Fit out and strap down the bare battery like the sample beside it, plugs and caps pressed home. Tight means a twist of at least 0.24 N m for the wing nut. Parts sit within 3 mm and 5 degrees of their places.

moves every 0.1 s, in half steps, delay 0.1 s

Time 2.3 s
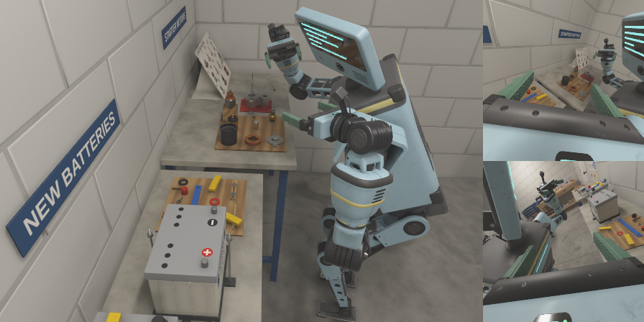C534 R541612579505521402404529502110e573667650 L539600456448514584585500553110e566668398

hold
R500496500 L500496500
R501484499e504482504 L501486499e499486501
R503470500e508464506 L503472500e497474503
R503458500e511452506 L503460500e497462503
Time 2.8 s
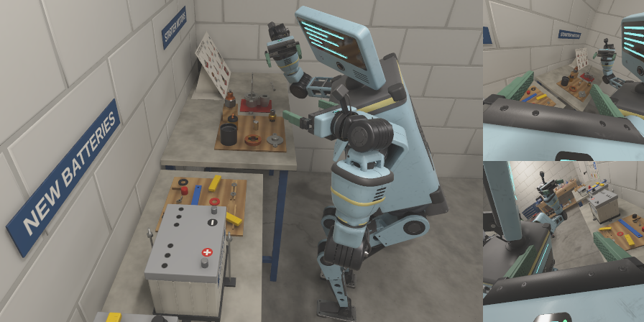C534 R541609579505521402404528501110e573665650 L540598456448514584585500553110e566667398

R501452499501500501500e508446503 L503450500501500501500e500452500
R501444499e504440502 L501444499e502446496
R503450500e506448500 L501452499e503452497
R501458501e508456500 L501460499e501460501
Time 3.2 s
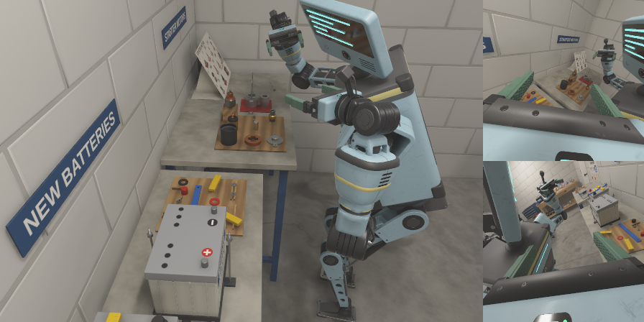C534 R542598579505522403404528502110e575653651 L540587456448513584585500553110e566657398

R500458500499500501500e510454499 L501460499499500501500e501460501
R500456500e510452499 L501456499e503458500
R501458499e511452498 L501456501e504458502
R501454499e514448498 L503456500e504458502
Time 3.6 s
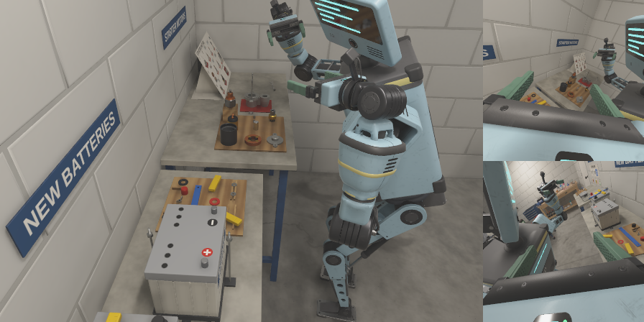C534 R542589579505521402404527501110e577643651 L541578455448514584585501552110e566648398

R500458500e516448497 L501458499e504460504
R500458500e517448495 L500458500e505460503
R500458500e517448495 L499458501e508460503
R499460501e519448494 L497460500e508462503
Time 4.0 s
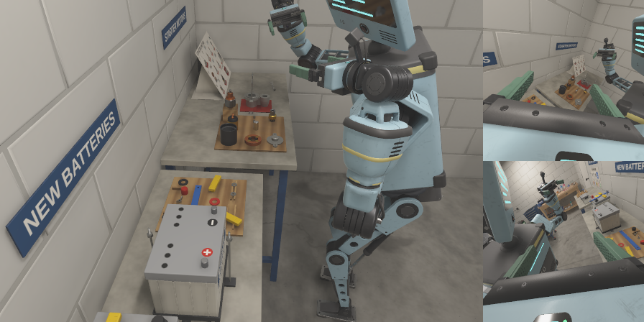C534 R542580579505521402404527501110e580632650 L541569455448514584585501552110e567638398

R496470501e523454493 L496466501e510468505
R494484500e526464493 L493480501500500497500e511480509
R491500502500500497500 L491496502
R493506504 L493504501
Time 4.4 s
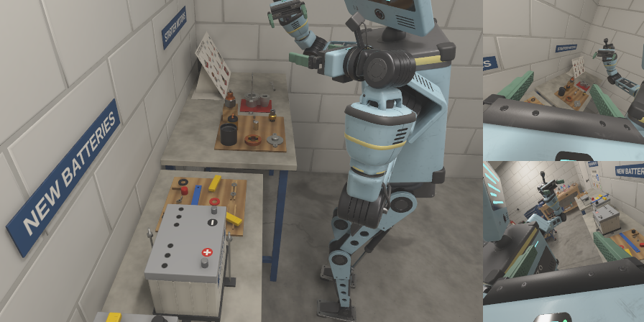C534 R542573579505521402404527501110e585622649 L540562456448514584585500552110e569631400

R496508501500500497500
L504494499500498500500
L504496499
hold
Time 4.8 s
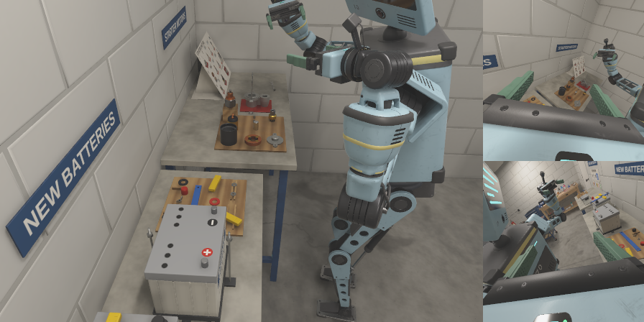C534 R541575580505521402404529501110e585622649 L539563456448515584585499553110e570631400

L500498500 B500501500
B501503501
B502506503
B502509505
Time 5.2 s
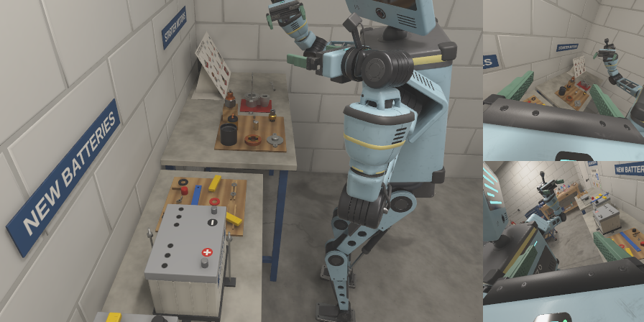C534 R540574579505521402404528501110e585622648 L539563455447515584585499553110e570631399

B503512506
B504515506
B505518507
B505520509
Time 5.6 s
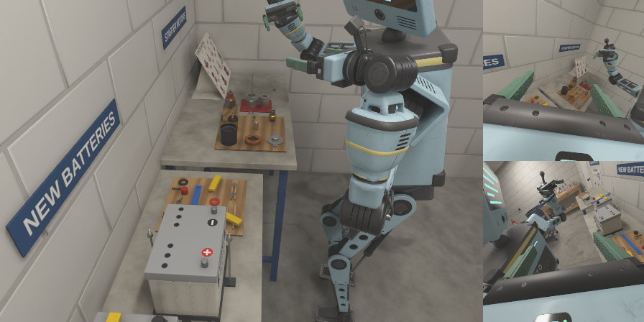C534 R537574572507521403404528499110e580622643 L538563449446515583584499555110e569631394

B505523510
B506525511
B507527512
B507529513
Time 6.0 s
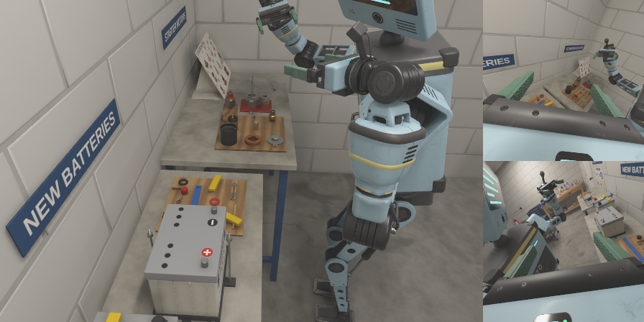C534 R530574560510521403404528496110e572622633 L535563437443515581582499557110e568631384

B507531513
B508533514
B509534515
B509536516
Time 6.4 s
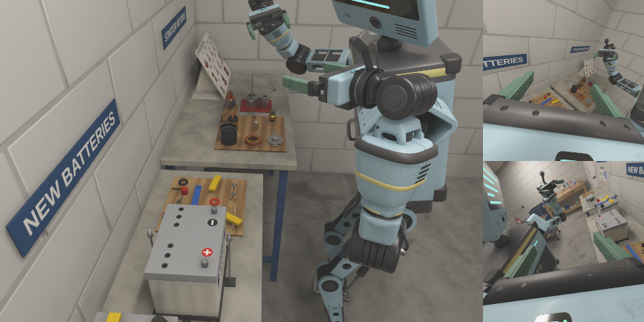C534 R522574544514521403404528492110e561622618 L532563420440515579580499561110e567631369

B509537516
B509538517
B509539517
B509540517
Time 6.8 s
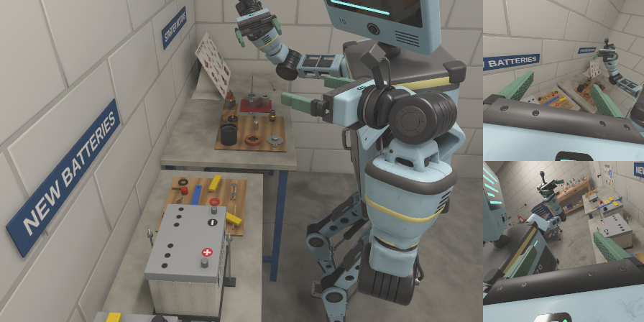C534 R514574524519521404405528488110e549622601 L529563401436515576576499564110e567631352

B510540517
B510540518
B510540518
B509541518
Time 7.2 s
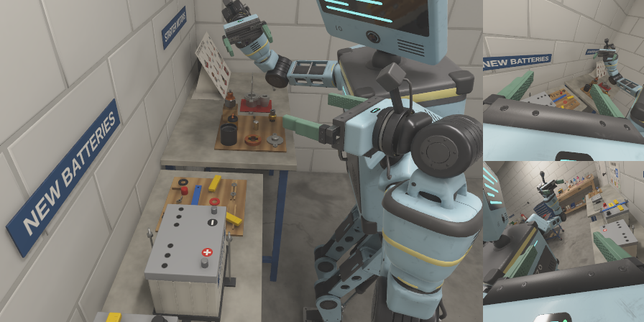C534 R506574505523521405406528483110e537622581 L528563383433515573573499568110e568631333

B509540517
B509539517
B509538517
B509538517
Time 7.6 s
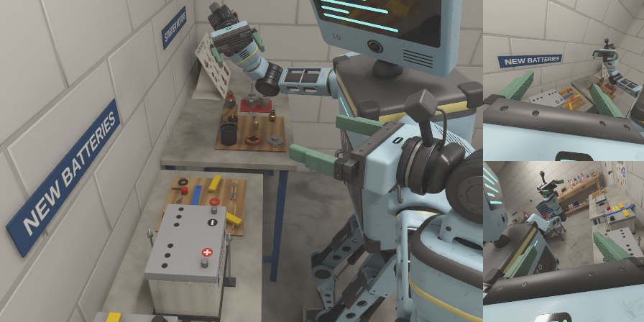C534 R499574480529521407407528478110e526622560 L527563359429515569569499572110e570631315

B509537516
B509535515
B508533514
B508532514
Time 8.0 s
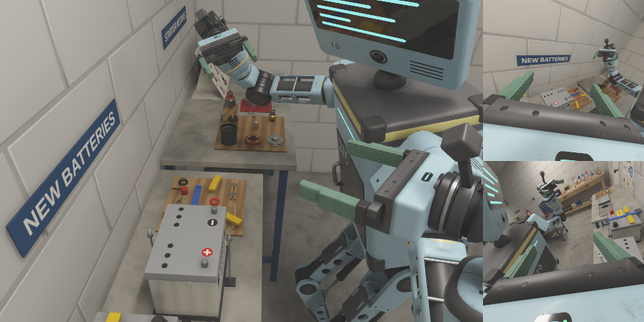C534 R493574459533521408408528473110e517622541 L527563340426514565566499575110e572631298

B507530513
B507528512
B506525511
B506523510
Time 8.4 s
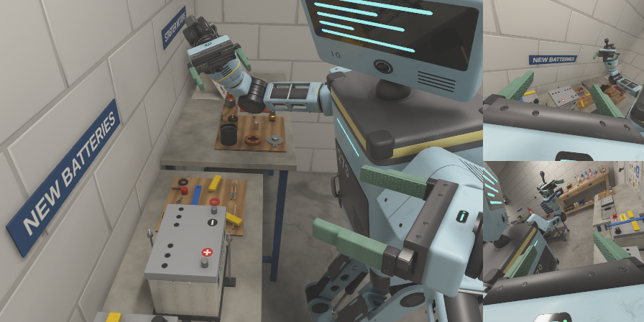C534 R490574443537521409409528470110e510622524 L528563325423514562563499578110e575631284

B505521509
B505518508
B504515507
B503513506
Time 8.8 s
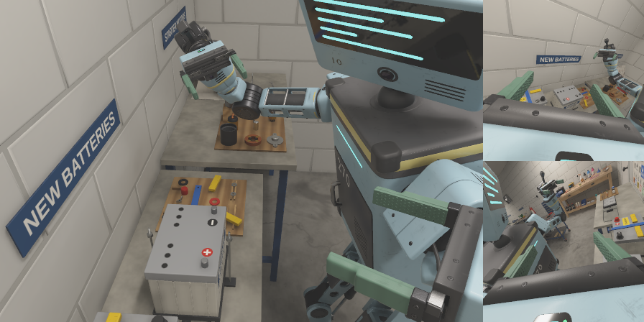C534 R488574431539521410410528467110e505622513 L529563315422514560561499579110e577631274

B502510505
B502507503
B501504502
hold
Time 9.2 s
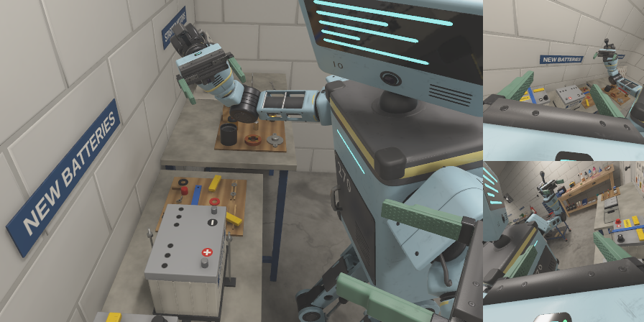C534 R487574426540521411410528466110e503622507 L530563310421514559560499580110e579631270

hold
hold
hold
R500498497
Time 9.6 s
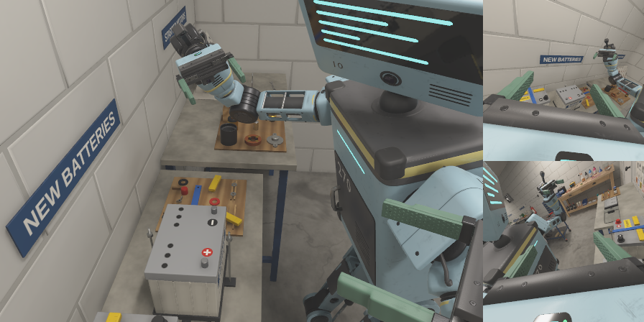C534 R487574426540521411410528466110e503622507 L530563311421515559560499580110e579631269

R502496496497500500500e502498506
R503494495493502501500e504498510
R503492495490502501500e506498513
R503490492490504501500e506496516
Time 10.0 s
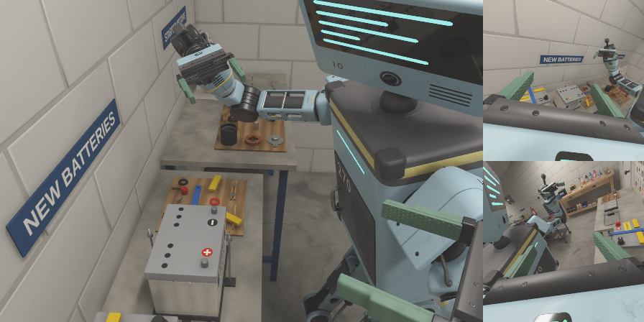C534 R487573425540519410410527466110e503621508 L530563310421515559560499580110e579631269

R502486490487504501500e507494520
R502486490486506499500e510494523
R501484489484508501500e513492526
R499484487483508499500e514490528
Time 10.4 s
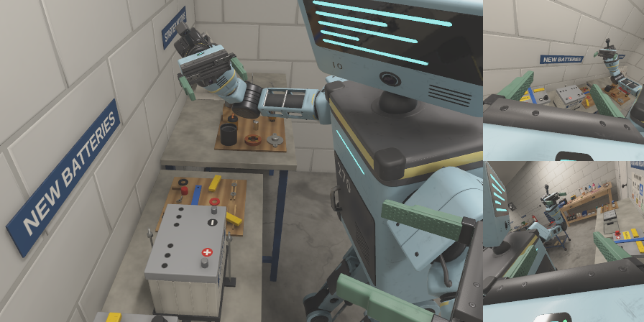C534 R488571423537511408409524466110e505620512 L530563310421515559560499580110e579631269

R496486487482510498500e517492531
R494484490482514498500e519490534
R488486492480518496500e522490537
R481492493479520495500e523490538
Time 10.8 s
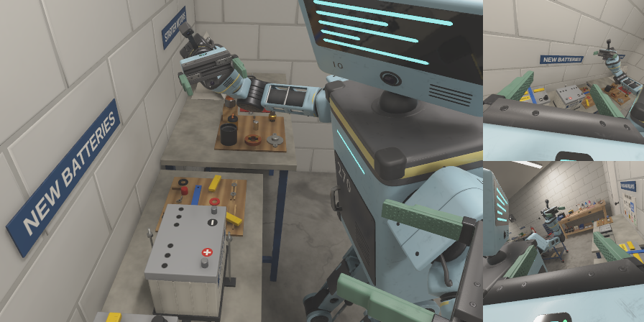C534 R487567421528497404406521472110e509618518 L530563310421514559560499580110e579631269

R475496496481522493500e526490538
R469502501482528492500e530490540
R460508506482532489500e534488542
R453518513485536486500e536490540
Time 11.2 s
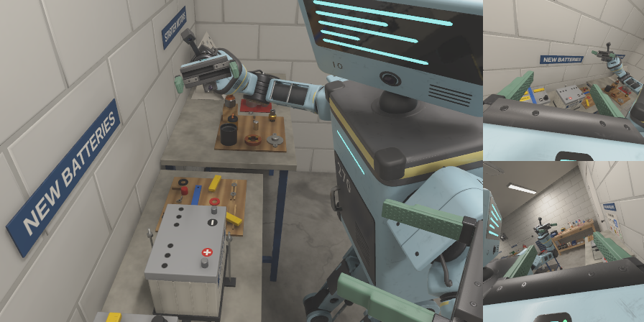C534 R481567420509482402404523487110e514616526 L530563310421514559560499580110e579631269

R445524520488540487500e536488540
R437538529491544484500e539488540
R434550540495548483500e543488539
R435558550498550483500e545486538
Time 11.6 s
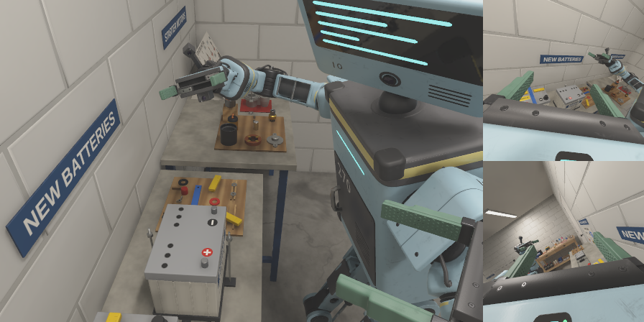C534 R469574425477475406407533514110e522614535 L530563310421515559560499580110e579631269

R436574560504552480500
R438590572508554476500
R447592582511554477500e548488532
R457604590516554475500e548492530
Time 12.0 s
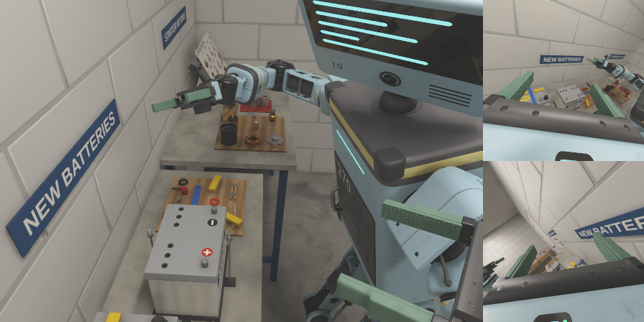C534 R456590439440484422425545548110e532611543 L530563310421515559560499580110e579631269

R469614597521554473500e548492527
R483614604523552472500e550488526
R498618606526548469500
R514616608527546468500
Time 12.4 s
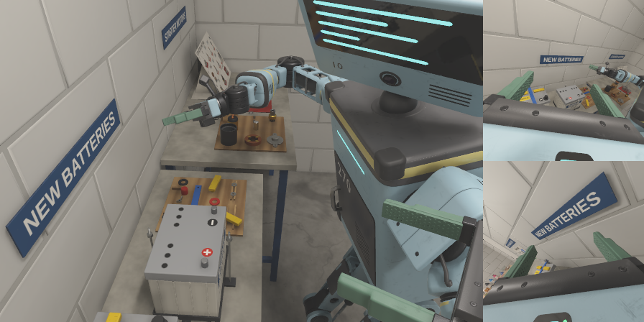C534 R450614460414509450459547578110e543609549 L530563310421514559560499580110e579631269

R528612606527542468500
R540604601527538468500
R548598596527534468500
R556590590527530468500
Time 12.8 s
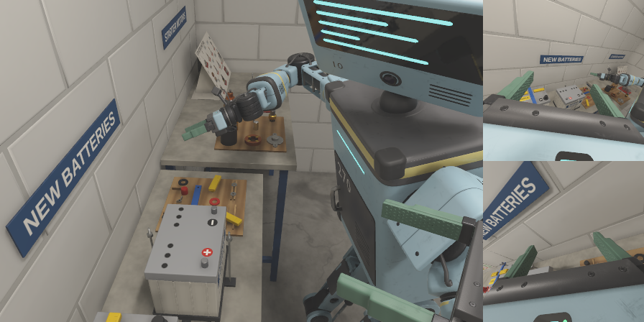C534 R456635480409534478491537593110e553608553 L530563310421515559560499580110e579631269

R561580580525528467500
R561566569522524470500
R562558560519520473500
R557546551517516477500
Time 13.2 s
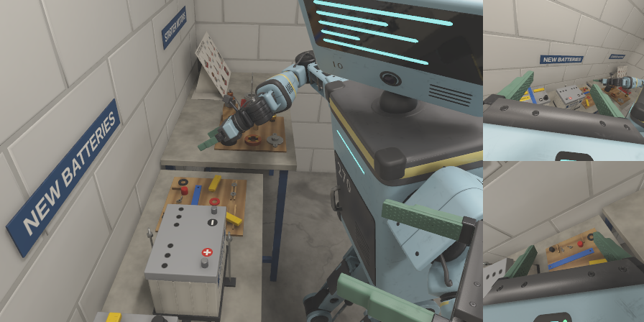C534 R470653499419558507519516597110e561606555 L530563310421514559560499580110e579631269

R551538543515512478500
R543530534512510481500
R531522523508508488500
R522514515505506490500
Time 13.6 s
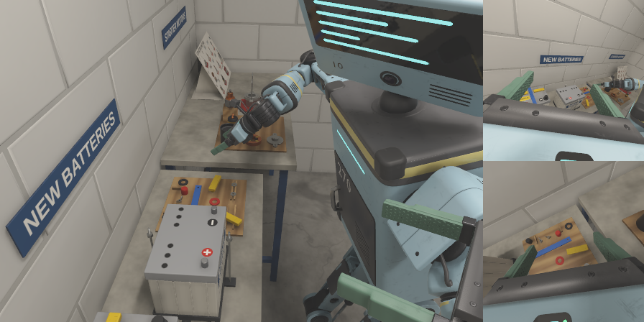C534 R481661508429568520529502596110e566605556 L530563310421514559560499580110e579631269

R511506509
hold
hold
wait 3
R499500499
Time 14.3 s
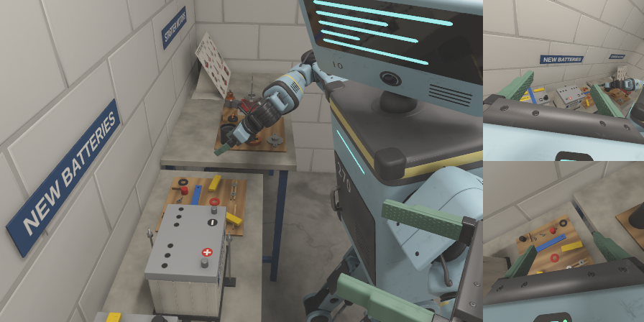C534 R483662509432570522531500595110e567605556 L530563310421515559560499580110e579631269

hold
hold
R491512505500498500494
R484530512501498501500
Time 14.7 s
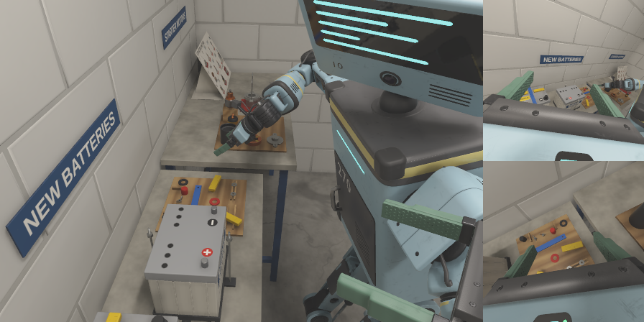C534 R482663509431569522531500595108e566605556 L530563310421515559560499580110e579631269

R481556514501496501500
R479578513501496501500
R481594512501494501500
R484600512501494501500
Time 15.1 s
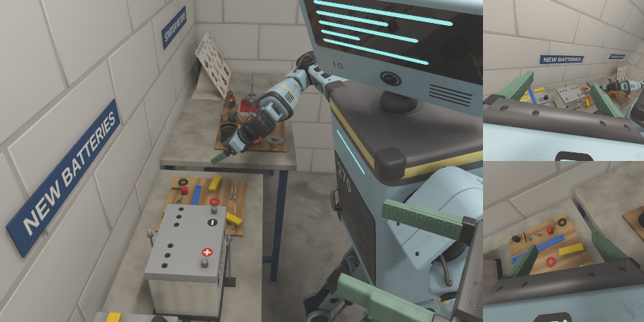C534 R478676512430569521528500596104e563607555 L530563310421515559560499580110e579631269

R487598509500494503500
R488588508500494503500
R493566507
R496542504501498501500
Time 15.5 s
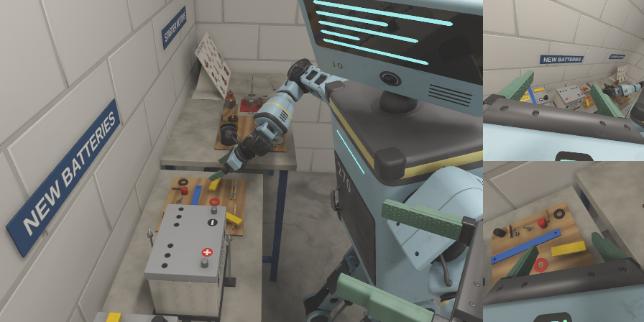C534 R475696514428567518524500597104e556615553 L530563310421515559560499580110e579631269

R497520500
hold
R500500500
hold
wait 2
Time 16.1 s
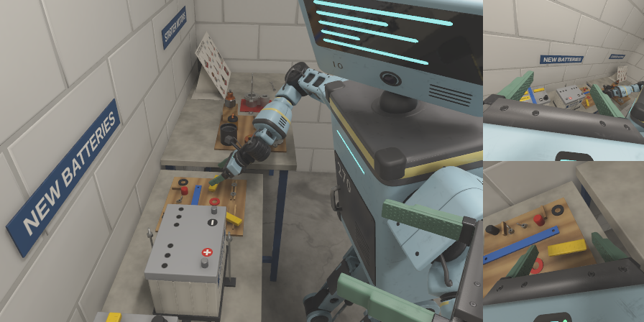C534 R475700514428567518523499597104e554617552 L530563310421515559560499580110e579631269

R493510501
R489522502499500501500
R491530502
R496530504
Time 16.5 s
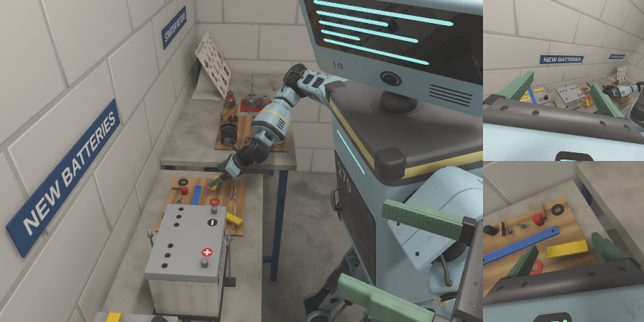C534 R473703515427567517524500597104e553619551 L530563310421515559560499580110e579631269

R499530501
R500528500
R500518500
hold
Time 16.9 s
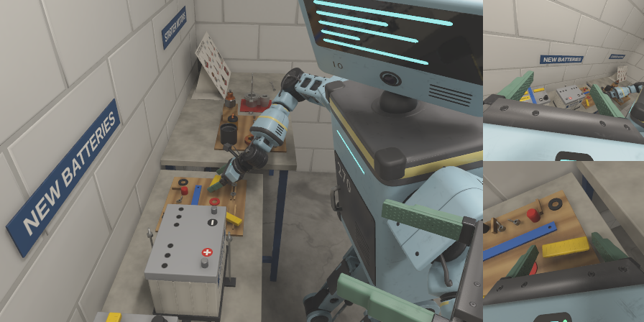C534 R473708515427567517523500597104e551622550 L530563310421515559560499580110e579631269

R500500500
hold
R500500500500500500475
hold
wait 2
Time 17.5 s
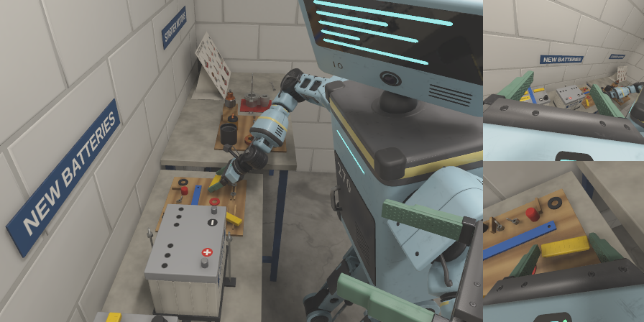C534 R473709515427567517523500597096e551622550 L530563310421515559560499580110e579631269

hold
hold
R499482499
R499460493
R498438477500498500500
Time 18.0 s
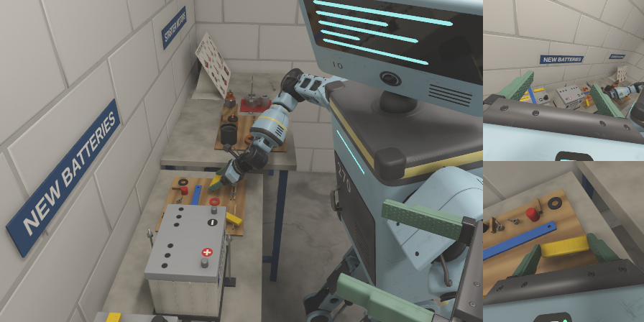C534 R473708515427567517523500597089e551622550 L530563310421515559560499580110e579631269

R498424459
R495416446500496500500e494476502
R494414436
R494418427500496500500
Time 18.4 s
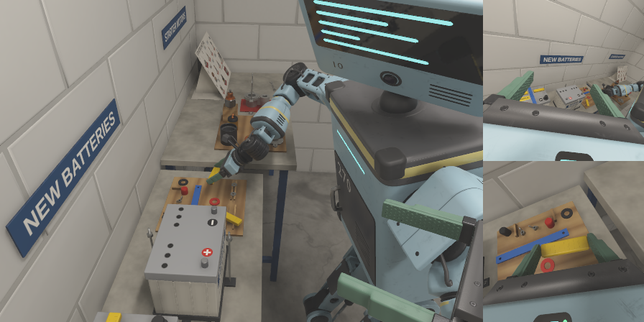C534 R472693507427567516522500598089e552617551 L530563310421515559560499580110e579631269

R493426420500494500500
R492432416500494500500
R492436410500496500500
R493442405500496500500
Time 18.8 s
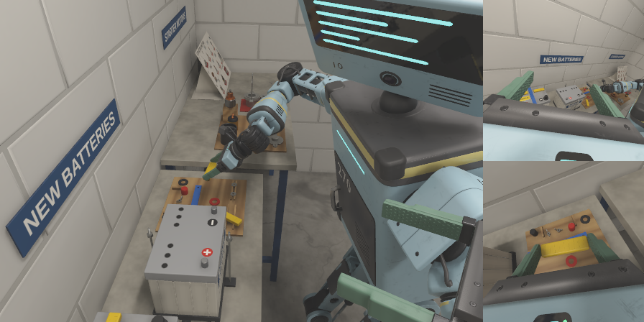C534 R471678493427567514519500598089e545617549 L530563310421515559560499580110e579631269

R491446403500496500500
R492452400500496500500e414506440
R493456399500496500500
R492462398500496500500
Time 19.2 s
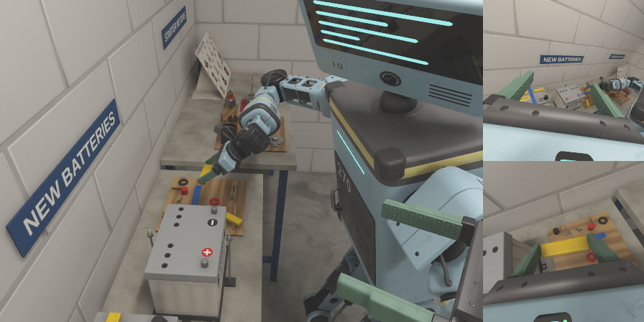C534 R469665470426567511515500599089e528619538 L530563310421515559560499580110e579631269

R492468395499496499500
R491472393500496500500
R492476392500494500500
R492482392500494500500
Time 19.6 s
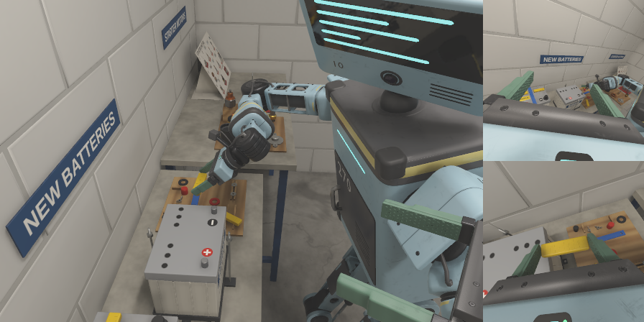C534 R467657448426567509512500599089e510621520 L530563310421515559560499580110e579631269

R492484392499496501500
R492490392499496501500
R492496392500494500500
R492502392e475496397
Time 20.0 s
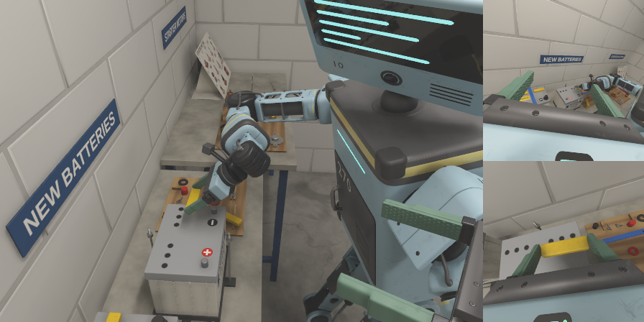C534 R465654427426567507509500600089e500622498 L530563310421515559560499580110e579631269

R492508392500496500500
R493514396499494501500
R494516406
R495516432499496499500
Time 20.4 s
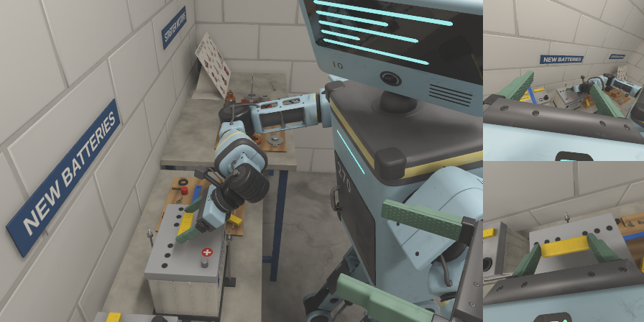C534 R463655401426567504506500600089e496622476 L530563310421515559560499580110e579631269

R497514454
R498508480
hold
hold
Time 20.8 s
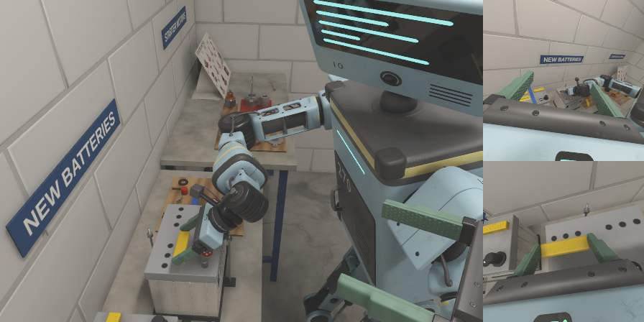C534 R463658391426567503504500600089e496623466 L530563310421515559560499580110e579631269

hold
hold
hold
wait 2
R484504503501500501500
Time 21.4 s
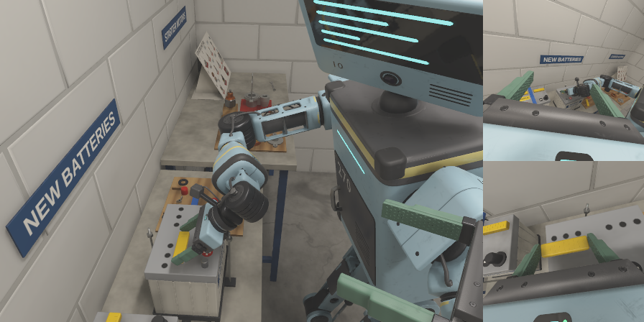C534 R463658391426567503504500600089e496623466 L530563310421515559560499580110e579631269

R469508504
R464510505
R469510504499502501500
R476510503
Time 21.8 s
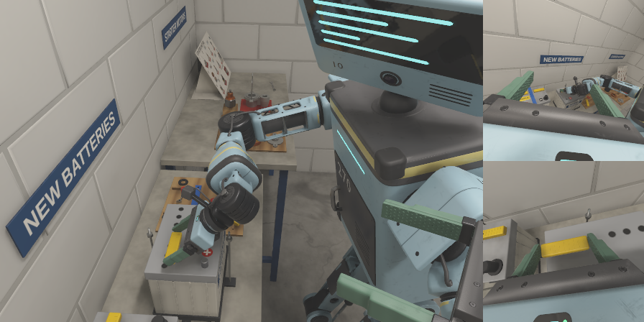C534 R457660391426567503504500600089e496623467 L530563310421515559560499580110e579631269

R483508502
R489508502501500501500
R493510501
R497510500
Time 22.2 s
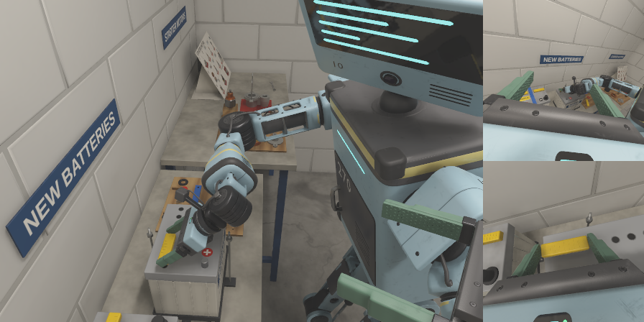C534 R453662392425566504505500600089e496624467 L530563310421515559560499580110e579631269

R500508500
R500510500
R500512500
R500514500
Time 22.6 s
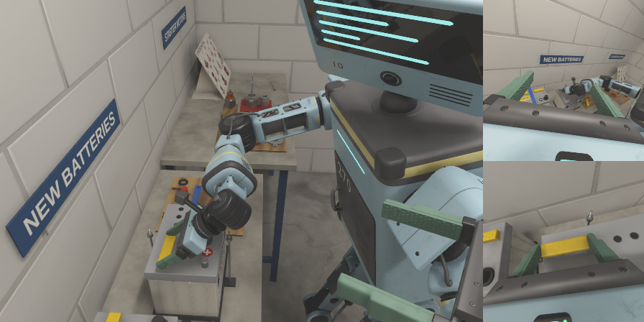C534 R453664392425566504505500600089e497625467 L530563310421514559560499580110e579631269

R500518500
R500524500499500496500
R499532499499500493500
R497538500500500492500
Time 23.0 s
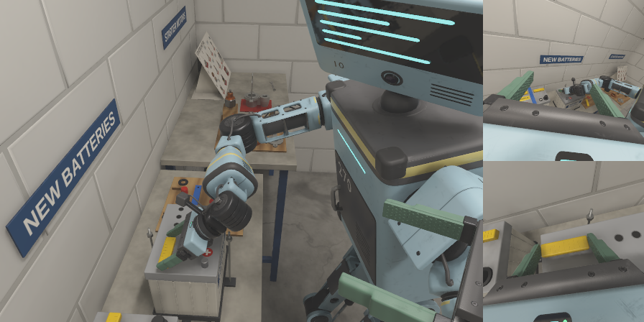C534 R453665392425566503505501600089e497626467 L531563311421514559560500580110e579631269

R497542500500500492500
R499536499
hold
R499538499500500492500
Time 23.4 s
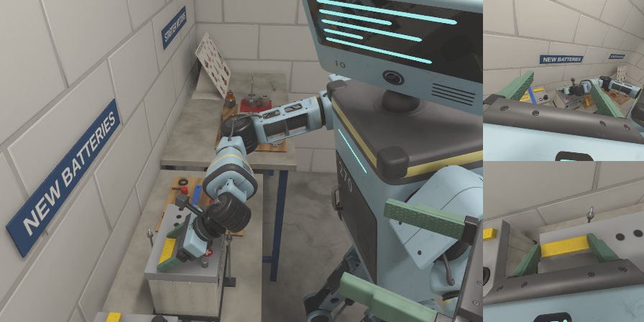C534 R453666392425566504505500600089e497626467 L531563311421515559560500580110e579631269

hold
R497536500
R500526500500500494500
R500516500500500497500
R500504500
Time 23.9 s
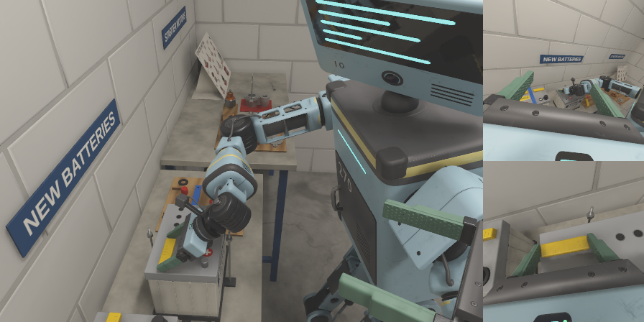C534 R453666392425566504505500600089e497626467 L530563311421515559560499580110e579631269

R500496500500500500500
R500494500
hold
hold
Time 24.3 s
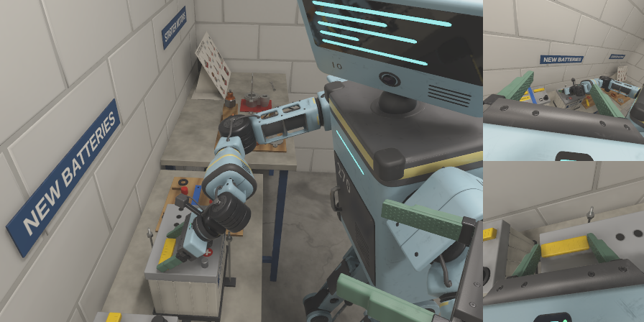C534 R453666392425566504505500600089e497626467 L530563310421514559560499580110e579631269

hold
R500494500501500501514
hold
hold
hold
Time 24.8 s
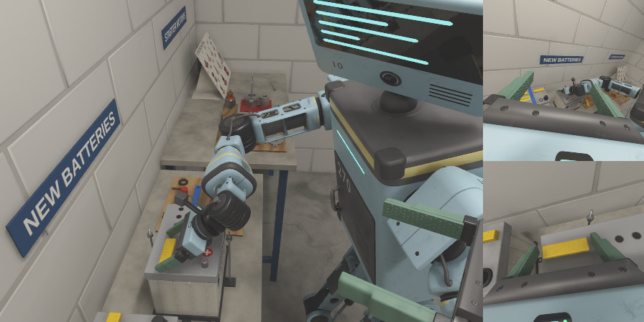C534 R453664392425566504505500600103e497625467 L530562310421514559560500580110e579631269

hold
hold
hold
hold
hold
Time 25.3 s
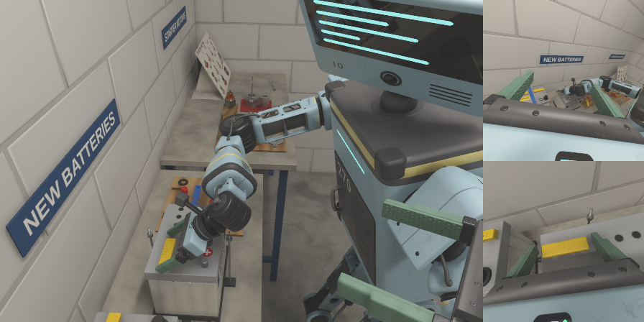C534 R453665392425566504505500600103e497626467 L530563310421514559560499580110e579631269

hold
R501504499
hold
R500502500
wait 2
R500482500
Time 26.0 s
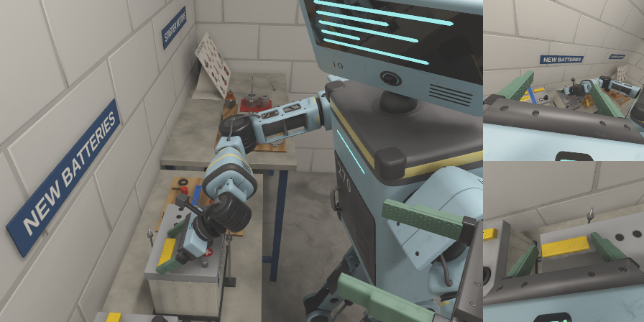C534 R453666392425566504505500600103e497626467 L530563310421514559560499580110e579631269

R501464504
R504452529500492497500
R510450556500482494500
R517456579499476493500
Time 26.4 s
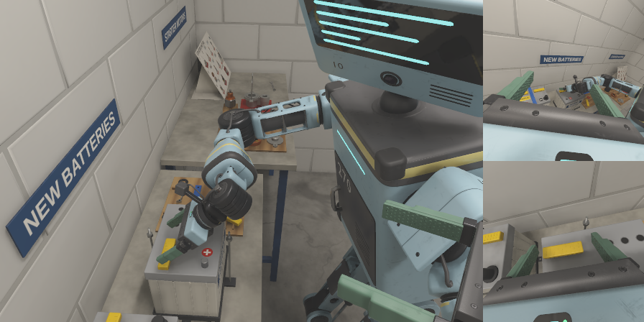C534 R453659394425566502503499600103e496623470 L530563310421514559560499580110e579631269

R523466592500474494500
R530480597500474494500
R533488597502474493500
R537498596502472493500
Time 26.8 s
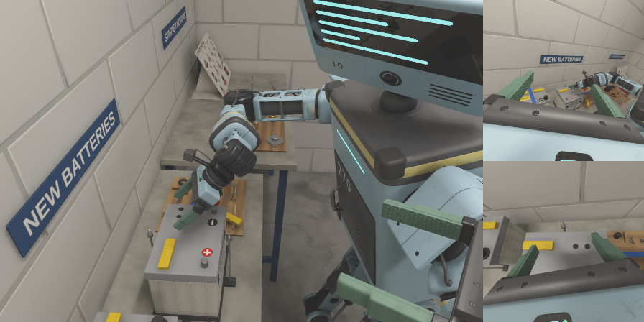C534 R458652413429570489484500599103e498618496 L530563310421514559560499580110e579631269

R538506597502472493500
R541516597502474493500
R543524596502474493500
R544534589502472493500
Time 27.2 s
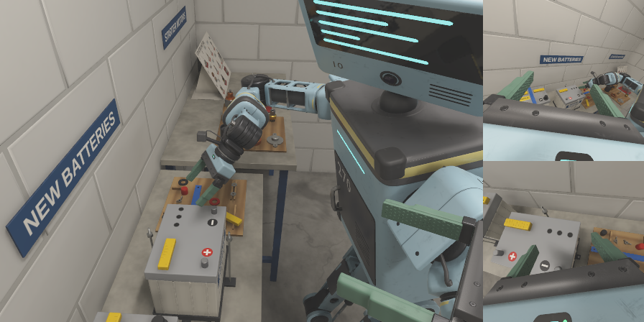C534 R468653436437573474462500593103e512616523 L530563310421514559560499580110e579631269

R545544586505472493500
R543556582505474493500
R541564576503474495500
R540576566503474495500
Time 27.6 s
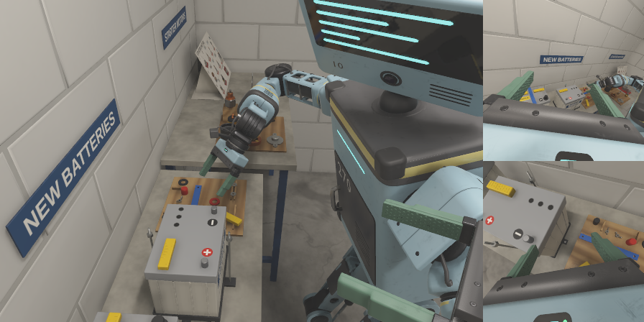C534 R478663454447577465444500583103e533614543 L530563310421514559560499580110e579631269

R539584556506474495500
R534592544506472495500
R531598534504472496500
R527598524504474496500
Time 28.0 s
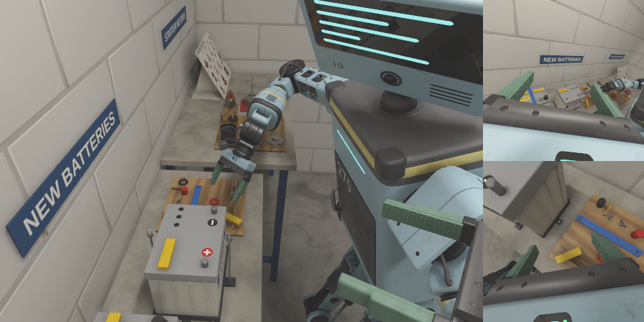C534 R486682465458580457429500570103e547614550 L530563310421514559560499580110e579631269

R522590515504478496500
R515570508504482496500e482510492
R510546502503488497500e485510492
R503522500e490504495
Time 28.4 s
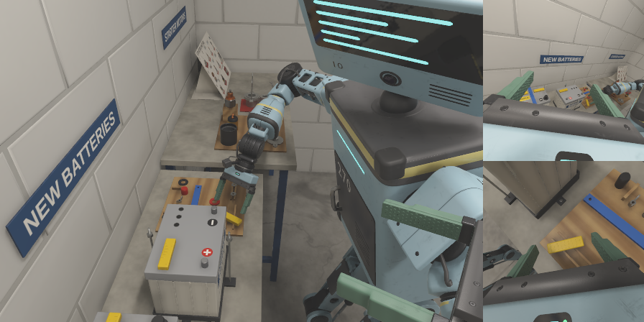C534 R490699468467582454419500558103e547617550 L530563311421515559560499580110e579631269

Re499502499
hold
hold
hold
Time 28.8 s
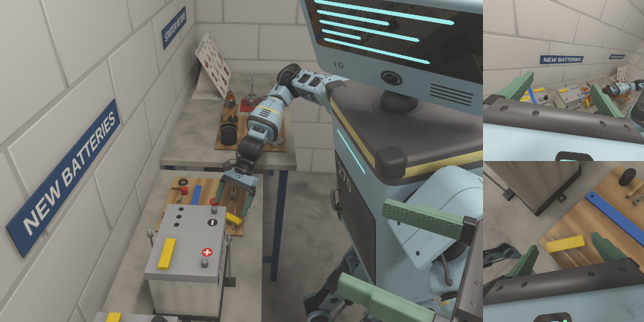C534 R490701468468582454418500557103e546618549 L530563310421514559560499580110e579631269

hold
hold
R500498500
hold
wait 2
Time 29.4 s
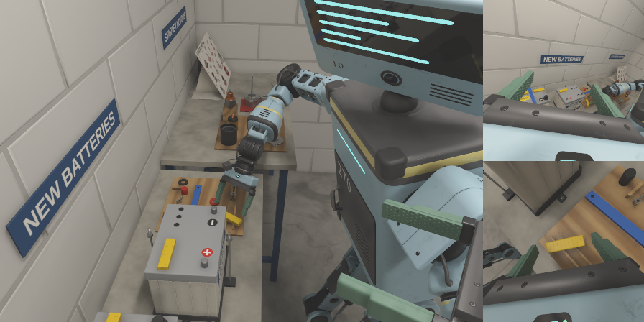C534 R491700468468582454418500557103e546618549 L530563310421515559560499580110e579631269

R498512494500498500500
R496522490
R496528490501498499500
R499528493
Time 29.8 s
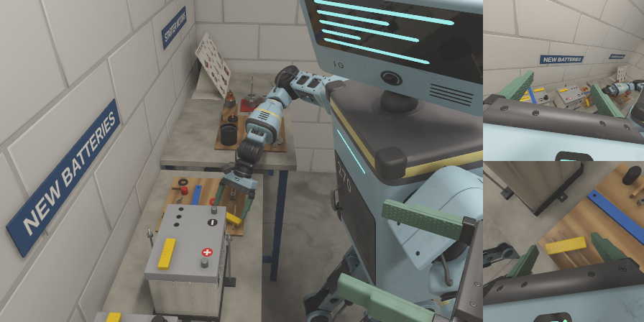C534 R490703466468583453418500557103e545619548 L530563310421515559560499580110e579631269

R499530496
R500528500
R500518500
R500506500
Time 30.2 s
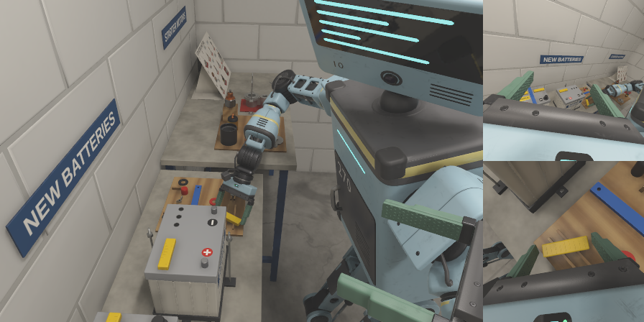C534 R490709466469583454417500556103e542622546 L530563310421515559560499580110e579631269

hold
hold
R500500500500500500476
hold
hold
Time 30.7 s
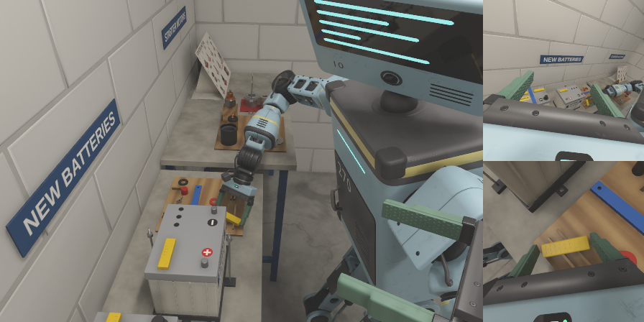C534 R490710466469583454417500556091e542623546 L530563310421515559560499580110e579631269

hold
hold
hold
R500484500
R499464501500502500500
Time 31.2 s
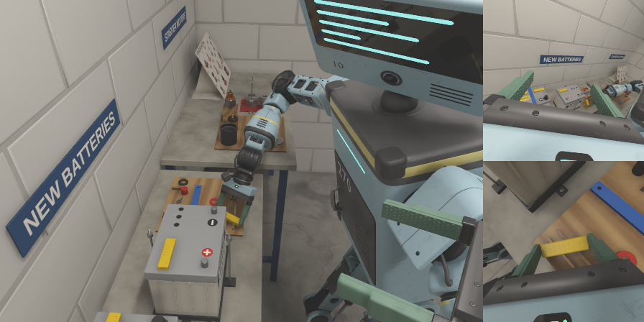C534 R490709466469583454417500556089e542623546 L530563310421515559560499580110e579631269

R493438501500512500500
R487420498500524500500
R482406495500532500500
R476402492500532500500
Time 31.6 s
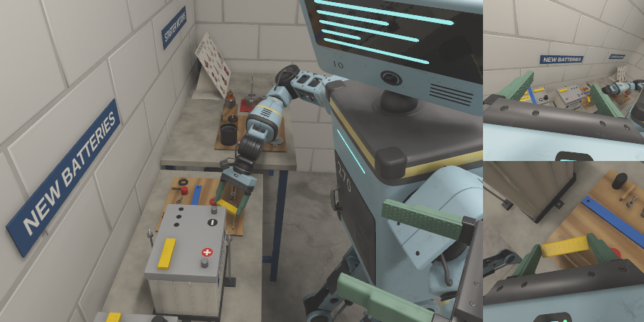C534 R488698466465583457423500564089e545619548 L530563310421514559560499580110e579631269

R474402486500532500500
R471402480500534500500
R469406471500534500500
R467412465500534500500
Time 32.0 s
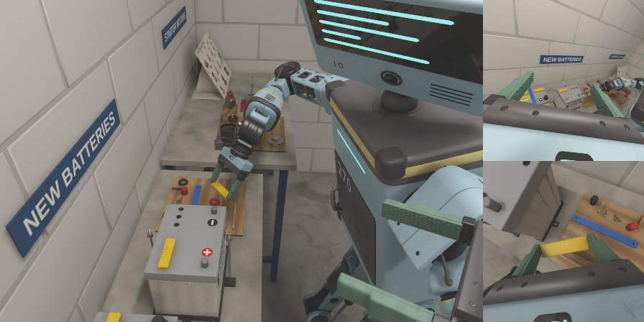C534 R482674462454583468444500583089e543615548 L530563310421514559560499580110e579631269

R463418455500534500500e419488451
R459426445500534500500
R457440434500534500500
R455454425500532500500
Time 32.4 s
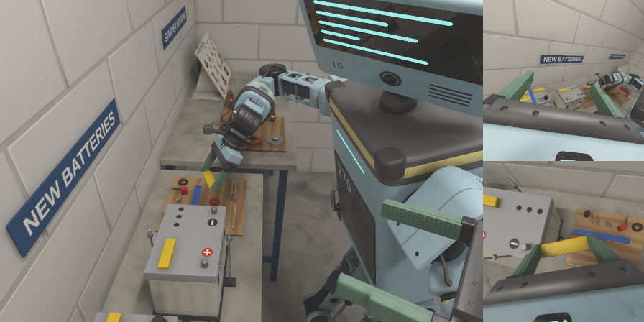C534 R474657452447583481466500594089e527613539 L530563310421515559560499580110e579631269

R457474418501532499500
R461494414500534500500
R472518418501532501500
R483534430501528501500
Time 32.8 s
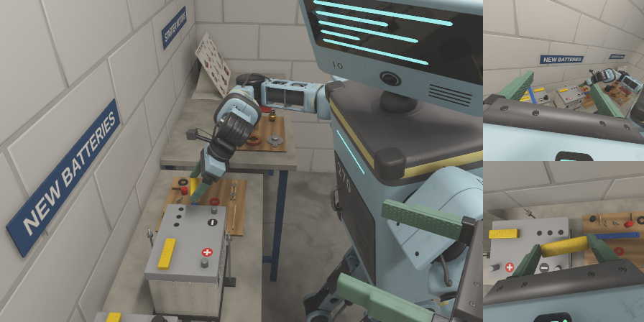C534 R465653435445583495490500600089e507613517 L530563310421515559560499580110e579631269

R491536451500522500500
R499528472499514501500
R502516487
hold
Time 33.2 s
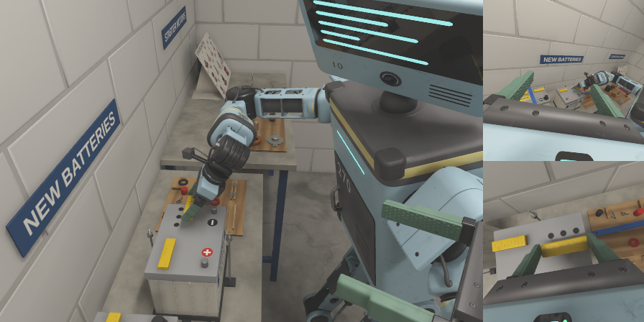C534 R463660425444583503504500600089e500617501 L530563310421515559560499580110e579631269

hold
hold
R486502502
R470506503499502499500
R466508504
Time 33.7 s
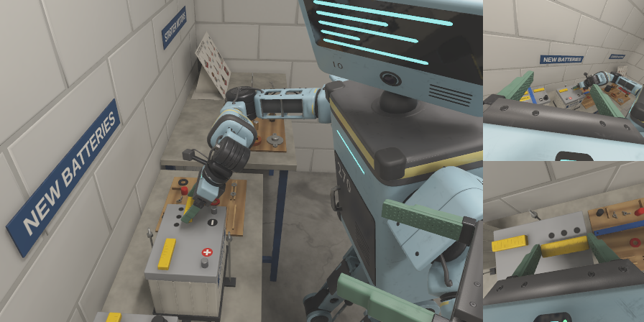C534 R462660425444583502504500600089e500618501 L530563310421514559560499580110e579631269

R472506501
R477506502
R484506501
R490508501
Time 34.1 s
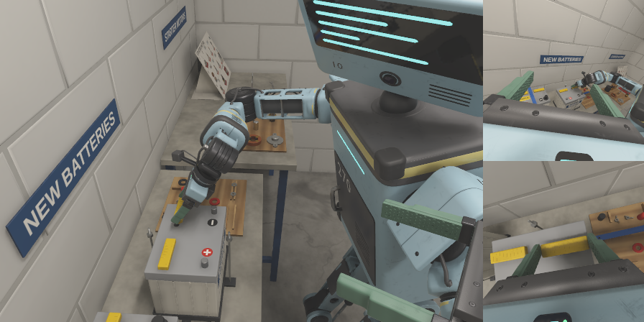C534 R456661426445583503505500600089e500618500 L530563310421515559560499580110e579631269

R493506501
R497508500
R500510500
R500512500
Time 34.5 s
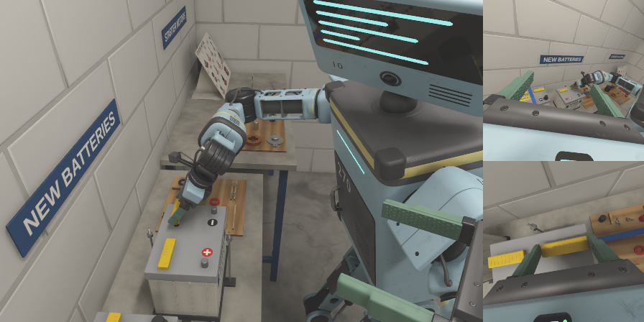C534 R454663426445583503505500600089e500619500 L530563310421515559560499580110e579631269

R500512500
R500514500
R499518499
R499526499500500497500
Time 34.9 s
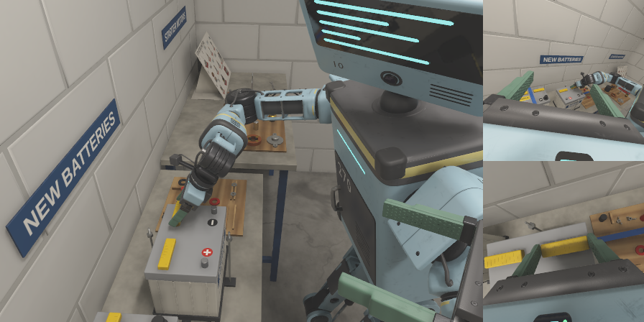C534 R455665426444583503505500600089e500620500 L530563311421514559560500580110e579631269

R497532500499500496500
R497540500499500493500
R497544500
R497538500
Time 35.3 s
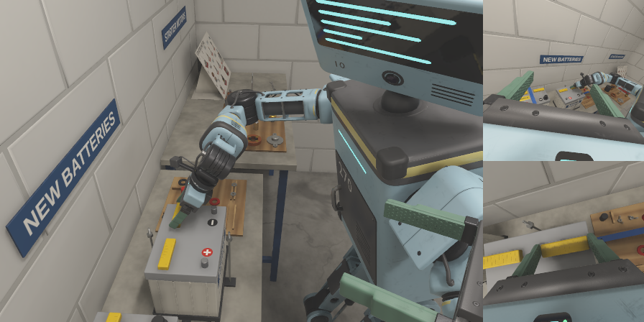C534 R454667426445583502505500600089e500621500 L531563311421514559560499580110e579631269

hold
hold
R497526500
R500514500499500496500
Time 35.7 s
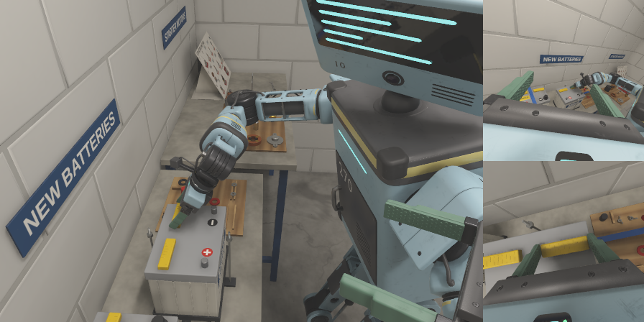C534 R455667426444583503505500600089e500621500 L531563311421515559560499580110e579631269

R500504500499500499500
R499496499
R499494499
hold
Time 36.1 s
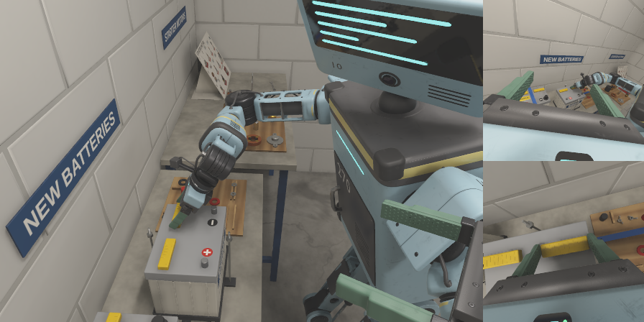C534 R455667426444583503505500600089e500621500 L530563310421515559560499580110e579631269

hold
hold
R500494500499500501514
hold
hold
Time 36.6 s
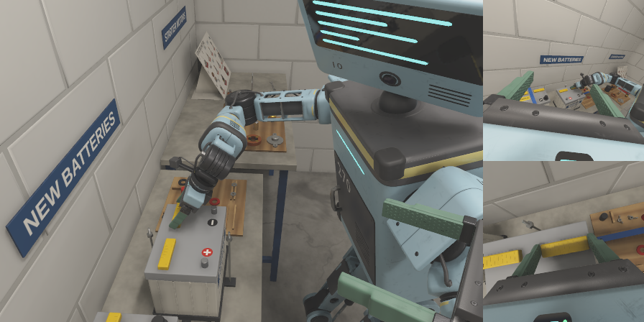C534 R454666426445583503505500600091e500621500 L530563310421514559560500580110e579631269

hold
R500504500
hold
hold
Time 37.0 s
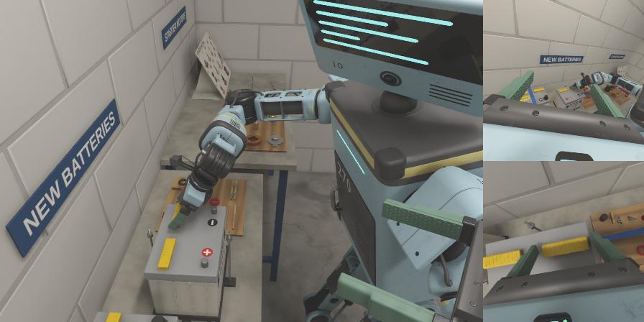C534 R454666426444583502505501600103e500620500 L530563310421514559560499580110e579631269

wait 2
R500484500e496484498
R502464506
R510454532501500504500
R519458561501500507500
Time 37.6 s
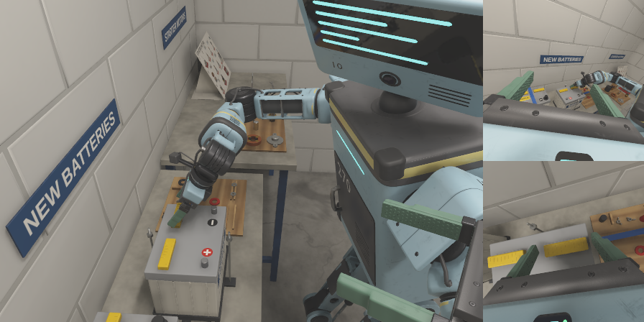C534 R454662426444583502505501600103e500618501 L530563310421515559560499580110e579631269

R526470584501500510500
R530488597502502511460
R533514600502502511460
R531532595502500511460
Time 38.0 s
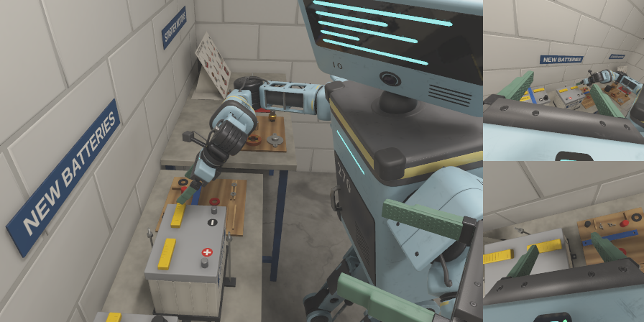C534 R460655442438579503505500600096e507615517 L530563310421514559560499580110e579631269

R529550589501500513500
R525560582501500513500
R524570578501500510500
R523574574501500510500
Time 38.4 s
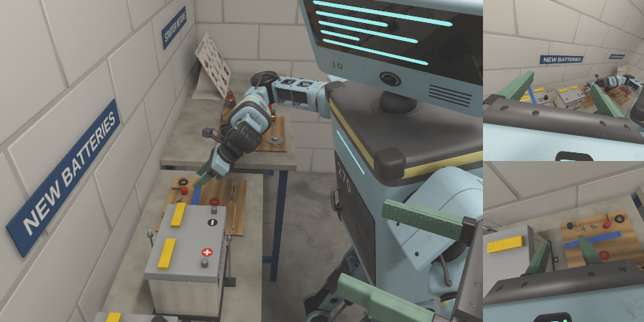C534 R466663460432573504505500600056e522618534 L530563310421514559560499580110e579631269

R522580569501500513500
R522582566501500513500
R522582564501500513500
R519584561501500513500
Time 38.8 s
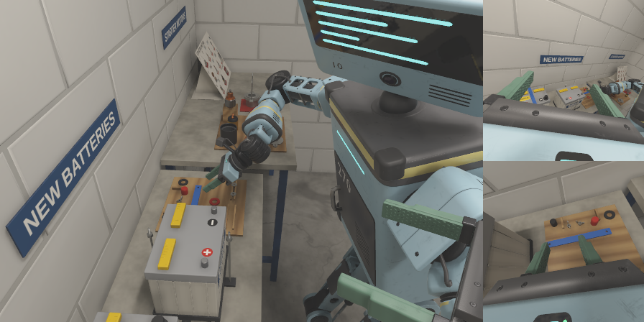C534 R471681477426567504505500600056e537622544 L530563310421514559560499580110e579631269

R517582558501500513500
R516574550501500510500e522510507
R513556539501500507500
R509538525500500506500
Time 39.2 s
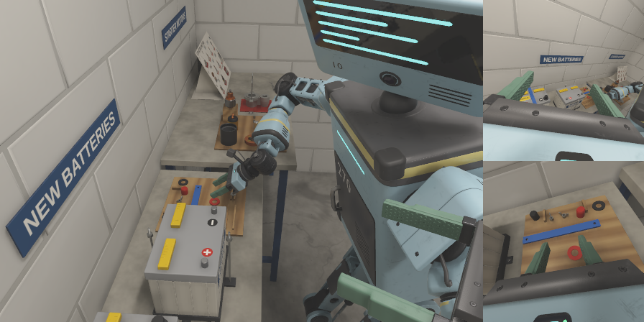C534 R475699489420560504505500600056e545625547 L530563310421514559560499580110e579631269

R505520512500500503500
hold
hold
R492512500
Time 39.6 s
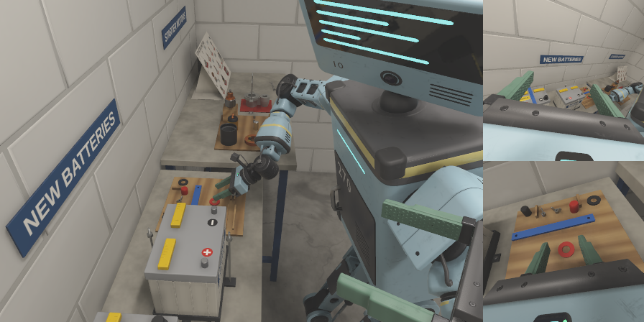C534 R476704492418558504505500600056e546626547 L530563310421515559560499580110e579631269

R486524499501500501500
R486530499
R492528500
R497528500
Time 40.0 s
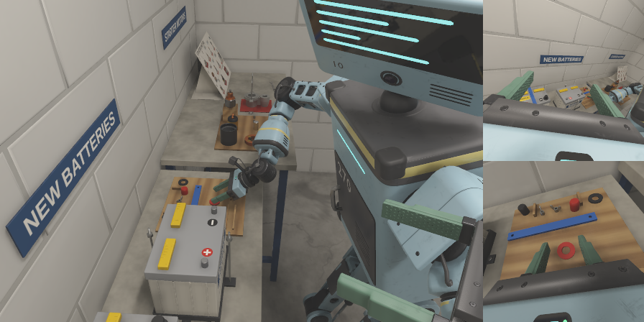C534 R474708492418557504505500600056e544629545 L530563310421515559560499580110e579631269

R500526500
R500516500
R500506500
hold
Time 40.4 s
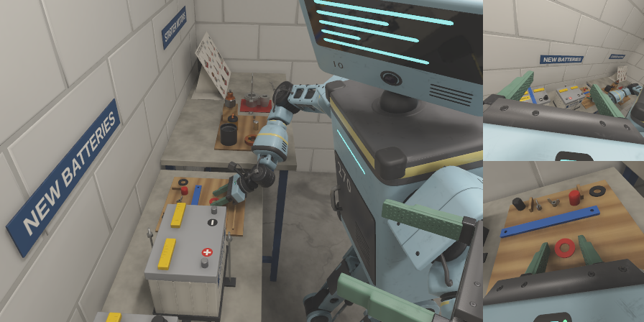C534 R474713492418557504505500600056e543632544 L530563310421515559560499580110e579631269

hold
R500502500
R500504500
hold
R501504501500500500500
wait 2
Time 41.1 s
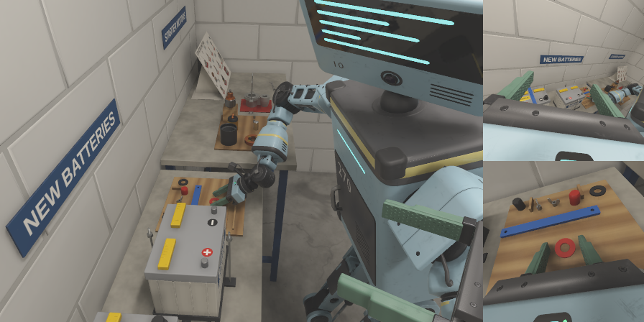C534 R474713492418557504505500600056e543632544 L530563310421514559560499580110e579631269

R500502500
R500500500
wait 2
R500500500500500500473
hold
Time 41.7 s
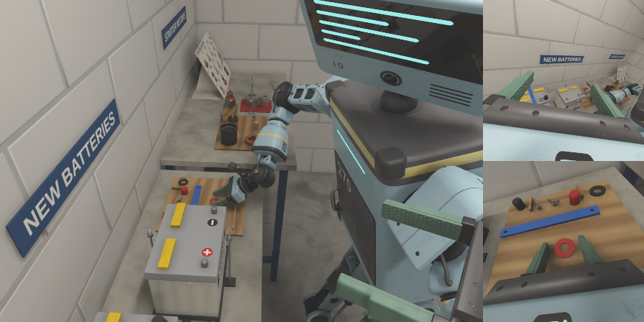C534 R474713492418557504505500600056e543632544 L530563310421515559560499580110e579631269

hold
hold
hold
hold
R500482500
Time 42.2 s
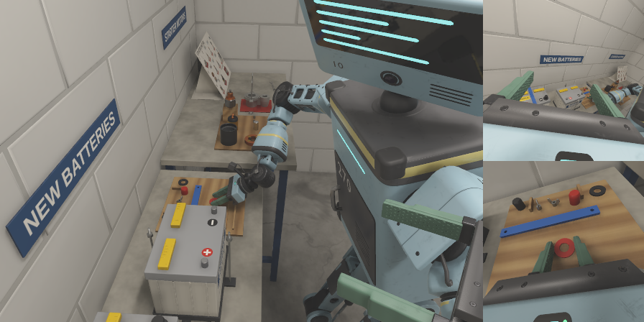C534 R474713492418557504505500600038e543632544 L530563310421514559560499580110e579631269

R499460496500498500500
R495434483
R491418465500496500500
R488408454
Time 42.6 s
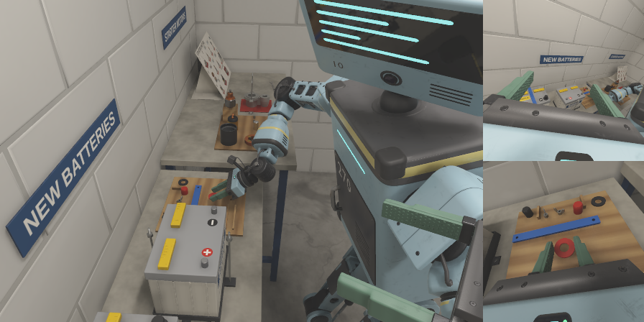C534 R473703489418557503504500600038e544629546 L530563311421514559560500580110e579631269

R487406447500496500500e479476497
R491410439500496500500
R491412430500496500500
R493416423500496500500
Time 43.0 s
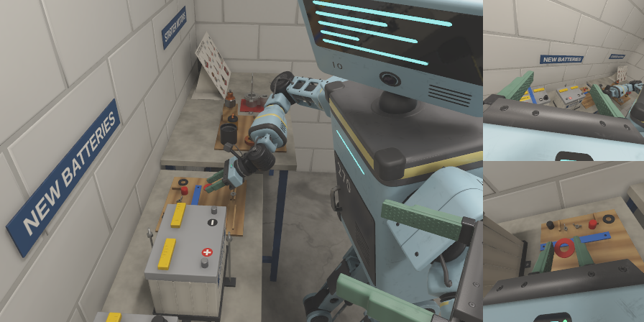C534 R471683477418557501501500600038e541624545 L530563310421515559560499580110e579631269

R493424420500496500500
R495432413500496500500
R497436409500496500500e424500439
R498442405500496500500
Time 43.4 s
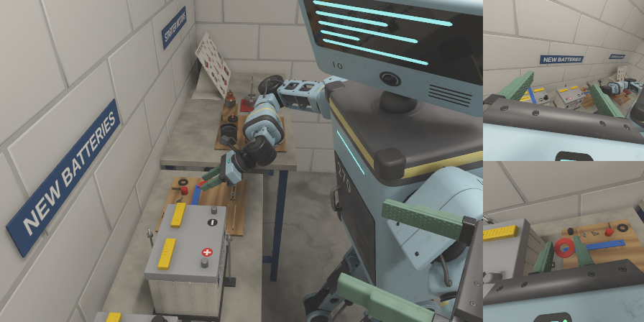C534 R470669462418557499498500600038e529624538 L530563310421515559560499580110e579631269

R500448401500496500500
R503458395500496500500
R503464395500496500500
R506472393500496500500
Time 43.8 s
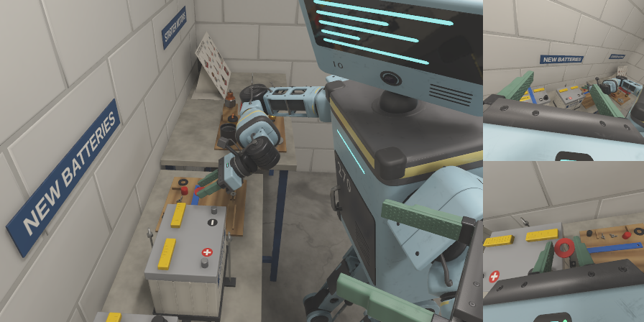C534 R470656438418557496495500600038e512625520 L530563310421515559560499580110e579631269

R508478391500496500500
R510486392500494500500
R512494390e468500389
R515504390499496499500e477504390
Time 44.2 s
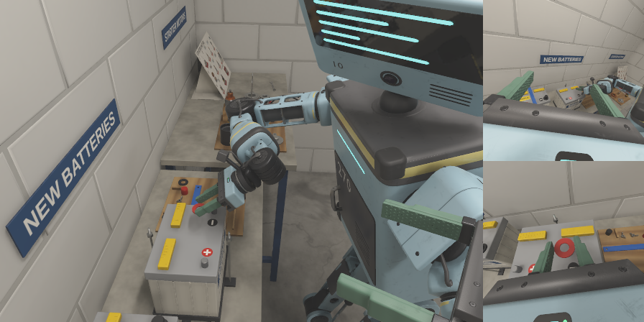C534 R471652415418557493491499600038e500626497 L530563310421515559560499580110e579631269

R518510391497494500500
R520522399500494500500
R519526410
R515526433500498500500
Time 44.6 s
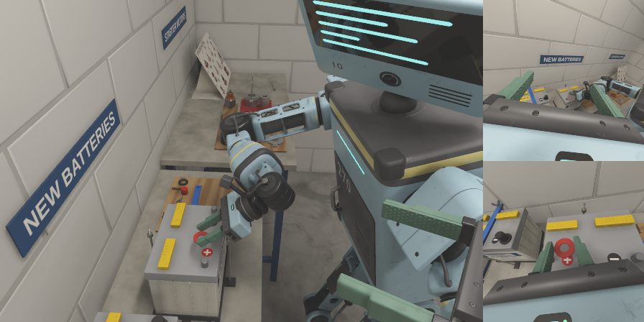C534 R475655393419558491488499599038e497628474 L530563310421515559560499580110e579631269

R512520457
R507512481
hold
R500500500500498500500
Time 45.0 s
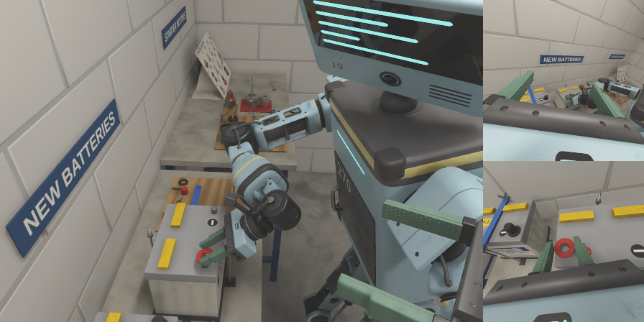C534 R477659384419557490488500599038e499630463 L530563310421515559560499580110e579631269

hold
hold
R499504501497500500500
R499508501
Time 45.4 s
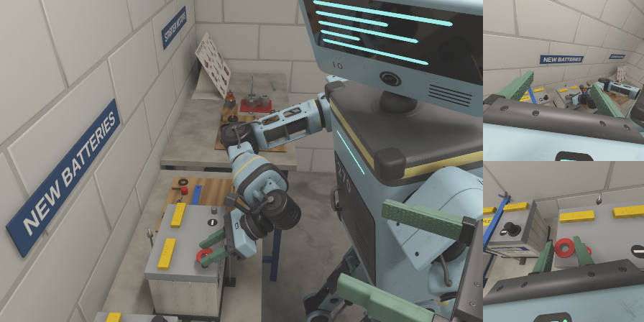C534 R477659384419557490487500599038e498630463 L530563310421515559560499580110e579631269

R499512501
R500512500
R500514500
R500514500
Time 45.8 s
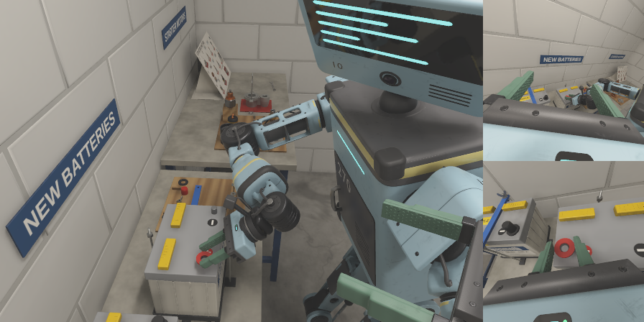C534 R477661384419557489487501599038e499632464 L530563310421515559560499580110e579631269

R500510500
hold
R500500500
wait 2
R500508500
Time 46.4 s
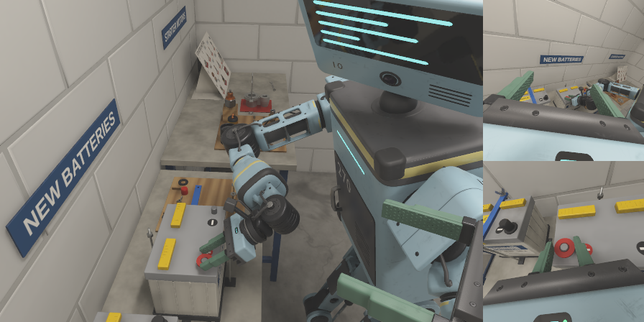C534 R477663384419557489487501599038e499633464 L530563310421515559560499580110e579631269

R500514500
R499518501
R500516500
R500512500
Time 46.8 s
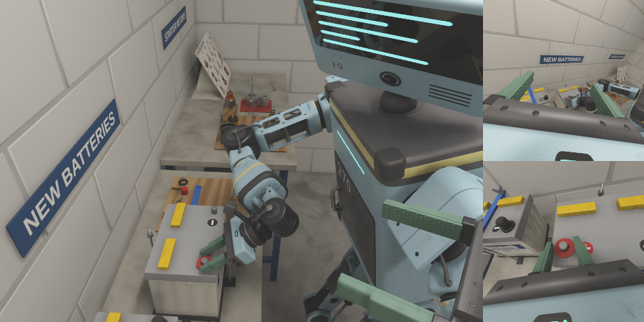C534 R477665385419557489487501599038e500634464 L530563310421515559560499580110e579631269

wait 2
R500504500
R500506500
R500506500500500500500
hold
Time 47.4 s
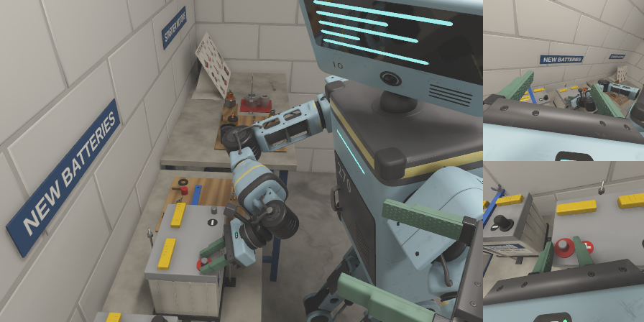C534 R477667384419557489487501599038e500634464 L530563310421514559560499580110e579631269

hold
R500506500499500499514
hold
hold
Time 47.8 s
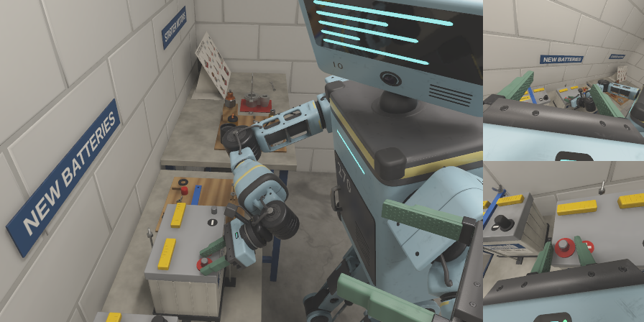C534 R477667384418556489487501599050e500634464 L530563310421515559560499580110e579631269

hold
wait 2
R500488500
R498470507500502497500
R490452533500508497500
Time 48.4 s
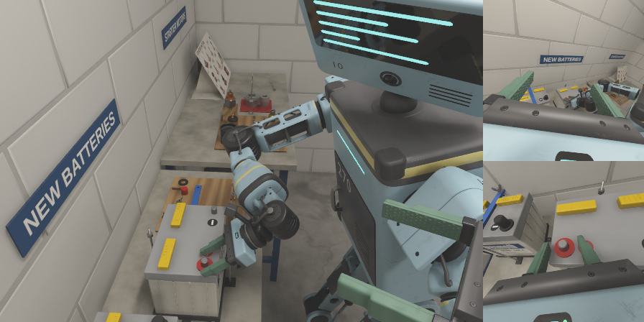C534 R477666385418557489487500599052e500634464 L530563310421515559560499580110e579631269

R482448564500514497500
R477448585500518497500
R473452596500522497490
R472458600500522497500
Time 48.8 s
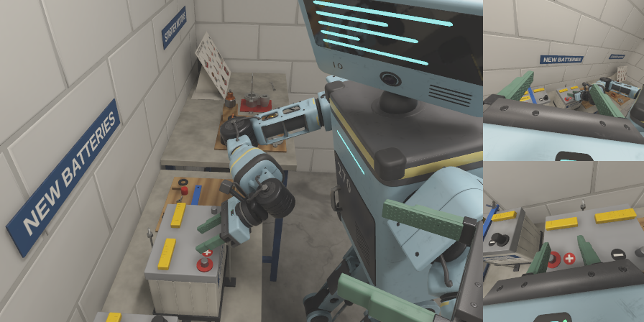C534 R474657394419558495494501600052e498629472 L530563310421514559560499580110e579631269

R470468602500522497500
R470480605500522497500
R470490607500522497500
R471502609500522497500
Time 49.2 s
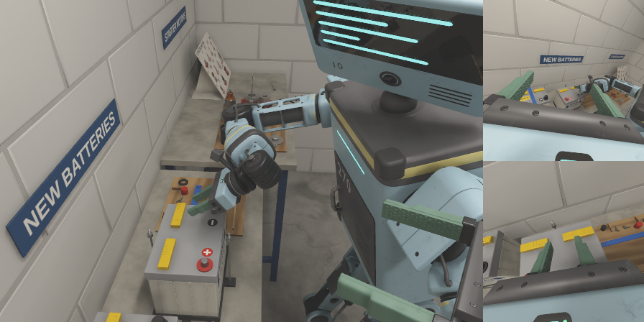C534 R468649418421560509512501599042e498626489 L530563310421514559560499580110e579631269

R470512607500522497500
R471524606500522497500
R473534602500522497500
R473544599500520497500
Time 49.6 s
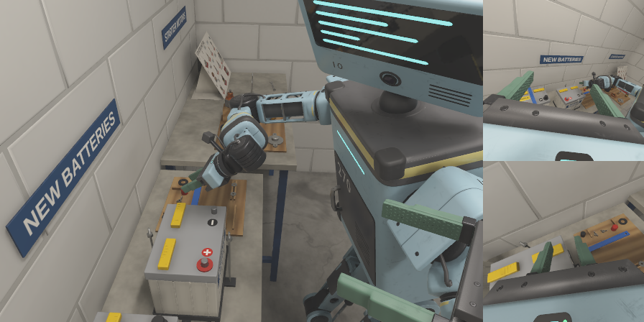C534 R461651442425562522528500596042e504626506 L530563310421514559560499580110e579631269

R475550595499520499500
R476556594499522499500
R476560591499522496500
R478566587499522496500
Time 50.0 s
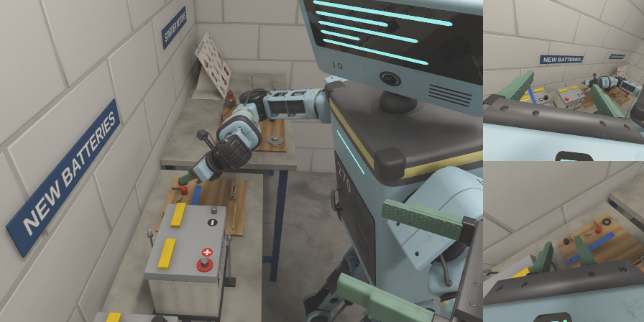C534 R456661462430563533543501590042e512628519 L530563310421514559560499580110e579631269

R478568584499520499500
R480572582499520499500
R480574580497522497500
R483576577497522497500
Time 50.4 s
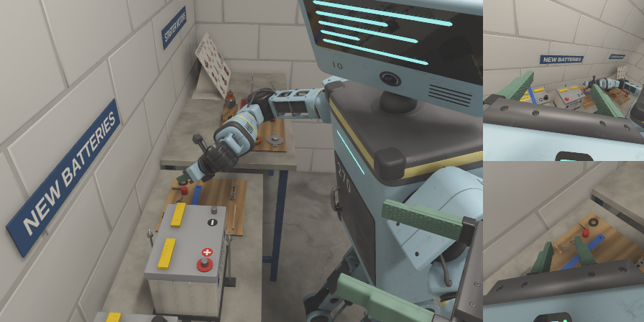C534 R451676481437565542556500583042e519631526 L530563310421514559560499580110e579631269

R482576573499520499500e514512506
R483576568499520499500
R486570563499518499500
R490554546499514499500
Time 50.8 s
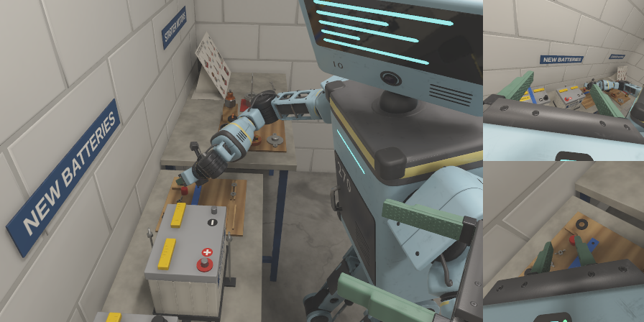C534 R447692497446567551569500573042e522634528 L530563310421514559560500580110e579631269

R493534531497508500500
R496516514
R500506506500502500500
hold
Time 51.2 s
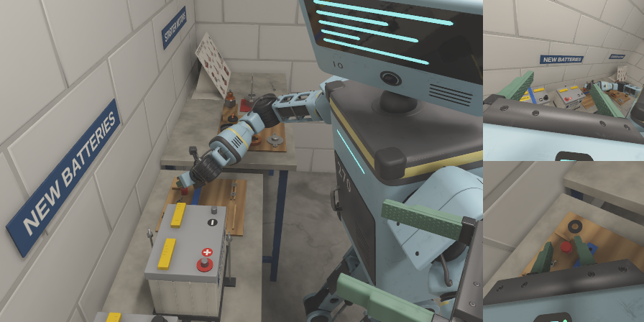C534 R446701504450568553574501568042e523637527 L530563310421515559560499580110e579631269

hold
R493510504
R490522509
R491528511
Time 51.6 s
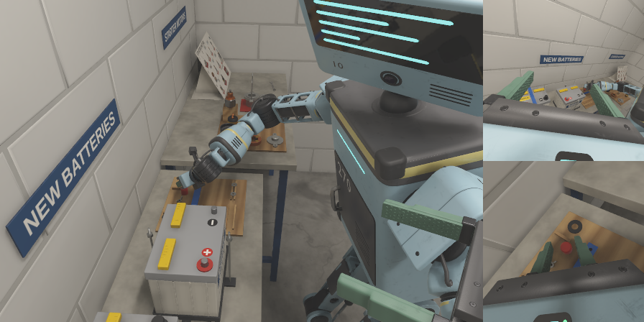C534 R445701505450568554574501567042e523637527 L530563310421514559560499580110e579631269

R493526507
R497524503
R500522500
R501522499
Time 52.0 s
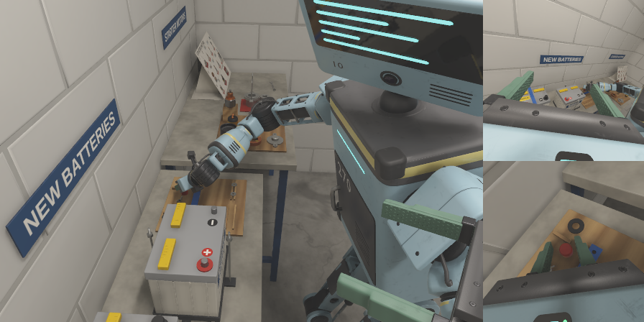C534 R444707506450568554574501567042e523640525 L530563310421515559560499580110e579631269

R500520500
R500514500
hold
hold
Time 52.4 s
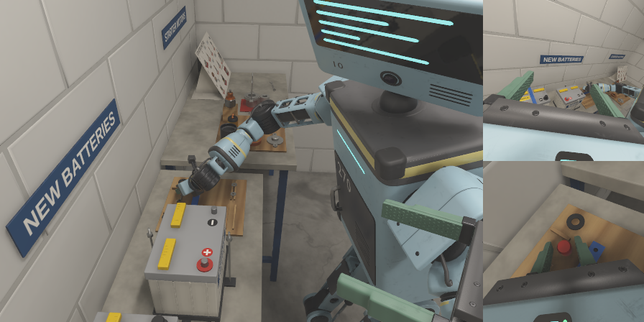C534 R444711506450568554574501567042e523641524 L530563310421515559560499580110e579631269

hold
R500500500501500499473
hold
hold
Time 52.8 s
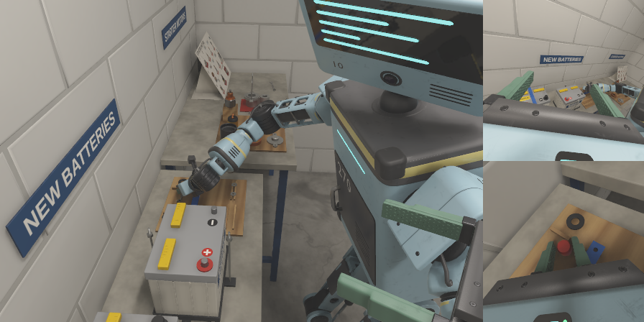C534 R444711506450568554574500567033e523641524 L530563310421515559560499580110e579631269

hold
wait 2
R500482497
R502462493500496500500
R506444471500490500500
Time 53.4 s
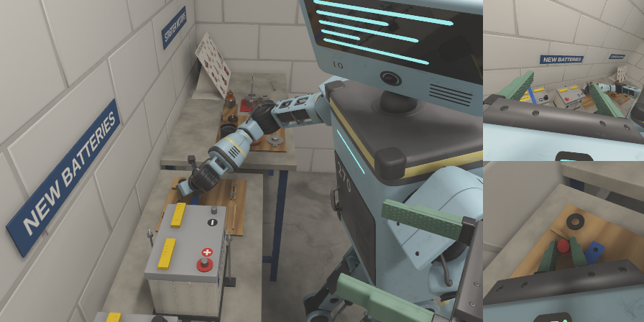C534 R444710506451568554574500567026e522641524 L530563310421515559560499580110e579631269

R514434447500482500500
R517426429500478500500
R517424426500476500500e491472508
R517424420500474500500e486472502
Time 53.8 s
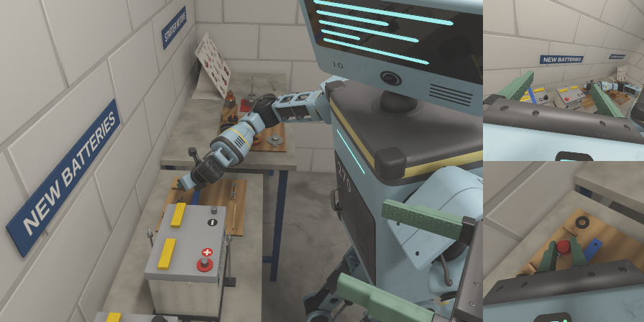C534 R446696496444568548565500576026e523636527 L530563310421514559560499580110e579631269

R519426419500474500500
R522428419499476499500
R520430418499476499500
R520432415500476500500
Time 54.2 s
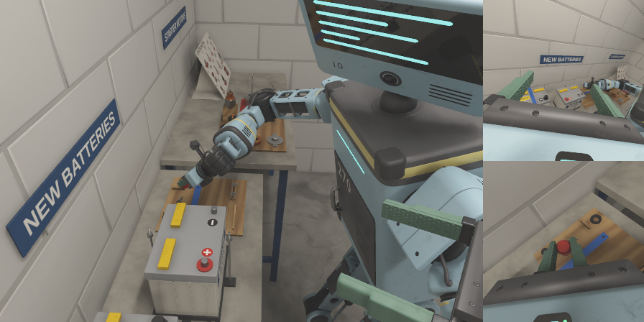C534 R450680479436568537550500587026e520631527 L530563310421515559560499580110e579631269

R522434413500476500500
R524436409500474500500
R524440409500474500500
R525444405500476500500
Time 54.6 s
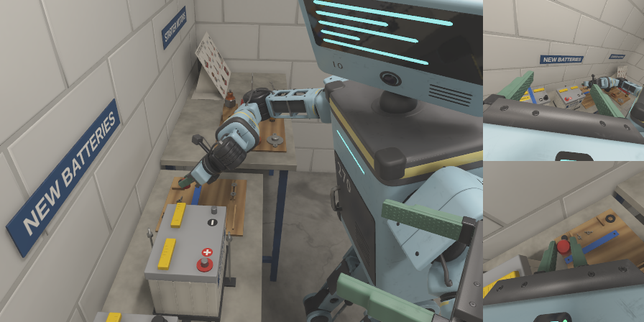C534 R455666460431568524533500594026e514628521 L530563310421514559560499580110e579631269

R525448402500476500500
R527456401500476500500e461482441
R527460398500474500500
R529468397499474499500
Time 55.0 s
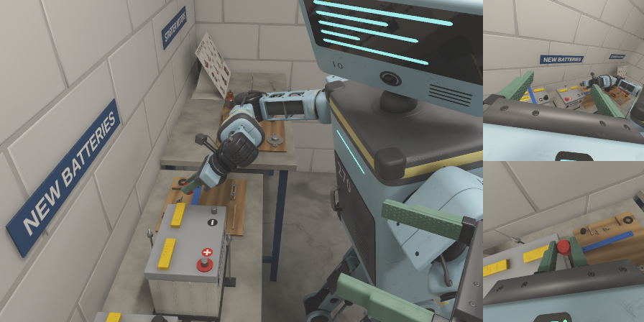C534 R461655439427568511516500599026e505625510 L530563310421515559560499580110e579631269

R530476393499474499500
R530486393500476500500
R532496391500476500500
R532508391500474500500
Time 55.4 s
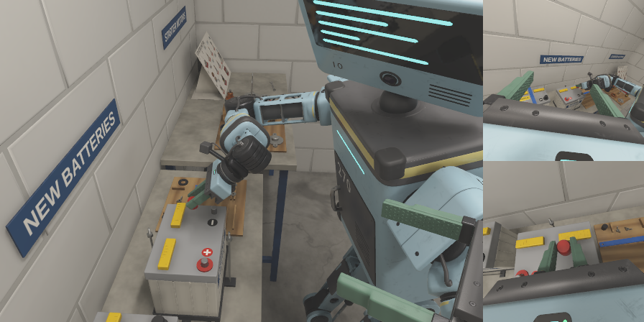C534 R467649417427568498497500600026e499623494 L530563310421515559560499580110e579631269

R530518393500474500500
R530530401500476500500
R526534412499478499500
R521530436499482499500
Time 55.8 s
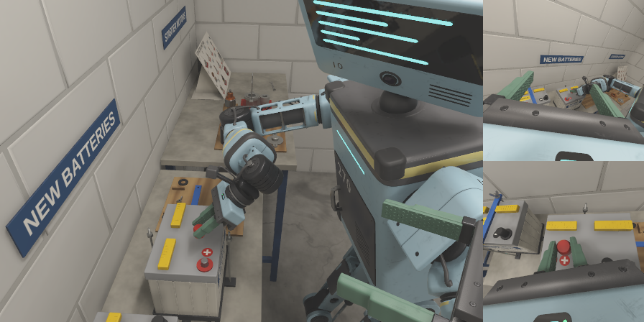C534 R473653394429568485479500598026e496625477 L530563310421515559560499580110e579631269

R514522458500488500500
R507512481
hold
hold
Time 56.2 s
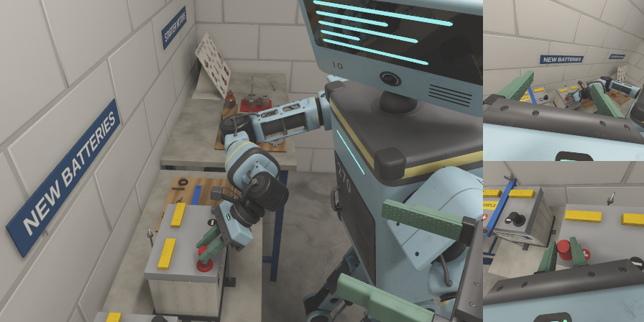C534 R476658384431569478470500595026e497627470 L530563310421515559560499580110e579631269

hold
hold
R499504501497500500500
R499508501
R500512500499500501500
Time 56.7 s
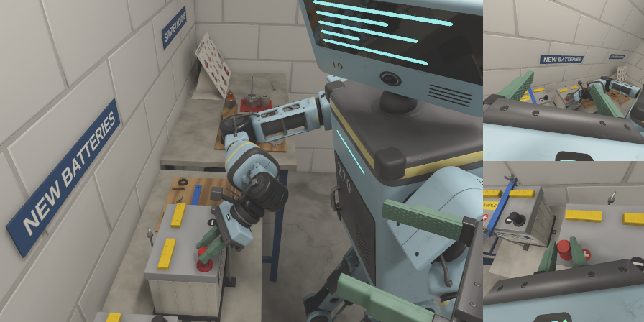C534 R476658384431569478470500595026e497628471 L530563310421514559560499580110e579631269

R500512500
R500514500
R500514500
hold
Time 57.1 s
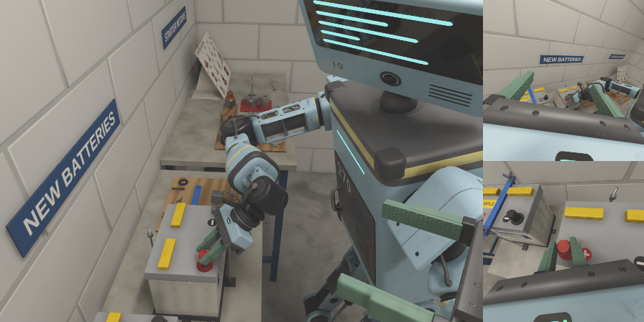C534 R476661384430568477470501595026e498629471 L530563310421514559560499580110e579631269

hold
hold
R500508500
R500518500
R499524501500500497500
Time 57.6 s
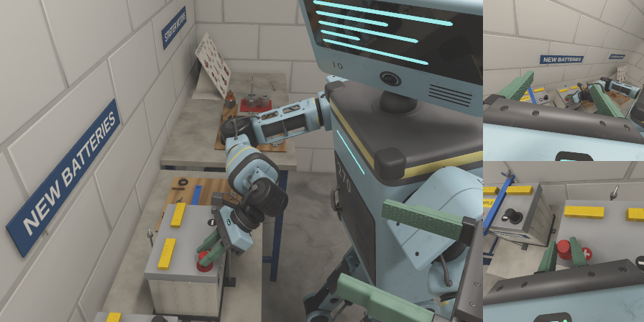C534 R476662384430568477470501595026e498630471 L530563310421514559560499580110e579631269

R499526501502500496500
R500528500503500495500
R500536500
R499536499
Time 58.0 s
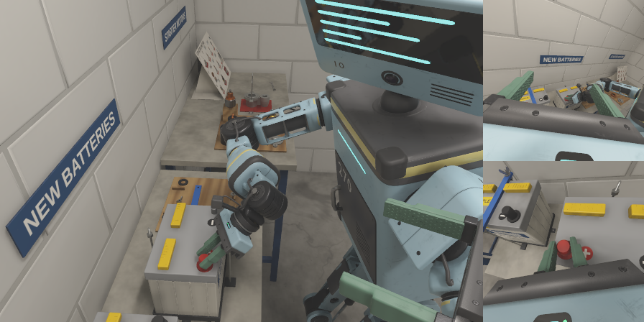C534 R476664384430568477470501595026e498631472 L531563311421514559560500580110e579631269

hold
R499532501503500492500
hold
hold
R500522500502500496500
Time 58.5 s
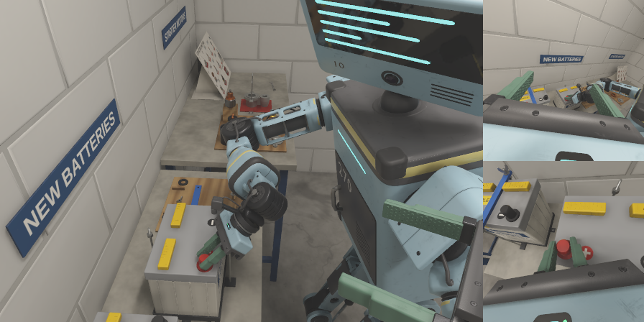C534 R476665384430568477470501595026e498631472 L531563311421515559560499580110e579631269

R500514500500500497500
R500504500501500499500
R500496500
R500494500500500500500
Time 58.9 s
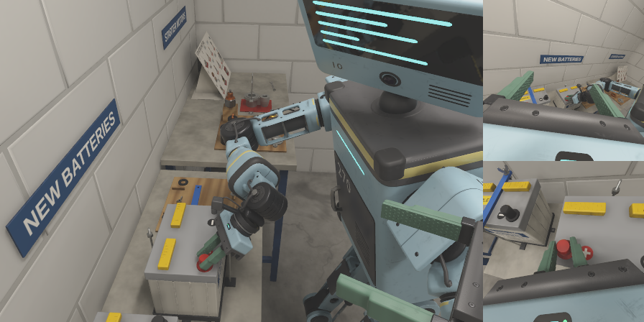C534 R476665384430568478470501595026e498631472 L530563310421515559560499580110e579631269

hold
hold
hold
R500494500500500500514
hold
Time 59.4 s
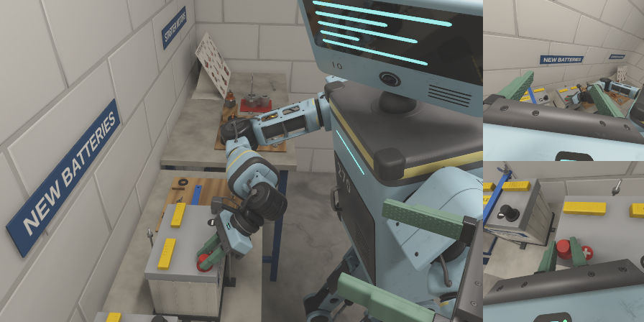C534 R476665384431568477470501595026e498631472 L530563310421514559560500580110e579631269

hold
hold
hold
hold
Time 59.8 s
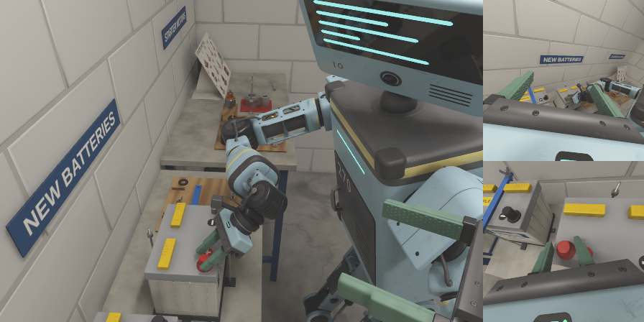C534 R476664384430568477470501595040e498631472 L530563310421514559560499580110e579631269

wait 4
R500502500
hold
hold
hold
R500482500
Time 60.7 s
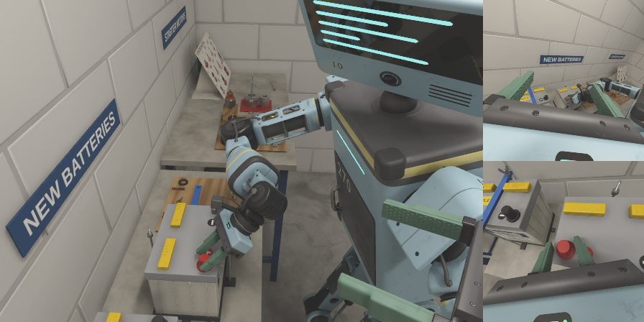C534 R476664384430568477470501595040e498631472 L530563310421514559560499580110e579631269

R500464506500502500516
R490454533500510503500
R479454567500522503500
R471458590500530503500
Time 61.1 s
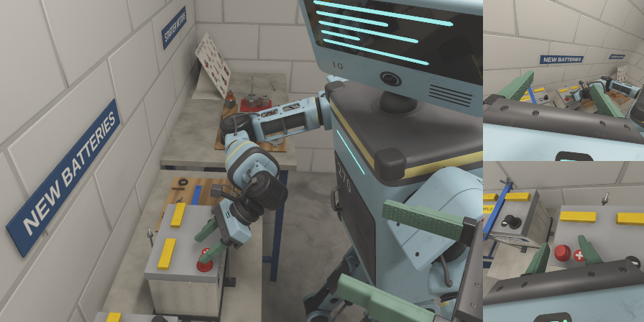C534 R476658387429568480473501596056e497628473 L530563310421514559560499580110e579631269

R467464602500532503500
R467474607501534501500
R468482609501536501500
R468490611500536503500
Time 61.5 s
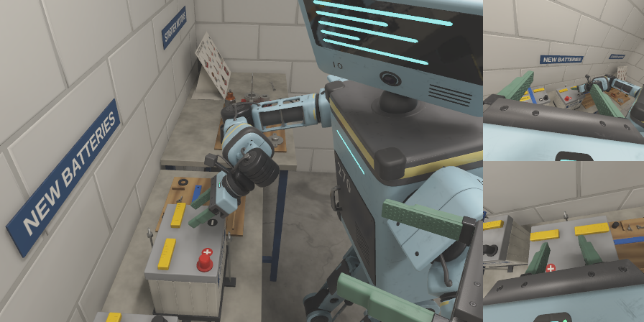C534 R469650408425566496496500600056e497624485 L530563310421514559560499580110e579631269

R468498611501534504500
R468508611501534504500
R470514610500534503500
R470524607501534501500
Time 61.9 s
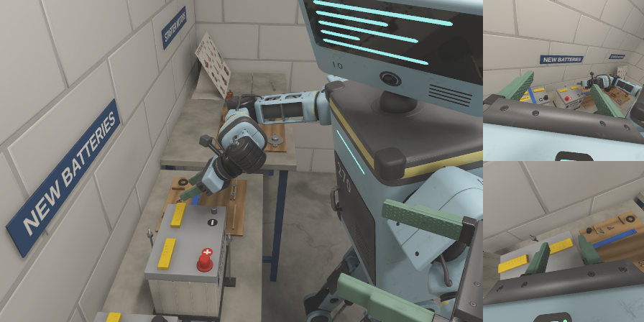C534 R462650435426564518524501597056e501624499 L530563310421514559560499580110e579631269

R471530606503536503500
R473538605503536503500
R473544602503534503500
R475550598503534503500
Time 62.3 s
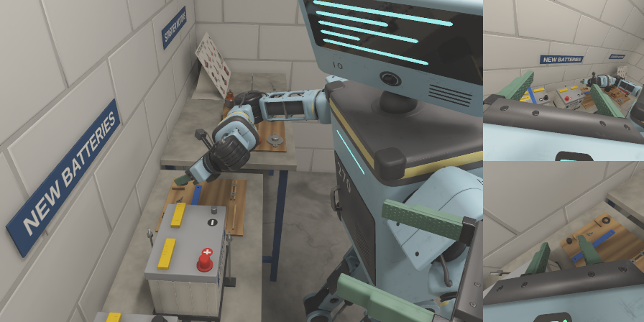C534 R456657457432563538548500587056e506626511 L530563310421514559560499580110e579631269

R476552599503534503500
R478556595501534501500
R479560591501534501500
R478564589503534503500
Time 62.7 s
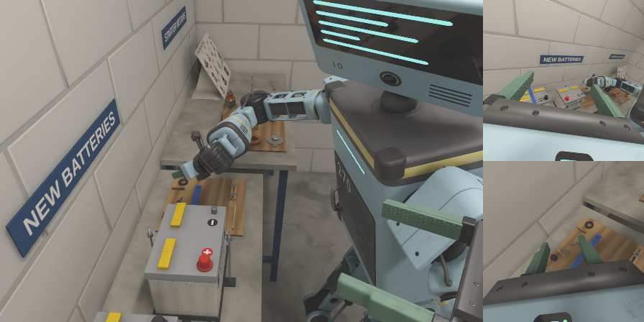C534 R450668478443561555569500572056e512630518 L530563310421514559560499580110e579631269

R479564588503534503500
R482566585501534501500
R483568583501534501500
R481570581504534502500
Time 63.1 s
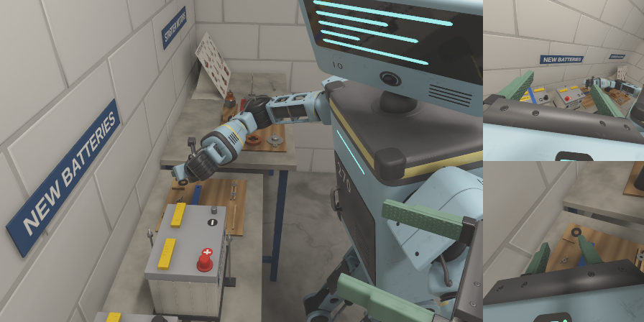C534 R447681495456560567583500555056e515635520 L530563310421515559560499580110e579631269

R483572580504534502500
R484570573501532501500
R486564566501528501500
R490550549501522501500
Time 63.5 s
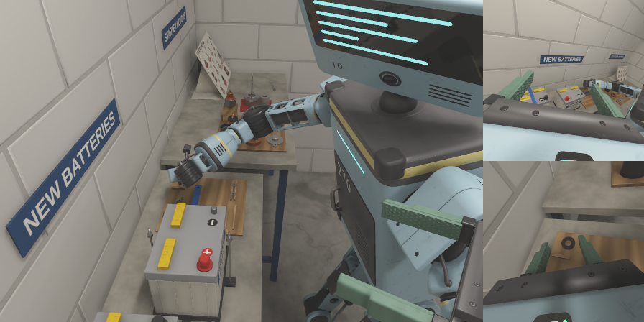C534 R443698514476557578596500530056e515640515 L530563310421515559560499580110e579631269

R494532532501514501500
R496514514
R498504504
hold
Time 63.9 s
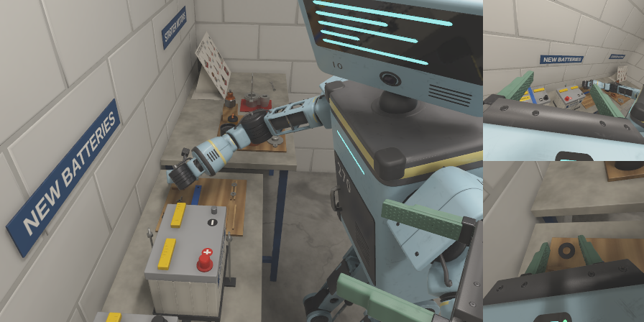C534 R442704520482557581598501521056e514643510 L530563310421515559560499580110e579631269

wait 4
R499498499
hold
hold
hold
R498514507499502499500
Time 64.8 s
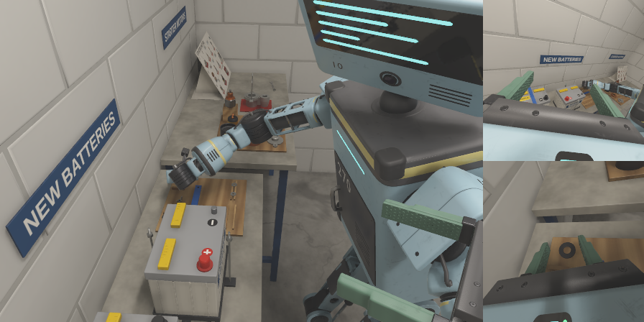C534 R441704520482557581598501521056e514643510 L530563310421515559560499580110e579631269

R497526511
R498532510
R498530507
R500530503
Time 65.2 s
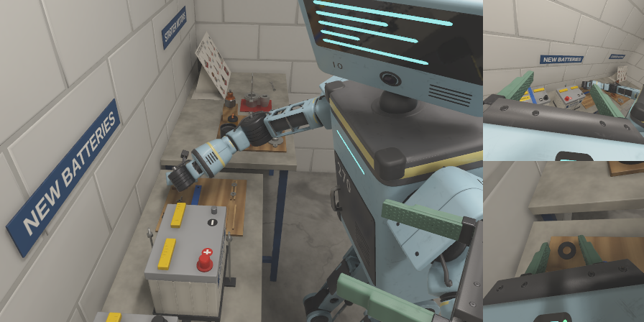C534 R441708522483557580598500520056e513645508 L530563310421515559560499580110e579631269

R500526500
R500516500
hold
hold
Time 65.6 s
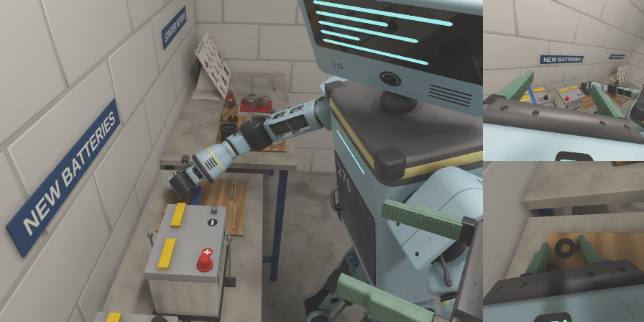C534 R441713522483557580598500520056e513647505 L530563310421515559560499580110e579631269

hold
R499500499
hold
R500500500499500499473
Re497492503
hold
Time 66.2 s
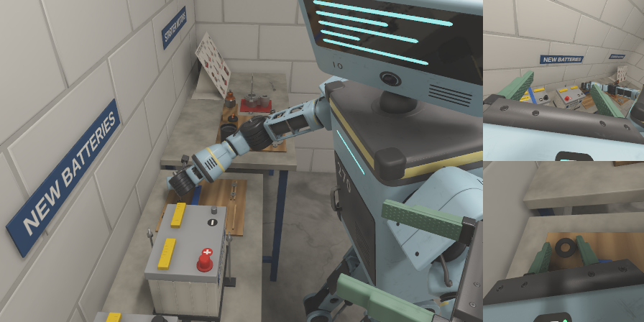C534 R441713522484557580598500520042e513647505 L530563310421515559560499580110e579631269

hold
hold
hold
R501482499
R506464492500496500500
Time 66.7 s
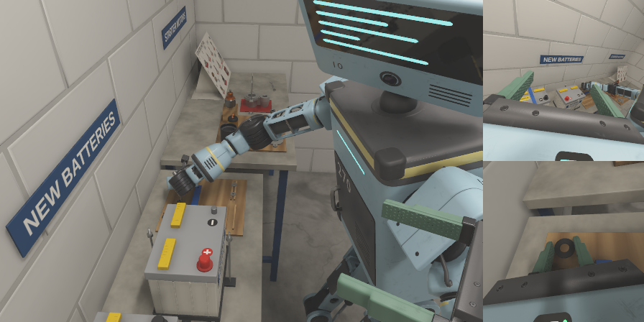C534 R441713522484557580598500520038e513646505 L530563310421515559560499580110e579631269

R519450473500488500500
R534448454500478500500
R543442440500472500500
R546438432500470500500
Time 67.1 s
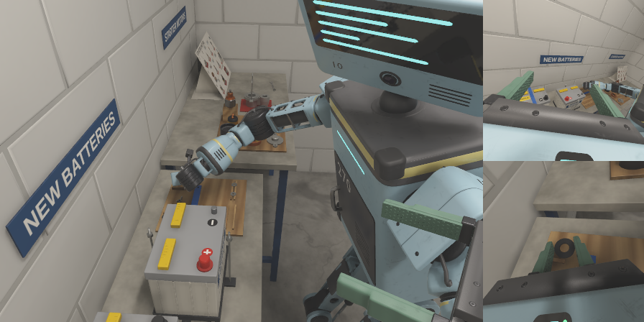C534 R446702515474558577595500532038e516642515 L530563310421514559560499580110e579631269

R548434425500468500500
R548434422501468499500
R546434422501468499500
R543434419500468500500
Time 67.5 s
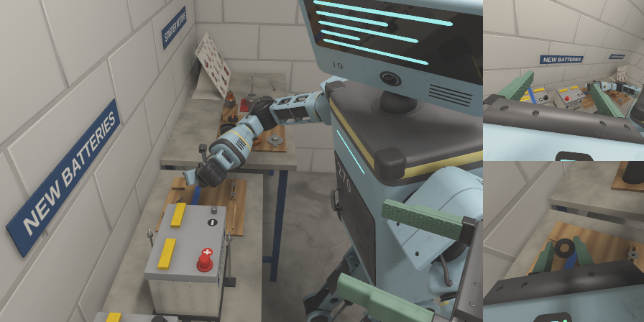C534 R456688499456558569585500553038e520638524 L530563310421514559560499580110e579631269

R543434416500466500500e490480501
R543436413500466500500e484482491
R539442414500468500500e471472483
R535450416500472500500e452442470
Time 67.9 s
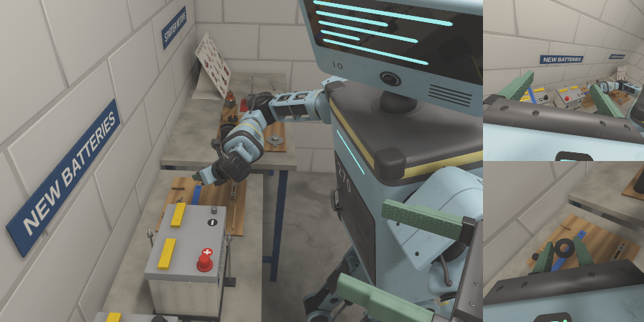C534 R465674481441558556569500573038e519634524 L530563310421514559560499580110e579631269

R532452415500472500500e440418460
R531450408500470500500e439412444
R533456398501468499500e443424433
R530460393501468499500e451440421
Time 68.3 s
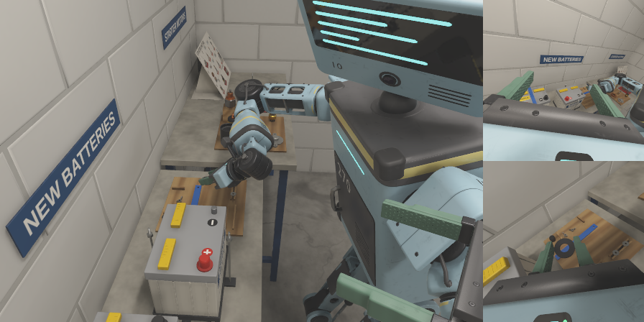C534 R473664462430558542551500586038e508620516 L530563310421515559560499580110e579631269

R529472391500468500500e455446414
R523484391499468499500e462438406
R515496403499472499500e471438411
R508500428500480500500e483450430
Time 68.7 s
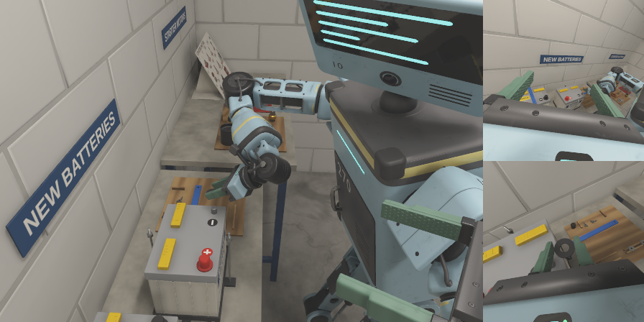C534 R478659442423558526532500595038e498606498 L530563310421515559560499580110e579631269

R505504455500488500500e491470454
Re497484479
R500502497
hold
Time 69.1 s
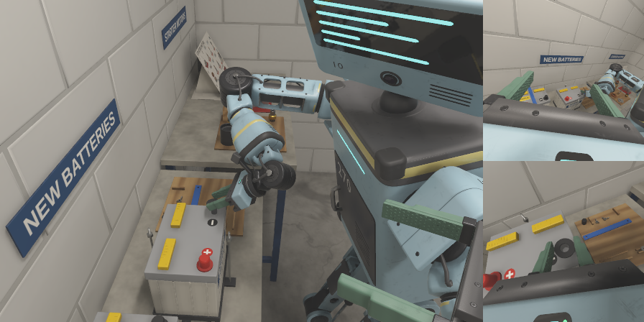C534 R479659431420558518522500597038e495599487 L530563310421515559560499580110e579631269

R500500500
R500502500
R500508500
R501512501499500501500
R501512501
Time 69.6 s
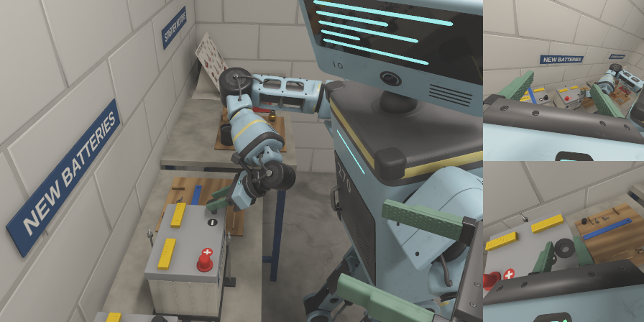C534 R479660431420558518523500597038e495599487 L530563310421514559560499580110e579631269

R501512501
R500514500
R500514500
hold
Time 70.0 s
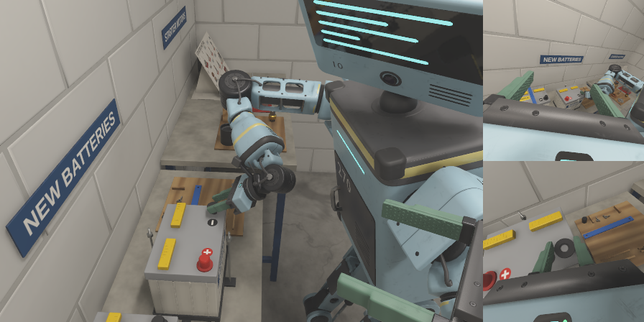C534 R479663431420557518522501597038e495601487 L530563310421515559560499580110e579631269

R500502500
hold
hold
R500508500
R500514500
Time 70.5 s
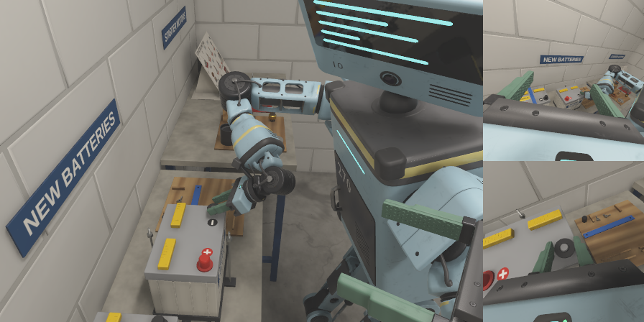C534 R479664431420557518522501597038e495602486 L530563310421515559560499580110e579631269

R500518500
R500516500
R500512500
hold
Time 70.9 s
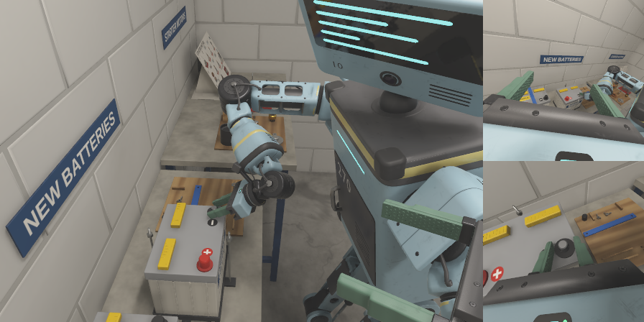C534 R479667431420557518523501597038e495604486 L530563310421515559560499580110e579631269

hold
hold
R500504500499498499514
hold
hold
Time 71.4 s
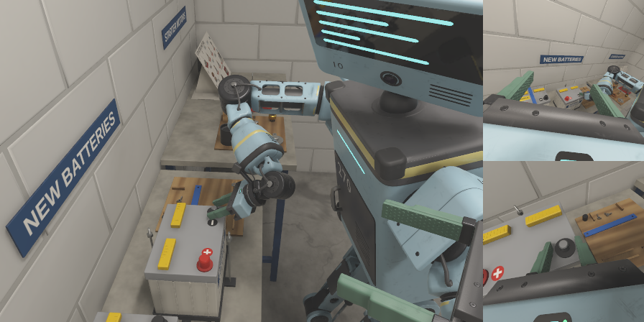C534 R479667431420557518522500598051e495604486 L530563310421515559560499580110e579631269

hold
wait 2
R500488500
R497470503
R476452518500498500500
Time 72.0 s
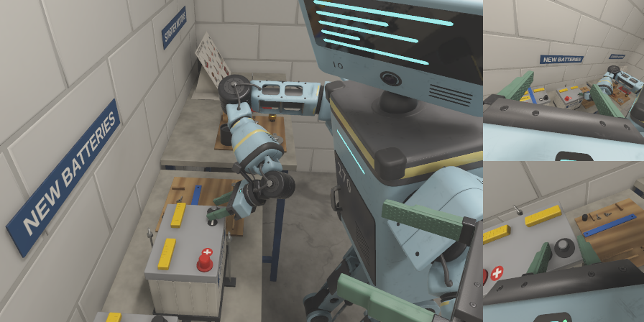C534 R479666431420557518522500598052e495604486 L530563310421515559560499580110e579631269

R455448537
R437456553500496500500
R427470560500494500482
R420484563500494500500
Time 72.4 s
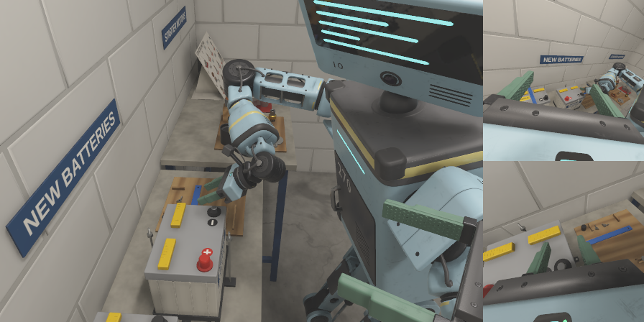C534 R471656438420557516520500598052e498595498 L530563310421514559560499580110e579631269

R420500563500494500500
R423518564500494500500e532500563
R426534561500494500500
R432550556500494500500
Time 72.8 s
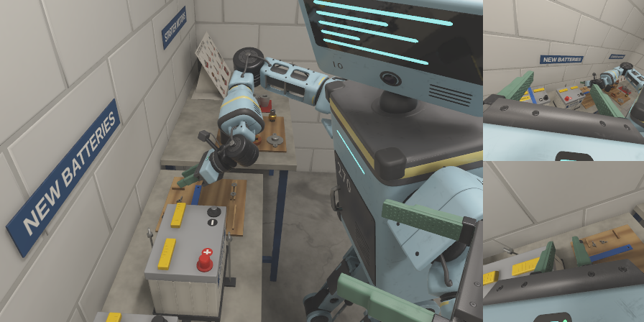C534 R454656451419558513516500599034e506593514 L530563310421515559560499580110e579631269

R440566550500494500500
R451580541500494500500
R460590533500494500500e504562510
R470596524499494501500e503568503
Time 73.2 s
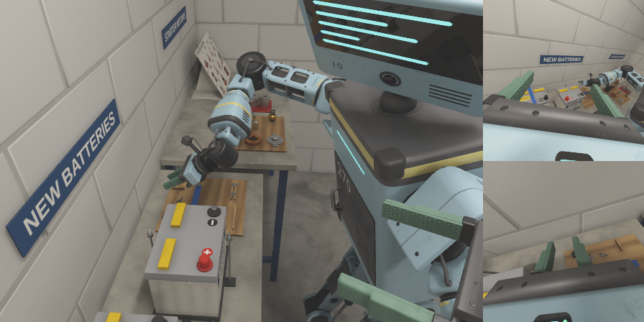C534 R441669462419558509511500599034e508599520 L530563310421514559560499580110e579631269

R478600517499494501500
R485594508500494500500
R494592505500494500500
R497568503
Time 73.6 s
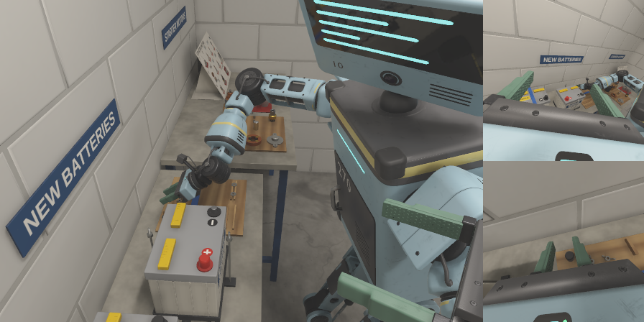C534 R435690467418558506507500600034e508613519 L530563311421515559560499580110e579631269

R500544500500498500500
R499520499
hold
hold
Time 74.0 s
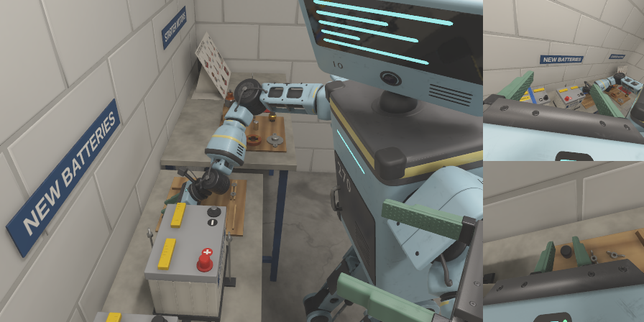C534 R435700467418557504505500600034e508619517 L530563310421515559560499580110e579631269

hold
R496512498
R490524498
R490530498
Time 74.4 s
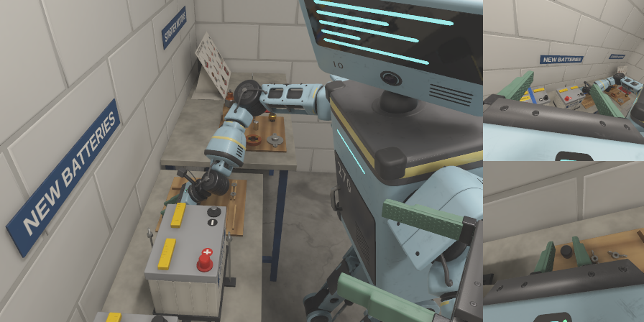C534 R434702467418557504505500600034e508620516 L530563310421514559560499580110e579631269

R494526500
R499526499
R500524500
R499522501
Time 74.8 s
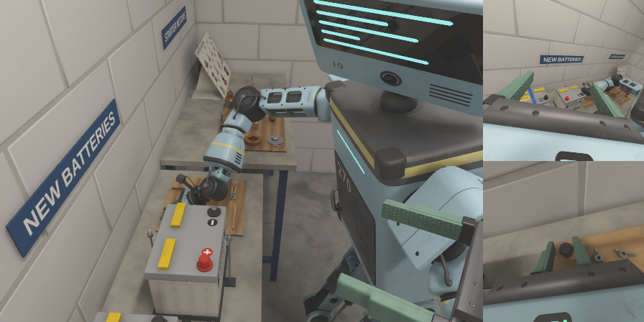C534 R433707466418557504505500600034e507624513 L530563310421515559560499580110e579631269

R500520500
R500512500
hold
R500500500
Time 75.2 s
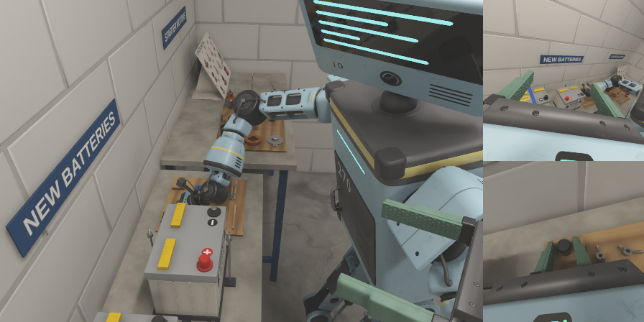C534 R433711466418557504505500600034e507627512 L530563310421515559560499580110e579631269

hold
R500500500500500500481
hold
hold
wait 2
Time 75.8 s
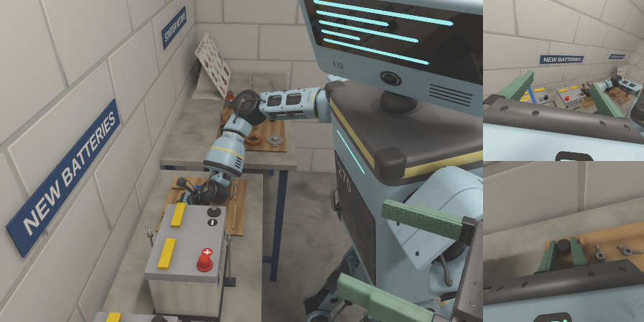C534 R433711466418557504505500600026e507627512 L530563310421515559560499580110e579631269

hold
R500482500e496482504
R503458500
R507430499500502500500
R513410499500504500500
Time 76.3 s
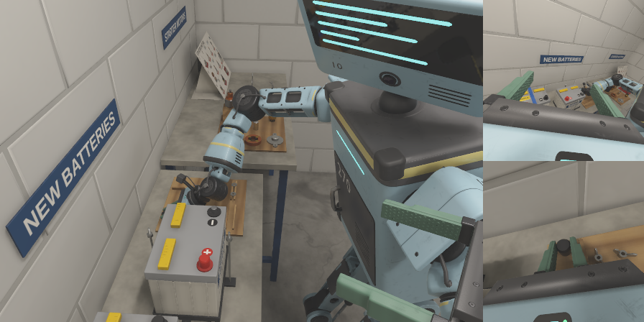C534 R433707466418557504505500600026e507623513 L530563310421515559560499580110e579631269

R517396495500506500500
R520392495e508434527
R523392493500504500500
R526392490500504500500
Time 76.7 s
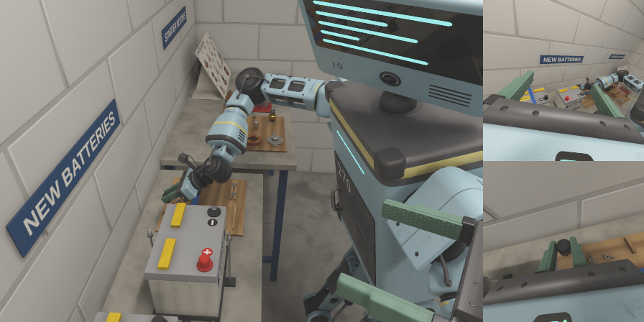C534 R437683466418557507508500600026e509611520 L530563310421514559560499580110e579631269

R531394486500506500500
R535396482
R540398478501504499500e508444503
R542400476501506499500e504442496
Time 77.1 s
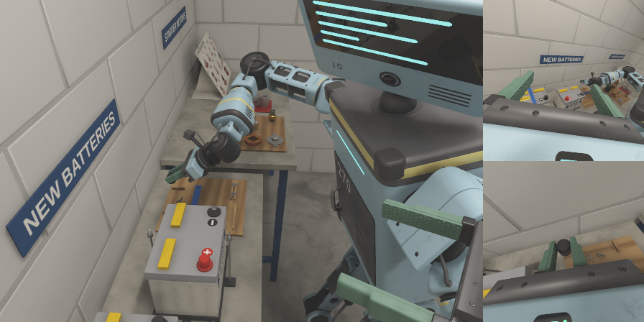C534 R445661462418557509511500599026e511600524 L530563310421514559560499580110e579631269

R549406467500506500500e500448492
R556416461e495452480
R565426453500504500500e488456468
R571440445500506500500e477462453
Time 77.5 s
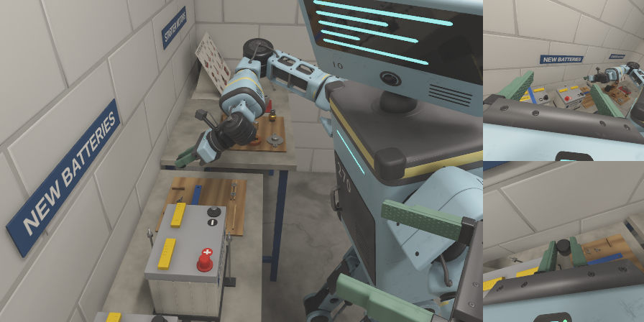C534 R454643457419557512514500599026e512588522 L530563310421515559560499580110e579631269

R576468435500506500500e464472430
R576496429500504500500e457484413
R568534432500504500500
R556564437499506499500e454520394
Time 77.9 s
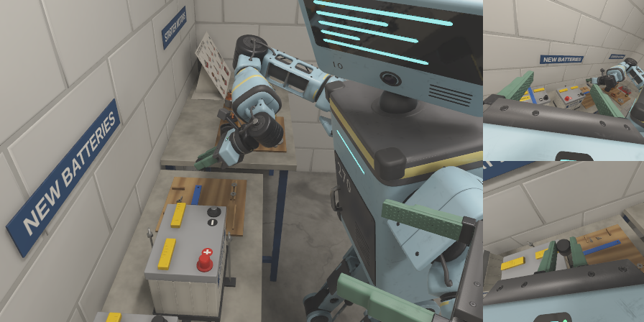C534 R472636442419557515518500598026e505582509 L530563310421515559560499580110e579631269

R537582451e466524399
R521586463500504500500e472536420
R508572479
R503550489
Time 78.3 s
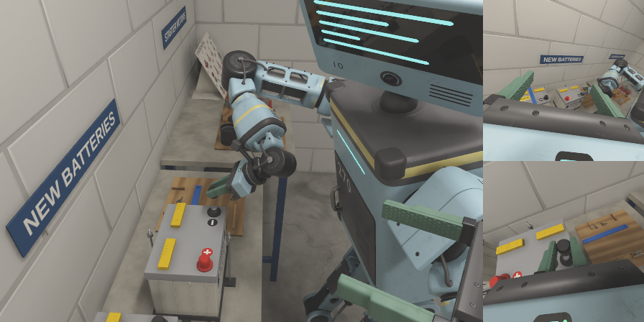C534 R479653432420557518522500598026e497588489 L530563310421515559560499580110e579631269

R500522494500500500500
hold
hold
hold
R500506500
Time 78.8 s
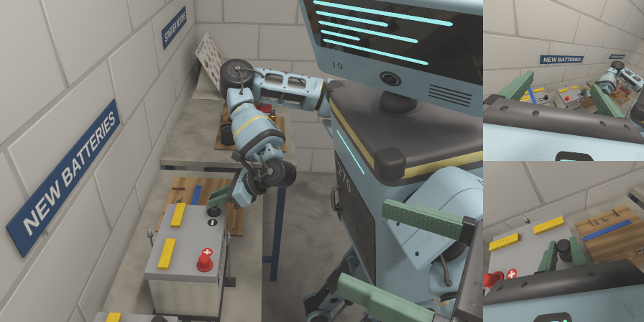C534 R479657431420557518522500598026e495592485 L530563310421514559560499580110e579631269

R500512500
R500514500
R500512500
R500514500
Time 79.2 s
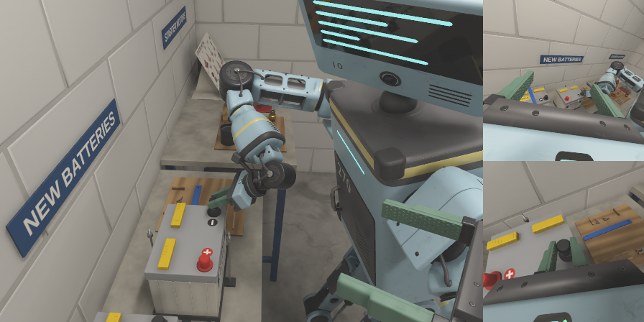C534 R479659431420557518522500598026e495594484 L530563310421515559560499580110e579631269

R500514500
R500510500
R501506499500500500500
hold
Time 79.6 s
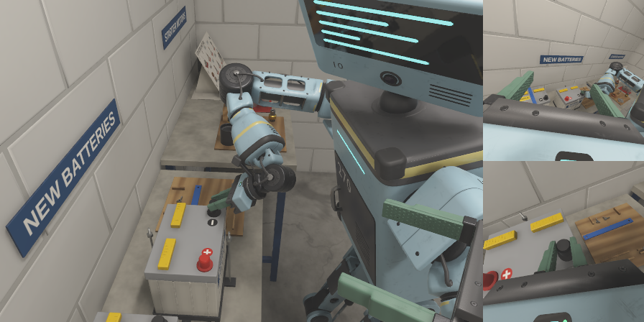C534 R479661431420557518522500598026e495595484 L530563310421514559560500580110e579631269

hold
R500502500
R499498499
hold
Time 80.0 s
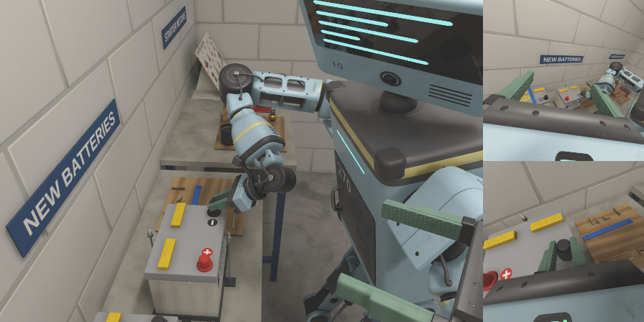C534 R479661431420556518522500598026e495595483 L530563310421515559560499580110e579631269

R497498500
R497506500
R499512501
R499514501
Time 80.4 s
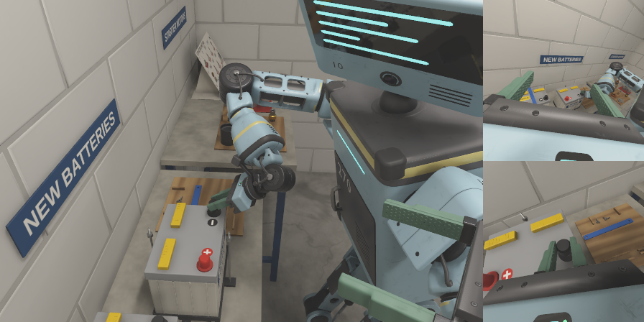C534 R479661431420557518522500598026e495595484 L530563310421514559560499580110e579631269

hold
hold
hold
R499504499
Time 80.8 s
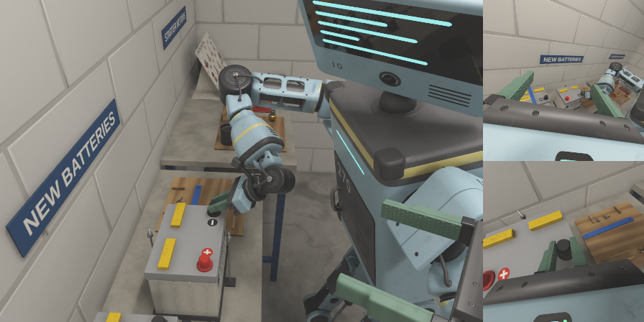C534 R479663431420557518522500598026e495596484 L530563310421515559560499580110e579631269

R499512499
R497520500499500499500
R497524500499500496500
R497530500499500493500
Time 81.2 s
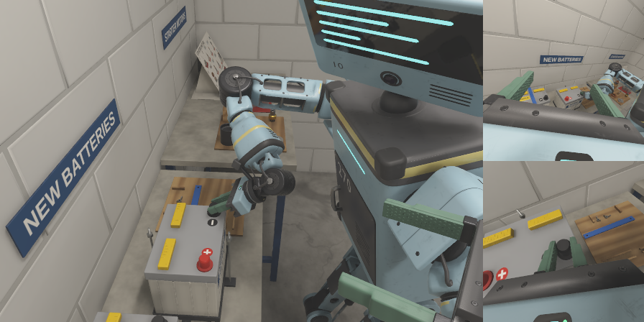C534 R479664431420557518522500598026e495597483 L531563311421514559560500580110e579631269

R497536500498500491500
R497538500
R497532500499498490500
R497526500
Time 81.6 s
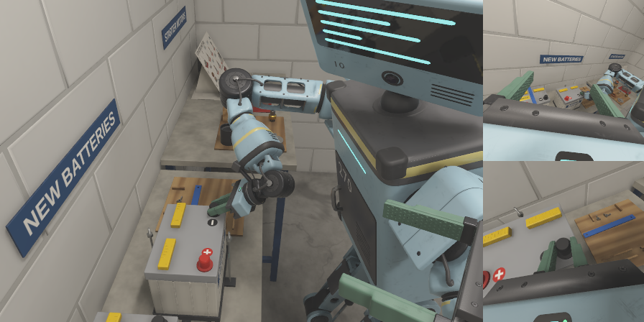C534 R479666431420557518523500597026e495599483 L530563311421515559560499580110e579631269

hold
hold
R497520500500498494500
R497512500500498497500
R499504499
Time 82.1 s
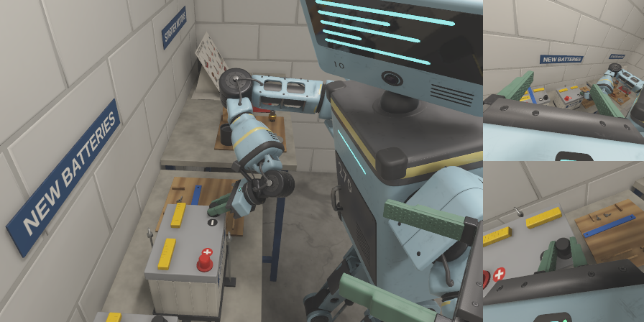C534 R479666431420557518522500597026e495599483 L531563311421515559560499580110e579631269

R499496499500500500500
R499494499
hold
hold
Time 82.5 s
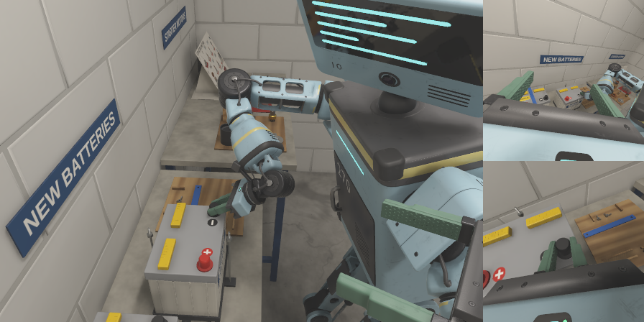C534 R479666431420557518522500598026e494599483 L530563311421515559560499580110e579631269

hold
R499494499501500501514
hold
hold
hold
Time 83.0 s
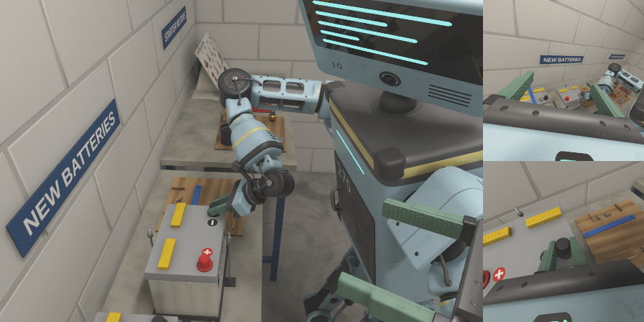C534 R479666431420557518522500598026e494598483 L530563311421514559560500580110e579631269

hold
hold
hold
hold
R500500500
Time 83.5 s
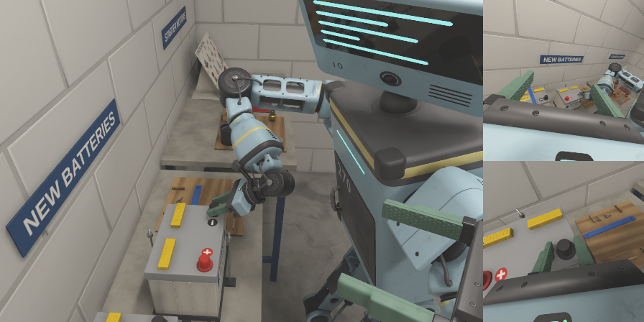C534 R479665431420557518522500598040e495598483 L530563310421515559560499580110e579631269

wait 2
R500484500
R497468503499502499500
R486466515499510496500
R474476525498520491500
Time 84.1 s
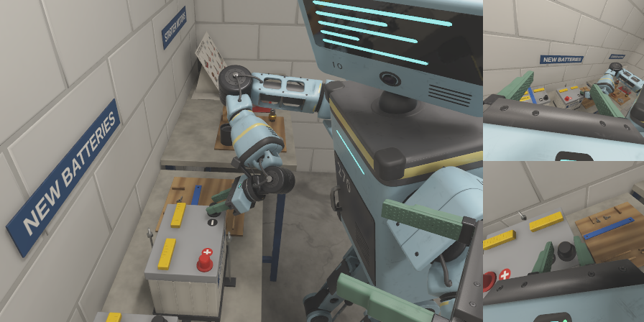C534 R478661431420557518523500597040e495596484 L530563310421514559560499580110e579631269

R464484535496528490500e507484529
R459494542496532490493
R461498546496534490500
R462502547495534488500
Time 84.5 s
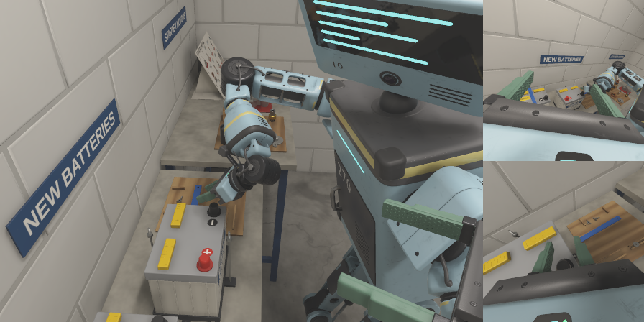C534 R471658438429563531540500591036e496593490 L530563310421514559560499580110e579631269

R462504547494534490500
R465508548492534491500
R468512548492534491500
R468514548492534491500
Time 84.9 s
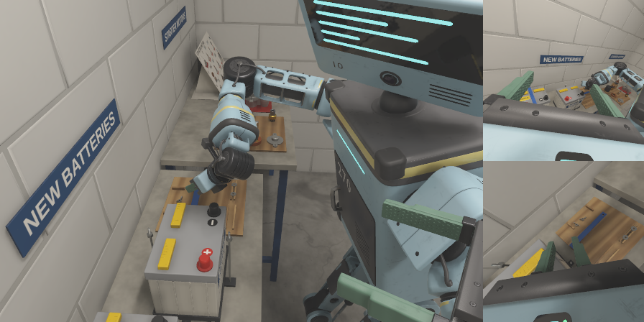C534 R464659448443569545562500578033e498594496 L530563310421515559560499580110e579631269

R470520545492532491500
R473526545491532492500
R478532544489534494500
R479536540489534494500
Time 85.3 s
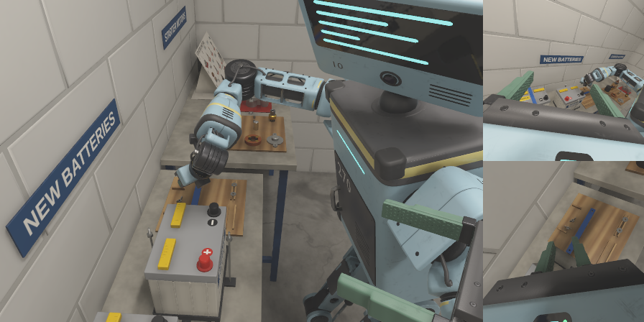C534 R457663458461576552580500560033e499598501 L530563310421515559560499580110e579631269

R484544536489534494500e501522504
R488550532490534495500
R494552527490532495500
R499558520489532497500
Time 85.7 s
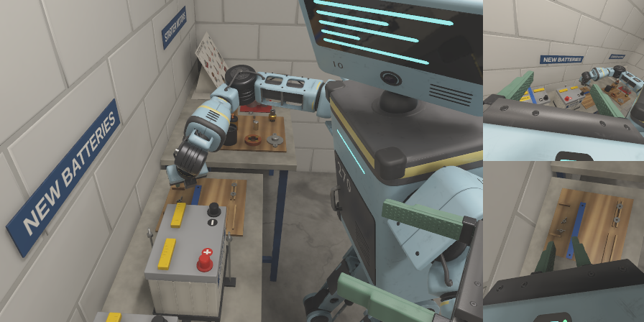C534 R454672466478581554593500538033e499603502 L530563310421514559560499580110e579631269

R503558516487534498500
R506560510487534498500
R508556506489532499500
R510552502492528500500
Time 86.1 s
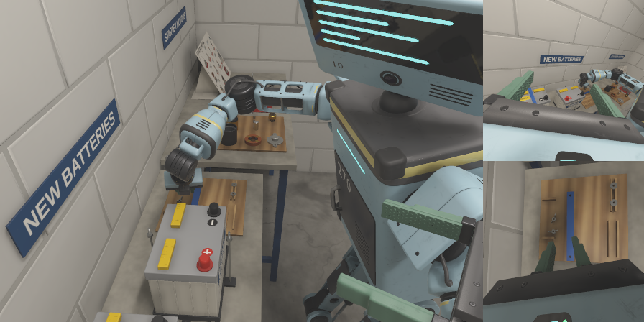C534 R454683470491586551599500517033e499612502 L530563310421515559560499580110e579631269

R510538499492520500500
R507526499494514500500
R503512500
hold
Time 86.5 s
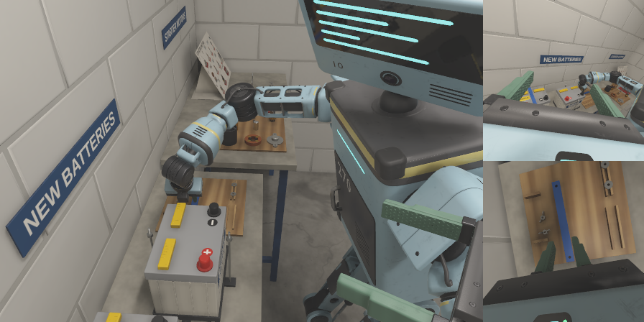C534 R456693470501589546600500497033e500617502 L530563310421515559560499580110e579631269

R499500499
hold
R500504503
R500516518
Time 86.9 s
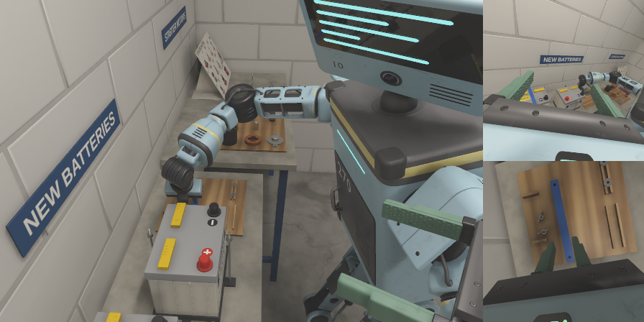C534 R456694470502589545600500497033e500618502 L530563310421515559560499580110e579631269

R501532534e506506516
R502542547
R500542551
R500540551
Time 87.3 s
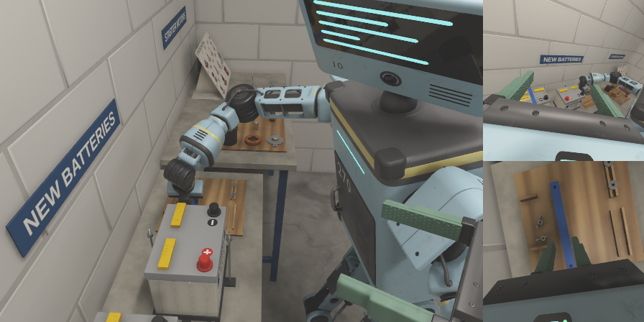C534 R456699476502589546600500497033e501619505 L530563310421515559560499580110e579631269

R501540550
R501540540
R500540527
R499536511
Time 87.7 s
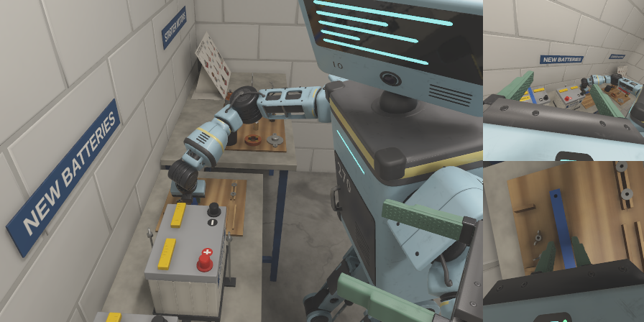C534 R456708487502589546600500497033e504623509 L530563310421514559560499580110e579631269

R500528503501500501500
R499516499
hold
hold
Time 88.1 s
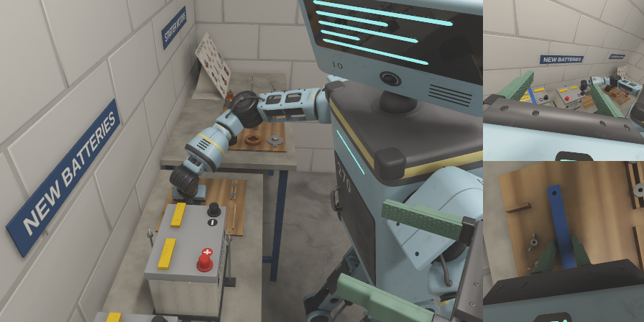C534 R456714488501589546600500497033e505626508 L530563310421514559560499580110e579631269

hold
hold
R500500500
hold
R500500500500500500480
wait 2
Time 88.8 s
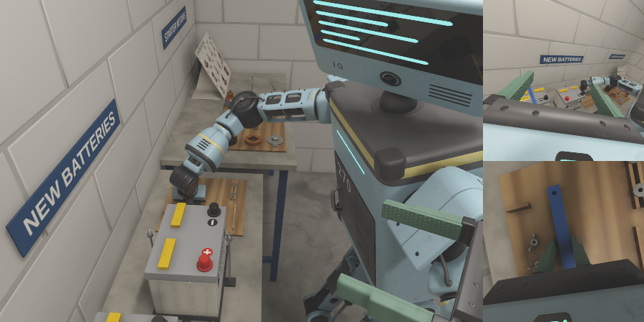C534 R456714488501589546600500497024e505626508 L530563310421515559560499580110e579631269

hold
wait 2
R501482499
R501462499499496501500
R504436499499484501500e505456530
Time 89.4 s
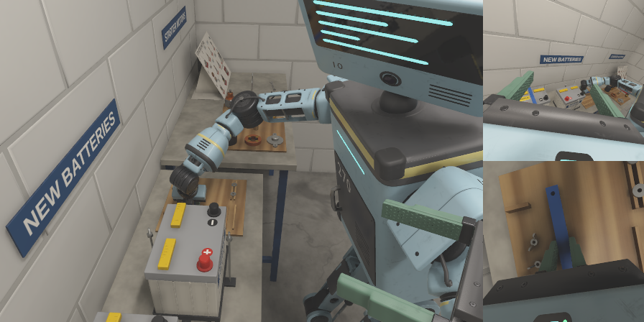C534 R456713488501589546600500497023e505626508 L530563310421515559560499580110e579631269

R510420496500472500500e506446537
R512410489501466499500e511444539
R517410483500464497500e512450535
R513406475500464500500e512450529
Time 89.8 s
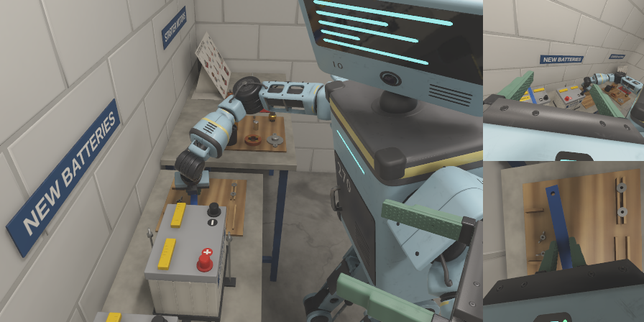C534 R458697487493589545599501515023e506616516 L530563310421515559560499580110e579631269

R514410471500464500500e511452522
R515414463500464500500
R515416454500464500500
R517422444501464499500
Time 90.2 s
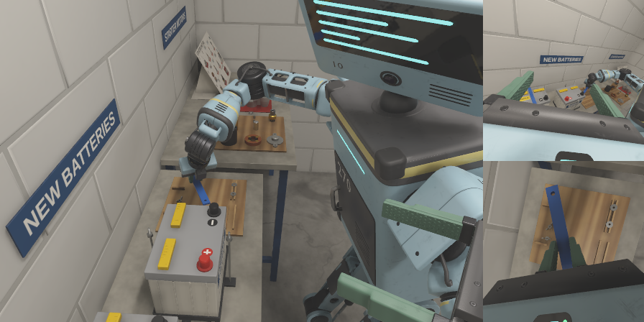C534 R461678480481589541591501541023e509605521 L530563310421514559560500580110e579631269

R516428437501464499500
R514436429500462500500
R513442421499462499500e483466469
R513452416499464499500e480468459
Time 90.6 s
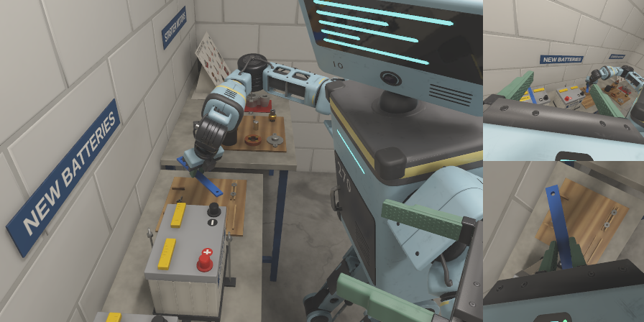C534 R465662467470589535576500564023e508598519 L530563310421515559560499580110e579631269

R511460410500464500500e476474452
R510470406500464500500e475482448
R508480404500462500500e475488442
R504486400499462501500e477490438
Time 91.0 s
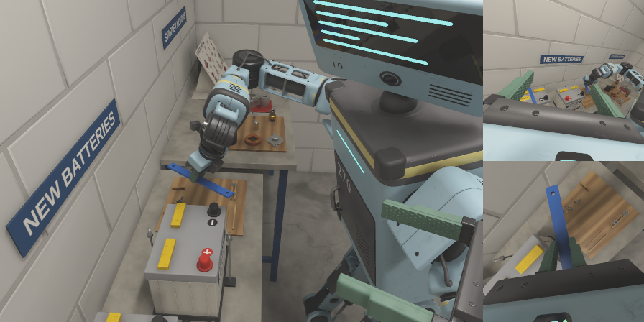C534 R467653448463589526556500583023e503593509 L530563310421515559560499580110e579631269

R502496400500464500500
R499508399500464500500
R494516403500464500500
R490524410497464500500
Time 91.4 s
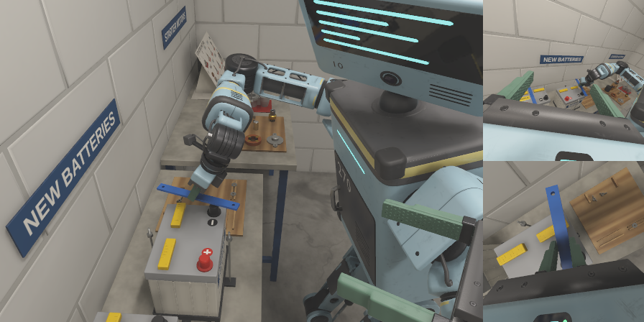C534 R467652427457589515532500595023e498592495 L530563310421515559560499580110e579631269

R486530421497468500500
R485528444499476501500
R488524465500484500500
R492512485500492500500
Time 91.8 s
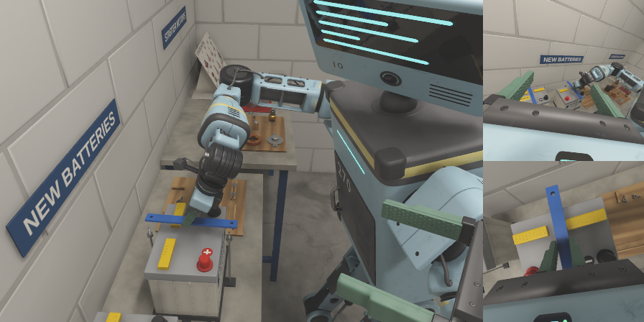C534 R465658410455589504509500600023e495596484 L530563310421515559560499580110e579631269

hold
hold
R501500501500500500500
hold
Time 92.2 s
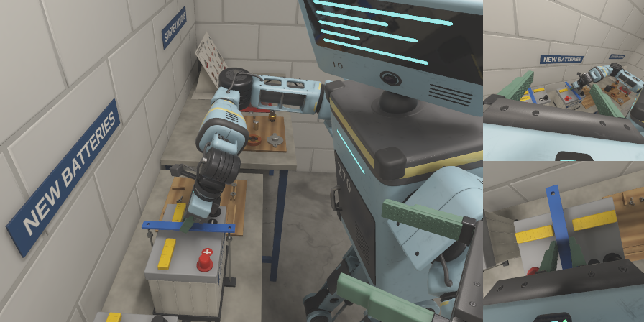C534 R464660408455589502505500600023e495597482 L530563310421515559560499580110e579631269

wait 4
R498504504
R497508505
R498512504
R499510501
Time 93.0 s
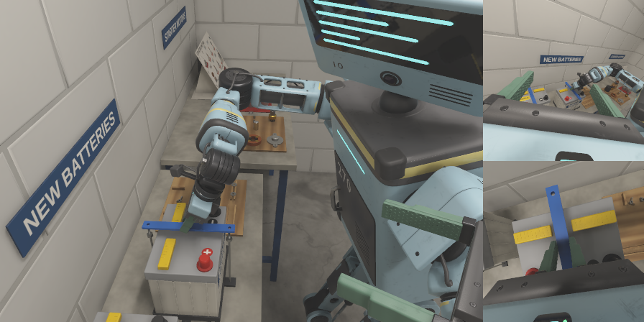C534 R463661409455589502505500600023e495598483 L530563310421515559560499580110e579631269

R500512500e500500497
R501512499
R501510499
hold
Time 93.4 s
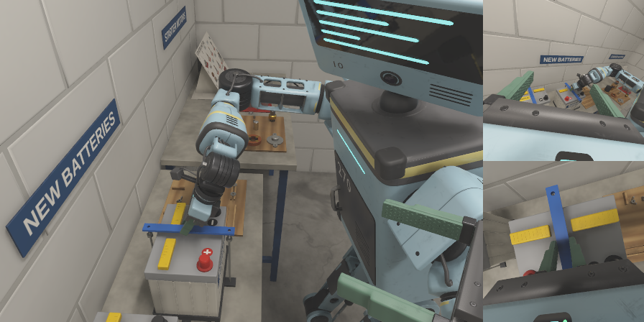C534 R463663409455589502505500600023e495598483 L530563310421514559560499580110e579631269

hold
R500498500
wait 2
R500508500
R500516500
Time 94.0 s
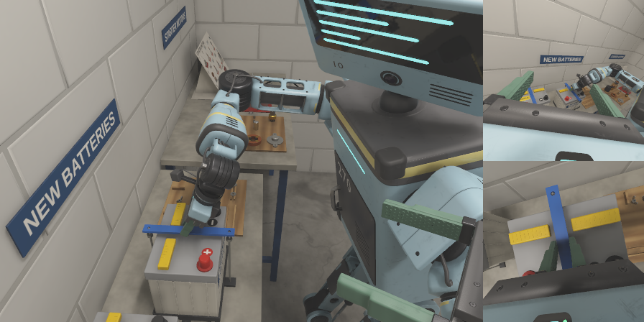C534 R463664409455589502505500600023e495599483 L530563310421515559560499580110e579631269

R500522500
R500518500
R500510500
hold
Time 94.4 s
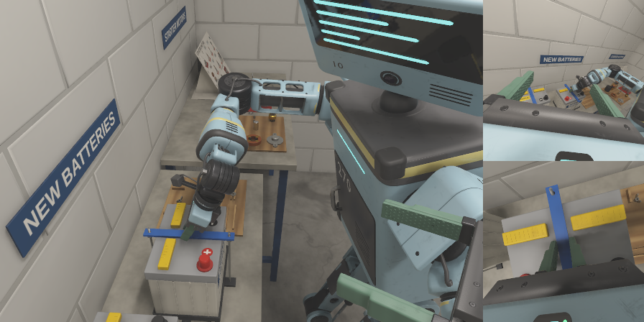C534 R463668409455589502505500600023e494601482 L530563310421515559560499580110e579631269

hold
R500502500500500500514
hold
R501504501
hold
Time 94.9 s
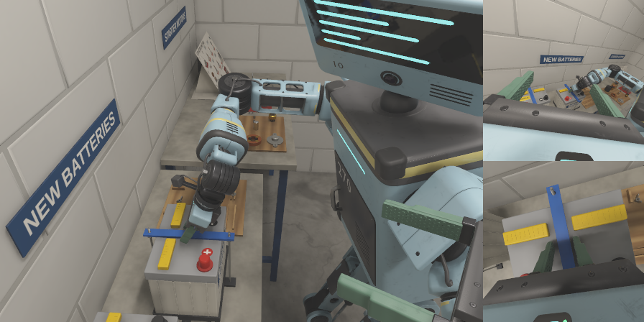C534 R463668408454589502505500600037e494601482 L530563310421515559560499580110e579631269

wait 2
R501486501
R501470507
R502462536500500503500
R506470570501500507500
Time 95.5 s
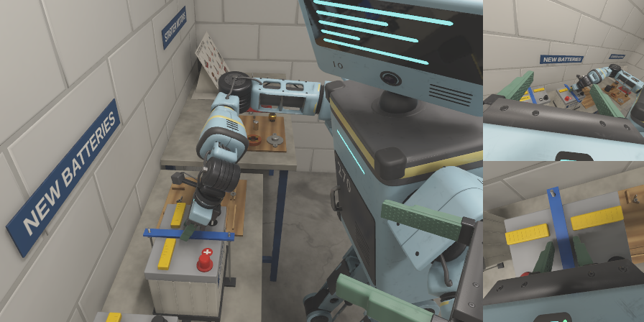C534 R463665409455589502505500600037e495599483 L530563310421515559560499580110e579631269

R509480594500500508500
R511488603500500508500e528484598
R512496604501500507500
R514502603502500509500
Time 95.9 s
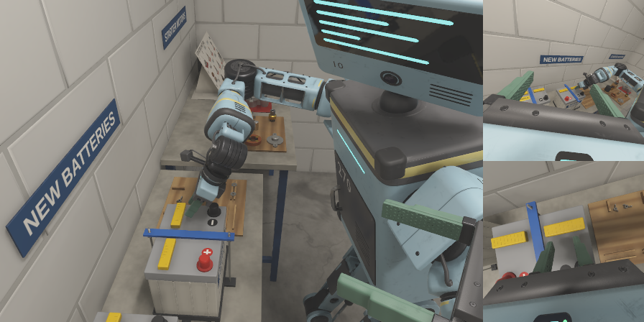C534 R465660427450586502505500600037e499596501 L530563311421515559560499580110e579631269

R517510603501500510500
R521520602500500508500
R523528600501502507500
R521534596502502509500
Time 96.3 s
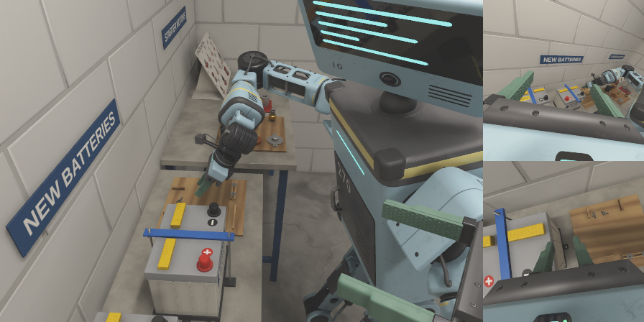C534 R469662446444583502505501600037e510598522 L530563310421514559560499580110e579631269

R523540595502500509500e575522578
R526542592502500509500
R526546589500500508500
R528552588500500508500
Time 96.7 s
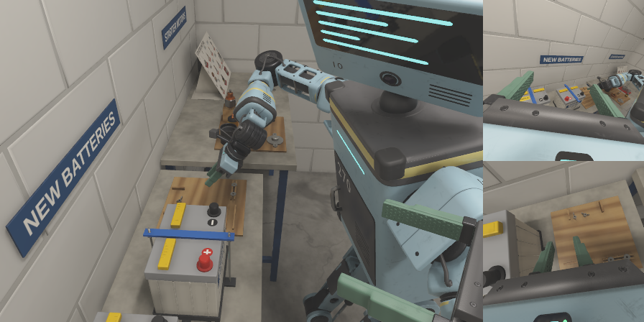C534 R474669467439579503505500600037e526603539 L530563310421514559560499580110e579631269

R529552587501500510500
R531554585502500509500
R531556583501500507500
R531558583500500508500
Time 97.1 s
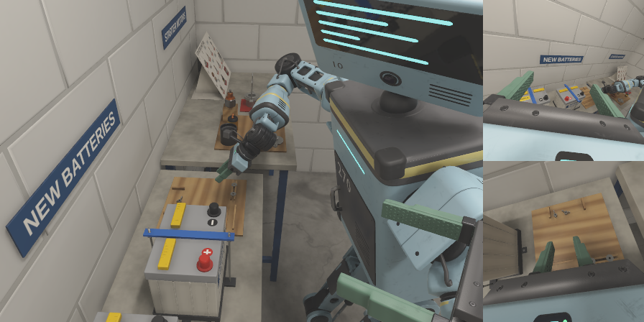C534 R481681488434575503505500600037e546609550 L530563310421514559560499580110e579631269

R532560581501500510500
R532558578501500510500
R531556574501500507500
R530552567501500507500
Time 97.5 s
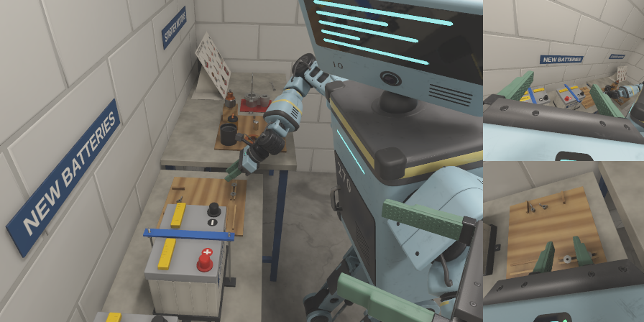C534 R487692503430571503505500600037e562610555 L530563310421514559560499580110e579631269

R523540549
R515526532501500504500
R506512516
hold
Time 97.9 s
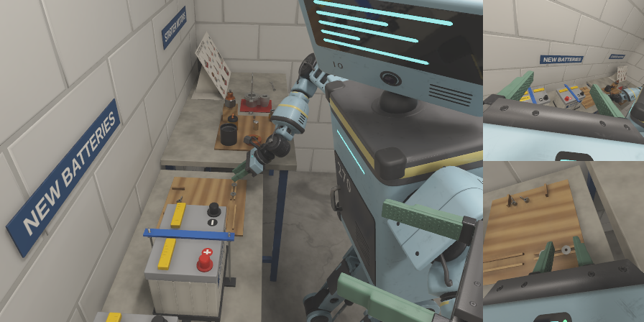C534 R493702515426568504505500600037e567610555 L530563310421514559560499580110e579631269

hold
hold
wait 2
R497498500
hold
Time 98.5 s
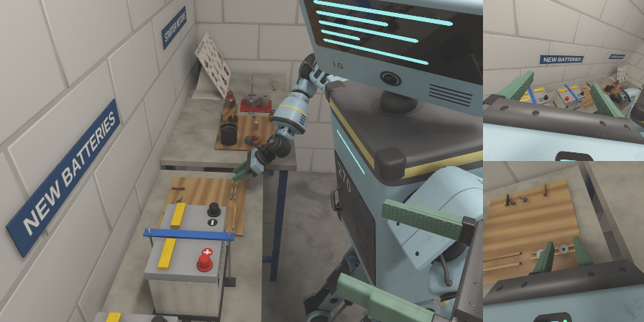C534 R493703517426567504505500600037e567610555 L530563310421515559560499580110e579631269

hold
hold
R496512496
R492526491
R492532491
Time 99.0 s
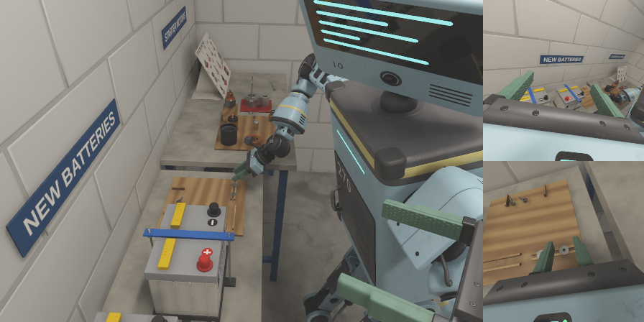C534 R492704516426567504505500600037e565610555 L530563310421514559560499580110e579631269

R495530494
R497528497e482516495
R501526499
R503516500
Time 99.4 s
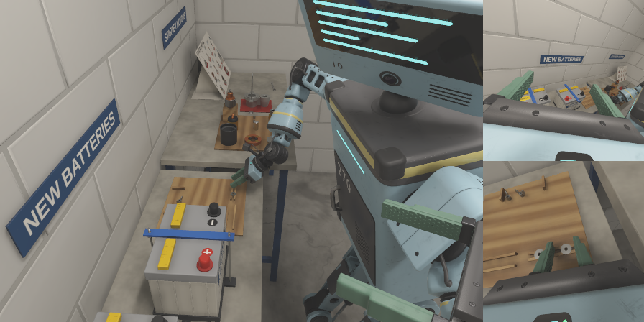C534 R491710515426567504505500600037e559614554 L530563310421515559560499580110e579631269

R497504500499500501500
hold
hold
R499500501
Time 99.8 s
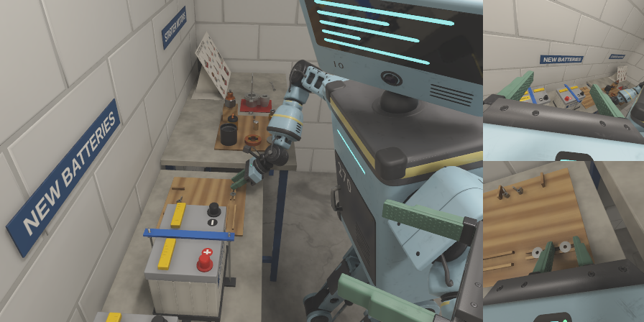C534 R491712515426567503505500600037e558615553 L530563310421515559560499580110e579631269

hold
hold
hold
R499500501500500500474
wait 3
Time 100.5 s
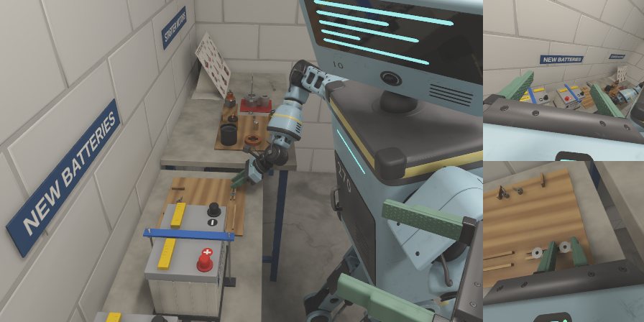C534 R491712515426567503505500600021e558615553 L530563310421514559560499580110e579631269

hold
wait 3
R499482499
R496464493
R486446469500496500500
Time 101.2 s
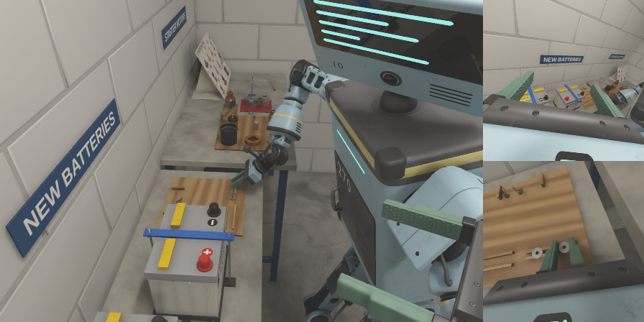C534 R491711515426567503505500600021e559614554 L530563310421515559560499580110e579631269

R476436446500492500500
R469430432500492500500
R467430427500492500500
R466428423500492500500
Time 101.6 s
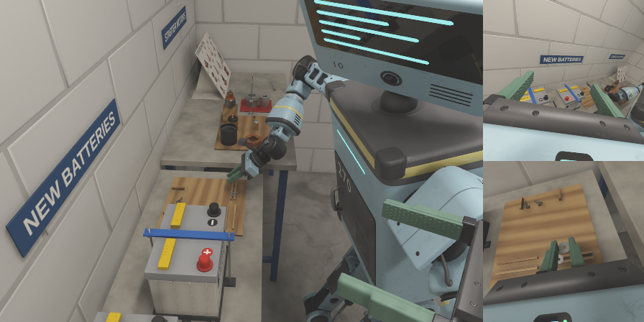C534 R488700507426567501502500600021e561612554 L530563310421514559560499580110e579631269

R466428423500492500500
R466432423500492500500
R465434421500492500500
R462436419500490500500e429492475
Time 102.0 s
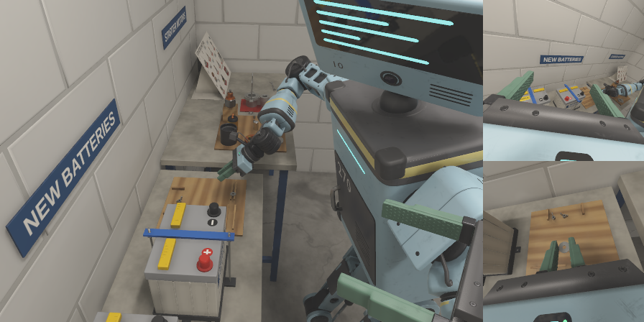C534 R479682489426567496495500600021e553612552 L530563310421515559560499580110e579631269

R462438416500490500500
R462440416500492500500
R461444414500492500500
R460450413500492500500
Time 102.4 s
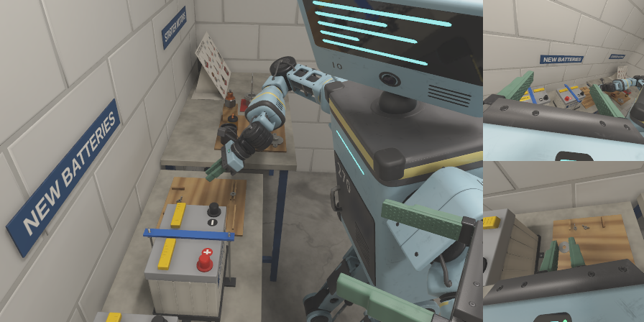C534 R471669471426567491488500599021e537610546 L530563310421515559560499580110e579631269

R459454408500492500500
R459460408500492500500
R459466406499492501500e428480428
R456474403499492501500
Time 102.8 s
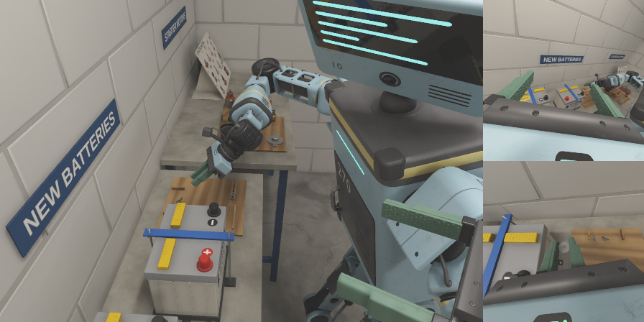C534 R464660454427567488483500599021e519607533 L530563310421515559560499580110e579631269

R456482400500492500500
R456494400500490500500
R456504403500490500500
R459516408500492500500
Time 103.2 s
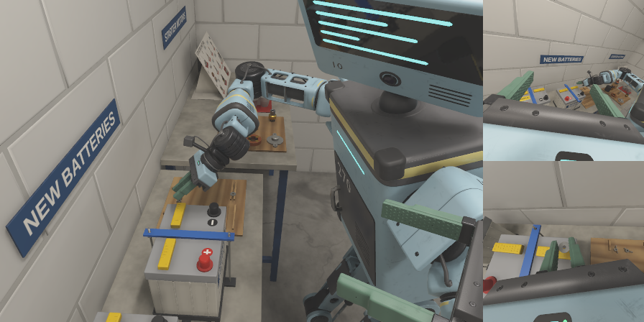C534 R453655431428567483476499597021e505605515 L530563310421515559560499580110e579631269

R464522417499494501500
R472522439499494501500
R482516462
R493508483500498500500
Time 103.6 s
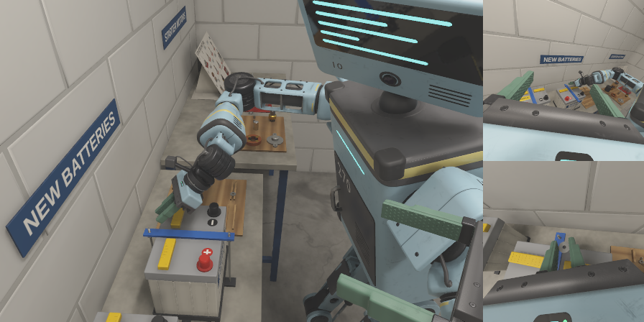C534 R445659413429567479471500596021e498608499 L530563310421515559560499580110e579631269

hold
hold
hold
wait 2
R500502503
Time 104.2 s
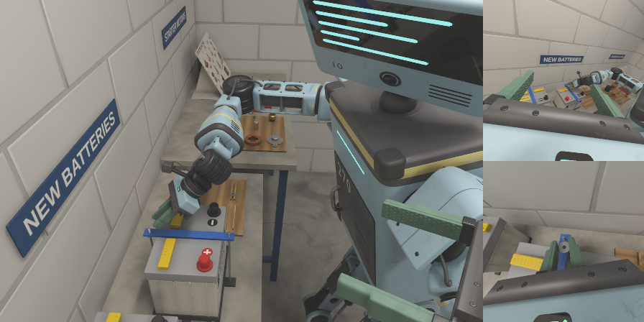C534 R444660411429567478470500596021e497608497 L530563310421515559560499580110e579631269

hold
hold
hold
R488500495
R475502493499500501500
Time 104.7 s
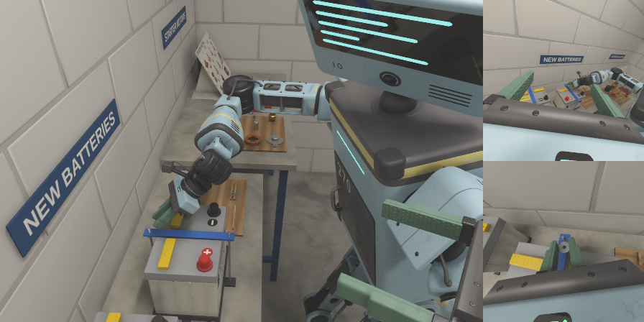C534 R444660411429567478470500596021e497608498 L530563310421515559560499580110e579631269

R474502491
R481502493
R488502495
R493504498499500501500
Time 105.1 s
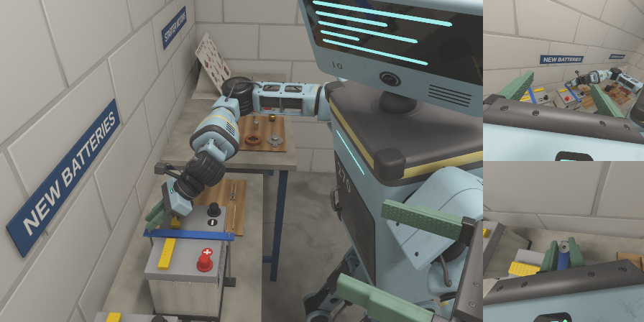C534 R439661410429567478470500596021e497609495 L530563310421515559560499580110e579631269

R496506498
R499510501
R500514500
R500514500
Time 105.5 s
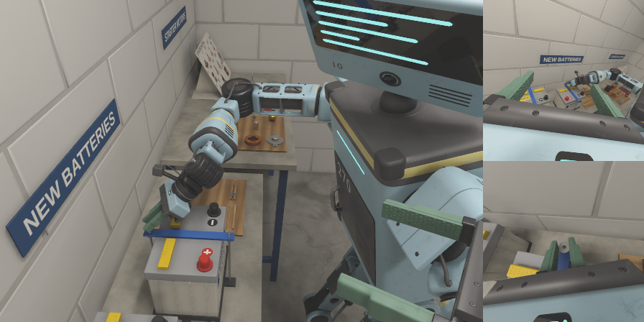C534 R438662409428566477470501596021e497610495 L530563310421515559560499580110e579631269

R500510500
hold
hold
R501508501
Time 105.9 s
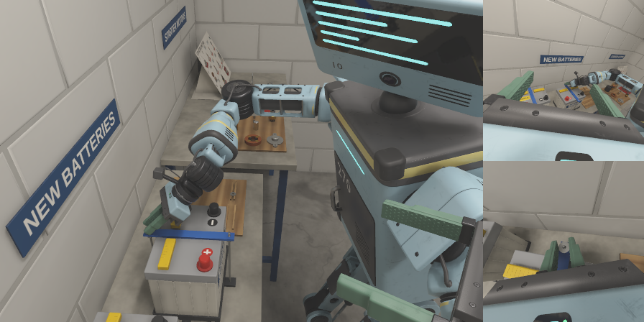C534 R438664409428566477470501596021e497611495 L530563310421515559560499580110e579631269

R501514501
hold
hold
hold
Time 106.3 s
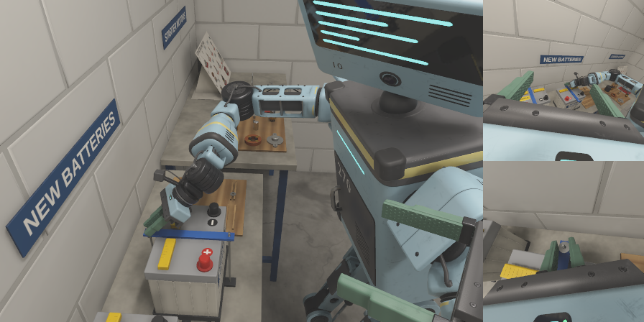C534 R438666409428566477470501596021e497612494 L530563310421515559560499580110e579631269

R501502501500500497514
hold
hold
R499500499
hold
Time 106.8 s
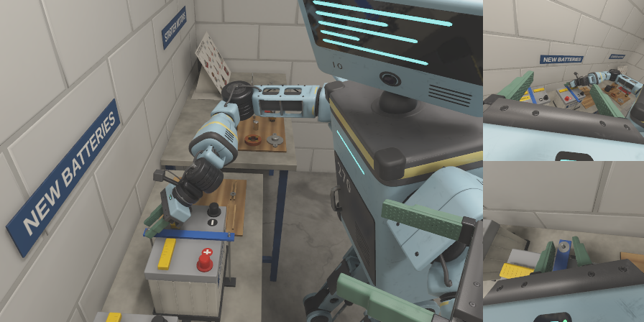C534 R438666410429567477470501596035e497612495 L530563310421515559560499580110e579631269

hold
hold
R500482500
R502466506500500500503e501474507
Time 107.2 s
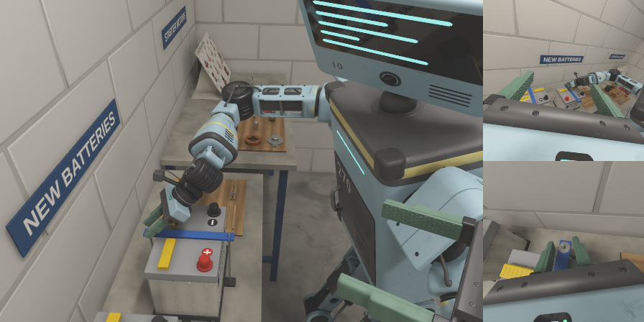C534 R438666409429567477470501596035e497612494 L530563310421515559560499580110e579631269

R511454530501502501500e508466530
R521454559501506501500e517468555
R531458583500508500500
R536466591500508500500
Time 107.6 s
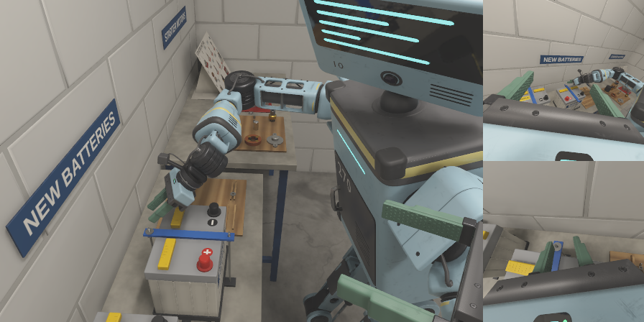C534 R441656418428566480473500596038e499606501 L530563310421514559560499580110e579631269

R540476593500508500500
R544488595500510500500
R545502596501510499500
R547516595501508499500
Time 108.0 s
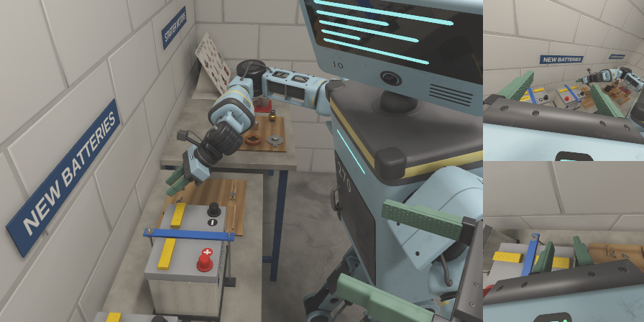C534 R450652438427566484479500598038e507603519 L530563310421514559560499580110e579631269

R546530590500508500500
R549540588500508500500
R549546582500508500500
R548550578500510500500
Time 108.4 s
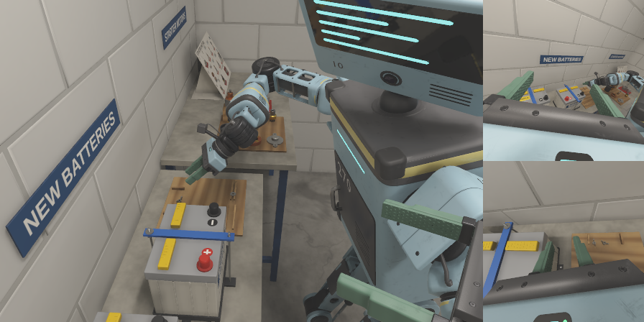C534 R461658457426566489485500599038e521606534 L530563310421514559560499580110e579631269

R547558576501510499500
R547562574501508499500
R547564571500508500500
R548568569500508500500
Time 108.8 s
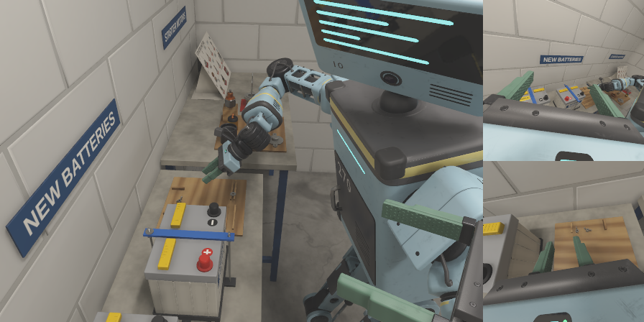C534 R471671473426567494491500600038e536611545 L530563310421514559560499580110e579631269

R547570565500508500500
R547572565500510500500
R547572562500510500500
R546572561501508499500
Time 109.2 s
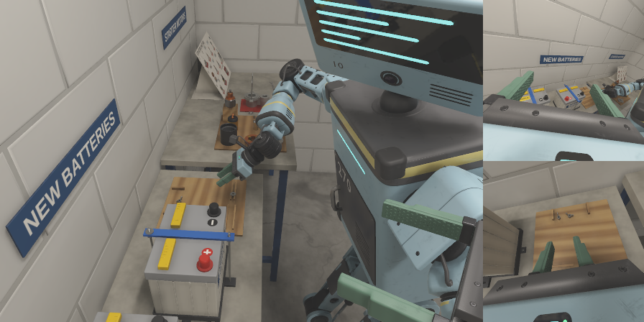C534 R482686487425566498498500600038e549614551 L530563310421514559560499580110e579631269

R545570556501508499500
R540564550500508500500
R530550537
R520532525499504499500
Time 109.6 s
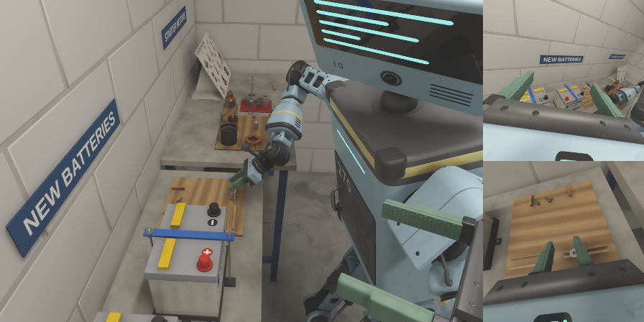C534 R491700498425567503504500600038e555615553 L530563310421515559560499580110e579631269

R511516512499502499500
hold
hold
hold
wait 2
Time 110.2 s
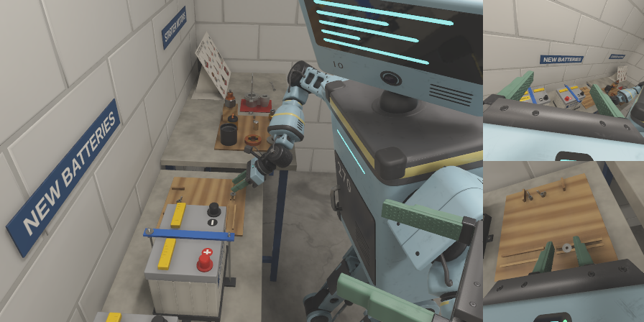C534 R493703501426567503505501600038e556616553 L530563310421515559560499580110e579631269

hold
R499500499
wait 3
R496512501e485504495
R490524501
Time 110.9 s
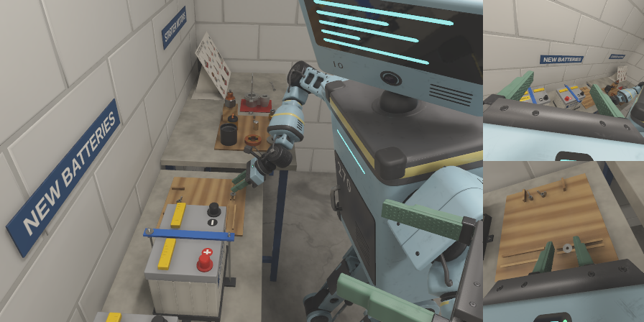C534 R492703500426567503505501600038e556616553 L530563310421515559560499580110e579631269

R489530502501500501500
R493530501
R499530501
R500526500
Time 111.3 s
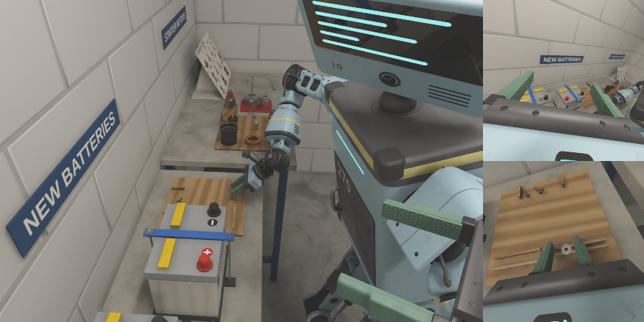C534 R491709501425567503505500600038e551619551 L530563310421514559560499580110e579631269

R500516500
hold
hold
R500502500
R500500500
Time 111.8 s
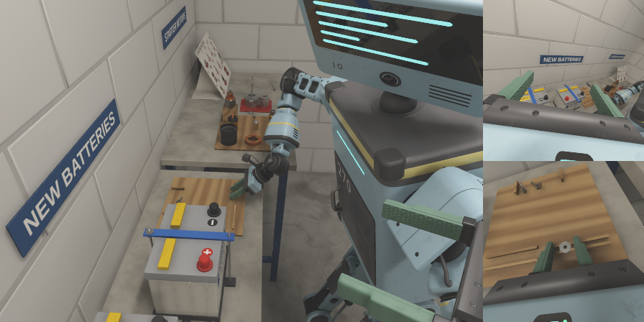C534 R490712501425566503505500600038e550621550 L530563310421515559560499580110e579631269

hold
hold
R500498500500500500473
hold
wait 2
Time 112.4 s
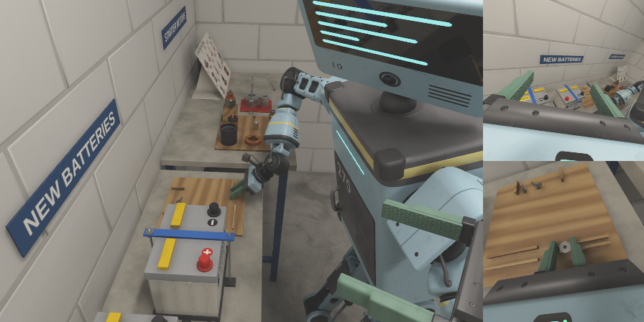C534 R491712501425566503505500600021e550620550 L530563310421515559560499580110e579631269

hold
hold
R500484500
R496464496
R479446476
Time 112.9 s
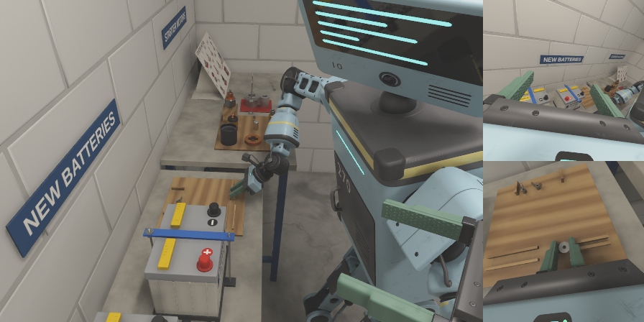C534 R491711501425566503505500600021e550620550 L530563310421515559560499580110e579631269

R463434458
R454426445
R452424441
R455424438e449488479
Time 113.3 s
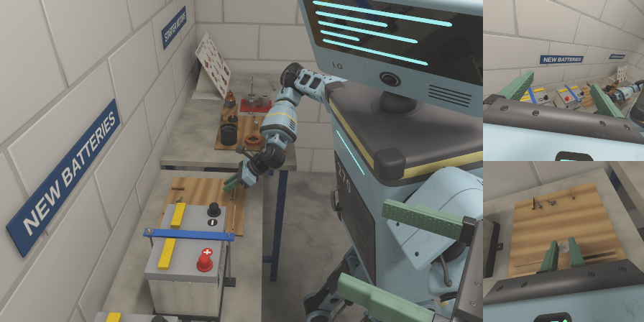C534 R484697493425566503505500600021e549617550 L530563310421515559560499580110e579631269

R457422434
R461422433
R466426429
R470426425
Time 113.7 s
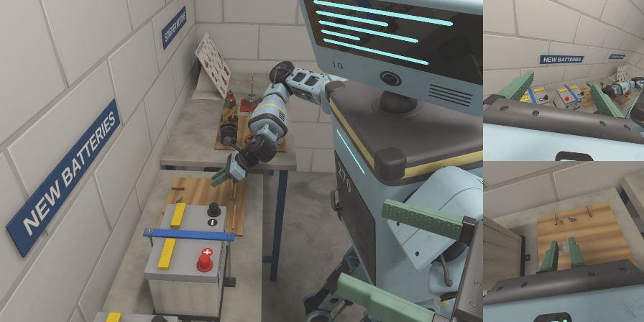C534 R475680479425566503505500600021e537614546 L530563310421515559560499580110e579631269

R478428421
R485430417
R491434412e423476432
R501442408e424476421
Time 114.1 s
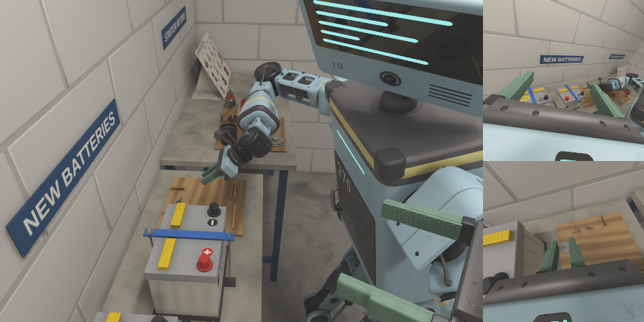C534 R469665463425566503505500600021e522611535 L530563310421515559560499580110e579631269

R511448404
R524462404
R533472401
R544486405
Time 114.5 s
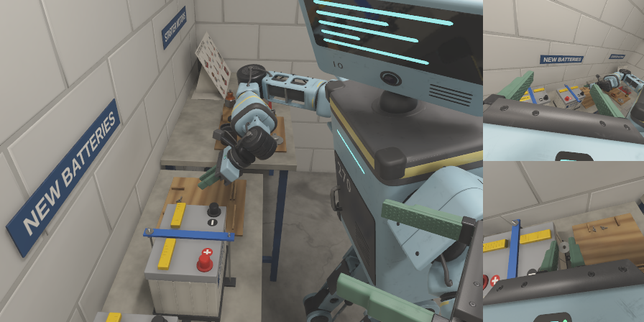C534 R472654443425566504505500600021e506608517 L530563310421515559560499580110e579631269

R554498407e454492383
R565512410e460470374
R567520416e471456368
R568530426e483458370
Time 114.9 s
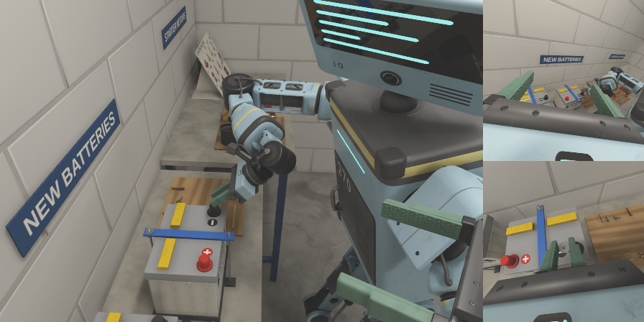C534 R481652425425566504505500600021e496605492 L530563311421515559560499580110e579631269

R565532437e497460379
R549526456e505466407
R531518472e506474438
R516512485e503488468
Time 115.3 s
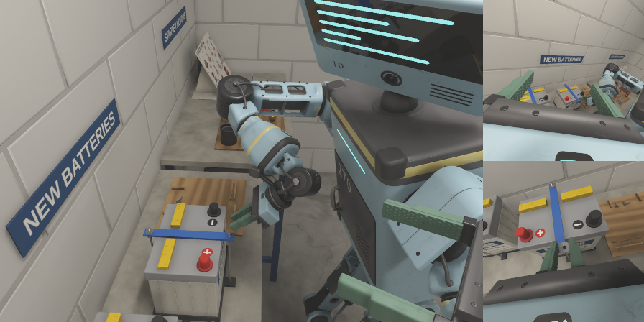C534 R495659409425566504505500600021e494597466 L530563310421514559560500580110e579631269

hold
hold
hold
R487500501e500490506
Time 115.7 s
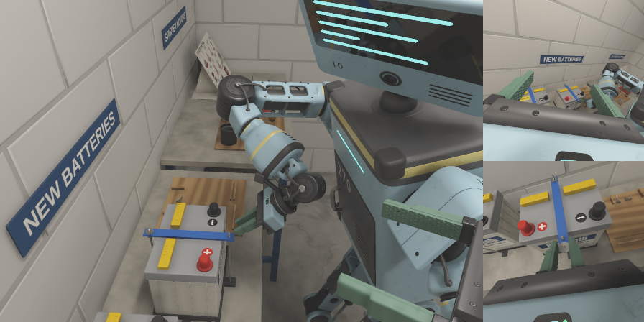C534 R497660407425566504505500600021e495595462 L530563310421515559560499580110e579631269

R476500500e502478509
R476500500e502476509
R480500499e502478506
R483502499499500499500e500488506
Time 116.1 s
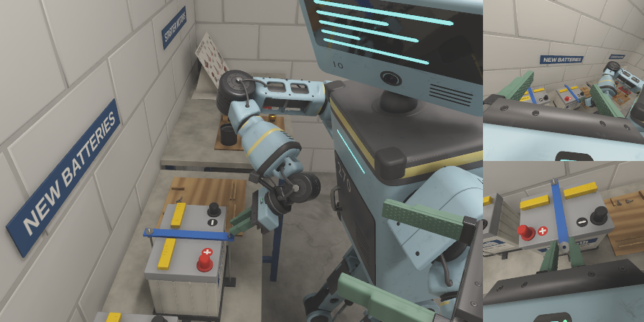C534 R494660407425566504505500600021e495592463 L530563310421514559560499580110e579631269

R486500499
R492502500
hold
R499504501
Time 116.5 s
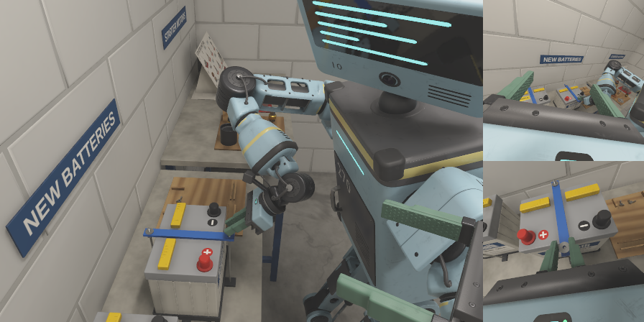C534 R491661407426567503505500600021e495590464 L530563310421515559560499580110e579631269

R500510500
R500514500
R500514500
R500508500
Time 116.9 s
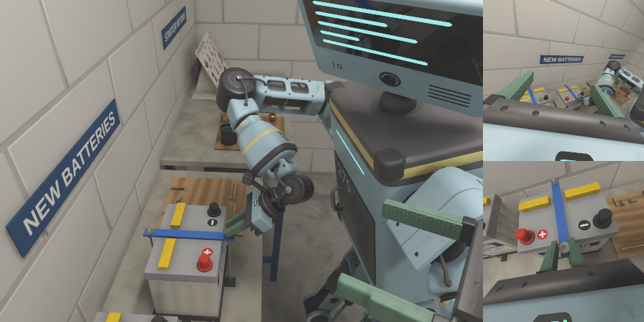C534 R491662407426567503505500600021e495591464 L530563310421515559560499580110e579631269

R500504500
hold
hold
R500508500
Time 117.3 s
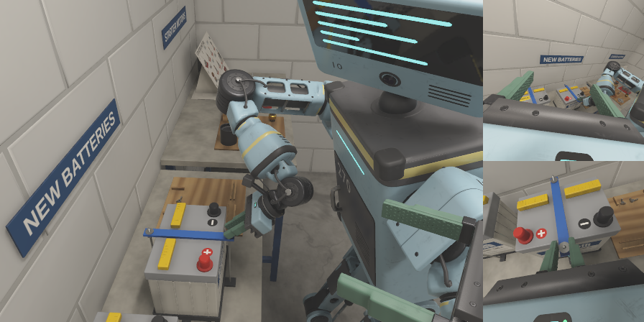C534 R491664407426567503505500600021e495592464 L530563310421515559560499580110e579631269

R500514500
R500510500
hold
hold
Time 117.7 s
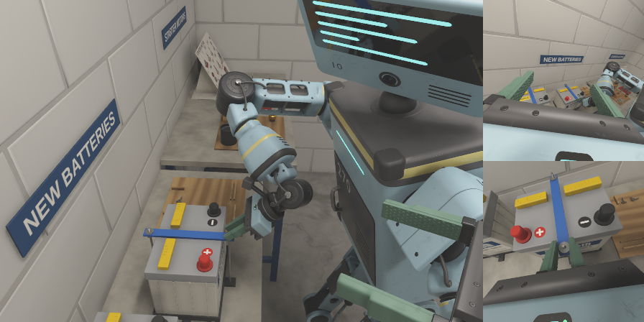C534 R490665407426567503505500600021e495593463 L530563310421515559560499580110e579631269

R500500500500500500514
hold
hold
hold
hold
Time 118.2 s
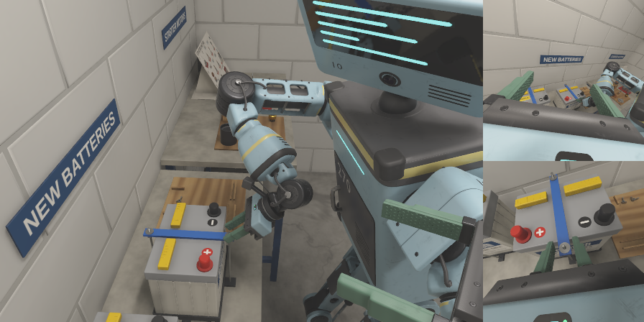C534 R490665407426567503505500600035e495593463 L530563310421515559560499580110e579631269

hold
R501482499
R500466503500502500500
R489460521500512494500
R478466541499524490500
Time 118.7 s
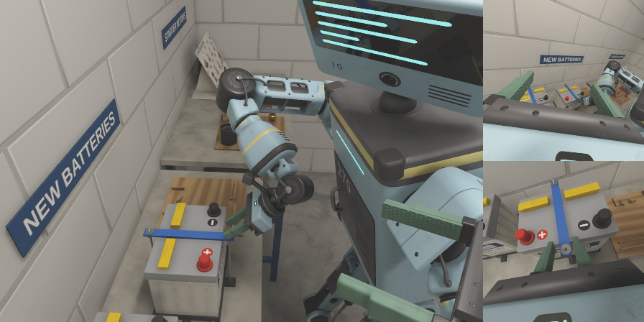C534 R490661408426567504506500600035e495591464 L530563310421514559560499580110e579631269

R470472554499532487500
R470476556498534486493
R471478558495534486500
R470482559494534487500
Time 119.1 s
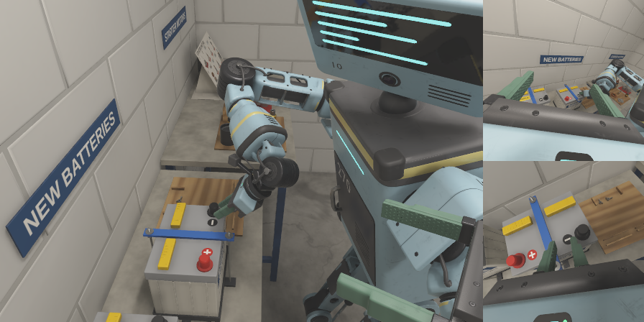C534 R484655419436574519529500596028e495588475 L530563310421515559560499580110e579631269

R468488561495534488500
R467492562495534488500e510496553
R467498562494534487500e511498552
R468504561492534488500
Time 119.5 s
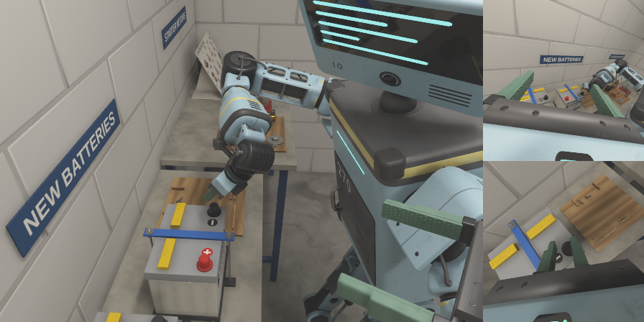C534 R478653431447580530550500587028e497587488 L530563310421514559560499580110e579631269

R470512559492534488500
R468514558491534490500
R470520556489534491500
R471524555489534491500
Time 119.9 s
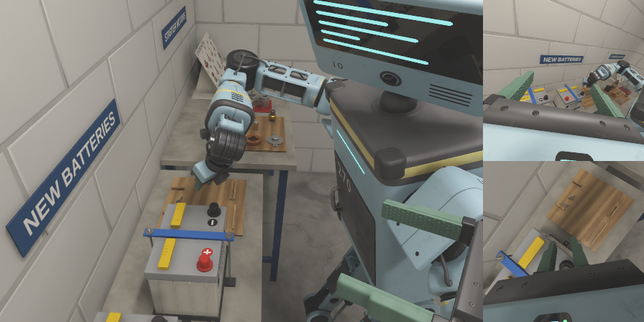C534 R471655445465587536572500569028e499590498 L530563310421515559560499580110e579631269

R470528554491534492500
R470532551489534494500
R473536548488534492500
R473538548488534492500
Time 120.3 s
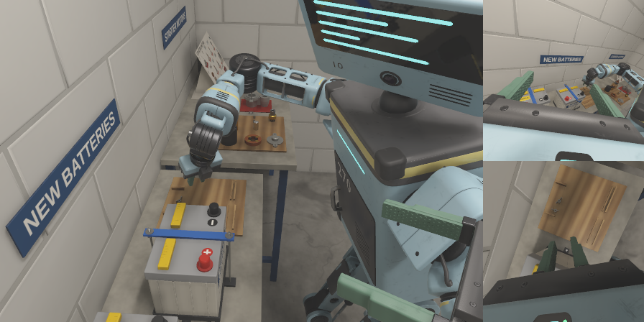C534 R465661456480591536587500549028e501595507 L530563310421515559560499580110e579631269

R473540545488534495500e510520523
R473542545486534496500
R475542544486534496500
R475544541487534498500
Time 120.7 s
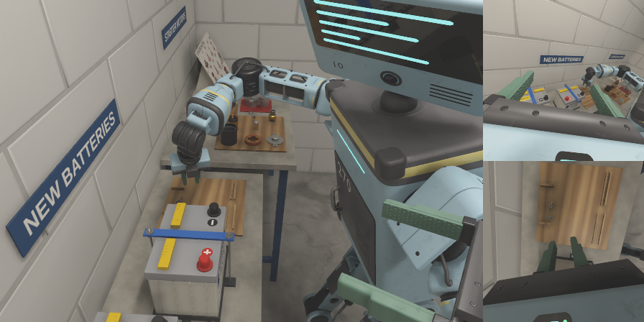C534 R460669465491595531596500528028e504600512 L530563310421514559560499580110e579631269

R474546540486534499500
R475548538486534499500
R475548538487534501500
R474548537486534502500
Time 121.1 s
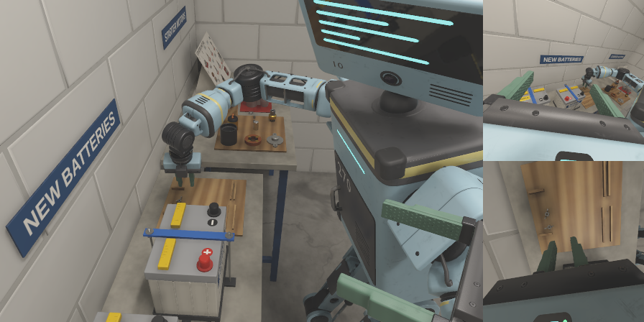C534 R454680475500598521600500499028e506606516 L530563310421515559560499580110e579631269

R474550537486534502500
R475550535486534502500
R475550535487534504500e505524506
R475550535487534506500e505522506
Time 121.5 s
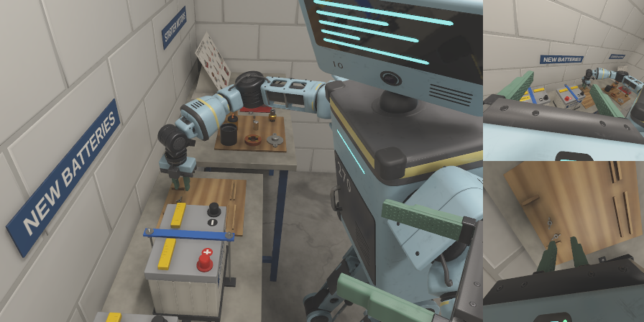C534 R448691483503599510596500474028e508613518 L530563310421515559560499580110e579631269

R475550533487532506500
R477544528488530505500
R483534523493522504500
R489522515496514504500
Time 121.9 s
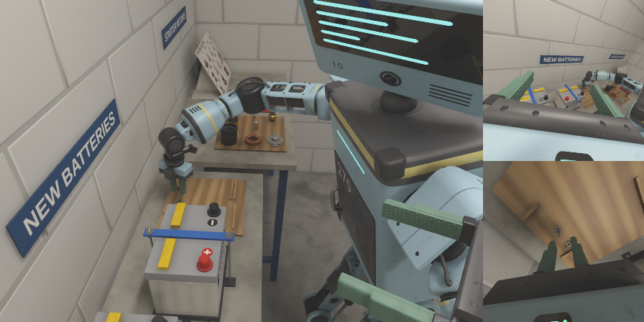C534 R444701489501600501588500452028e509618518 L530563310421515559560499580110e579631269

R495510507497508503500
R499504501
hold
hold
R500500500
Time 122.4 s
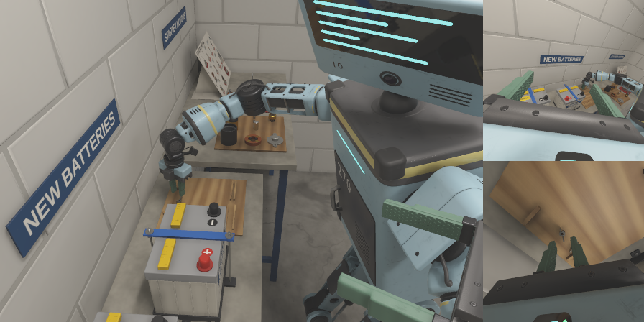C534 R442703491500600499585500448028e509620518 L530563310421515559560499580110e579631269

R500502500
R500514503501496499500
R500526506503494500500
R501534507503496500500
R500532506501496499500
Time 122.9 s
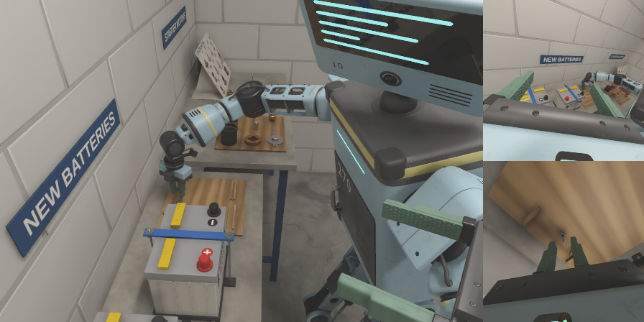C534 R442706491500600500586500450028e509622517 L530563310421515559560499580110e579631269

R500530503
R500526500
R500526500
R500524500
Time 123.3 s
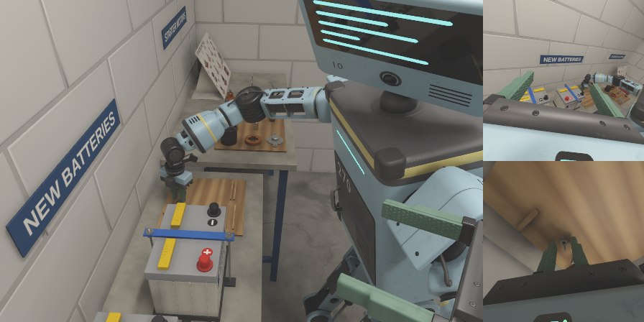C534 R442713492501600501587500451028e508626515 L530563310421515559560499580110e579631269

R500516500
hold
hold
hold
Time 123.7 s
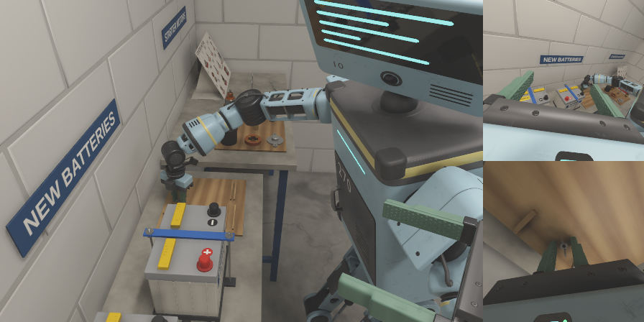C534 R442715492500600501587500451028e508627514 L530563310421514559560499580110e579631269

R500502500
R500500500
hold
hold
R500500500500500500478
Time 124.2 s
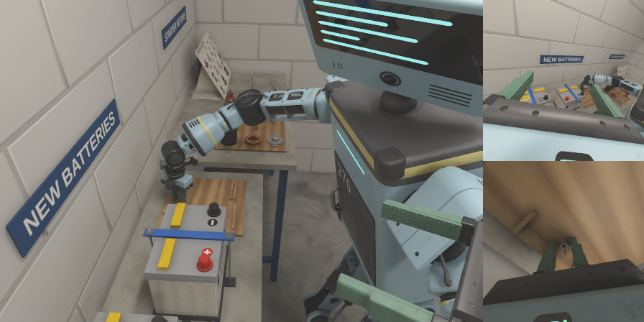C534 R442715492501600501587500451028e508627514 L530563310421515559560499580110e579631269

hold
hold
hold
hold
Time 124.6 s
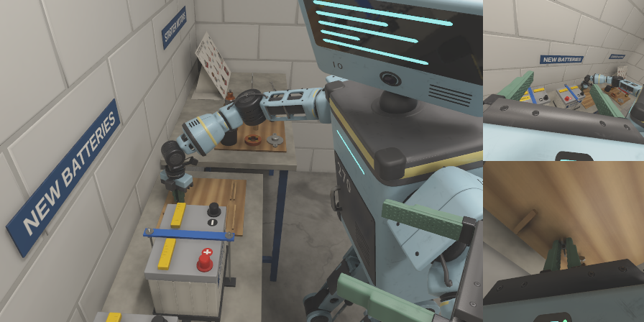C534 R442715492501600501587500451012e508627514 L530563310421514559560499580110e579631269

hold
R500482497
R500464494500498500500e501474513
R501446477500486500500e498464513
R504440459500474500500e495466507
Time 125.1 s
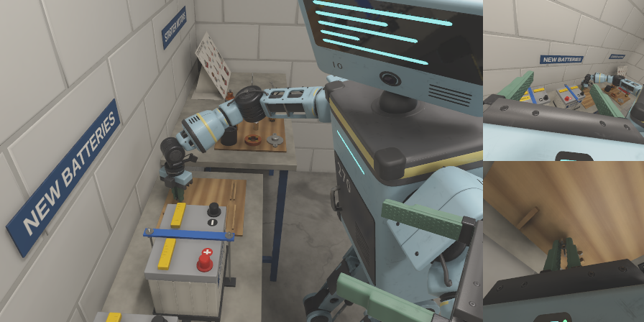C534 R442710491500600501588500453012e508625515 L530563310421514559560499580110e579631269

R503434446500466500500e493468501
R505430442499464499500e492466497
R505430439499464499500
R504430438500464500500
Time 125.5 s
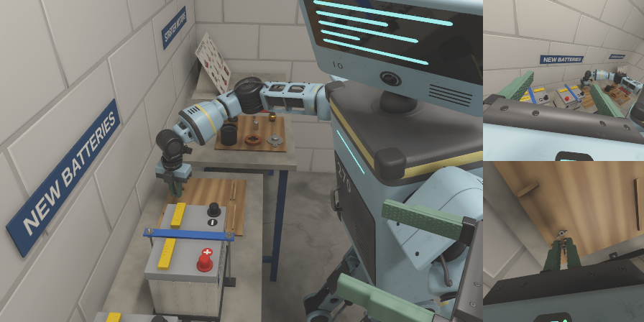C534 R443696480500600501597500476012e507617516 L530563310421514559560499580110e579631269

R505432437500464500500
R504434435500464500500
R504436435500464500500
R505436434499462499500
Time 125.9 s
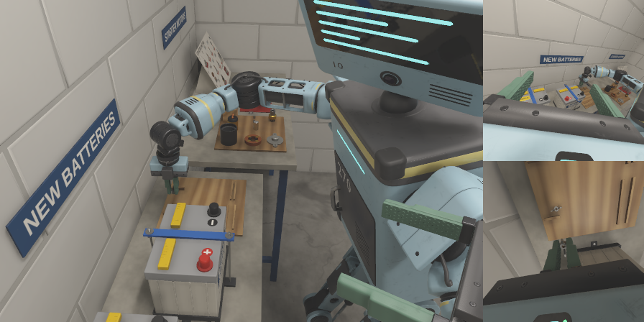C534 R444681466500600501600500503012e504611513 L530563310421515559560499580110e579631269

R505438431499464499500e482468465
R506442428500464500500e481468461
R506444425500464500500e483472457
R507450424500464500500e481478452
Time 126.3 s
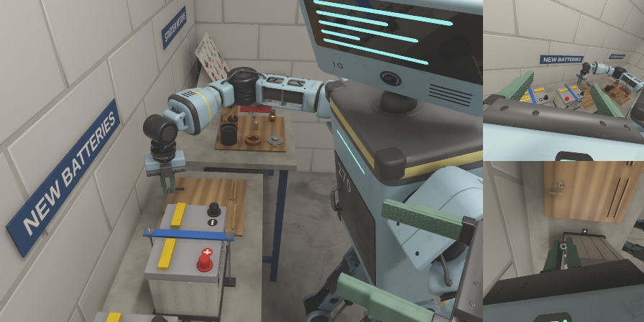C534 R445668451500600501595500530012e500605505 L530563310421515559560499580110e579631269

R505452421500464500500e485478447
R505460418500464500500e484482440
R506466414500464500500e485484435
R508478413500464500500e485492433
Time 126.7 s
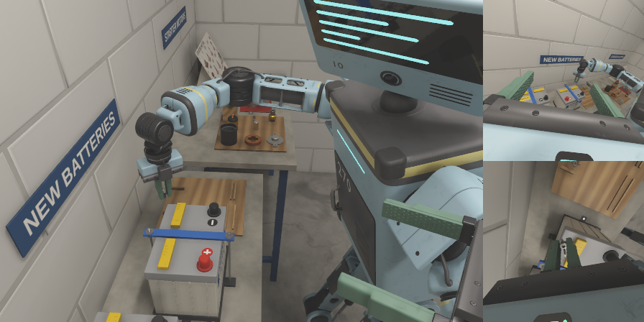C534 R446658434500600501584500554012e497600494 L530563310421514559560500580110e579631269

R507488411499464501500e489496427
R507498411499464501500e493502423
R506510414499466501500e496508423
R507522424500470500500e498514429
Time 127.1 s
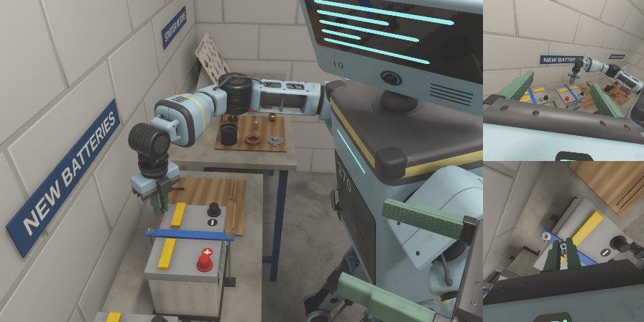C534 R448656415500600500566500575012e494599478 L530563310421514559560500580110e579631269

R505522445500478500500e499512448
R501516465500484500500
R499510484
hold
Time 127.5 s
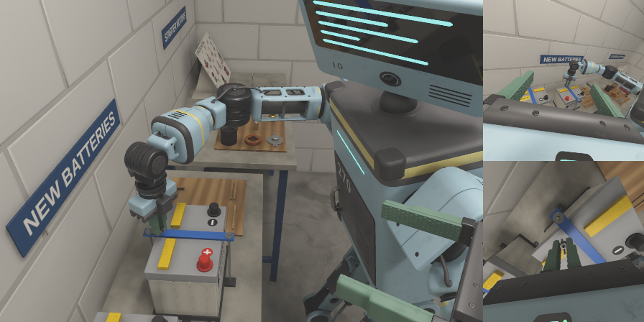C534 R448661404500600501554500584012e494602466 L530563310421515559560499580110e579631269

hold
R500500500
hold
R491500505
R482502513
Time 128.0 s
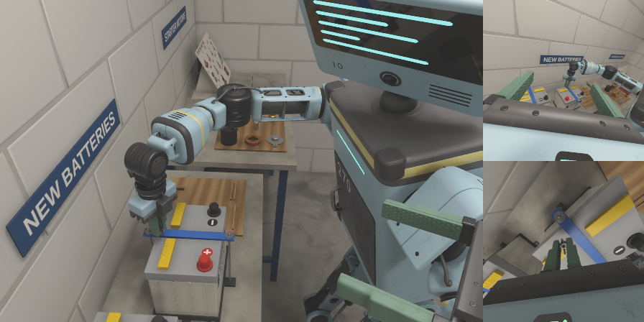C534 R448661404500600500554500584012e494602465 L530563310421515559560499580110e579631269

R476504518
R472506520
R472504520
R475504517
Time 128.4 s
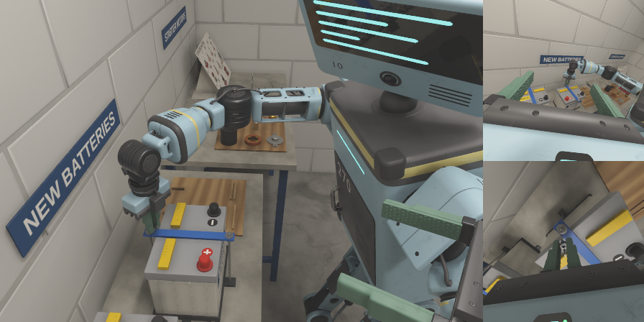C534 R443661408500600500554500584012e494603465 L530563310421515559560499580110e579631269

R481504514
R487506509
R494506505
R499510501
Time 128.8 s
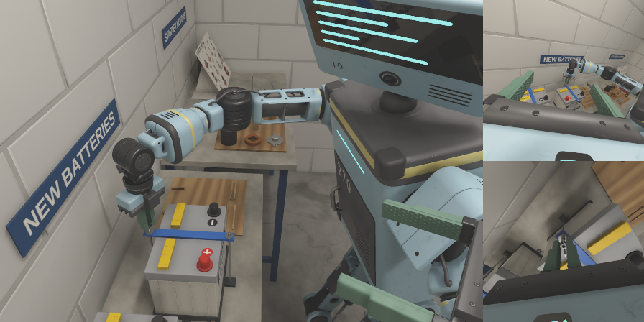C534 R439662410500600500554500584012e494604464 L530563310421515559560499580110e579631269

R500518500
R500522500
R500516500
hold
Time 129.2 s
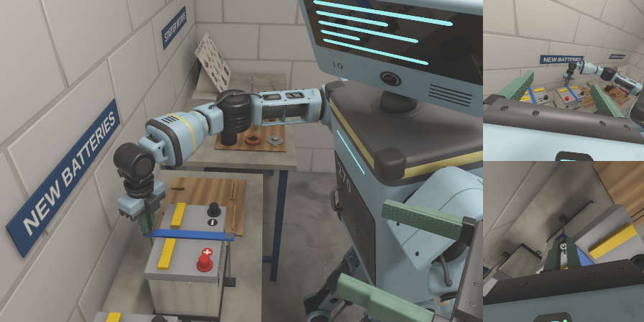C534 R439666410500600500554500584012e494605464 L530563310421515559560499580110e579631269

hold
R500502503500544500500
R499502501500590500500e500496503
R499502501500610500500
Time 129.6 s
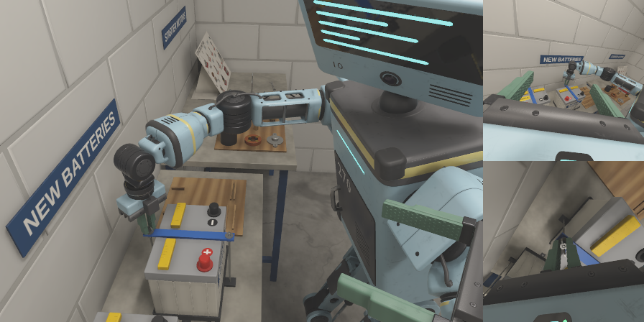C534 R439666410500600500571500571012e494606464 L530563310421515559560499580110e579631269

R499502501500612500500
R499502501500612500500
R499502501500612500500e501496499
R497502500500612500500
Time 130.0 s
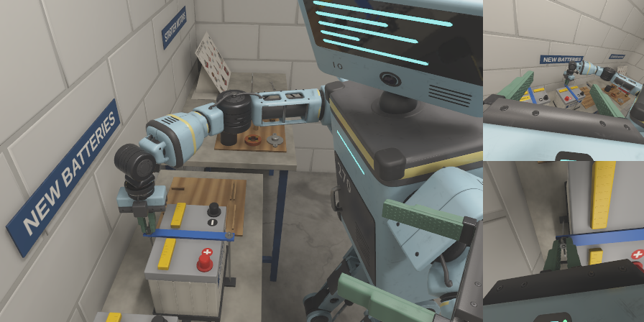C534 R439666410500600500600500497012e494606464 L530563310421514559560499580110e579631269

R497502500500604500500
R496502501499566501500
R496502501500526500500
hold
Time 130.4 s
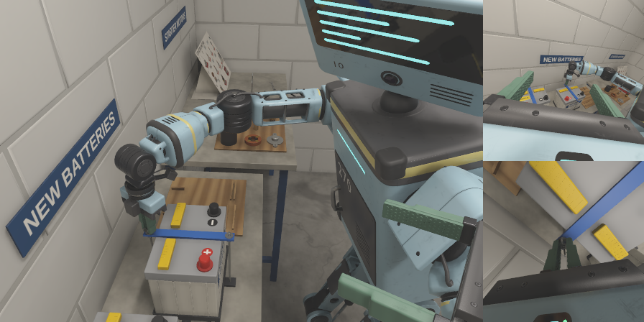C534 R439666410500600500581501441012e494605464 L530563310421514559560499580110e579631269

hold
R496502501499500501520
hold
R497500500500500500500
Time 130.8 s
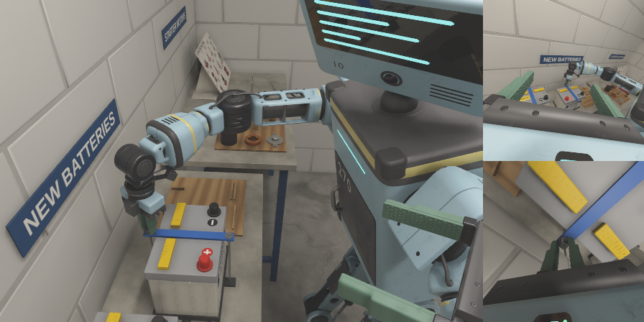C534 R439666410500600500580501440026e494606464 L530563310421515559560499580110e579631269

hold
R501496499
R501488499
R503478500
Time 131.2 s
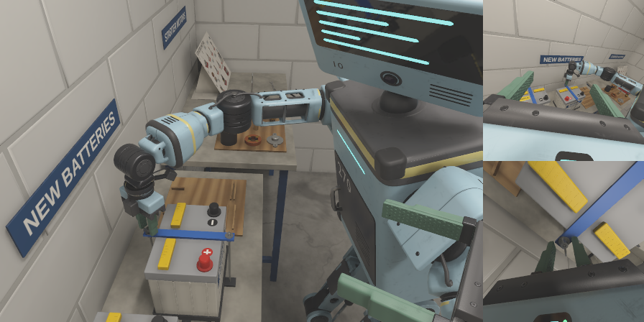C534 R439666410500600500580501441032e494606464 L530563310421514559560499580110e579631269

R514482509500492500500e497482527
R526494517500486500500e497486545
R535500515500484500500
R537498502500484500500
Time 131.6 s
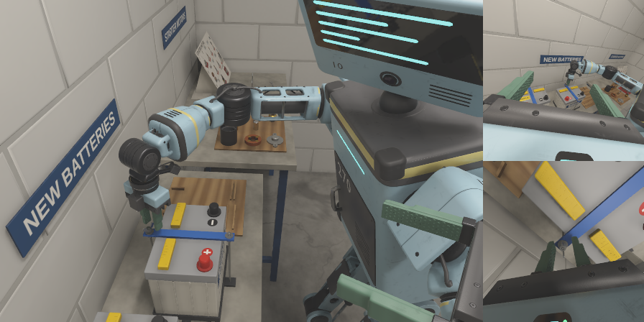C534 R443663412499600501584501446032e494603469 L530563310421514559560499580110e579631269

R533500486500482500500
R526502475500482500500
R513502467499482499500
R501500465500482497500
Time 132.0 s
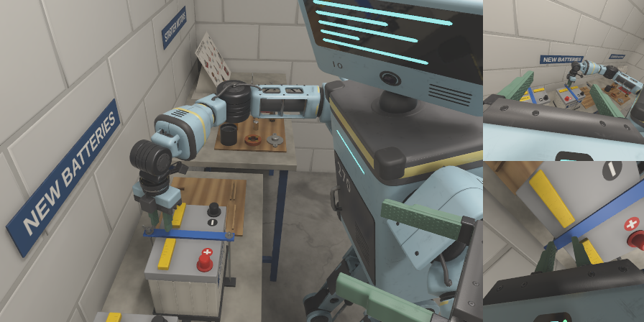C534 R449663410499600500590501457032e494602473 L530563311421515559560499580110e579631269

R489500467500484500500
R485500468500482500500
R474502483500482500500
R466500495500484500500
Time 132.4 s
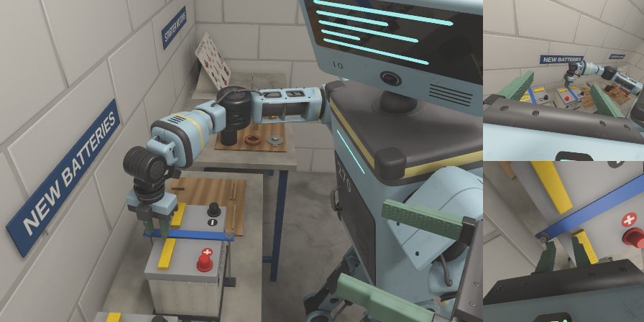C534 R446663403500600501595501469032e494603464 L530563310421515559560499580110e579631269

R465500512499484501500
R470500524499484501500
R480502534500484500500
R494502538500482500500
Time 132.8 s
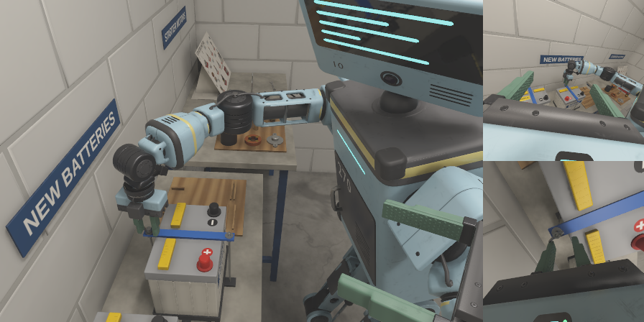C534 R441663405500600500598500479032e495604460 L530563310421514559560499580110e579631269

R505500541501482501500e494490551
R510500542501484501500
R522500531500484500500
R533502516500484500500
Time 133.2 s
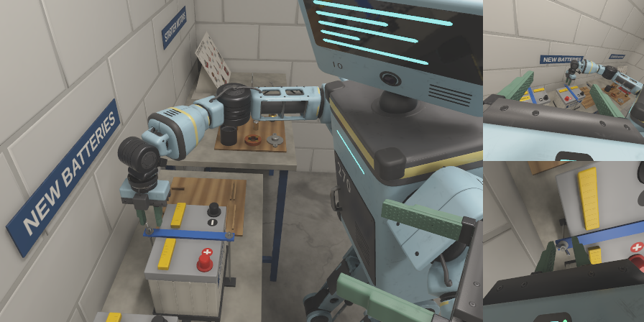C534 R441663414499600500600501493032e494603469 L530563311421515559560499580110e579631269

R537500499500484500500
R535500488500484497500
R524500476500482497500
R513500470500482500500
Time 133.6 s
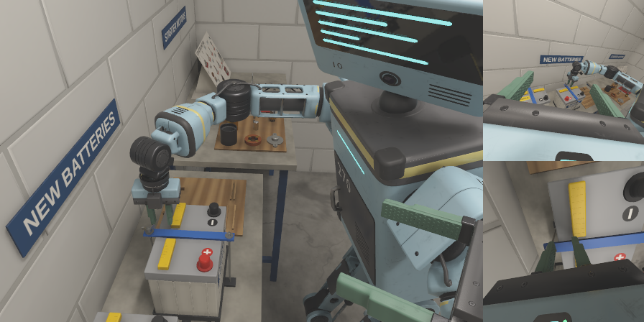C534 R448663414500600500600500505032e494603476 L530563311421514559560499580110e579631269

R505500463500482500500
R499500463500482500500
R485500471500484500500
R468500483500484500500
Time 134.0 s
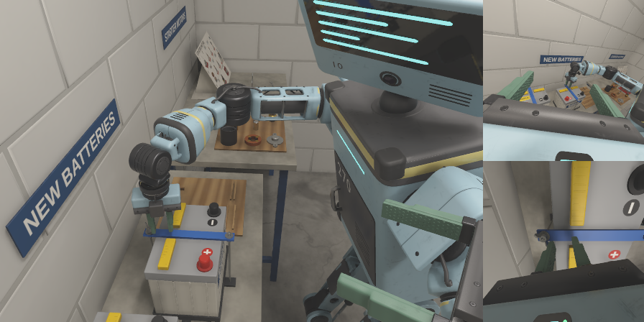C534 R449663407500600501598500519032e494603470 L530563310421515559560499580110e579631269

R462502496500484500500
R463502509499482501500
R470500524499482501500
R480500534500484500500
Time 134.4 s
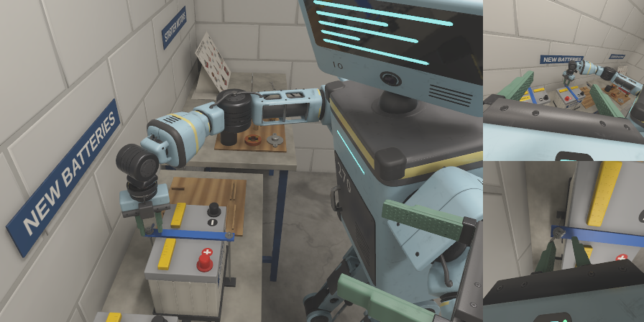C534 R441664407500600500595500531032e494605463 L530563310421515559560499580110e579631269

R485500540500484500500e497492527
R492500542501484501500
R508500536501484501500
R524500530500484500500
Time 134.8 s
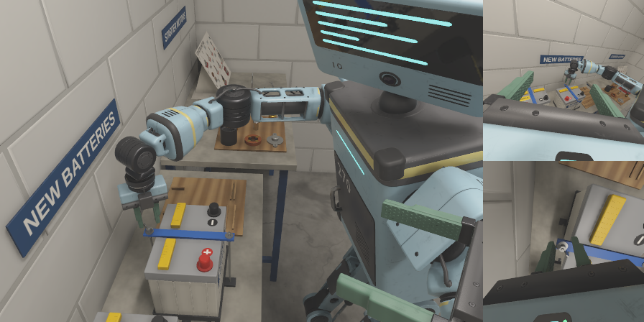C534 R439664415499600500591500542032e494604468 L530563310421515559560499580110e579631269

R532500517500484500500
R535500503500482500500
R532500488501482499500
R525500477500484497500
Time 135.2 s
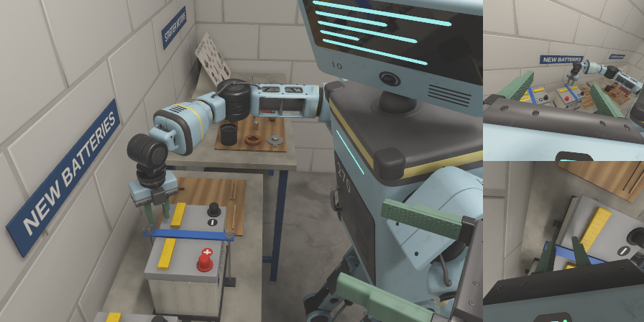C534 R445664418499600500585501552032e494603477 L530563311421515559560499580110e579631269

R517500468499484499500
R512500465500482500500
R498500467500482500500
R480500472500484500500
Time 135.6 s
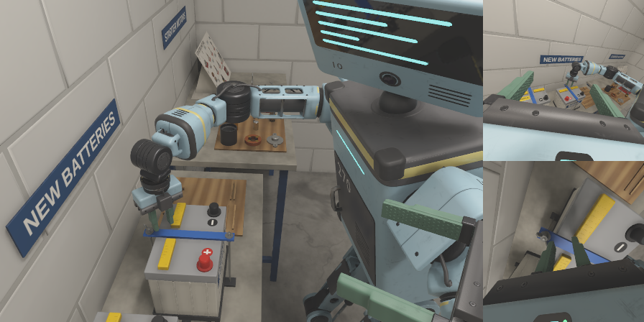C534 R449664411500600500577500564032e494603475 L530563310421514559560499580110e579631269

R468502483500484500500
R462502494500482500500
R461500508499482501500
R466500519499484501500
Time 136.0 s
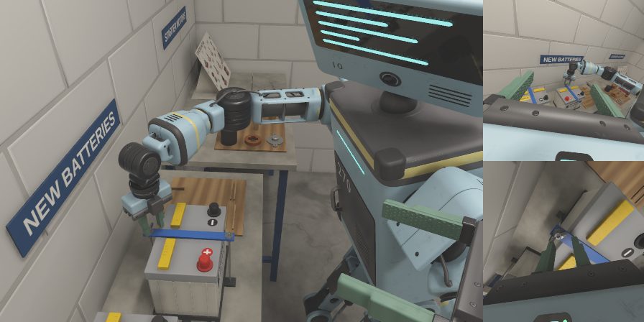C534 R443664408500600501570499572032e494605466 L530563310421515559560499580110e579631269

R470500529499484501500
R477500534500484500500
R492500536500484500500e498492528
R509500537501484501500
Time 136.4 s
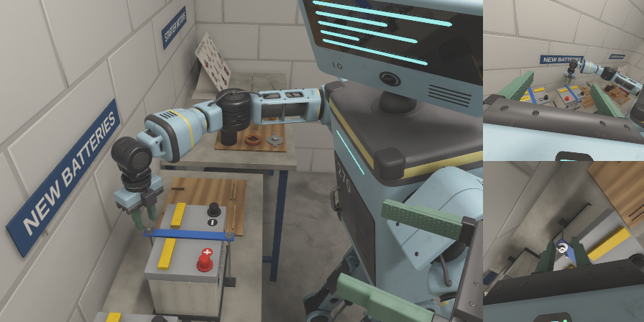C534 R437664415500600500559500581032e494605466 L530563310421515559560499580110e579631269

R524500530501484501500
R532502517500484500500
R534500502500482500500
R532500488501482499500
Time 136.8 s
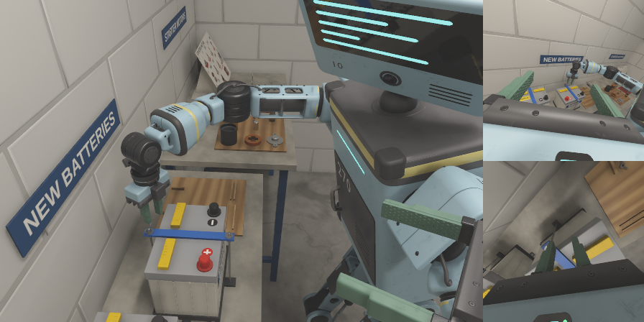C534 R441664420499600500550500587032e494604476 L530563311421515559560499580110e579631269

R530500479500482497500
R526500475499482499500
R510500469500484500500
R495500464500484500500
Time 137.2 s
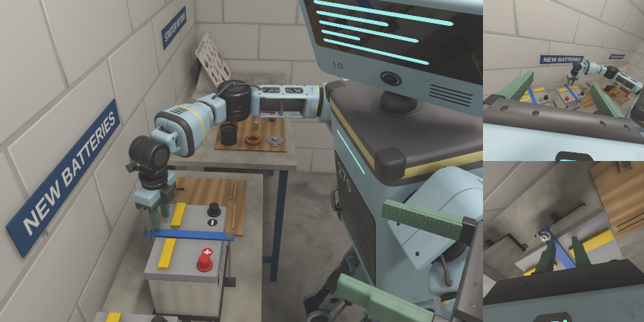C534 R447664415499600500537500593032e494604477 L530563310421514559560499580110e579631269

R479502468500482500500
R469502477500482500500
R462500494500484500500
R464500508500484500500
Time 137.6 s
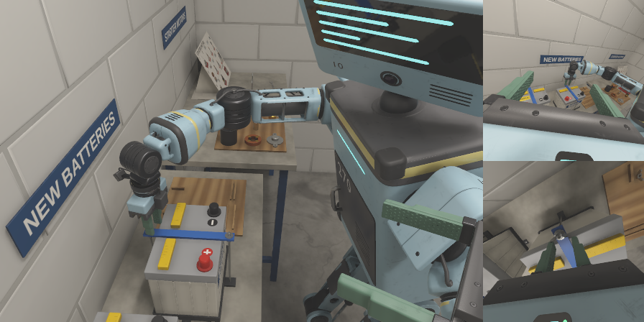C534 R442664410500600501525499597032e494605468 L530563310421515559560499580110e579631269

R466500516499484501500
R473500518499484501508
R494502505500490500500
R513504488
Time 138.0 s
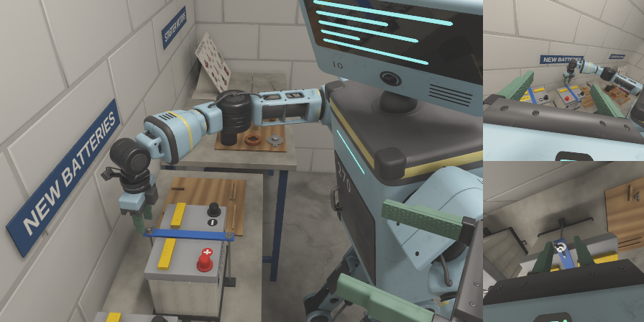C534 R436664413500600500513500599040e494605464 L530563310421515559560499580110e579631269

R518510481
R514514485
R507512493
hold
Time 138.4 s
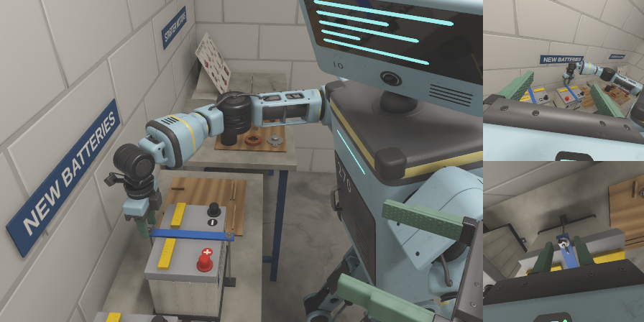C534 R439666410500600500513500599040e494606463 L530563310421515559560499580110e579631269

R500500500
R500500500500500500460
hold
R500500500
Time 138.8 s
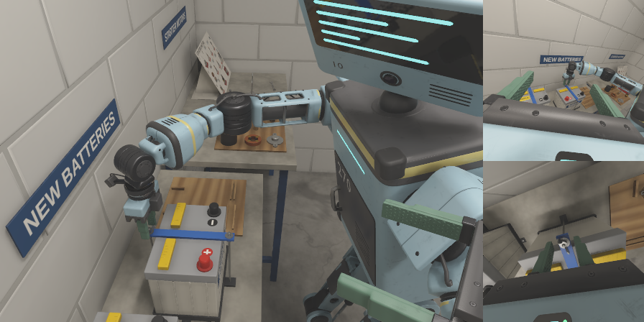C534 R439667410500600500513500599032e494607463 L530563310421514559560499580110e579631269

hold
hold
hold
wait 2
R500500500500540500500e500492500
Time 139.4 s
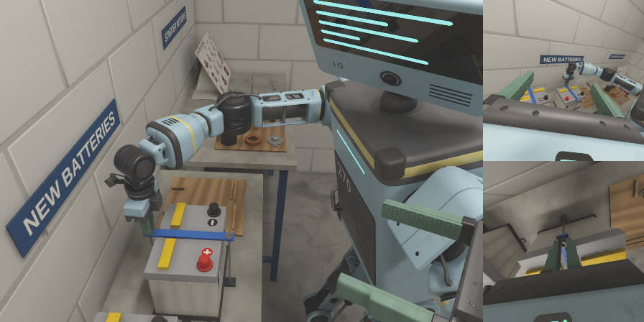C534 R439667410500600500513500599012e494607464 L530563310421515559560499580110e579631269

R500500500500580500500
R500500500500596500500
R500500500500596500500
R500500500500596500500e500496500
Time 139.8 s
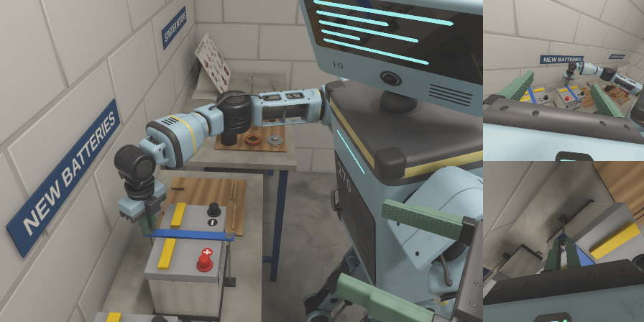C534 R439667410500600500563500578012e494606464 L530563310421515559560499580110e579631269

R499500499500596500500
R499500499500596500500
R500500500500592500500
R500500500500560500500
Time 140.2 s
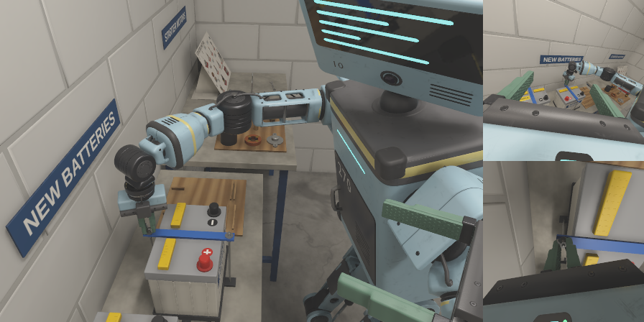C534 R439667410500600500598500520012e494606463 L530563311421515559560499580110e579631269

hold
hold
hold
R499500499500504500518
hold
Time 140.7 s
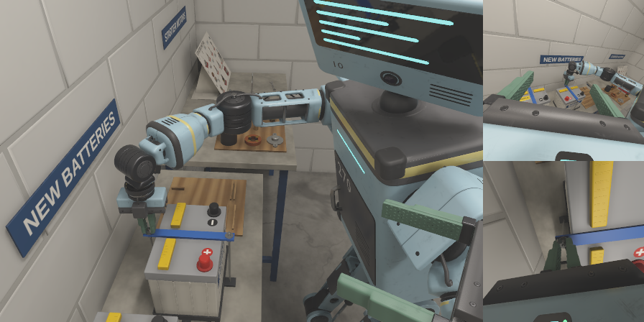C534 R439667410500600500600500503012e494606464 L530563310421515559560499580110e579631269

hold
R500500500
hold
hold
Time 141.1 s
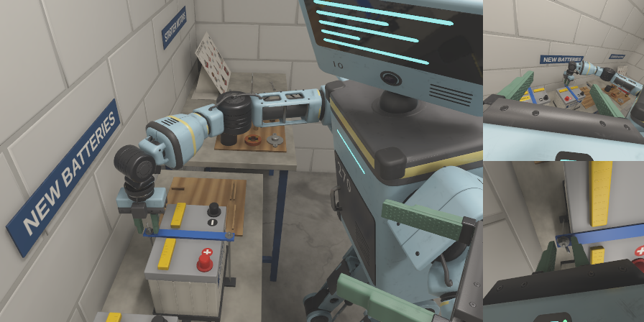C534 R439667410500600500600500501030e494606463 L530563310421515559560499580110e579631269

hold
R500482500
R500466503500502500500e498476507
R495462521500510500500e497472521
R489474545500522500500e498482537
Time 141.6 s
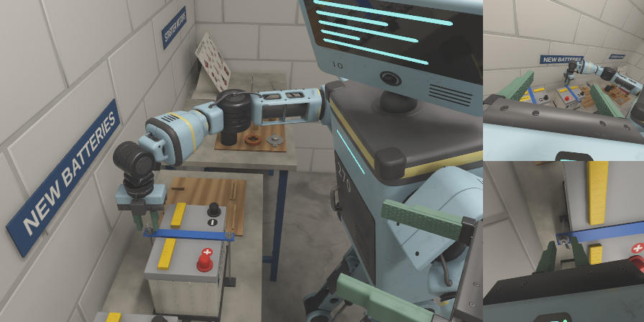C534 R439664410500600500600500501030e494604464 L530563310421515559560499580110e579631269

R486486563500530500500
R486500571500534500491
R487514573499536499500
R489516572499536499500
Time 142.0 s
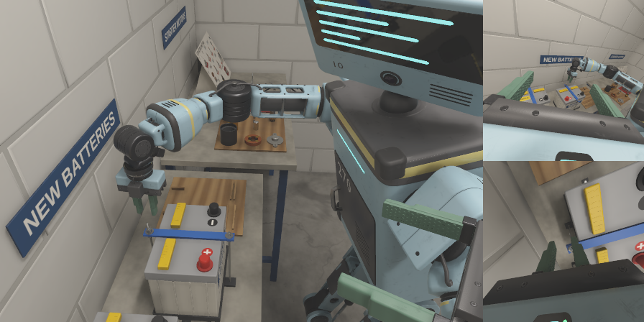C534 R437660422499600501598501481026e494602474 L530563310421514559560499580110e579631269

R492522569500536500500
R495530566500536500500e506508551
R498538566500538500500e506510548
R499538565500538500500
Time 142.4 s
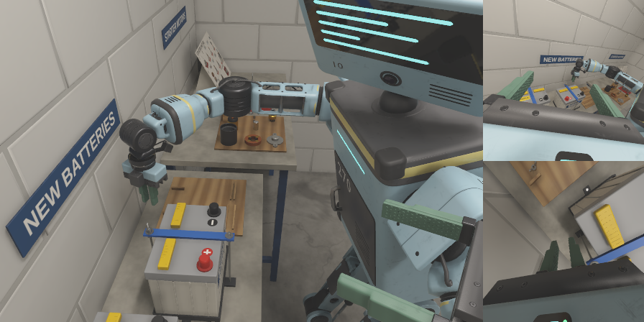C534 R435665437500600500589500455021e495604485 L530563310421515559560499580110e579631269

R501542561500536500500
R502546560500536500500
R504548558501536499500
R505548557501536499500
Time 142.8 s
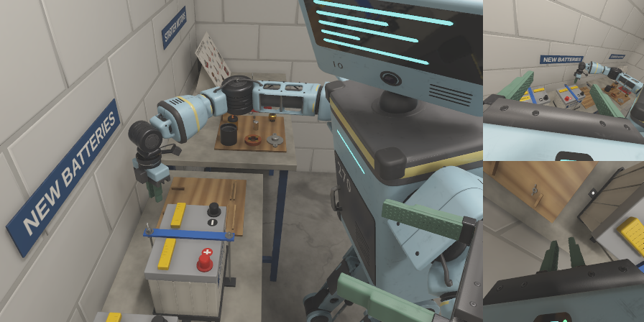C534 R435674450500600500574500432021e497608495 L530563310421514559560499580110e579631269

R507550556500536500500
R510552556500536500500
R510552553500536500500e515516532
R511552552500536500500
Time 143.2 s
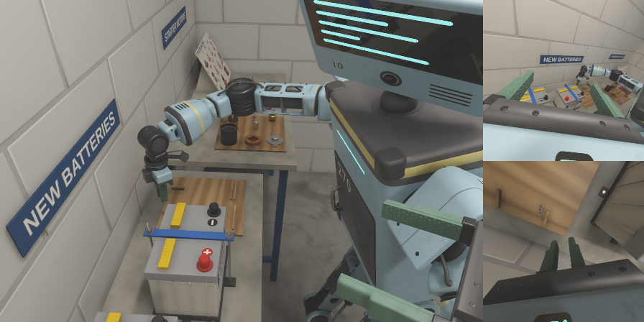C534 R437685462500600500553500415021e500613503 L530563310421515559560499580110e579631269

R511552552500536500500
R513552550500536500500
R513550547500534500500
R512546543500530500500
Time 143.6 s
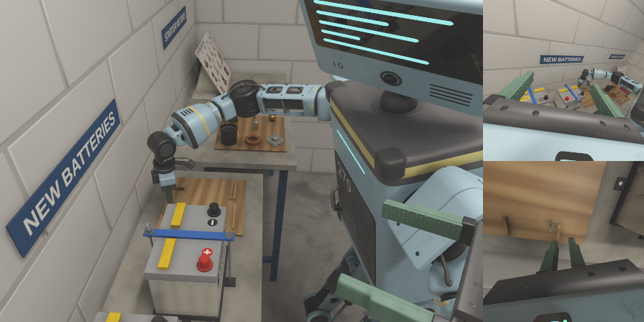C534 R439696473500600500528500404021e503617509 L530563310421515559560499580110e579631269

R509536535501524501500
R506522522503516500500
R504510510
R503504503500502500500
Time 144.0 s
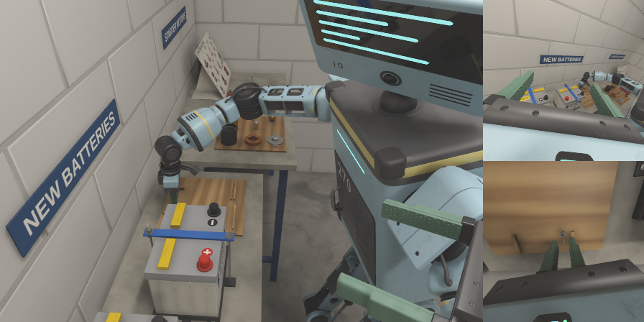C534 R441703481500600501510501401021e506621512 L530563311421515559560499580110e579631269

hold
hold
R500512500
R501524499
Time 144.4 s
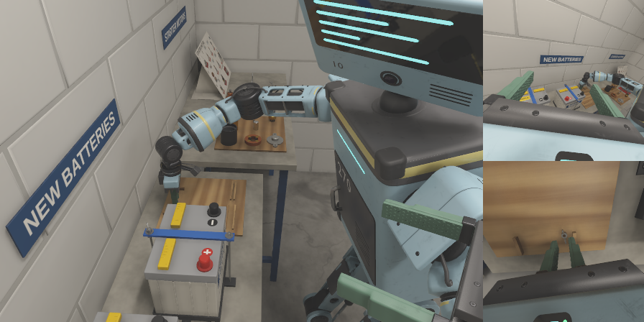C534 R442704481500600501509501400021e506621513 L530563310421515559560499580110e579631269

R501530499499500499500
R500528500
R500528500
R501528499e498508491
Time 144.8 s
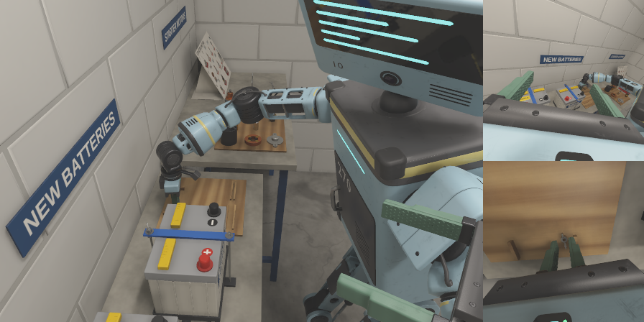C534 R442710481501600500509500400021e506624511 L530563310421515559560499580110e579631269

R500524500
R500526500
R501528501
hold
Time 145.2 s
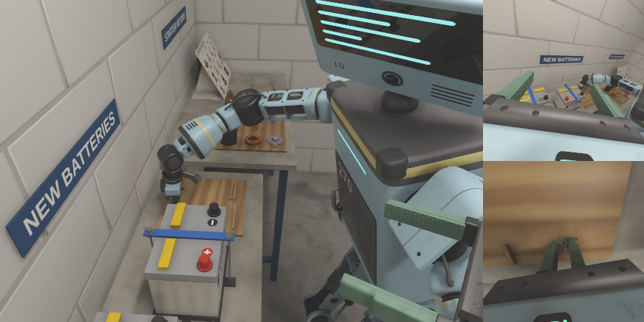C534 R442712481500600500509500400020e506626510 L531563310421514559560500580110e579631269

hold
hold
R501516501
R501502501
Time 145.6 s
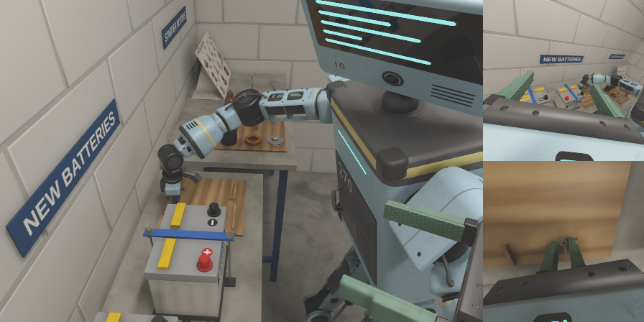C534 R442712481500600499509499400020e506626510 L531563310421514559560499580110e579631269

R500486500
R500468500
R500450500
R500450500
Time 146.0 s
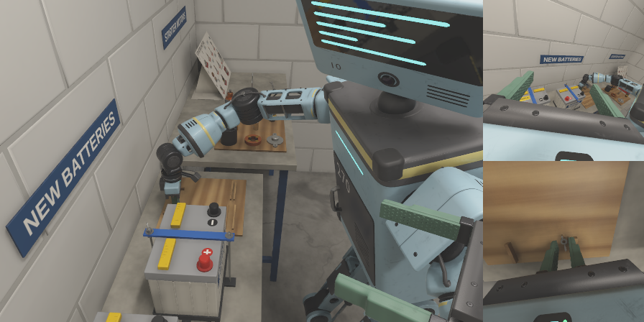C534 R442711481501600500509500400021e506624512 L530563310421515559560499580110e579631269

R500460500
R500474500
R500486500
hold
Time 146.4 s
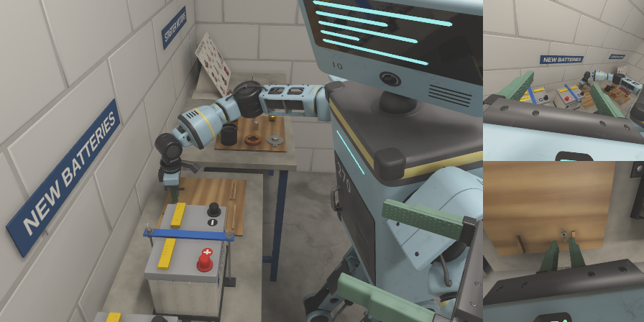C534 R442701481500600501509501400021e506620514 L530563310421514559560499580110e579631269

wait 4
R501502501
hold
hold
hold
R500502500499494501500
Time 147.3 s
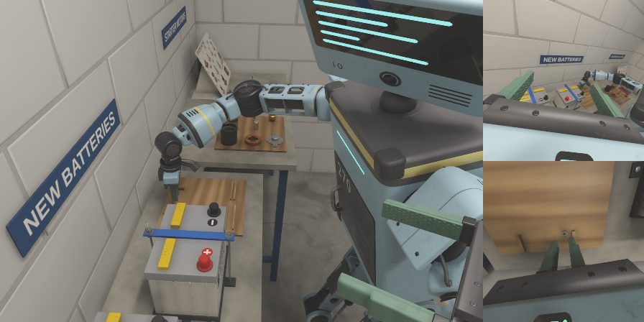C534 R442700481501600501509500400021e506619514 L530563310421514559560499580110e579631269

R500502500499488501500e500494500
R500502500500478500500
R499500499500468500500
R501504499500462500500
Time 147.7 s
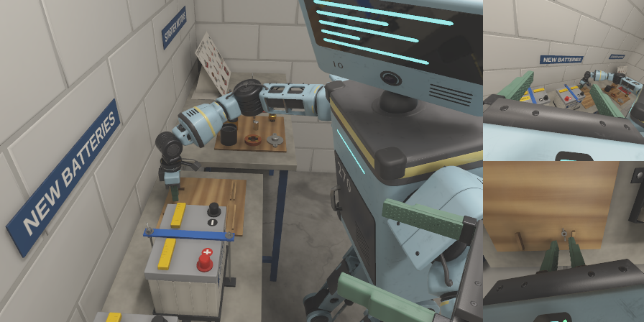C534 R442700481500600500518500402021e506619514 L530563310421514559560500580110e579631269

R500502500500462500500
R501502501500462500500
R500502500500462500500
R500502500500462500500
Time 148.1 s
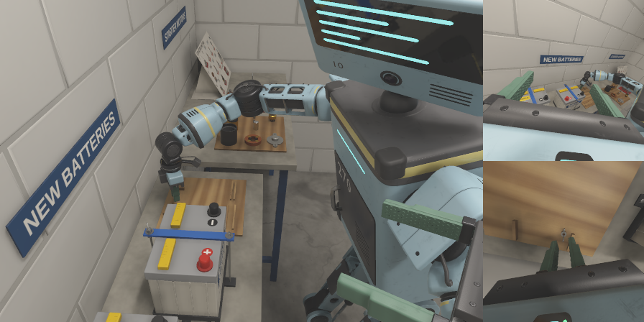C534 R442701481500600500545500411021e507619514 L530563310421515559560499580110e579631269

R500502500500462500500
R500502500500462500500
R500502500500462500500e497494500
R500502500500462500500
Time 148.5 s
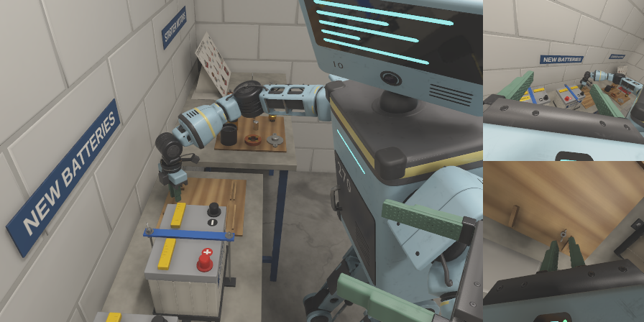C534 R442701481500600500566500425021e507620514 L530563310421514559560499580110e579631269

R500502500500462500500
R500502500500462500500
R500504500500462500500
R500502500500462500500
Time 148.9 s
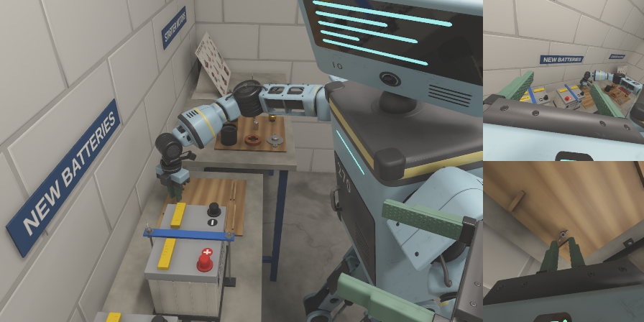C534 R442701481500600500586500449021e506619514 L530563310421514559560499580110e579631269

R500502500500462500500
R500502500500462500500
R500502500500462500500
R500502500500462503500e500494500
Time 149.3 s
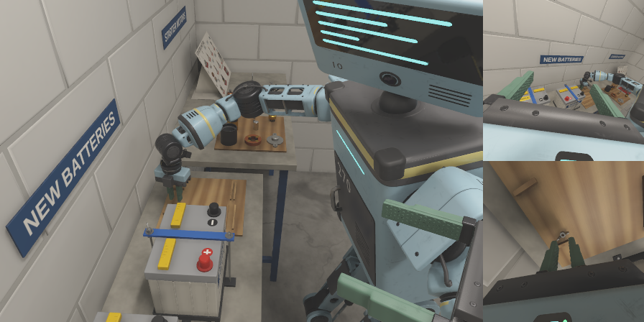C534 R442702481501600500597499476021e506620514 L530563310421514559560499580110e579631269

R500502500499462501500
R499500501500462500500
R500506500501462499500
R500502500500462500500
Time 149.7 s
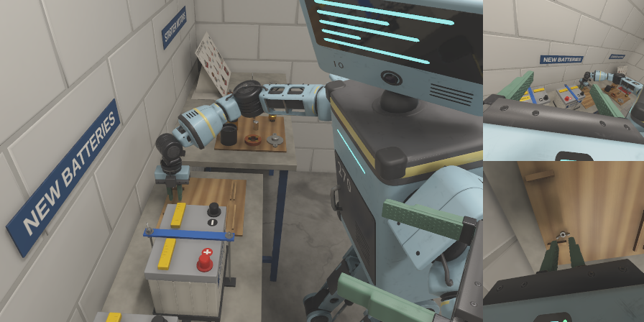C534 R442702481500600500600500504021e506620514 L530563310421514559560499580110e579631269

R500502500500462500500
R500502500500462500500
R500502497500460500500
R500500500500462500500
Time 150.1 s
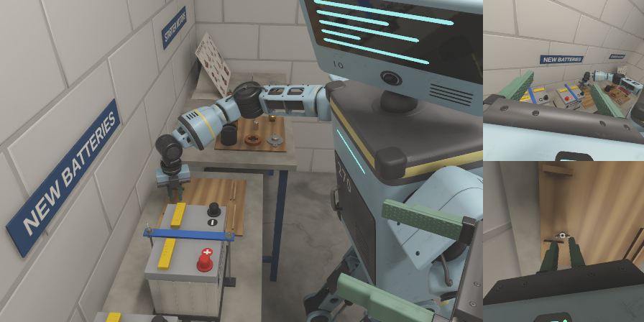C534 R442703481501600500595499533021e506620513 L530563310421515559560499580110e579631269

R500502500500462500500
R500502500500462500500e499494501
R501502499500462500500
R500502500499462501500
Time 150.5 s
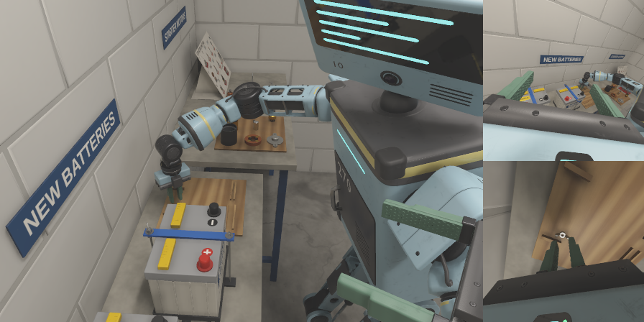C534 R442703481501600500581499558021e506620513 L530563310421515559560499580110e579631269

R499500501499462501500
R501504501500462500500
R500502500500462500500
R500502500500462500500
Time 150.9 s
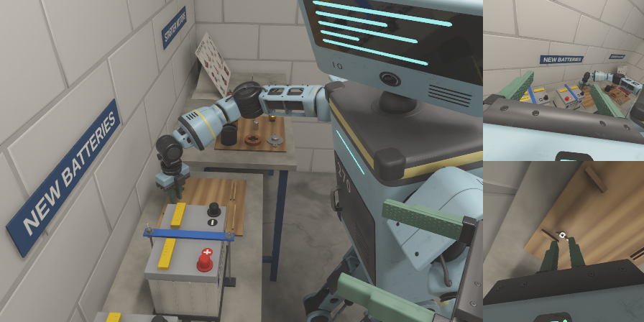C534 R442704481500600500561500579021e506621514 L530563310421514559560500580110e579631269

R500502500501462501500
R500502500503464500500
R500500500501466499500e498494494
R499500499500474500500
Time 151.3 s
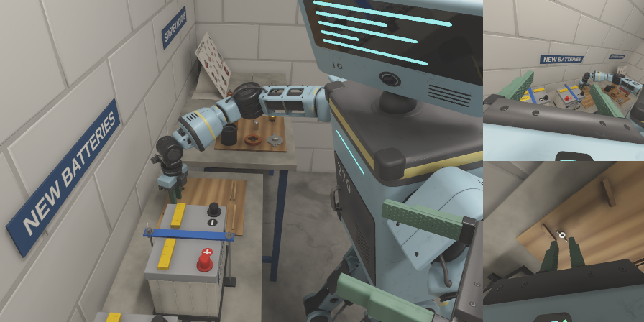C534 R442704481500600501537499593021e506621514 L530563310421515559560499580110e579631269

R499500499500482500500
R501504501
hold
hold
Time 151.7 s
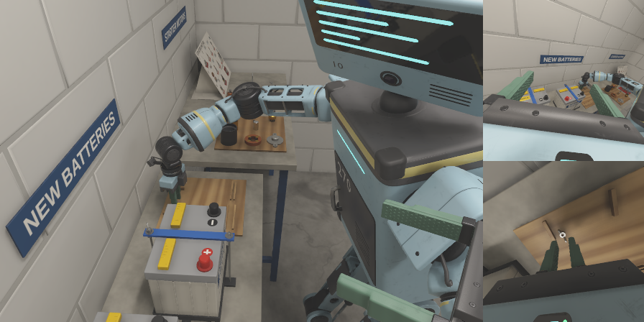C534 R442704481501600501523499597021e506621513 L530563310421515559560499580110e579631269

hold
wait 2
R500498500
hold
hold
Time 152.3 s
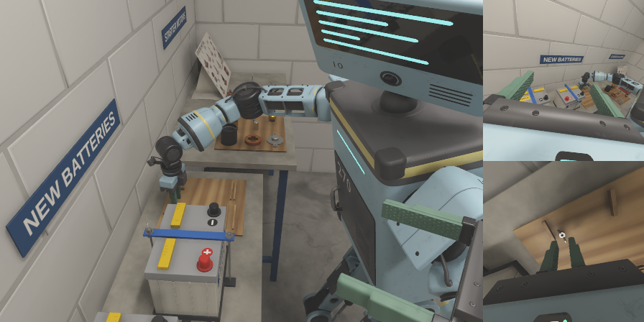C534 R442704481501600501524499597021e506620513 L530563310421515559560499580110e579631269

hold
R497512500499500501500
R495524497497500503500
R496530498
R499530499
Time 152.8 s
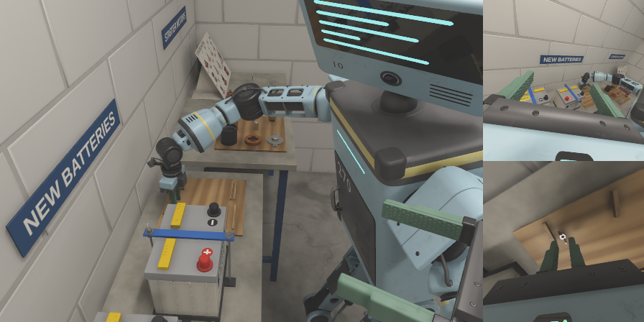C534 R442706481500600500524500597021e506622512 L530563310421515559560499580110e579631269

R499528499
R499526499
R500526500
R500524500
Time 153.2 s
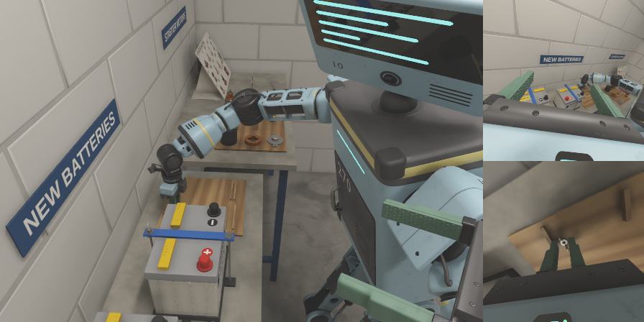C534 R441712481500600500524501597021e506625510 L530563310421515559560499580110e579631269

R501526501
hold
R501526501503498500500
hold
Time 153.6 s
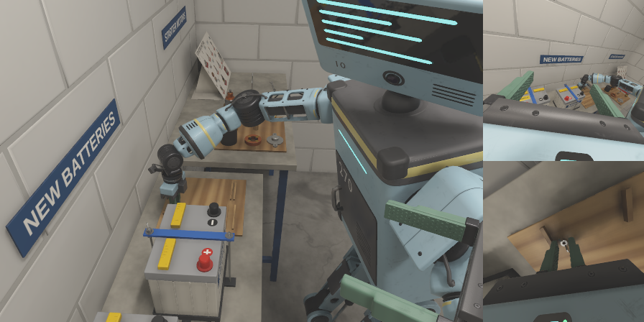C534 R441712481499600498524502597020e506626510 L531563310421514559560499580110e579631269

hold
R501514501
R501502501
R501484501
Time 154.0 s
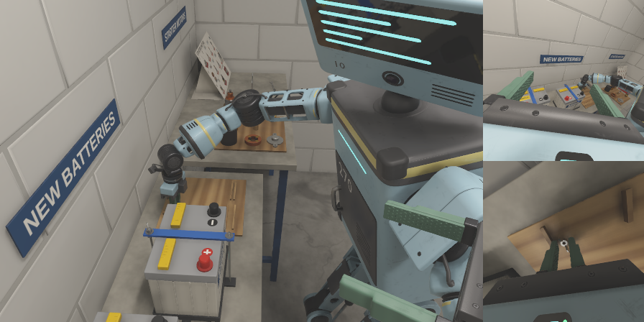C534 R441712481499600498523502597020e506626510 L531563310421515559560499580110e579631269

R500466500
R500452500e498466513
R501452499
R500460500
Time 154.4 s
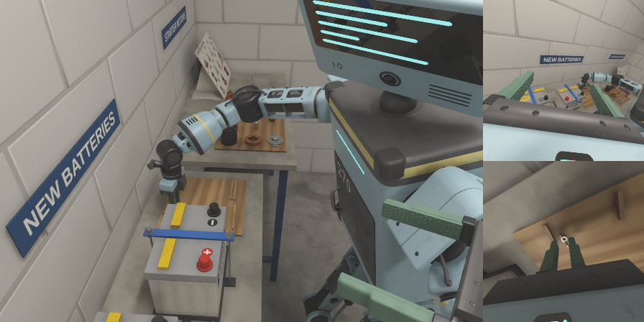C534 R441707481499600500523501597021e506622512 L530563310421514559560500580110e579631269

R500472500
R501486501
hold
R500500500
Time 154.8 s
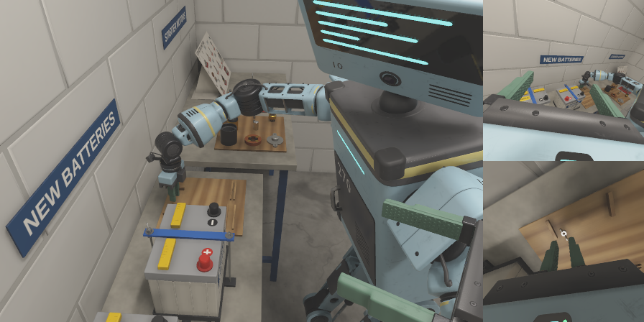C534 R441700481499600500523501597021e506618514 L530563310421514559560500580110e579631269

hold
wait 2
R500502500500506500507
R500502500501514499500
R500502500501522499500
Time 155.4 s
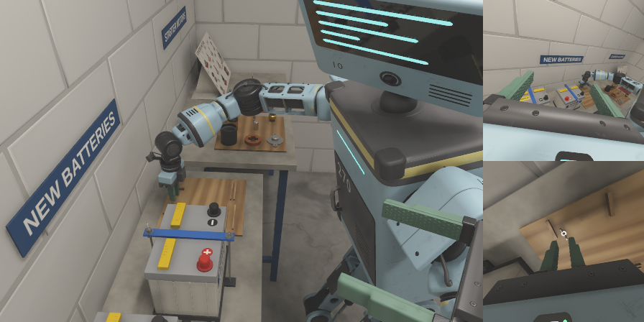C534 R441700481499600500523501597021e506618514 L530563310421514559560499580110e579631269

R500502500500530500500
R500504500500536500500
R500504500500536500500
R500502500499536499500
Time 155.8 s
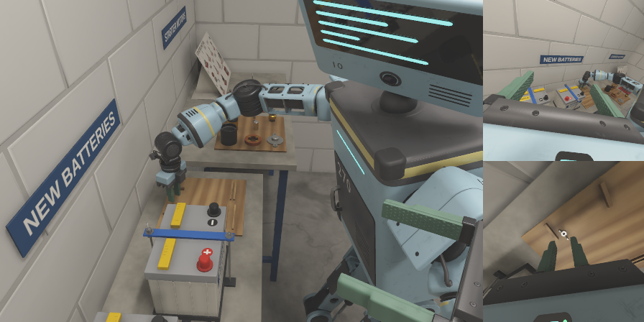C534 R441700481499600500544500590028e506619514 L530563310421514559560499580110e579631269

R500502500499538499500
R501502499500538500500
R501504499500536500500e499496499
R500504500500538500500
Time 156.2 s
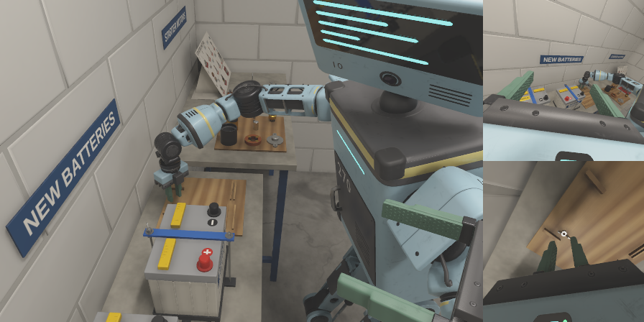C534 R441701481500600500567500574028e506620514 L530563310421515559560499580110e579631269

R500502500500538500500
R500502500500536500500
R500502500500536500500
R500504500499538499500
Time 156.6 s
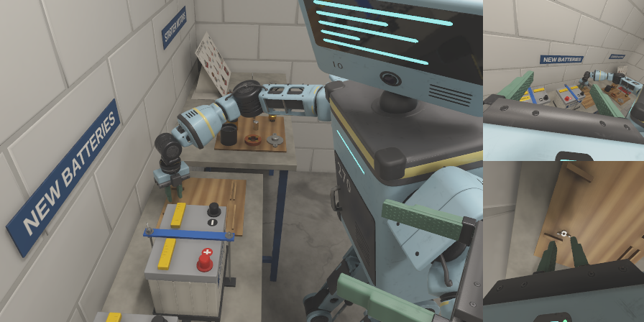C534 R441701481499600500585500553028e506619514 L530563310421515559560499580110e579631269

R500504500499538499500
R500502500500536500500
R500502500500536500500
R500502500500536500500e499494499
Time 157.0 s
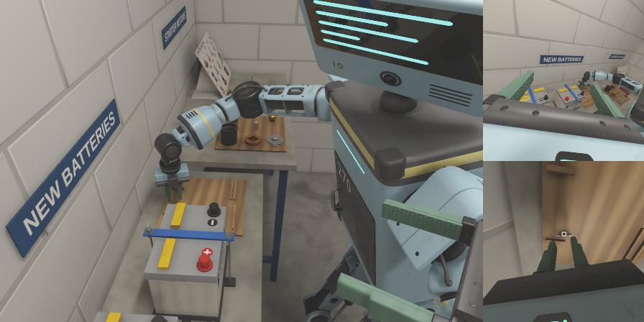C534 R441702481500600500596500527028e506620513 L530563310421515559560499580110e579631269

R500502500500536500500
R500500500500536500500
R501504499499538499500
R500502500500538500500
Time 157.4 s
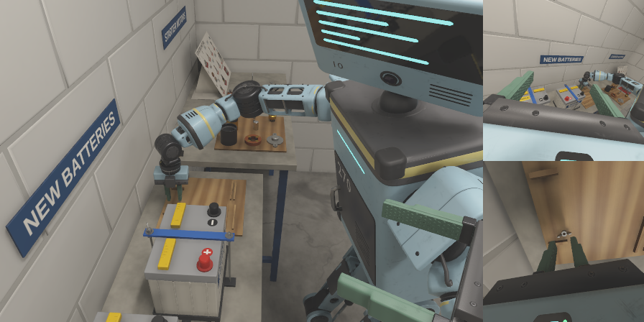C534 R441702481500600500600500504028e506620513 L530563310421514559560499580110e579631269

R500502500500538500500
R500502500500536500500
R500502500500536500500
R500502500500536500500
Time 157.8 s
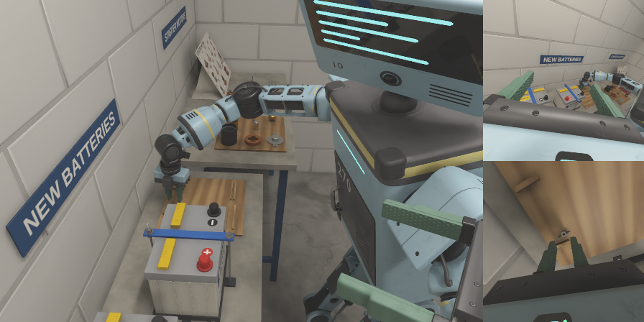C534 R441703481500600500597500475028e506620513 L530563310421515559560499580110e579631269

R500502500500538500500
R500502500500538500500e499496499
R500502500500538500500
R500502500500536500500
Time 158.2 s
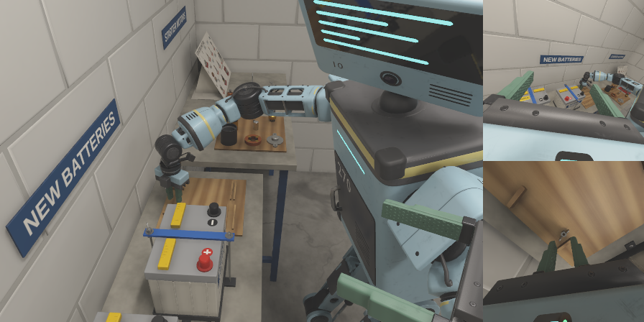C534 R441703481500600500585500447028e506620513 L530563310421515559560499580110e579631269

R500504500500536500500
R500502500499536501500
R500502500499536501500
R500502500500536500500
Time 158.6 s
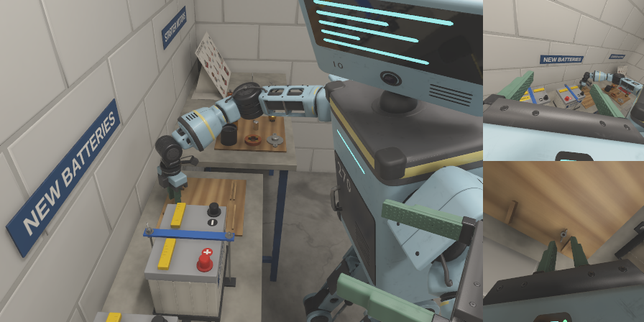C534 R441703481499600500567501426028e506621513 L530563310421515559560499580110e579631269

R500502500500532500500
R500502500500524500500e497496497
R500502500500516500500
R500500500500508500500
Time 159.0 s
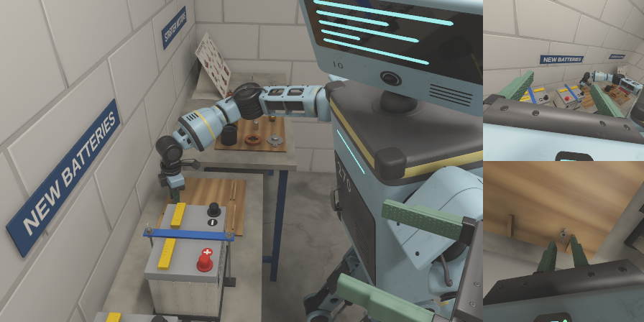C534 R441704481499600500548501412028e506621513 L530563310421514559560499580110e579631269

hold
hold
hold
R501512501
R501524501500498497500
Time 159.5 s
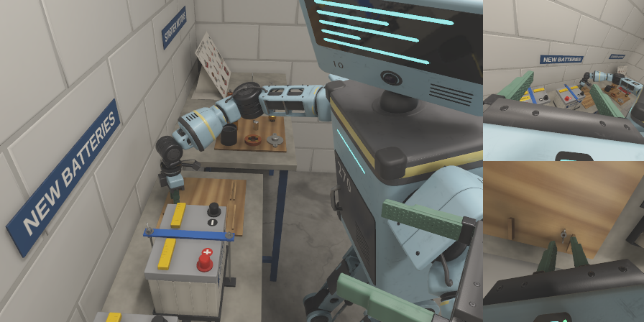C534 R441704481499600500545501411028e506621513 L530563310421515559560499580110e579631269

R504532502
R501528501
R500528500
R501526499
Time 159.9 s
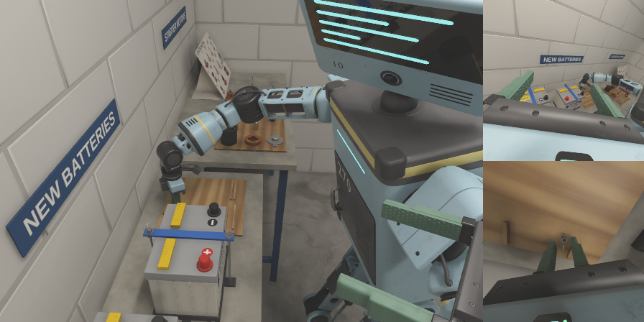C534 R442709481500600500546500411028e506624511 L530563310421515559560499580110e579631269

R500526500
R499524501
R501526501
hold
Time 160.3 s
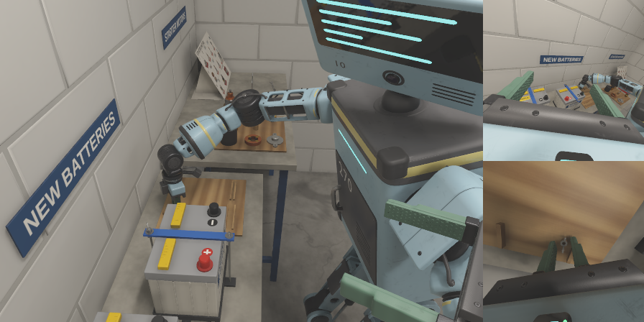C534 R442712481500600499546499411028e506626509 L531563310421514559560500580110e579631269

R501526501
hold
R500524503
R500514503
R501502501504500499500
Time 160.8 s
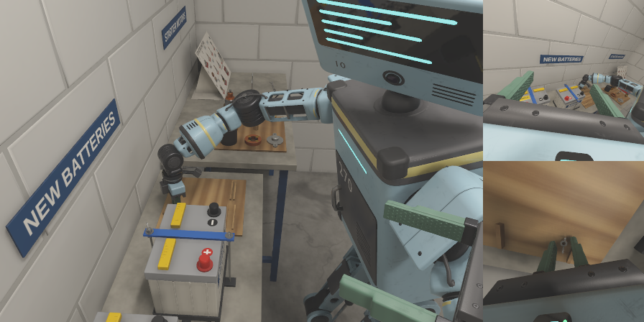C534 R442712481500600498546499411028e506626510 L531563310421515559560499580110e579631269

R501484501
R500466500
R499452501e499468514
R500452500e499468514
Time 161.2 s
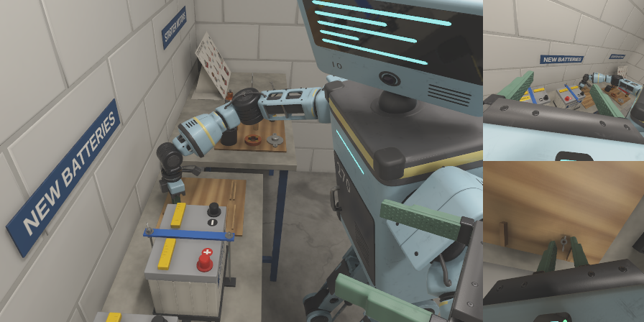C534 R442709481501600500546500411028e506624511 L530563310421515559560499580110e579631269

R501460501e501476513
R500472500
R500486500
hold
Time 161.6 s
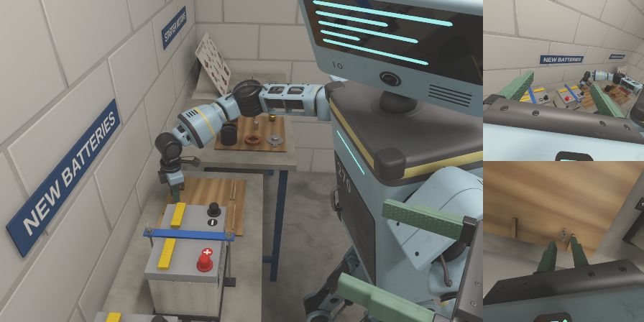C534 R442700481500600500546500411028e506619514 L530563310421514559560500580110e579631269

hold
hold
R500504500500506500490
R500508500500514500500
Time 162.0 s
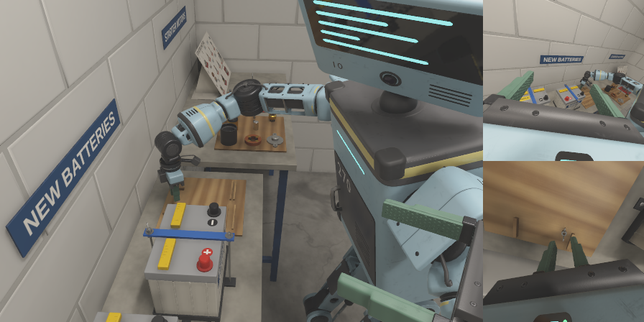C534 R442700481500600500545500411028e506619514 L530563310421514559560500580110e579631269

R500514500500522500500
R500518500500530500500
R500522500500536500500
R500520500500536500500
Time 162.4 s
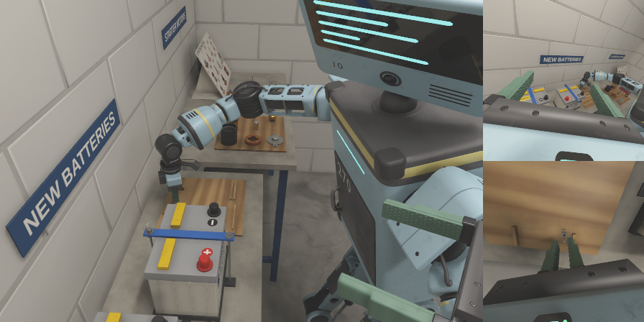C534 R442702481500600500531500405018e506620514 L530563310421514559560499580110e579631269

R500520500500536500500
R500520500500534500500
R500518500500528500500
R500516500500522500500
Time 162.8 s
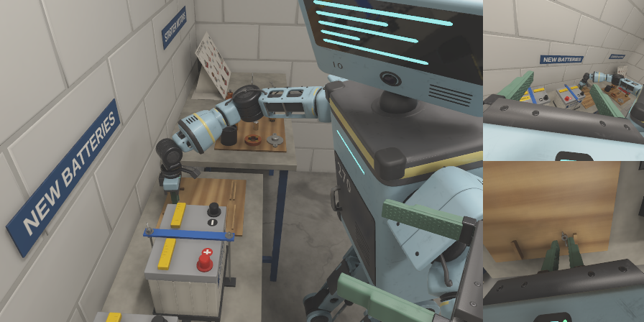C534 R442707481500600500503500400018e506623512 L530563310421514559560499580110e579631269

R500520500e498504491
R500522500
R499514499500500500500
hold
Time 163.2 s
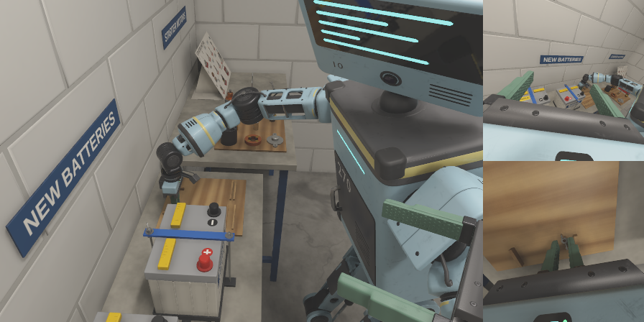C534 R442711481500600500495500400018e505624511 L530563310421514559560499580110e579631269

hold
R501500501
hold
hold
R501502499
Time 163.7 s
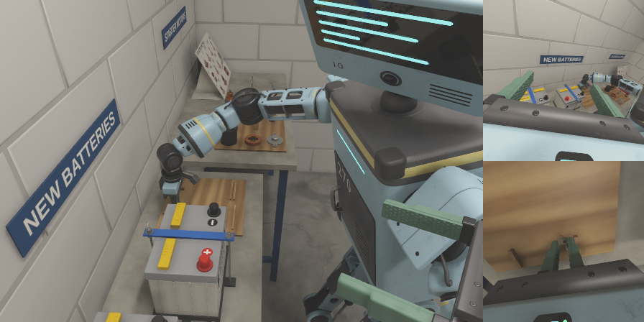C534 R442711481500600500495500400018e506625510 L530563310421515559560499580110e579631269

R501508499
R500516500
R500522500
R499520499
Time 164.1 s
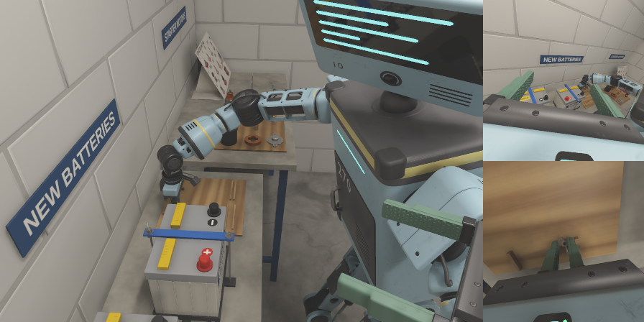C534 R442714481501600500495500400018e505626510 L530563310421515559560499580110e579631269

R500512500
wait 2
R501502499
R501500499
hold
R500500500
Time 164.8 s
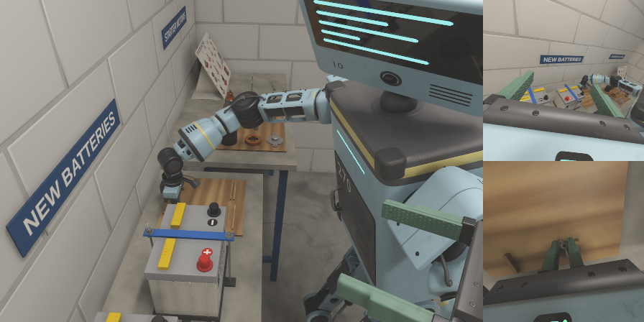C534 R442715481500600500495500400018e505627509 L530563310421515559560499580110e579631269

R500500500500500500488
hold
hold
hold
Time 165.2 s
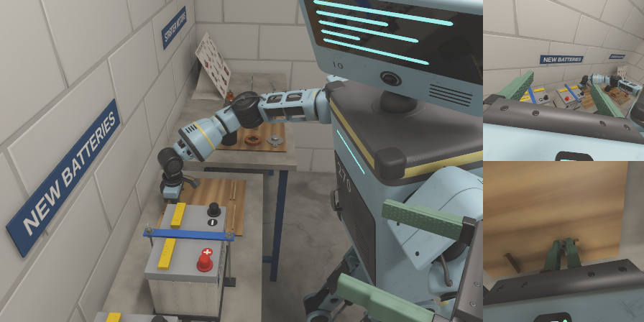C534 R442715481500600500495500400012e505627509 L530563310421514559560499580110e579631269

hold
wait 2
R500482500500498500500
R502460496500496500500
R506436486500484500500
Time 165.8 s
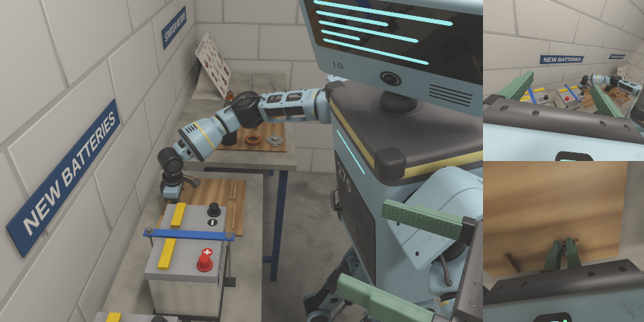C534 R442714481500600500496500400012e506626509 L530563310421515559560499580110e579631269

R516420475500472500500
R520410466499466499500e503448524
R524408460499464499500e500448518
R527412455500462500500e501454513
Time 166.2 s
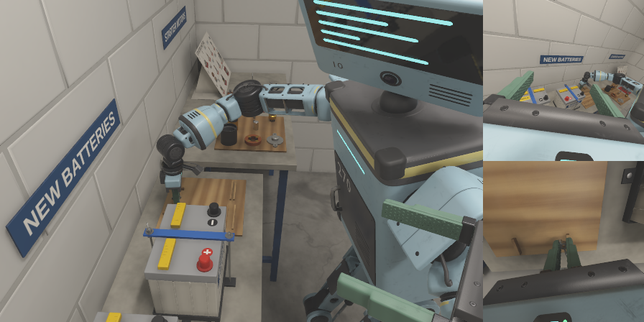C534 R444700477500600500510500400012e506618515 L530563310421514559560499580110e579631269

R531416448500462500500e498460507
R534420442500464500500e497462500
R537426440500464497500e495466494
R538428434499462499500e491466487
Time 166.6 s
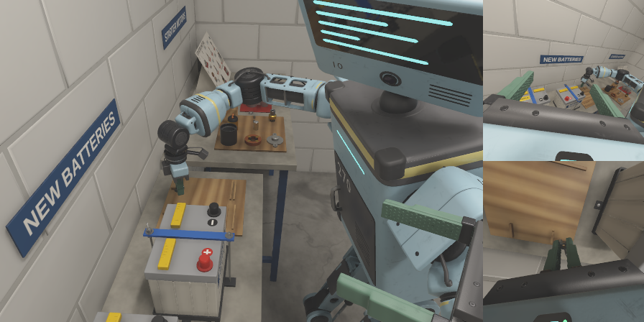C534 R451680465500600500540500408012e506608517 L530563310421515559560499580110e579631269

R541436432501462499500
R542440427500464500500
R547448423500464500500
R549456419500462500500
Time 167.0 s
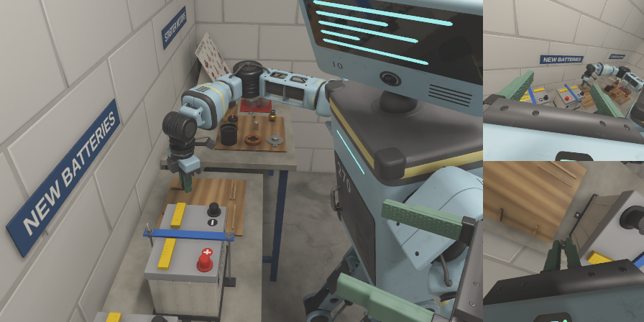C534 R459665451500600500564500423012e504602513 L530563310421515559560499580110e579631269

R549460416500462500500
R550466415499462499500e479478449
R552476414499464499500e479480444
R553484412500464500500e479488438
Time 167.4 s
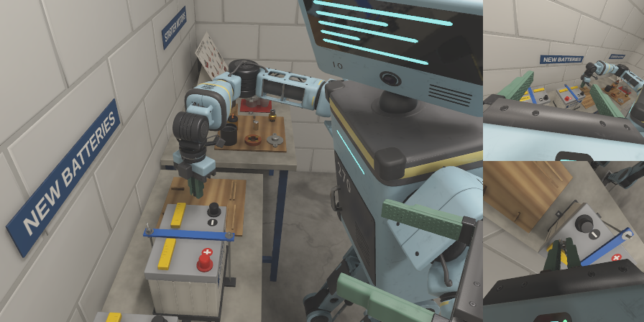C534 R470657433500600500583500444012e500598504 L530563310421515559560499580110e579631269

R552492411500462500500e483494432
R553502410499462499500
R552510411499464499500
R550524418500466500500
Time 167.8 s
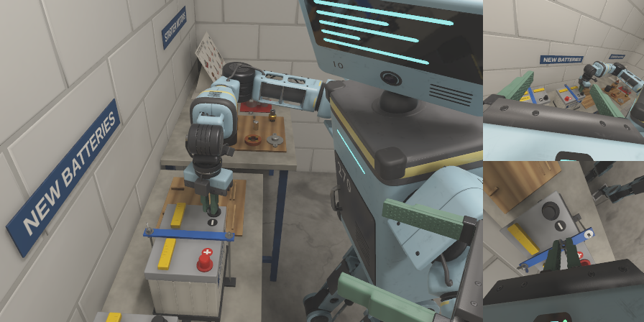C534 R481654414500600500595500469012e496596490 L530563310421514559560500580110e579631269

R544526426499468501500
R533526447500476500500
R520520466500484500500
R508510485
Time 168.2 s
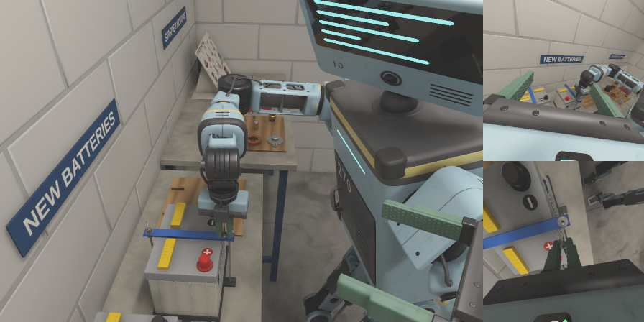C534 R490659399500600500599500490012e494599475 L530563310421515559560499580110e579631269

R502504496
hold
R500500500500498500500
hold
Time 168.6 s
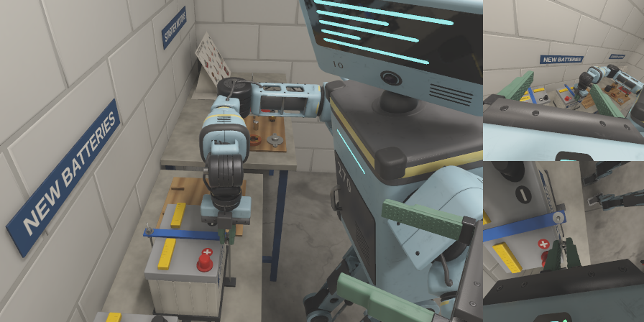C534 R491661396500600500600500494012e494600473 L530563310421515559560499580110e579631269

hold
R502500520e499492520
R502502538e501492537
R500504543
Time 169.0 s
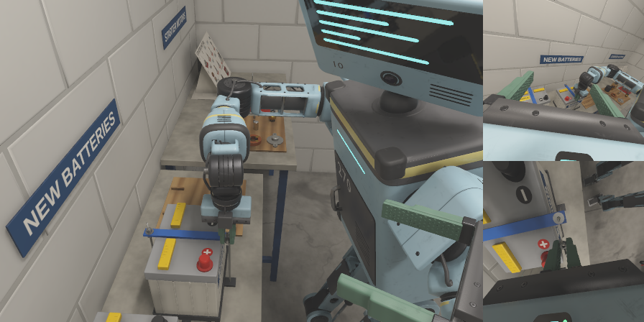C534 R492661397500600500600500495012e494600475 L530563310421515559560499580110e579631269

R499502535
R503506527
R502504520
R499502514
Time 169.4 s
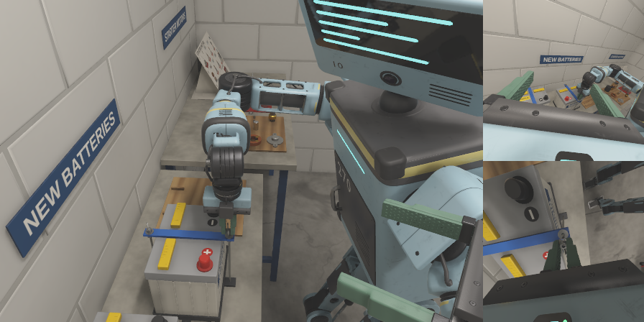C534 R492662406500600500600500495012e494600482 L530563311421515559560499580110e579631269

R500502508
R501506504
R501512501
R500518500
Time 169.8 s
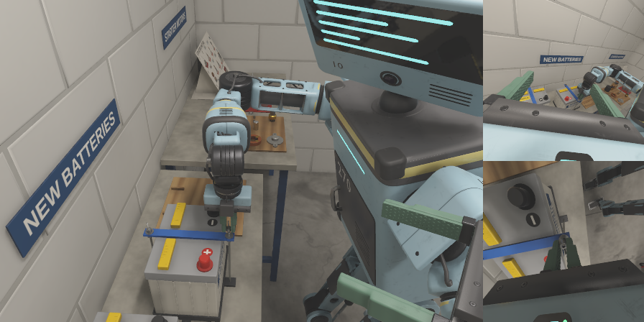C534 R492663408500600500600500495012e495600484 L530563310421514559560499580110e579631269

R500522500
R499518501
hold
R499502501
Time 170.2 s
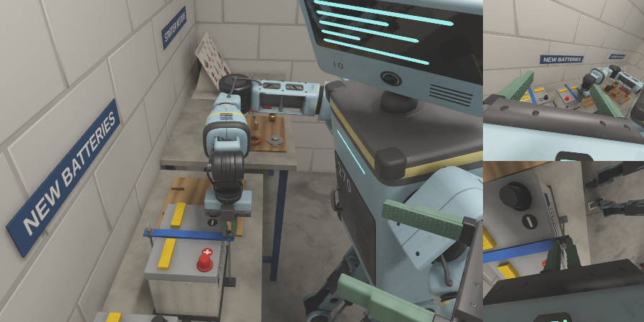C534 R492666408500600500600500495012e495602484 L530563310421515559560499580110e579631269

hold
R499502501500508500500
R499502501500546500500
R499502501500588500500e500496500
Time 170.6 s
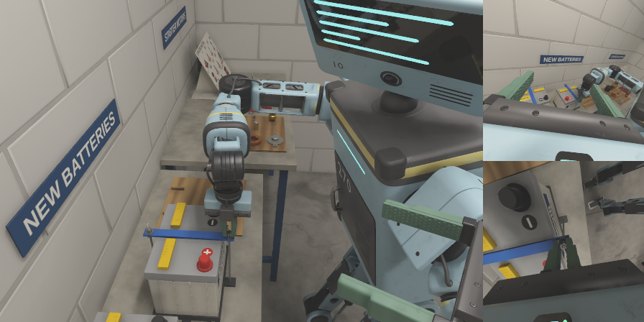C534 R492666408500600500599500489012e495602484 L530563310421515559560499580110e579631269

R499502501500608500500
R496502501500612500500
R496502501500612500500
R496502501500612500500e500498500
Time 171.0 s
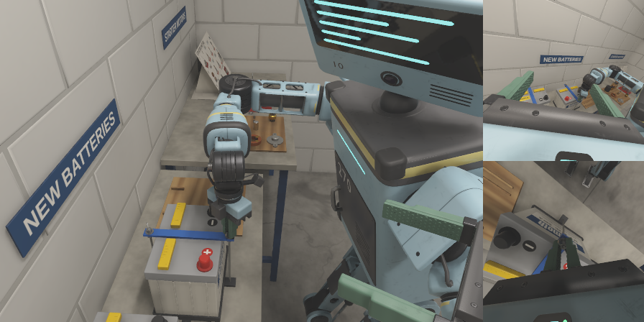C534 R493666407500600500564500423012e495602484 L530563310421514559560499580110e579631269

R494502502500612500500
R494502502500606500500
R496502504500568500500
R496502504500528500500
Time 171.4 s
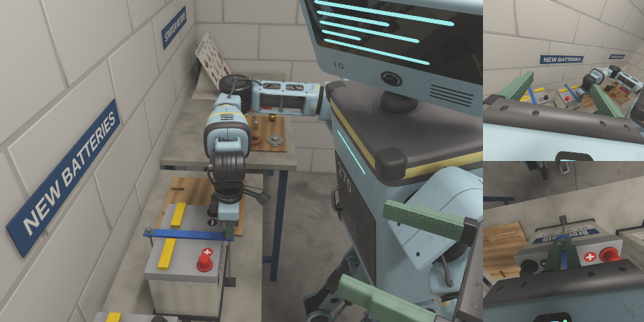C534 R493666407500600500493500400012e495603484 L530563310421514559560499580110e579631269

hold
hold
R494502505500500500520
hold
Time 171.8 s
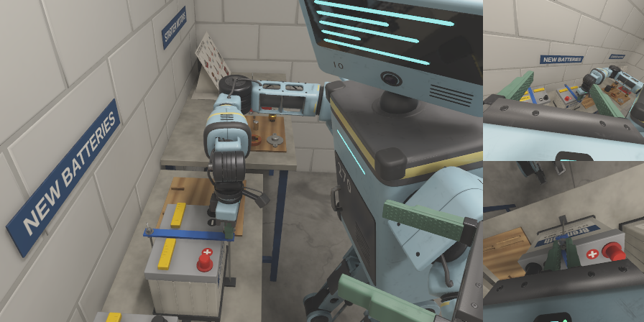C534 R493666407500600500488499401012e495603484 L530563310421514559560499580110e579631269

hold
hold
R501496499
R503486497
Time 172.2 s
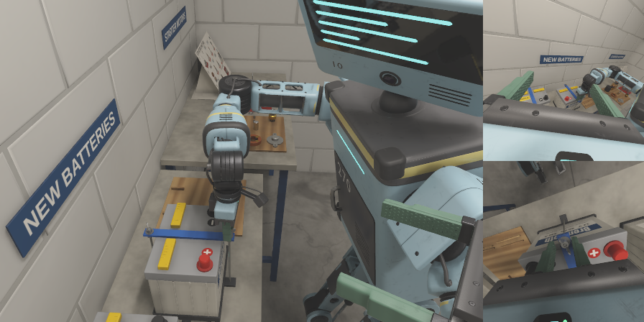C534 R492666408500600500488500401032e495603485 L530563310421514559560499580110e579631269

R504478496e500480494
R517482493500494500500
R531494486500486500500
R530500476500482500500
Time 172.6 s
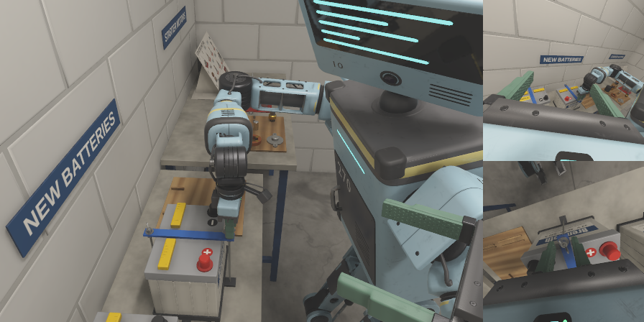C534 R495663407500600499491499400032e495600484 L530563310421514559560499580110e579631269

R520500469500482500500
R505500466501484499500
R493502466500484500500
R480502472500484500500
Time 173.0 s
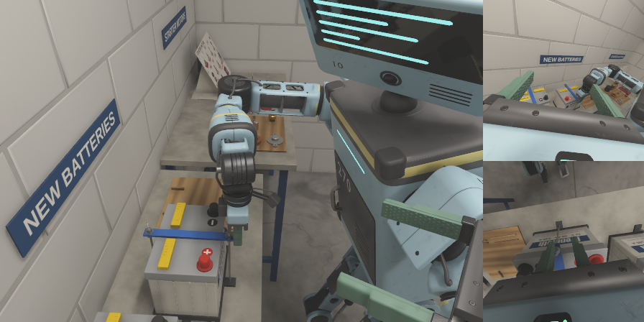C534 R498663400500600500504500400032e494600478 L530563311421515559560499580110e579631269

R473500484500482500500
R466500495500482500500
R464500502499484501500
R469500514499484501500
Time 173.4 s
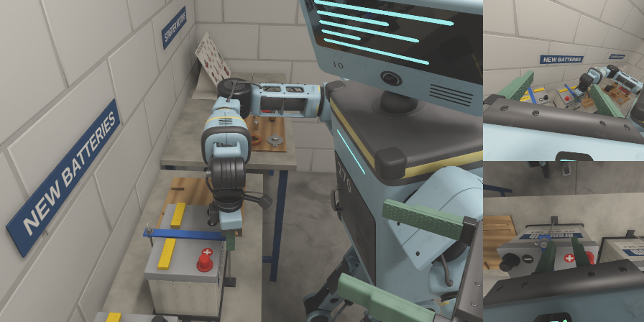C534 R492663397500600500517500401032e494601474 L530563310421515559560499580110e579631269

R479500527500484500500
R492500536500482500500
R505500539500482500500
R518500532500484500500e504492531
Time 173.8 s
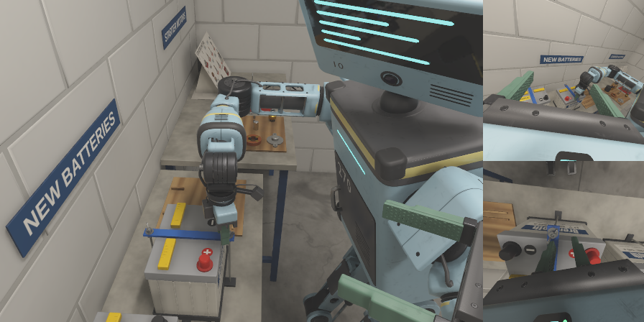C534 R489663403500600500529500404031e494602479 L530563310421514559560499580110e579631269

R530502524501484501500
R539500516501482501500
R541502509501482499500
R536500495501484499500
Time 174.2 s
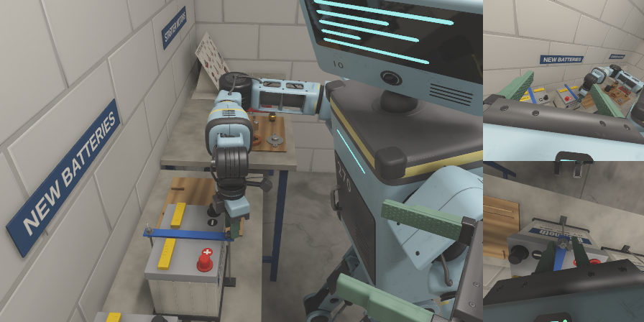C534 R495663408499600500541500409032e495601484 L530563310421515559560499580110e579631269

R531500481500484500500
R522500467500484500500
R508500464499484499500
R492500467499482499500
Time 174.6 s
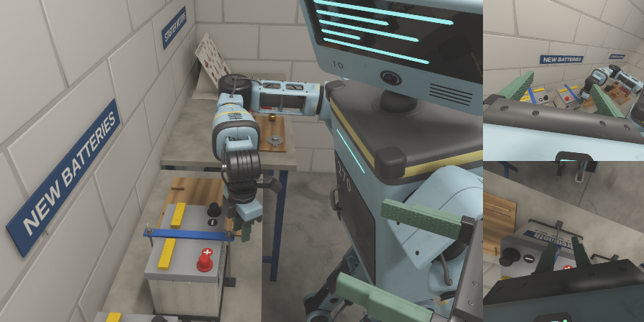C534 R500663403499600500551500414032e494601481 L530563311421515559560499580110e579631269

R480500475500482500500
R473500481500484500500
R468500485500484500500
R467500500499482501500
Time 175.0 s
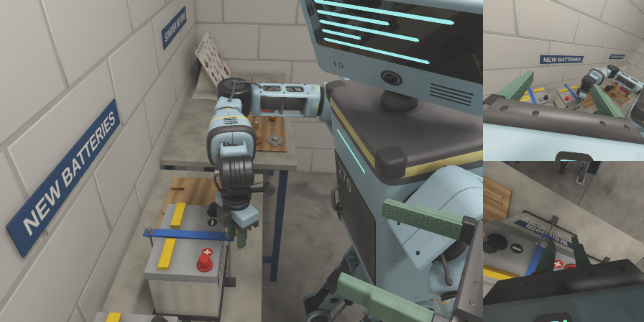C534 R497663399500600500561500420032e494602475 L530563311421515559560499580110e579631269

R469500517499482501500
R477500531500484500500
R486500539500484500500e502492536
R502500538500484500500
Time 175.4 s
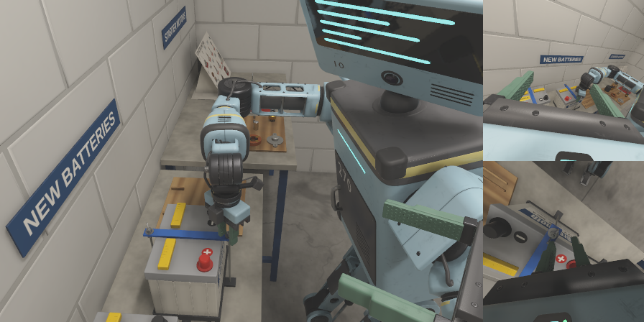C534 R492663401500600500570500429031e494602478 L530563310421514559560499580110e579631269

R516500534500482500500
R528502531501482501500
R532502527501484501500
R535500512500484500500
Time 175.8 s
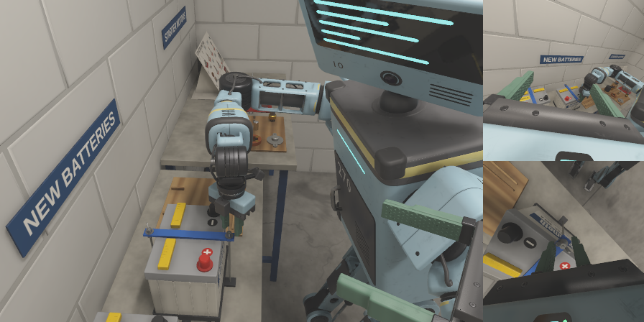C534 R495664409500600500580500440032e495601485 L530563310421514559560499580110e579631269

R537500494501484499500
R532500479501484499500
R522500470500482500500
R508500466499482499500
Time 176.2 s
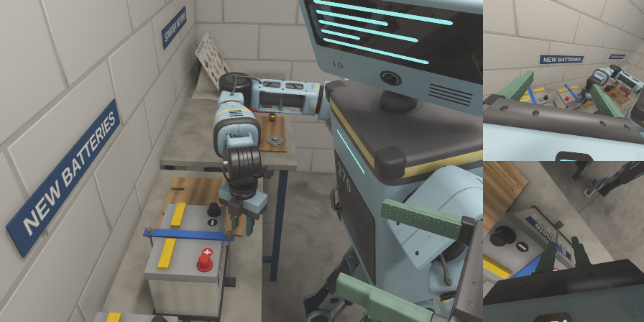C534 R501664408500600500586501450032e495601485 L530563310421515559560499580110e579631269

R492500467499484499500
R483500469500484500500
R476500473500482500500
R470500487500482500500
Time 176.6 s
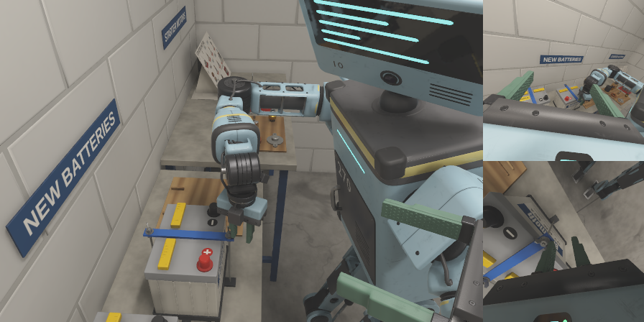C534 R500664401500600500592500461032e494602478 L530563311421515559560499580110e579631269

R466500504499484501500
R468500521499484501500
R474500531499484501500e501492531
R487500536500484500500
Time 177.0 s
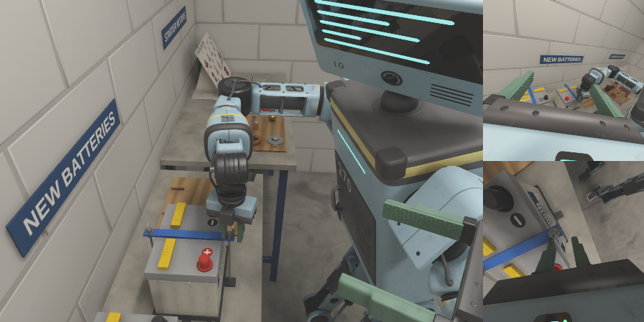C534 R494664403500600500596500473031e494602479 L530563310421515559560499580110e579631269

R499500538501482501500
R509500540501482501500
R518502538500484500500
R528502526501484499500
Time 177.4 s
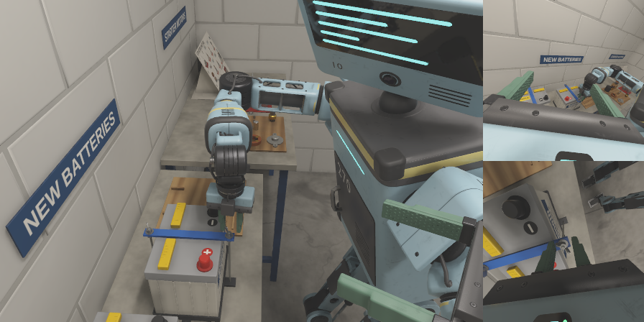C534 R493664409500600500599500484032e495601486 L530563310421514559560499580110e579631269

R536502511501484499500
R536500492500484500500
R531500481500482500500
R520500471501482499500
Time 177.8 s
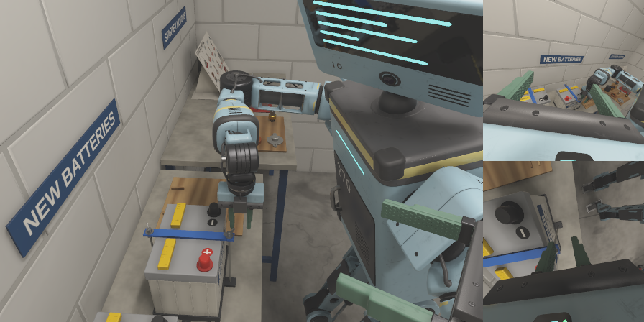C534 R500664412499600500600501496032e495601489 L530563310421515559560499580110e579631269

R508500466500484500500
R498500464499484499500
R491500465499482499500
R477500477500482500500
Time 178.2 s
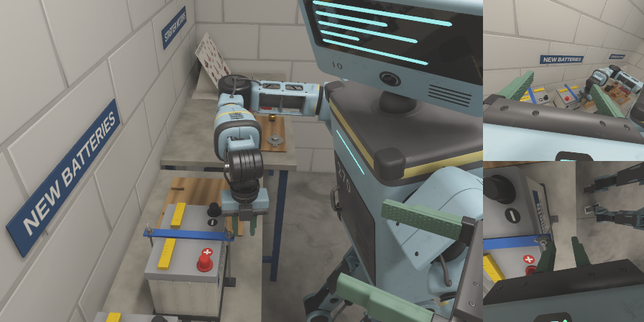C534 R502664405500600500599500510031e494602482 L530563310421515559560499580110e579631269

R465500488500484500500
R461500505499484501500e501494507
R465500518499482501500
R474500531499484501500
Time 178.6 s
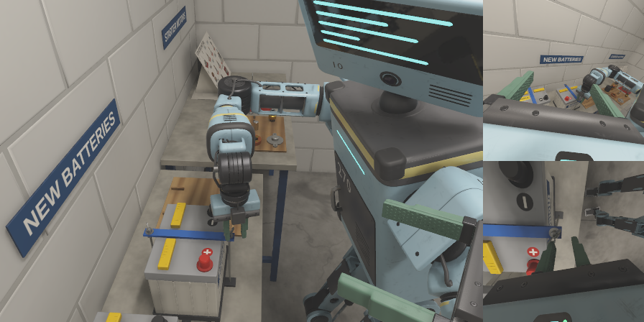C534 R495664404500600500597500523031e494602480 L530563310421515559560499580110e579631269

R487500536500484500500
R496500538501484501500
R502500533501484501508
R501502507
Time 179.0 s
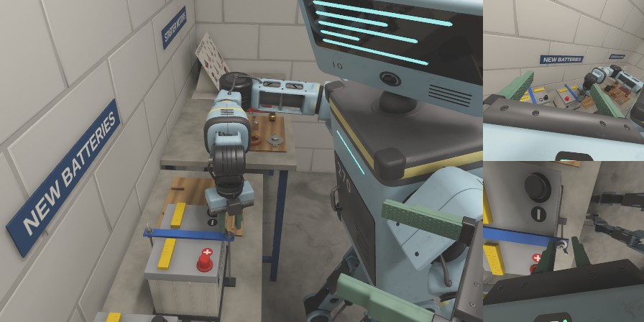C534 R493664411500600500594500535032e495602487 L530563310421515559560499580110e579631269

R497504484
R496510474
R495516480
R499512490
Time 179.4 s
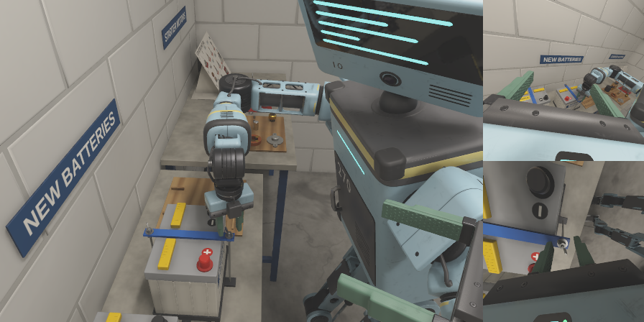C534 R493665408500600500593500537040e495602485 L530563310421514559560499580110e579631269

R499504499
hold
R500500500500500500460
hold
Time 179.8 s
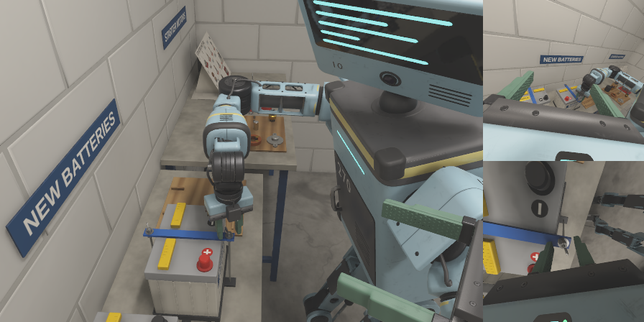C534 R492666408500600500593500537039e494603484 L530563310421515559560499580110e579631269

hold
hold
hold
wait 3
R500500500500536500500
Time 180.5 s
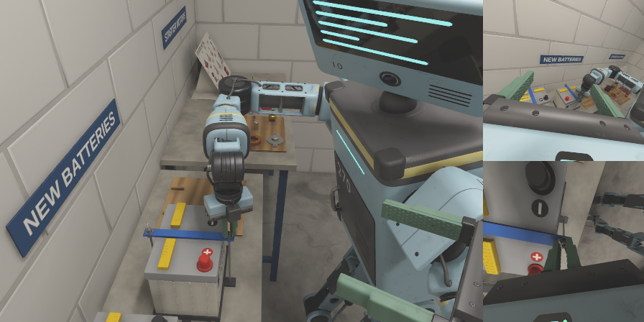C534 R492666407500600500593500537012e494603484 L530563310421515559560499580110e579631269

R500500500500572500500e500496500
R500500500500588500500
R500500500500590500500
R500500500500590500500
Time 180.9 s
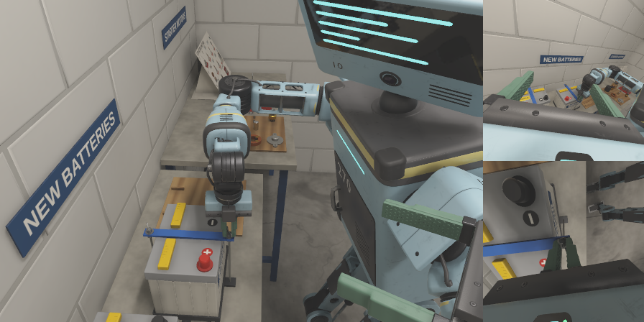C534 R492666407500600500600500496012e494603484 L530563310421514559560499580110e579631269

R500500500500590500500e501498501
R500500500500592500500
R499500501500588500500
R499500501500558500500
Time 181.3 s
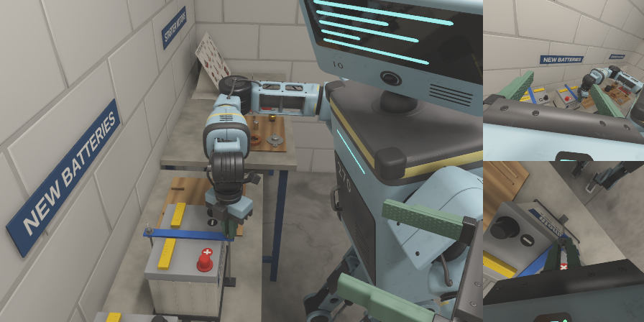C534 R492666407500600500582500443012e495603484 L530563310421514559560499580110e579631269

hold
hold
hold
R499500501500506500518
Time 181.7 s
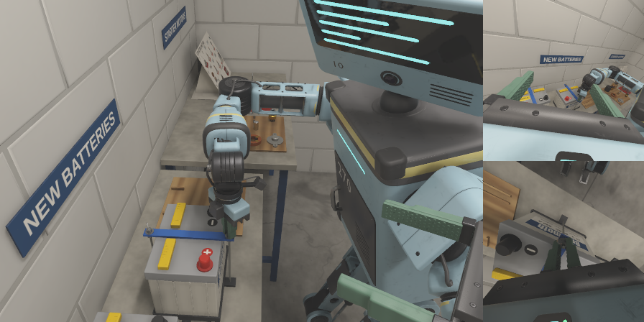C534 R492666407500600500561500421012e495604484 L530563310421515559560499580110e579631269

hold
hold
hold
hold
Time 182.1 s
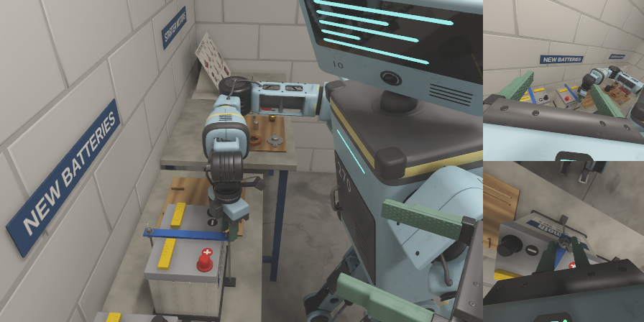C534 R492666408501600500559499419030e495604484 L530563311421515559560499580110e579631269

hold
R500484500
R500466500500500503500
R495454507497500508500e502466514
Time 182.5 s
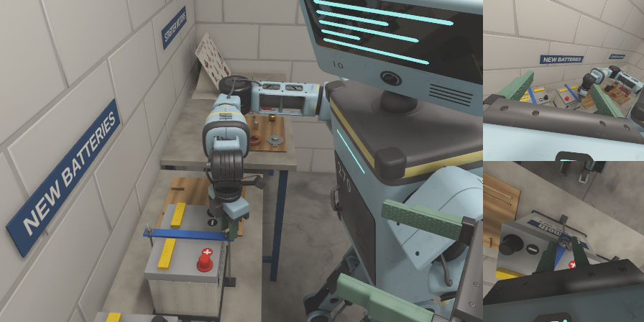C534 R492664408500600500558500419030e495603484 L530563310421515559560499580110e579631269

R491452516495500512500
R483458529493500522500
R479466537490500531500
R479472540487500533500
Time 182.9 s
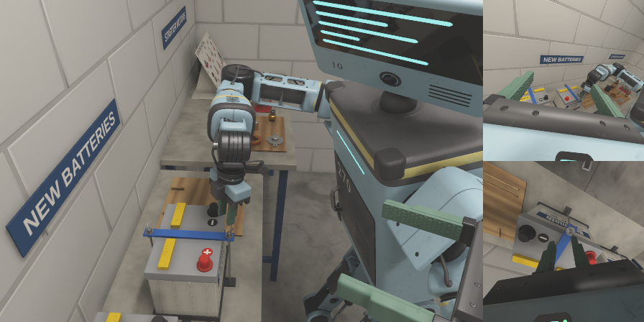C534 R490655412487599496558504419030e496597490 L530563310421514559560499580110e579631269

R478472538488500532500
R476470540488500532500
R478470538488500532500
R478470538488500532500
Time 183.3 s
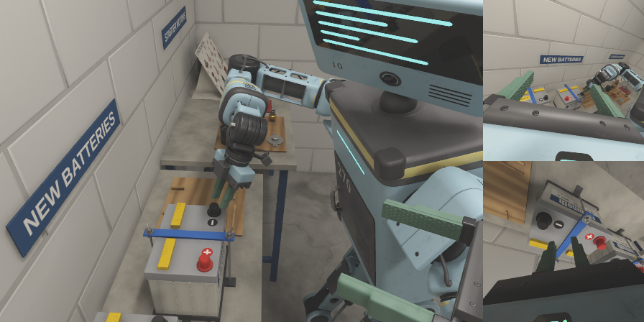C534 R485649420464592486557510418030e500594503 L530563310421514559560499580110e579631269

R478470538488500535500e529492557
R479470540488500535500
R479468540488500532500
R481470539488500529500
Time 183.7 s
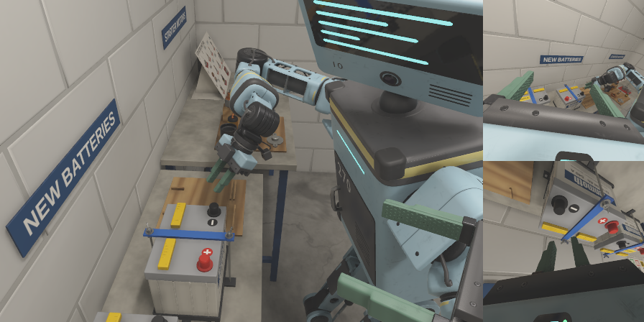C534 R481642429442579479553517417030e506593516 L530563310421514559560499580110e579631269

R482472534490500528500
R487480525493502522500
R492486515496502514500
R497494508498500507500
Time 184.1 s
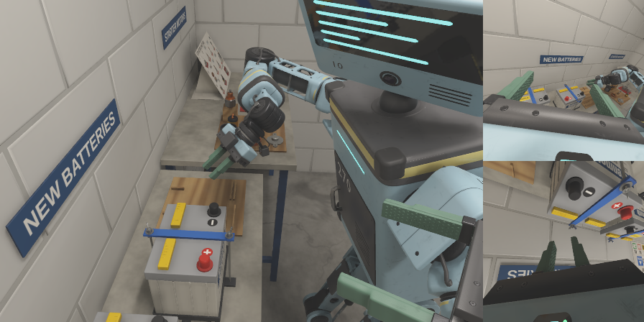C534 R478637435430566474550520416030e513595526 L530563311421514559560499580110e579631269

hold
R500500500
hold
hold
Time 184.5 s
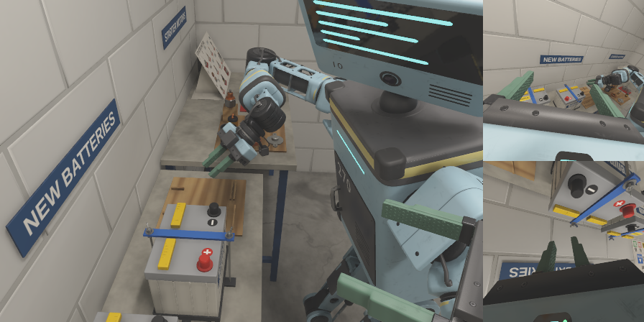C534 R477636436428564474549521416030e514596527 L530563310421515559560499580110e579631269

hold
hold
hold
hold
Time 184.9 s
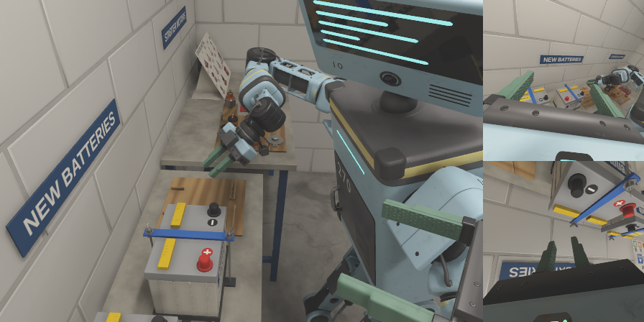C534 R477636436428564474549521416030e514596527 L530563310421515559560499580110e579631269

hold
hold
hold
hold
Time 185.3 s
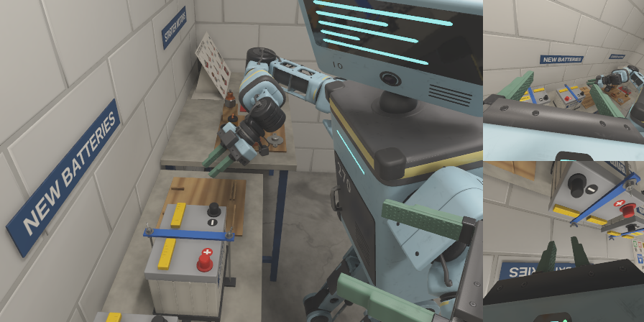C534 R477636436428564474549521416030e514596527 L530563310421515559560499580110e579631269

done
